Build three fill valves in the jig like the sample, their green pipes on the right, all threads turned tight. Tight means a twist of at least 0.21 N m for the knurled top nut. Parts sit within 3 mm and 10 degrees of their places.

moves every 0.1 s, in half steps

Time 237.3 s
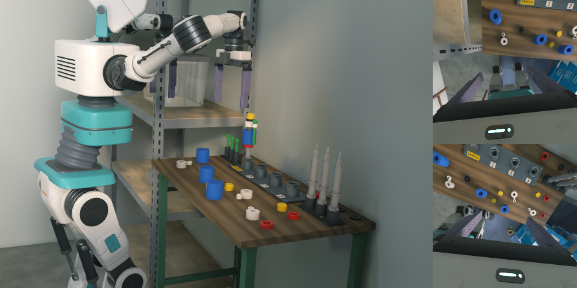C513 R516561664500600500559500419128e485505596 L452566732500600500559500419128e409500793

hold
B498500497
B493500489
B485500477
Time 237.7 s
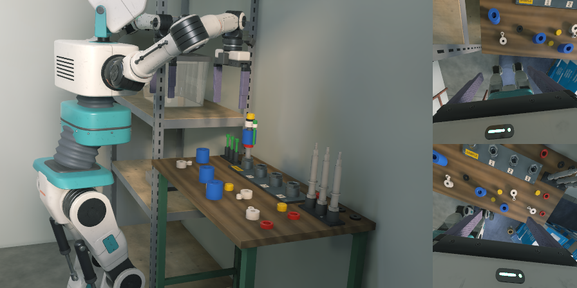C513 R514562661500600500557500418128e483505595 L452566730500600500557500418128e409500792

B478501465
R498498496 B471501455
L500500498 B466502446
R498500496 B461502438
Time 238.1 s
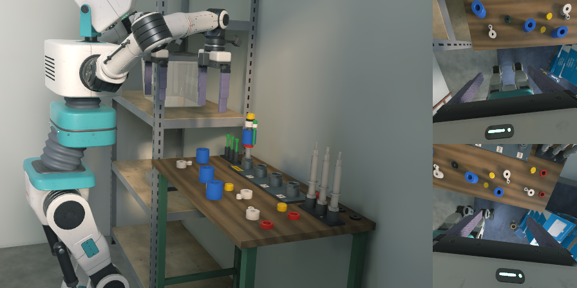C513 R498561636500600500545500411128e460505577 L446566713500600500545500411128e413500783

B457503432
B454503427
B452503423
B451503422
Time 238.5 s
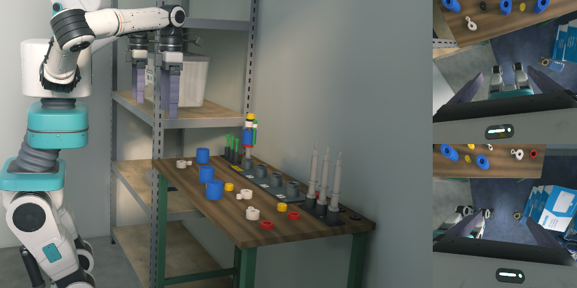C513 R465562603500600500524500403128e417505554 L433566690500600500524500403128e416500765

B451504422
B452504424
B455503428
L500500500 B458503434
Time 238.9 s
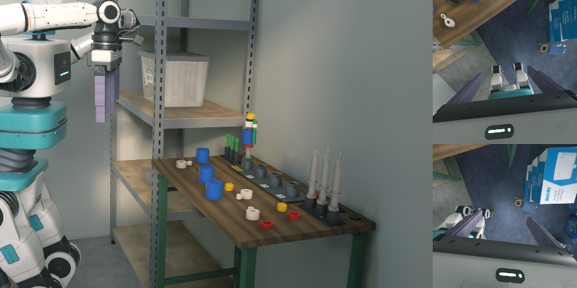C513 R427561578500600500501500400128e368506541 L414566670500600500501500400128e415500747

B463502441
B468502449
R502500502 L502500502 B474501458
B480500469
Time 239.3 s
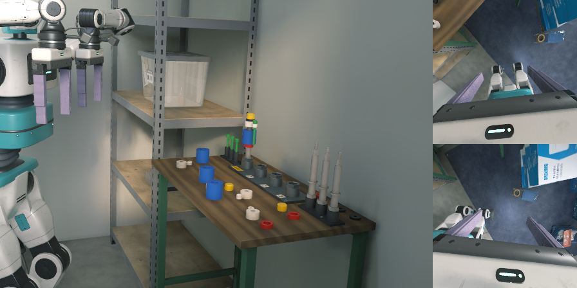C513 R399561567500600500487500401128e333505539 L400566660500600500487500401128e412500735

B488500480
R504500500 B495500491
R506500502 B503500494
L502500502 B510500487
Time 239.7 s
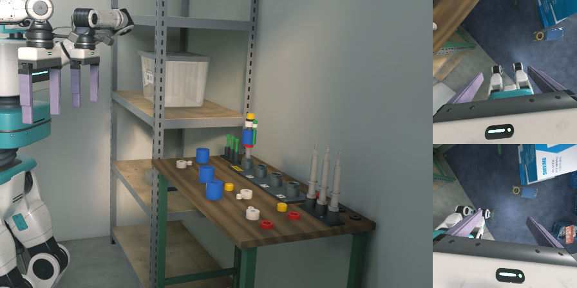C513 R395561565500600500483500401128e325505540 L399566657500600500483500401128e412500732

B517500475
R500502498 B523499463
R498502498 B529498453
B535498444
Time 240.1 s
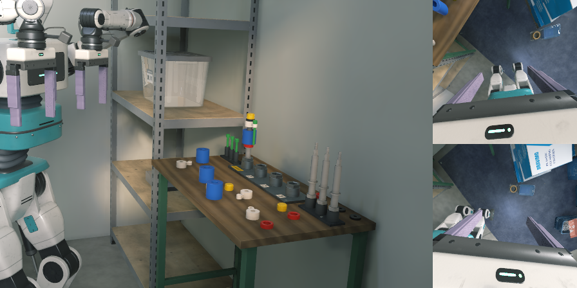C513 R392561555500600500472500404128e320505538 L407566646500600500472500404128e427500720

B540498437
L502502498 B543497431
R500500498 B546497426
L498500498 B548497423
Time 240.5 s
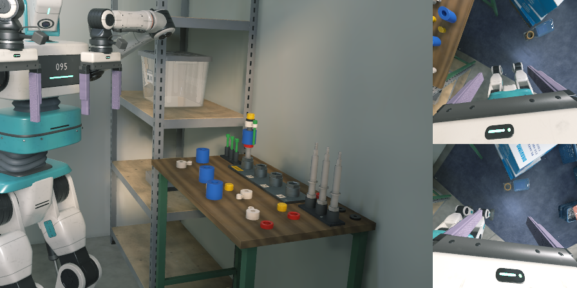C513 R384561538500600500452500412128e311505536 L419566623500600500452500412128e453500693

B549496422
B549496422
B548497423
B546497427
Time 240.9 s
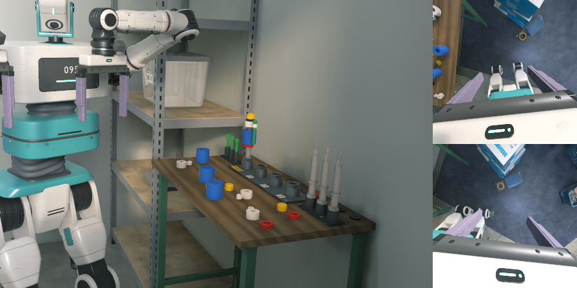C513 R372561521500600500433500426128e300505537 L426566596500600500433500426128e475500656

B543497432
B539498439
B534498447
B528499456
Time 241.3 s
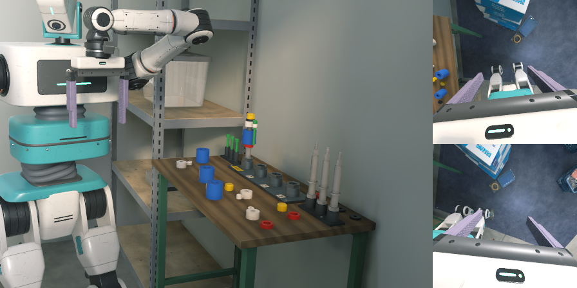C513 R361561510500600500421500439128e292505539 L427566575500600500421500439128e487500623

B521499465
R500500502 B514500476
L500500502 B508500488
R502498502 B503500498
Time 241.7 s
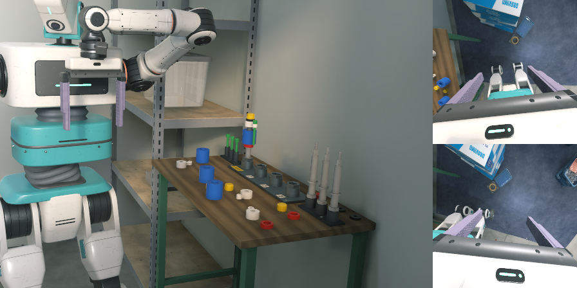C513 R356562507500600500417500444128e289505541 L426566568500600500417500444128e489500609

L502500502 B502500507
B505500514
B509500521
R504502498 B512500527
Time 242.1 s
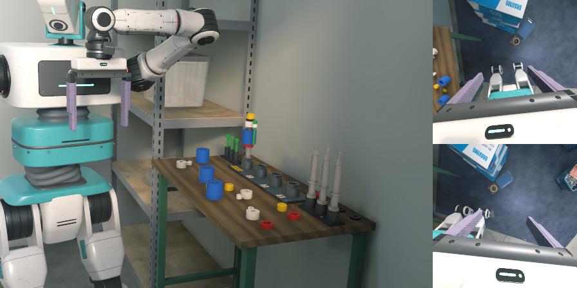C513 R364561504500600500420500440128e294505536 L431566568500600500420500440128e491500611

B514501534
R502500500 B517501541
B520501547
R502500498 L502500500 B522501553
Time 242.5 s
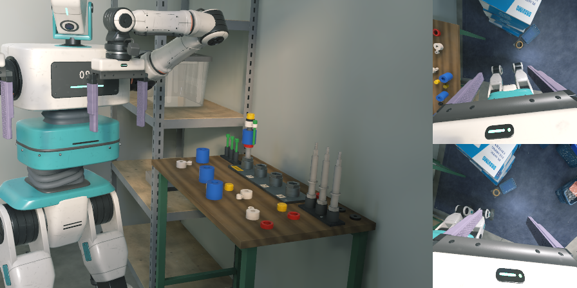C513 R386561497500600500428500430128e311505520 L443566569500600500428500430128e497500619

B524501558
B526501563
B527502567
B529502572
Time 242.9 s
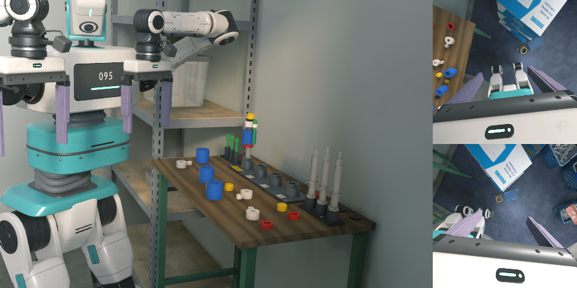C513 R419562491500600500443500418128e341504499 L462566573500600500443500418128e505500632

R502500502 B531502575
B532502578
B533503580
B533503582
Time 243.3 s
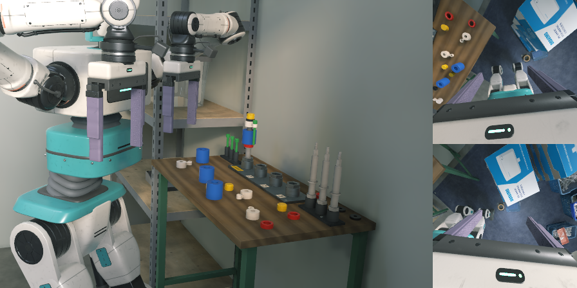C513 R461562493500600500464500407128e382504483 L483566582500600500464500407128e511500650

B534503584
B534502584
B534502584
B534503583
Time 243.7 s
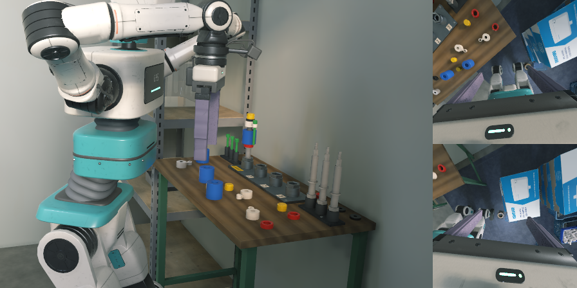C513 R504562505500600500489500401128e430504476 L502566598500600500489500401128e512500670

L500500502 B534503582
B533502580
B532502578
B530502575
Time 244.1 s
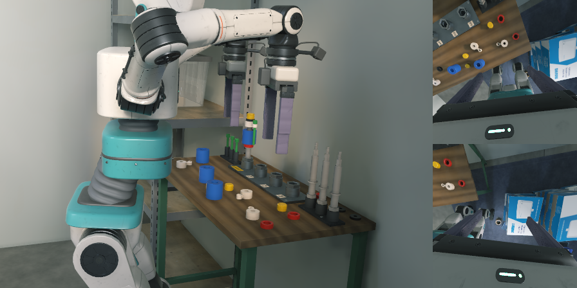C513 R540562527500600500514500401128e476504481 L516566617500600500514500401128e508500689

B529502571
B527502567
B526502563
B524501558
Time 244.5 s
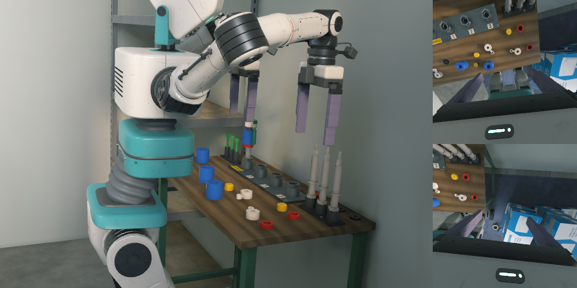C513 R565561552500600500533500406128e513504494 L524566634500600500533500406128e501500704

B521501552
R500500498 L500500498 B518501546
B516501540
B514500534
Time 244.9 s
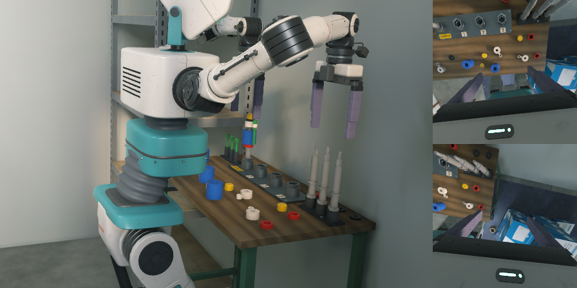C513 R579561570500600500545500411128e536504507 L527566647500600500546500411128e495500714

R500500498 B511500527
B508500520
B505500512
R498500498 L500500498 B503500506
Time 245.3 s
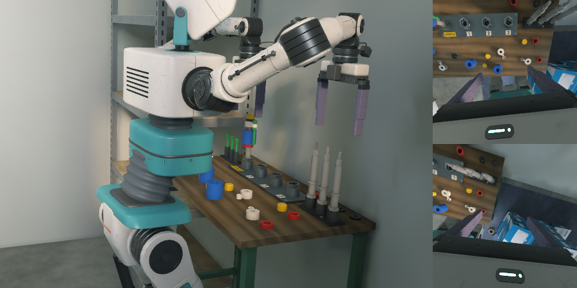C513 R584561578500600500550500413128e546505514 L528566652500600500550500414128e491500718

L500500498
hold
hold
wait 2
R500498500 L500498500
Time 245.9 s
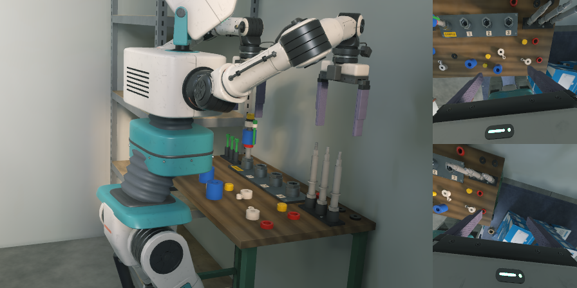C513 R584562578500600500550500414128e547505514 L528566652500600500550500414128e492500718

R500486500e500486500 L500486500e500486500
R500470500e500470500 L500470500e500470500
R500462500e500462500 L500464500e500462500
R500470500e500468500 L500470500e500468500
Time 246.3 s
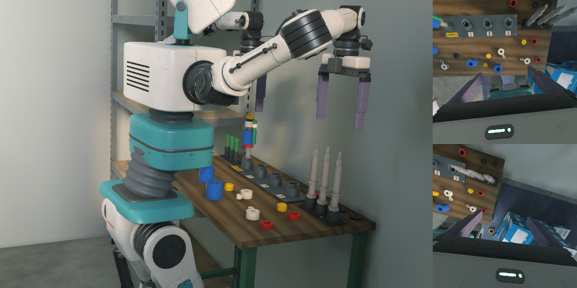C513 R584556578500600500550500414128e547500514 L528560652500600500550500414128e491495718

R500484500e500482500 L500484500e500482500
hold
hold
R500500500
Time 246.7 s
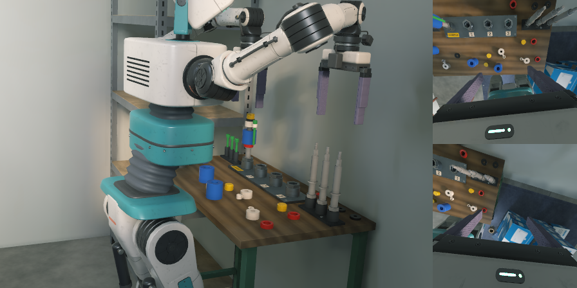C513 R584554578500600500550500414128e547497514 L528559652500600500550500414128e491493718

hold
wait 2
R502500498500502500500
R502502494502504500500
R504504488504506500500e492508488
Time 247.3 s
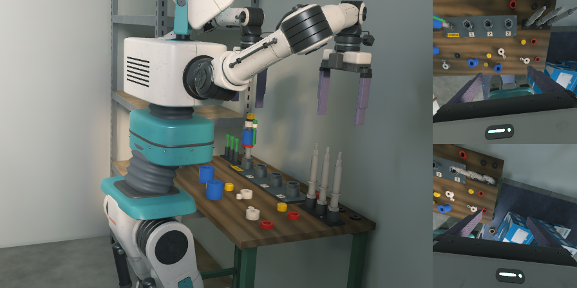C513 R584554577500600501549501413128e547498513 L528558652500600500550500414128e491493718

R504506486504508500500e490508486
R506506484504510500500e490514484
R506508482506512500500e488520482
R506510480508512502500e486522480
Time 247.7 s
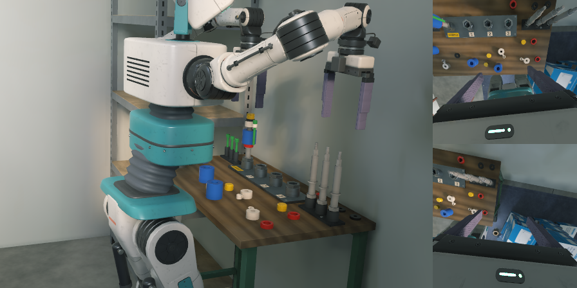C513 R586556574500600505541505409128e544501510 L528559652500600500550500414128e491493718

R506514480508514502500e488524480
R506516482508514502500e490530480
R504520486510514502500e490534480
R504524490510514504500e492538480
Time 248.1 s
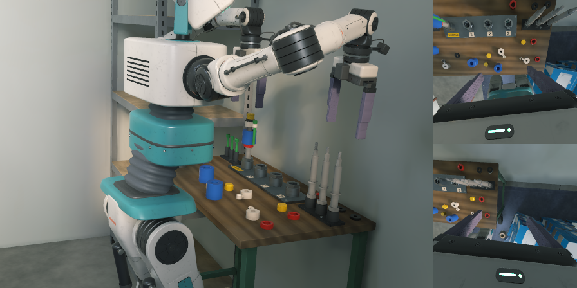C513 R587560570499599513531513406128e542508505 L528558652500600500550500414128e491493718

R504526494512514504500e494540484
R504528500512512506500e498544486
R502530508512510506500e504548490
R502534516512508506500e508550494
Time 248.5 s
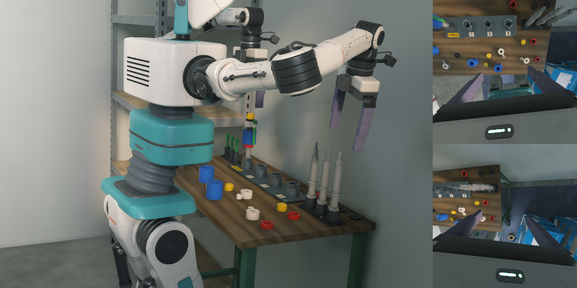C513 R588566571496597523522523405128e541518502 L528558652500600500550500414128e491492718

R500534526512504506500e512550498
R500532534512502506500e518546504
R498530542510500506500e524546510
R498526548508498506500e528546516
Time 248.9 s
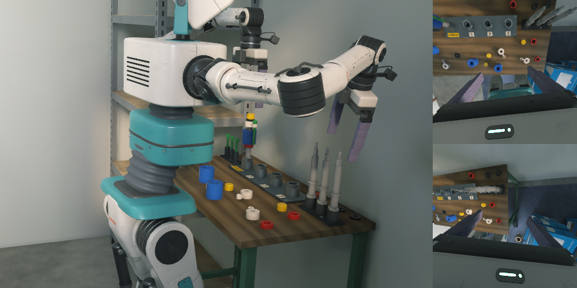C513 R587573579492595531520532407128e545529503 L528558652500600500550500414128e491493718

R498524554508496504500e534538522 Le500496500
R496520558506494504500e536528526 Le498498500
R494516562504492502500e540522530
R494512562500490500500e542514534
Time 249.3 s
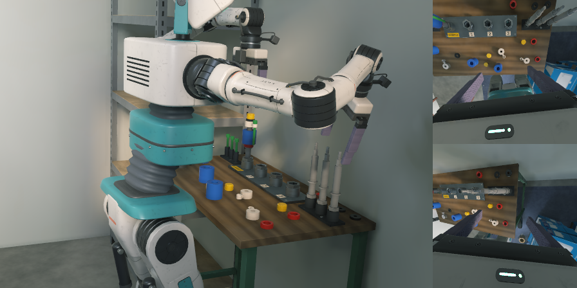C513 R586577592488593534524536410128e553536509 L528559652500600500550500414128e491492718

R494510560498490498500e542506538
R494506556498490496500e540496540
R494504552496488494500e538488540
R496500548494488492500e536482540
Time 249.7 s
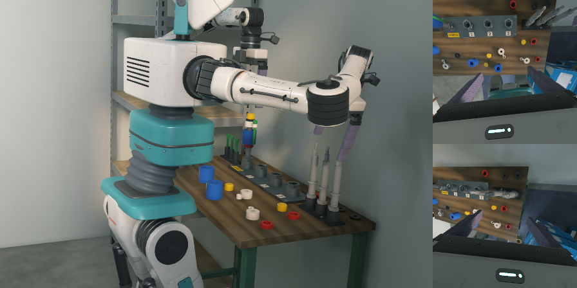C513 R585579604488595529533532411128e562535517 L528558652500600500550500414128e491492718

R498498542492490490500e534476540
R500498536490492490500e528470538 Le500498500
R502496530490492490500e524468536
R506494524488492488500e520464532 Le502506502
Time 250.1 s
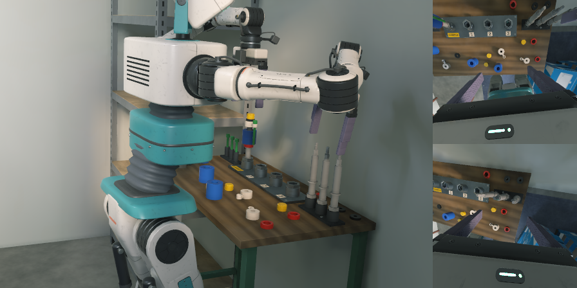C513 R585578611494598521541522411128e568529526 L528558652500600500550500414128e491492718

R506494518488494486500e516460532
R508494514490496486500e510464524
R510492508490498488500e508468522
R510492504490498488500e506468522
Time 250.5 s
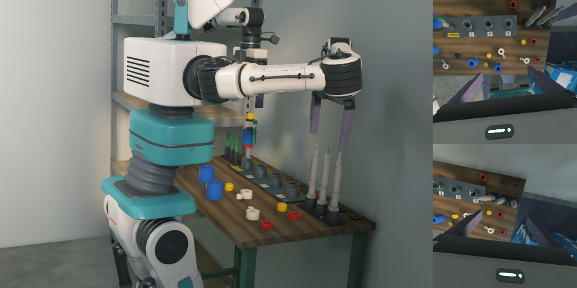C513 R587576614503599512545510411128e571521532 L528558652500600500550500414128e492493718

R510492504490498490500e504468518
R510492502492498490500e502470516
R510494500494500492500e500476512
R508494498496500494500e498480508
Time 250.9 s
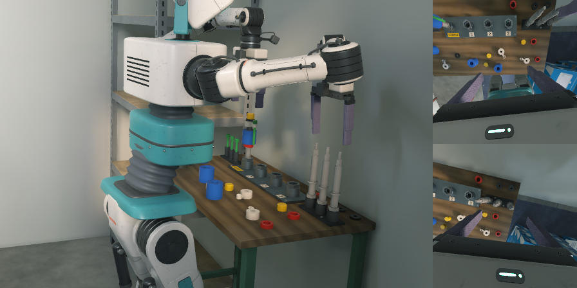C513 R589575614510599507546502411128e572515535 L528559652500600500550500414128e492493718

R506496498496500494500
R504496500
hold
hold
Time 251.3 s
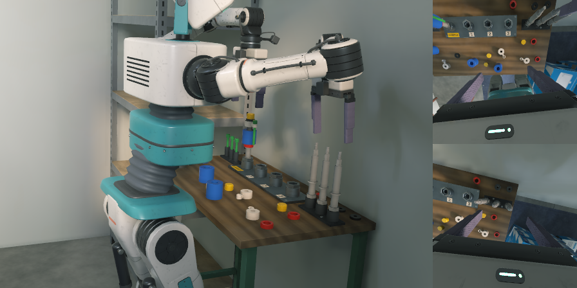C513 R590574614512599505546499411128e572513536 L528558652500600500550500414128e492493718

R490514494498508500460 L516506496498488500460
R476530490498520500460 L536514490496474498460
R458554482496538498460 L566528481492452498460
R440574474494554498460 L594538475488432498500
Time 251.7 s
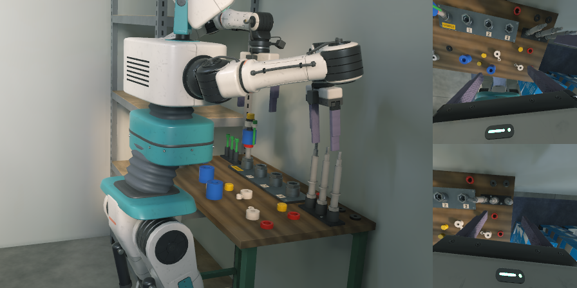C513 R583583611514599500526496404089e572515536 L538563649501600496572496430122e495494715

R430588473494562496460e508512508 L610544473486420500500
R426592473496566494468 L616544471484416500460
R424592471496568492500 L618544469482414500460e542526454
R424592469496568490500 L618546469482414502460
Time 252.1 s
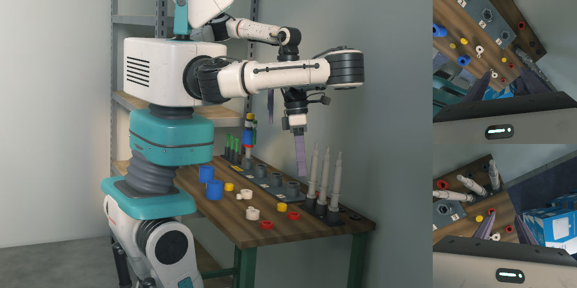C513 R567603605517598489477493403056e574519540 L563572643505599486599493487076e505500706

R424592469498568488500 L614544471482418506460
R424590471498566486500 L604540473482424506475
R426588473498564486500 L578530479486442504500
R432580475500560486500 L550518488492464502500
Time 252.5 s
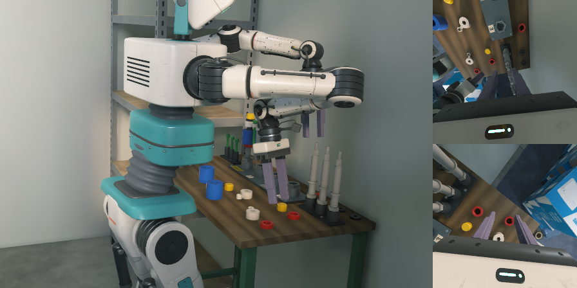C513 R551623598519596478434496425056e580530554 L583580638508597478594500535040e513509694

R450558478500544488500 L526508494496482500500
R468536486500528492500
R486518496500514496500
hold
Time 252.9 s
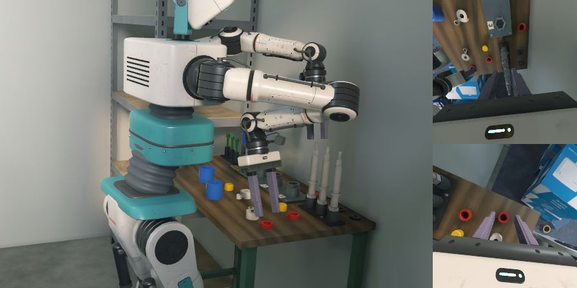C513 R545630596520594474422500438056e580540562 L585581638509597478592500540040e515511692

R500500500
hold
hold
hold
R500508502e500500506 L502510500
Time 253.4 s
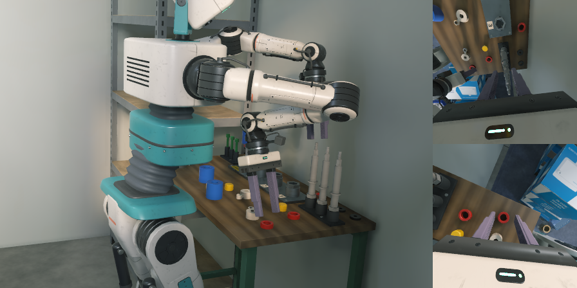C513 R545629596520595474422500438056e580540562 L585581638509597478592500540040e514511692

R500518502e500504510 L502526500
R500530502 L502548500
R502538502 L500566500
R502534502 L500574500
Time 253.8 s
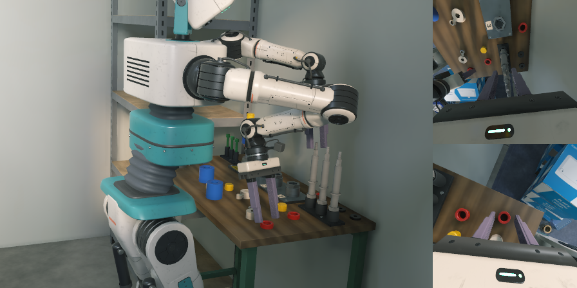C513 R545635596520595474422500438056e580543564 L585590638509597478592500540040e516515693

R500524500 L500574500
L500556498
R500504500 L500534500
L500514500
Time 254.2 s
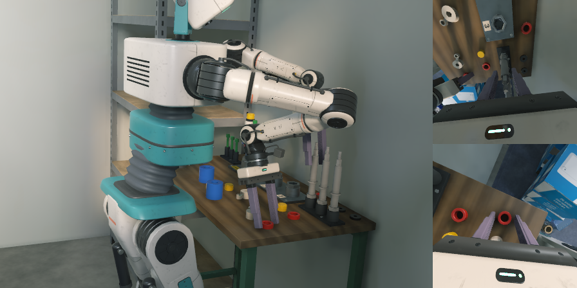C513 R545639596520595474422500438056e580545564 L585602638509597478592500540040e517522693

hold
hold
R500500500500500500460 L500500502500500500460
R500500500500500500460
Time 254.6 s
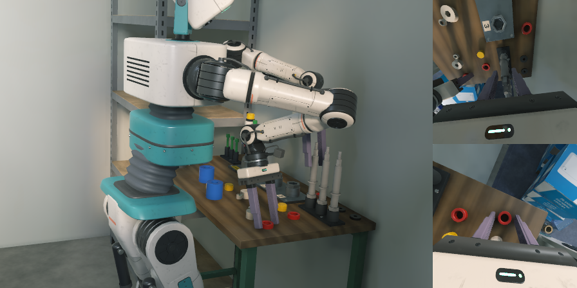C513 R545639596520595474422500438056e580545564 L585603638509597478592500540040e517522693

R500500500500500500460
hold
R500500500500500500460
R500498500500500500490
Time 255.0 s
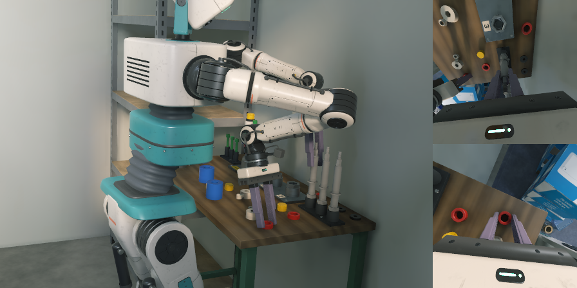C513 R545639596520595474422500438037e580545564 L585603638509597478592500540021e517522693

R500498500500500500490
R500500500500500500490
hold
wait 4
L500482500
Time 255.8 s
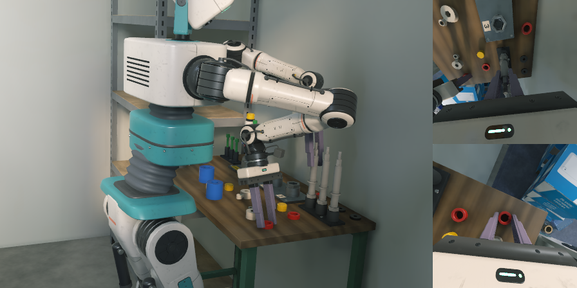C513 R545639596520595474422500438037e580545564 L585603638509597478592500540020e517522693

L500460500
L498430508
L492412520e484446516
L478424548
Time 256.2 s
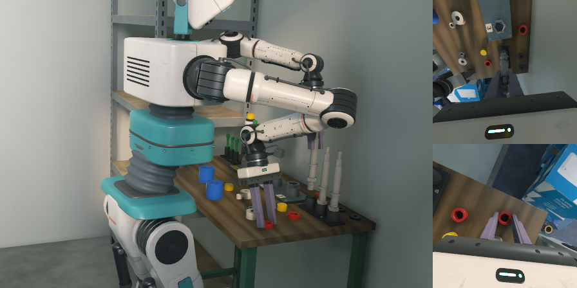C513 R545639596520595474422500438037e580545564 L584587641510597478592500540020e515514695

L467452576
L459482600
L453500612
L449510616
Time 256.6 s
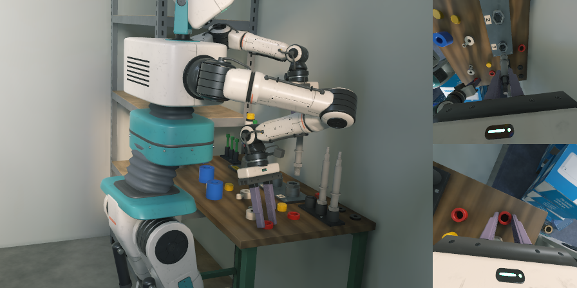C513 R545639596520595474422500438037e580545564 L574584663510597478592500540020e505509713

L449510616
L449510616e435500573
L451510616e433502565
L451510616e428508561
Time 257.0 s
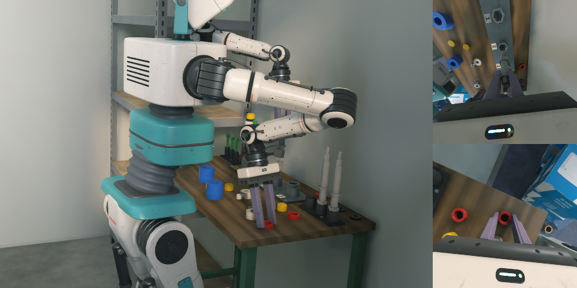C513 R545639596520595474422500438037e580545564 L563586688510597477592500540020e489510730

L451510614e432512553
L451510612e432514547
L455508602e440512536
L467506576
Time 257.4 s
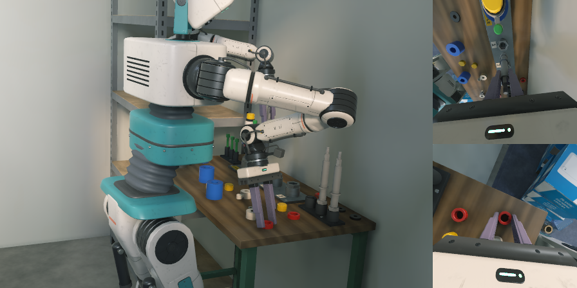C513 R545639596520595474422500438037e580545564 L553588711510597477592500540020e474513740

L480504548
L492502522
hold
L500500500
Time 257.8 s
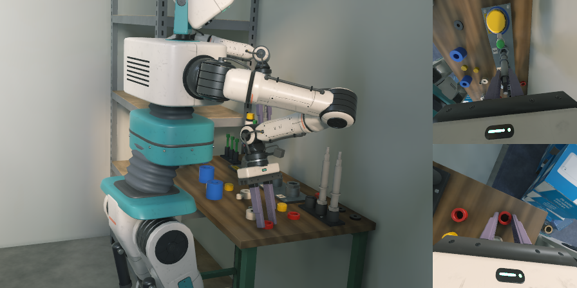C513 R545639596520595474422500438037e580545564 L551588716509597478592500540020e471514742

hold
hold
L502512500
L502526502
L502540502
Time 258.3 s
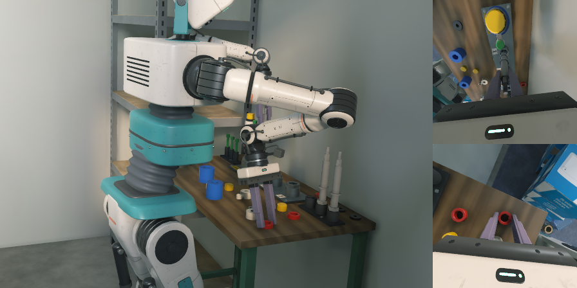C513 R545639596520595474422500438037e580545564 L551591716509597478592500540020e471515742

L502544502
L500540500
L500532500
L500526500
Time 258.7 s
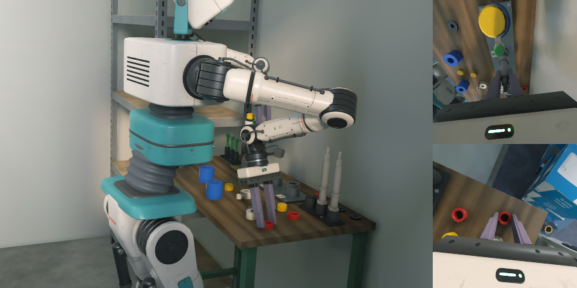C513 R545639596520595474422500438037e580545564 L551600716509597478592500540020e472519743

L500520500
L500512500
hold
hold
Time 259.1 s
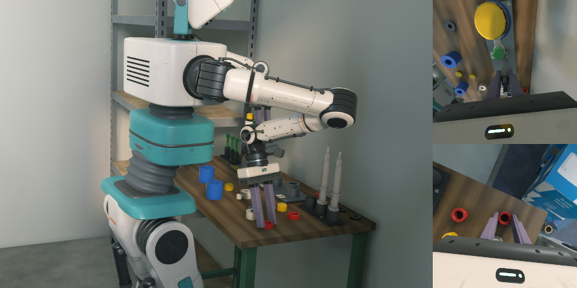C513 R545639596520595474422500438037e580545564 L552602716509597478592500540020e473520743

R500484506500492502500 L500500500500498500516
R500468516502482506500
R502458548502470508500 L500500500500498500500
R505454582502460510500
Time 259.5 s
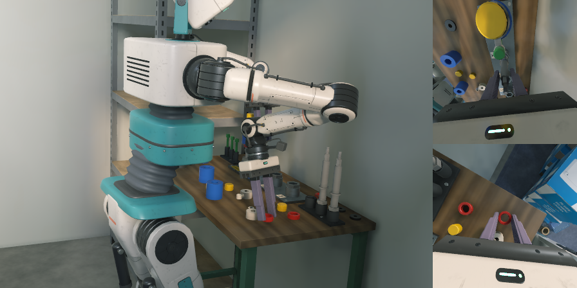C513 R545633601520596478431498428037e580540565 L552602716510597478591500541037e473520743

R507450608504450512500 L500500500500498500500
R507444618506444512500 L500498500
R507442620506442510500 L500480500500498500500
R507442622506442508500 L500458500
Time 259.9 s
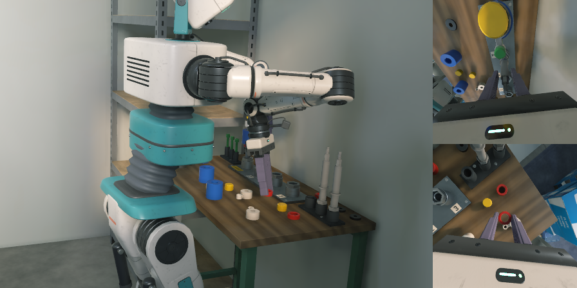C513 R547621625518598489465496407037e580532578 L552601716510597478591500542036e472519743

R507442622506440508500 L500422500e490464496
R507442622506440506500 L496396502e488454494
R507442622506440502500 L482400516502506500500e476458498
R507440622508440500500 L462424534504512500540
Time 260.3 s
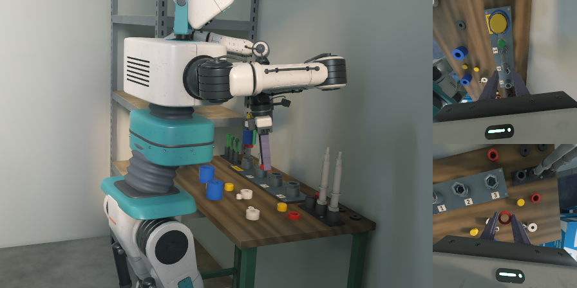C513 R548608652516599500509499400037e577525591 L550582717510597479591500541036e469511742

R507440622508440500500 L434458559506520500500
R507442622508440498500 L413486577508526500500
R507442622508440496500 L401502587510530498500
R507440622508440494500 L399510587512532498500e408518517
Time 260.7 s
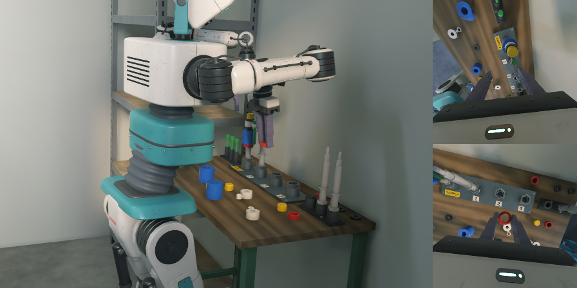C513 R549595679514598512551503414037e571521603 L533576733508598483597496523076e452512747

R507440622510440492500 L405534583512532500500e418522511
R509442620510442490500 L413558577512532502500
R509442618510444488500 L419578571510532502500
R507446610510448486500 L423588569510532502500
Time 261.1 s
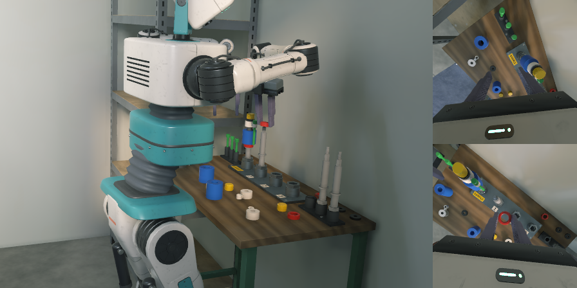C513 R550582705512596523583503444037e562518617 L513588749505599490600495499076e435519748

R507460582508460488500 L425590567510532502500
R504476552506474492500 L426590563512532504500
R504488524504488496500 L436594557512532504500
R502496508502496498500 L448594546510530502500
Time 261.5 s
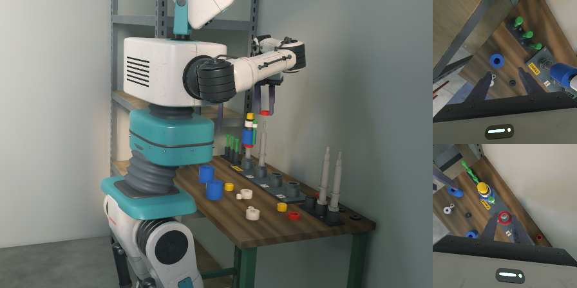C513 R551576718512595530593500463037e556517623 L497608763501600496597498475076e424527748

L470576528506522502500
L486552512504514502500
L498526504e510498502
L500508500502502500500
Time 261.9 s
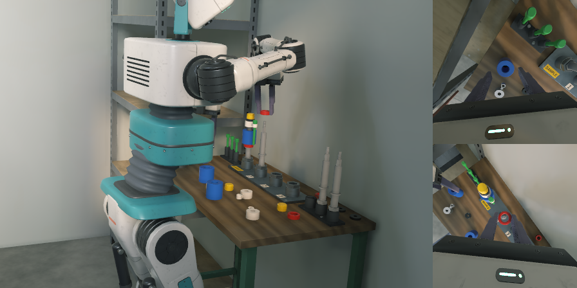C513 R551576718512594530593500463037e556517623 L493620767500600499593500463076e424529748

hold
hold
hold
R502516500 L502512502
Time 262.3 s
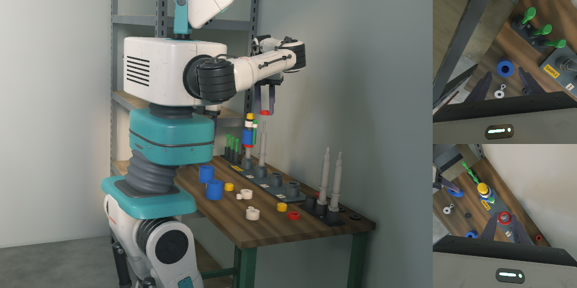C513 R551576718512594530593500463037e556517623 L493620767500600500593500463076e424529748

R502532500 L504526502
R500546500 L504540502
R500552500 L504548502
R500556500 L502544502
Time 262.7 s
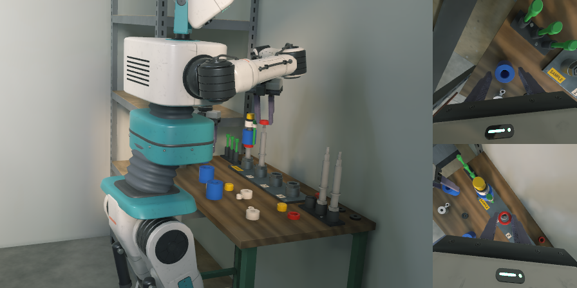C513 R551587718512595530593500463037e557522624 L494629767500600500593500463076e428530748

R502558500 L500532500500500500460
R500562500 L500516500500500500460
R500568500 L500504500500500500460
R500580500
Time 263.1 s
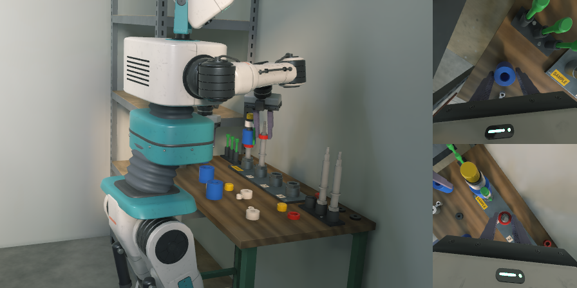C513 R551601718512595530593500463037e557529624 L494633767500600500593500463055e429531749

R500584500 L500500500500500500460
R498568500 L500500500500500500490
R498544500 L500500500500500500490
R500520500 L500500500500500498490
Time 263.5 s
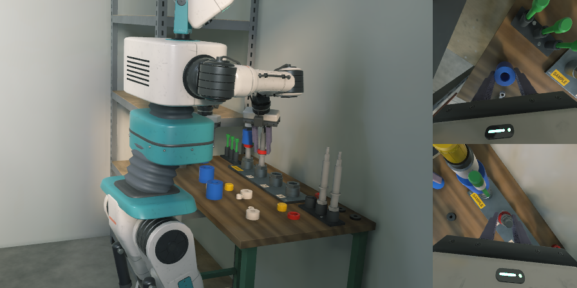C513 R551614718512595530593500463037e556536625 L494633767500600500593500463055e429531749

R502506500500500500513
hold
hold
hold
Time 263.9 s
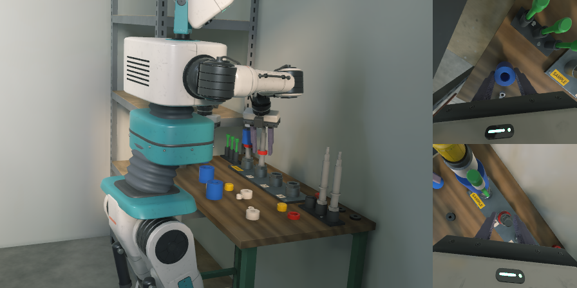C513 R551614718512595530593500463050e556537625 L494633767500600500593500463055e429531749

hold
hold
hold
hold
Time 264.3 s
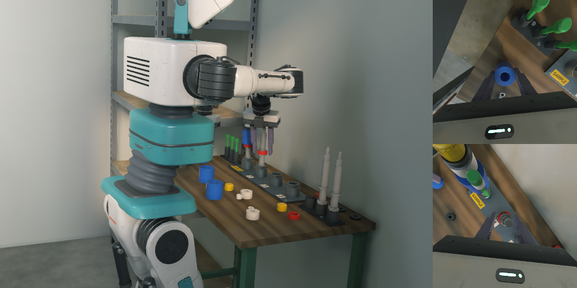C513 R551614718512595530593500463050e556537625 L494633767500600500593500463055e429531749

R498484498 L502484498500502500500
R496470492498502500490 L506466494500504500500
R488466466498510504500 L520440482500508500500
R480470438496518508500 L534420470500514502500
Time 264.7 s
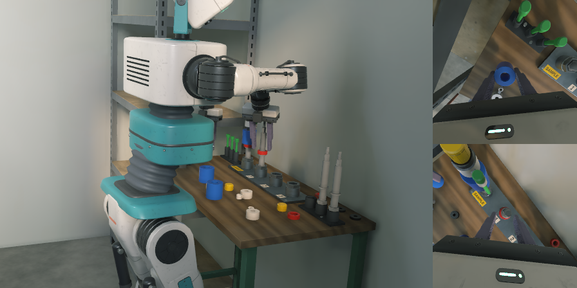C513 R549609713512595529591501458048e558533623 L497623765501600500591499459055e427530748

R485472408494526512500 L546404462500516502500
R497472388492532514500 L550400458500516500500
R521468382492536514500 L548400456500516500500
R541466386492536514500 L548400456500516500500
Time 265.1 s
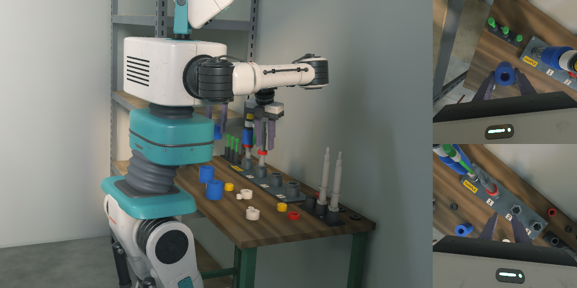C513 R551602690510597522578507438040e570527608 L507601756500600501585500448055e432525749

R555466390490536514500 L550400456498516500500
R561466392490534512500 L550400456498516502500
R563466393490534510500 L550400458500516502500e552454494
R565466393490534510500e519476408 L552406454500516500500e554452490
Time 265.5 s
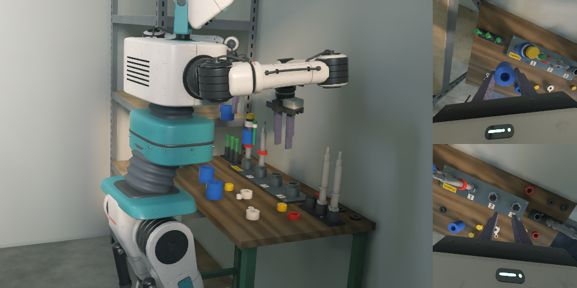C513 R565594667506599515559508420040e578523587 L518579746500600500578500438055e442517748

R565466393490534510500 L564424443500516500500e566456485
R565466393490536508500 L575450433500518500500e580462481
R563466395490536508500 L585476427500518500500
R563464397488534508500 L589492423500516498500
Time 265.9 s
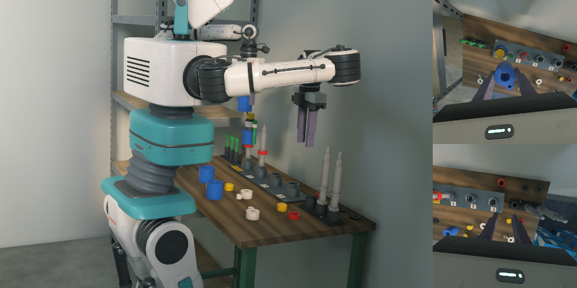C513 R579587644502600507535506407040e580519566 L535570731499600500569501428055e459508744

R561468400488532506500 L585500425500514498500
R557470408490530504500 L577502429498514498500
R541478432492524502500 L558502448498510498500
R526486458494514502500 L536500468500506498500
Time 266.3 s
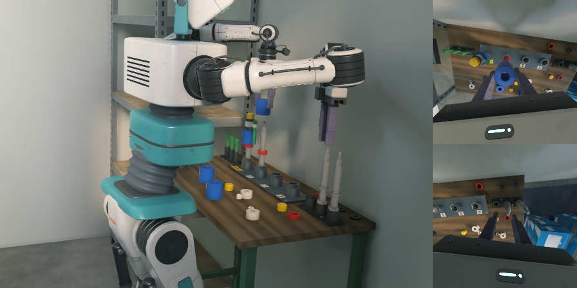C513 R589581627500600501516501401040e578518553 L550570718500600500563500422055e476507738

R512492480496506500500 L516500488
hold
hold
hold
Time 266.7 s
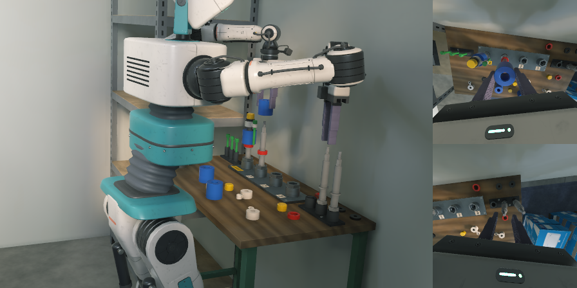C513 R590580625500600500515500401040e578518551 L551570717500600500562500422055e478507737

hold
R500512502e500498500 L500514500e500500500
R502526502e500504502 L500528500e502504502
R502548504e504516500 L500542500e502514504
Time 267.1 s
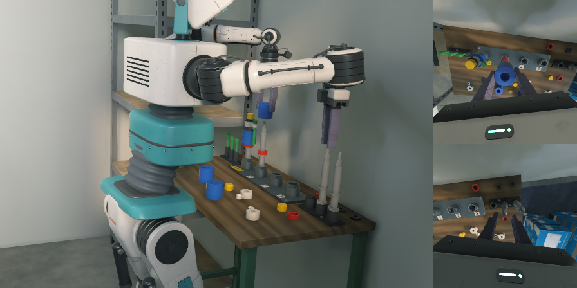C513 R591584626500600500515500401040e578518552 L551574717500600500562500422055e478508737

R502566502e504526500 L500550502e502520506
R500574500e504530500 L500554500
R500572500e504532500 L500554500
R500556500e502520498 L500556500
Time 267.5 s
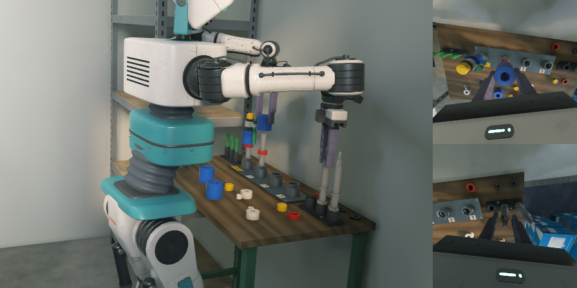C513 R590600625500600499515499401040e579524552 L551586717500600500562500422055e479512738

R500534500502500500460 L500560502
R500514500 L498570500
R500504500 L498574500
L500560500
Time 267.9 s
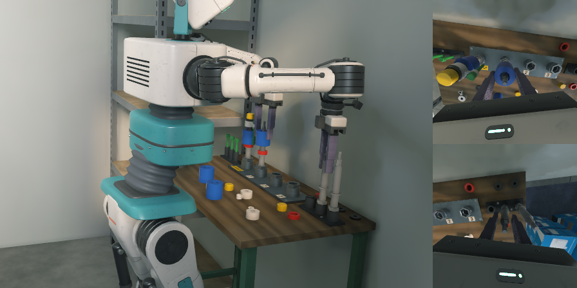C513 R591603626500600500515500401027e579526552 L551601717500600500562500422055e480519739

L502540500
L502518500
L500506500500502500514
hold
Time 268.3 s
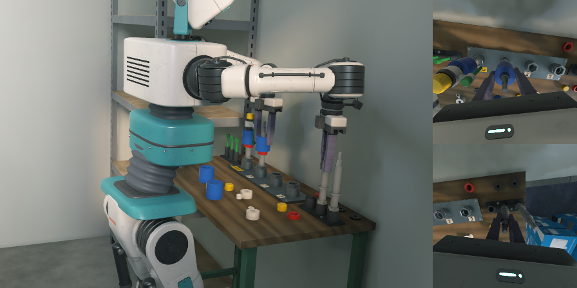C513 R591603626500600500515500401021e579526552 L551605717500600500562500421055e480521739

hold
hold
hold
hold
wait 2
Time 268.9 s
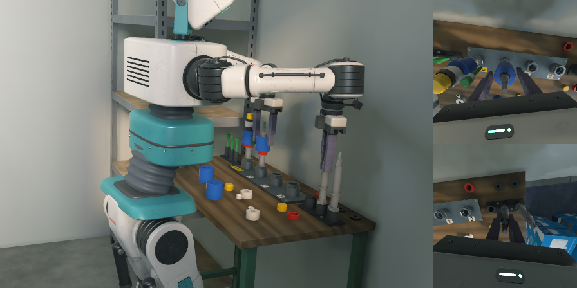C513 R591603626500600500515500401021e579526552 L551605717500600500562500421069e480522739

R500482500 L500480500
R498460502 L500458500
R496428506 L500424500
R494410516 L496398500500496500500e490450494
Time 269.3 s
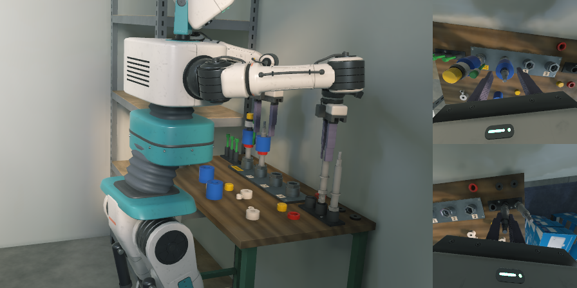C513 R590592627500600500515500401021e579523552 L551593717500600500562500421069e479518739

R482424544 L484394506500484500500e478446498
R469456574 L468410512500466502493
R459486598498500500500 L444446520500440502500
R453504614 L424478527500418500500
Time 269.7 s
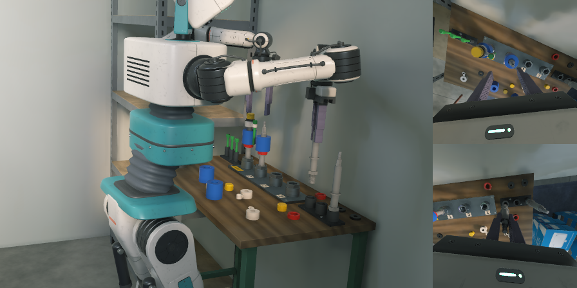C513 R583584644500600499515499401021e579517566 L542577720500600501585500447063e471508740

R449512618 L416506529500406500500
R449512618e483498614 L416522529498402502500e420504523
R451512618 L422540527498402502500e426510519
R451512618 L426552525500400502500
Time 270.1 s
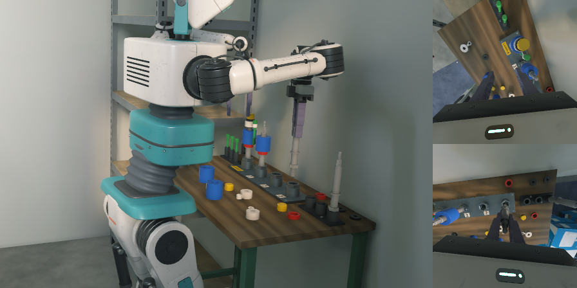C513 R572586669499600499515499401021e576517592 L524583726500600500599500517062e453510746

R453512616 L428560525500400502500
R457510606 L428562525500400500500
R469508580 L428562523500400500500
R480504550 L428562523500400500500e428536503
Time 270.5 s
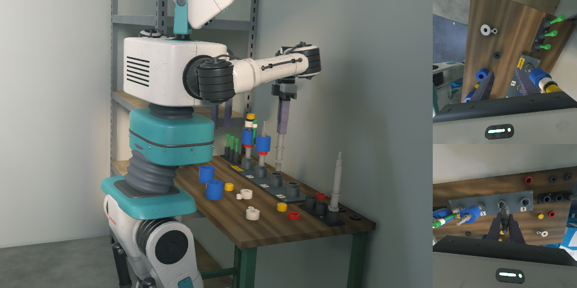C513 R563588689500600499515499401021e565520614 L508596731500600500560500580062e438517748

R492502524 L430562523500402500500e432532497
L432562523500402500500e428546495
L430562525500400500500
L428562527500400502500
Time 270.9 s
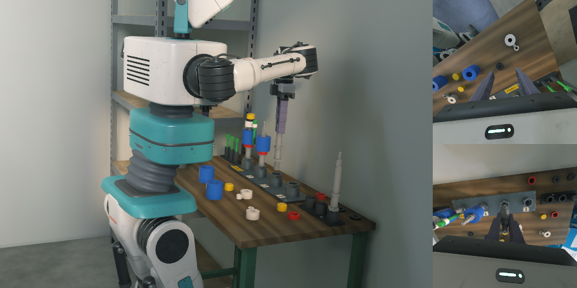C513 R562588691500600500515500401021e563520616 L493610737500600500490500599062e422527747

L430562523500402502500
L430562523500402500500
L432560523500404500500
L436556523500410500500
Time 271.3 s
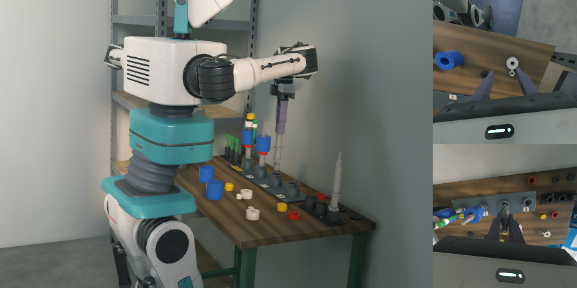C513 R562588691500600500515500401021e563520616 L478623741500600499426501568062e407533741

L452542516502432500500
L470526510502458502500
L488512504500480502500
L496504502500494500500
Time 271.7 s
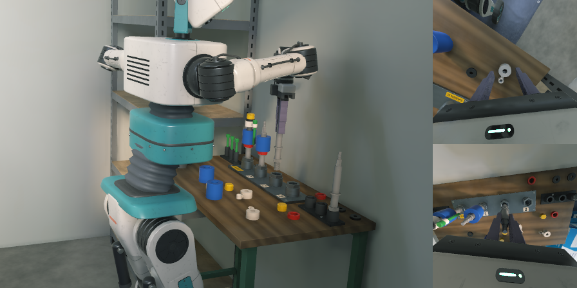C513 R562588691500600500515500401021e563520616 L473628743500600500410500544062e402534739

hold
L500498500
hold
hold
hold
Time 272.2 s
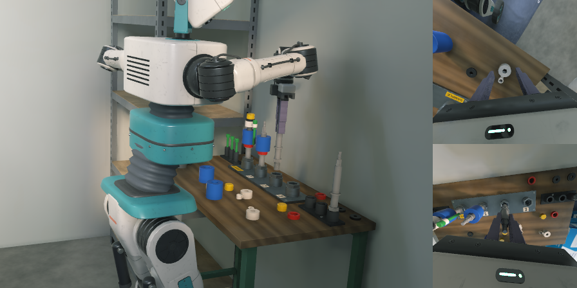C513 R562588691500600500515500401021e563520616 L472628743500600500410500544062e402534738

R502514500 L502510502500498500500
R502528500 L502522502
R502538500 L502536502500496500500
R500542500 L502544502500496500500
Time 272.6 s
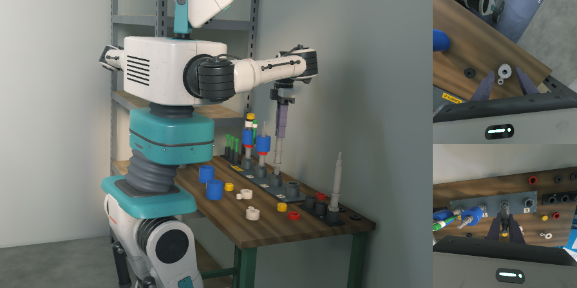C513 R562593691500600500515500401021e563523616 L473633744500600500410500543062e404534740

R500540500 L502538502
R500534500 L502526500
R500526500 L500514500
R500520500
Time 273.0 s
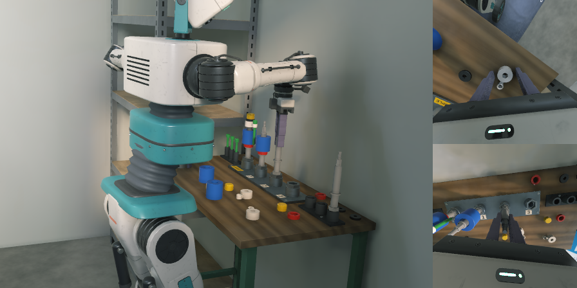C513 R562601691500600500515500401021e564526617 L473639744500600500409500542062e408534742

hold
hold
R500500500
L500500500500500500460
L500500500500500500460
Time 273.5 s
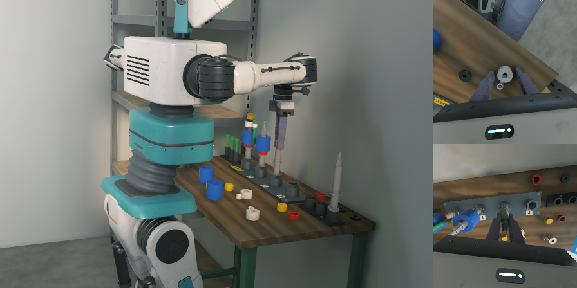C513 R562602691500600500515500401021e564527617 L473639744500600500409500542062e408534742

L500500500500500500460
hold
L500500500500500500460
L500500500500500500490
L500500500500500500490
L500500500500500500490
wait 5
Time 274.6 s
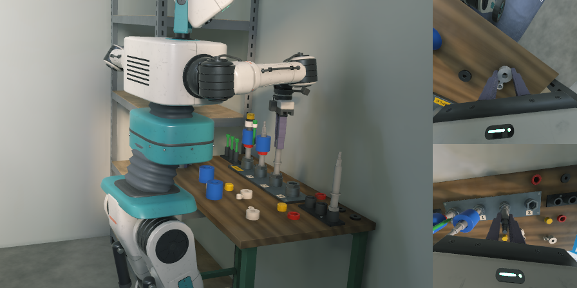C513 R562602691500600500515500401021e564527617 L473639744500600500409500542037e408534742

R500500500500500500516 L502486500500508500500
R500500500500498500500 L510468496500516500500
L534452488500528500500
R500500500500498500500 L558444480500540500500
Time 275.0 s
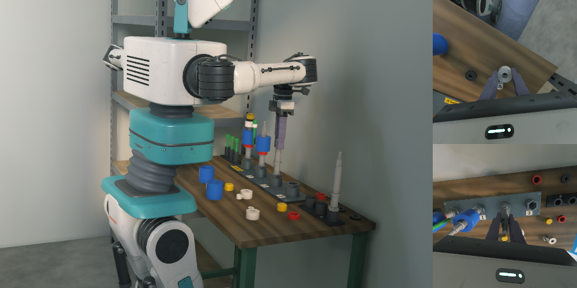C513 R562602691500600500516500401033e564527617 L476633743500600500415500553037e408534742

R500500500500496500500 L578434473500548500500
R500498500 L586428471500554500500
R502486500 L588426469500556500500
R510472500500498500520 L590426469498556500500
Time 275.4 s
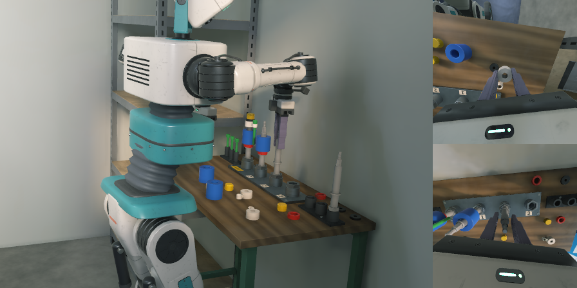C513 R562601691500600500517500402037e564527617 L494618737500600501442500581037e422530747

R536468504502496498500 L590426469498556500500
R562474510502494494500 L590426469500554500500
R584494503504490490500 L590424469500554500500
R592518489504488488500 L588426469500556500500
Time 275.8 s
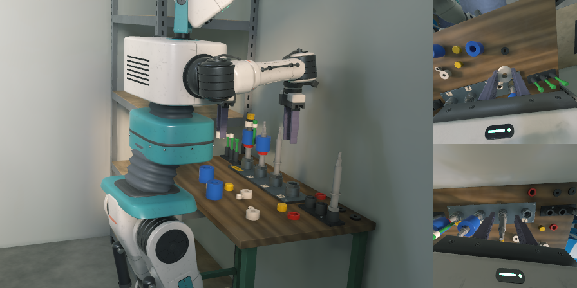C513 R574596692504600501523501403057e563525617 L513601730499600500480500598037e442523749

R582548463504488486500 L590426469500556498500
R566572443504488486500 L590426469500556498500
R551588434504488486500 L588424469500556500500
R545590432504488486500 L588426469500554500500
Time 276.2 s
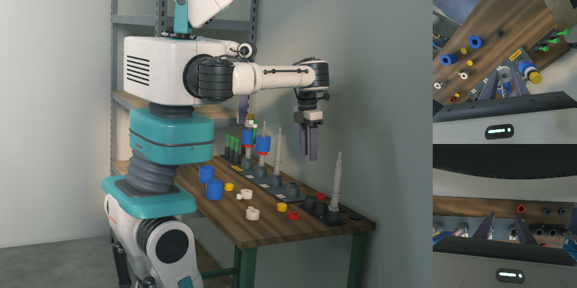C513 R590611682514599505531501405057e571530605 L533585724500600500522500597037e461516746

R539588434504488488500 L584430471500552500500
R538580438504490490500 L576436473500548498500
R528560454502492492500 L558452482500536498500
R518536472500494494500 L536470488500524500500
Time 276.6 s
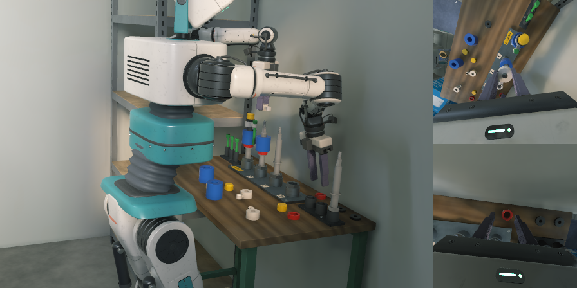C513 R598628669521597509539500408057e577537592 L549571718500600500554500584037e477511739

R508516488 L516486496
R502506496
L500502502500500498500
hold
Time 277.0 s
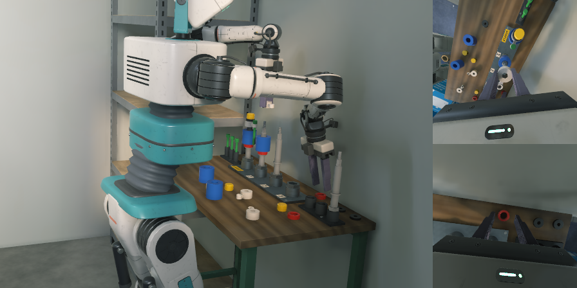C513 R599630667522597509540500408057e577538591 L551569717500600500558500581037e479510737

hold
hold
R500508500 L498512500
R500518502 L498526500
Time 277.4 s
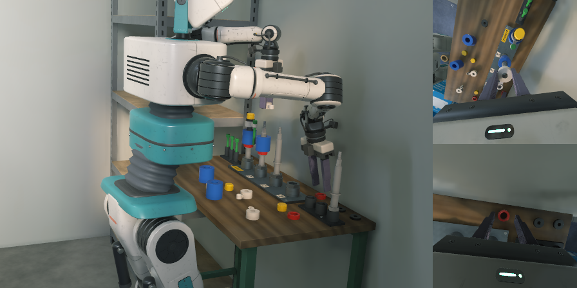C513 R599631667522597509540500408057e577538591 L551571717500600500558500581037e479511738

R502530504 L500538500e500510502
R502538504 L500546500e500512502
R502534500 L502540500
R500522500 L500534502
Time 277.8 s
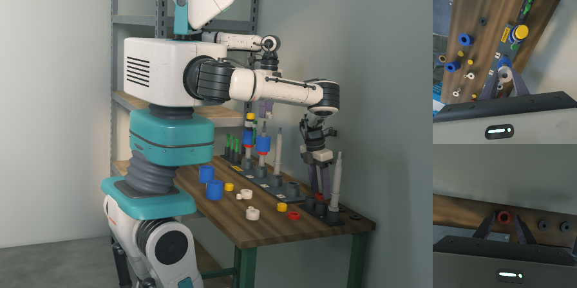C513 R599638668522597509540499408057e576543593 L551580718500600500558500581037e479514738

R500510502 L500530500
R498504500500500500460 L500530500
R500500500500500500460 L500530500
R500500500500500500460 L498530500
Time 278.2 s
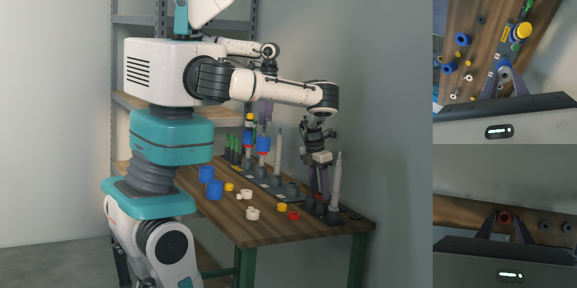C513 R599639668522597509540499408040e576543594 L551587718500600500558500581037e479517739

R500500500500500500460 L500530500
R500500500500500500490 L502528500
R500500500500500500490 L500526498
R500500500500500500490 L500520498
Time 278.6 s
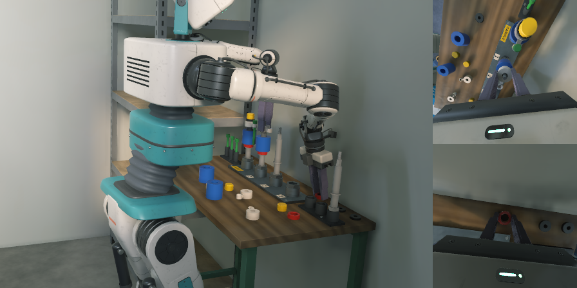C513 R599639668522597509540499408037e576543594 L551593717500600500558500581037e479519739

L500512500
hold
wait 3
L500502502500498500516
hold
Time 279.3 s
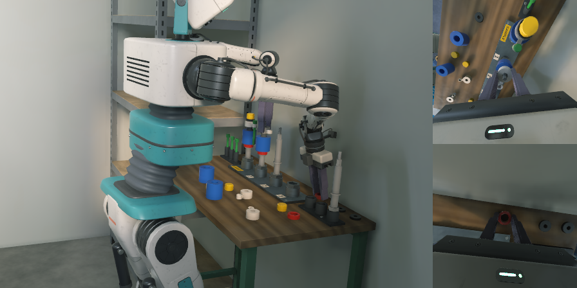C513 R599639668522597509540499408037e576543594 L551593718500600500558500582037e479520740

L500502500500498500500
R500496500 L500502500500498500500
R498482502500502500500 L500502500500496500500
R492460506500504500500 L500498500
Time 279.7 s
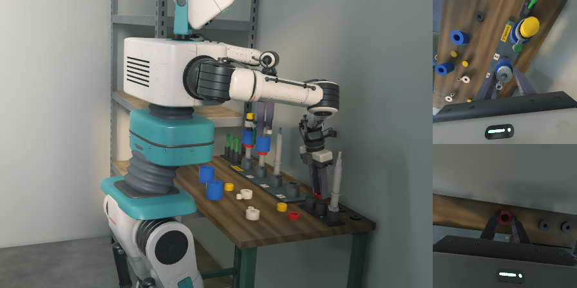C513 R599637668522597509539499408037e576542593 L551594718500600500556500583053e479520740

R476428516500508500500e502454506 L498482500
R460404524500510500500e498440514 L496464502500502500500e498490500
R450390532500512500500 L482450504500514500500e482474504
R446386534500512502500 L462452508500528500500e464474512
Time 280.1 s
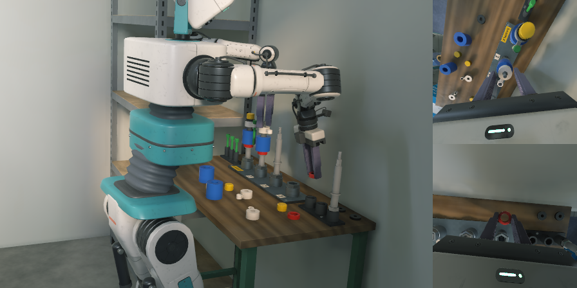C513 R591618673523597508533500406037e576531596 L550587718500600500559500580053e477517740

R446384534498512502500 L432480517500552500500
R446386534498512500500 L408518521500574500500
R444386534500512500500 L406560523500586502500
R444388536500512500500 L414586519500590502500
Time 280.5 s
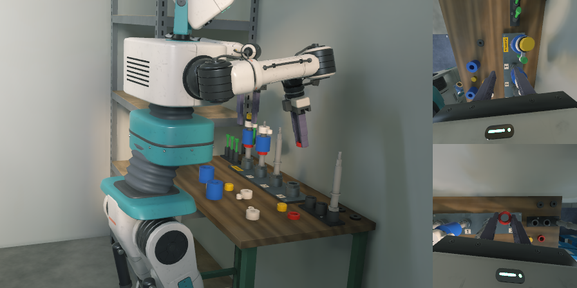C513 R579593680524597506524500403037e571518602 L532590722501600500591499542053e461520747

R436404543500512500500 L420598517500590502500
R428428547500512500500 L420598519500590500500e430538513
R438458540500510500500 L420598519498590500500e426532509
R456484528500506500500 L420598519500590500500
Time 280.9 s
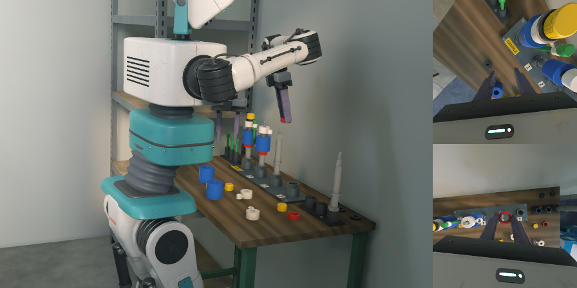C513 R565577689524597503516500401037e563510613 L515611726501600500597499476053e445529750

R478498514 L422596517500586502500
L430586517500580502500
L448564512500560500500
L466540508500538500500
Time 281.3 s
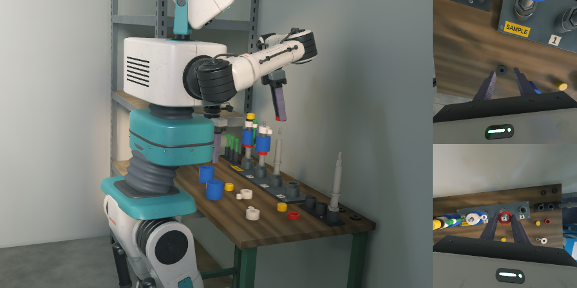C513 R562576691524597503515500401037e561510615 L500629729500600500569500427053e433535749

L484518504502520500500
hold
L500500500
hold
hold
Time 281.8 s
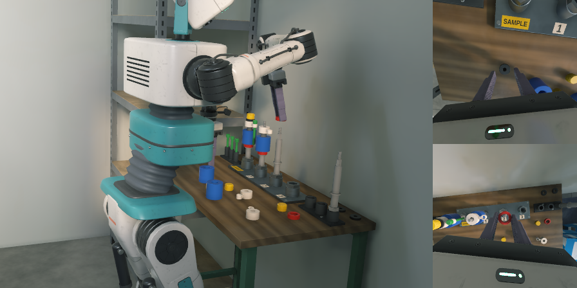C513 R563576691524597503515500401037e561510615 L498632729500600500562500421053e431535749

R500514500 L502514502
R500532500 L502530502
R502546500 L502538502
R502554500 L502534502
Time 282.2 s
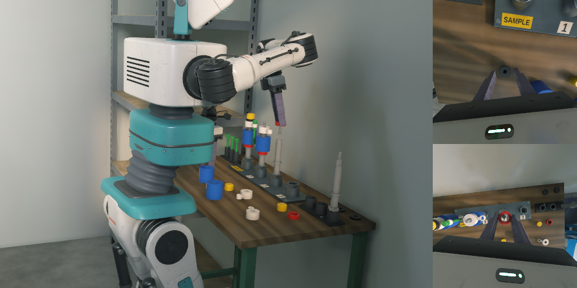C513 R563582691524597503515500401037e562513615 L498637730500600500562500422053e433537749

R500556500 L502520500
R498558500 L500506502500500500460
R498562500 L500500502500500500460
R500570502 L500500500500500500460
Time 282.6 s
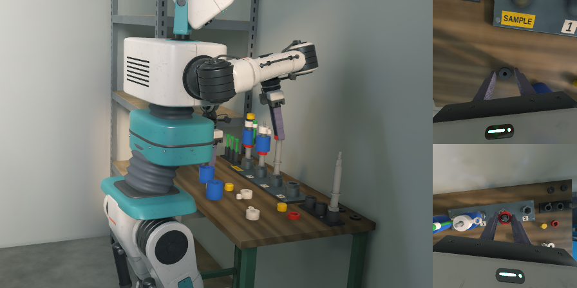C513 R563595691524597503515500401037e563519616 L498640730500600500562500421053e434538749

R500580500
R500584500 L500500500500500500465
R500566500
R500544500
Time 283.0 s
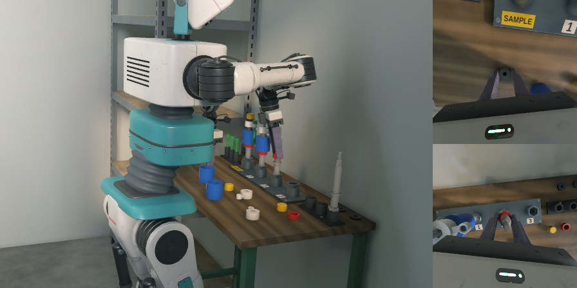C513 R563612691524597503515499401037e563528618 L498640730500600500562500422035e434538749

R500520500
R500506500500500500513
hold
hold
hold
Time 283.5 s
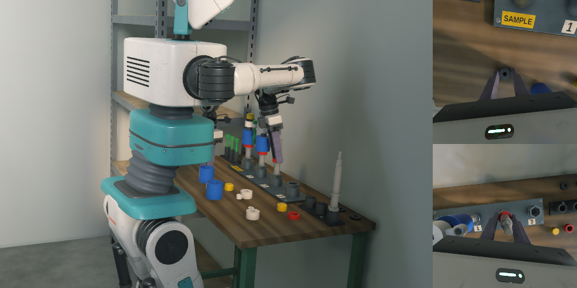C513 R563614691524597503515500401037e562530618 L498640730500600500562500422035e434538749

hold
hold
hold
hold
R502484500 L504484498
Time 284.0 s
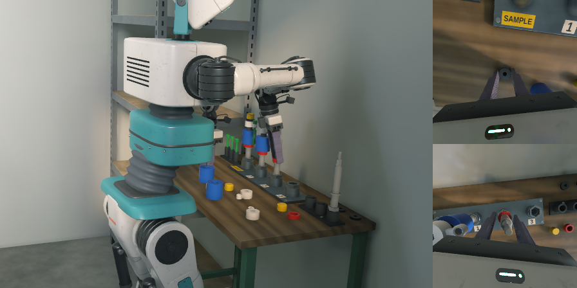C513 R563614691524597503515500401050e562530618 L498639730500600500562500422035e434538749

R508466500500500502490 L510464498e500482502
R530450504 L532438492
R554442506500500504500 L556422486
R572434493498500508500 L572410483
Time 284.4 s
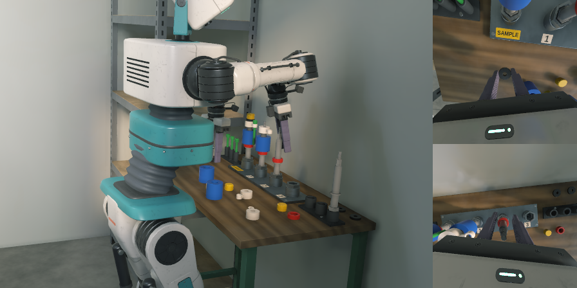C513 R571603692521598503515500401040e564525616 L507625728500600500562500421035e438534750

R578436475498500510500 L578404481
R566446441500500508500 L578402481
R547460410500500508500e549470412 L578402481
R533470392498500508500e547472396 L578402479
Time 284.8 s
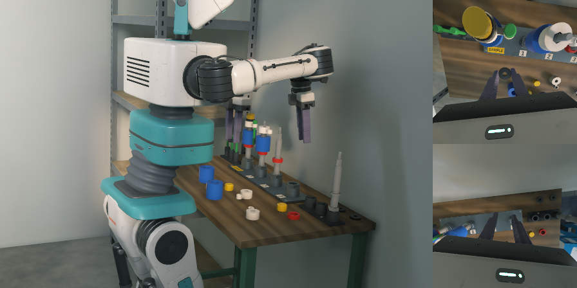C513 R584592677515599503515500401040e571520603 L524603724500600500562500422035e452526749

R523478386498500508500e539478392 L578402481
R519482382498500508500 L576404481
R521480380498500508500 L578402481
R521480380496502508500 L576406481
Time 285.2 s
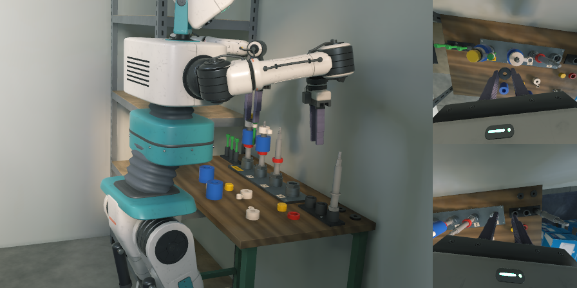C513 R589587652509600502515501401040e579516578 L541582720500600500562500422035e468518744

R519482382496502508500 L570414483
R519480382496500508500 L550436488e544466470
R519480382498500510500 L530460494
R519482388498500508500 L514482498
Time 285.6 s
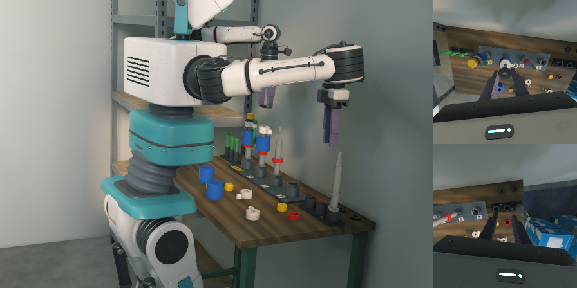C513 R593583626503600501514501401040e578517554 L551570717500600500562500421035e478511738

R519484398496500508500 L506496500
R513488424496500506500
R508492452
R504496478
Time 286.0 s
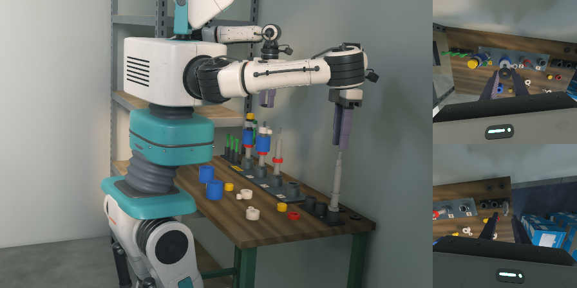C513 R596580612500600500515500401040e574518540 L551569717500600500562500421035e479510737

hold
hold
hold
hold
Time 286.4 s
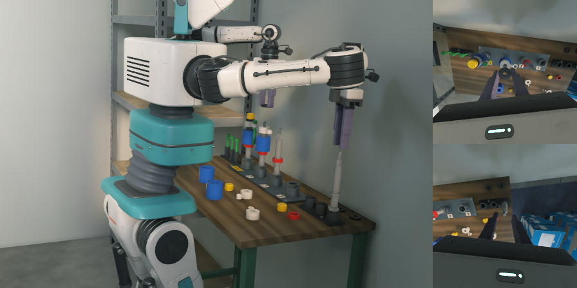C513 R596580611500600500515500401040e574518540 L551570718500600500562500421035e479510737

R502510502 L500514500
R502526502e500500500 L500530500
R502548502 L500544500
R502566502 L500548500
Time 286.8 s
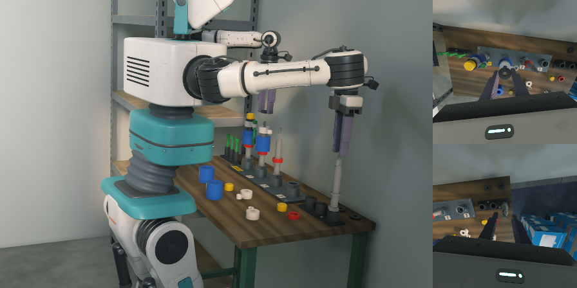C513 R597588612500600500515500401040e575519540 L551577717500600500562500422035e479513738

R502576500 L500544500
R500572500 L500538500
R500554500 L500532500
R500534500500500500460 L500532500
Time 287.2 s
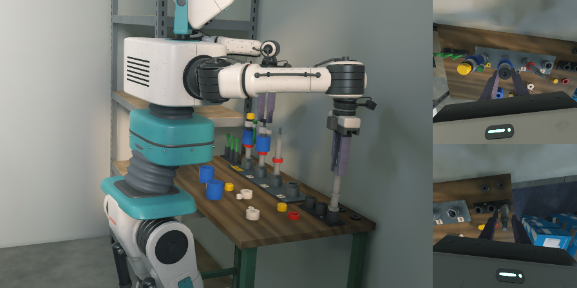C513 R597601612500600499515499401040e575525540 L551585718500600500562500421035e479517739

R500516500 L500528500
L500522500
L500512500
hold
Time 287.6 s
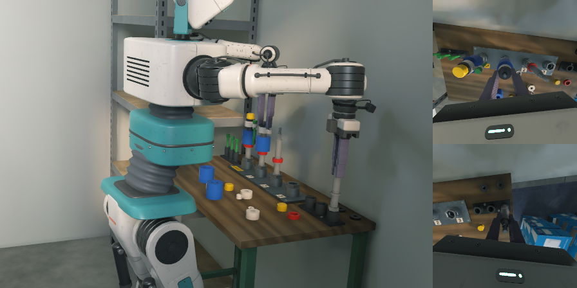C513 R597603612500600499515499401021e576526541 L551588718500600500562500422035e479519740

hold
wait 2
R500482500 L500502500500498500515
R500460502
R496430510 L500502500500498500500
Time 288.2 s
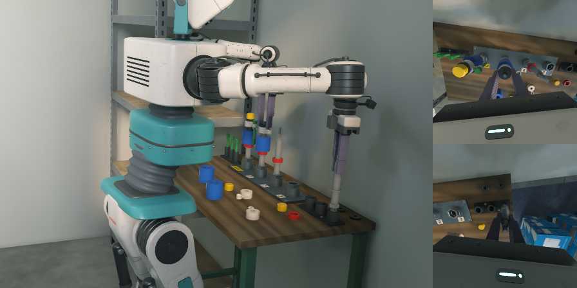C513 R596599612500600500515500401021e575524540 L551588718500600500563500422035e479519740

R492412520e500462514 L500502500500498500500
R480426548e508464540 L500500500500498500500
R469456576e514472562 L500498500500496500500
R459486598e519482586 L498488498
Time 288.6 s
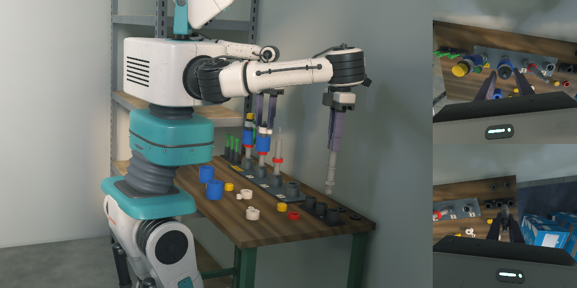C513 R592584622500600499515499401021e577517549 L551589717500600500564500423050e479519740

R453506612e517492598 L492480488500496500526
R449516616e511496606 L474486462500488500500
R451516616502500500500e503500608 L453500436500480500500
R453514612e495502606 L437516416500474500500e482488506
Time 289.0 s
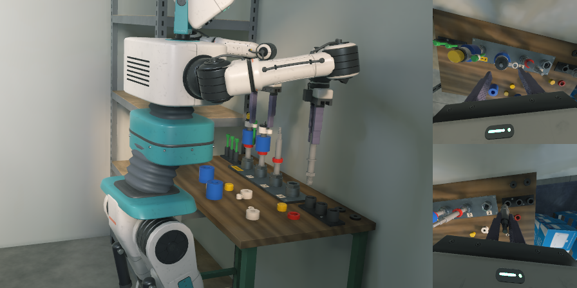C513 R582586646500600499514499401021e579516572 L545586710500600501571500429076e477517740

R457512602e489506596 L429530407498468500500
R467510578e487504572 L429544403498466500500
R478506550 L431554405498466502500
R492502522 L431562407498466502500
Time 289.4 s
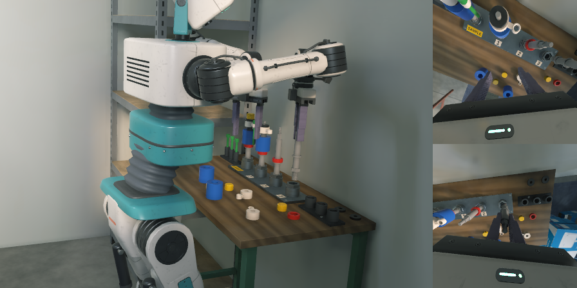C513 R574588664500600499515499401021e576517589 L531595689500600501586500448076e477517740

R498500506 L433566409498468500500
L435566409498468500500
L433566411498466502500
L435562415500468500500
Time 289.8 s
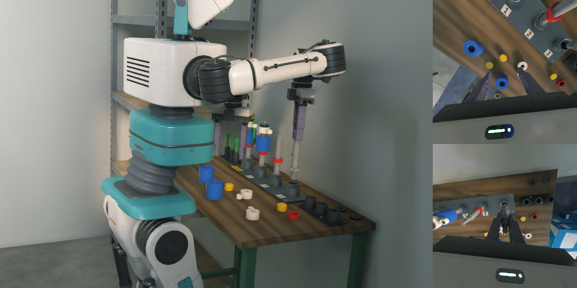C513 R574588665500600500515500401021e576517590 L516610669500600500596500471076e486523736

L441558420500470500500e564536453
L456544438498476500500
L472528460498484500500
L486512482
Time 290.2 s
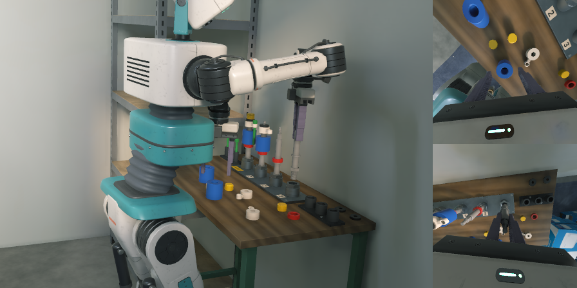C513 R574588664500600500515500401021e576517590 L506620656500600500599500488076e498530727

hold
hold
hold
hold
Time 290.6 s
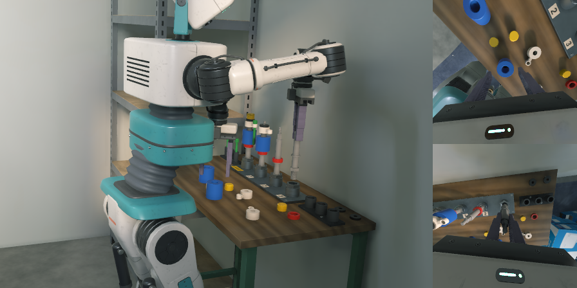C513 R574588664500600500515500401021e576517590 L506620655500600500599500488076e498531727

R500514500 L502514502
R502528498 L502528502
R502540498 L502542502
R500542500 L502548502
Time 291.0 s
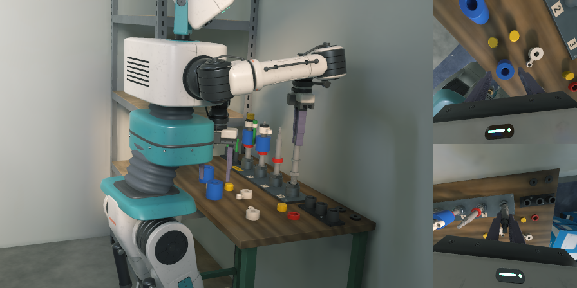C513 R574593664500600500515500401021e577519590 L506625656500600500599500488076e498534727

R498540500 L500544500
R500534500 L500532500500500500460
R500526500 L502516500500500500460
R500520500 L500504500500500500460
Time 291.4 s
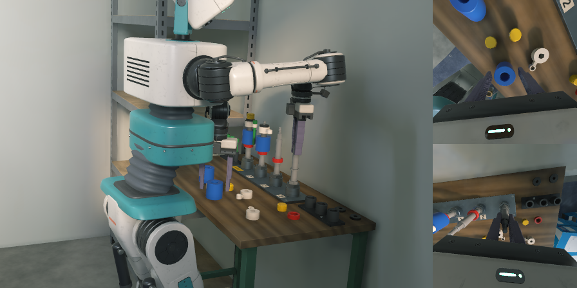C513 R574601665500600500515500401021e577523590 L507632656500600500599500488076e498539726

R500512498
L500500500500500500460
L500500500500500500490
L500500500500500500490
L500500500500500500490
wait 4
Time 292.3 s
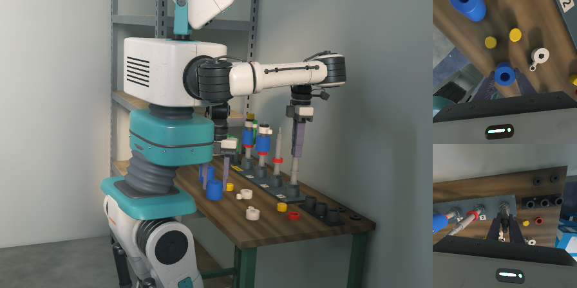C513 R574602665500600500515500401021e577524590 L507632656500600500599500488054e498539726

R500500498498498500516
hold
R500500498498498500500
R500500498498498500500 L500498500
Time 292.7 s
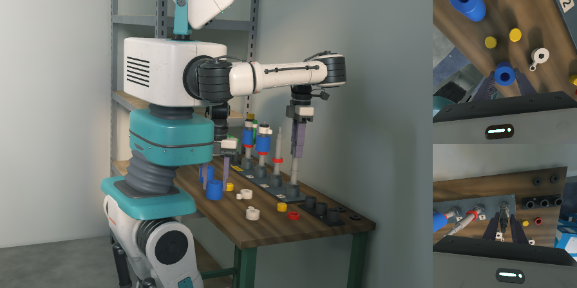C513 R574602664500600500516500401037e577524590 L507632656500600500599500488054e498539726

R500500500500496500500 L502484502500504500500
R500498502 L508468504500508500500
R498484500 L526446516500514500500
R492472492500500500520 L544430528500520500500
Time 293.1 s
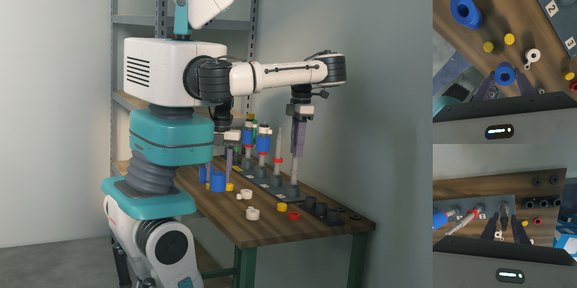C513 R573600664500600500517500402047e577523590 L510624658500600500598500480054e497534727

R476474474 L558418536500524500500
R456486450 L564412539500528500500
R437500426 L566408539500528500500
R433514411498502500500e509490432 L564410541502528500500e478448508
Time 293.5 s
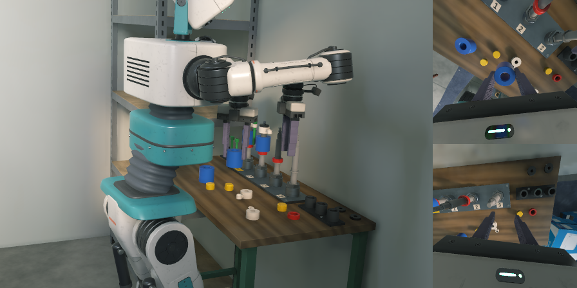C513 R563598652500600500517500402057e579521581 L524604667500600499592500461054e491521732

R457540406 L564410541502528500500e484454502
R487566408498502502500 L566410539500528500500e488462500
R511584412 L566412539500528500500
R527590416500502502500 L566412541502528500500
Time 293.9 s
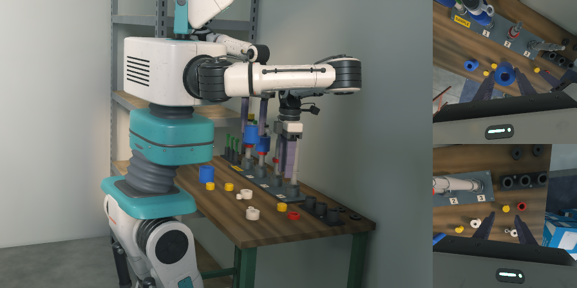C513 R562613632500600500516500401057e580525564 L538584676500600499582500443054e488512732

R531592420 L570418543502530500500
R527584426500502500500 L576428547500530500500
R522562444 L582450551500528498500
R514540464 L582472551502526498500
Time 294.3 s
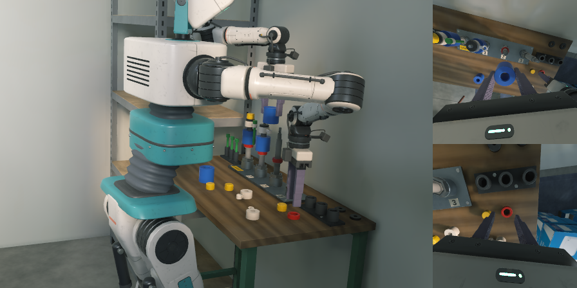C513 R567629618500600500515500401057e579533550 L555571686499600499568500427054e491509728

R508518484 L562490542502518498500
R502506494 L540498528502512498500
L520502514
hold
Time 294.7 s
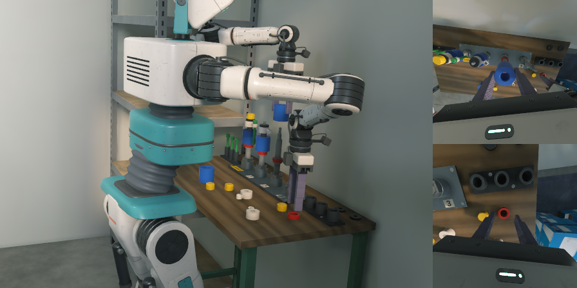C513 R568630617500600500515500401057e578534548 L562570691500600500562500421054e496510725

hold
hold
hold
R502508502 L500514500
R502518504 L500528500
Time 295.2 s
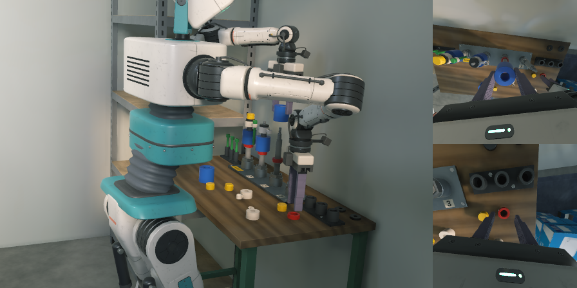C513 R568631617500600500515500401057e578534548 L562571691500600500562500422054e496511725

R502530504 L500542500
R502538504 L500550500e502516504
R500534502 L500554500
R500524500 L500554500
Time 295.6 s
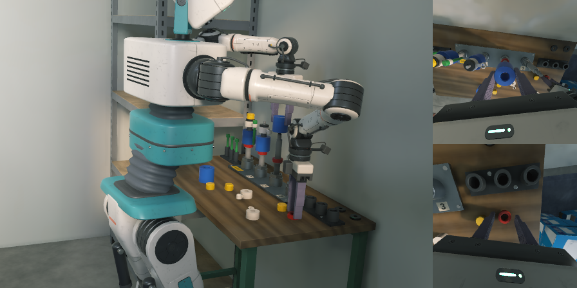C513 R568638618500600500515500401057e579538551 L562581691500600500562500422054e496515726

R500512500 L500556500
R500504500500500500460 L500562500
R500500500500500500460 L500570500
R500500500500500500460 L500574500
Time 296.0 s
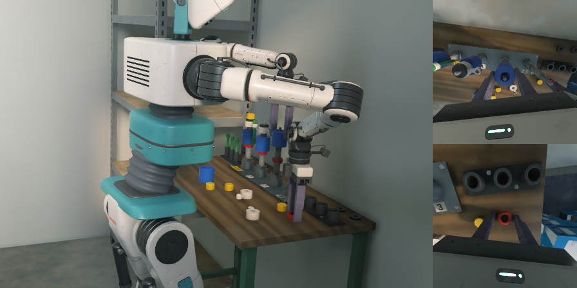C513 R568639618500600500515500401057e579539551 L562595691500600500562500422054e497522727

L500560498
R500498500500500500460 L500540498
R500498498500500500463 L500518500
R500500500 L500506500500500500514
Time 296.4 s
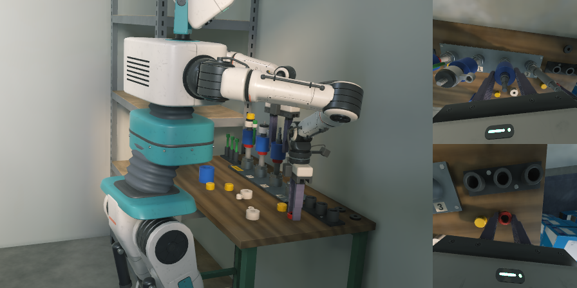C513 R568639618500600500515500401037e579539551 L562604691500600500562500422055e497526727

hold
hold
hold
hold
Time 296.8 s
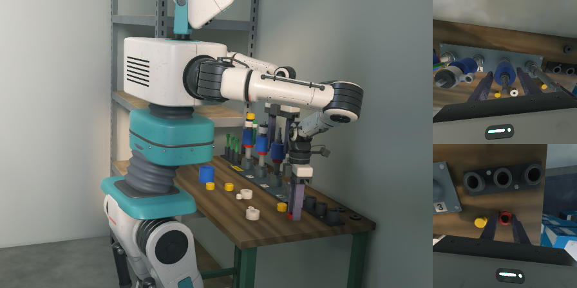C513 R568639618500600500515500401037e579539551 L562605691500600500562500422068e497527727

L500498500
hold
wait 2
R500484502e502484502 L500484500
R500466506 L498464502
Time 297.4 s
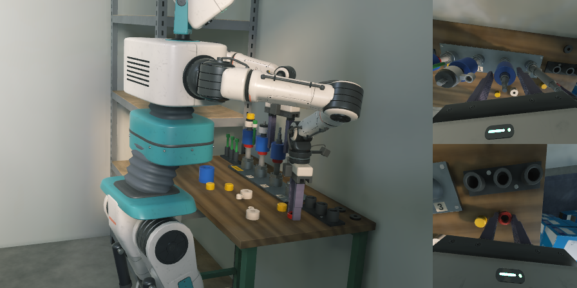C513 R568638618500600500515500401037e579538551 L562603691500600500562500422068e497526727

R502440524 L486446502
R506420542 L470440504500500500508e474462518
R508406556 L438458508e452468536
R508402560 L408488513e436484549
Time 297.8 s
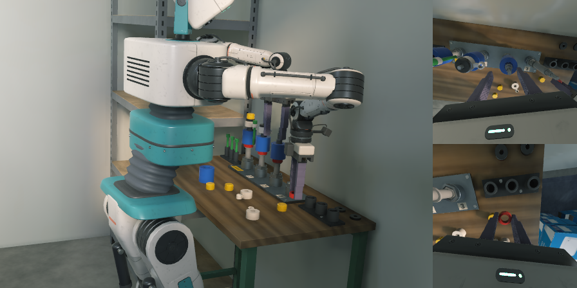C513 R569622626500600500515500401037e580530556 L555592692500600500562500422076e491519732

R506400562 L392522515
R506398562 L390544515
R508400560 L392556513
R508400560 L394562513
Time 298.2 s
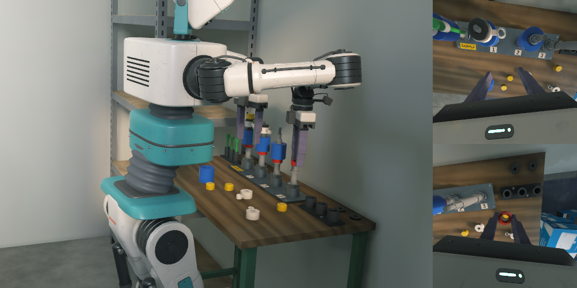C513 R571600639500600500515500401037e580520566 L532600695501600500562500422076e474522742

R509402564 L394562513
R509406568 L394562513
R511426578 L400560513
R511450584e481474580 L408554511e426522515
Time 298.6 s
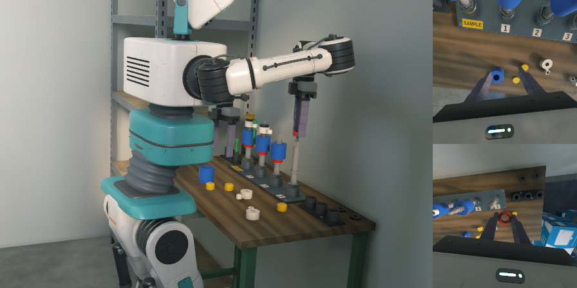C513 R572580654499600500515500401037e578513579 L509614698501600500562500422076e456529749

R509476568 L432540509e442514510
R506492544 L458524506e466510502
R506500520 L480512502
L494504500
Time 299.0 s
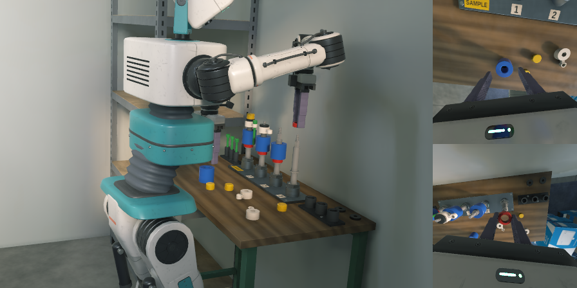C513 R574577665500600499515500401037e575511590 L499620699500600500562500422076e447532750

hold
hold
R500500500
hold
hold
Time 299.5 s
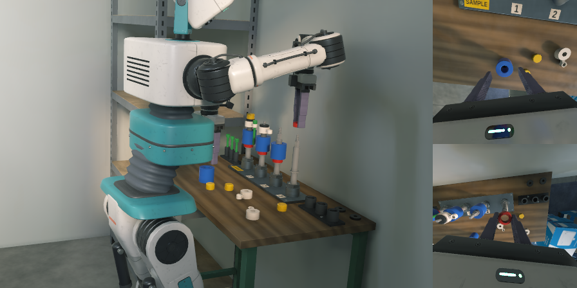C513 R574577665500600500515500401037e575511590 L499620699500600500562500422076e447532750

R500514500 L502512502
R500532500 L504526504
R500546500 L502542504
R500552500 L500548502
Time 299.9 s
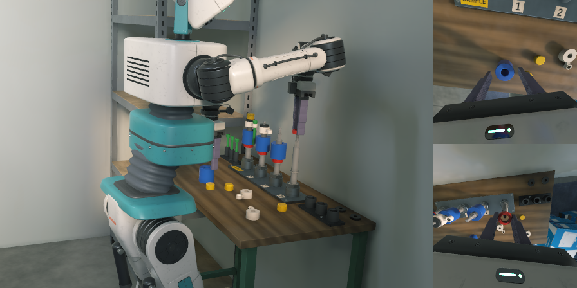C513 R574584665500600500515500401037e575513590 L499627699500600500562500422076e449534750

R500556500 L500544500
R500558500 L500532500500500500460
R500564500 L502516500500500500460
R500570500 L500506500500500500460
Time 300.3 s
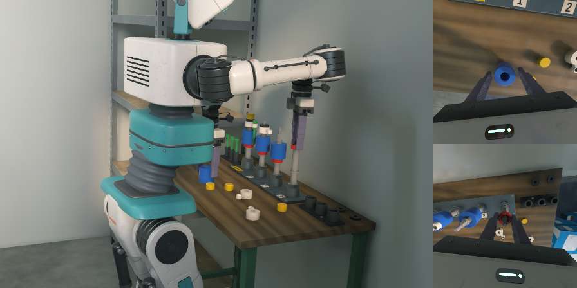C513 R574598665500600500515500401037e577520590 L499632699500600500562500422076e450537749

R500580500 L500500500
R500582500 L500500500500500500460
R500568500 L500498502500500500490
R500544500 L500498500500500500490
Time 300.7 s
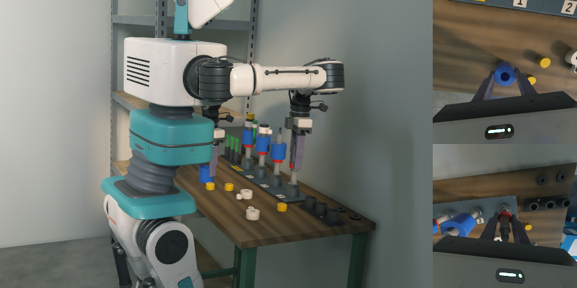C513 R574613665500600500515500401037e577528592 L499632700500600500562500422055e450537749

R500520500 L500500500500500498490
R500506500500500500525
L500500500
hold
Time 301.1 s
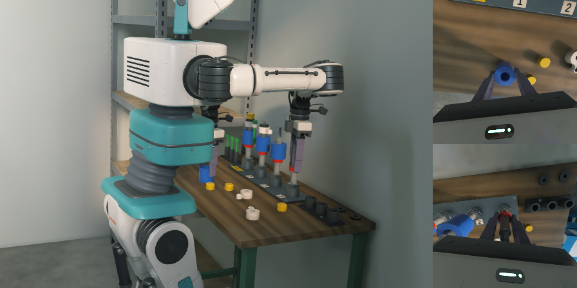C513 R574615665500600500515500401038e577530592 L499632699500600500562500421055e450537749

hold
hold
hold
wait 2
R500484500 L504482498
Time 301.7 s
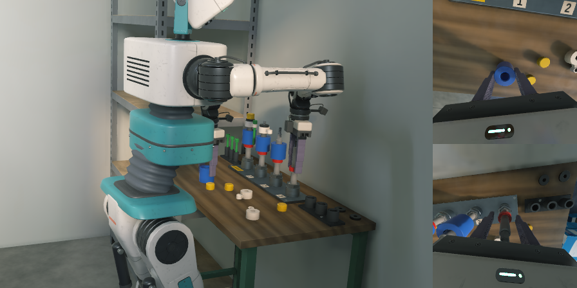C513 R574615665500600500515500401062e577530592 L499632699500600500562500421055e450537749

R498470498 L512462494
R492460488500494500500e502468486 L538442484
R480464474500486500500e504468476 L564428469e572462491
R466488452500474500500e510486458 L580416461500500502500
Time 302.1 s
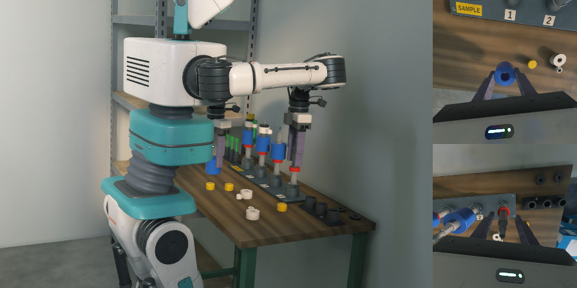C513 R572607662500600500520500402062e578524589 L507621696501600500562500422055e457532748

R451516432500464500500e512500448 L584410459
R441534420500458500500 L586408459
R435538415498454500500 L586410459
R433542411498452502500 L586410459
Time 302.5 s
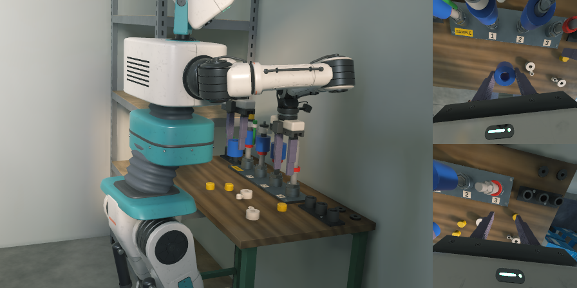C513 R560613646501600500548500412062e580525576 L526601687500600500562500422055e476522742

R433542413500452502500 L586410459
R433540413498452502500 L586410459
R433540415498452500500 L588412457
R437538418498456500500e500516466 L594420455
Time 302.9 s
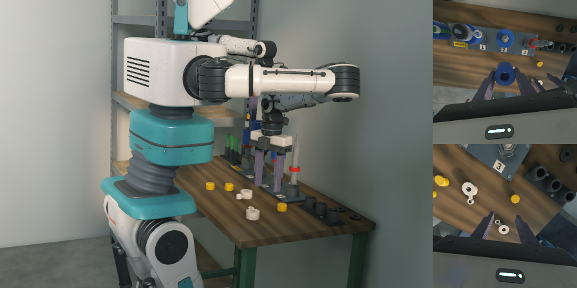C513 R545622627501600500577500436062e581530565 L544581678499600500562501421055e491514730

R443534424500460502500e496512470 L600432453
R458526444500470502500e498514480 L606454451
R474516464498482500500 L604474453
R488506484498492500500 L582490465
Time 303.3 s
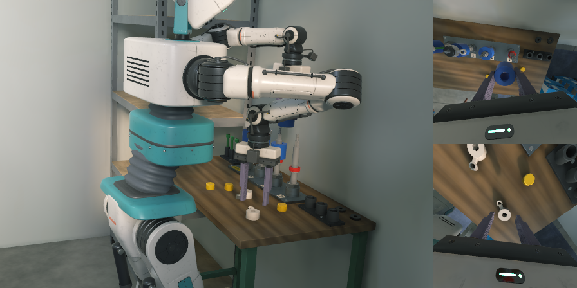C513 R536628614500600500589500455062e580532561 L566570667498600500562501421055e506510711

L554500478
R500500500 L526504492
hold
hold
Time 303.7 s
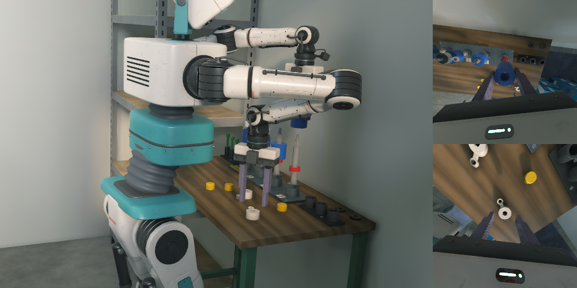C513 R536628613500600500590500456062e581533560 L573570664500600500562500421055e510510704

L500500502
hold
hold
R500510500 L500514500
R502522502500498500500 L502528500
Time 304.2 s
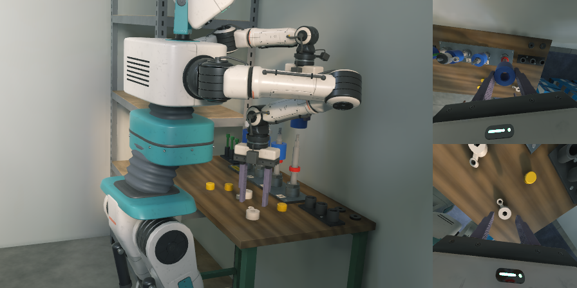C513 R536629614500600500590500456062e581533561 L573571664500600500562500421055e510511704

R502536502 L502542502
R502544504 L500550500
R500540502 L498554500
R500528500 L500554500
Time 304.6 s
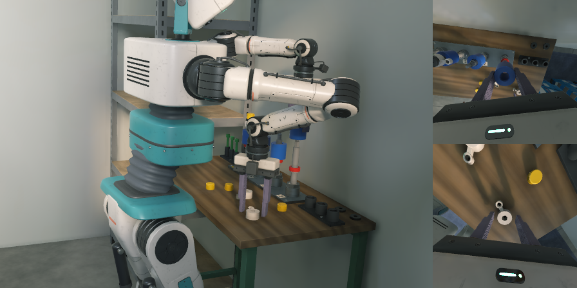C513 R536637614500600499590500457062e580538562 L573581665500600500562500421055e511516706

R500514500 L500558500e502518504
R500504500500500500460 L500562500e502522504
R500500500500498500460 L500568500
R500500500500498500460 L500574500
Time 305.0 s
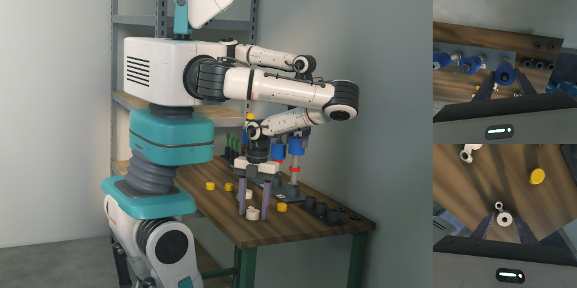C513 R536639614500600499590500457062e580540563 L574595665500600500562500422055e512522706

L500560500
R500500500500500500460 L500540498
R500498500500500500463 L500518498
L500506500500500500514
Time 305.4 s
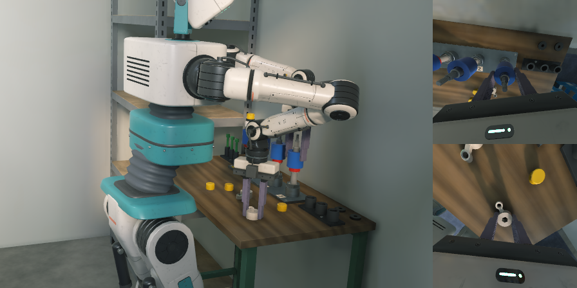C513 R536639614500600499590500457037e580540563 L574604664500600500562500421055e512527706

R500500500
hold
hold
hold
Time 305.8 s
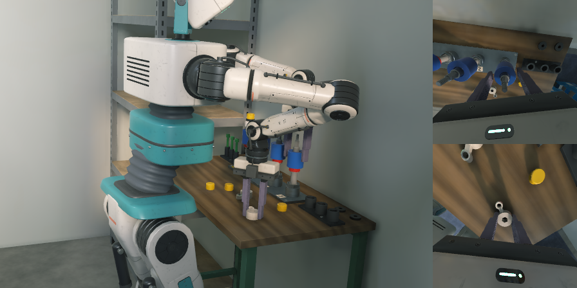C513 R536639614500600499590500457037e580540563 L574605665500600500562500422069e512527706

hold
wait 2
L500482500
L500460500
L492442500
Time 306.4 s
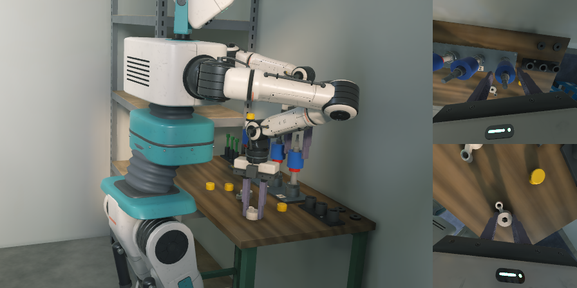C513 R536639614500600499590500457037e580540563 L574601665500600500562500422069e512525707

L478440498500504500493
L452466494500510500500
L428504493500514500500
L418548491500516500500
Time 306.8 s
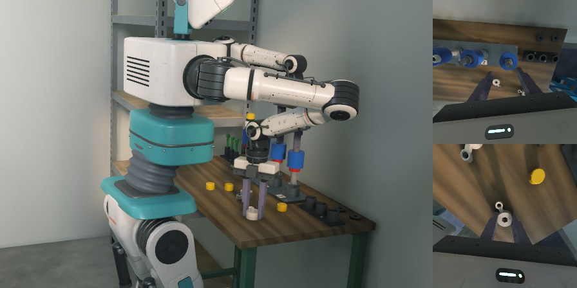C513 R536639614500600499590500457037e580540563 L564594663501600500557500418065e507520713

L418580493500518502500
L418596493500520502500
L420596491500522502500
L422594491498522502500
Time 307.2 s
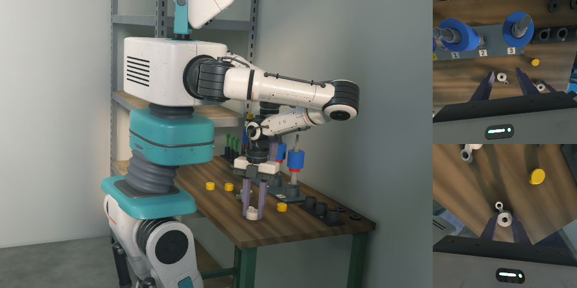C513 R536639614500600499590500457037e580540563 L546613662500600501544500410062e503528721

L428588493498518502500e490536514
L444566494500514500500
L466540496500508500500
L484518498
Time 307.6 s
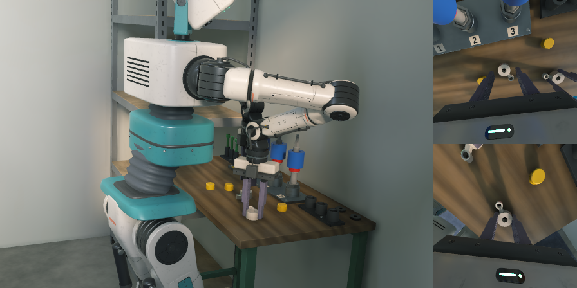C513 R536639614500600499590500457037e580540563 L534627660500600500534500406062e501534723

hold
L500500500
L500500500500502500500
hold
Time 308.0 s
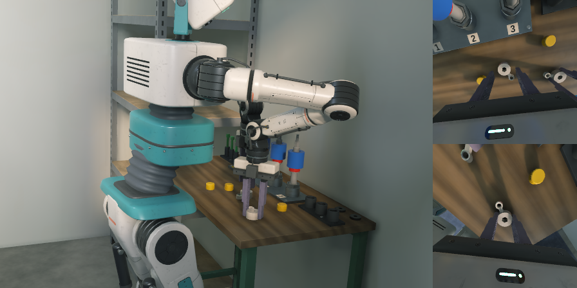C513 R536639614500600499590500457037e580540563 L533628660500600500533500406062e501534723

hold
R500484500500514500500 L502510502
R502464504500532500500 L502522502500502500500
R512438516500558500500 L502536502
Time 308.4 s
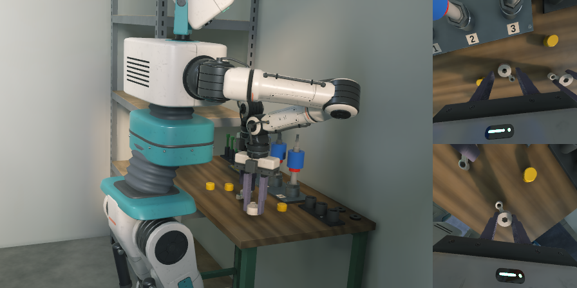C513 R536634615500600499582500443037e580538561 L534631660500600500532500405062e501536723

R524422532500578500500e502464492 L502544502500502500500
R538416550500592500500e502458506 L502538502
R546418562500596500500e500460518 L500528500
R551420568500598500500e500460528 L500514500
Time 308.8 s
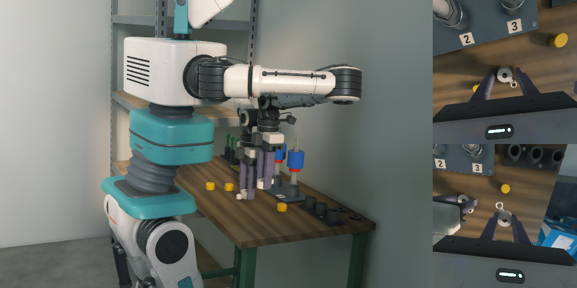C513 R545616626500600499527500404037e581530562 L534639661500600500532500405062e502540722

R551420568500598500500 L500504500500500500460
R553418570500598500500 L500498500500500500460
R551420568500598500500 L500500500500500500460
R551418568502598498500
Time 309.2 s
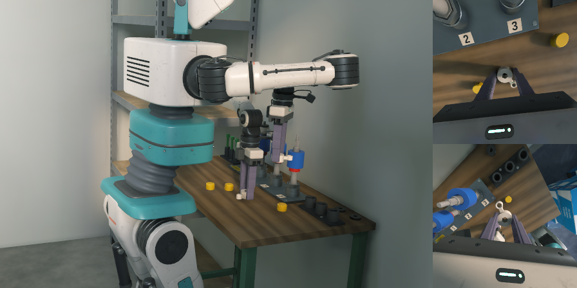C513 R556598641499600499454499411037e580522570 L534639661500600500532500405039e502541721

R553418568502598498500e490454542 L500500500500500500460
R553420568500598498500e486452548 L500500500500500500490
R553420568500598498500e484458552 L500500500500500500490
R551422568500594498500e480460554 L500500500500500500490
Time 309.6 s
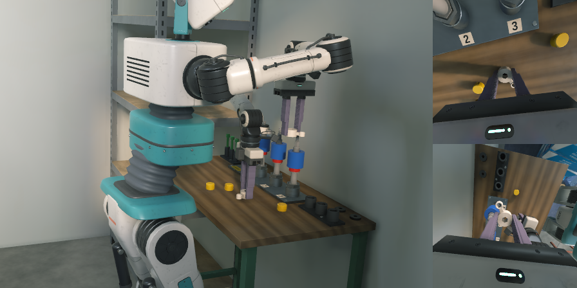C513 R567580656499600499406499465037e577513580 L534639661500600500532500405037e502541721

R546428562502588498500e478460552
R534446546502566498500
R522466528502542500500
R512486512500520500500
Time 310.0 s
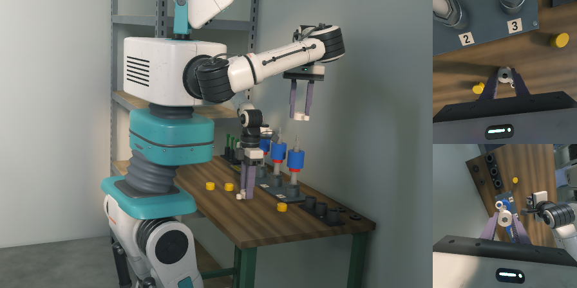C513 R574569664499600500400499508037e574507589 L534639661500600500532500405037e502541721

R504496504
hold
hold
hold
R500512500
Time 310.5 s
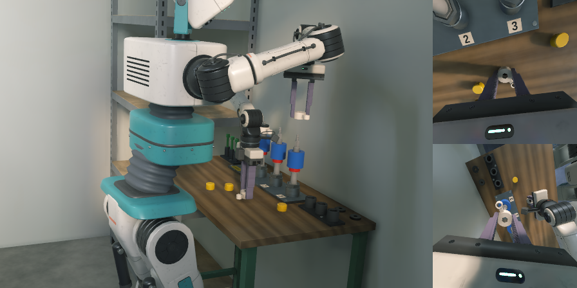C513 R574569665500600500400500509037e573506590 L534639661500600500532500405037e502541721

R500526500
R500540498500498500500
R500546498
R500542500
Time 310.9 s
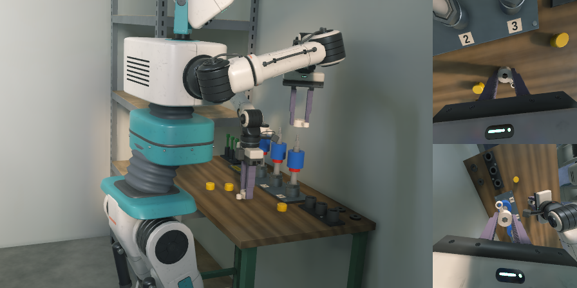C513 R574577665499600500400499508037e575510589 L534639661500600500532500405037e502541721

R500536502
R500530500
R500530500
R500530500
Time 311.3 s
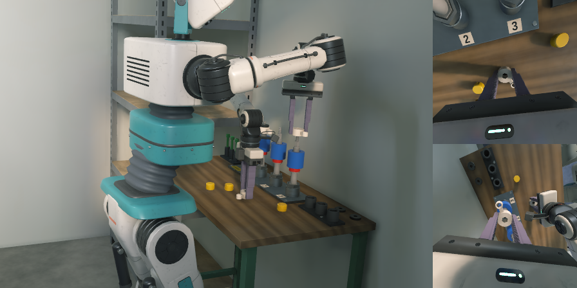C513 R574584665499600500400499508037e575513590 L534639661500600500532500405037e502541721

R500530500
R500530500
R500528500
R500526500
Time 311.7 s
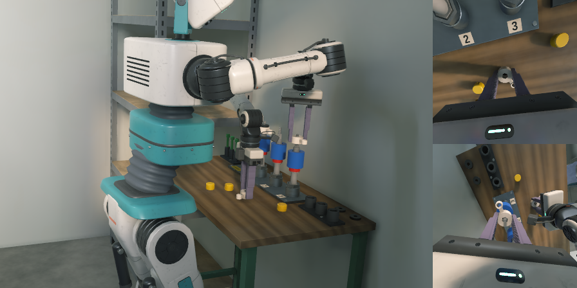C513 R574591665499600500400499508037e576516590 L534639661500600500532500405037e502541721

R500520500
R500512500
hold
hold
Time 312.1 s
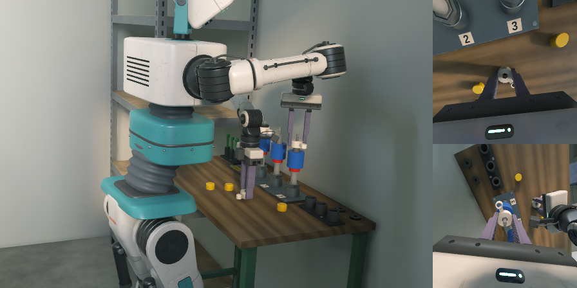C513 R574593665500600500400500508037e576518590 L534639661500600500532500405037e502541721

R500502500500498500516
hold
R500502500500496500500
hold
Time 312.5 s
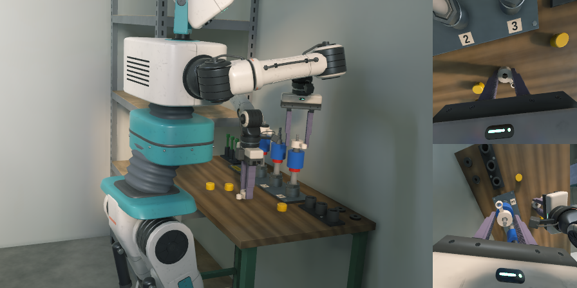C513 R574594665500600500400500505053e576518590 L534639661500600500532500405037e502541721

R500500500500498500500
R500496500500498500500
R500480500
R500464496500496500500 L500498500
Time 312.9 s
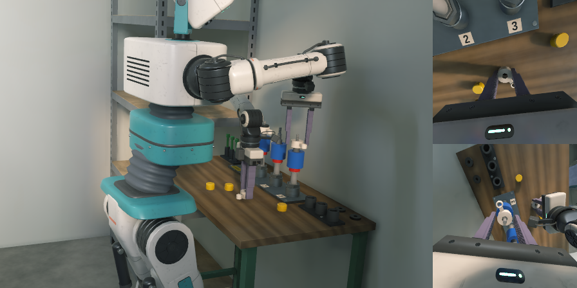C513 R574591665500600500400500504053e576517590 L534639661500600500532500405037e502541721

R502452478500484498500 L500484500500494500500
R504450454500466498500 L502466502500486500500
R509474426500438496500 L510438510500474500500
R519510408500416496500e513506406 L520414522500462500500
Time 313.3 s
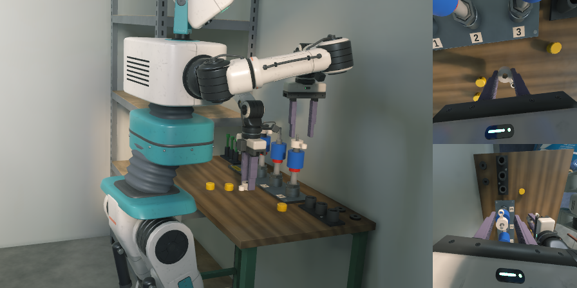C513 R575584653502600501405503470053e578513580 L535629662500600500545500411037e501537723

R537548424500406496500e511524420 L534404536500454500500
R554574448498404494500 L542404544500452502500
R564592469496404492500 L546404550500452502500
R570602481496406492500 L546404550500454500500
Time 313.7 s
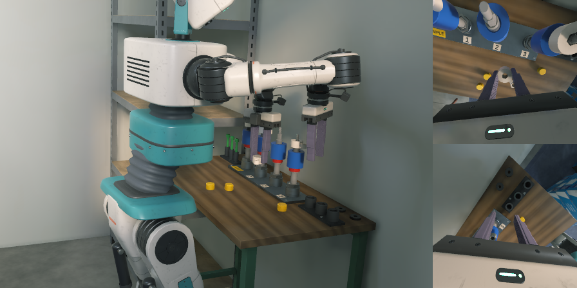C513 R587601642506600503448505415053e580521566 L544608672500600500574500432037e497526728

R574606487496406492500 L546404548502454500500
R574604487494406492500 L546404548502452500500
R572600487494408490500 L546404548500452500500
R566594487494416490500 L546404550500454500500
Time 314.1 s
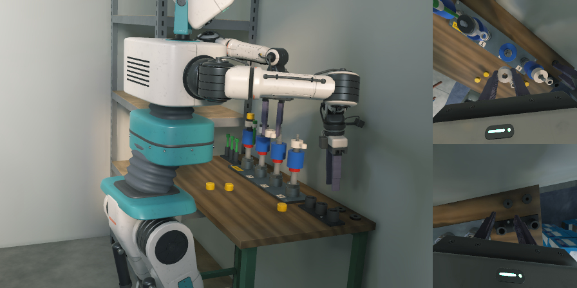C513 R603623639509600503514502401053e581533567 L554586683500600500593500463037e494517728

R548570492496438492500e500528510 L544408548500456500500e500456486
R530544496498460494500 L540418542502460500500e502458482
R516518500500480496500 L528440530502470500500e504470484
L518462520500482500500
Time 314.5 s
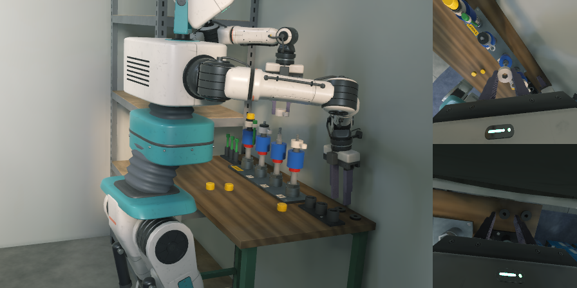C513 R609631638511599505540500408053e581538568 L562571690499600500599501488037e495508725

R500500502500500500500 L508484510500490500500
hold
R500500500 L500500500502500498500
hold
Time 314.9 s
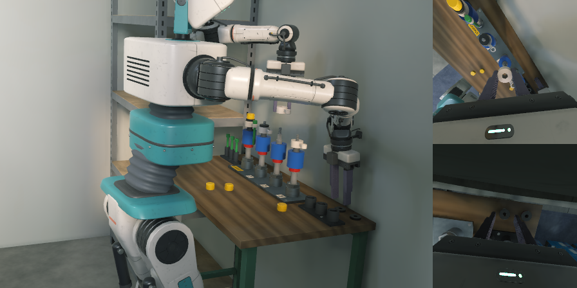C513 R609631638511599504539500408053e581538568 L562569691500600500600500491037e495508724

hold
hold
R502514500 L500512500
R504530502 L500526500
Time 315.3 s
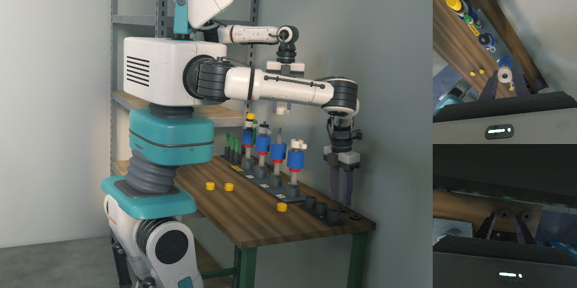C513 R609633638511599504539500408053e581538568 L562571691500600500600500491037e495508724

R502538502 L502540500
R502534500 L502548500
R500520500 L500544500
R500506500500500500460 L498534500
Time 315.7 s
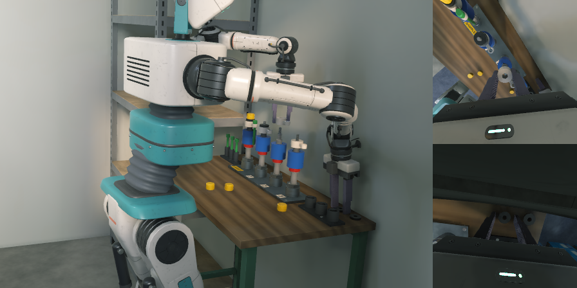C513 R609639639511599504539500408053e580542570 L562580691500600500600500491037e495512726

R500500500500500500460 L500528500
R500500500500500500460 L500530500
L500532500
R500500500500500500467 L500530500
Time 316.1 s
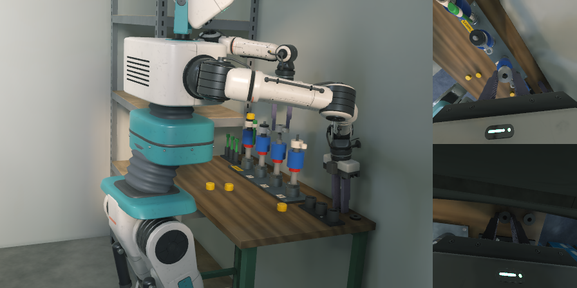C513 R609639639511599504539500408033e580542570 L562587691500600500600500491037e496515726

L500528500
L500528500
L500526500
L500522500
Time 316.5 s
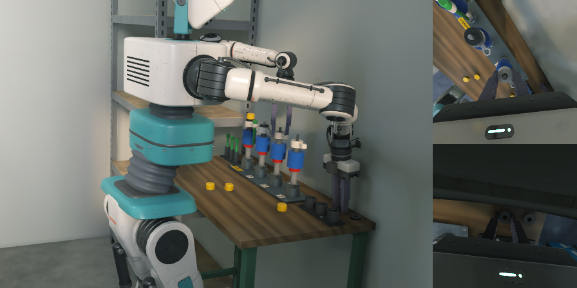C513 R609639639511599504539500408033e580542570 L562593691500600500600500491037e496518727

hold
hold
L500502500500498500516
hold
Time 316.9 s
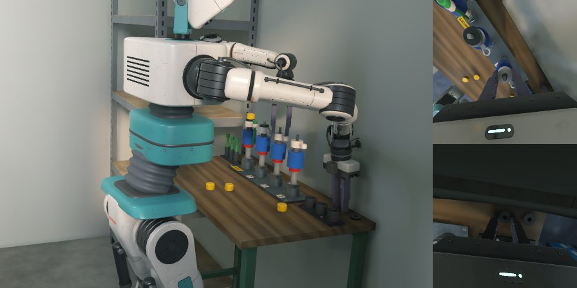C513 R609639639511599504539500408033e580542570 L562593691500600500600500492037e496519727

L500502500500496500500
R500496500
R498484502 L500500500500498500500
R494466504500504500500 L500496500500498500500
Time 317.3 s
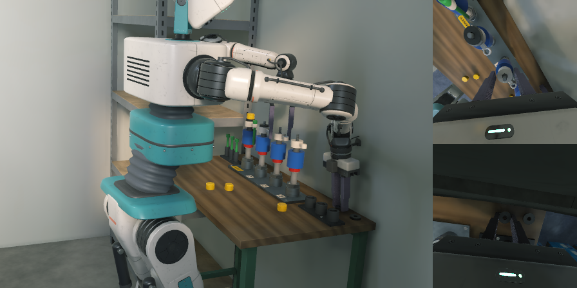C513 R609637639511599504539500408033e580541570 L562594691500600500600500494053e496519727

R482440514500506500500 L500482500
R466416526500508500500 L500460500
R456402532500510500500 L496434500
R454396534500510500500 L486418498500500500497e486454498
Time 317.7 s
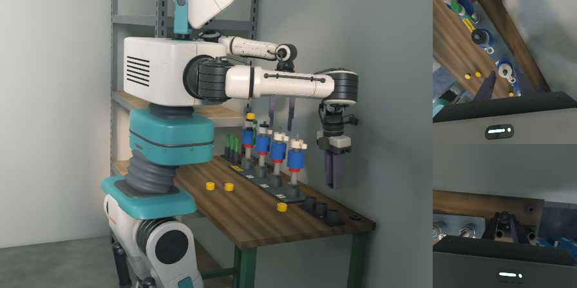C513 R602618644512599504533500406033e581533570 L562583691500600500600500494053e496515727

R452394534498510502500 L456434490
R452396534498510502500e494442524 L426470483
R452396536500510502500 L408516479500502502500
R452396536500512500500 L402554479498504502500
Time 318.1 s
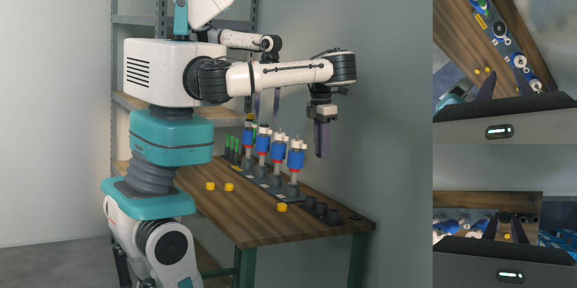C513 R591595652512599503525500403033e580521575 L546580687501600501600499493050e487510732

R450398536500512500500 L406582479
R446402538500510500500 L412594481500502502500
R444412542500510502500 L416596481500504502500e476532524
R444428542500510502500 L418598481
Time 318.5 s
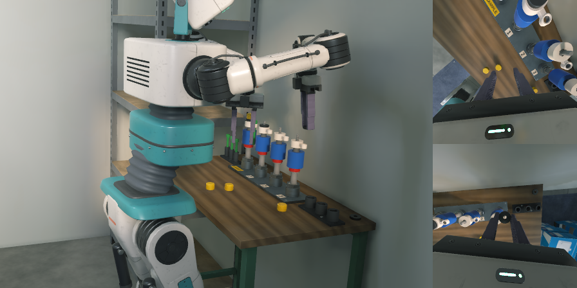C513 R579575661512599502517500401033e576511583 L527600683500600501600500491050e480517739

R454450534500506500500 L418598481
R468472524500504500500 L418596483500502502500
R486488512 L420592483500504500500
L426586483
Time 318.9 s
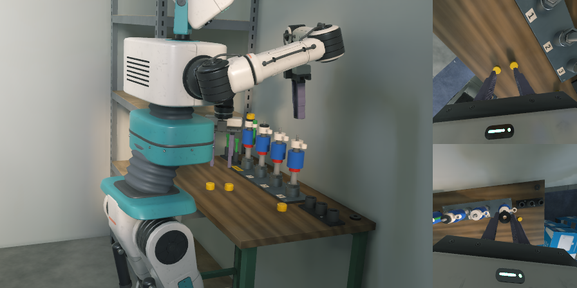C513 R573569665512599502514500401033e573506589 L509621679500600500599500489050e477528742

R500500500 L444564486498502500500
L464540492
L484518496
hold
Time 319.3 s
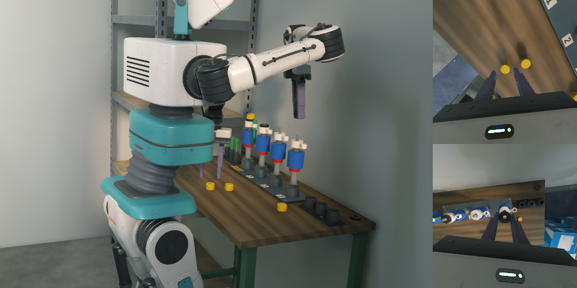C513 R573569665512599502514500401033e573506589 L502629677500600500599500488050e475535743

L500500500
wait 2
R500514500 L502508502
R500530500 L502518502
R502544498 L502532504e508512494
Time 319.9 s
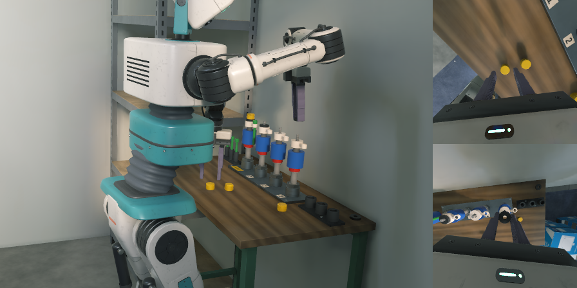C513 R573572665512599502514500401033e574508589 L503631677500600500599500488050e476536742

R502548498 L504540504
R502544500 L502534502
R500536502 L500524500
R500532500
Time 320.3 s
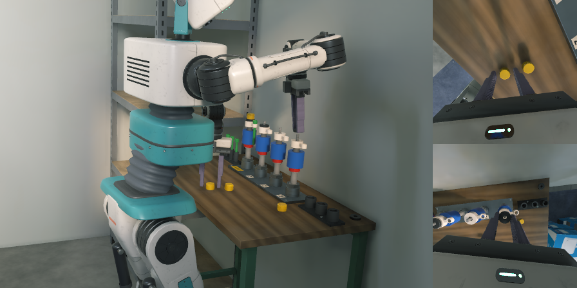C513 R574582665512599502514500401033e575512589 L503638678500600500599500488050e477539742

R500532500 L500504500500500500460
R500528500 L500500500500500500460
R500524500 L500500500500500500460
R500512500 L500500500500500500460
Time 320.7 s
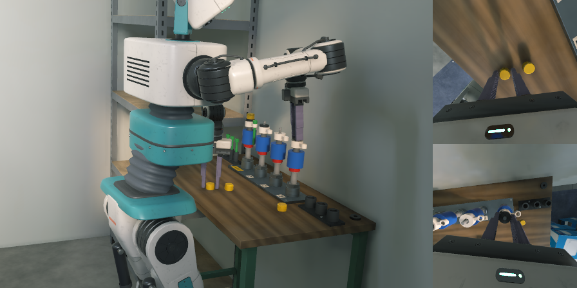C513 R574588665512599502514500401033e576515589 L503638678500600500599500488029e477540741

L500500500500500500471
R500502500
hold
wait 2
R500502500500498500517 L502490500500488500500
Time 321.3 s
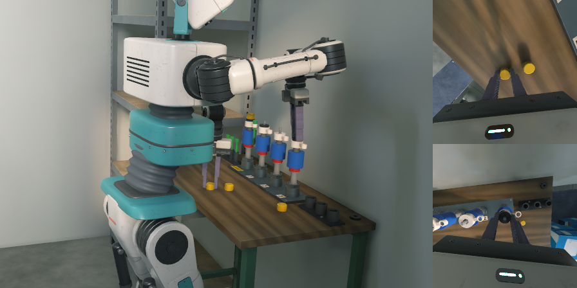C513 R574588665512599502515500401033e576515589 L503638678500600500599500489028e477540741

L504478502500470500500
R500502500500498500500 L514464512500446500500
R500502500500498500500 L526454522500424500500
R500502500498498500500 L534448528500412500500e480476510
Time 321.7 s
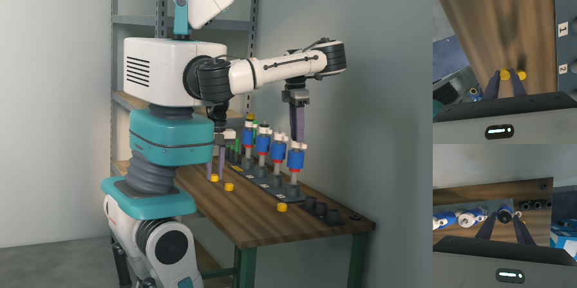C513 R574589665512599502516500401050e576516589 L507630681500600500594500535028e473538743

R500498500498498500500 L538446532500406502500
R496488496500498500500 L540446534500404502500
R488478492 L540446534502404500500
R466482474500500502500e502482478 L540446534502404500500
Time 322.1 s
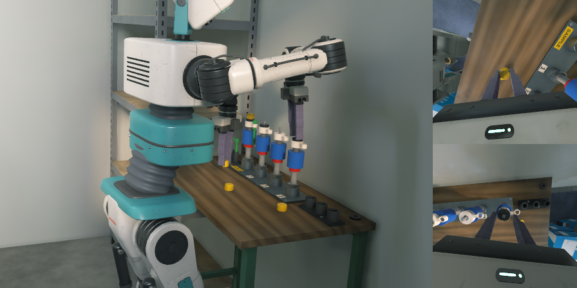C513 R572586663512599502517500401050e576514589 L515617688500600500548500588028e470533745

R442496454500500504500e504482468 L540446532500404500500
R427512437500502506500e508494458 L540446532500406500500
R427530431498502506500 L540448534502406500500
R453562434498502508500 L540446534502404500500e502472498
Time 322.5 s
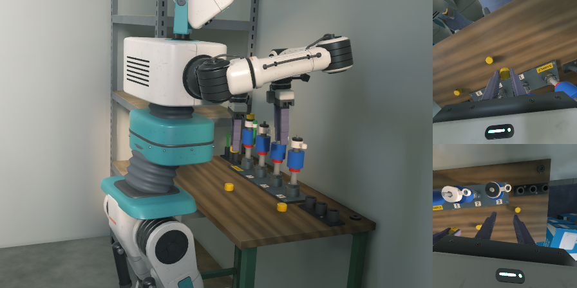C513 R557590650509600501517500401050e577513580 L524606695500600500478500597028e468528745

R484590442498502508500 L540446532500404500500e504468496
R504608448498502508500 L542446532500404500500
R512614452498502508500 L540448534502404502500
R514612454500500508500 L540448534502404500500
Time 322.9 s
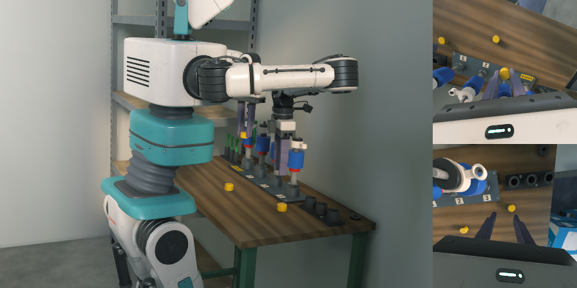C513 R558613639502600500515500401050e580525571 L533594703500600500419500558028e470522744

R516602458500500506500 L540446534500404500500
R512576468e500536480 L540446532500404500500
R506548480500502502500e500516488 L540446532502404500500
R504522490e500508496 L540448534502404500500e516468486
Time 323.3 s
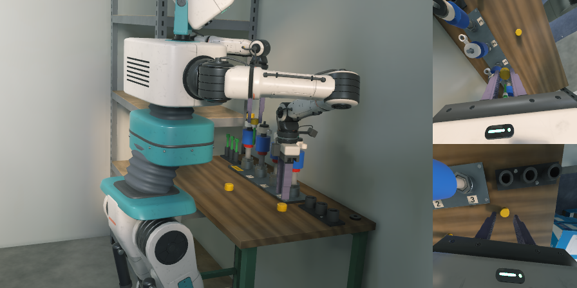C513 R560628632500600500514500401050e581533566 L542582710500600500401500489028e473517742

L540446534500406500500e518466484
R500500502 L538448532500410500500
L534454530502416500500
L526466522502436500500
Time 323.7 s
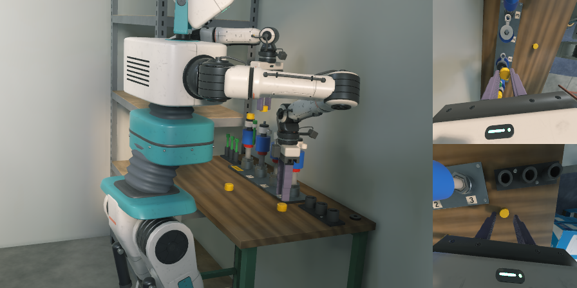C513 R560629632500600500514500401050e581534565 L550571717500600500427500431028e477511738

L516478514500460500500
L508490506500480500500
hold
hold
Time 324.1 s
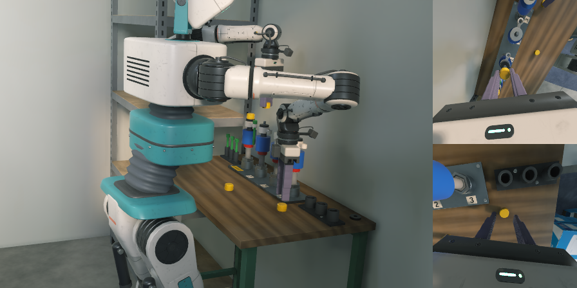C513 R560628632500600500514500401050e581534565 L551569718500600500437500422028e479509737

L500500500
hold
hold
R502508500 L500516500
R502518502 L500530500
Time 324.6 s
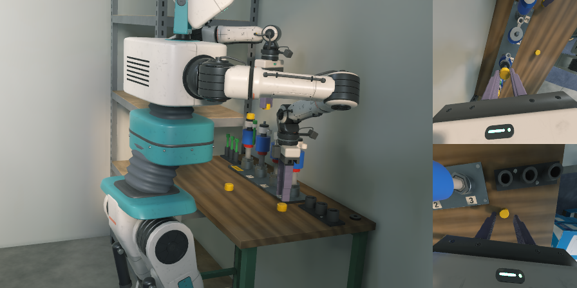C513 R560630632500600500514500401050e581534566 L551572718500600500437500422028e479510737

R502532502 L500542500
R502540502 L500544500
R500536500 L500538500
R500524500 L500528500
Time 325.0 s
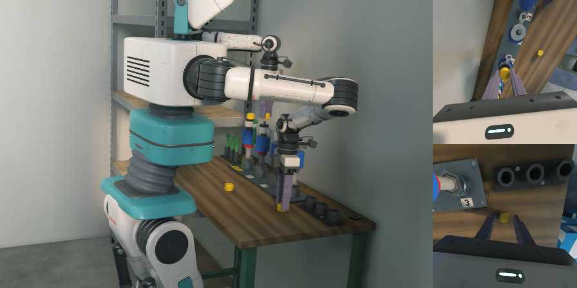C513 R561637633500600500514500401050e581538567 L551580718500600500437500422028e479513738

R500512500 L500520500
R500502500500500500460 L498516500
R500498500500500500460 L500508500
R500500502500500500460
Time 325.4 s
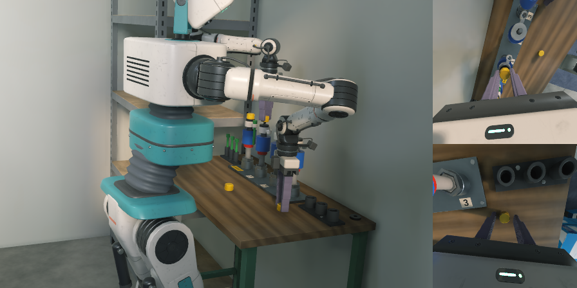C513 R561638633500600500514500401042e581539567 L551582718500600500437500422028e479515739

hold
R500500500500500500470
hold
R502500500 L500504500500508500500
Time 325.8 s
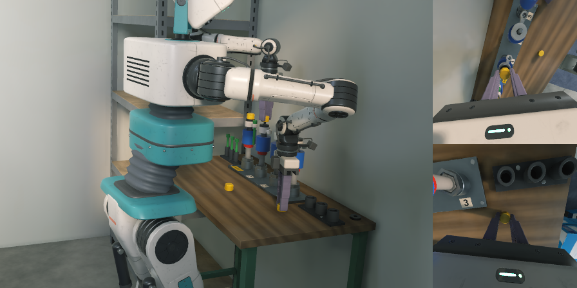C513 R561638633500600500514500401029e581539568 L551582718500600500437500423028e479515739

L500504500500550498500
L500504500500586498500
L500504500500566500500
L500504500500526500500
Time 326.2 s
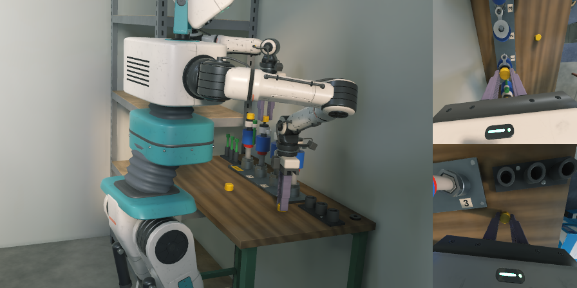C513 R561638633500600500514500401029e581539567 L551582718500600500410500456028e479516739

L500504500500506500500
hold
R500496500500498500500 L500504500500510500500
R500482500500492500500 L500504500500550500500
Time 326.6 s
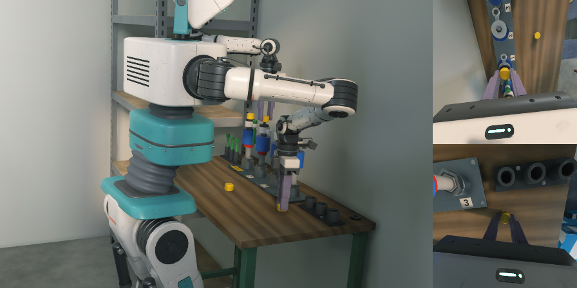C513 R561637633500600500516500401029e581539567 L551582718500600500407500464028e479516739

R500458502500484500500 L500504500500594500500
R500424504500472500500 L500506500500616500500e502504500
R502394506498462500500 L500506500500622500500
R510380520498454500500 L500504500500622500500
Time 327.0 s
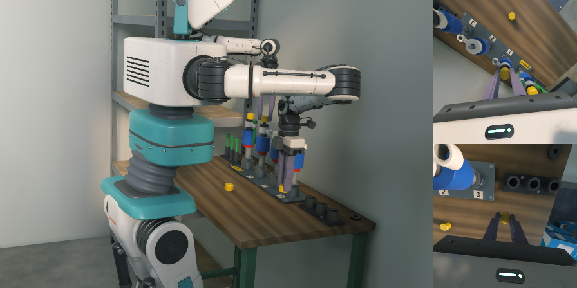C513 R561619634500600500538500407029e581530565 L551582718500600500411500546028e479517739

R516378538498452500500 L500504500500622500500
R522384556498450500500e494442536 L500506500500622500500
R527392568500452500500e492450548 L500504500500622500500
R531396574500452500500e488456558 L500504502500622500500
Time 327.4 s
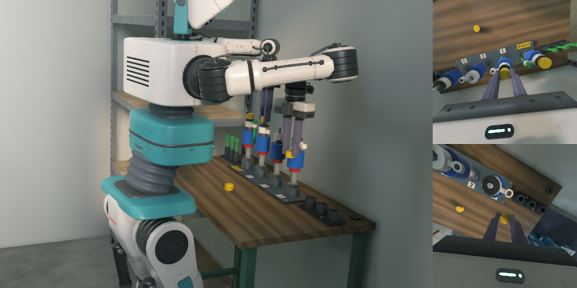C513 R566594647500600500569500427029e580518572 L551582718500600500481500598028e479519740

R533398576500452500500 L500504502500622500500
R531400574500454500500 L500504502500620500500
R529408568500458500500 L500504500500620500500
R520432550500468498500 L500504500500622500500e502502500
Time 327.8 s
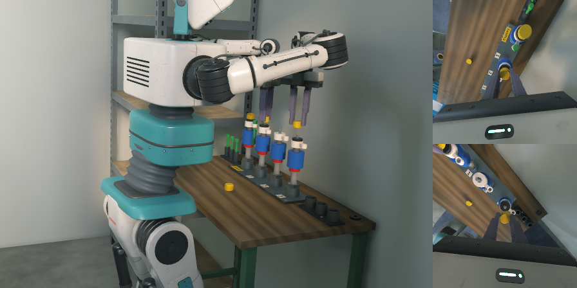C513 R572573662499600499588500453029e576511586 L551582718500600500565500576028e479521740

R514456532502478498500 L500504500500622500500
R508478516 L500504500500622500500
L500504502500622500500
R502502500500500500500 L500504502500620500500
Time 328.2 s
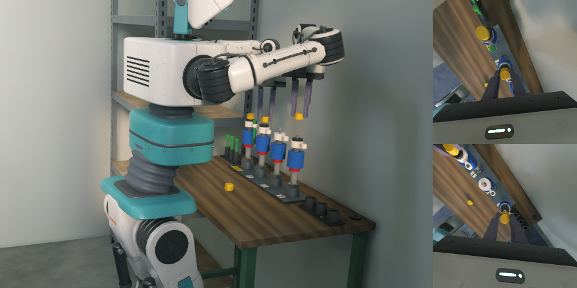C513 R573569665500600500591500460029e574508590 L551583718500600500600500497028e479522740

L500504502500612500500
R500502500 L500504500500572500500
hold
L502504500502506500500
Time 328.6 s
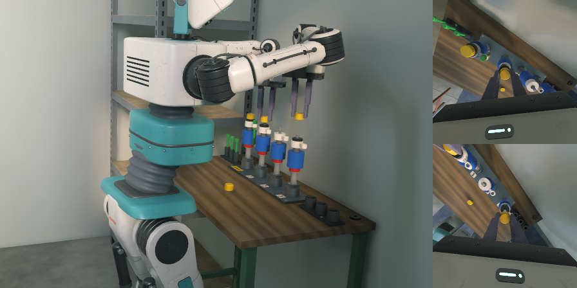C513 R573569665500600500591500460029e574509590 L551583718500600500590500456028e479523740

hold
L500504502500500500500
R500502502 L500504502500508500500
R502514502 L500504500500550500500
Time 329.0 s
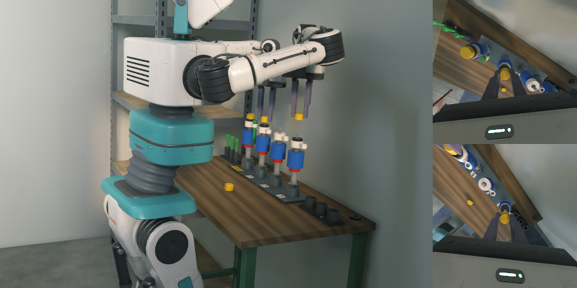C513 R573569665500600500591500460029e574509590 L551583718500600500586500449028e479523740

R502530500 L500504500500594500500
R502542500 L500504500500616500500e500500500
R500544502 L500504500500614500510
R500538502 L500504500500572500500
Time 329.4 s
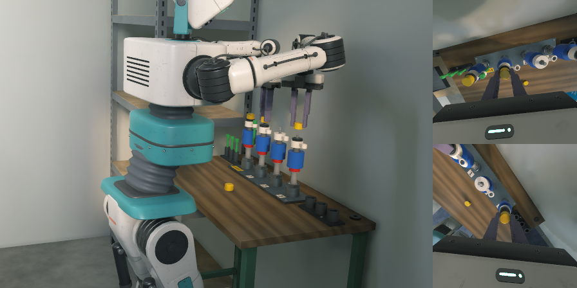C513 R574578665500600500591500460029e575512590 L551583718500600500525500403028e479524740

R500528500 L500504500500528500500
R500520500 L500504500500508500500
R502516500 L500500500500496500500
L500500500500452500500
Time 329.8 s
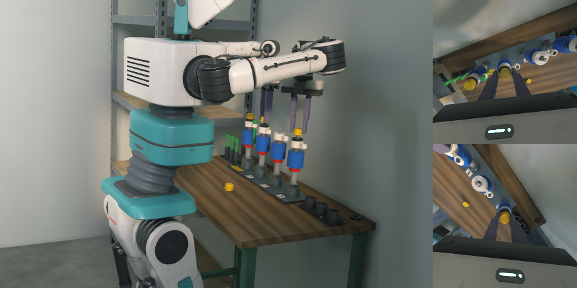C513 R574582665500600500591500460029e576515590 L551583718500600500525500403038e480524740

R500504500500508500500 L500500500500406500500
R500504500500550500500e498490500 L500500500500386500500
R500504500500586500500 L500500500500390500500
R500504500500566500500 L502500500500430500500
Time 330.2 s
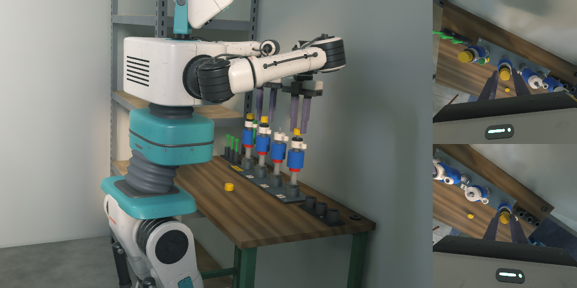C513 R574582665500600500569500427029e575513590 L551583718500600500586500449038e479524740

R500504500500526500500
hold
L500500500
R500504500500508500500
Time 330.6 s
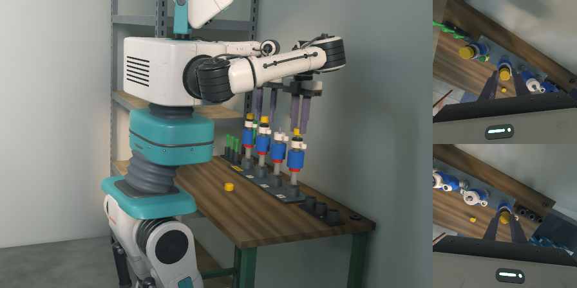C513 R574582665500600500564500424029e575513590 L551583718500600500588500452038e479524740

R500504500500550500500
R500504500500594500500
R500504500500616500500e494482502
R500504500500620500500
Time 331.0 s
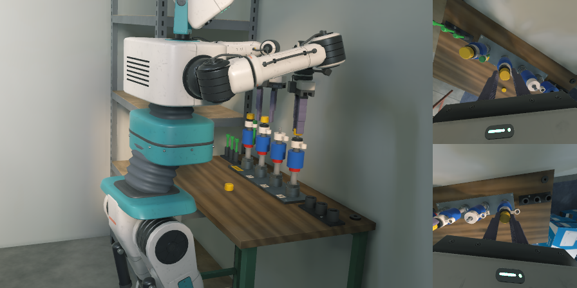C513 R574582665500600500501500400029e575511590 L551583718500600500588500452038e479524740

R500504500500622500500
R500504500500622500500
R500504500500620500500
R500504500500620500500e492480502 L500500500500492500500
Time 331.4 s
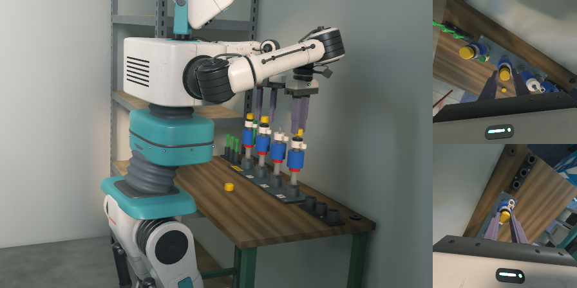C513 R574582665500600500423500436029e574508590 L551583718500600500588500453038e479524740

R500504500500622500500 L500500500500450500500e502488498
R500504500500622500500 L500500502500406500500
R500504500500622500500 L502500502500386500500
R500504500500622500500 L500502500500382500500
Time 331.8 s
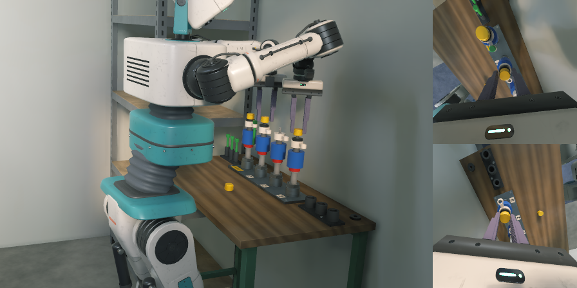C513 R574582665500600500402500521029e572504591 L551583718500600500598500519038e479522740

R500504500500620500500 L500500500500382500500
R500504500500620500500e486474504 L500500500500382500500
R500504500500620500500 L502500500500380500500
R500504500500622500500 L500502500500380500500
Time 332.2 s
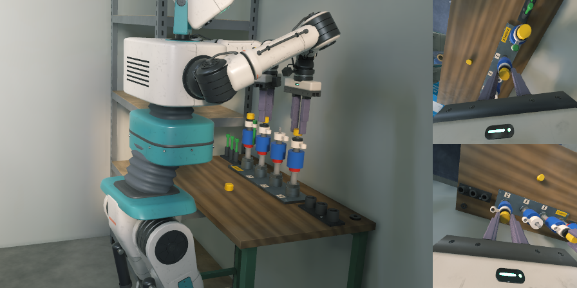C513 R574582665500600500455500590029e569499592 L551583718500600500547500588038e479521740

R500504500500622500500 L500500500500382500500e496490500
R500504500500620500500 L500500500500382500500
R500504500500620500500 L502500500500382500500
R500504500500622500500e476470514 L502502500500382500500
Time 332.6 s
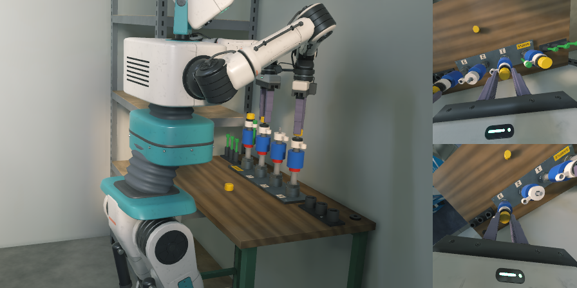C513 R574582665500600500543500590029e566494593 L551583718500600500461500592038e479520740

R500504500500622500500 L500500500500382500500
R500504500500612498510 L500500500500382500500
R500504500498572500500 L500500500500380500500e500488498
R500502500500528500500 L500500500500380500500
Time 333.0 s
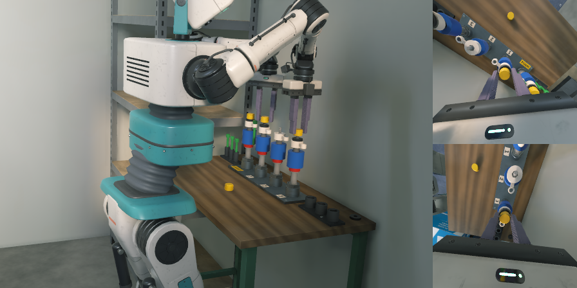C513 R574583665500600500589500546039e561489596 L551583718500600500404500527038e479518739

R500502500500506500500 L502500500500382500500
R500500500500494498500 L500500500500382500500
R500500500500452500500 L500500500500382500500
R500500500500406500500 L500500500500390500462
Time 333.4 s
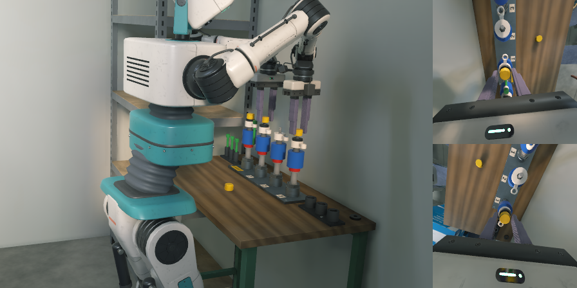C513 R574583665500600500576500565039e562489595 L551583718500600500417500444038e479517739

R502500500500384500500 L500500500500430502500
R500500500500380500500 L500500500500472502500
R500500500500380500500
R500500500500380500500 L500500500500506500500
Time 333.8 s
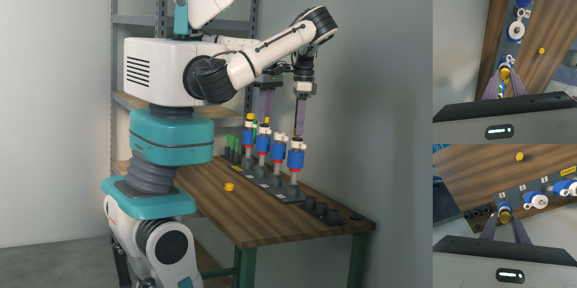C513 R574583665500600500496500600039e567495593 L551583718500600500431500427029e479516739

R500500500500380500500e514520494 L500500500500548500500e498498500
R500500500500382500500 L500500500500594500500
R498500502500382500500 L500502500500616500500
R500502500500380500500 L500502500500620500500
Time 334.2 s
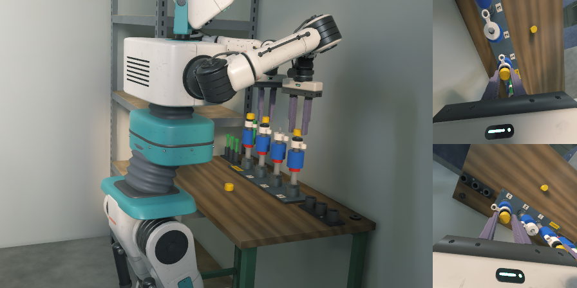C513 R573583665500600500420500560039e570500591 L551583718500600500401500487028e479517739

R502500500500380500500 L500500500500620500500
R500500500500380500500e508516496 L500500500500620500500
R498500500500380500500 L500500500500620500500
R498500500500380500500 L500500502500620500500
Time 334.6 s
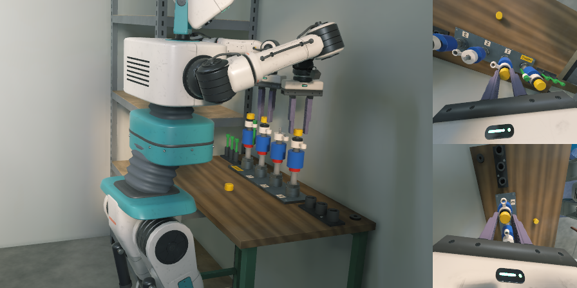C513 R573583665500600500403500474039e572505590 L551583718500600500428500569028e479519739

R500500500500380502500 L500500502500620500500e496502502
R502502500498380500500 L500500500500620500500
R500500500500380500500 L500500500500620500500
R498500500500380500500 L500500500500620500500
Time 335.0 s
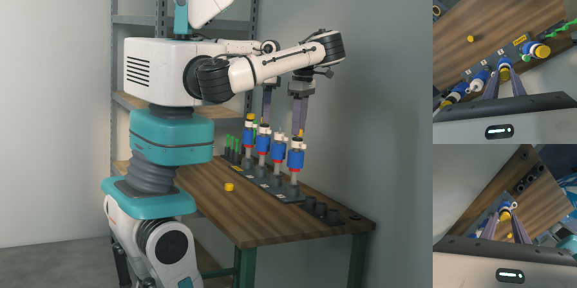C513 R574583665500600500460500408039e574510590 L551583718500600500509500600028e479520740

R500500498500380500500e504512500 L500500500500620500500
R500500500500380500500 L500500500500622500500
R500500500500380500500 L500500500500622500500
R500502500498380500500 L500500500500620500500e500502500
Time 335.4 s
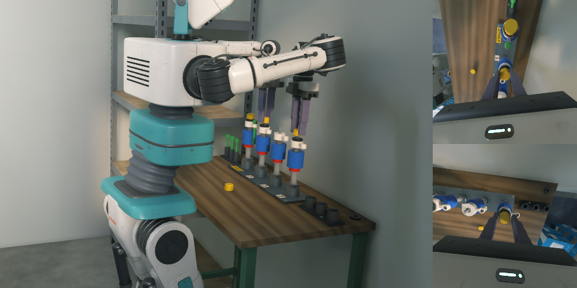C513 R574583665500600500547500412039e575513590 L551584718500600500584500554028e480522740

R500500500500380500500 L500500500500620500500
R500500500500388500462e502506500 L500500500500620500500
R500500500500430500500 L500500500500620500500
R500500502500474500500 L500500500500620498500
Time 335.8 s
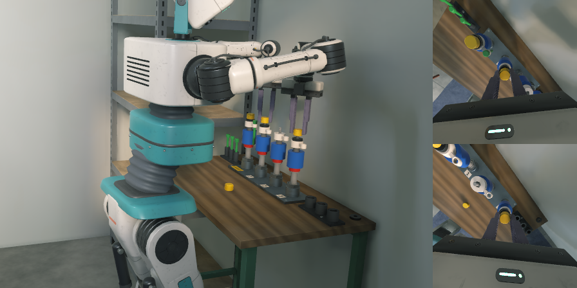C513 R574583665500600500591500458029e576515590 L551584718500600500595500468028e480523740

R500500500500494500500 L500500500500620498500
R500500500500506500500 L500500500500620500500
R500500500500548500500 L500500500500620500500
R500500500500594500500 L500500500500612500510e498496500
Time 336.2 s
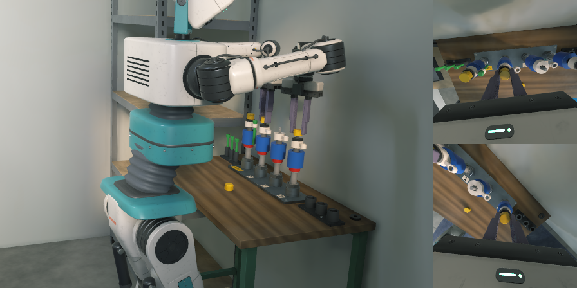C513 R574583665500600500579500438029e576514590 L551584718500600500535500406028e480525740

R500500500500616500500 L500500500500572500500
R500500500500620500500 L500500500500528500500
R500500500500620500500e496482500 L500500500500506500500
R500500500500620500500 L500500500500494500500
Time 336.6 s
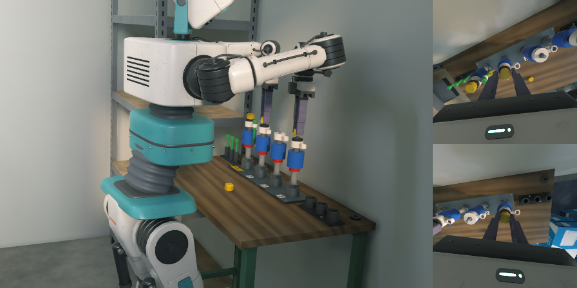C513 R574583665499600500501500400029e575512590 L551584718500600500513500401038e480524740

R500500500500620500500 L500500500500450500500
R500500500500620500500 L500500500500406500500
R500500500500620500500e492478502 L500500500500384500500
R500500500500620500500 L500500500500380500500
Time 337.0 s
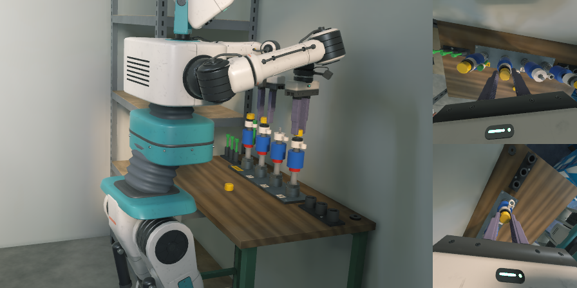C513 R574583665499600500422500437029e574508590 L551584718500600500573500432038e480523740

R500500500500620500500 L500500500500380500500
R500500500500620500500 L500500500500380500500
R500500500500620500500 L500500500500380500500
R500500500500620500500e488474506 L500500500500380500500
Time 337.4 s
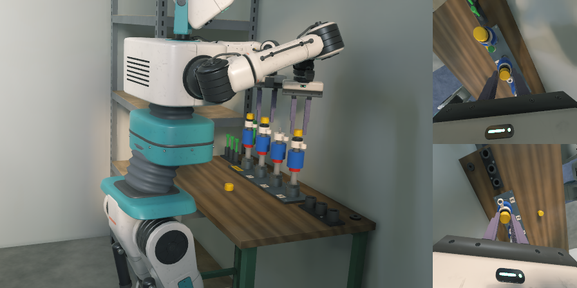C513 R574583665499600501402499521029e572505590 L551584718500600500599500515038e479523740

R500500500500620500500 L500502500500380500500e498492500
R500500500500620500500 L500500500500380500500
R500500500500620500500 L500500500500380500500
R500500500500620500500 L500500500500380500500
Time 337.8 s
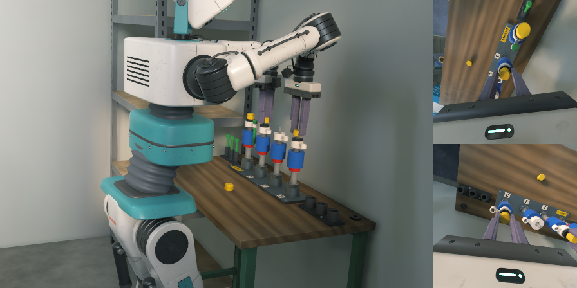C513 R574583665500600501456499590029e570499591 L551584718500600500550500587038e479522740

R500500500500620500500 L500500500500380500500e496490500
R500500500500620500500 L500500500500380500500
R500500500500620500500 L500500500500380500500
R500500500500620500500e476470514 L500500500500380500500
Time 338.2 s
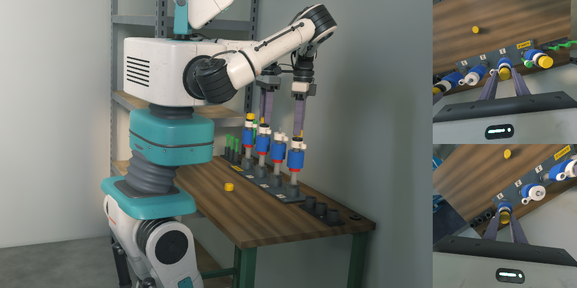C513 R574583665500600500543500590029e566494593 L551584718500600500463500593038e479520740

R500500500500620500500 L500498500500380500500
R500500500500612500510 L500500500500380500500
R500500500500572500500 L500500500500380500500e500488498
R500500500500528500500 L500500500500388502500
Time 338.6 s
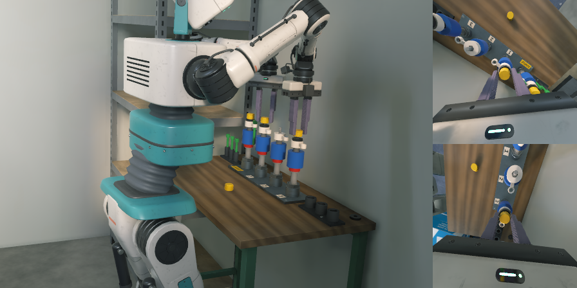C513 R574583665500600500589500545039e562489595 L551584718500600500404500529038e479519740

R500500500 L502500500500430500500
hold
hold
hold
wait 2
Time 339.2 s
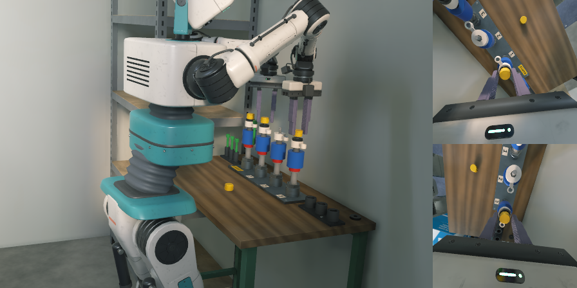C513 R574583665500600500589500545039e562489596 L551584718500600500400500510038e479518739

R500500500500452500500 L500500500500450500500
R500500500500402500500 L500500500500400502500
R502500500500382500500 L500498500500382502500
R502500500500382500500 L500498500500388500462
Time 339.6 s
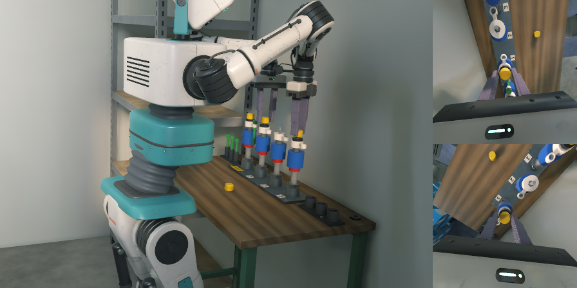C513 R574583665500600500550500586039e565493594 L551584718500600500412500453038e479517739

R500500500500380500500 L500500500500428500500
R498500500500380500500 L500500500500472500500
R500500500500380500500e512518494 L500500500500494500500
R500502500500380500500 L500500500500506500500
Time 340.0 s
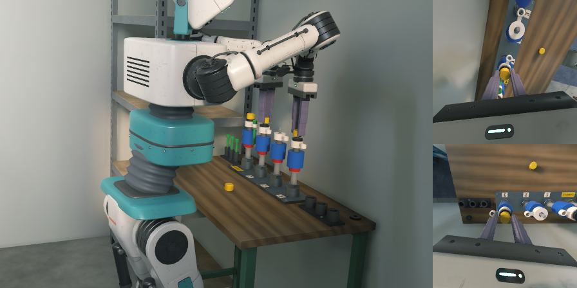C513 R574583665500600500464500593039e569499592 L551584718500600500432500427029e479517739

R500500500500380500500 L500500500500548500500e498496500
R500500500500380500500 L500500500500594500500
R500500500500380500500 L500500500500616500500
R500500500500382500500 L500500500500620500500
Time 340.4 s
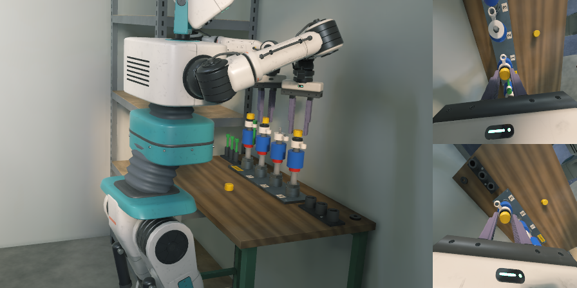C513 R574583665500600500404500529039e572504591 L551584718500600500403500476029e479517739

R500500500500382500500 L500500500500620500500
R500500500500380500500e506516498 L500500500500620500500
R500502500500380500500 L500500500500620500500
R500500500500380500500 L500500500500620498500
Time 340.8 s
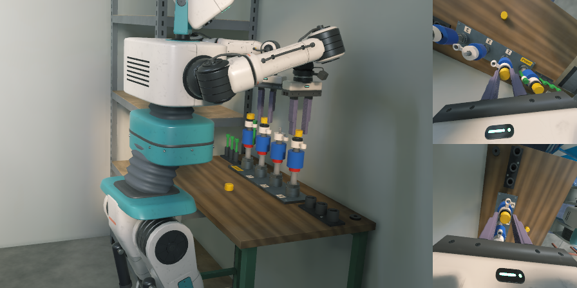C513 R574583665500600500417500444039e574508590 L551584718500600500421500561029e479520739

R500500498500380500500 L500500500500620498500e498502502
R500500500500380500500 L500500500500620500500
R498500500498380500500 L500500500500620500500
R500500500498380500500e502512502 L500500500500622500500
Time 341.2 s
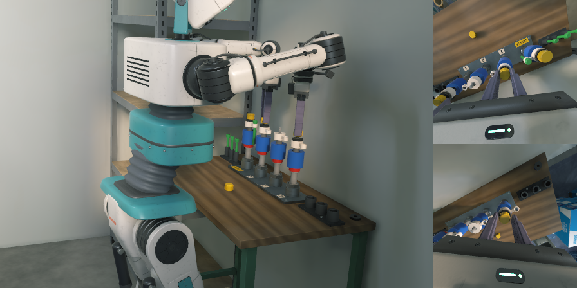C513 R574583665500600500492500400039e575512590 L551584718500600500498500600029e479521740

R500500500500380500500 L500500502500622498500
R500500500500380500500 L500500500500620500500
R500500500500380500500 L500500500500620500500
R500502500500388500461e502508502 L500500500500620500500e500500500
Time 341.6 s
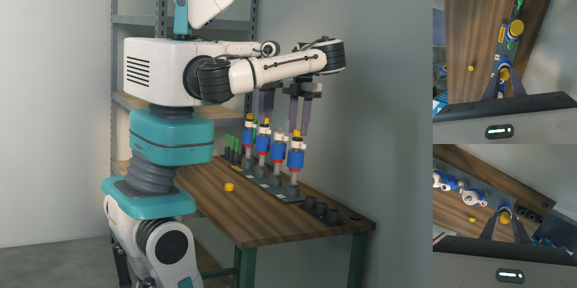C513 R574583665500600500573500432039e576515590 L551584718500600500578500563029e479523740

R500500500500430500500 L500500500500620500500
R500500500500474500500 L500500500500620500500
R500500500500494500500 L500500500500620500500
R500500500500506500500 L500500500500620500500
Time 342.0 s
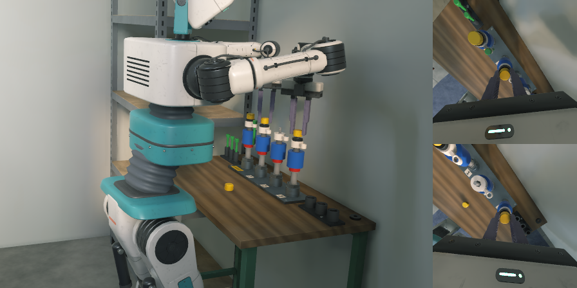C513 R574583665500600500591500459029e576515590 L551584718500600500598500479029e479523740

R500500500500548500500 L500500500500620500500
R500500500500594500500 L500500500500620500500
R500500500500616500500 L500500500500620500500e500500500
R500500500500620500500 L500500500500612500510
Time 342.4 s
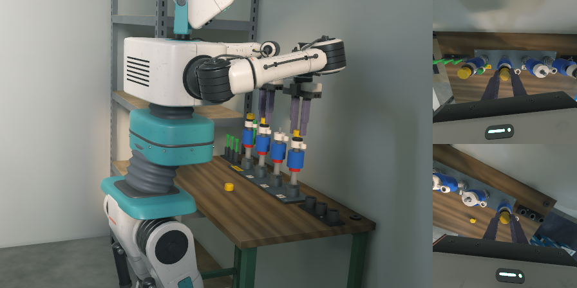C513 R574583665500600500554500416029e576514590 L551584718500600500544500410029e480525740

R500500500500620500500e494480502 L500500500500572500500
R500500500500620500500 L500500500500528500500
R500500500500620500500 L500500500500506500500
R500500500500620500500 L500500500500494500500
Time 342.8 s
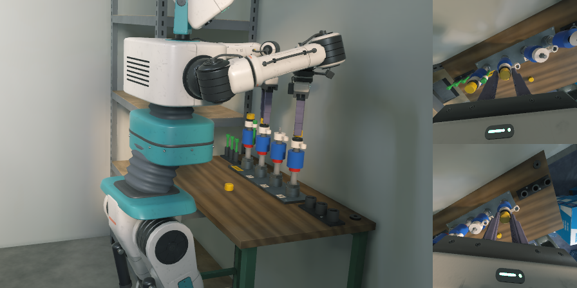C513 R574584665500600500468500405029e575511590 L551584718500600500513500401039e479525740

R500500500500620500500 L500500500500450500500
R500500500500620500500e492478504 L500500500500406500500
R500500500500620500500 L500500500500384500500
R500500500500620500500 L500500500500380500500e502488498
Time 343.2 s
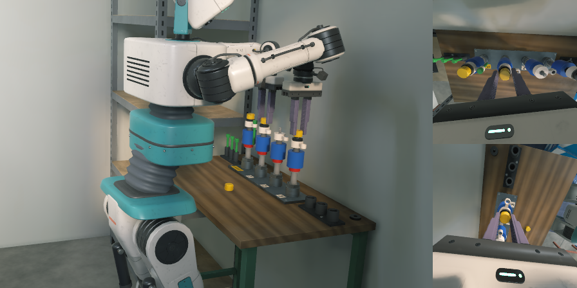C513 R574584665500600500406500466029e573507590 L551584718500600500565500424039e479525740

R500500500500620500500 L500500500500380500500
R500500500500620500500 L500500500500380500500
R500500500500620500500 L500500500500380500500
R500500500500620500500e488476506 L500500500500380500500
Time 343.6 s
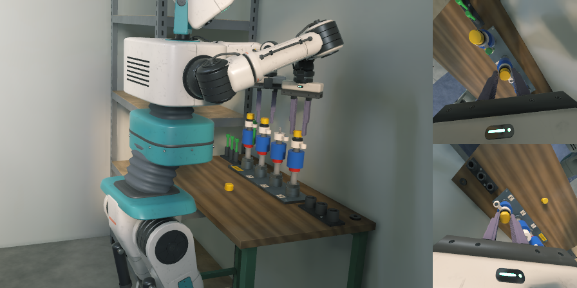C513 R574584665500600500415500553029e572503591 L551584718500600500600500504039e480523740

R500500500500620500500 L500500500500380500500
R500500500500620500500 L500500500500380500500
R500500500500620500500 L500500500500380500500
R500500500500620500500e482472510 L500500500500380500500e498490500
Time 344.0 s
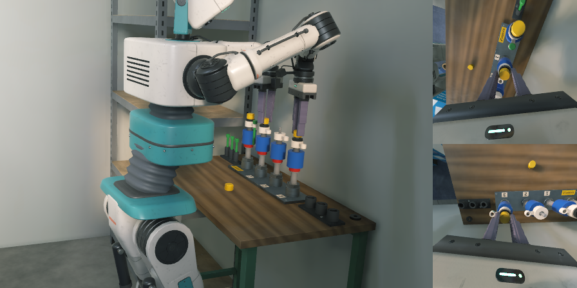C513 R574584665500600501488499599029e569498592 L551585718500600500559500581039e480522740

R500500500500620500500 L500500500500380500500
R500500500500620500500 L500500500500380500500
R500500500500620500500 L500500500500380500500
R500500500500612500510 L500500500502380500500
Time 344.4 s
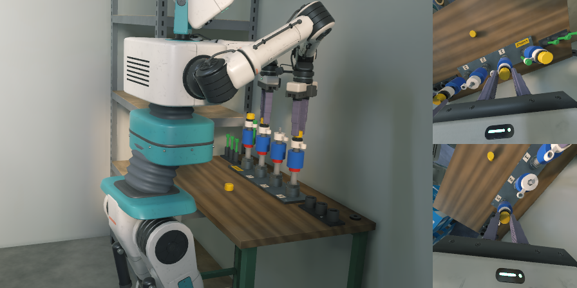C513 R574584665500600500571500571029e565492594 L551585718500600500474500596039e479521740

R500500500500570500509 L500500500502380500500
R500500500500526500500 L502500500500380500500e498486498
R502500500500506500500 L500500500500380500500
R502500500500494500500 L500500500500380500500
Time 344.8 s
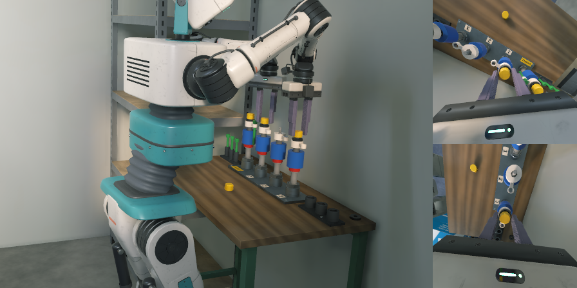C513 R574584665500600500590500545039e563490595 L551585718500600500408500539039e479519739

R500500500500452500500 L500500500500382500500
R500500500500406500500 L500500500500380500500
R500500500500384500500 L500500500500380500500
R500500500500380500500e516520492 L500500500500388500461
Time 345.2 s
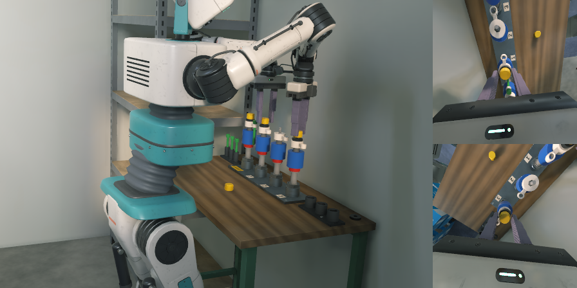C513 R574584665500600500550500586038e566494593 L551585718500600500412500453039e479517739

R500500500500380500500 L500500500500428502500
R500500500500388500500
R500502500500430500500 L500500500500496500500
hold
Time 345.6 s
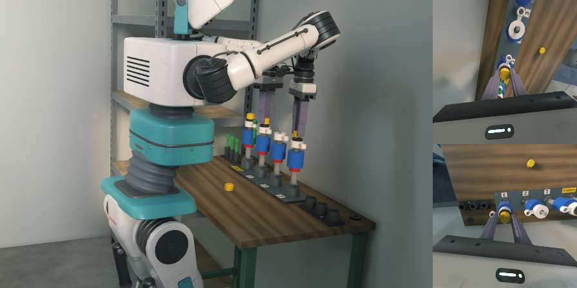C513 R574584665500600500478500598038e569498592 L551585718500600500431500427029e479517739

hold
R500498500500500500500
hold
R500500500
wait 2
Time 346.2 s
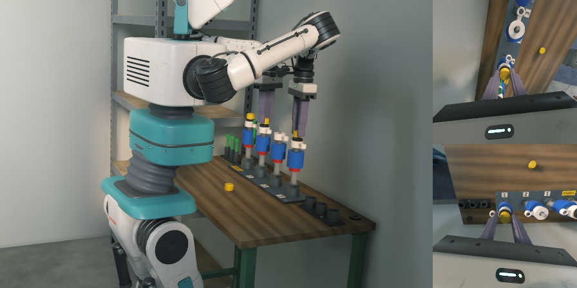C513 R574584665500600500477500597038e569498592 L551585718500600500431500427029e479517739

R500500500500450500500 L500500500500548500500
R500500500500400500500 L500500500500598500500
R500500500500382500500 L500500500500616500500
R500500500500380500500 L500500500500618500500e500502500
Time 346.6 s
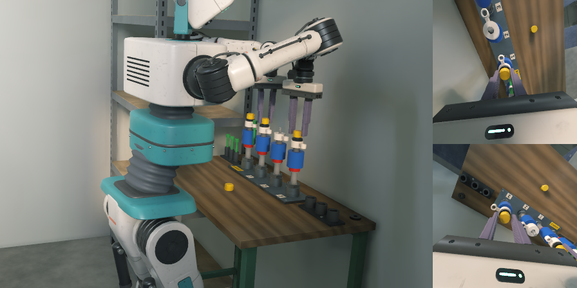C513 R574584665500600500420500560038e571502591 L551585718500600500401500487029e479518739

R500500500500380500500e508516496 L500500500500620500500
R500500500500380500500 L500500500500620500500
R500500500500380500500 L500500500500620500500
R500502500500380500500 L500500500500620500500
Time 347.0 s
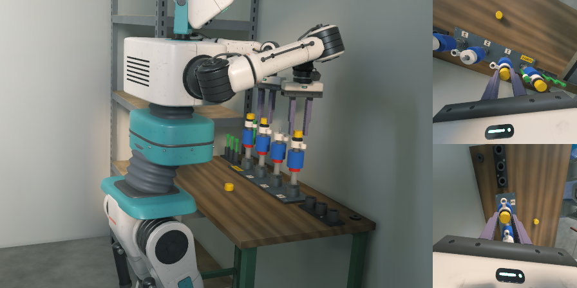C513 R574584665500600500403500474038e573506590 L551585718500600500428500569029e479519740

R500500500500380500500 L500500500500620500500
R500500500500380500500e504512500 L500500500500620500500
R500500500500382500500 L500500500500620500500
R500500500500382500500 L500500500500620500500
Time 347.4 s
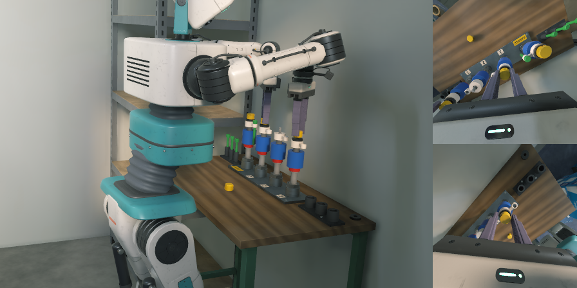C513 R574584665500600500460500409038e574510590 L551585718500600500510500600029e479521740

R500500500500380502500 L500500500500620500500
R500500498498380500500 L500500500500620500500e500500500
R500502500500380500500 L500500502500620500500
R500500500500380500500 L500500500500620500500
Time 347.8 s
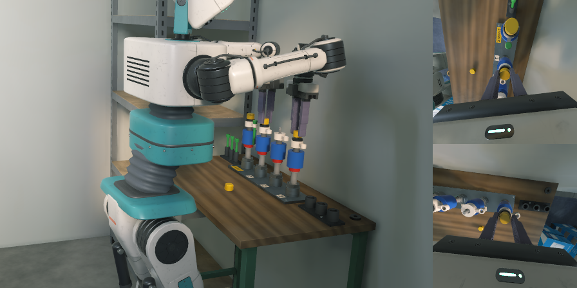C513 R574584665500600500547500412038e576514590 L551585718500600500584500555029e479522740

R500500500500380500500e502508500 L500500500500620500500
R500500500500388500462 L500500500500622500500
R500500500500428500500 L500500500500622500500
R500500500500472500500 L500500500500620500500
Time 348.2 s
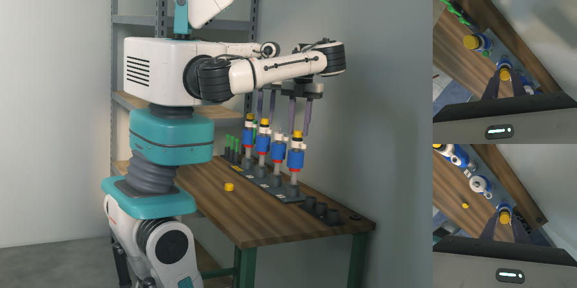C513 R574584665500600500591500459038e576516590 L551585718500600500595500468029e480524740

L500500500500620498500
R500500500500506500500 L500500500500620498500
R500500500500548500500 L500500500500620500500e498496500
R500500500500594500500 L502500500500612500510
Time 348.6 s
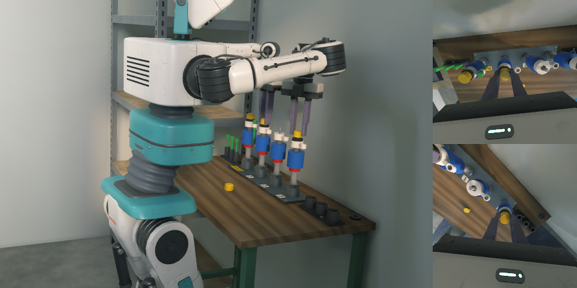C513 R574584665500600500579500438029e576516590 L551585718500600500535500406029e480525740

R500500500500616500500 L500500500500572500509
R500500500500620500500e496484502 L500498500500528498500
R500500500500620500500
R500500500500620500500 L500500500500494500500
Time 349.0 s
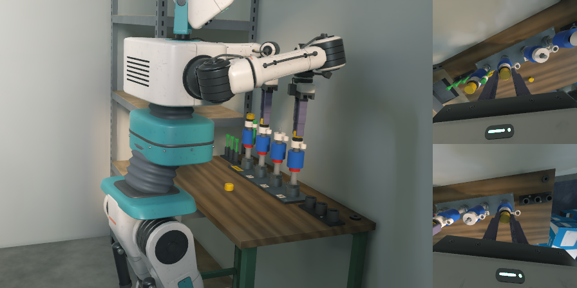C513 R574584665500600500501500400029e575513590 L551585718500600500513500401038e479525740

R500500500500620500500 L500500500500452500500
R500500500500620500500e494480502 L500500500500408500500
R500500500500620500500 L500500500500386500500
R500500500500620500500 L500500500500382500500
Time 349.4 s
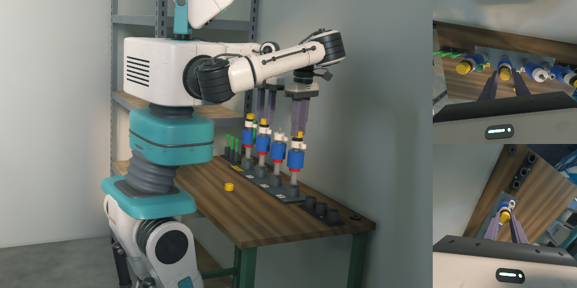C513 R574584665499600500422500437029e574509590 L551585718500600500572500431038e479524740

R500500500500620500500 L500500500500382500500
R500500500500620500500e492480504 L500500500500382500500
R500500500500620500500 L500500500500382500500
R500500500500620500500 L500500500500382500500e502490498
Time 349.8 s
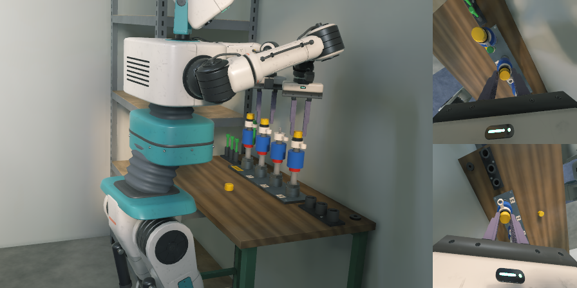C513 R574584665500600500402499521029e573506590 L551585718500600500599500512038e479524740

R500500500500620500500 L500500500500382500500
R500500500500620500500e488474506 L500500500500384500500
R500500500500620500500 L500502500500384500500
R500500500500620500500 L500500500500382500500
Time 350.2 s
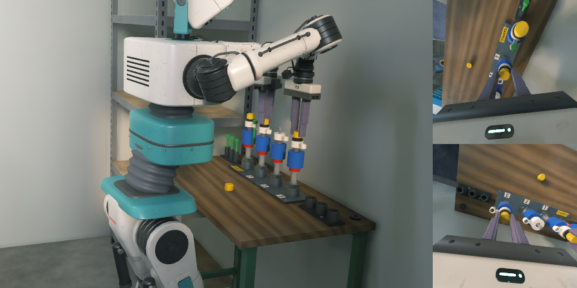C513 R574585665500600501456499590029e570501591 L551585718500600500554500584038e479522740

R500500500500620500500 L500500500500382500500
R500500500500620500500 L500500500500382500500
R500500500498620500500e480472512 L500500500500382500500e498488498
R500500500498620500500 L500500500500382500500
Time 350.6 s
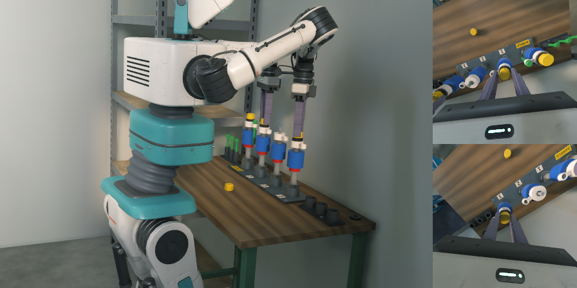C513 R574585665500600500543500590029e567496593 L551585718500600500469500595038e479521740

R500500500500620500500 L500500500500382500500
R500500500500612500510 L500500500500384500500
R500500500500572500500 L500500500502384500500
R500500500500528500500 L500500500502382500500
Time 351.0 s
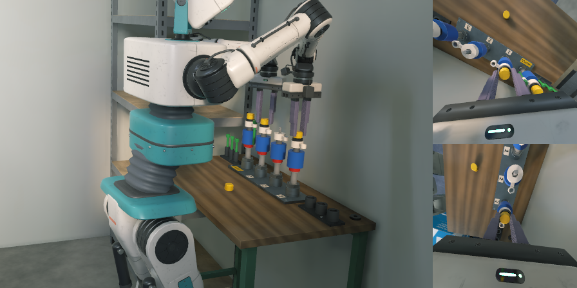C513 R574585665500600500589500545029e563491595 L551585718500600500407500537038e479520740

R500500500500506500500 L500500500500382500500
R500500500500494500500 L500500500500382500500e498488498
R500500500500452500500 L500500500500382500500
R500500500500406500500 L500498500500390500462
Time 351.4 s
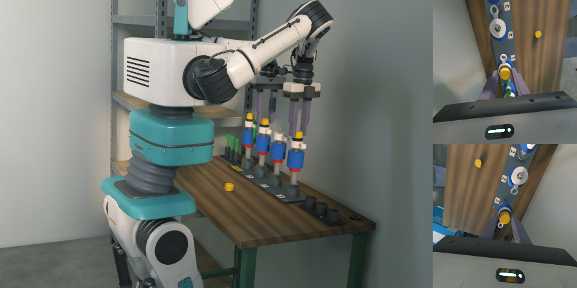C513 R574585665500600500576500565039e564492594 L551585718500600500412500452038e479518739

R502500500500384500500 L500500500500430500500
R500500500500382500500e516520492 L500500500500474500500
R500500500500382500500 L500500500500494500500
R498500500500380500500 L500500500500506500500
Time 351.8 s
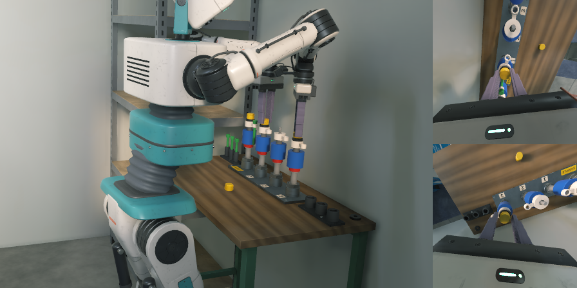C513 R574585665500600500498500600039e568497593 L551585718500600500424500435029e479517739

R500502500500380500500 L500502500500548500500
R502500500500382500500 L500502500500594500500
R500500500500382500500 L500502500500616500500
R500500500500380500500 L500502500500620500500
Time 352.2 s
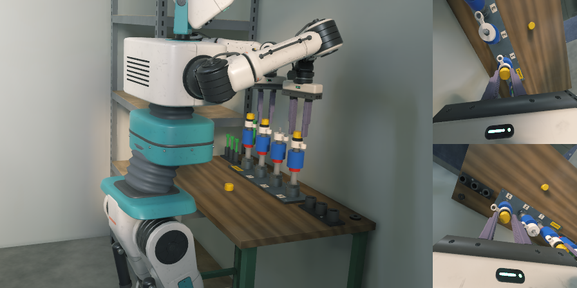C513 R574585665500600500421500561039e571503591 L551585718500600500400500497028e479519740

R500500500500380500500e508516496 L500502500500620500500
R500500500500382500500 L500502500500618500500
R500500500500382500500 L500502500500618500500
R500502500500380500500 L500502500500620500500e500502500
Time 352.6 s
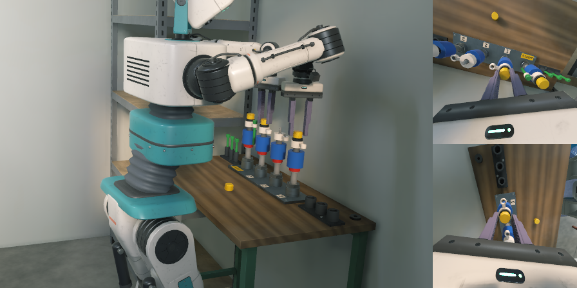C513 R574585665500600500403500476039e573507590 L551585717500600500435500576028e479521740

R500502500500380500500 L500502502500620500500
R500500500500382502500e504512498 L500502502500620500500
R500500500500382502500 L500502502500620500500
R500500500500382500500 L500502500500620500500
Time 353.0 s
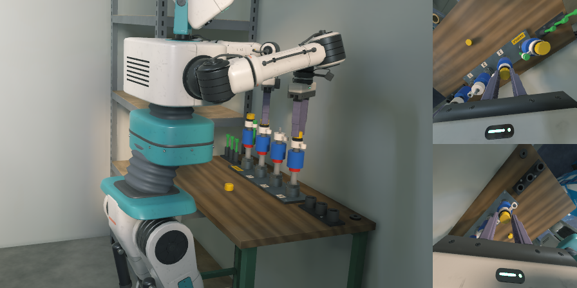C513 R574585665499600500457500410039e575510590 L551585718500600499519501598028e479522740

R500500500500380500500 L500502500502620500500
R500500500500380500500 L500502500502620500500
R500502500500382500500 L500502502500620500500
R500500500500382500500e502508502 L500502502500618500500e500500500
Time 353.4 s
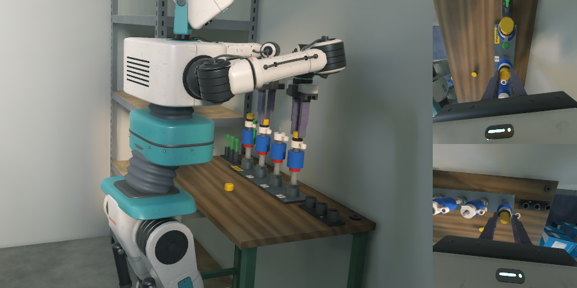C513 R574585665500600500544500410039e576515590 L551585718500600500589500546028e479523740

R500500500500380500500 L500502502500618500500
R500500502500388498461 L500502500500620500500
R502502500500430500500 L502502500500620500500
R500500500500474500500 L500502500500618500500
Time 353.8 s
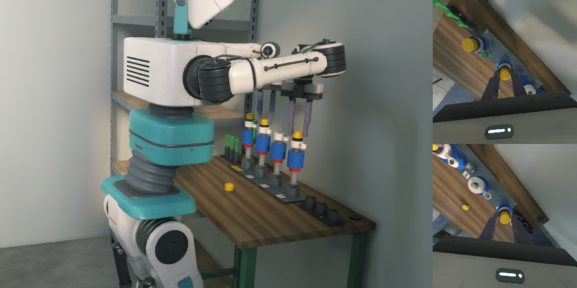C513 R574585665500600500589500455039e576516590 L551585718500600500593500463029e480524740

R500498500500494500500 L500502500500592498500
R500500500500506500500 L500500498500560500500
R500500500500548500500 L500500500500538500500
R500500500500586500500 L500500500500526500500
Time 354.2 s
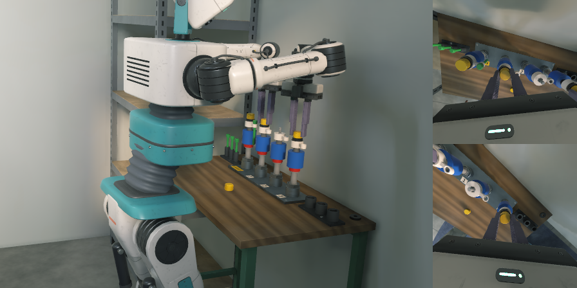C513 R574585665500600500577500436029e576516590 L551586718500600500570500429029e479525740

R500500500500566500500e496486504 L500500500500516500500
hold
R500500500500504500500
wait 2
L500500500500504500516
hold
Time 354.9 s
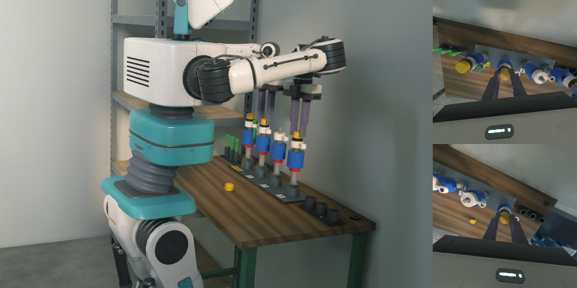C513 R574585665500600500562500422029e576514590 L551586718500600500567500426028e479525740

L500500500500506500500
R500500500500508500500
R500500500500550500500 L500500500500504500500
R500500500500594500500 L500498500500504500500
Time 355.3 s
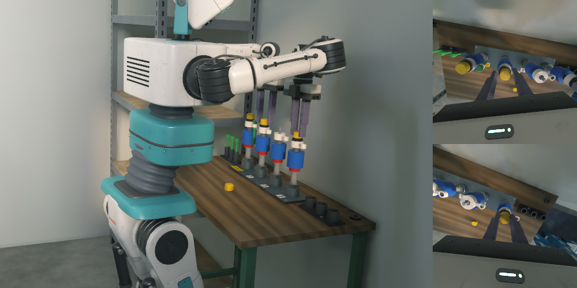C513 R574585665500600500549500413029e576514590 L551585718500600500565500424044e479525740

R500500500500614500500 L500482500
R500500500500618500500 L496462504500498500492e494476500
R500500500500620500500 L478454520500486500500
R500500500500620500500 L458456540500474500500
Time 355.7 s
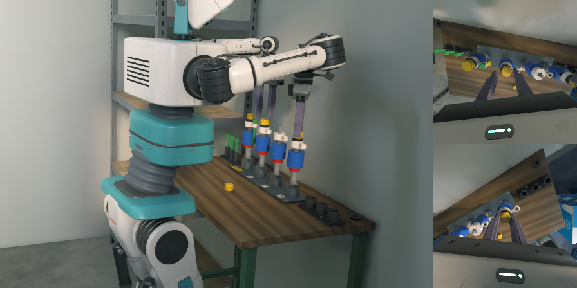C513 R574585665499600500465500406029e575512590 L549579719500600500568500426044e477521741

R500500500500620500500e494480500 L433474565500460500500
R500500500500620500500 L413492583500448502500
R500500502500618498500 L403500591500442502500
R500500502498618498500 L407504591500442502500
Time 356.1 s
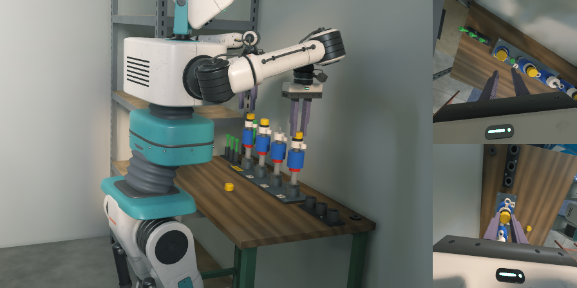C513 R574585665500600500405500469029e574508590 L532576736500600500589500455036e458522748

R500500500500620500500e492480504 L427518587500442500500
R502500498500620500500 L453540580500442500500
R500500500500620500500 L491570576500442502500
R500500500500620500500e488474506 L519594570500442502500
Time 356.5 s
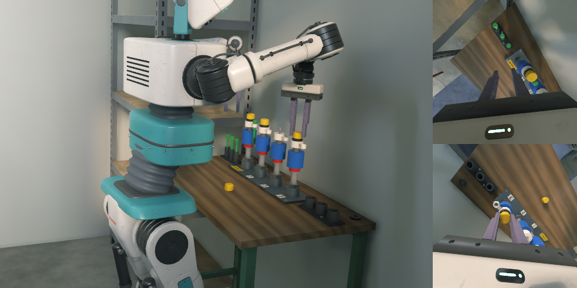C513 R574585665500600501416499555029e572504591 L521584754500600499600500498036e447526750

R500500500500620500500 L533604566502444502500
R500500500500620500500 L534598562502448500500
R500500500498618500500 L528576546502460498500
R502500500500616500500 L518548530502474498500e522508498
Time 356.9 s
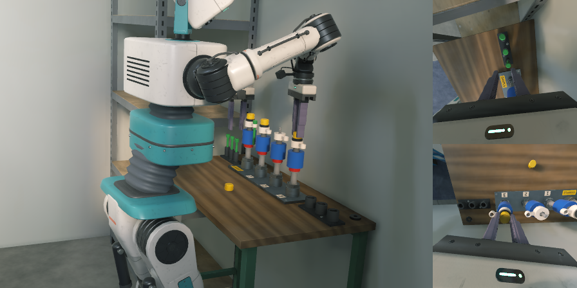C513 R574585665500600500488500599029e569499592 L527604766499600499594501535036e454533749

R500500500500592500500 L510522514502488498500e514498498
R500500500500560500500 Le504498500
R500500500500538500500
R500500500500526500500 L500500500
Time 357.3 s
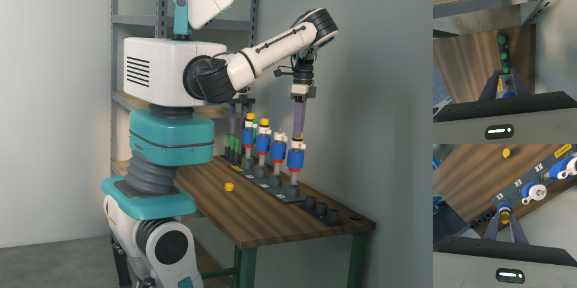C513 R574585665500600500537500593029e568497593 L528607768500600500592500540036e456533749

R500500500500516500500
hold
hold
L502508500
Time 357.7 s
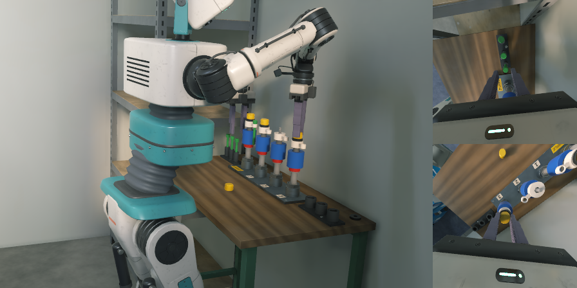C513 R574585665500600500542500591029e567496593 L528607768500600500592500540036e456533749

L502518502
L504530502
R500500500500510500500 L504538502
R500500500500550500500 L502534502
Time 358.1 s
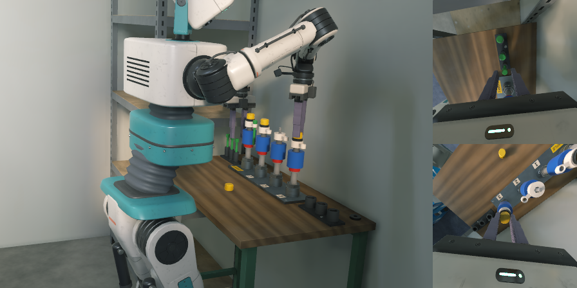C513 R574585665500600500544500590029e567496593 L529613768500600500592500540036e457535748

R500500500500590500500e482474510 L502524502
R500500500500586500500 L500512500
R500500500500560500500 L500504500500500500464
R502500500500540500500
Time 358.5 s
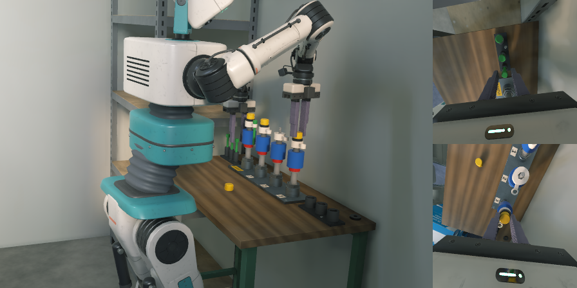C513 R574585665500600500583500555030e564492595 L529616769500600500592500540036e458536748

R500500500500528500500
R500500500500516500500
hold
hold
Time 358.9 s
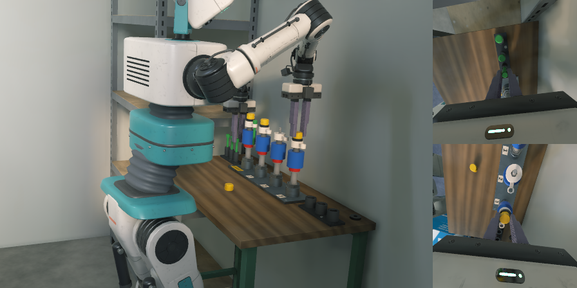C513 R574585665500600500589500545029e564491595 L529616769500600500592500540016e458536748

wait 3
R500500500500502500510
R500500500500504500500
hold
R500500500500498500500
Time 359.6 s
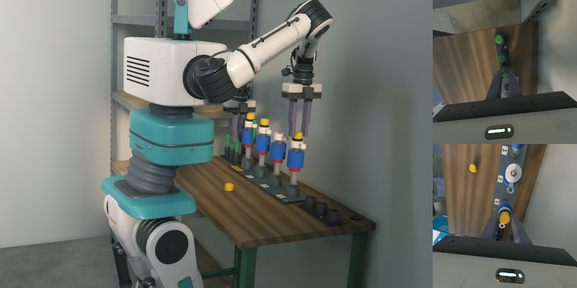C513 R574585665500600500590500544039e564491595 L529616769500600500592500540016e458536748

R500500500500458500500
R500500500500416500500
R500500500500398500500
R500500500500394500500
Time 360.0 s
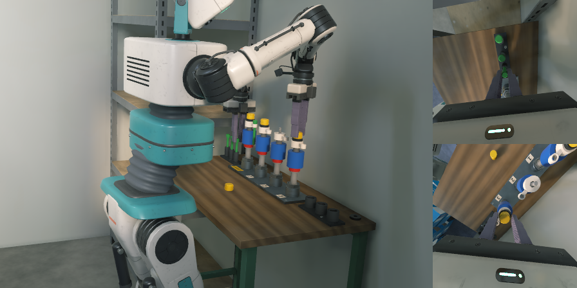C513 R574585665500600500549500587039e566495594 L529616769500600500592500540016e458536748

R500500500500394500500
R500500500500394500500
R500500500500394500500
R500500500500394500500
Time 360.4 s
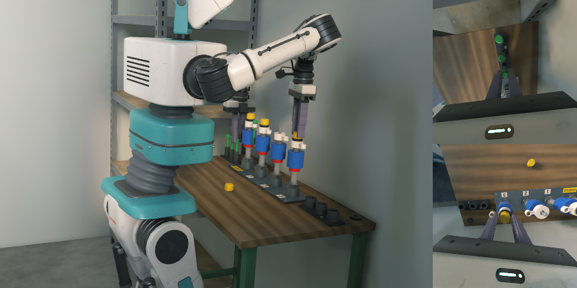C513 R574585665500600500471500596039e570500592 L529616769500600500592500540016e458536748

R500502500500394500500e508516496
R500502500500400500461
R500500500500436500500
R500500500500476500500
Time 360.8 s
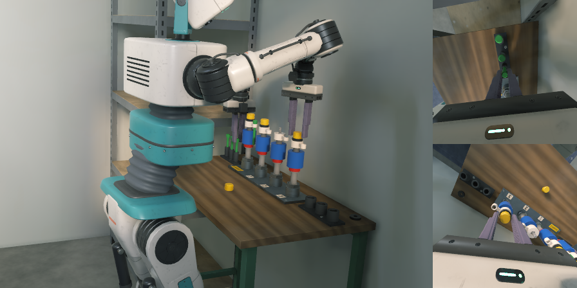C513 R574585665500600500423500564039e572503591 L529616769500600500592500540016e458536748

R500500500500494500500
R500500500500506500500
R500500500500546500500
R500500500500588500500
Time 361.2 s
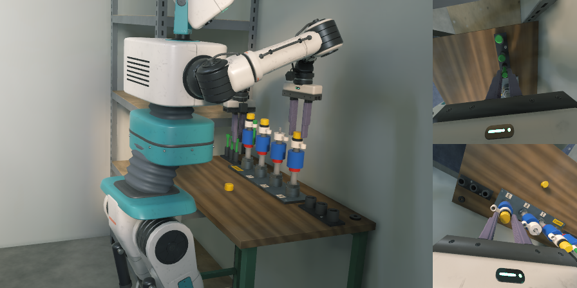C513 R574585665500600500440500580039e571503591 L529616769500600500592500540016e458536748

R500500500500608500500
R500498500500612500500e486474506
R500498500500614500500
R500498500500612500500
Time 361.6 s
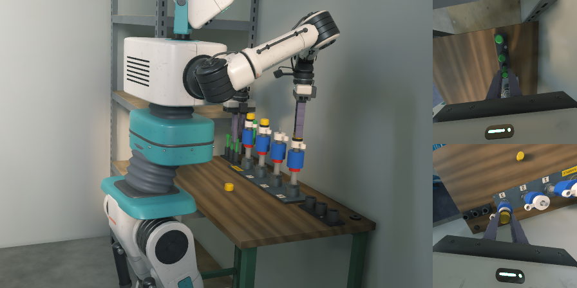C513 R574585665500600500517500599030e569498592 L529616769500600500592500540016e458536748

R500498500500586500500
R500500500500558500500
R500500500500538500500
R500500500500526500500
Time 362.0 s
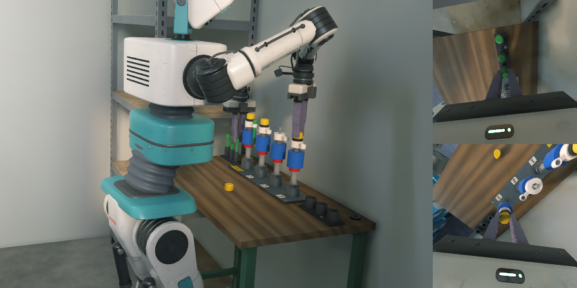C513 R574585665500600500553500585029e567496593 L529616769500600500592500540016e458536748

R500500500500516500500
hold
hold
R500500500500506500516 L500480500
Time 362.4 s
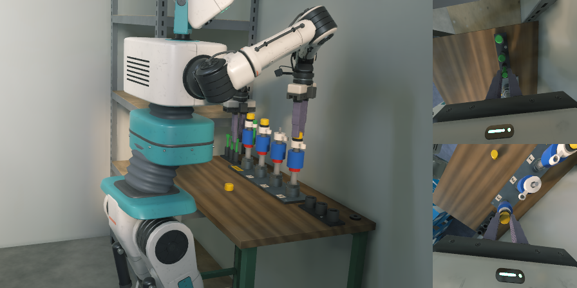C513 R574585665500600500556500583029e567495593 L529616769500600500592500540016e458536748

L500456500
R500500500500506500500 L500422498
R500500500500508500500 L500394494
L496380476
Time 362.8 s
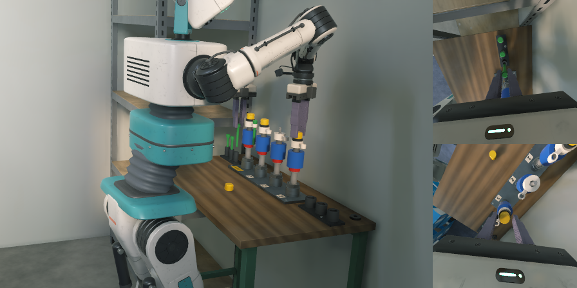C513 R574585665500600500559500581045e567495593 L529597768501600500592499540016e456530749

R500496500 L494382454
R502484498500498500500 L491392432
R506472494500490500510 L491402416
R518472482500468498500 L489408406
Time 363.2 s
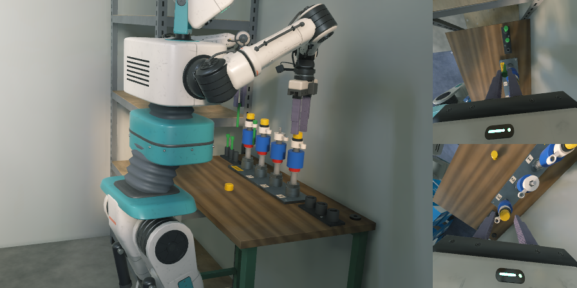C513 R575581664500600500554500584055e567494592 L527574752501600501592499540016e453522749

R530478470500442498500 L491412402
R538490462500420498500 L501420396
R542500458500408498500e520514454 L517434392e536450482
R544512458498404496500 L539458390e554444474
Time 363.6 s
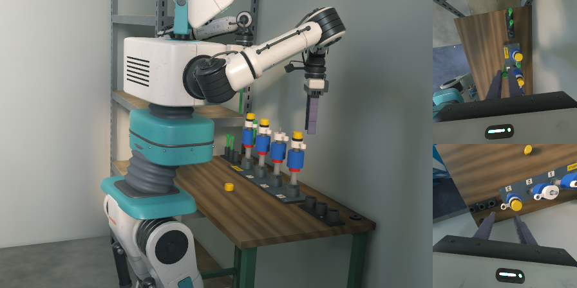C513 R583580656502600501496499600055e570496583 L529558730500600501592499540016e457514746

R542524460498402496500 L557480388e574458467
R538536464498402496500 L569496387e588474461
R536546466498402496500 L575500389e592482453
R532552468496402496500 L575500389e592484445
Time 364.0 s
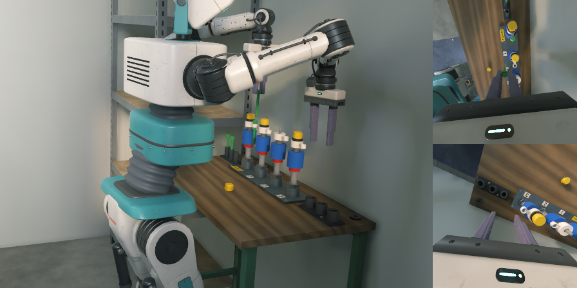C513 R591588648504600501430502571055e575503575 L544557705499600500592501540016e476507738

R532554468496402496500 L573500389e588486437
R532554468496402496500 L573502389e585488429
R534554468496402496500 L573502391e583492419
R534554468496402496500 L573500391e579494409
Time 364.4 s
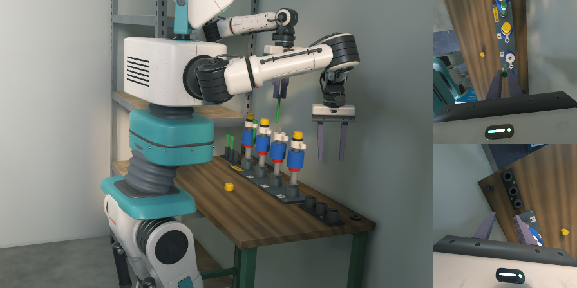C513 R598600641506600502400506506055e578511570 L560557682499600500592501540016e495504722

R532556468494402494500 L573500391e571496401
R532556468494402494500 L571500393
R532554468494402496500 L565500401
R534554468492402494500 L549500428
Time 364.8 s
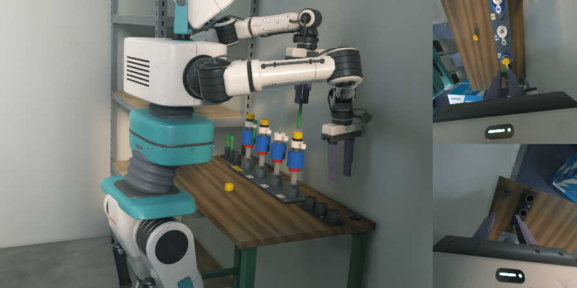C513 R606612634508600503422508437055e580519565 L575557659499600500592501540016e510504698

R534554468492402494500 L534500456
R532554470492404494500e502524488 L516500482
R532554470492404494500
R532552470490406494500
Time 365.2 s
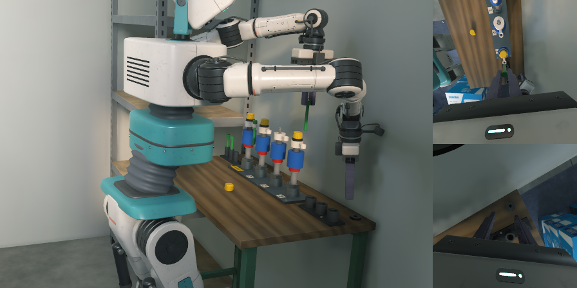C513 R613624627510599503484504401055e580526561 L578557655500600500592500540016e513505690

R530548472490414494500
R522536478494434496500
R514522486496458498500 L500500500
R506508494498480498500
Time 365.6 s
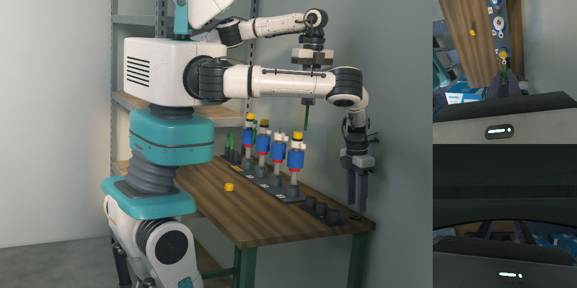C513 R617631623511599503526500404055e580531560 L578557655500600500592500540016e513505690

hold
R500500500
R500500500500500500500
hold
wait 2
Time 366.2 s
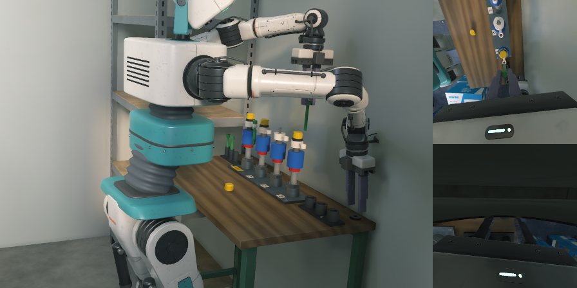C513 R617631623512599503527500404055e580531560 L578557655500600500592500540016e513505690

R500516502 L500514500
R502530502 L498530500
R502538502 L498538500
R502534500 L498536498
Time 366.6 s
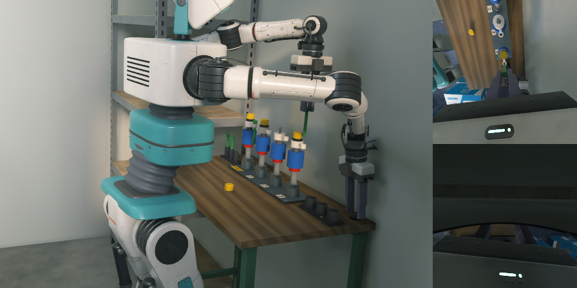C513 R617637623511599503527500404055e581534561 L577563655500600500592500540016e513507692

R500520500 L500530498
R500506500500500500460 L500524500
R500500500500500500460 L500522500
R498500500500500500460 L502520498502500500500
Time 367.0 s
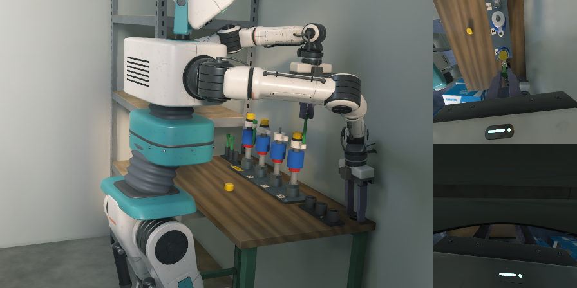C513 R617639623511599503527500404055e581535562 L578568655500600500592500540016e514510694

L504516494504500502500
L504514488504500502500
R502500500500500500462 L504514488506500502500
L504518490506500504500
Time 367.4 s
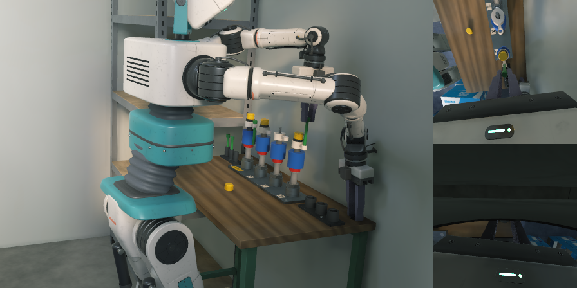C513 R617639623512599503527500404035e581535562 L578570653499600504592500540016e515511690

L504530494
L502546496502500502500
L500564500
L500574502
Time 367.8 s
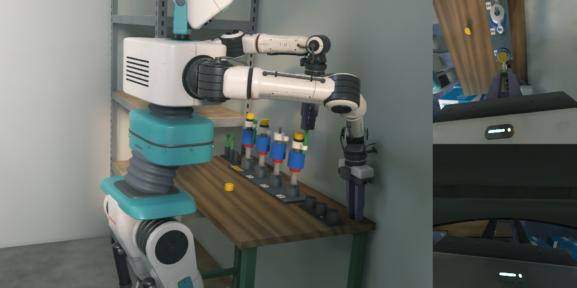C513 R617639623512599503527500404035e581535562 L579578653498600506592500540016e516514688

L500580504
L502578504
L502568502
L500556502
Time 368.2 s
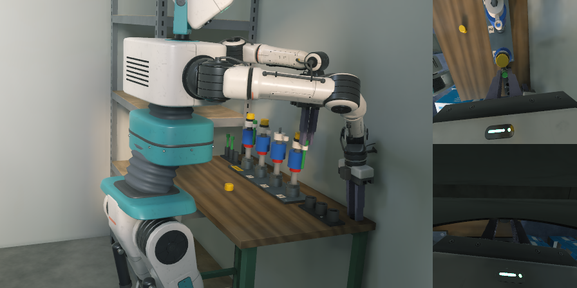C513 R617639623512599503527500404035e581535562 L579590653497600506592500540016e517520690

L500538502
hold
hold
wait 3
R504502502
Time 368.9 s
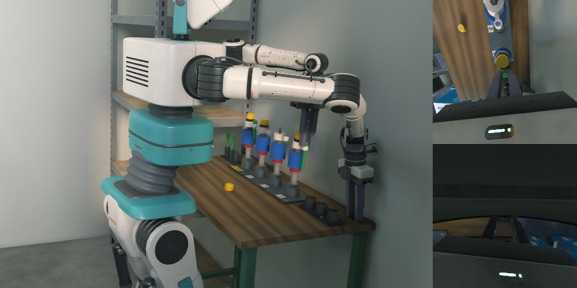C513 R617639623512599503527500404035e581535562 L579590653498600505591500541016e517521690

hold
hold
hold
L498524504500502500500
L498520506498502500500
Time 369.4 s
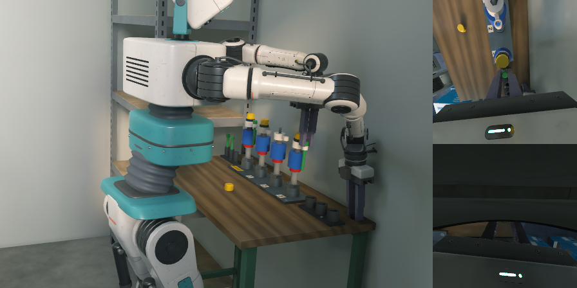C513 R617639623512599503527500404035e581535562 L579590653499600505592499540016e517520691

L496512508498502500500
L494506510496500498500
L494500512
L496498510498500500517
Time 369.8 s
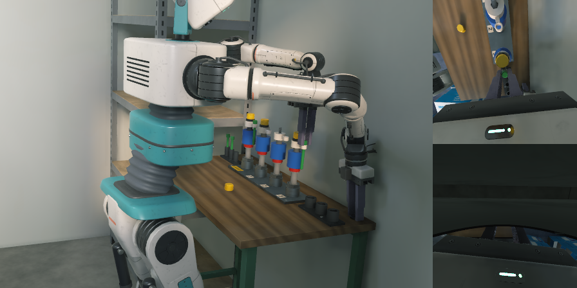C513 R617639623511599503527500404035e581535562 L578590655500600502592499540016e516520695

R500502500 L498498504500500500500
L500500500500498500500
hold
L500500500500498500500
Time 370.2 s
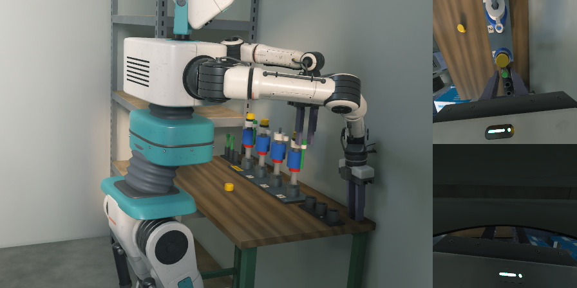C513 R617639623512599503527500404035e581535562 L578590655500600502591499541033e516520696

L500500500500496500500
R500498500 L500498502
R500484500 L500484502
R496462504 L498464502
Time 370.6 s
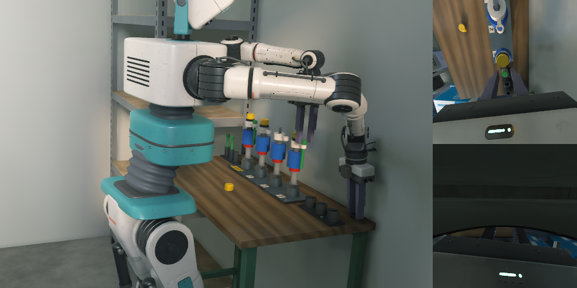C513 R617637623512599503527500404035e581535562 L578587656500600502591499543033e515519696

R482434520500502500500 L494440514
R468414540500504500500e500450512 L486428532502500500503
R454408558500504500500e498442524 L473442566
R447412568498504500500 L461468592
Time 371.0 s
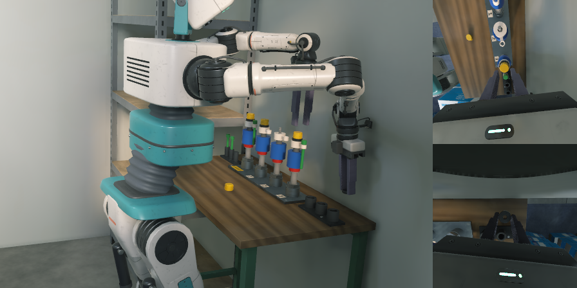C513 R609618633512599503525500403035e580525563 L573574666500600503590498543033e511512702

R443414574498504502500 L453488610500500502500
R441414574500504502500 L451498614502502502500e443490586
R441414572500504500500 L449502616
R441414572500504500500 L449500614502500504500
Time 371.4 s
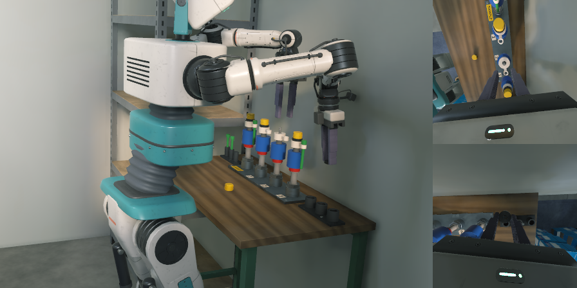C513 R596599648512599502522499402035e579515574 L562574690500600504591498542036e498510722

R443414574500504500500 L451500616502500504500
R443414574500504502500 L451500616504500502500
R443414574500504502500 L451500616504500502500
R441416574500504500500 L451500616
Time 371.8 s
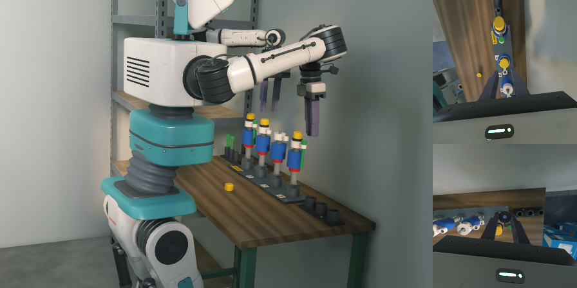C513 R584580665512599501519499402035e574507587 L551573716498600506591499542036e483512735

R437428581502504500500e461462574 L451502616502502502500
R431442587502504500500 L449502616504502502500
R429462591500504500500 L449500616
R431482587500504500500 L451502616502500502500e446504522
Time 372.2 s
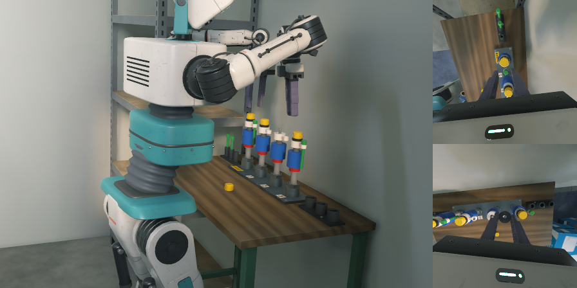C513 R568569683512599501516499401035e564501605 L540574741498600507591499541036e469514743

R449494566 L453516614502500502500
R468498542 L455532608504500502500
R486500520 L457554600504500502500
R496502506 L461570592504500502500
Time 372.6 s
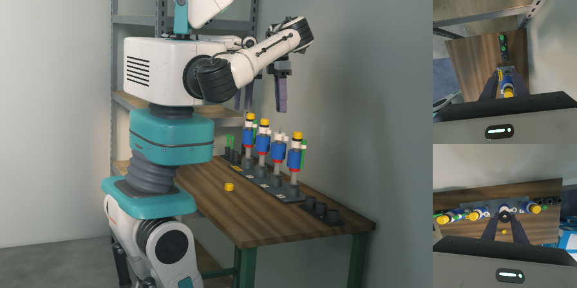C513 R562569691512599501515499401035e557502615 L530582764496600508591500541036e459518747

L463582588504500502500
L465584584
L465582582504502500500
L467574576
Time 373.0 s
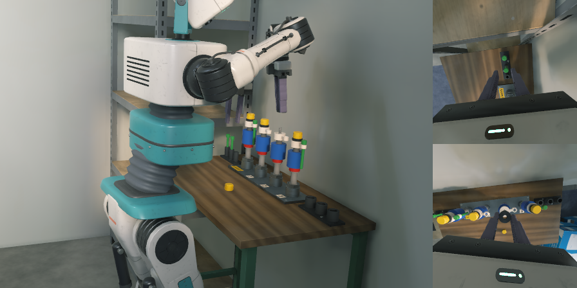C513 R562569691512599501515500401035e557502615 L522600782495599510592500540036e455526749

L476556556
L486534534502500500500
L496514516
L498504504
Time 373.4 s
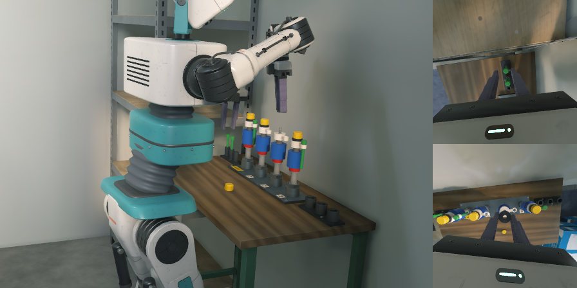C513 R562569691512599501515500401035e557502615 L519607789495599511592500540036e456530749

L500500500
hold
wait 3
R498498500
hold
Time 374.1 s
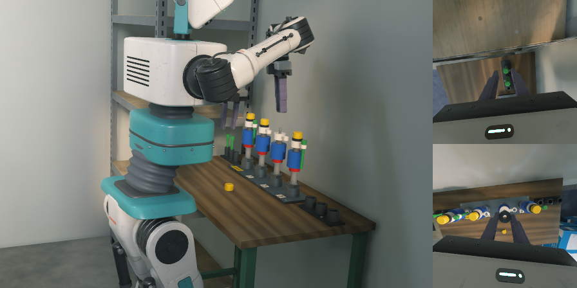C513 R562569691512599501515500401035e557502615 L519607789495599511592500540036e455530749

hold
hold
R500514498 L502508502
R500530498 L502518502
R500544500 L504532502
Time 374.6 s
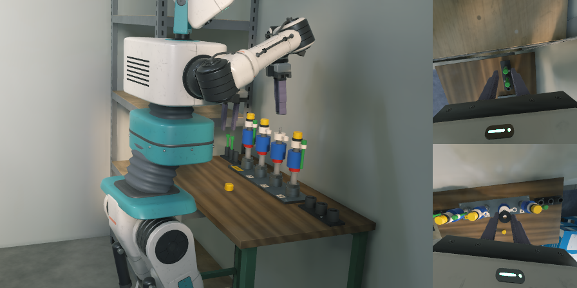C513 R562572691512599501515500401035e558503615 L520609789496599511592500540036e456531749

R500548502 L504540504
R500544500 L502534504
R500538500 L500522500
R500532500 L500512498
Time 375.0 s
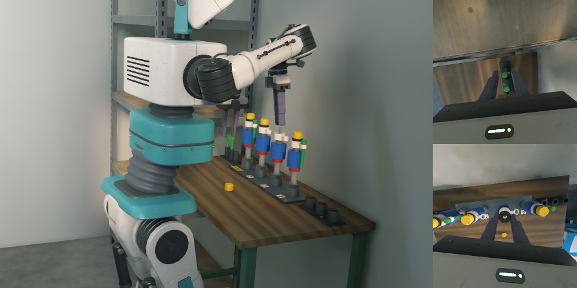C513 R562581691512599501515499401035e559507616 L520616790495599511592500540036e458534748

R500530500 L500504500500500500464
R500528500
R500524500
R500514500
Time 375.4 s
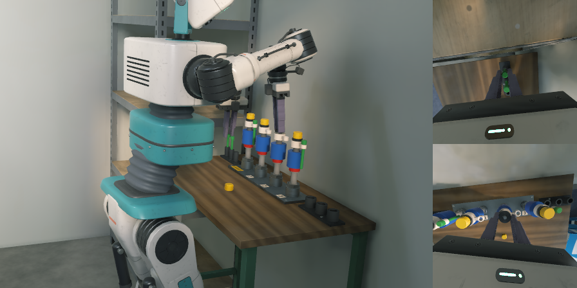C513 R562587691512599501515500401035e560510616 L520616790495599511592500540017e458534748

hold
hold
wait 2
R500500500500500500515 L500482500
L500460500
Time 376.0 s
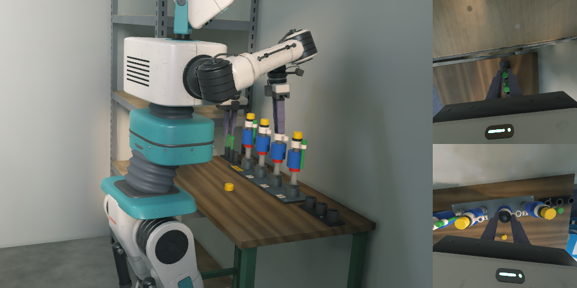C513 R562588691512599501515500401035e560510616 L520615790495599511592500540016e458533748

R500500500500498500500e500500498 L500428498e494464500
R500500500500496500500e498496500 L500402494
L500388478
R498498500500498500500 L502390456
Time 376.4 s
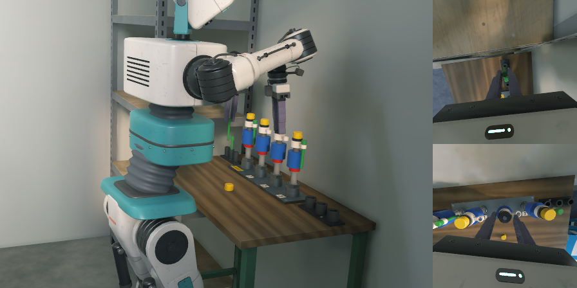C513 R562588691512599502517500401050e560510616 L520595788496599511592499540016e455525749

R496492498500498500500 L501402430
R492488498 L501416410
R478506492500500502500 L501426400
R460534488 L503430398
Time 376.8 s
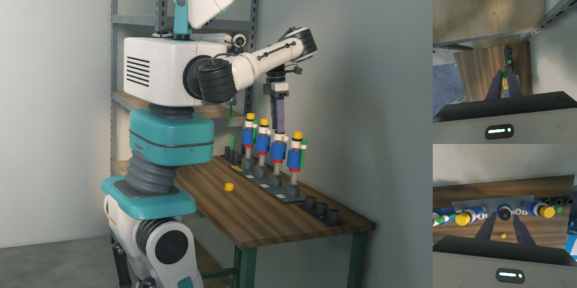C513 R559587690511599502518500402050e560509615 L521576770496599512592499540016e450518748

R442560482500502504500 L503430396
R428574479498502506500 L507430394
R420582475498502508500 L519438394e530462486
R418584475500502508500 L533450394e546462482
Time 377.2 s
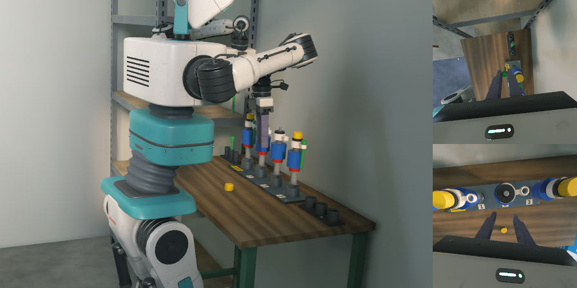C513 R545602686508600500516499401050e561514617 L523561747496599512592499540016e453511746

R418582475500502508500 L555468398e568466475
R418582475500502508500 L573484401
R422578475498502506500 L583496405
R430570479498500506500 L585502409
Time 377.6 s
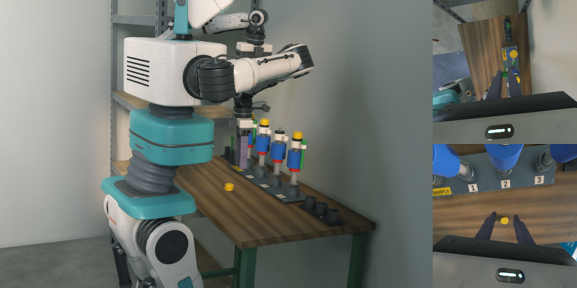C513 R527620680503600500515499401050e559522621 L537556726495599512592500540016e470505739

R448552484500500506500 L583502413
R468532490 L577500421
R486514494 L560500442
R496504498 L538502464
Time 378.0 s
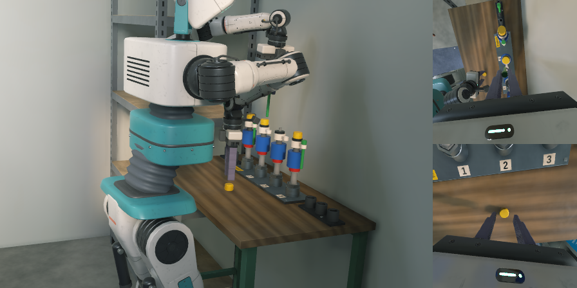C513 R519628677500600500515500401050e557526623 L553557709494599511592501540016e488503728

L516500484
L504500496
hold
hold
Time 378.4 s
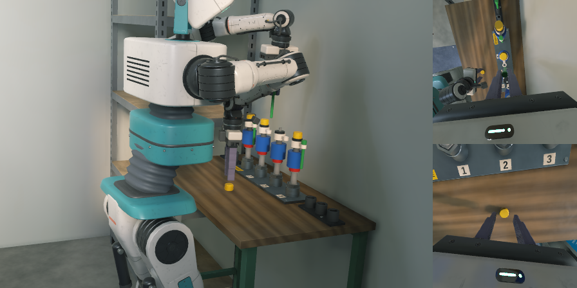C513 R519628677500600500515500401050e558526623 L556557707495599511592500540016e490503727

hold
R500508500e496500504 L498514504
R500518502e494506506 L496530506e494506508
R500532504 L496538506
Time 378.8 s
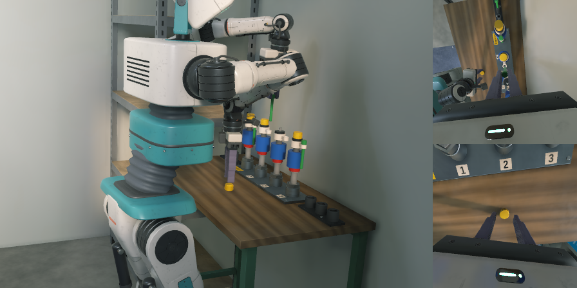C513 R519631678500600500515500401050e557527624 L555561708495599511592500540016e489504728

R502540504e500536502 L496534504
R502534502e504538500 L498530502
R500524500e502530496 L500526500
R500512500e500516500 L500522498
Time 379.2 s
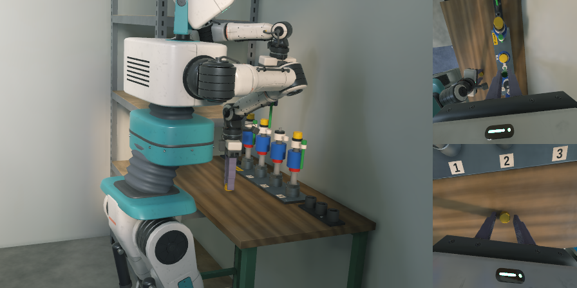C513 R519637678500600500515500401050e557534624 L555567709495599511592500540016e489507729

R500504500500500500460e500506500 L500520496502500500500
R498500500500500500460 L502518494504500502500
R500498500500500500460 L506512490504500502500
R500500500500500500460 L506514490506500504500
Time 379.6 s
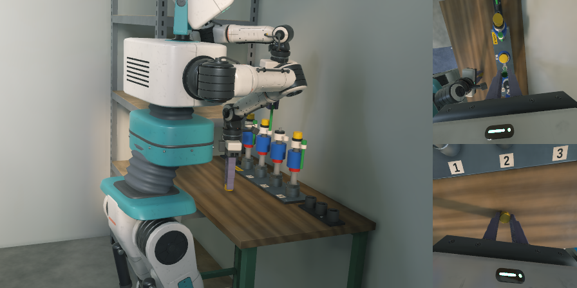C513 R519638678500600500515500401029e557535624 L555569707494599514592500540016e490508728

L504520492506500504500
L502532494504500502500
L502546498
L500566502
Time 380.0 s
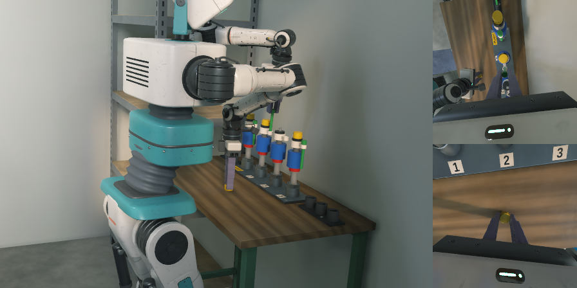C513 R519638678500600500515500401029e557535624 L556574706493598517592499540016e493509727

L500580504
L500586506
L500584506
L500574506
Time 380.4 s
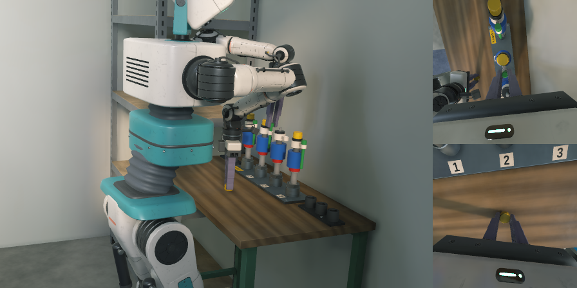C513 R519638678500600500515500401029e557535624 L556587706493598517592500540016e493515728

L500560504
L500542504
hold
hold
hold
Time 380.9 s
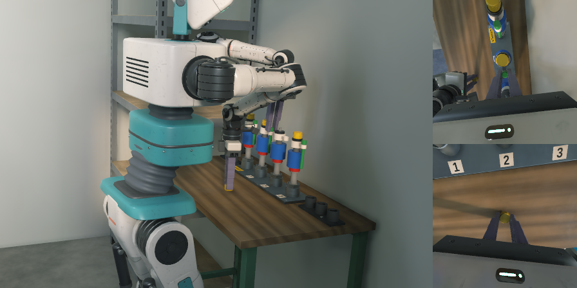C513 R519638678500600500515500401029e557535624 L556590706493598517592499540016e494517729

hold
R504502504
hold
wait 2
L498526504
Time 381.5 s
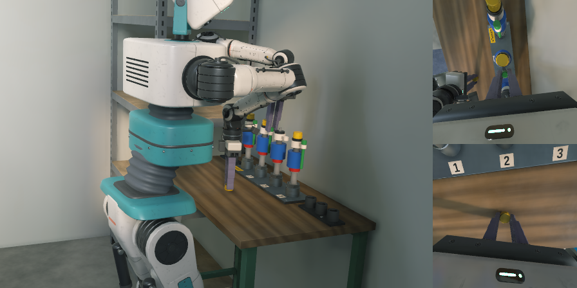C513 R519638678500600500515500401029e557535624 L556590706493598517592499540016e494517729

L496520506498500500500
L494512508496500498500
L494506510494500498500
L494502510496500498500
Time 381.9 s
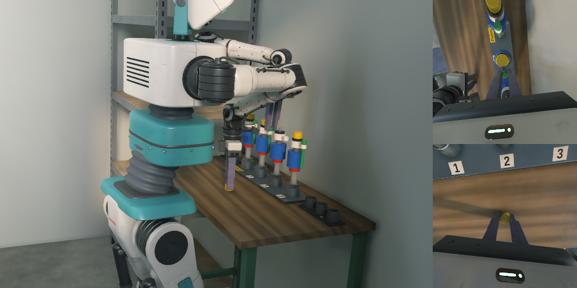C513 R519638678500600500515500401029e557535624 L555590708495599514592499540016e491517731

L496500508498500498517
L498500504
L500500502500498500500
L500500502
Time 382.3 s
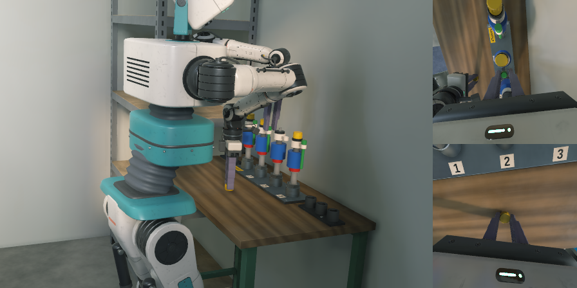C513 R520638678500600500515500401029e557535624 L555589708496599513591498541032e490517732

L500500502500498500500
L500500500500496500500
R500500500 L500498500
R502486500500494500500 L500482500
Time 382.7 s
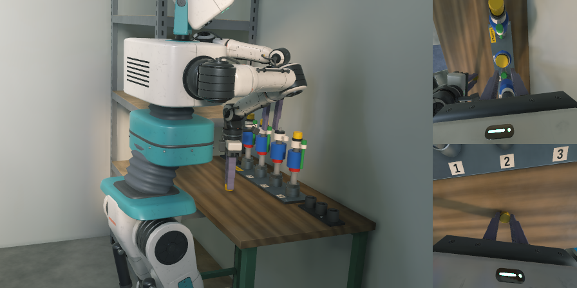C513 R520637678500600500515500401029e557535624 L555589708495599513591499542033e490517732

R508468502500488500500 L500462502
R526444508500478500500 L496438510e488466500
R546422514500470500500 L488426526500500500503
R558408518500464500500 L474444558498500500500
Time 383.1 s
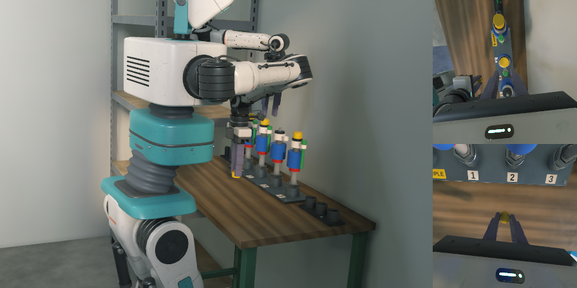C513 R527623680500600500533500406029e560528621 L553576712496599513591498542033e487511732

R562406518500460500500 L463474588496500498500
R564404519498460500500 L453492608494500498500
R564402519498460500500 L451500614494502500500
R564402519500460500500 L451516614494502500500
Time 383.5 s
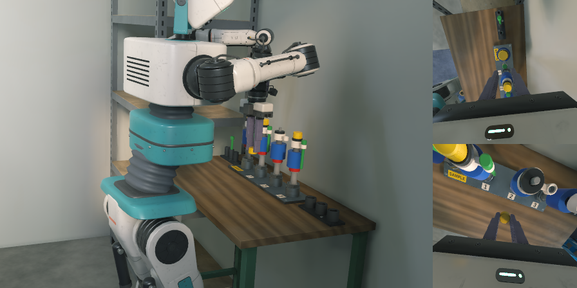C513 R541602685500600500560500420029e563519616 L543574736497600508591499542036e473513741

R564404519500460500500 L453534610496502498500
R564404519500460500500 L455556602496502498500e444528524
R564404519500460498500 L459574594496500500500
R562408518500462498500 L461582588496500500500
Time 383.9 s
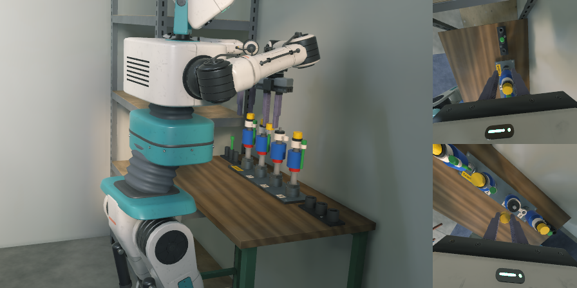C513 R555581689500600500581500441029e563513614 L533587757498600504591500541036e460519747

R554418516498464498500 L463584588496502498500
R540438512500474500500 L463582586496502498500
R524462508500484500500 L465576578496500498500
R514484504500492498500 L474556558498500498500
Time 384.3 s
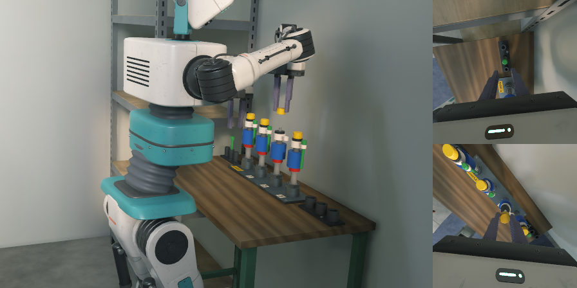C513 R562569691499600500589500455029e559509617 L525604775499600500592501540036e456528749

L484534538
L494514518
L498504504500500500500
R500500500
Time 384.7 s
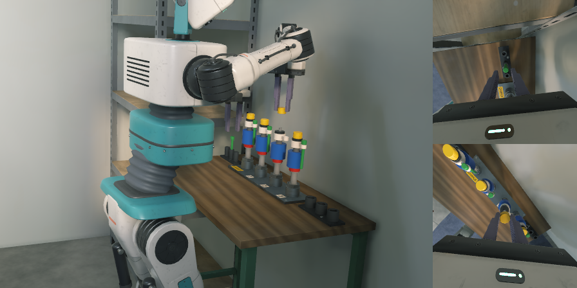C513 R562569691500600500590500456029e559509617 L524607778500600500592500540036e455530749

hold
hold
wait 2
R498500498
hold
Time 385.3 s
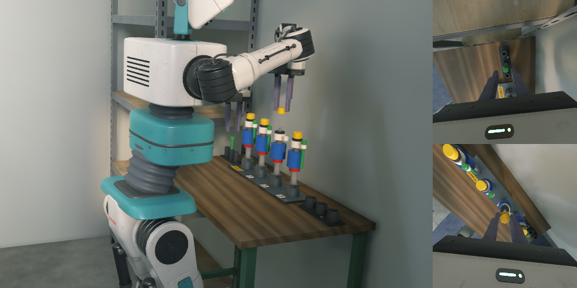C513 R562569691500600500590500456029e559509617 L524607778500600500592500540036e455530749

hold
hold
R500514500 L502508502
R500530498 L504518502
R500542498 L504532502
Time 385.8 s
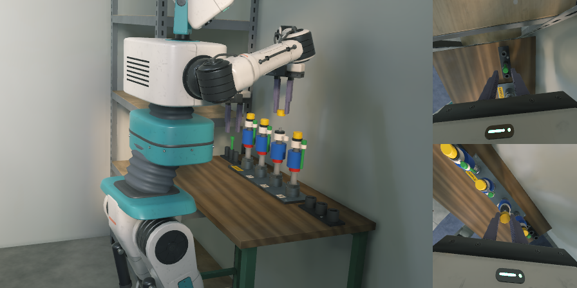C513 R562572691500600500590500456029e560510616 L524609779500600500592500540036e456531749

R500544498 L504538504
R498538500 L500534502
R500528500 L500522502
R500520500 L500512500
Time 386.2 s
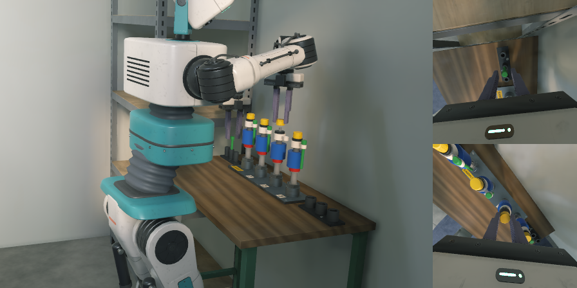C513 R562580691500600500590500456029e562514616 L525616779500600500592500540036e458534748

R500516500 L502504500500500500464
hold
hold
hold
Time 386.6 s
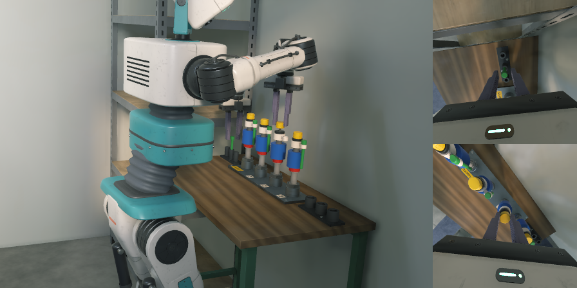C513 R562582691500600500590500456029e562515616 L525616779500600500592500540033e458534748

hold
hold
R500502500500508500500
R500504500500550500500e498492500
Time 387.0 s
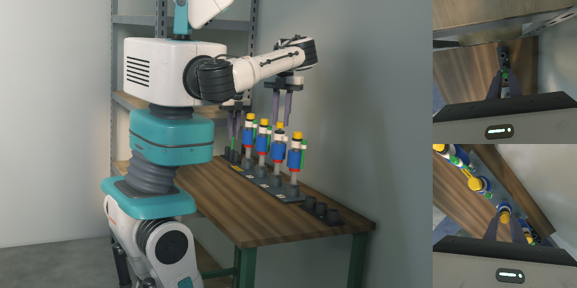C513 R562582691500600500589500454029e562515616 L525616779500600500592500540016e458534748

R500504500500586500500
R500504500500566500500
R500502500500526500500
hold
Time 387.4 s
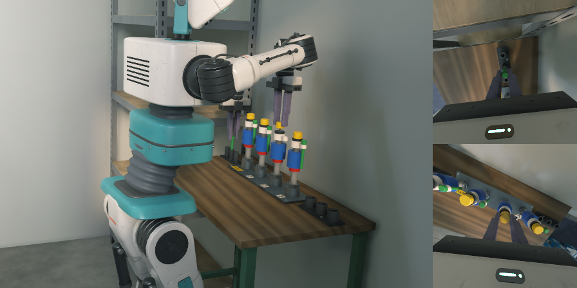C513 R562582691500600500562500421029e562513616 L525616779500600500592500540016e458534748

hold
R500504500500550500500
R500504500500600500500
R500504500500620500500 L500500500
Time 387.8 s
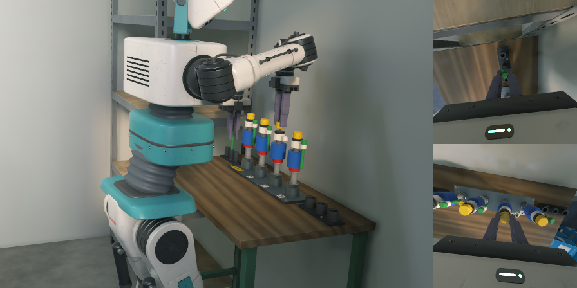C513 R562582691500600500530500405029e561513616 L525616779500600500592500540016e458534748

R500504500500620500500e494484502
R500504500498620500500
R500504500498622500500
R500504498498622500500
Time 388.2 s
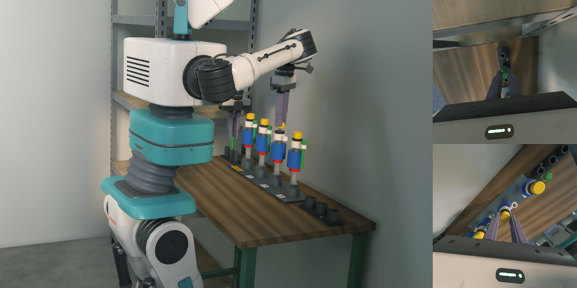C513 R562582691499600500444500417029e560510616 L525616779500600500592500540016e458534748

R500504498498622500500
R500504498498622500500
R500504498498620500500e488480504
R500504498498620500500
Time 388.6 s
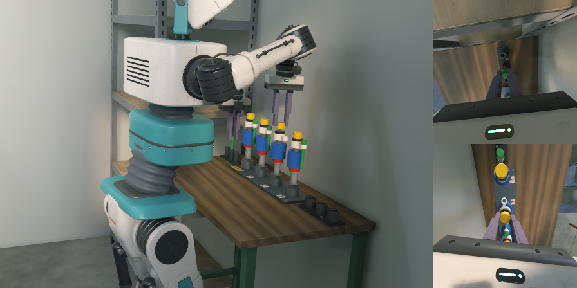C513 R562582691500600501400500492029e559506616 L525616779500600500592500540016e458534748

R498504498498622500500
R498504498498622500500
R498504498500620500500
R498504498500620500500
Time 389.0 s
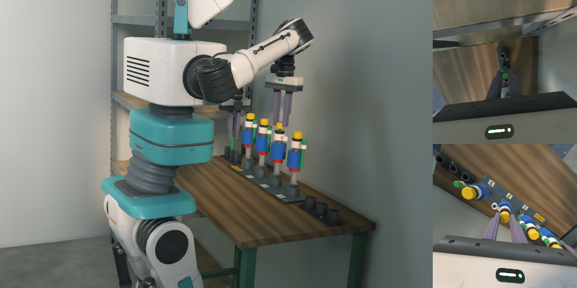C513 R562582691500600501432500573029e557503616 L525616779500600500592500540016e458534748

R500504498498620502500
R500504500498622502500e480484508
R498504500498622500500e486490506
R498502500498620500500
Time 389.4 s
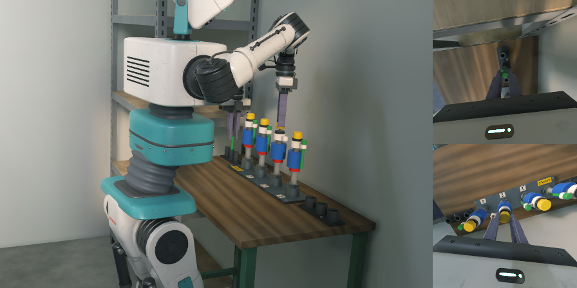C513 R562582691500600500515499599029e554500618 L525616779500600500592500540016e458534748

R500502498500620500500e500500500
R500504498500622500500
R500504498500612500510
R500502500498572500500
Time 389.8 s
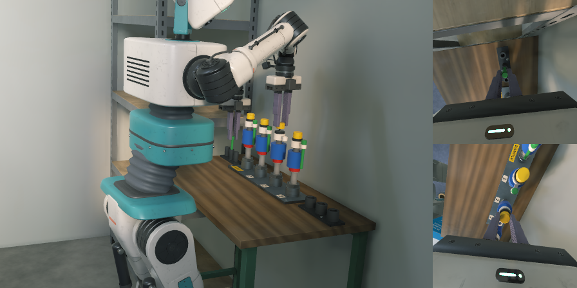C513 R562582691501600501586499552029e552498618 L525616779500600500592500540016e458534748

R500502500498528500500
hold
R498500500500494500500
R498500500500452500500
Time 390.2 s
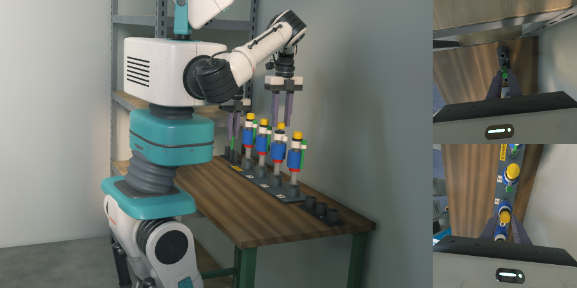C513 R562583691500600500591500542039e552498618 L525616779500600500592500540016e458534748

R500500500500406500500
R502500500500384500500
R500500500500380500500
R500500500500380500500
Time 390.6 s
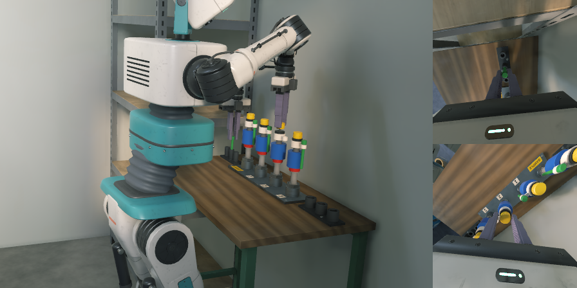C513 R562583691500600500534500594039e555502617 L525616779500600500592500540016e458534748

R500500500500380500500
R500500500500380500500
R500500500500380500500
R500500500500380500500
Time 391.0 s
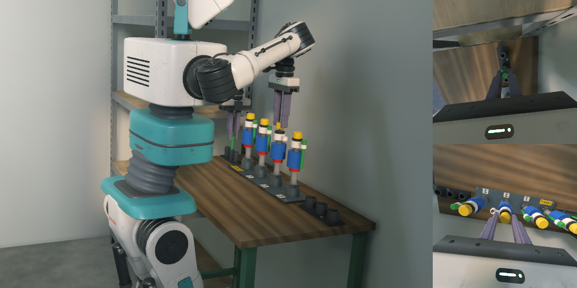C513 R562582691500600500448500585039e558506616 L525616779500600500592500540016e458534748

R500500500500380500500
R500500500500380500500
R500500500500380500500e504510500
R502500500500380500500
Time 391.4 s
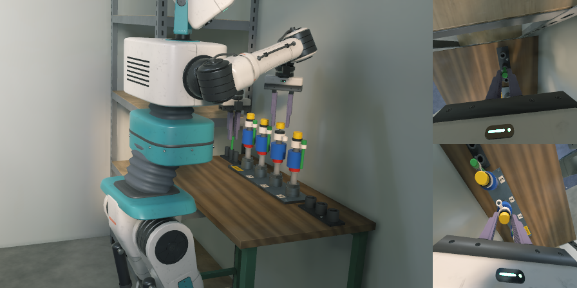C513 R562583691500600500401500512039e560509616 L525616779500600500592500540016e458534748

R500500500500380500500
R500502500500380500500
R500500500500380500500
R500500500500380500500
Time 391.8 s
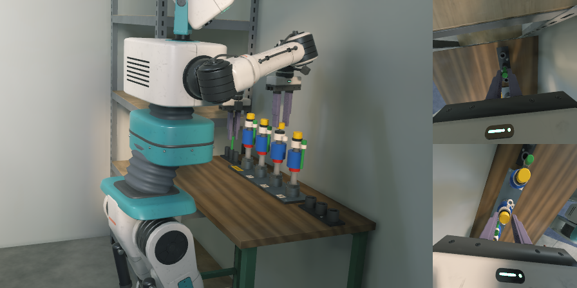C513 R562582691500600500429500430039e561512616 L525616779500600500592500540016e458534748

R500500500498380500500
R500500500500380500500
R498500500500380500500
R500502500500382500500e500502502
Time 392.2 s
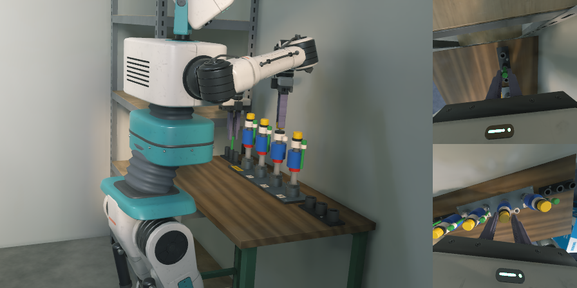C513 R562583691500600500511500401039e562515616 L525616779500600500592500540016e458534748

R500500500500382500500
R500500500500380500500
R500500500500388500462
R500500500500428500500
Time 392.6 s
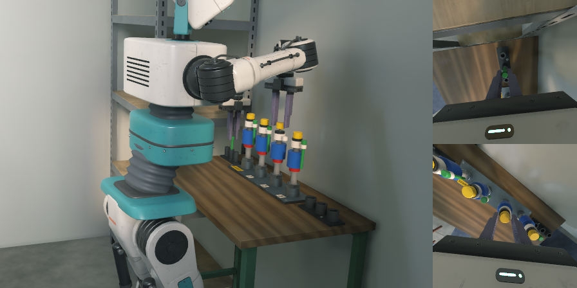C513 R562583691500600500583500444039e562516616 L525616779500600500592500540016e458534748

R500500500500472500500
hold
R500500500500506500500
R500500500498548500500
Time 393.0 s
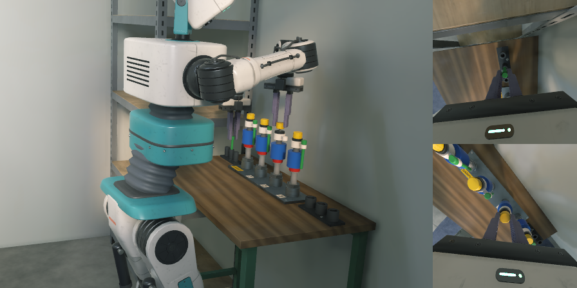C513 R562583691500600500589500454029e563517616 L525616779500600500592500540016e458534748

R500500500498594500500
R500500500500616498500
R500500498500620498500
R502500498500620500500
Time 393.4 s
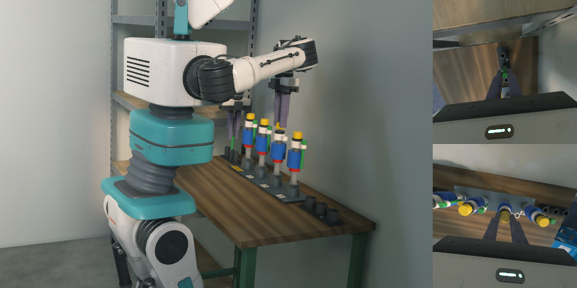C513 R562583691500600500530500405029e562515616 L525616779500600500592500540016e458534748

R502500498498620500500
R502500498498620500500e492482504
R500500498498620500500
R498500498498620500500
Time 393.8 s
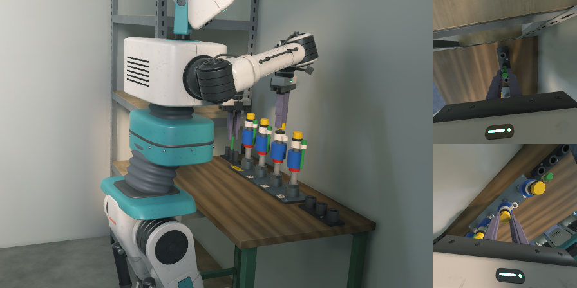C513 R562583691500600501444500417029e561512615 L525616779500600500592500540016e458534748

R498500500498620500500
R498500500498620502500
R498500500500620502500
R498500498500620500500
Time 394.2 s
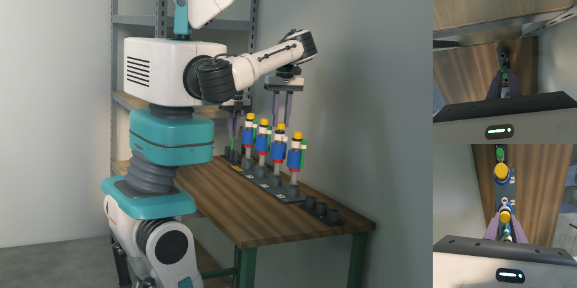C513 R562583691500600500400500492029e560510616 L525616779500600500592500540016e458534748

R498500498500620500500
R500500500500620502500
R500500500500620502500e488482506
R500500500500620500500
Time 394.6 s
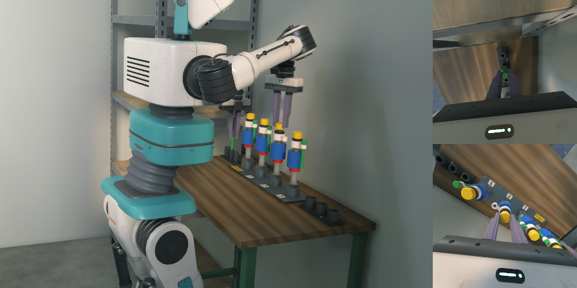C513 R562583691500600501432500573029e559507616 L525616779500600500592500540016e458534748

R500500500500620500500
R500500500500620500500
R500500500500620500500
R500500500500620500500
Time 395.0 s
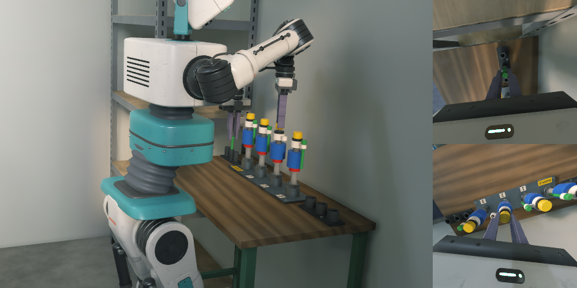C513 R562583691500600501515499599029e556503617 L525616779500600500592500540016e458534748

R500500500500620500500
R500500500500620500500
R500500500500612500510e482482508
R500500498498572500500
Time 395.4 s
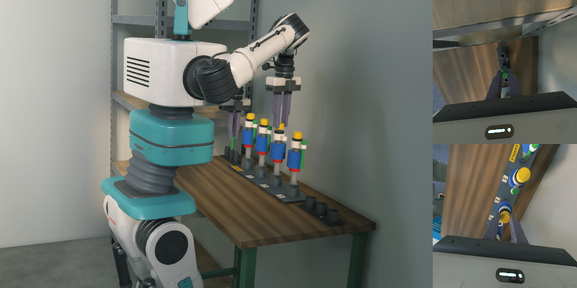C513 R562583691500600500585499552029e553500618 L525616779500600500592500540016e458534748

R500500498498528500500
hold
R500500500500500500500
hold
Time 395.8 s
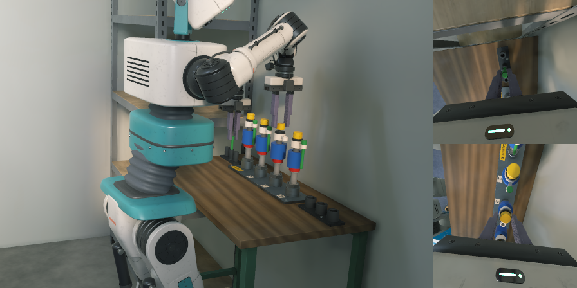C513 R562583691500600500591500541039e552499618 L525616779500600500592500540016e458534748

hold
hold
hold
R500500500500450500500
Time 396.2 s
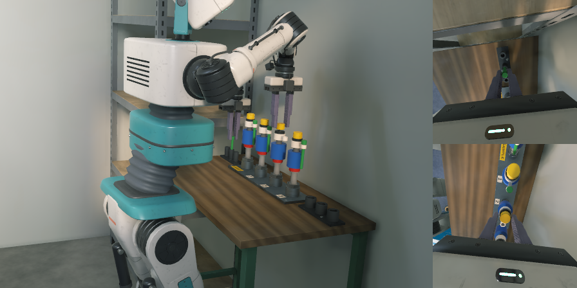C513 R562583691500600500589500545039e552499618 L525616779500600500592500540016e458534748

R500500500500402500500
R500500500500384500500
R502500500500382500500
R500500500500380500500
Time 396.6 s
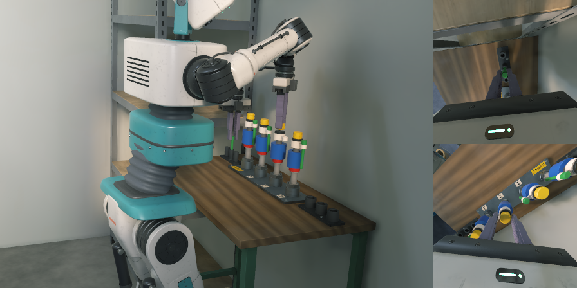C513 R562583691500600500524500597039e556503617 L525616779500600500592500540016e458534748

R500500500500380500500
R500500500500380500500
R500500500500380500500e508512498
R500502500500380500500
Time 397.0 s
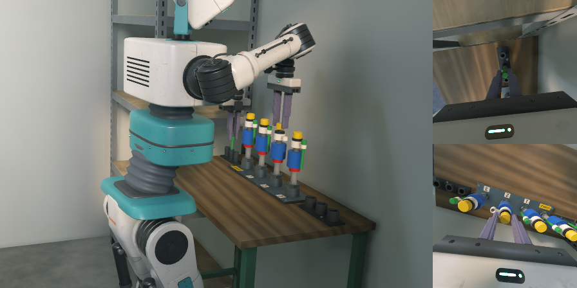C513 R562583691500600500439500579039e558506616 L525616779500600500592500540016e458534748

R500500500500380500500
R500500500500380500500
R500500500500380500500
R500500500500380500500
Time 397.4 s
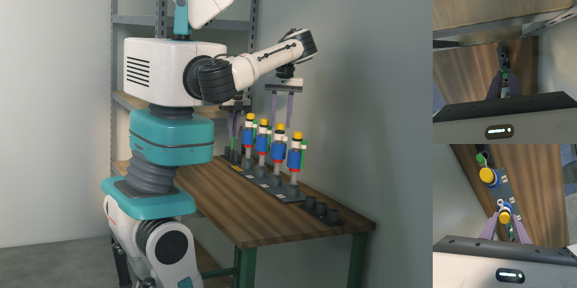C513 R562583691500600500400500501039e560510616 L525616779500600500592500540016e458534748

R500500500500380500500
R500500500500380500500
R500500500500380500500e502506502
R500500500498380500500
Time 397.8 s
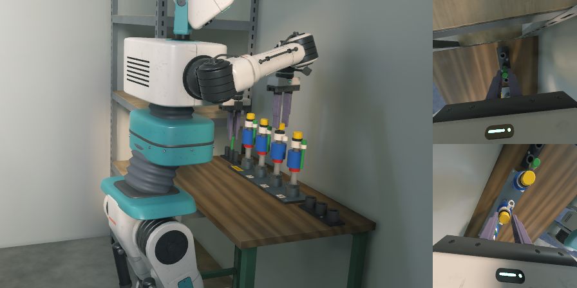C513 R562583691500600500437500422039e561513616 L525616779500600500592500540016e458534748

R500500500500380500500
R498502500500380500500
R500500500500380500500
R500500500500380500500
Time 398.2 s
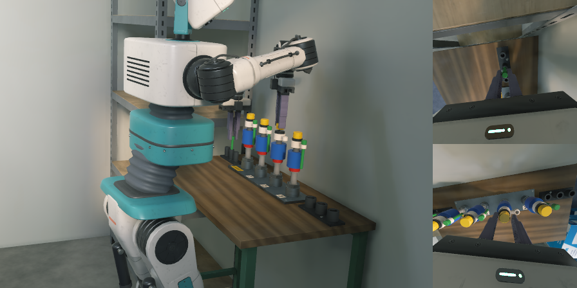C513 R562583691500600500522500402039e562515616 L525616779500600500592500540016e458534748

R500500500500382500500
R500500500500382500500
R500500500500388500461
R502500500500428500500
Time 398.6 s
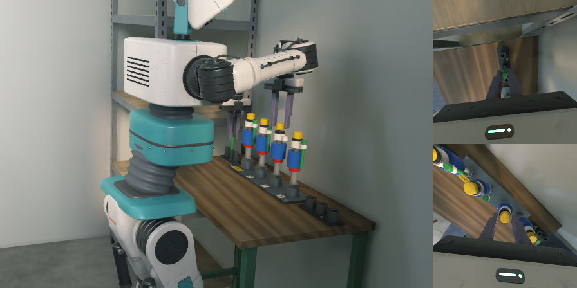C513 R562583691500600500587500450039e563517616 L525616779500600500592500540016e458534748

R500500500500472500500
hold
R498500500500506498500
R500500500500548500500
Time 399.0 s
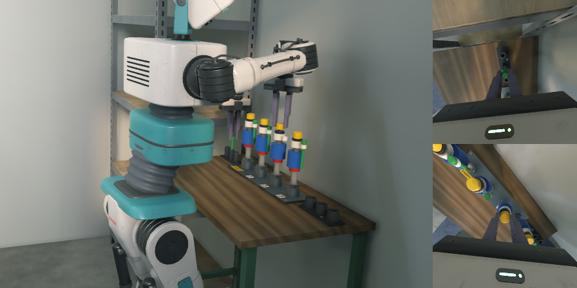C513 R562583691500600500586500450029e563518616 L525616779500600500592500540016e458534748

R500500500500594500500e496488502
R502500500500616500500
R500500500500620500500
R502500500500620500500
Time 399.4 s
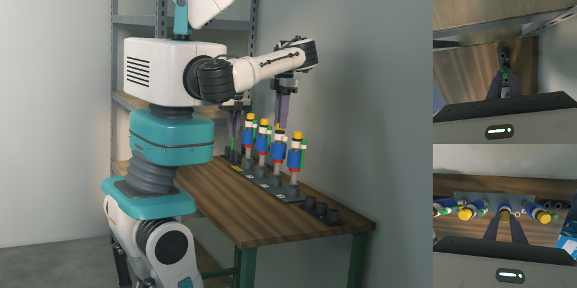C513 R562583691500600500519500402029e562516616 L525616779500600500592500540016e458534748

R500500500498620500500
R500500498498620500500
R500500498498620500500e494484500
R500500498498620500500
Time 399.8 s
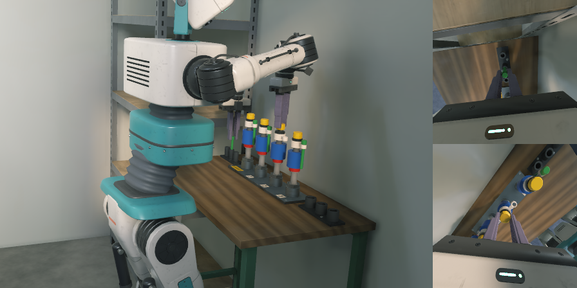C513 R562583691500600501435500424029e562513616 L525616779500600500592500540016e458534748

R500500498498620500500
R498500498498620500500
R498500498498620500500
R498500498500620500500
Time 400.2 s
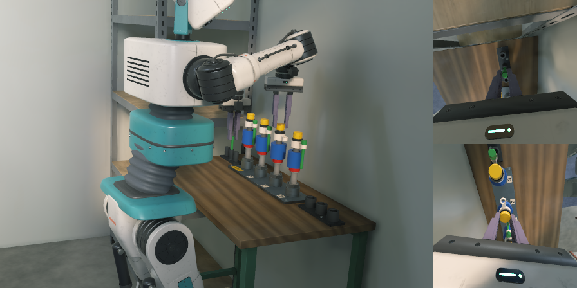C513 R562583691500600500400500504029e560511616 L525616779500600500592500540016e458534748

R500500500500620500500
R500502500500620502500e490482504
R500502500500620502500
R500500500500620500500
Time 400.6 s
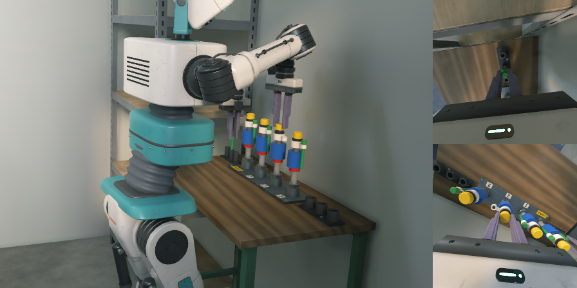C513 R562584691500600501441500580029e559507616 L525616779500600500592500540016e458534748

R500500500500620500500
R500500500500620500500
R500500500500620500500
R500500500500620500500
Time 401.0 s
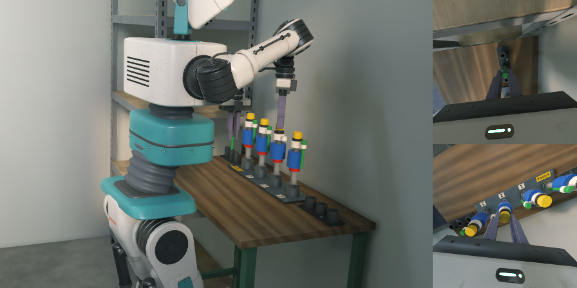C513 R562584691500600501526499597029e557504617 L525616779500600500592500540016e458534748

R500500500500620500500
R500500500498620500500
R500500500498612500510
R500500498500572500509e486484506
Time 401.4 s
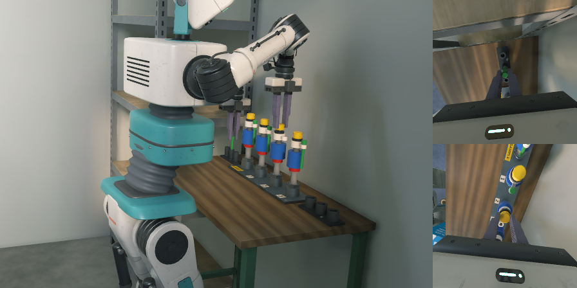C513 R562584691500600500589500546029e554501618 L525616779500600500592500540016e458534748

R500500498500528500500
hold
hold
hold
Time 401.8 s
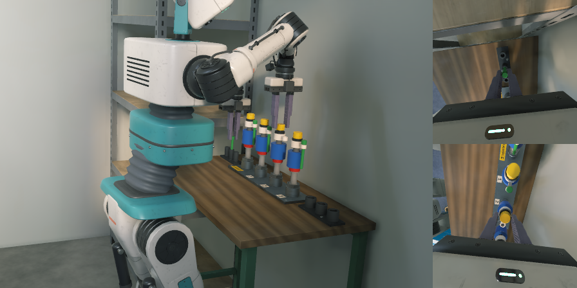C513 R562584691500600500591500541038e553499618 L525616779500600500592500540016e458534748

hold
hold
R500500500500452500500
R500500500500402500500
R500502500500382500500
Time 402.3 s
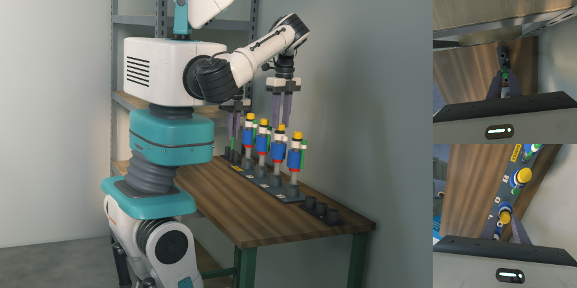C513 R562584691500600500571500570038e554501618 L525616779500600500592500540016e458534748

R500500500500380500500
R500500500500380500500
R500500500500382500500
R500500500500380500500
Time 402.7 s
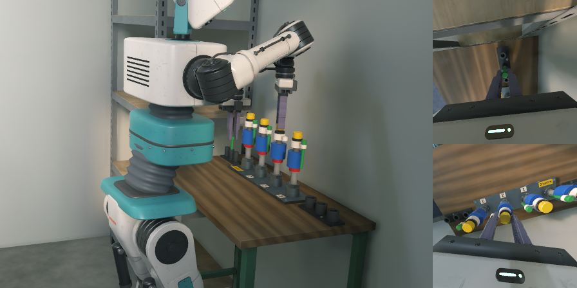C513 R562584691500600500490500600038e558505617 L525616779500600500592500540016e458534748

R500500500500380500500
R500500500500380500500
R500500500500380500500
R500500500500380500500
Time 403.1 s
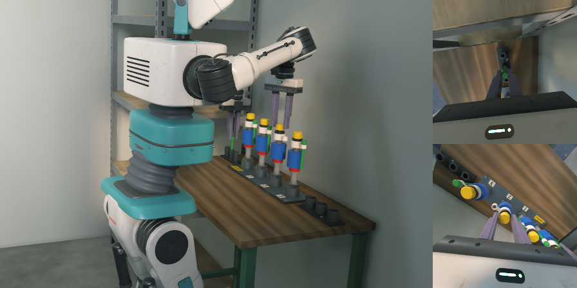C513 R562584691500600500416500554038e560509616 L525616779500600500592500540016e458534748

R500500500500380500500e504508498
R500500500500380500500
R500500500500380500500
R500500500500380500500
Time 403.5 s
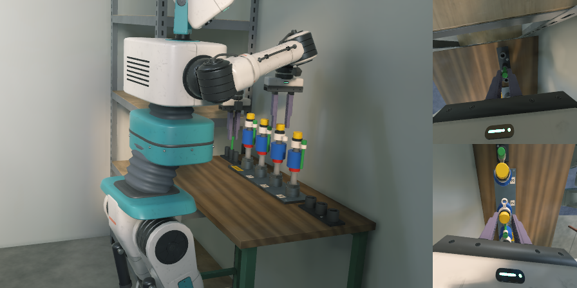C513 R562584691500600500405500467038e561511616 L525616779500600500592500540016e458534748

R500502500500382500500
R500500500500380500500
R500500500500380500500
R500500500500380500500
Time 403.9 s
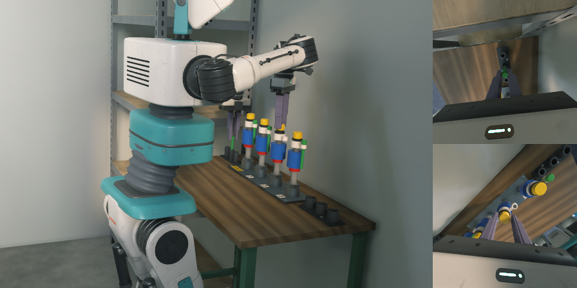C513 R562584691500600500466500406038e562515616 L525616779500600500592500540016e458534748

R500500500498380500500
R500500500498380500500
R500500500500380500500e502506500
R500500500500380500500
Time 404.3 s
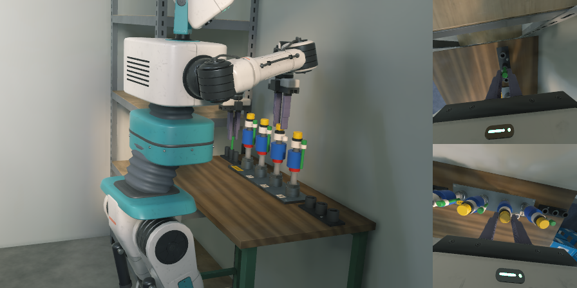C513 R562584691500600500553500415038e562517616 L525616779500600500592500540016e458534748

R500500500500388500462
R500500500500430500500
R500500500500474500500
R500500500500494500500
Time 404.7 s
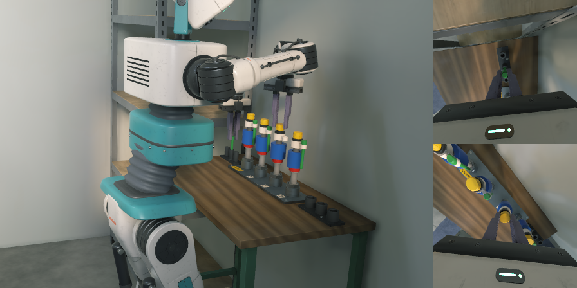C513 R562584691500600500589500455029e563518616 L525616779500600500592500540016e458534748

R500500500500506500500
R500502500500548500500
R500502500500594500500
R500502500500616500500e496486500
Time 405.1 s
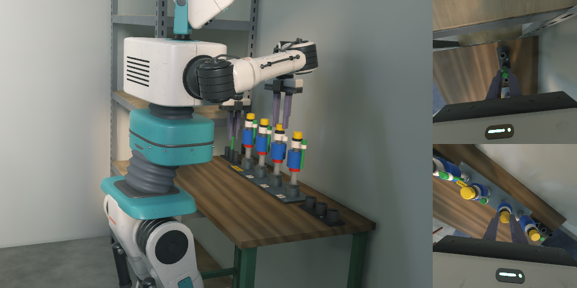C513 R562584691500600500568500427029e563517616 L525616779500600500592500540016e458534748

R500502500500620500500
R500502500500620500500
R500502498500620500500
R500502498500620500500
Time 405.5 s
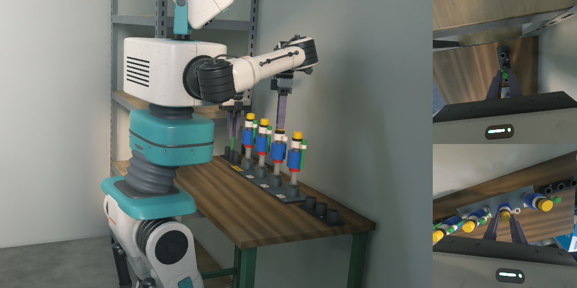C513 R562584691500600500485500401029e562515616 L525616779500600500592500540016e458534748

R500502498500620500500
R502502500498620500500
R502502500498620502500
R500502498498620500500e492484502
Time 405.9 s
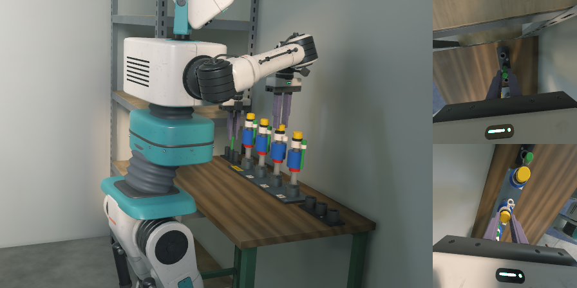C513 R562584691500600500414500450029e561513616 L525616779500600500592500540016e458534748

R498502498500620500500
R498502500500620500500
R500502500500620500500
R500502500500620500500
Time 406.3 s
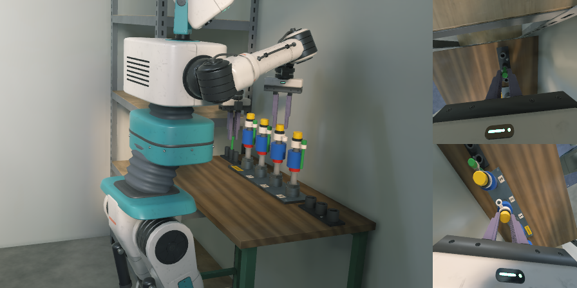C513 R562584691500600500407500536029e560509616 L525616779500600500592500540016e458534748

R500502500500620502500
R500502500500620500500
R500502500500620500500e486478506
R500502500500620500500
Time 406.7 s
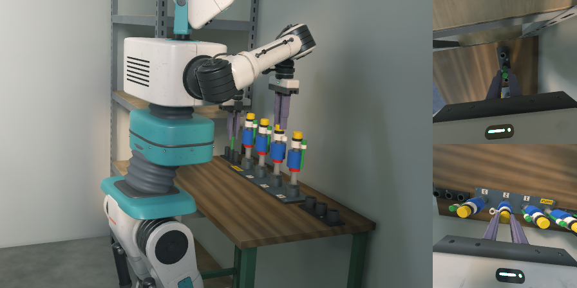C513 R562584691500600501470499596029e558506616 L525616779500600500592500540016e458534748

R500502500500620500500
R500502500498620500500
R500502500498620500500
R500502498500620500500
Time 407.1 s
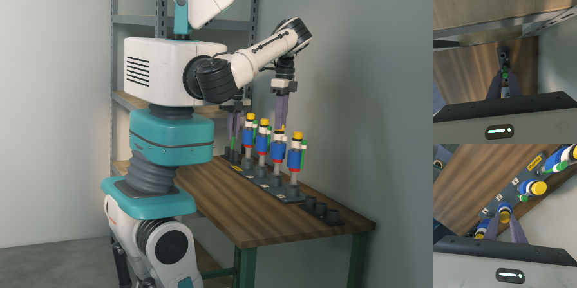C513 R562584691500600500556500583029e555502617 L525616779500600500592500540016e458534748

R500502498500612500510
R500502500498572500500
R500500500498528500500
hold
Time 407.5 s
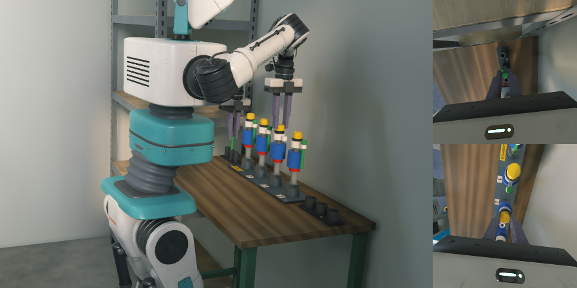C513 R562584691500600500591500541039e554500618 L525616779500600500592500540016e458534748

hold
hold
hold
hold
hold
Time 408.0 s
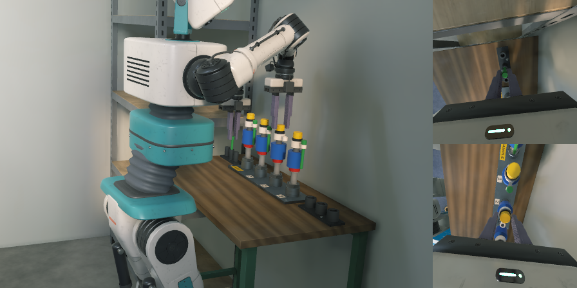C513 R562584691500600500591500541039e554500618 L525616779500600500592500540016e458534748

R500500500500452500500
R500500500500402500500
R502502500500384500500
R500502500500382500500
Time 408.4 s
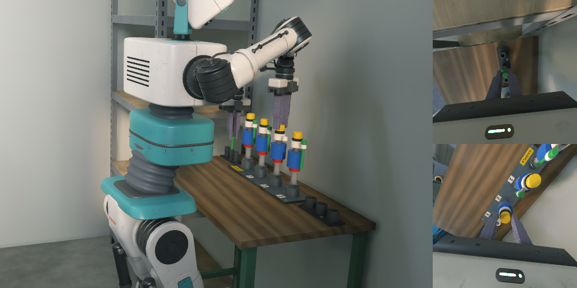C513 R562584691500600500555500584039e556503617 L525616779500600500592500540016e458534748

R500500500500382500500
R500500500500382500500
R500500500500382500500e506510500
R500500500500380500500
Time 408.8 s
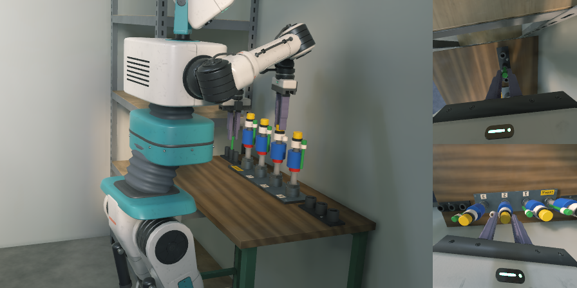C513 R562584691500600500470500595039e558506617 L525616779500600500592500540016e458534748

R500500500500380500500
R500500500500382500500
R500500500500382500500
R500500500500380500500
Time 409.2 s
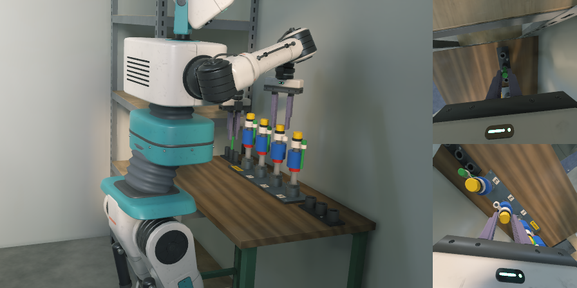C513 R562584691500600500407500536039e560510616 L525616779500600500592500540016e458534748

R500500500500380500500
R500500500500382500500
R500500500500382500500
R498500500500382500500
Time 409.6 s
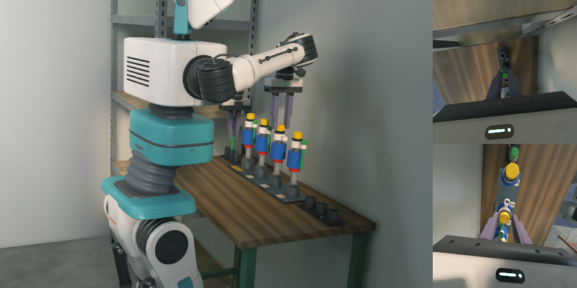C513 R562584691500600500413500450039e561513616 L525616779500600500592500540016e458534748

R500500500500382500500
R500502500498380500500e500508500
R500500500498380500500
R500500500500382500500
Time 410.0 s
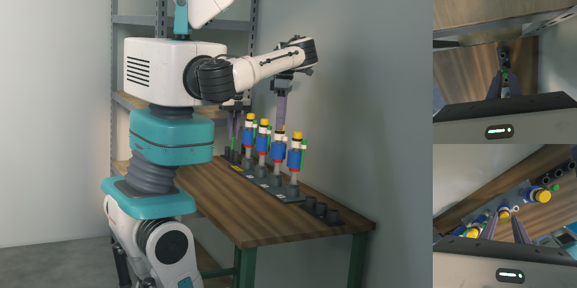C513 R562584691500600500485500401039e562515616 L525616779500600500592500540016e458534748

R500500500500382500500
R500500500500380500500
R500500500500380500500
R500500500498390500461
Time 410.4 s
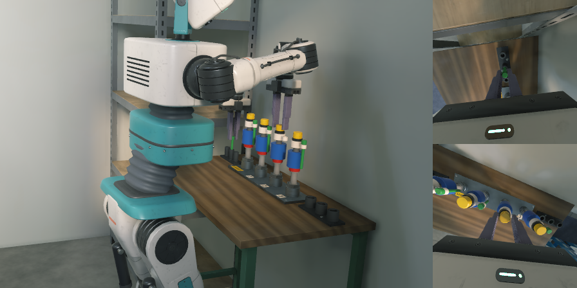C513 R562584691500600500568500426039e563518616 L525616779500600500592500540016e458534748

R500500500498430500500
R500500500500472500500
R500500500
R500500500500506500500
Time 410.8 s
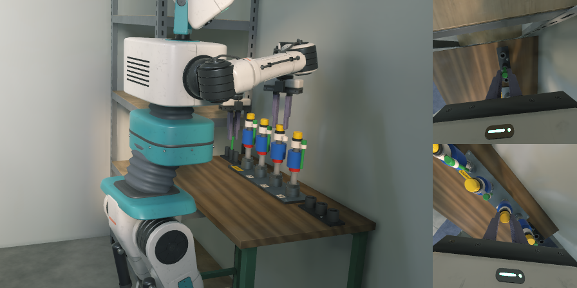C513 R562584691500600500587500451029e563518616 L525616779500600500592500540016e458534748

R500500500500548500500
R500500500500594500500e498490500
R500500500500616500500
R500500500500620500500
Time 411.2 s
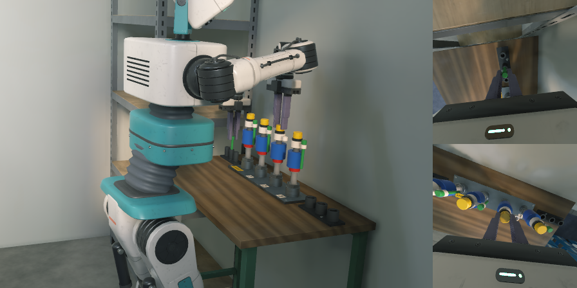C513 R562584691500600500547500412029e562517616 L525616779500600500592500540016e458534748

R500500500500620500500
R500500500500620500500
R502500498500620500500e496482500
R500500498498618500500
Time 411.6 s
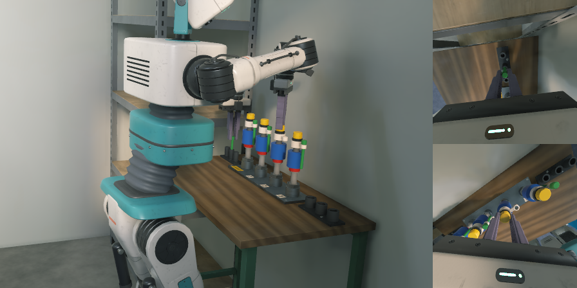C513 R562584691499600501460500408029e562514616 L525616779500600500592500540016e458534748

R500502498498618500500
R500502500498620500500
R500502498498620500500
R500502498498620500500
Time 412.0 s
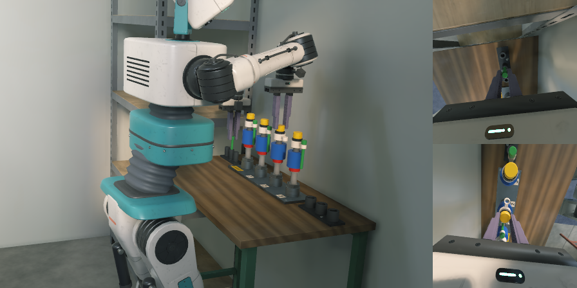C513 R562585691500600500404500474029e561512616 L525616779500600500592500540016e458534748

R498502500500620500500
R500502500500620500500
R500502500500618500500
R500502500500618500500
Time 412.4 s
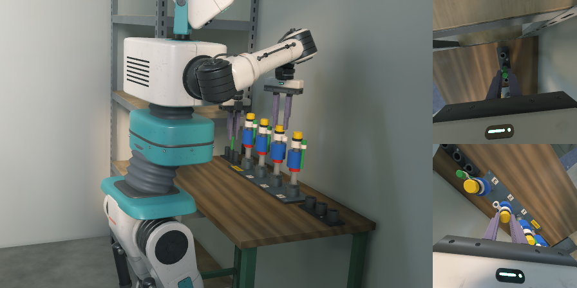C513 R562585691500600501419499559029e560510616 L525616779500600500592500540016e458534748

R500502500498620500500e488482502
R500502500498620500500
R500502500498620500500
R500502500500618500500
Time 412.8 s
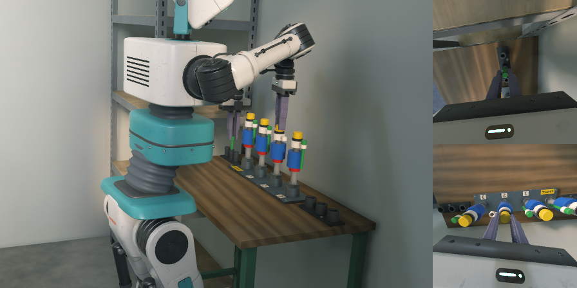C513 R562585691500600500493500600029e558506617 L525616779500600500592500540016e458534748

R502500500500590500500
R502500498498560500500
R500500500498538500500
R500500500500526498500
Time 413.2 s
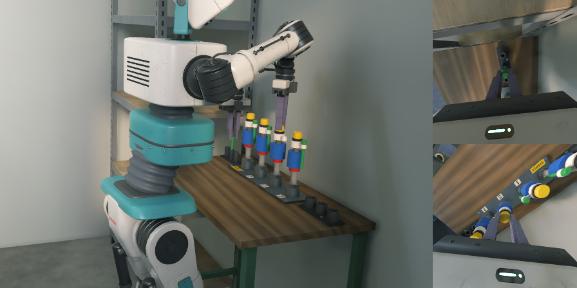C513 R562585691500600500541500591029e557504617 L525616779500600500592500540016e458534748

R500500500500516500500
R500500500500508500500
hold
hold
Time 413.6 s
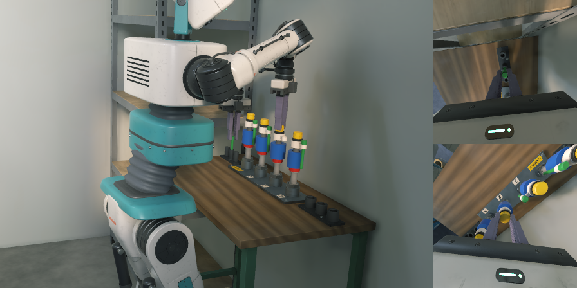C513 R562585691500600500546500589029e556504617 L525616779500600500592500540016e458534748

R500500500500504500516 L500482500
R500500500500506500500 L500462500
L500430496
R500500500500506500500 L500404488e486456500
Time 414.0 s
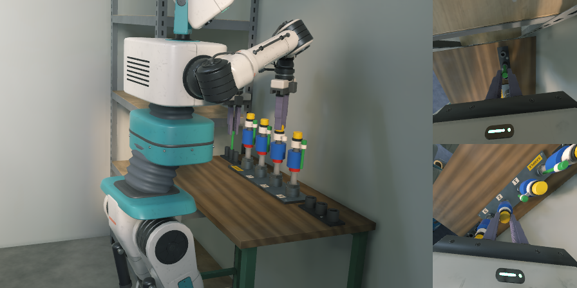C513 R562585691500600500547500588039e556504617 L525608779500600500592500540016e457531749

R500500500500506500500 L504398460
R500496498 L505408432
R500480498 L507420412
R500464496500496500516 L507426402
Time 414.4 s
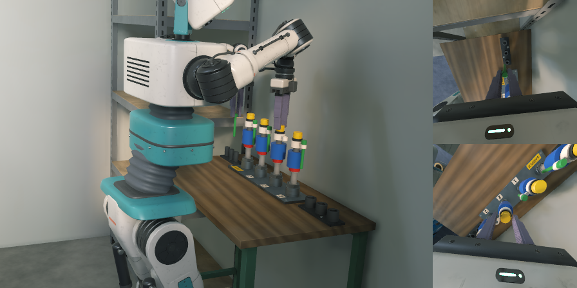C513 R562583691500600500550500587045e556503617 L526587766500600501592500540016e453522749

R502458478500476500500e504470476 L507428398
R504464456500452500500 L509428398
R505484432500426500500 L509428396
R507504416500408500500 L511428396e520462488
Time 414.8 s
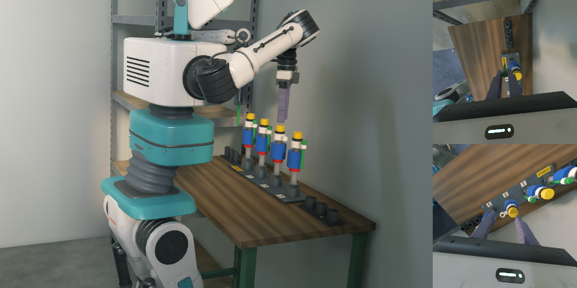C513 R563576682501600500518500598061e560497607 L528572744500600501592500540016e453516747

R507514410500400500500 L515432396e530458484
R507516410498398500500 L521438396
R507516410498398502500 L539454396
R507514408498398502500 L557470398
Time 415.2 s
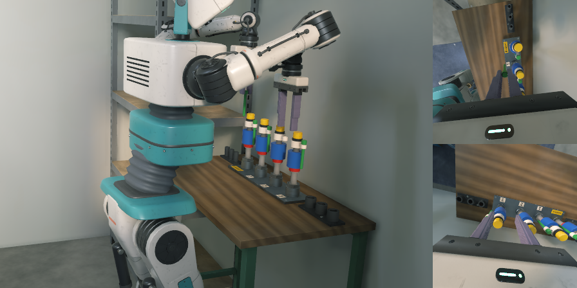C513 R564579662500600501445500584061e570498588 L533559721500600500592500540016e463507743

R507514408498398500500 L571486401
R505516408498398500500e519518412 L579496403e588478447
R505516408498398502500e513520412 L581500405e588480439
R507514408498398502500 L581500407
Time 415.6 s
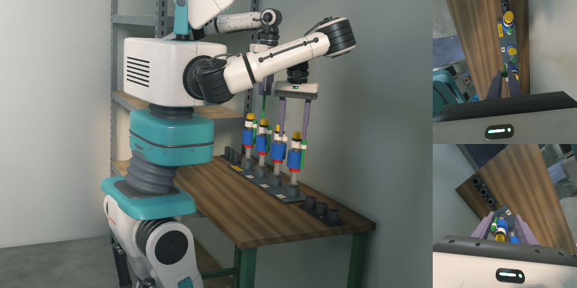C513 R566583642500600501402500522061e575503568 L550557700499600500592501540016e483502731

R507514408498398500500 L579502409
R507514410500398500500 L573500417
R505516410498398500500e489528408 L554500438
R505516408498398500500e481528410 L534500462
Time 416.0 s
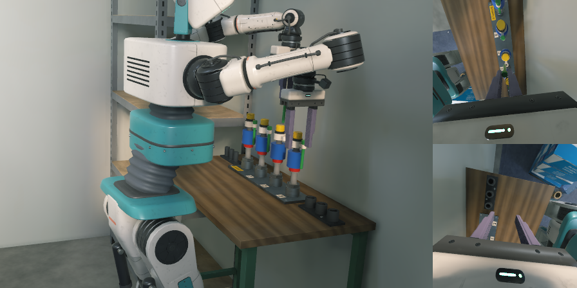C513 R568586622500600501415500448061e575510548 L565557683499600500592501540016e499502716

R505514410498398500500e475534408 L516500486
R505514410498400500500e467536410 L504500498
R507514412498402500500e461536414 L500500500
R507512418498408500500e457534422
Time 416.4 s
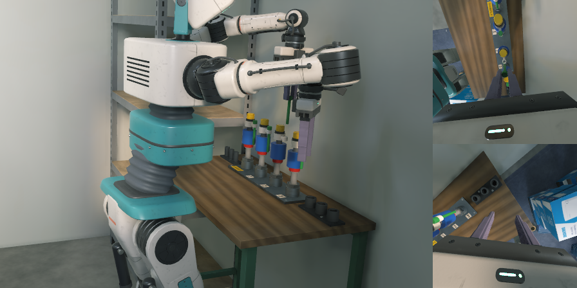C513 R569589603500600501473501404061e568518527 L567557681500600500592500540016e501502714

R504510438498428500500
R502506460498454500500
R502502482498478500500
hold
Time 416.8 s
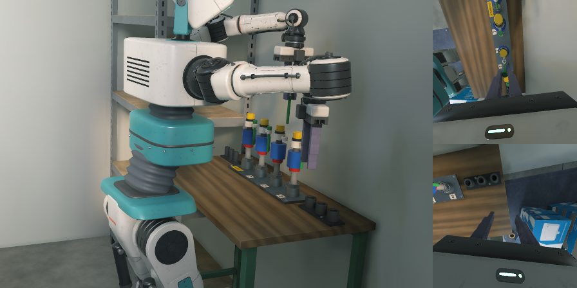C513 R570591593500600501510500401061e562522518 L567557681500600500592500540016e501502714

hold
hold
hold
L498514502
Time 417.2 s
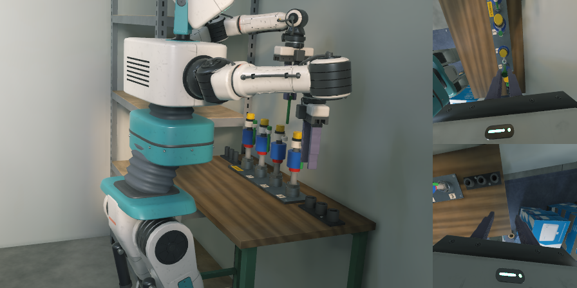C513 R570591593500600500511500401061e562522518 L567557681500600500592500540016e501502714

L496530504
L496538504
L496536504
L498532502
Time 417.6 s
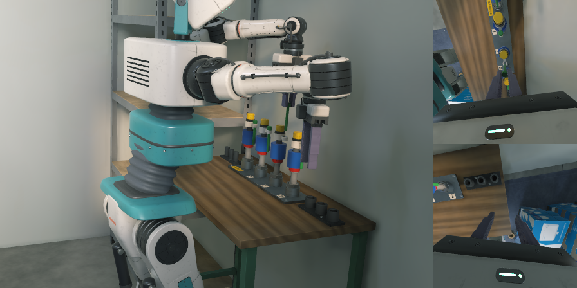C513 R570591593500600500511500401061e562522518 L566564682500600500592500540016e500505717

L500526500
L500522498
L500520498502500500500
L502516494504500500500
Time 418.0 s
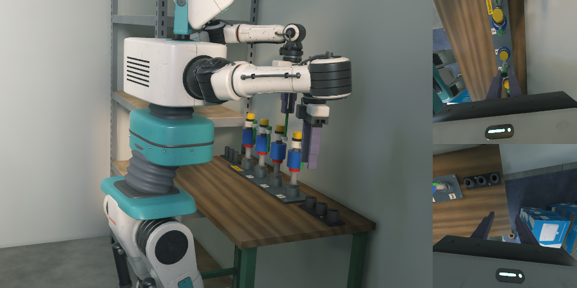C513 R570591593500600500510500401061e562522518 L566569681500600500592500540016e500507718

L504512490506500502500
L506516490506500504500
L506520492506500504500
L502532494
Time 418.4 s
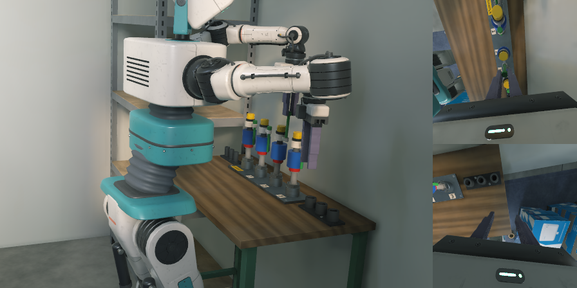C513 R570590593500600500510500401061e562522518 L567570679498600504592500540016e503507714

L500548498
L500566502500500502500
L500580504
L500586504
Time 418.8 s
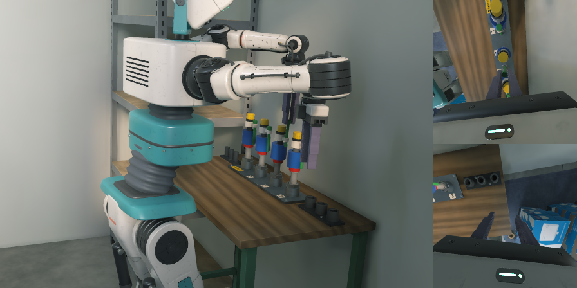C513 R570590593500600500511500401061e562522518 L567579679498600506592500540016e504511714

L500584504e504532508
L500574504
L500560504
L500542502
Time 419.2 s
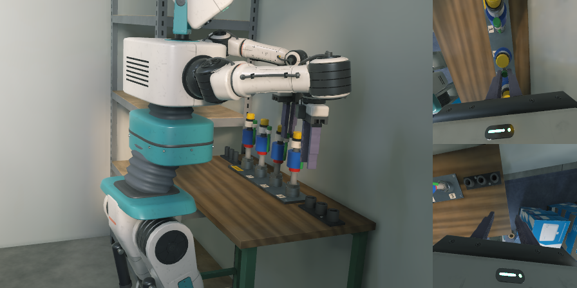C513 R570590593500600500511500401061e562522518 L567590680498600505592500540016e505516715

hold
hold
L498526504498502500500
L496520508496502498500
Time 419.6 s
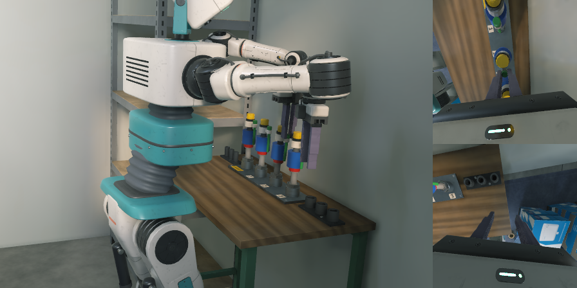C513 R570590593500600500510500401061e562522518 L567590680498600505592499540016e505516715

L496514510492502498500
L496506512492500498500
L496502512492500498500
L496500510494500498517
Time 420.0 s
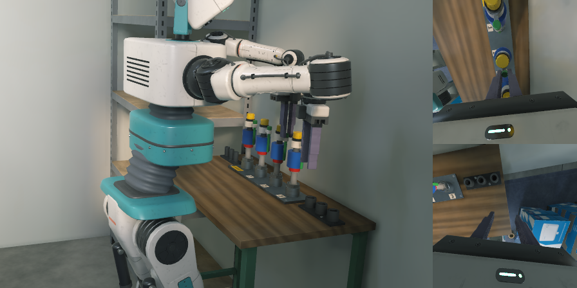C513 R570591593500600500510500401061e562522518 L567590681500600500592500540016e502516720

L498500504
L500500502500498500500
L500502500500496500500
R500502500
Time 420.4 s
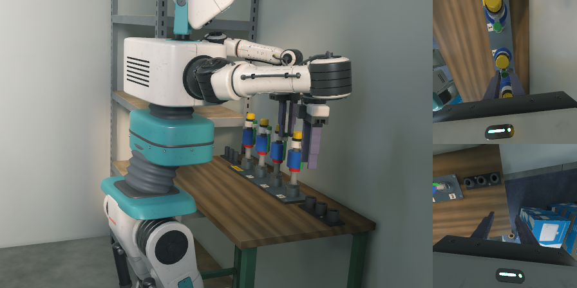C513 R570590593500600500510500401061e562522518 L566590682501600499591500541034e501516721

L500500500500498500500
L500496500
L500484500
L496470502500508500527
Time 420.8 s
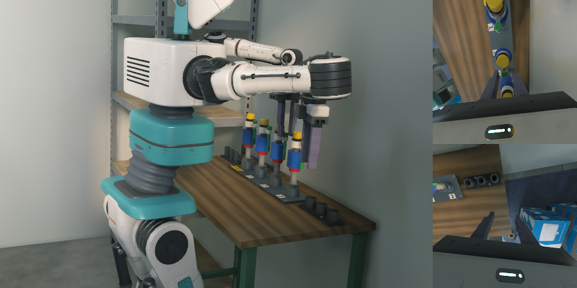C513 R570591593500600500511500401061e562522518 L566588682501600499591500542033e501516721

L482456504502532500500
L470442508502556500500
L460430510502574500500
L454424510500582500500
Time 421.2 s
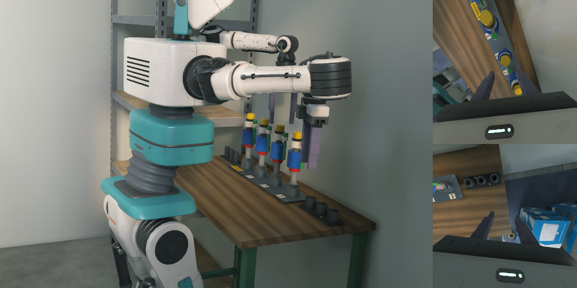C513 R570591593500600500511500401061e562522518 L560576684501600500600499506060e496511724

L454426510500582502500
L458432510502576502500
L470452508502558502500
L482470506500536502500
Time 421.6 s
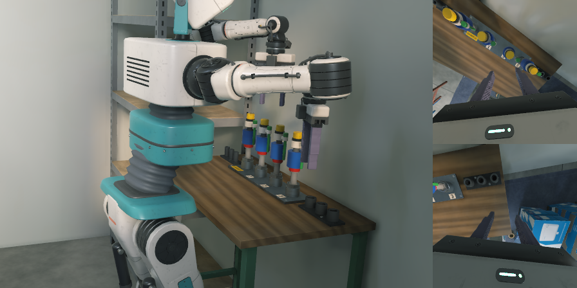C513 R570591593500600500510500401061e562522518 L552562686501600500588499453060e490507728

L490488502500516502500e494490500
L498496500
hold
L500502500500500500500
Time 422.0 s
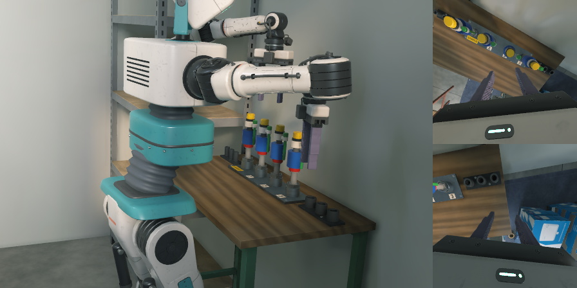C513 R570591593500600500510500401061e562522518 L551560686500600500585500447060e489505728

L500502500
hold
hold
hold
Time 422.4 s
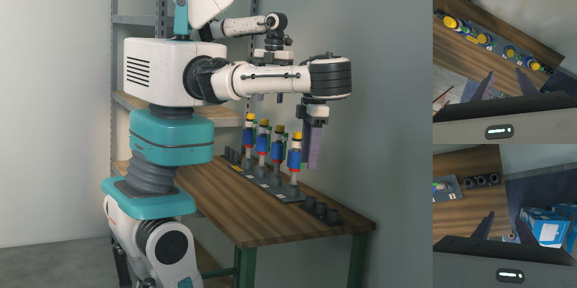C513 R570591593500600500510500401061e562522518 L551560686500600500585500447060e489505728

hold
hold
hold
hold
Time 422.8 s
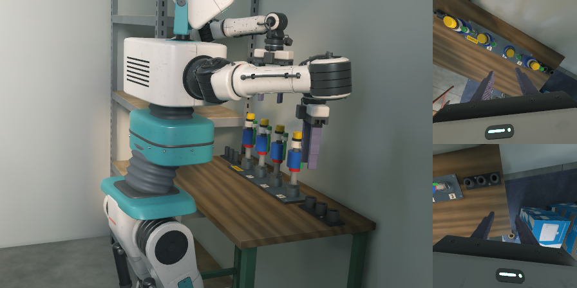C513 R570591593500600500511500401061e562522518 L551560686500600500585500447060e489505728

done
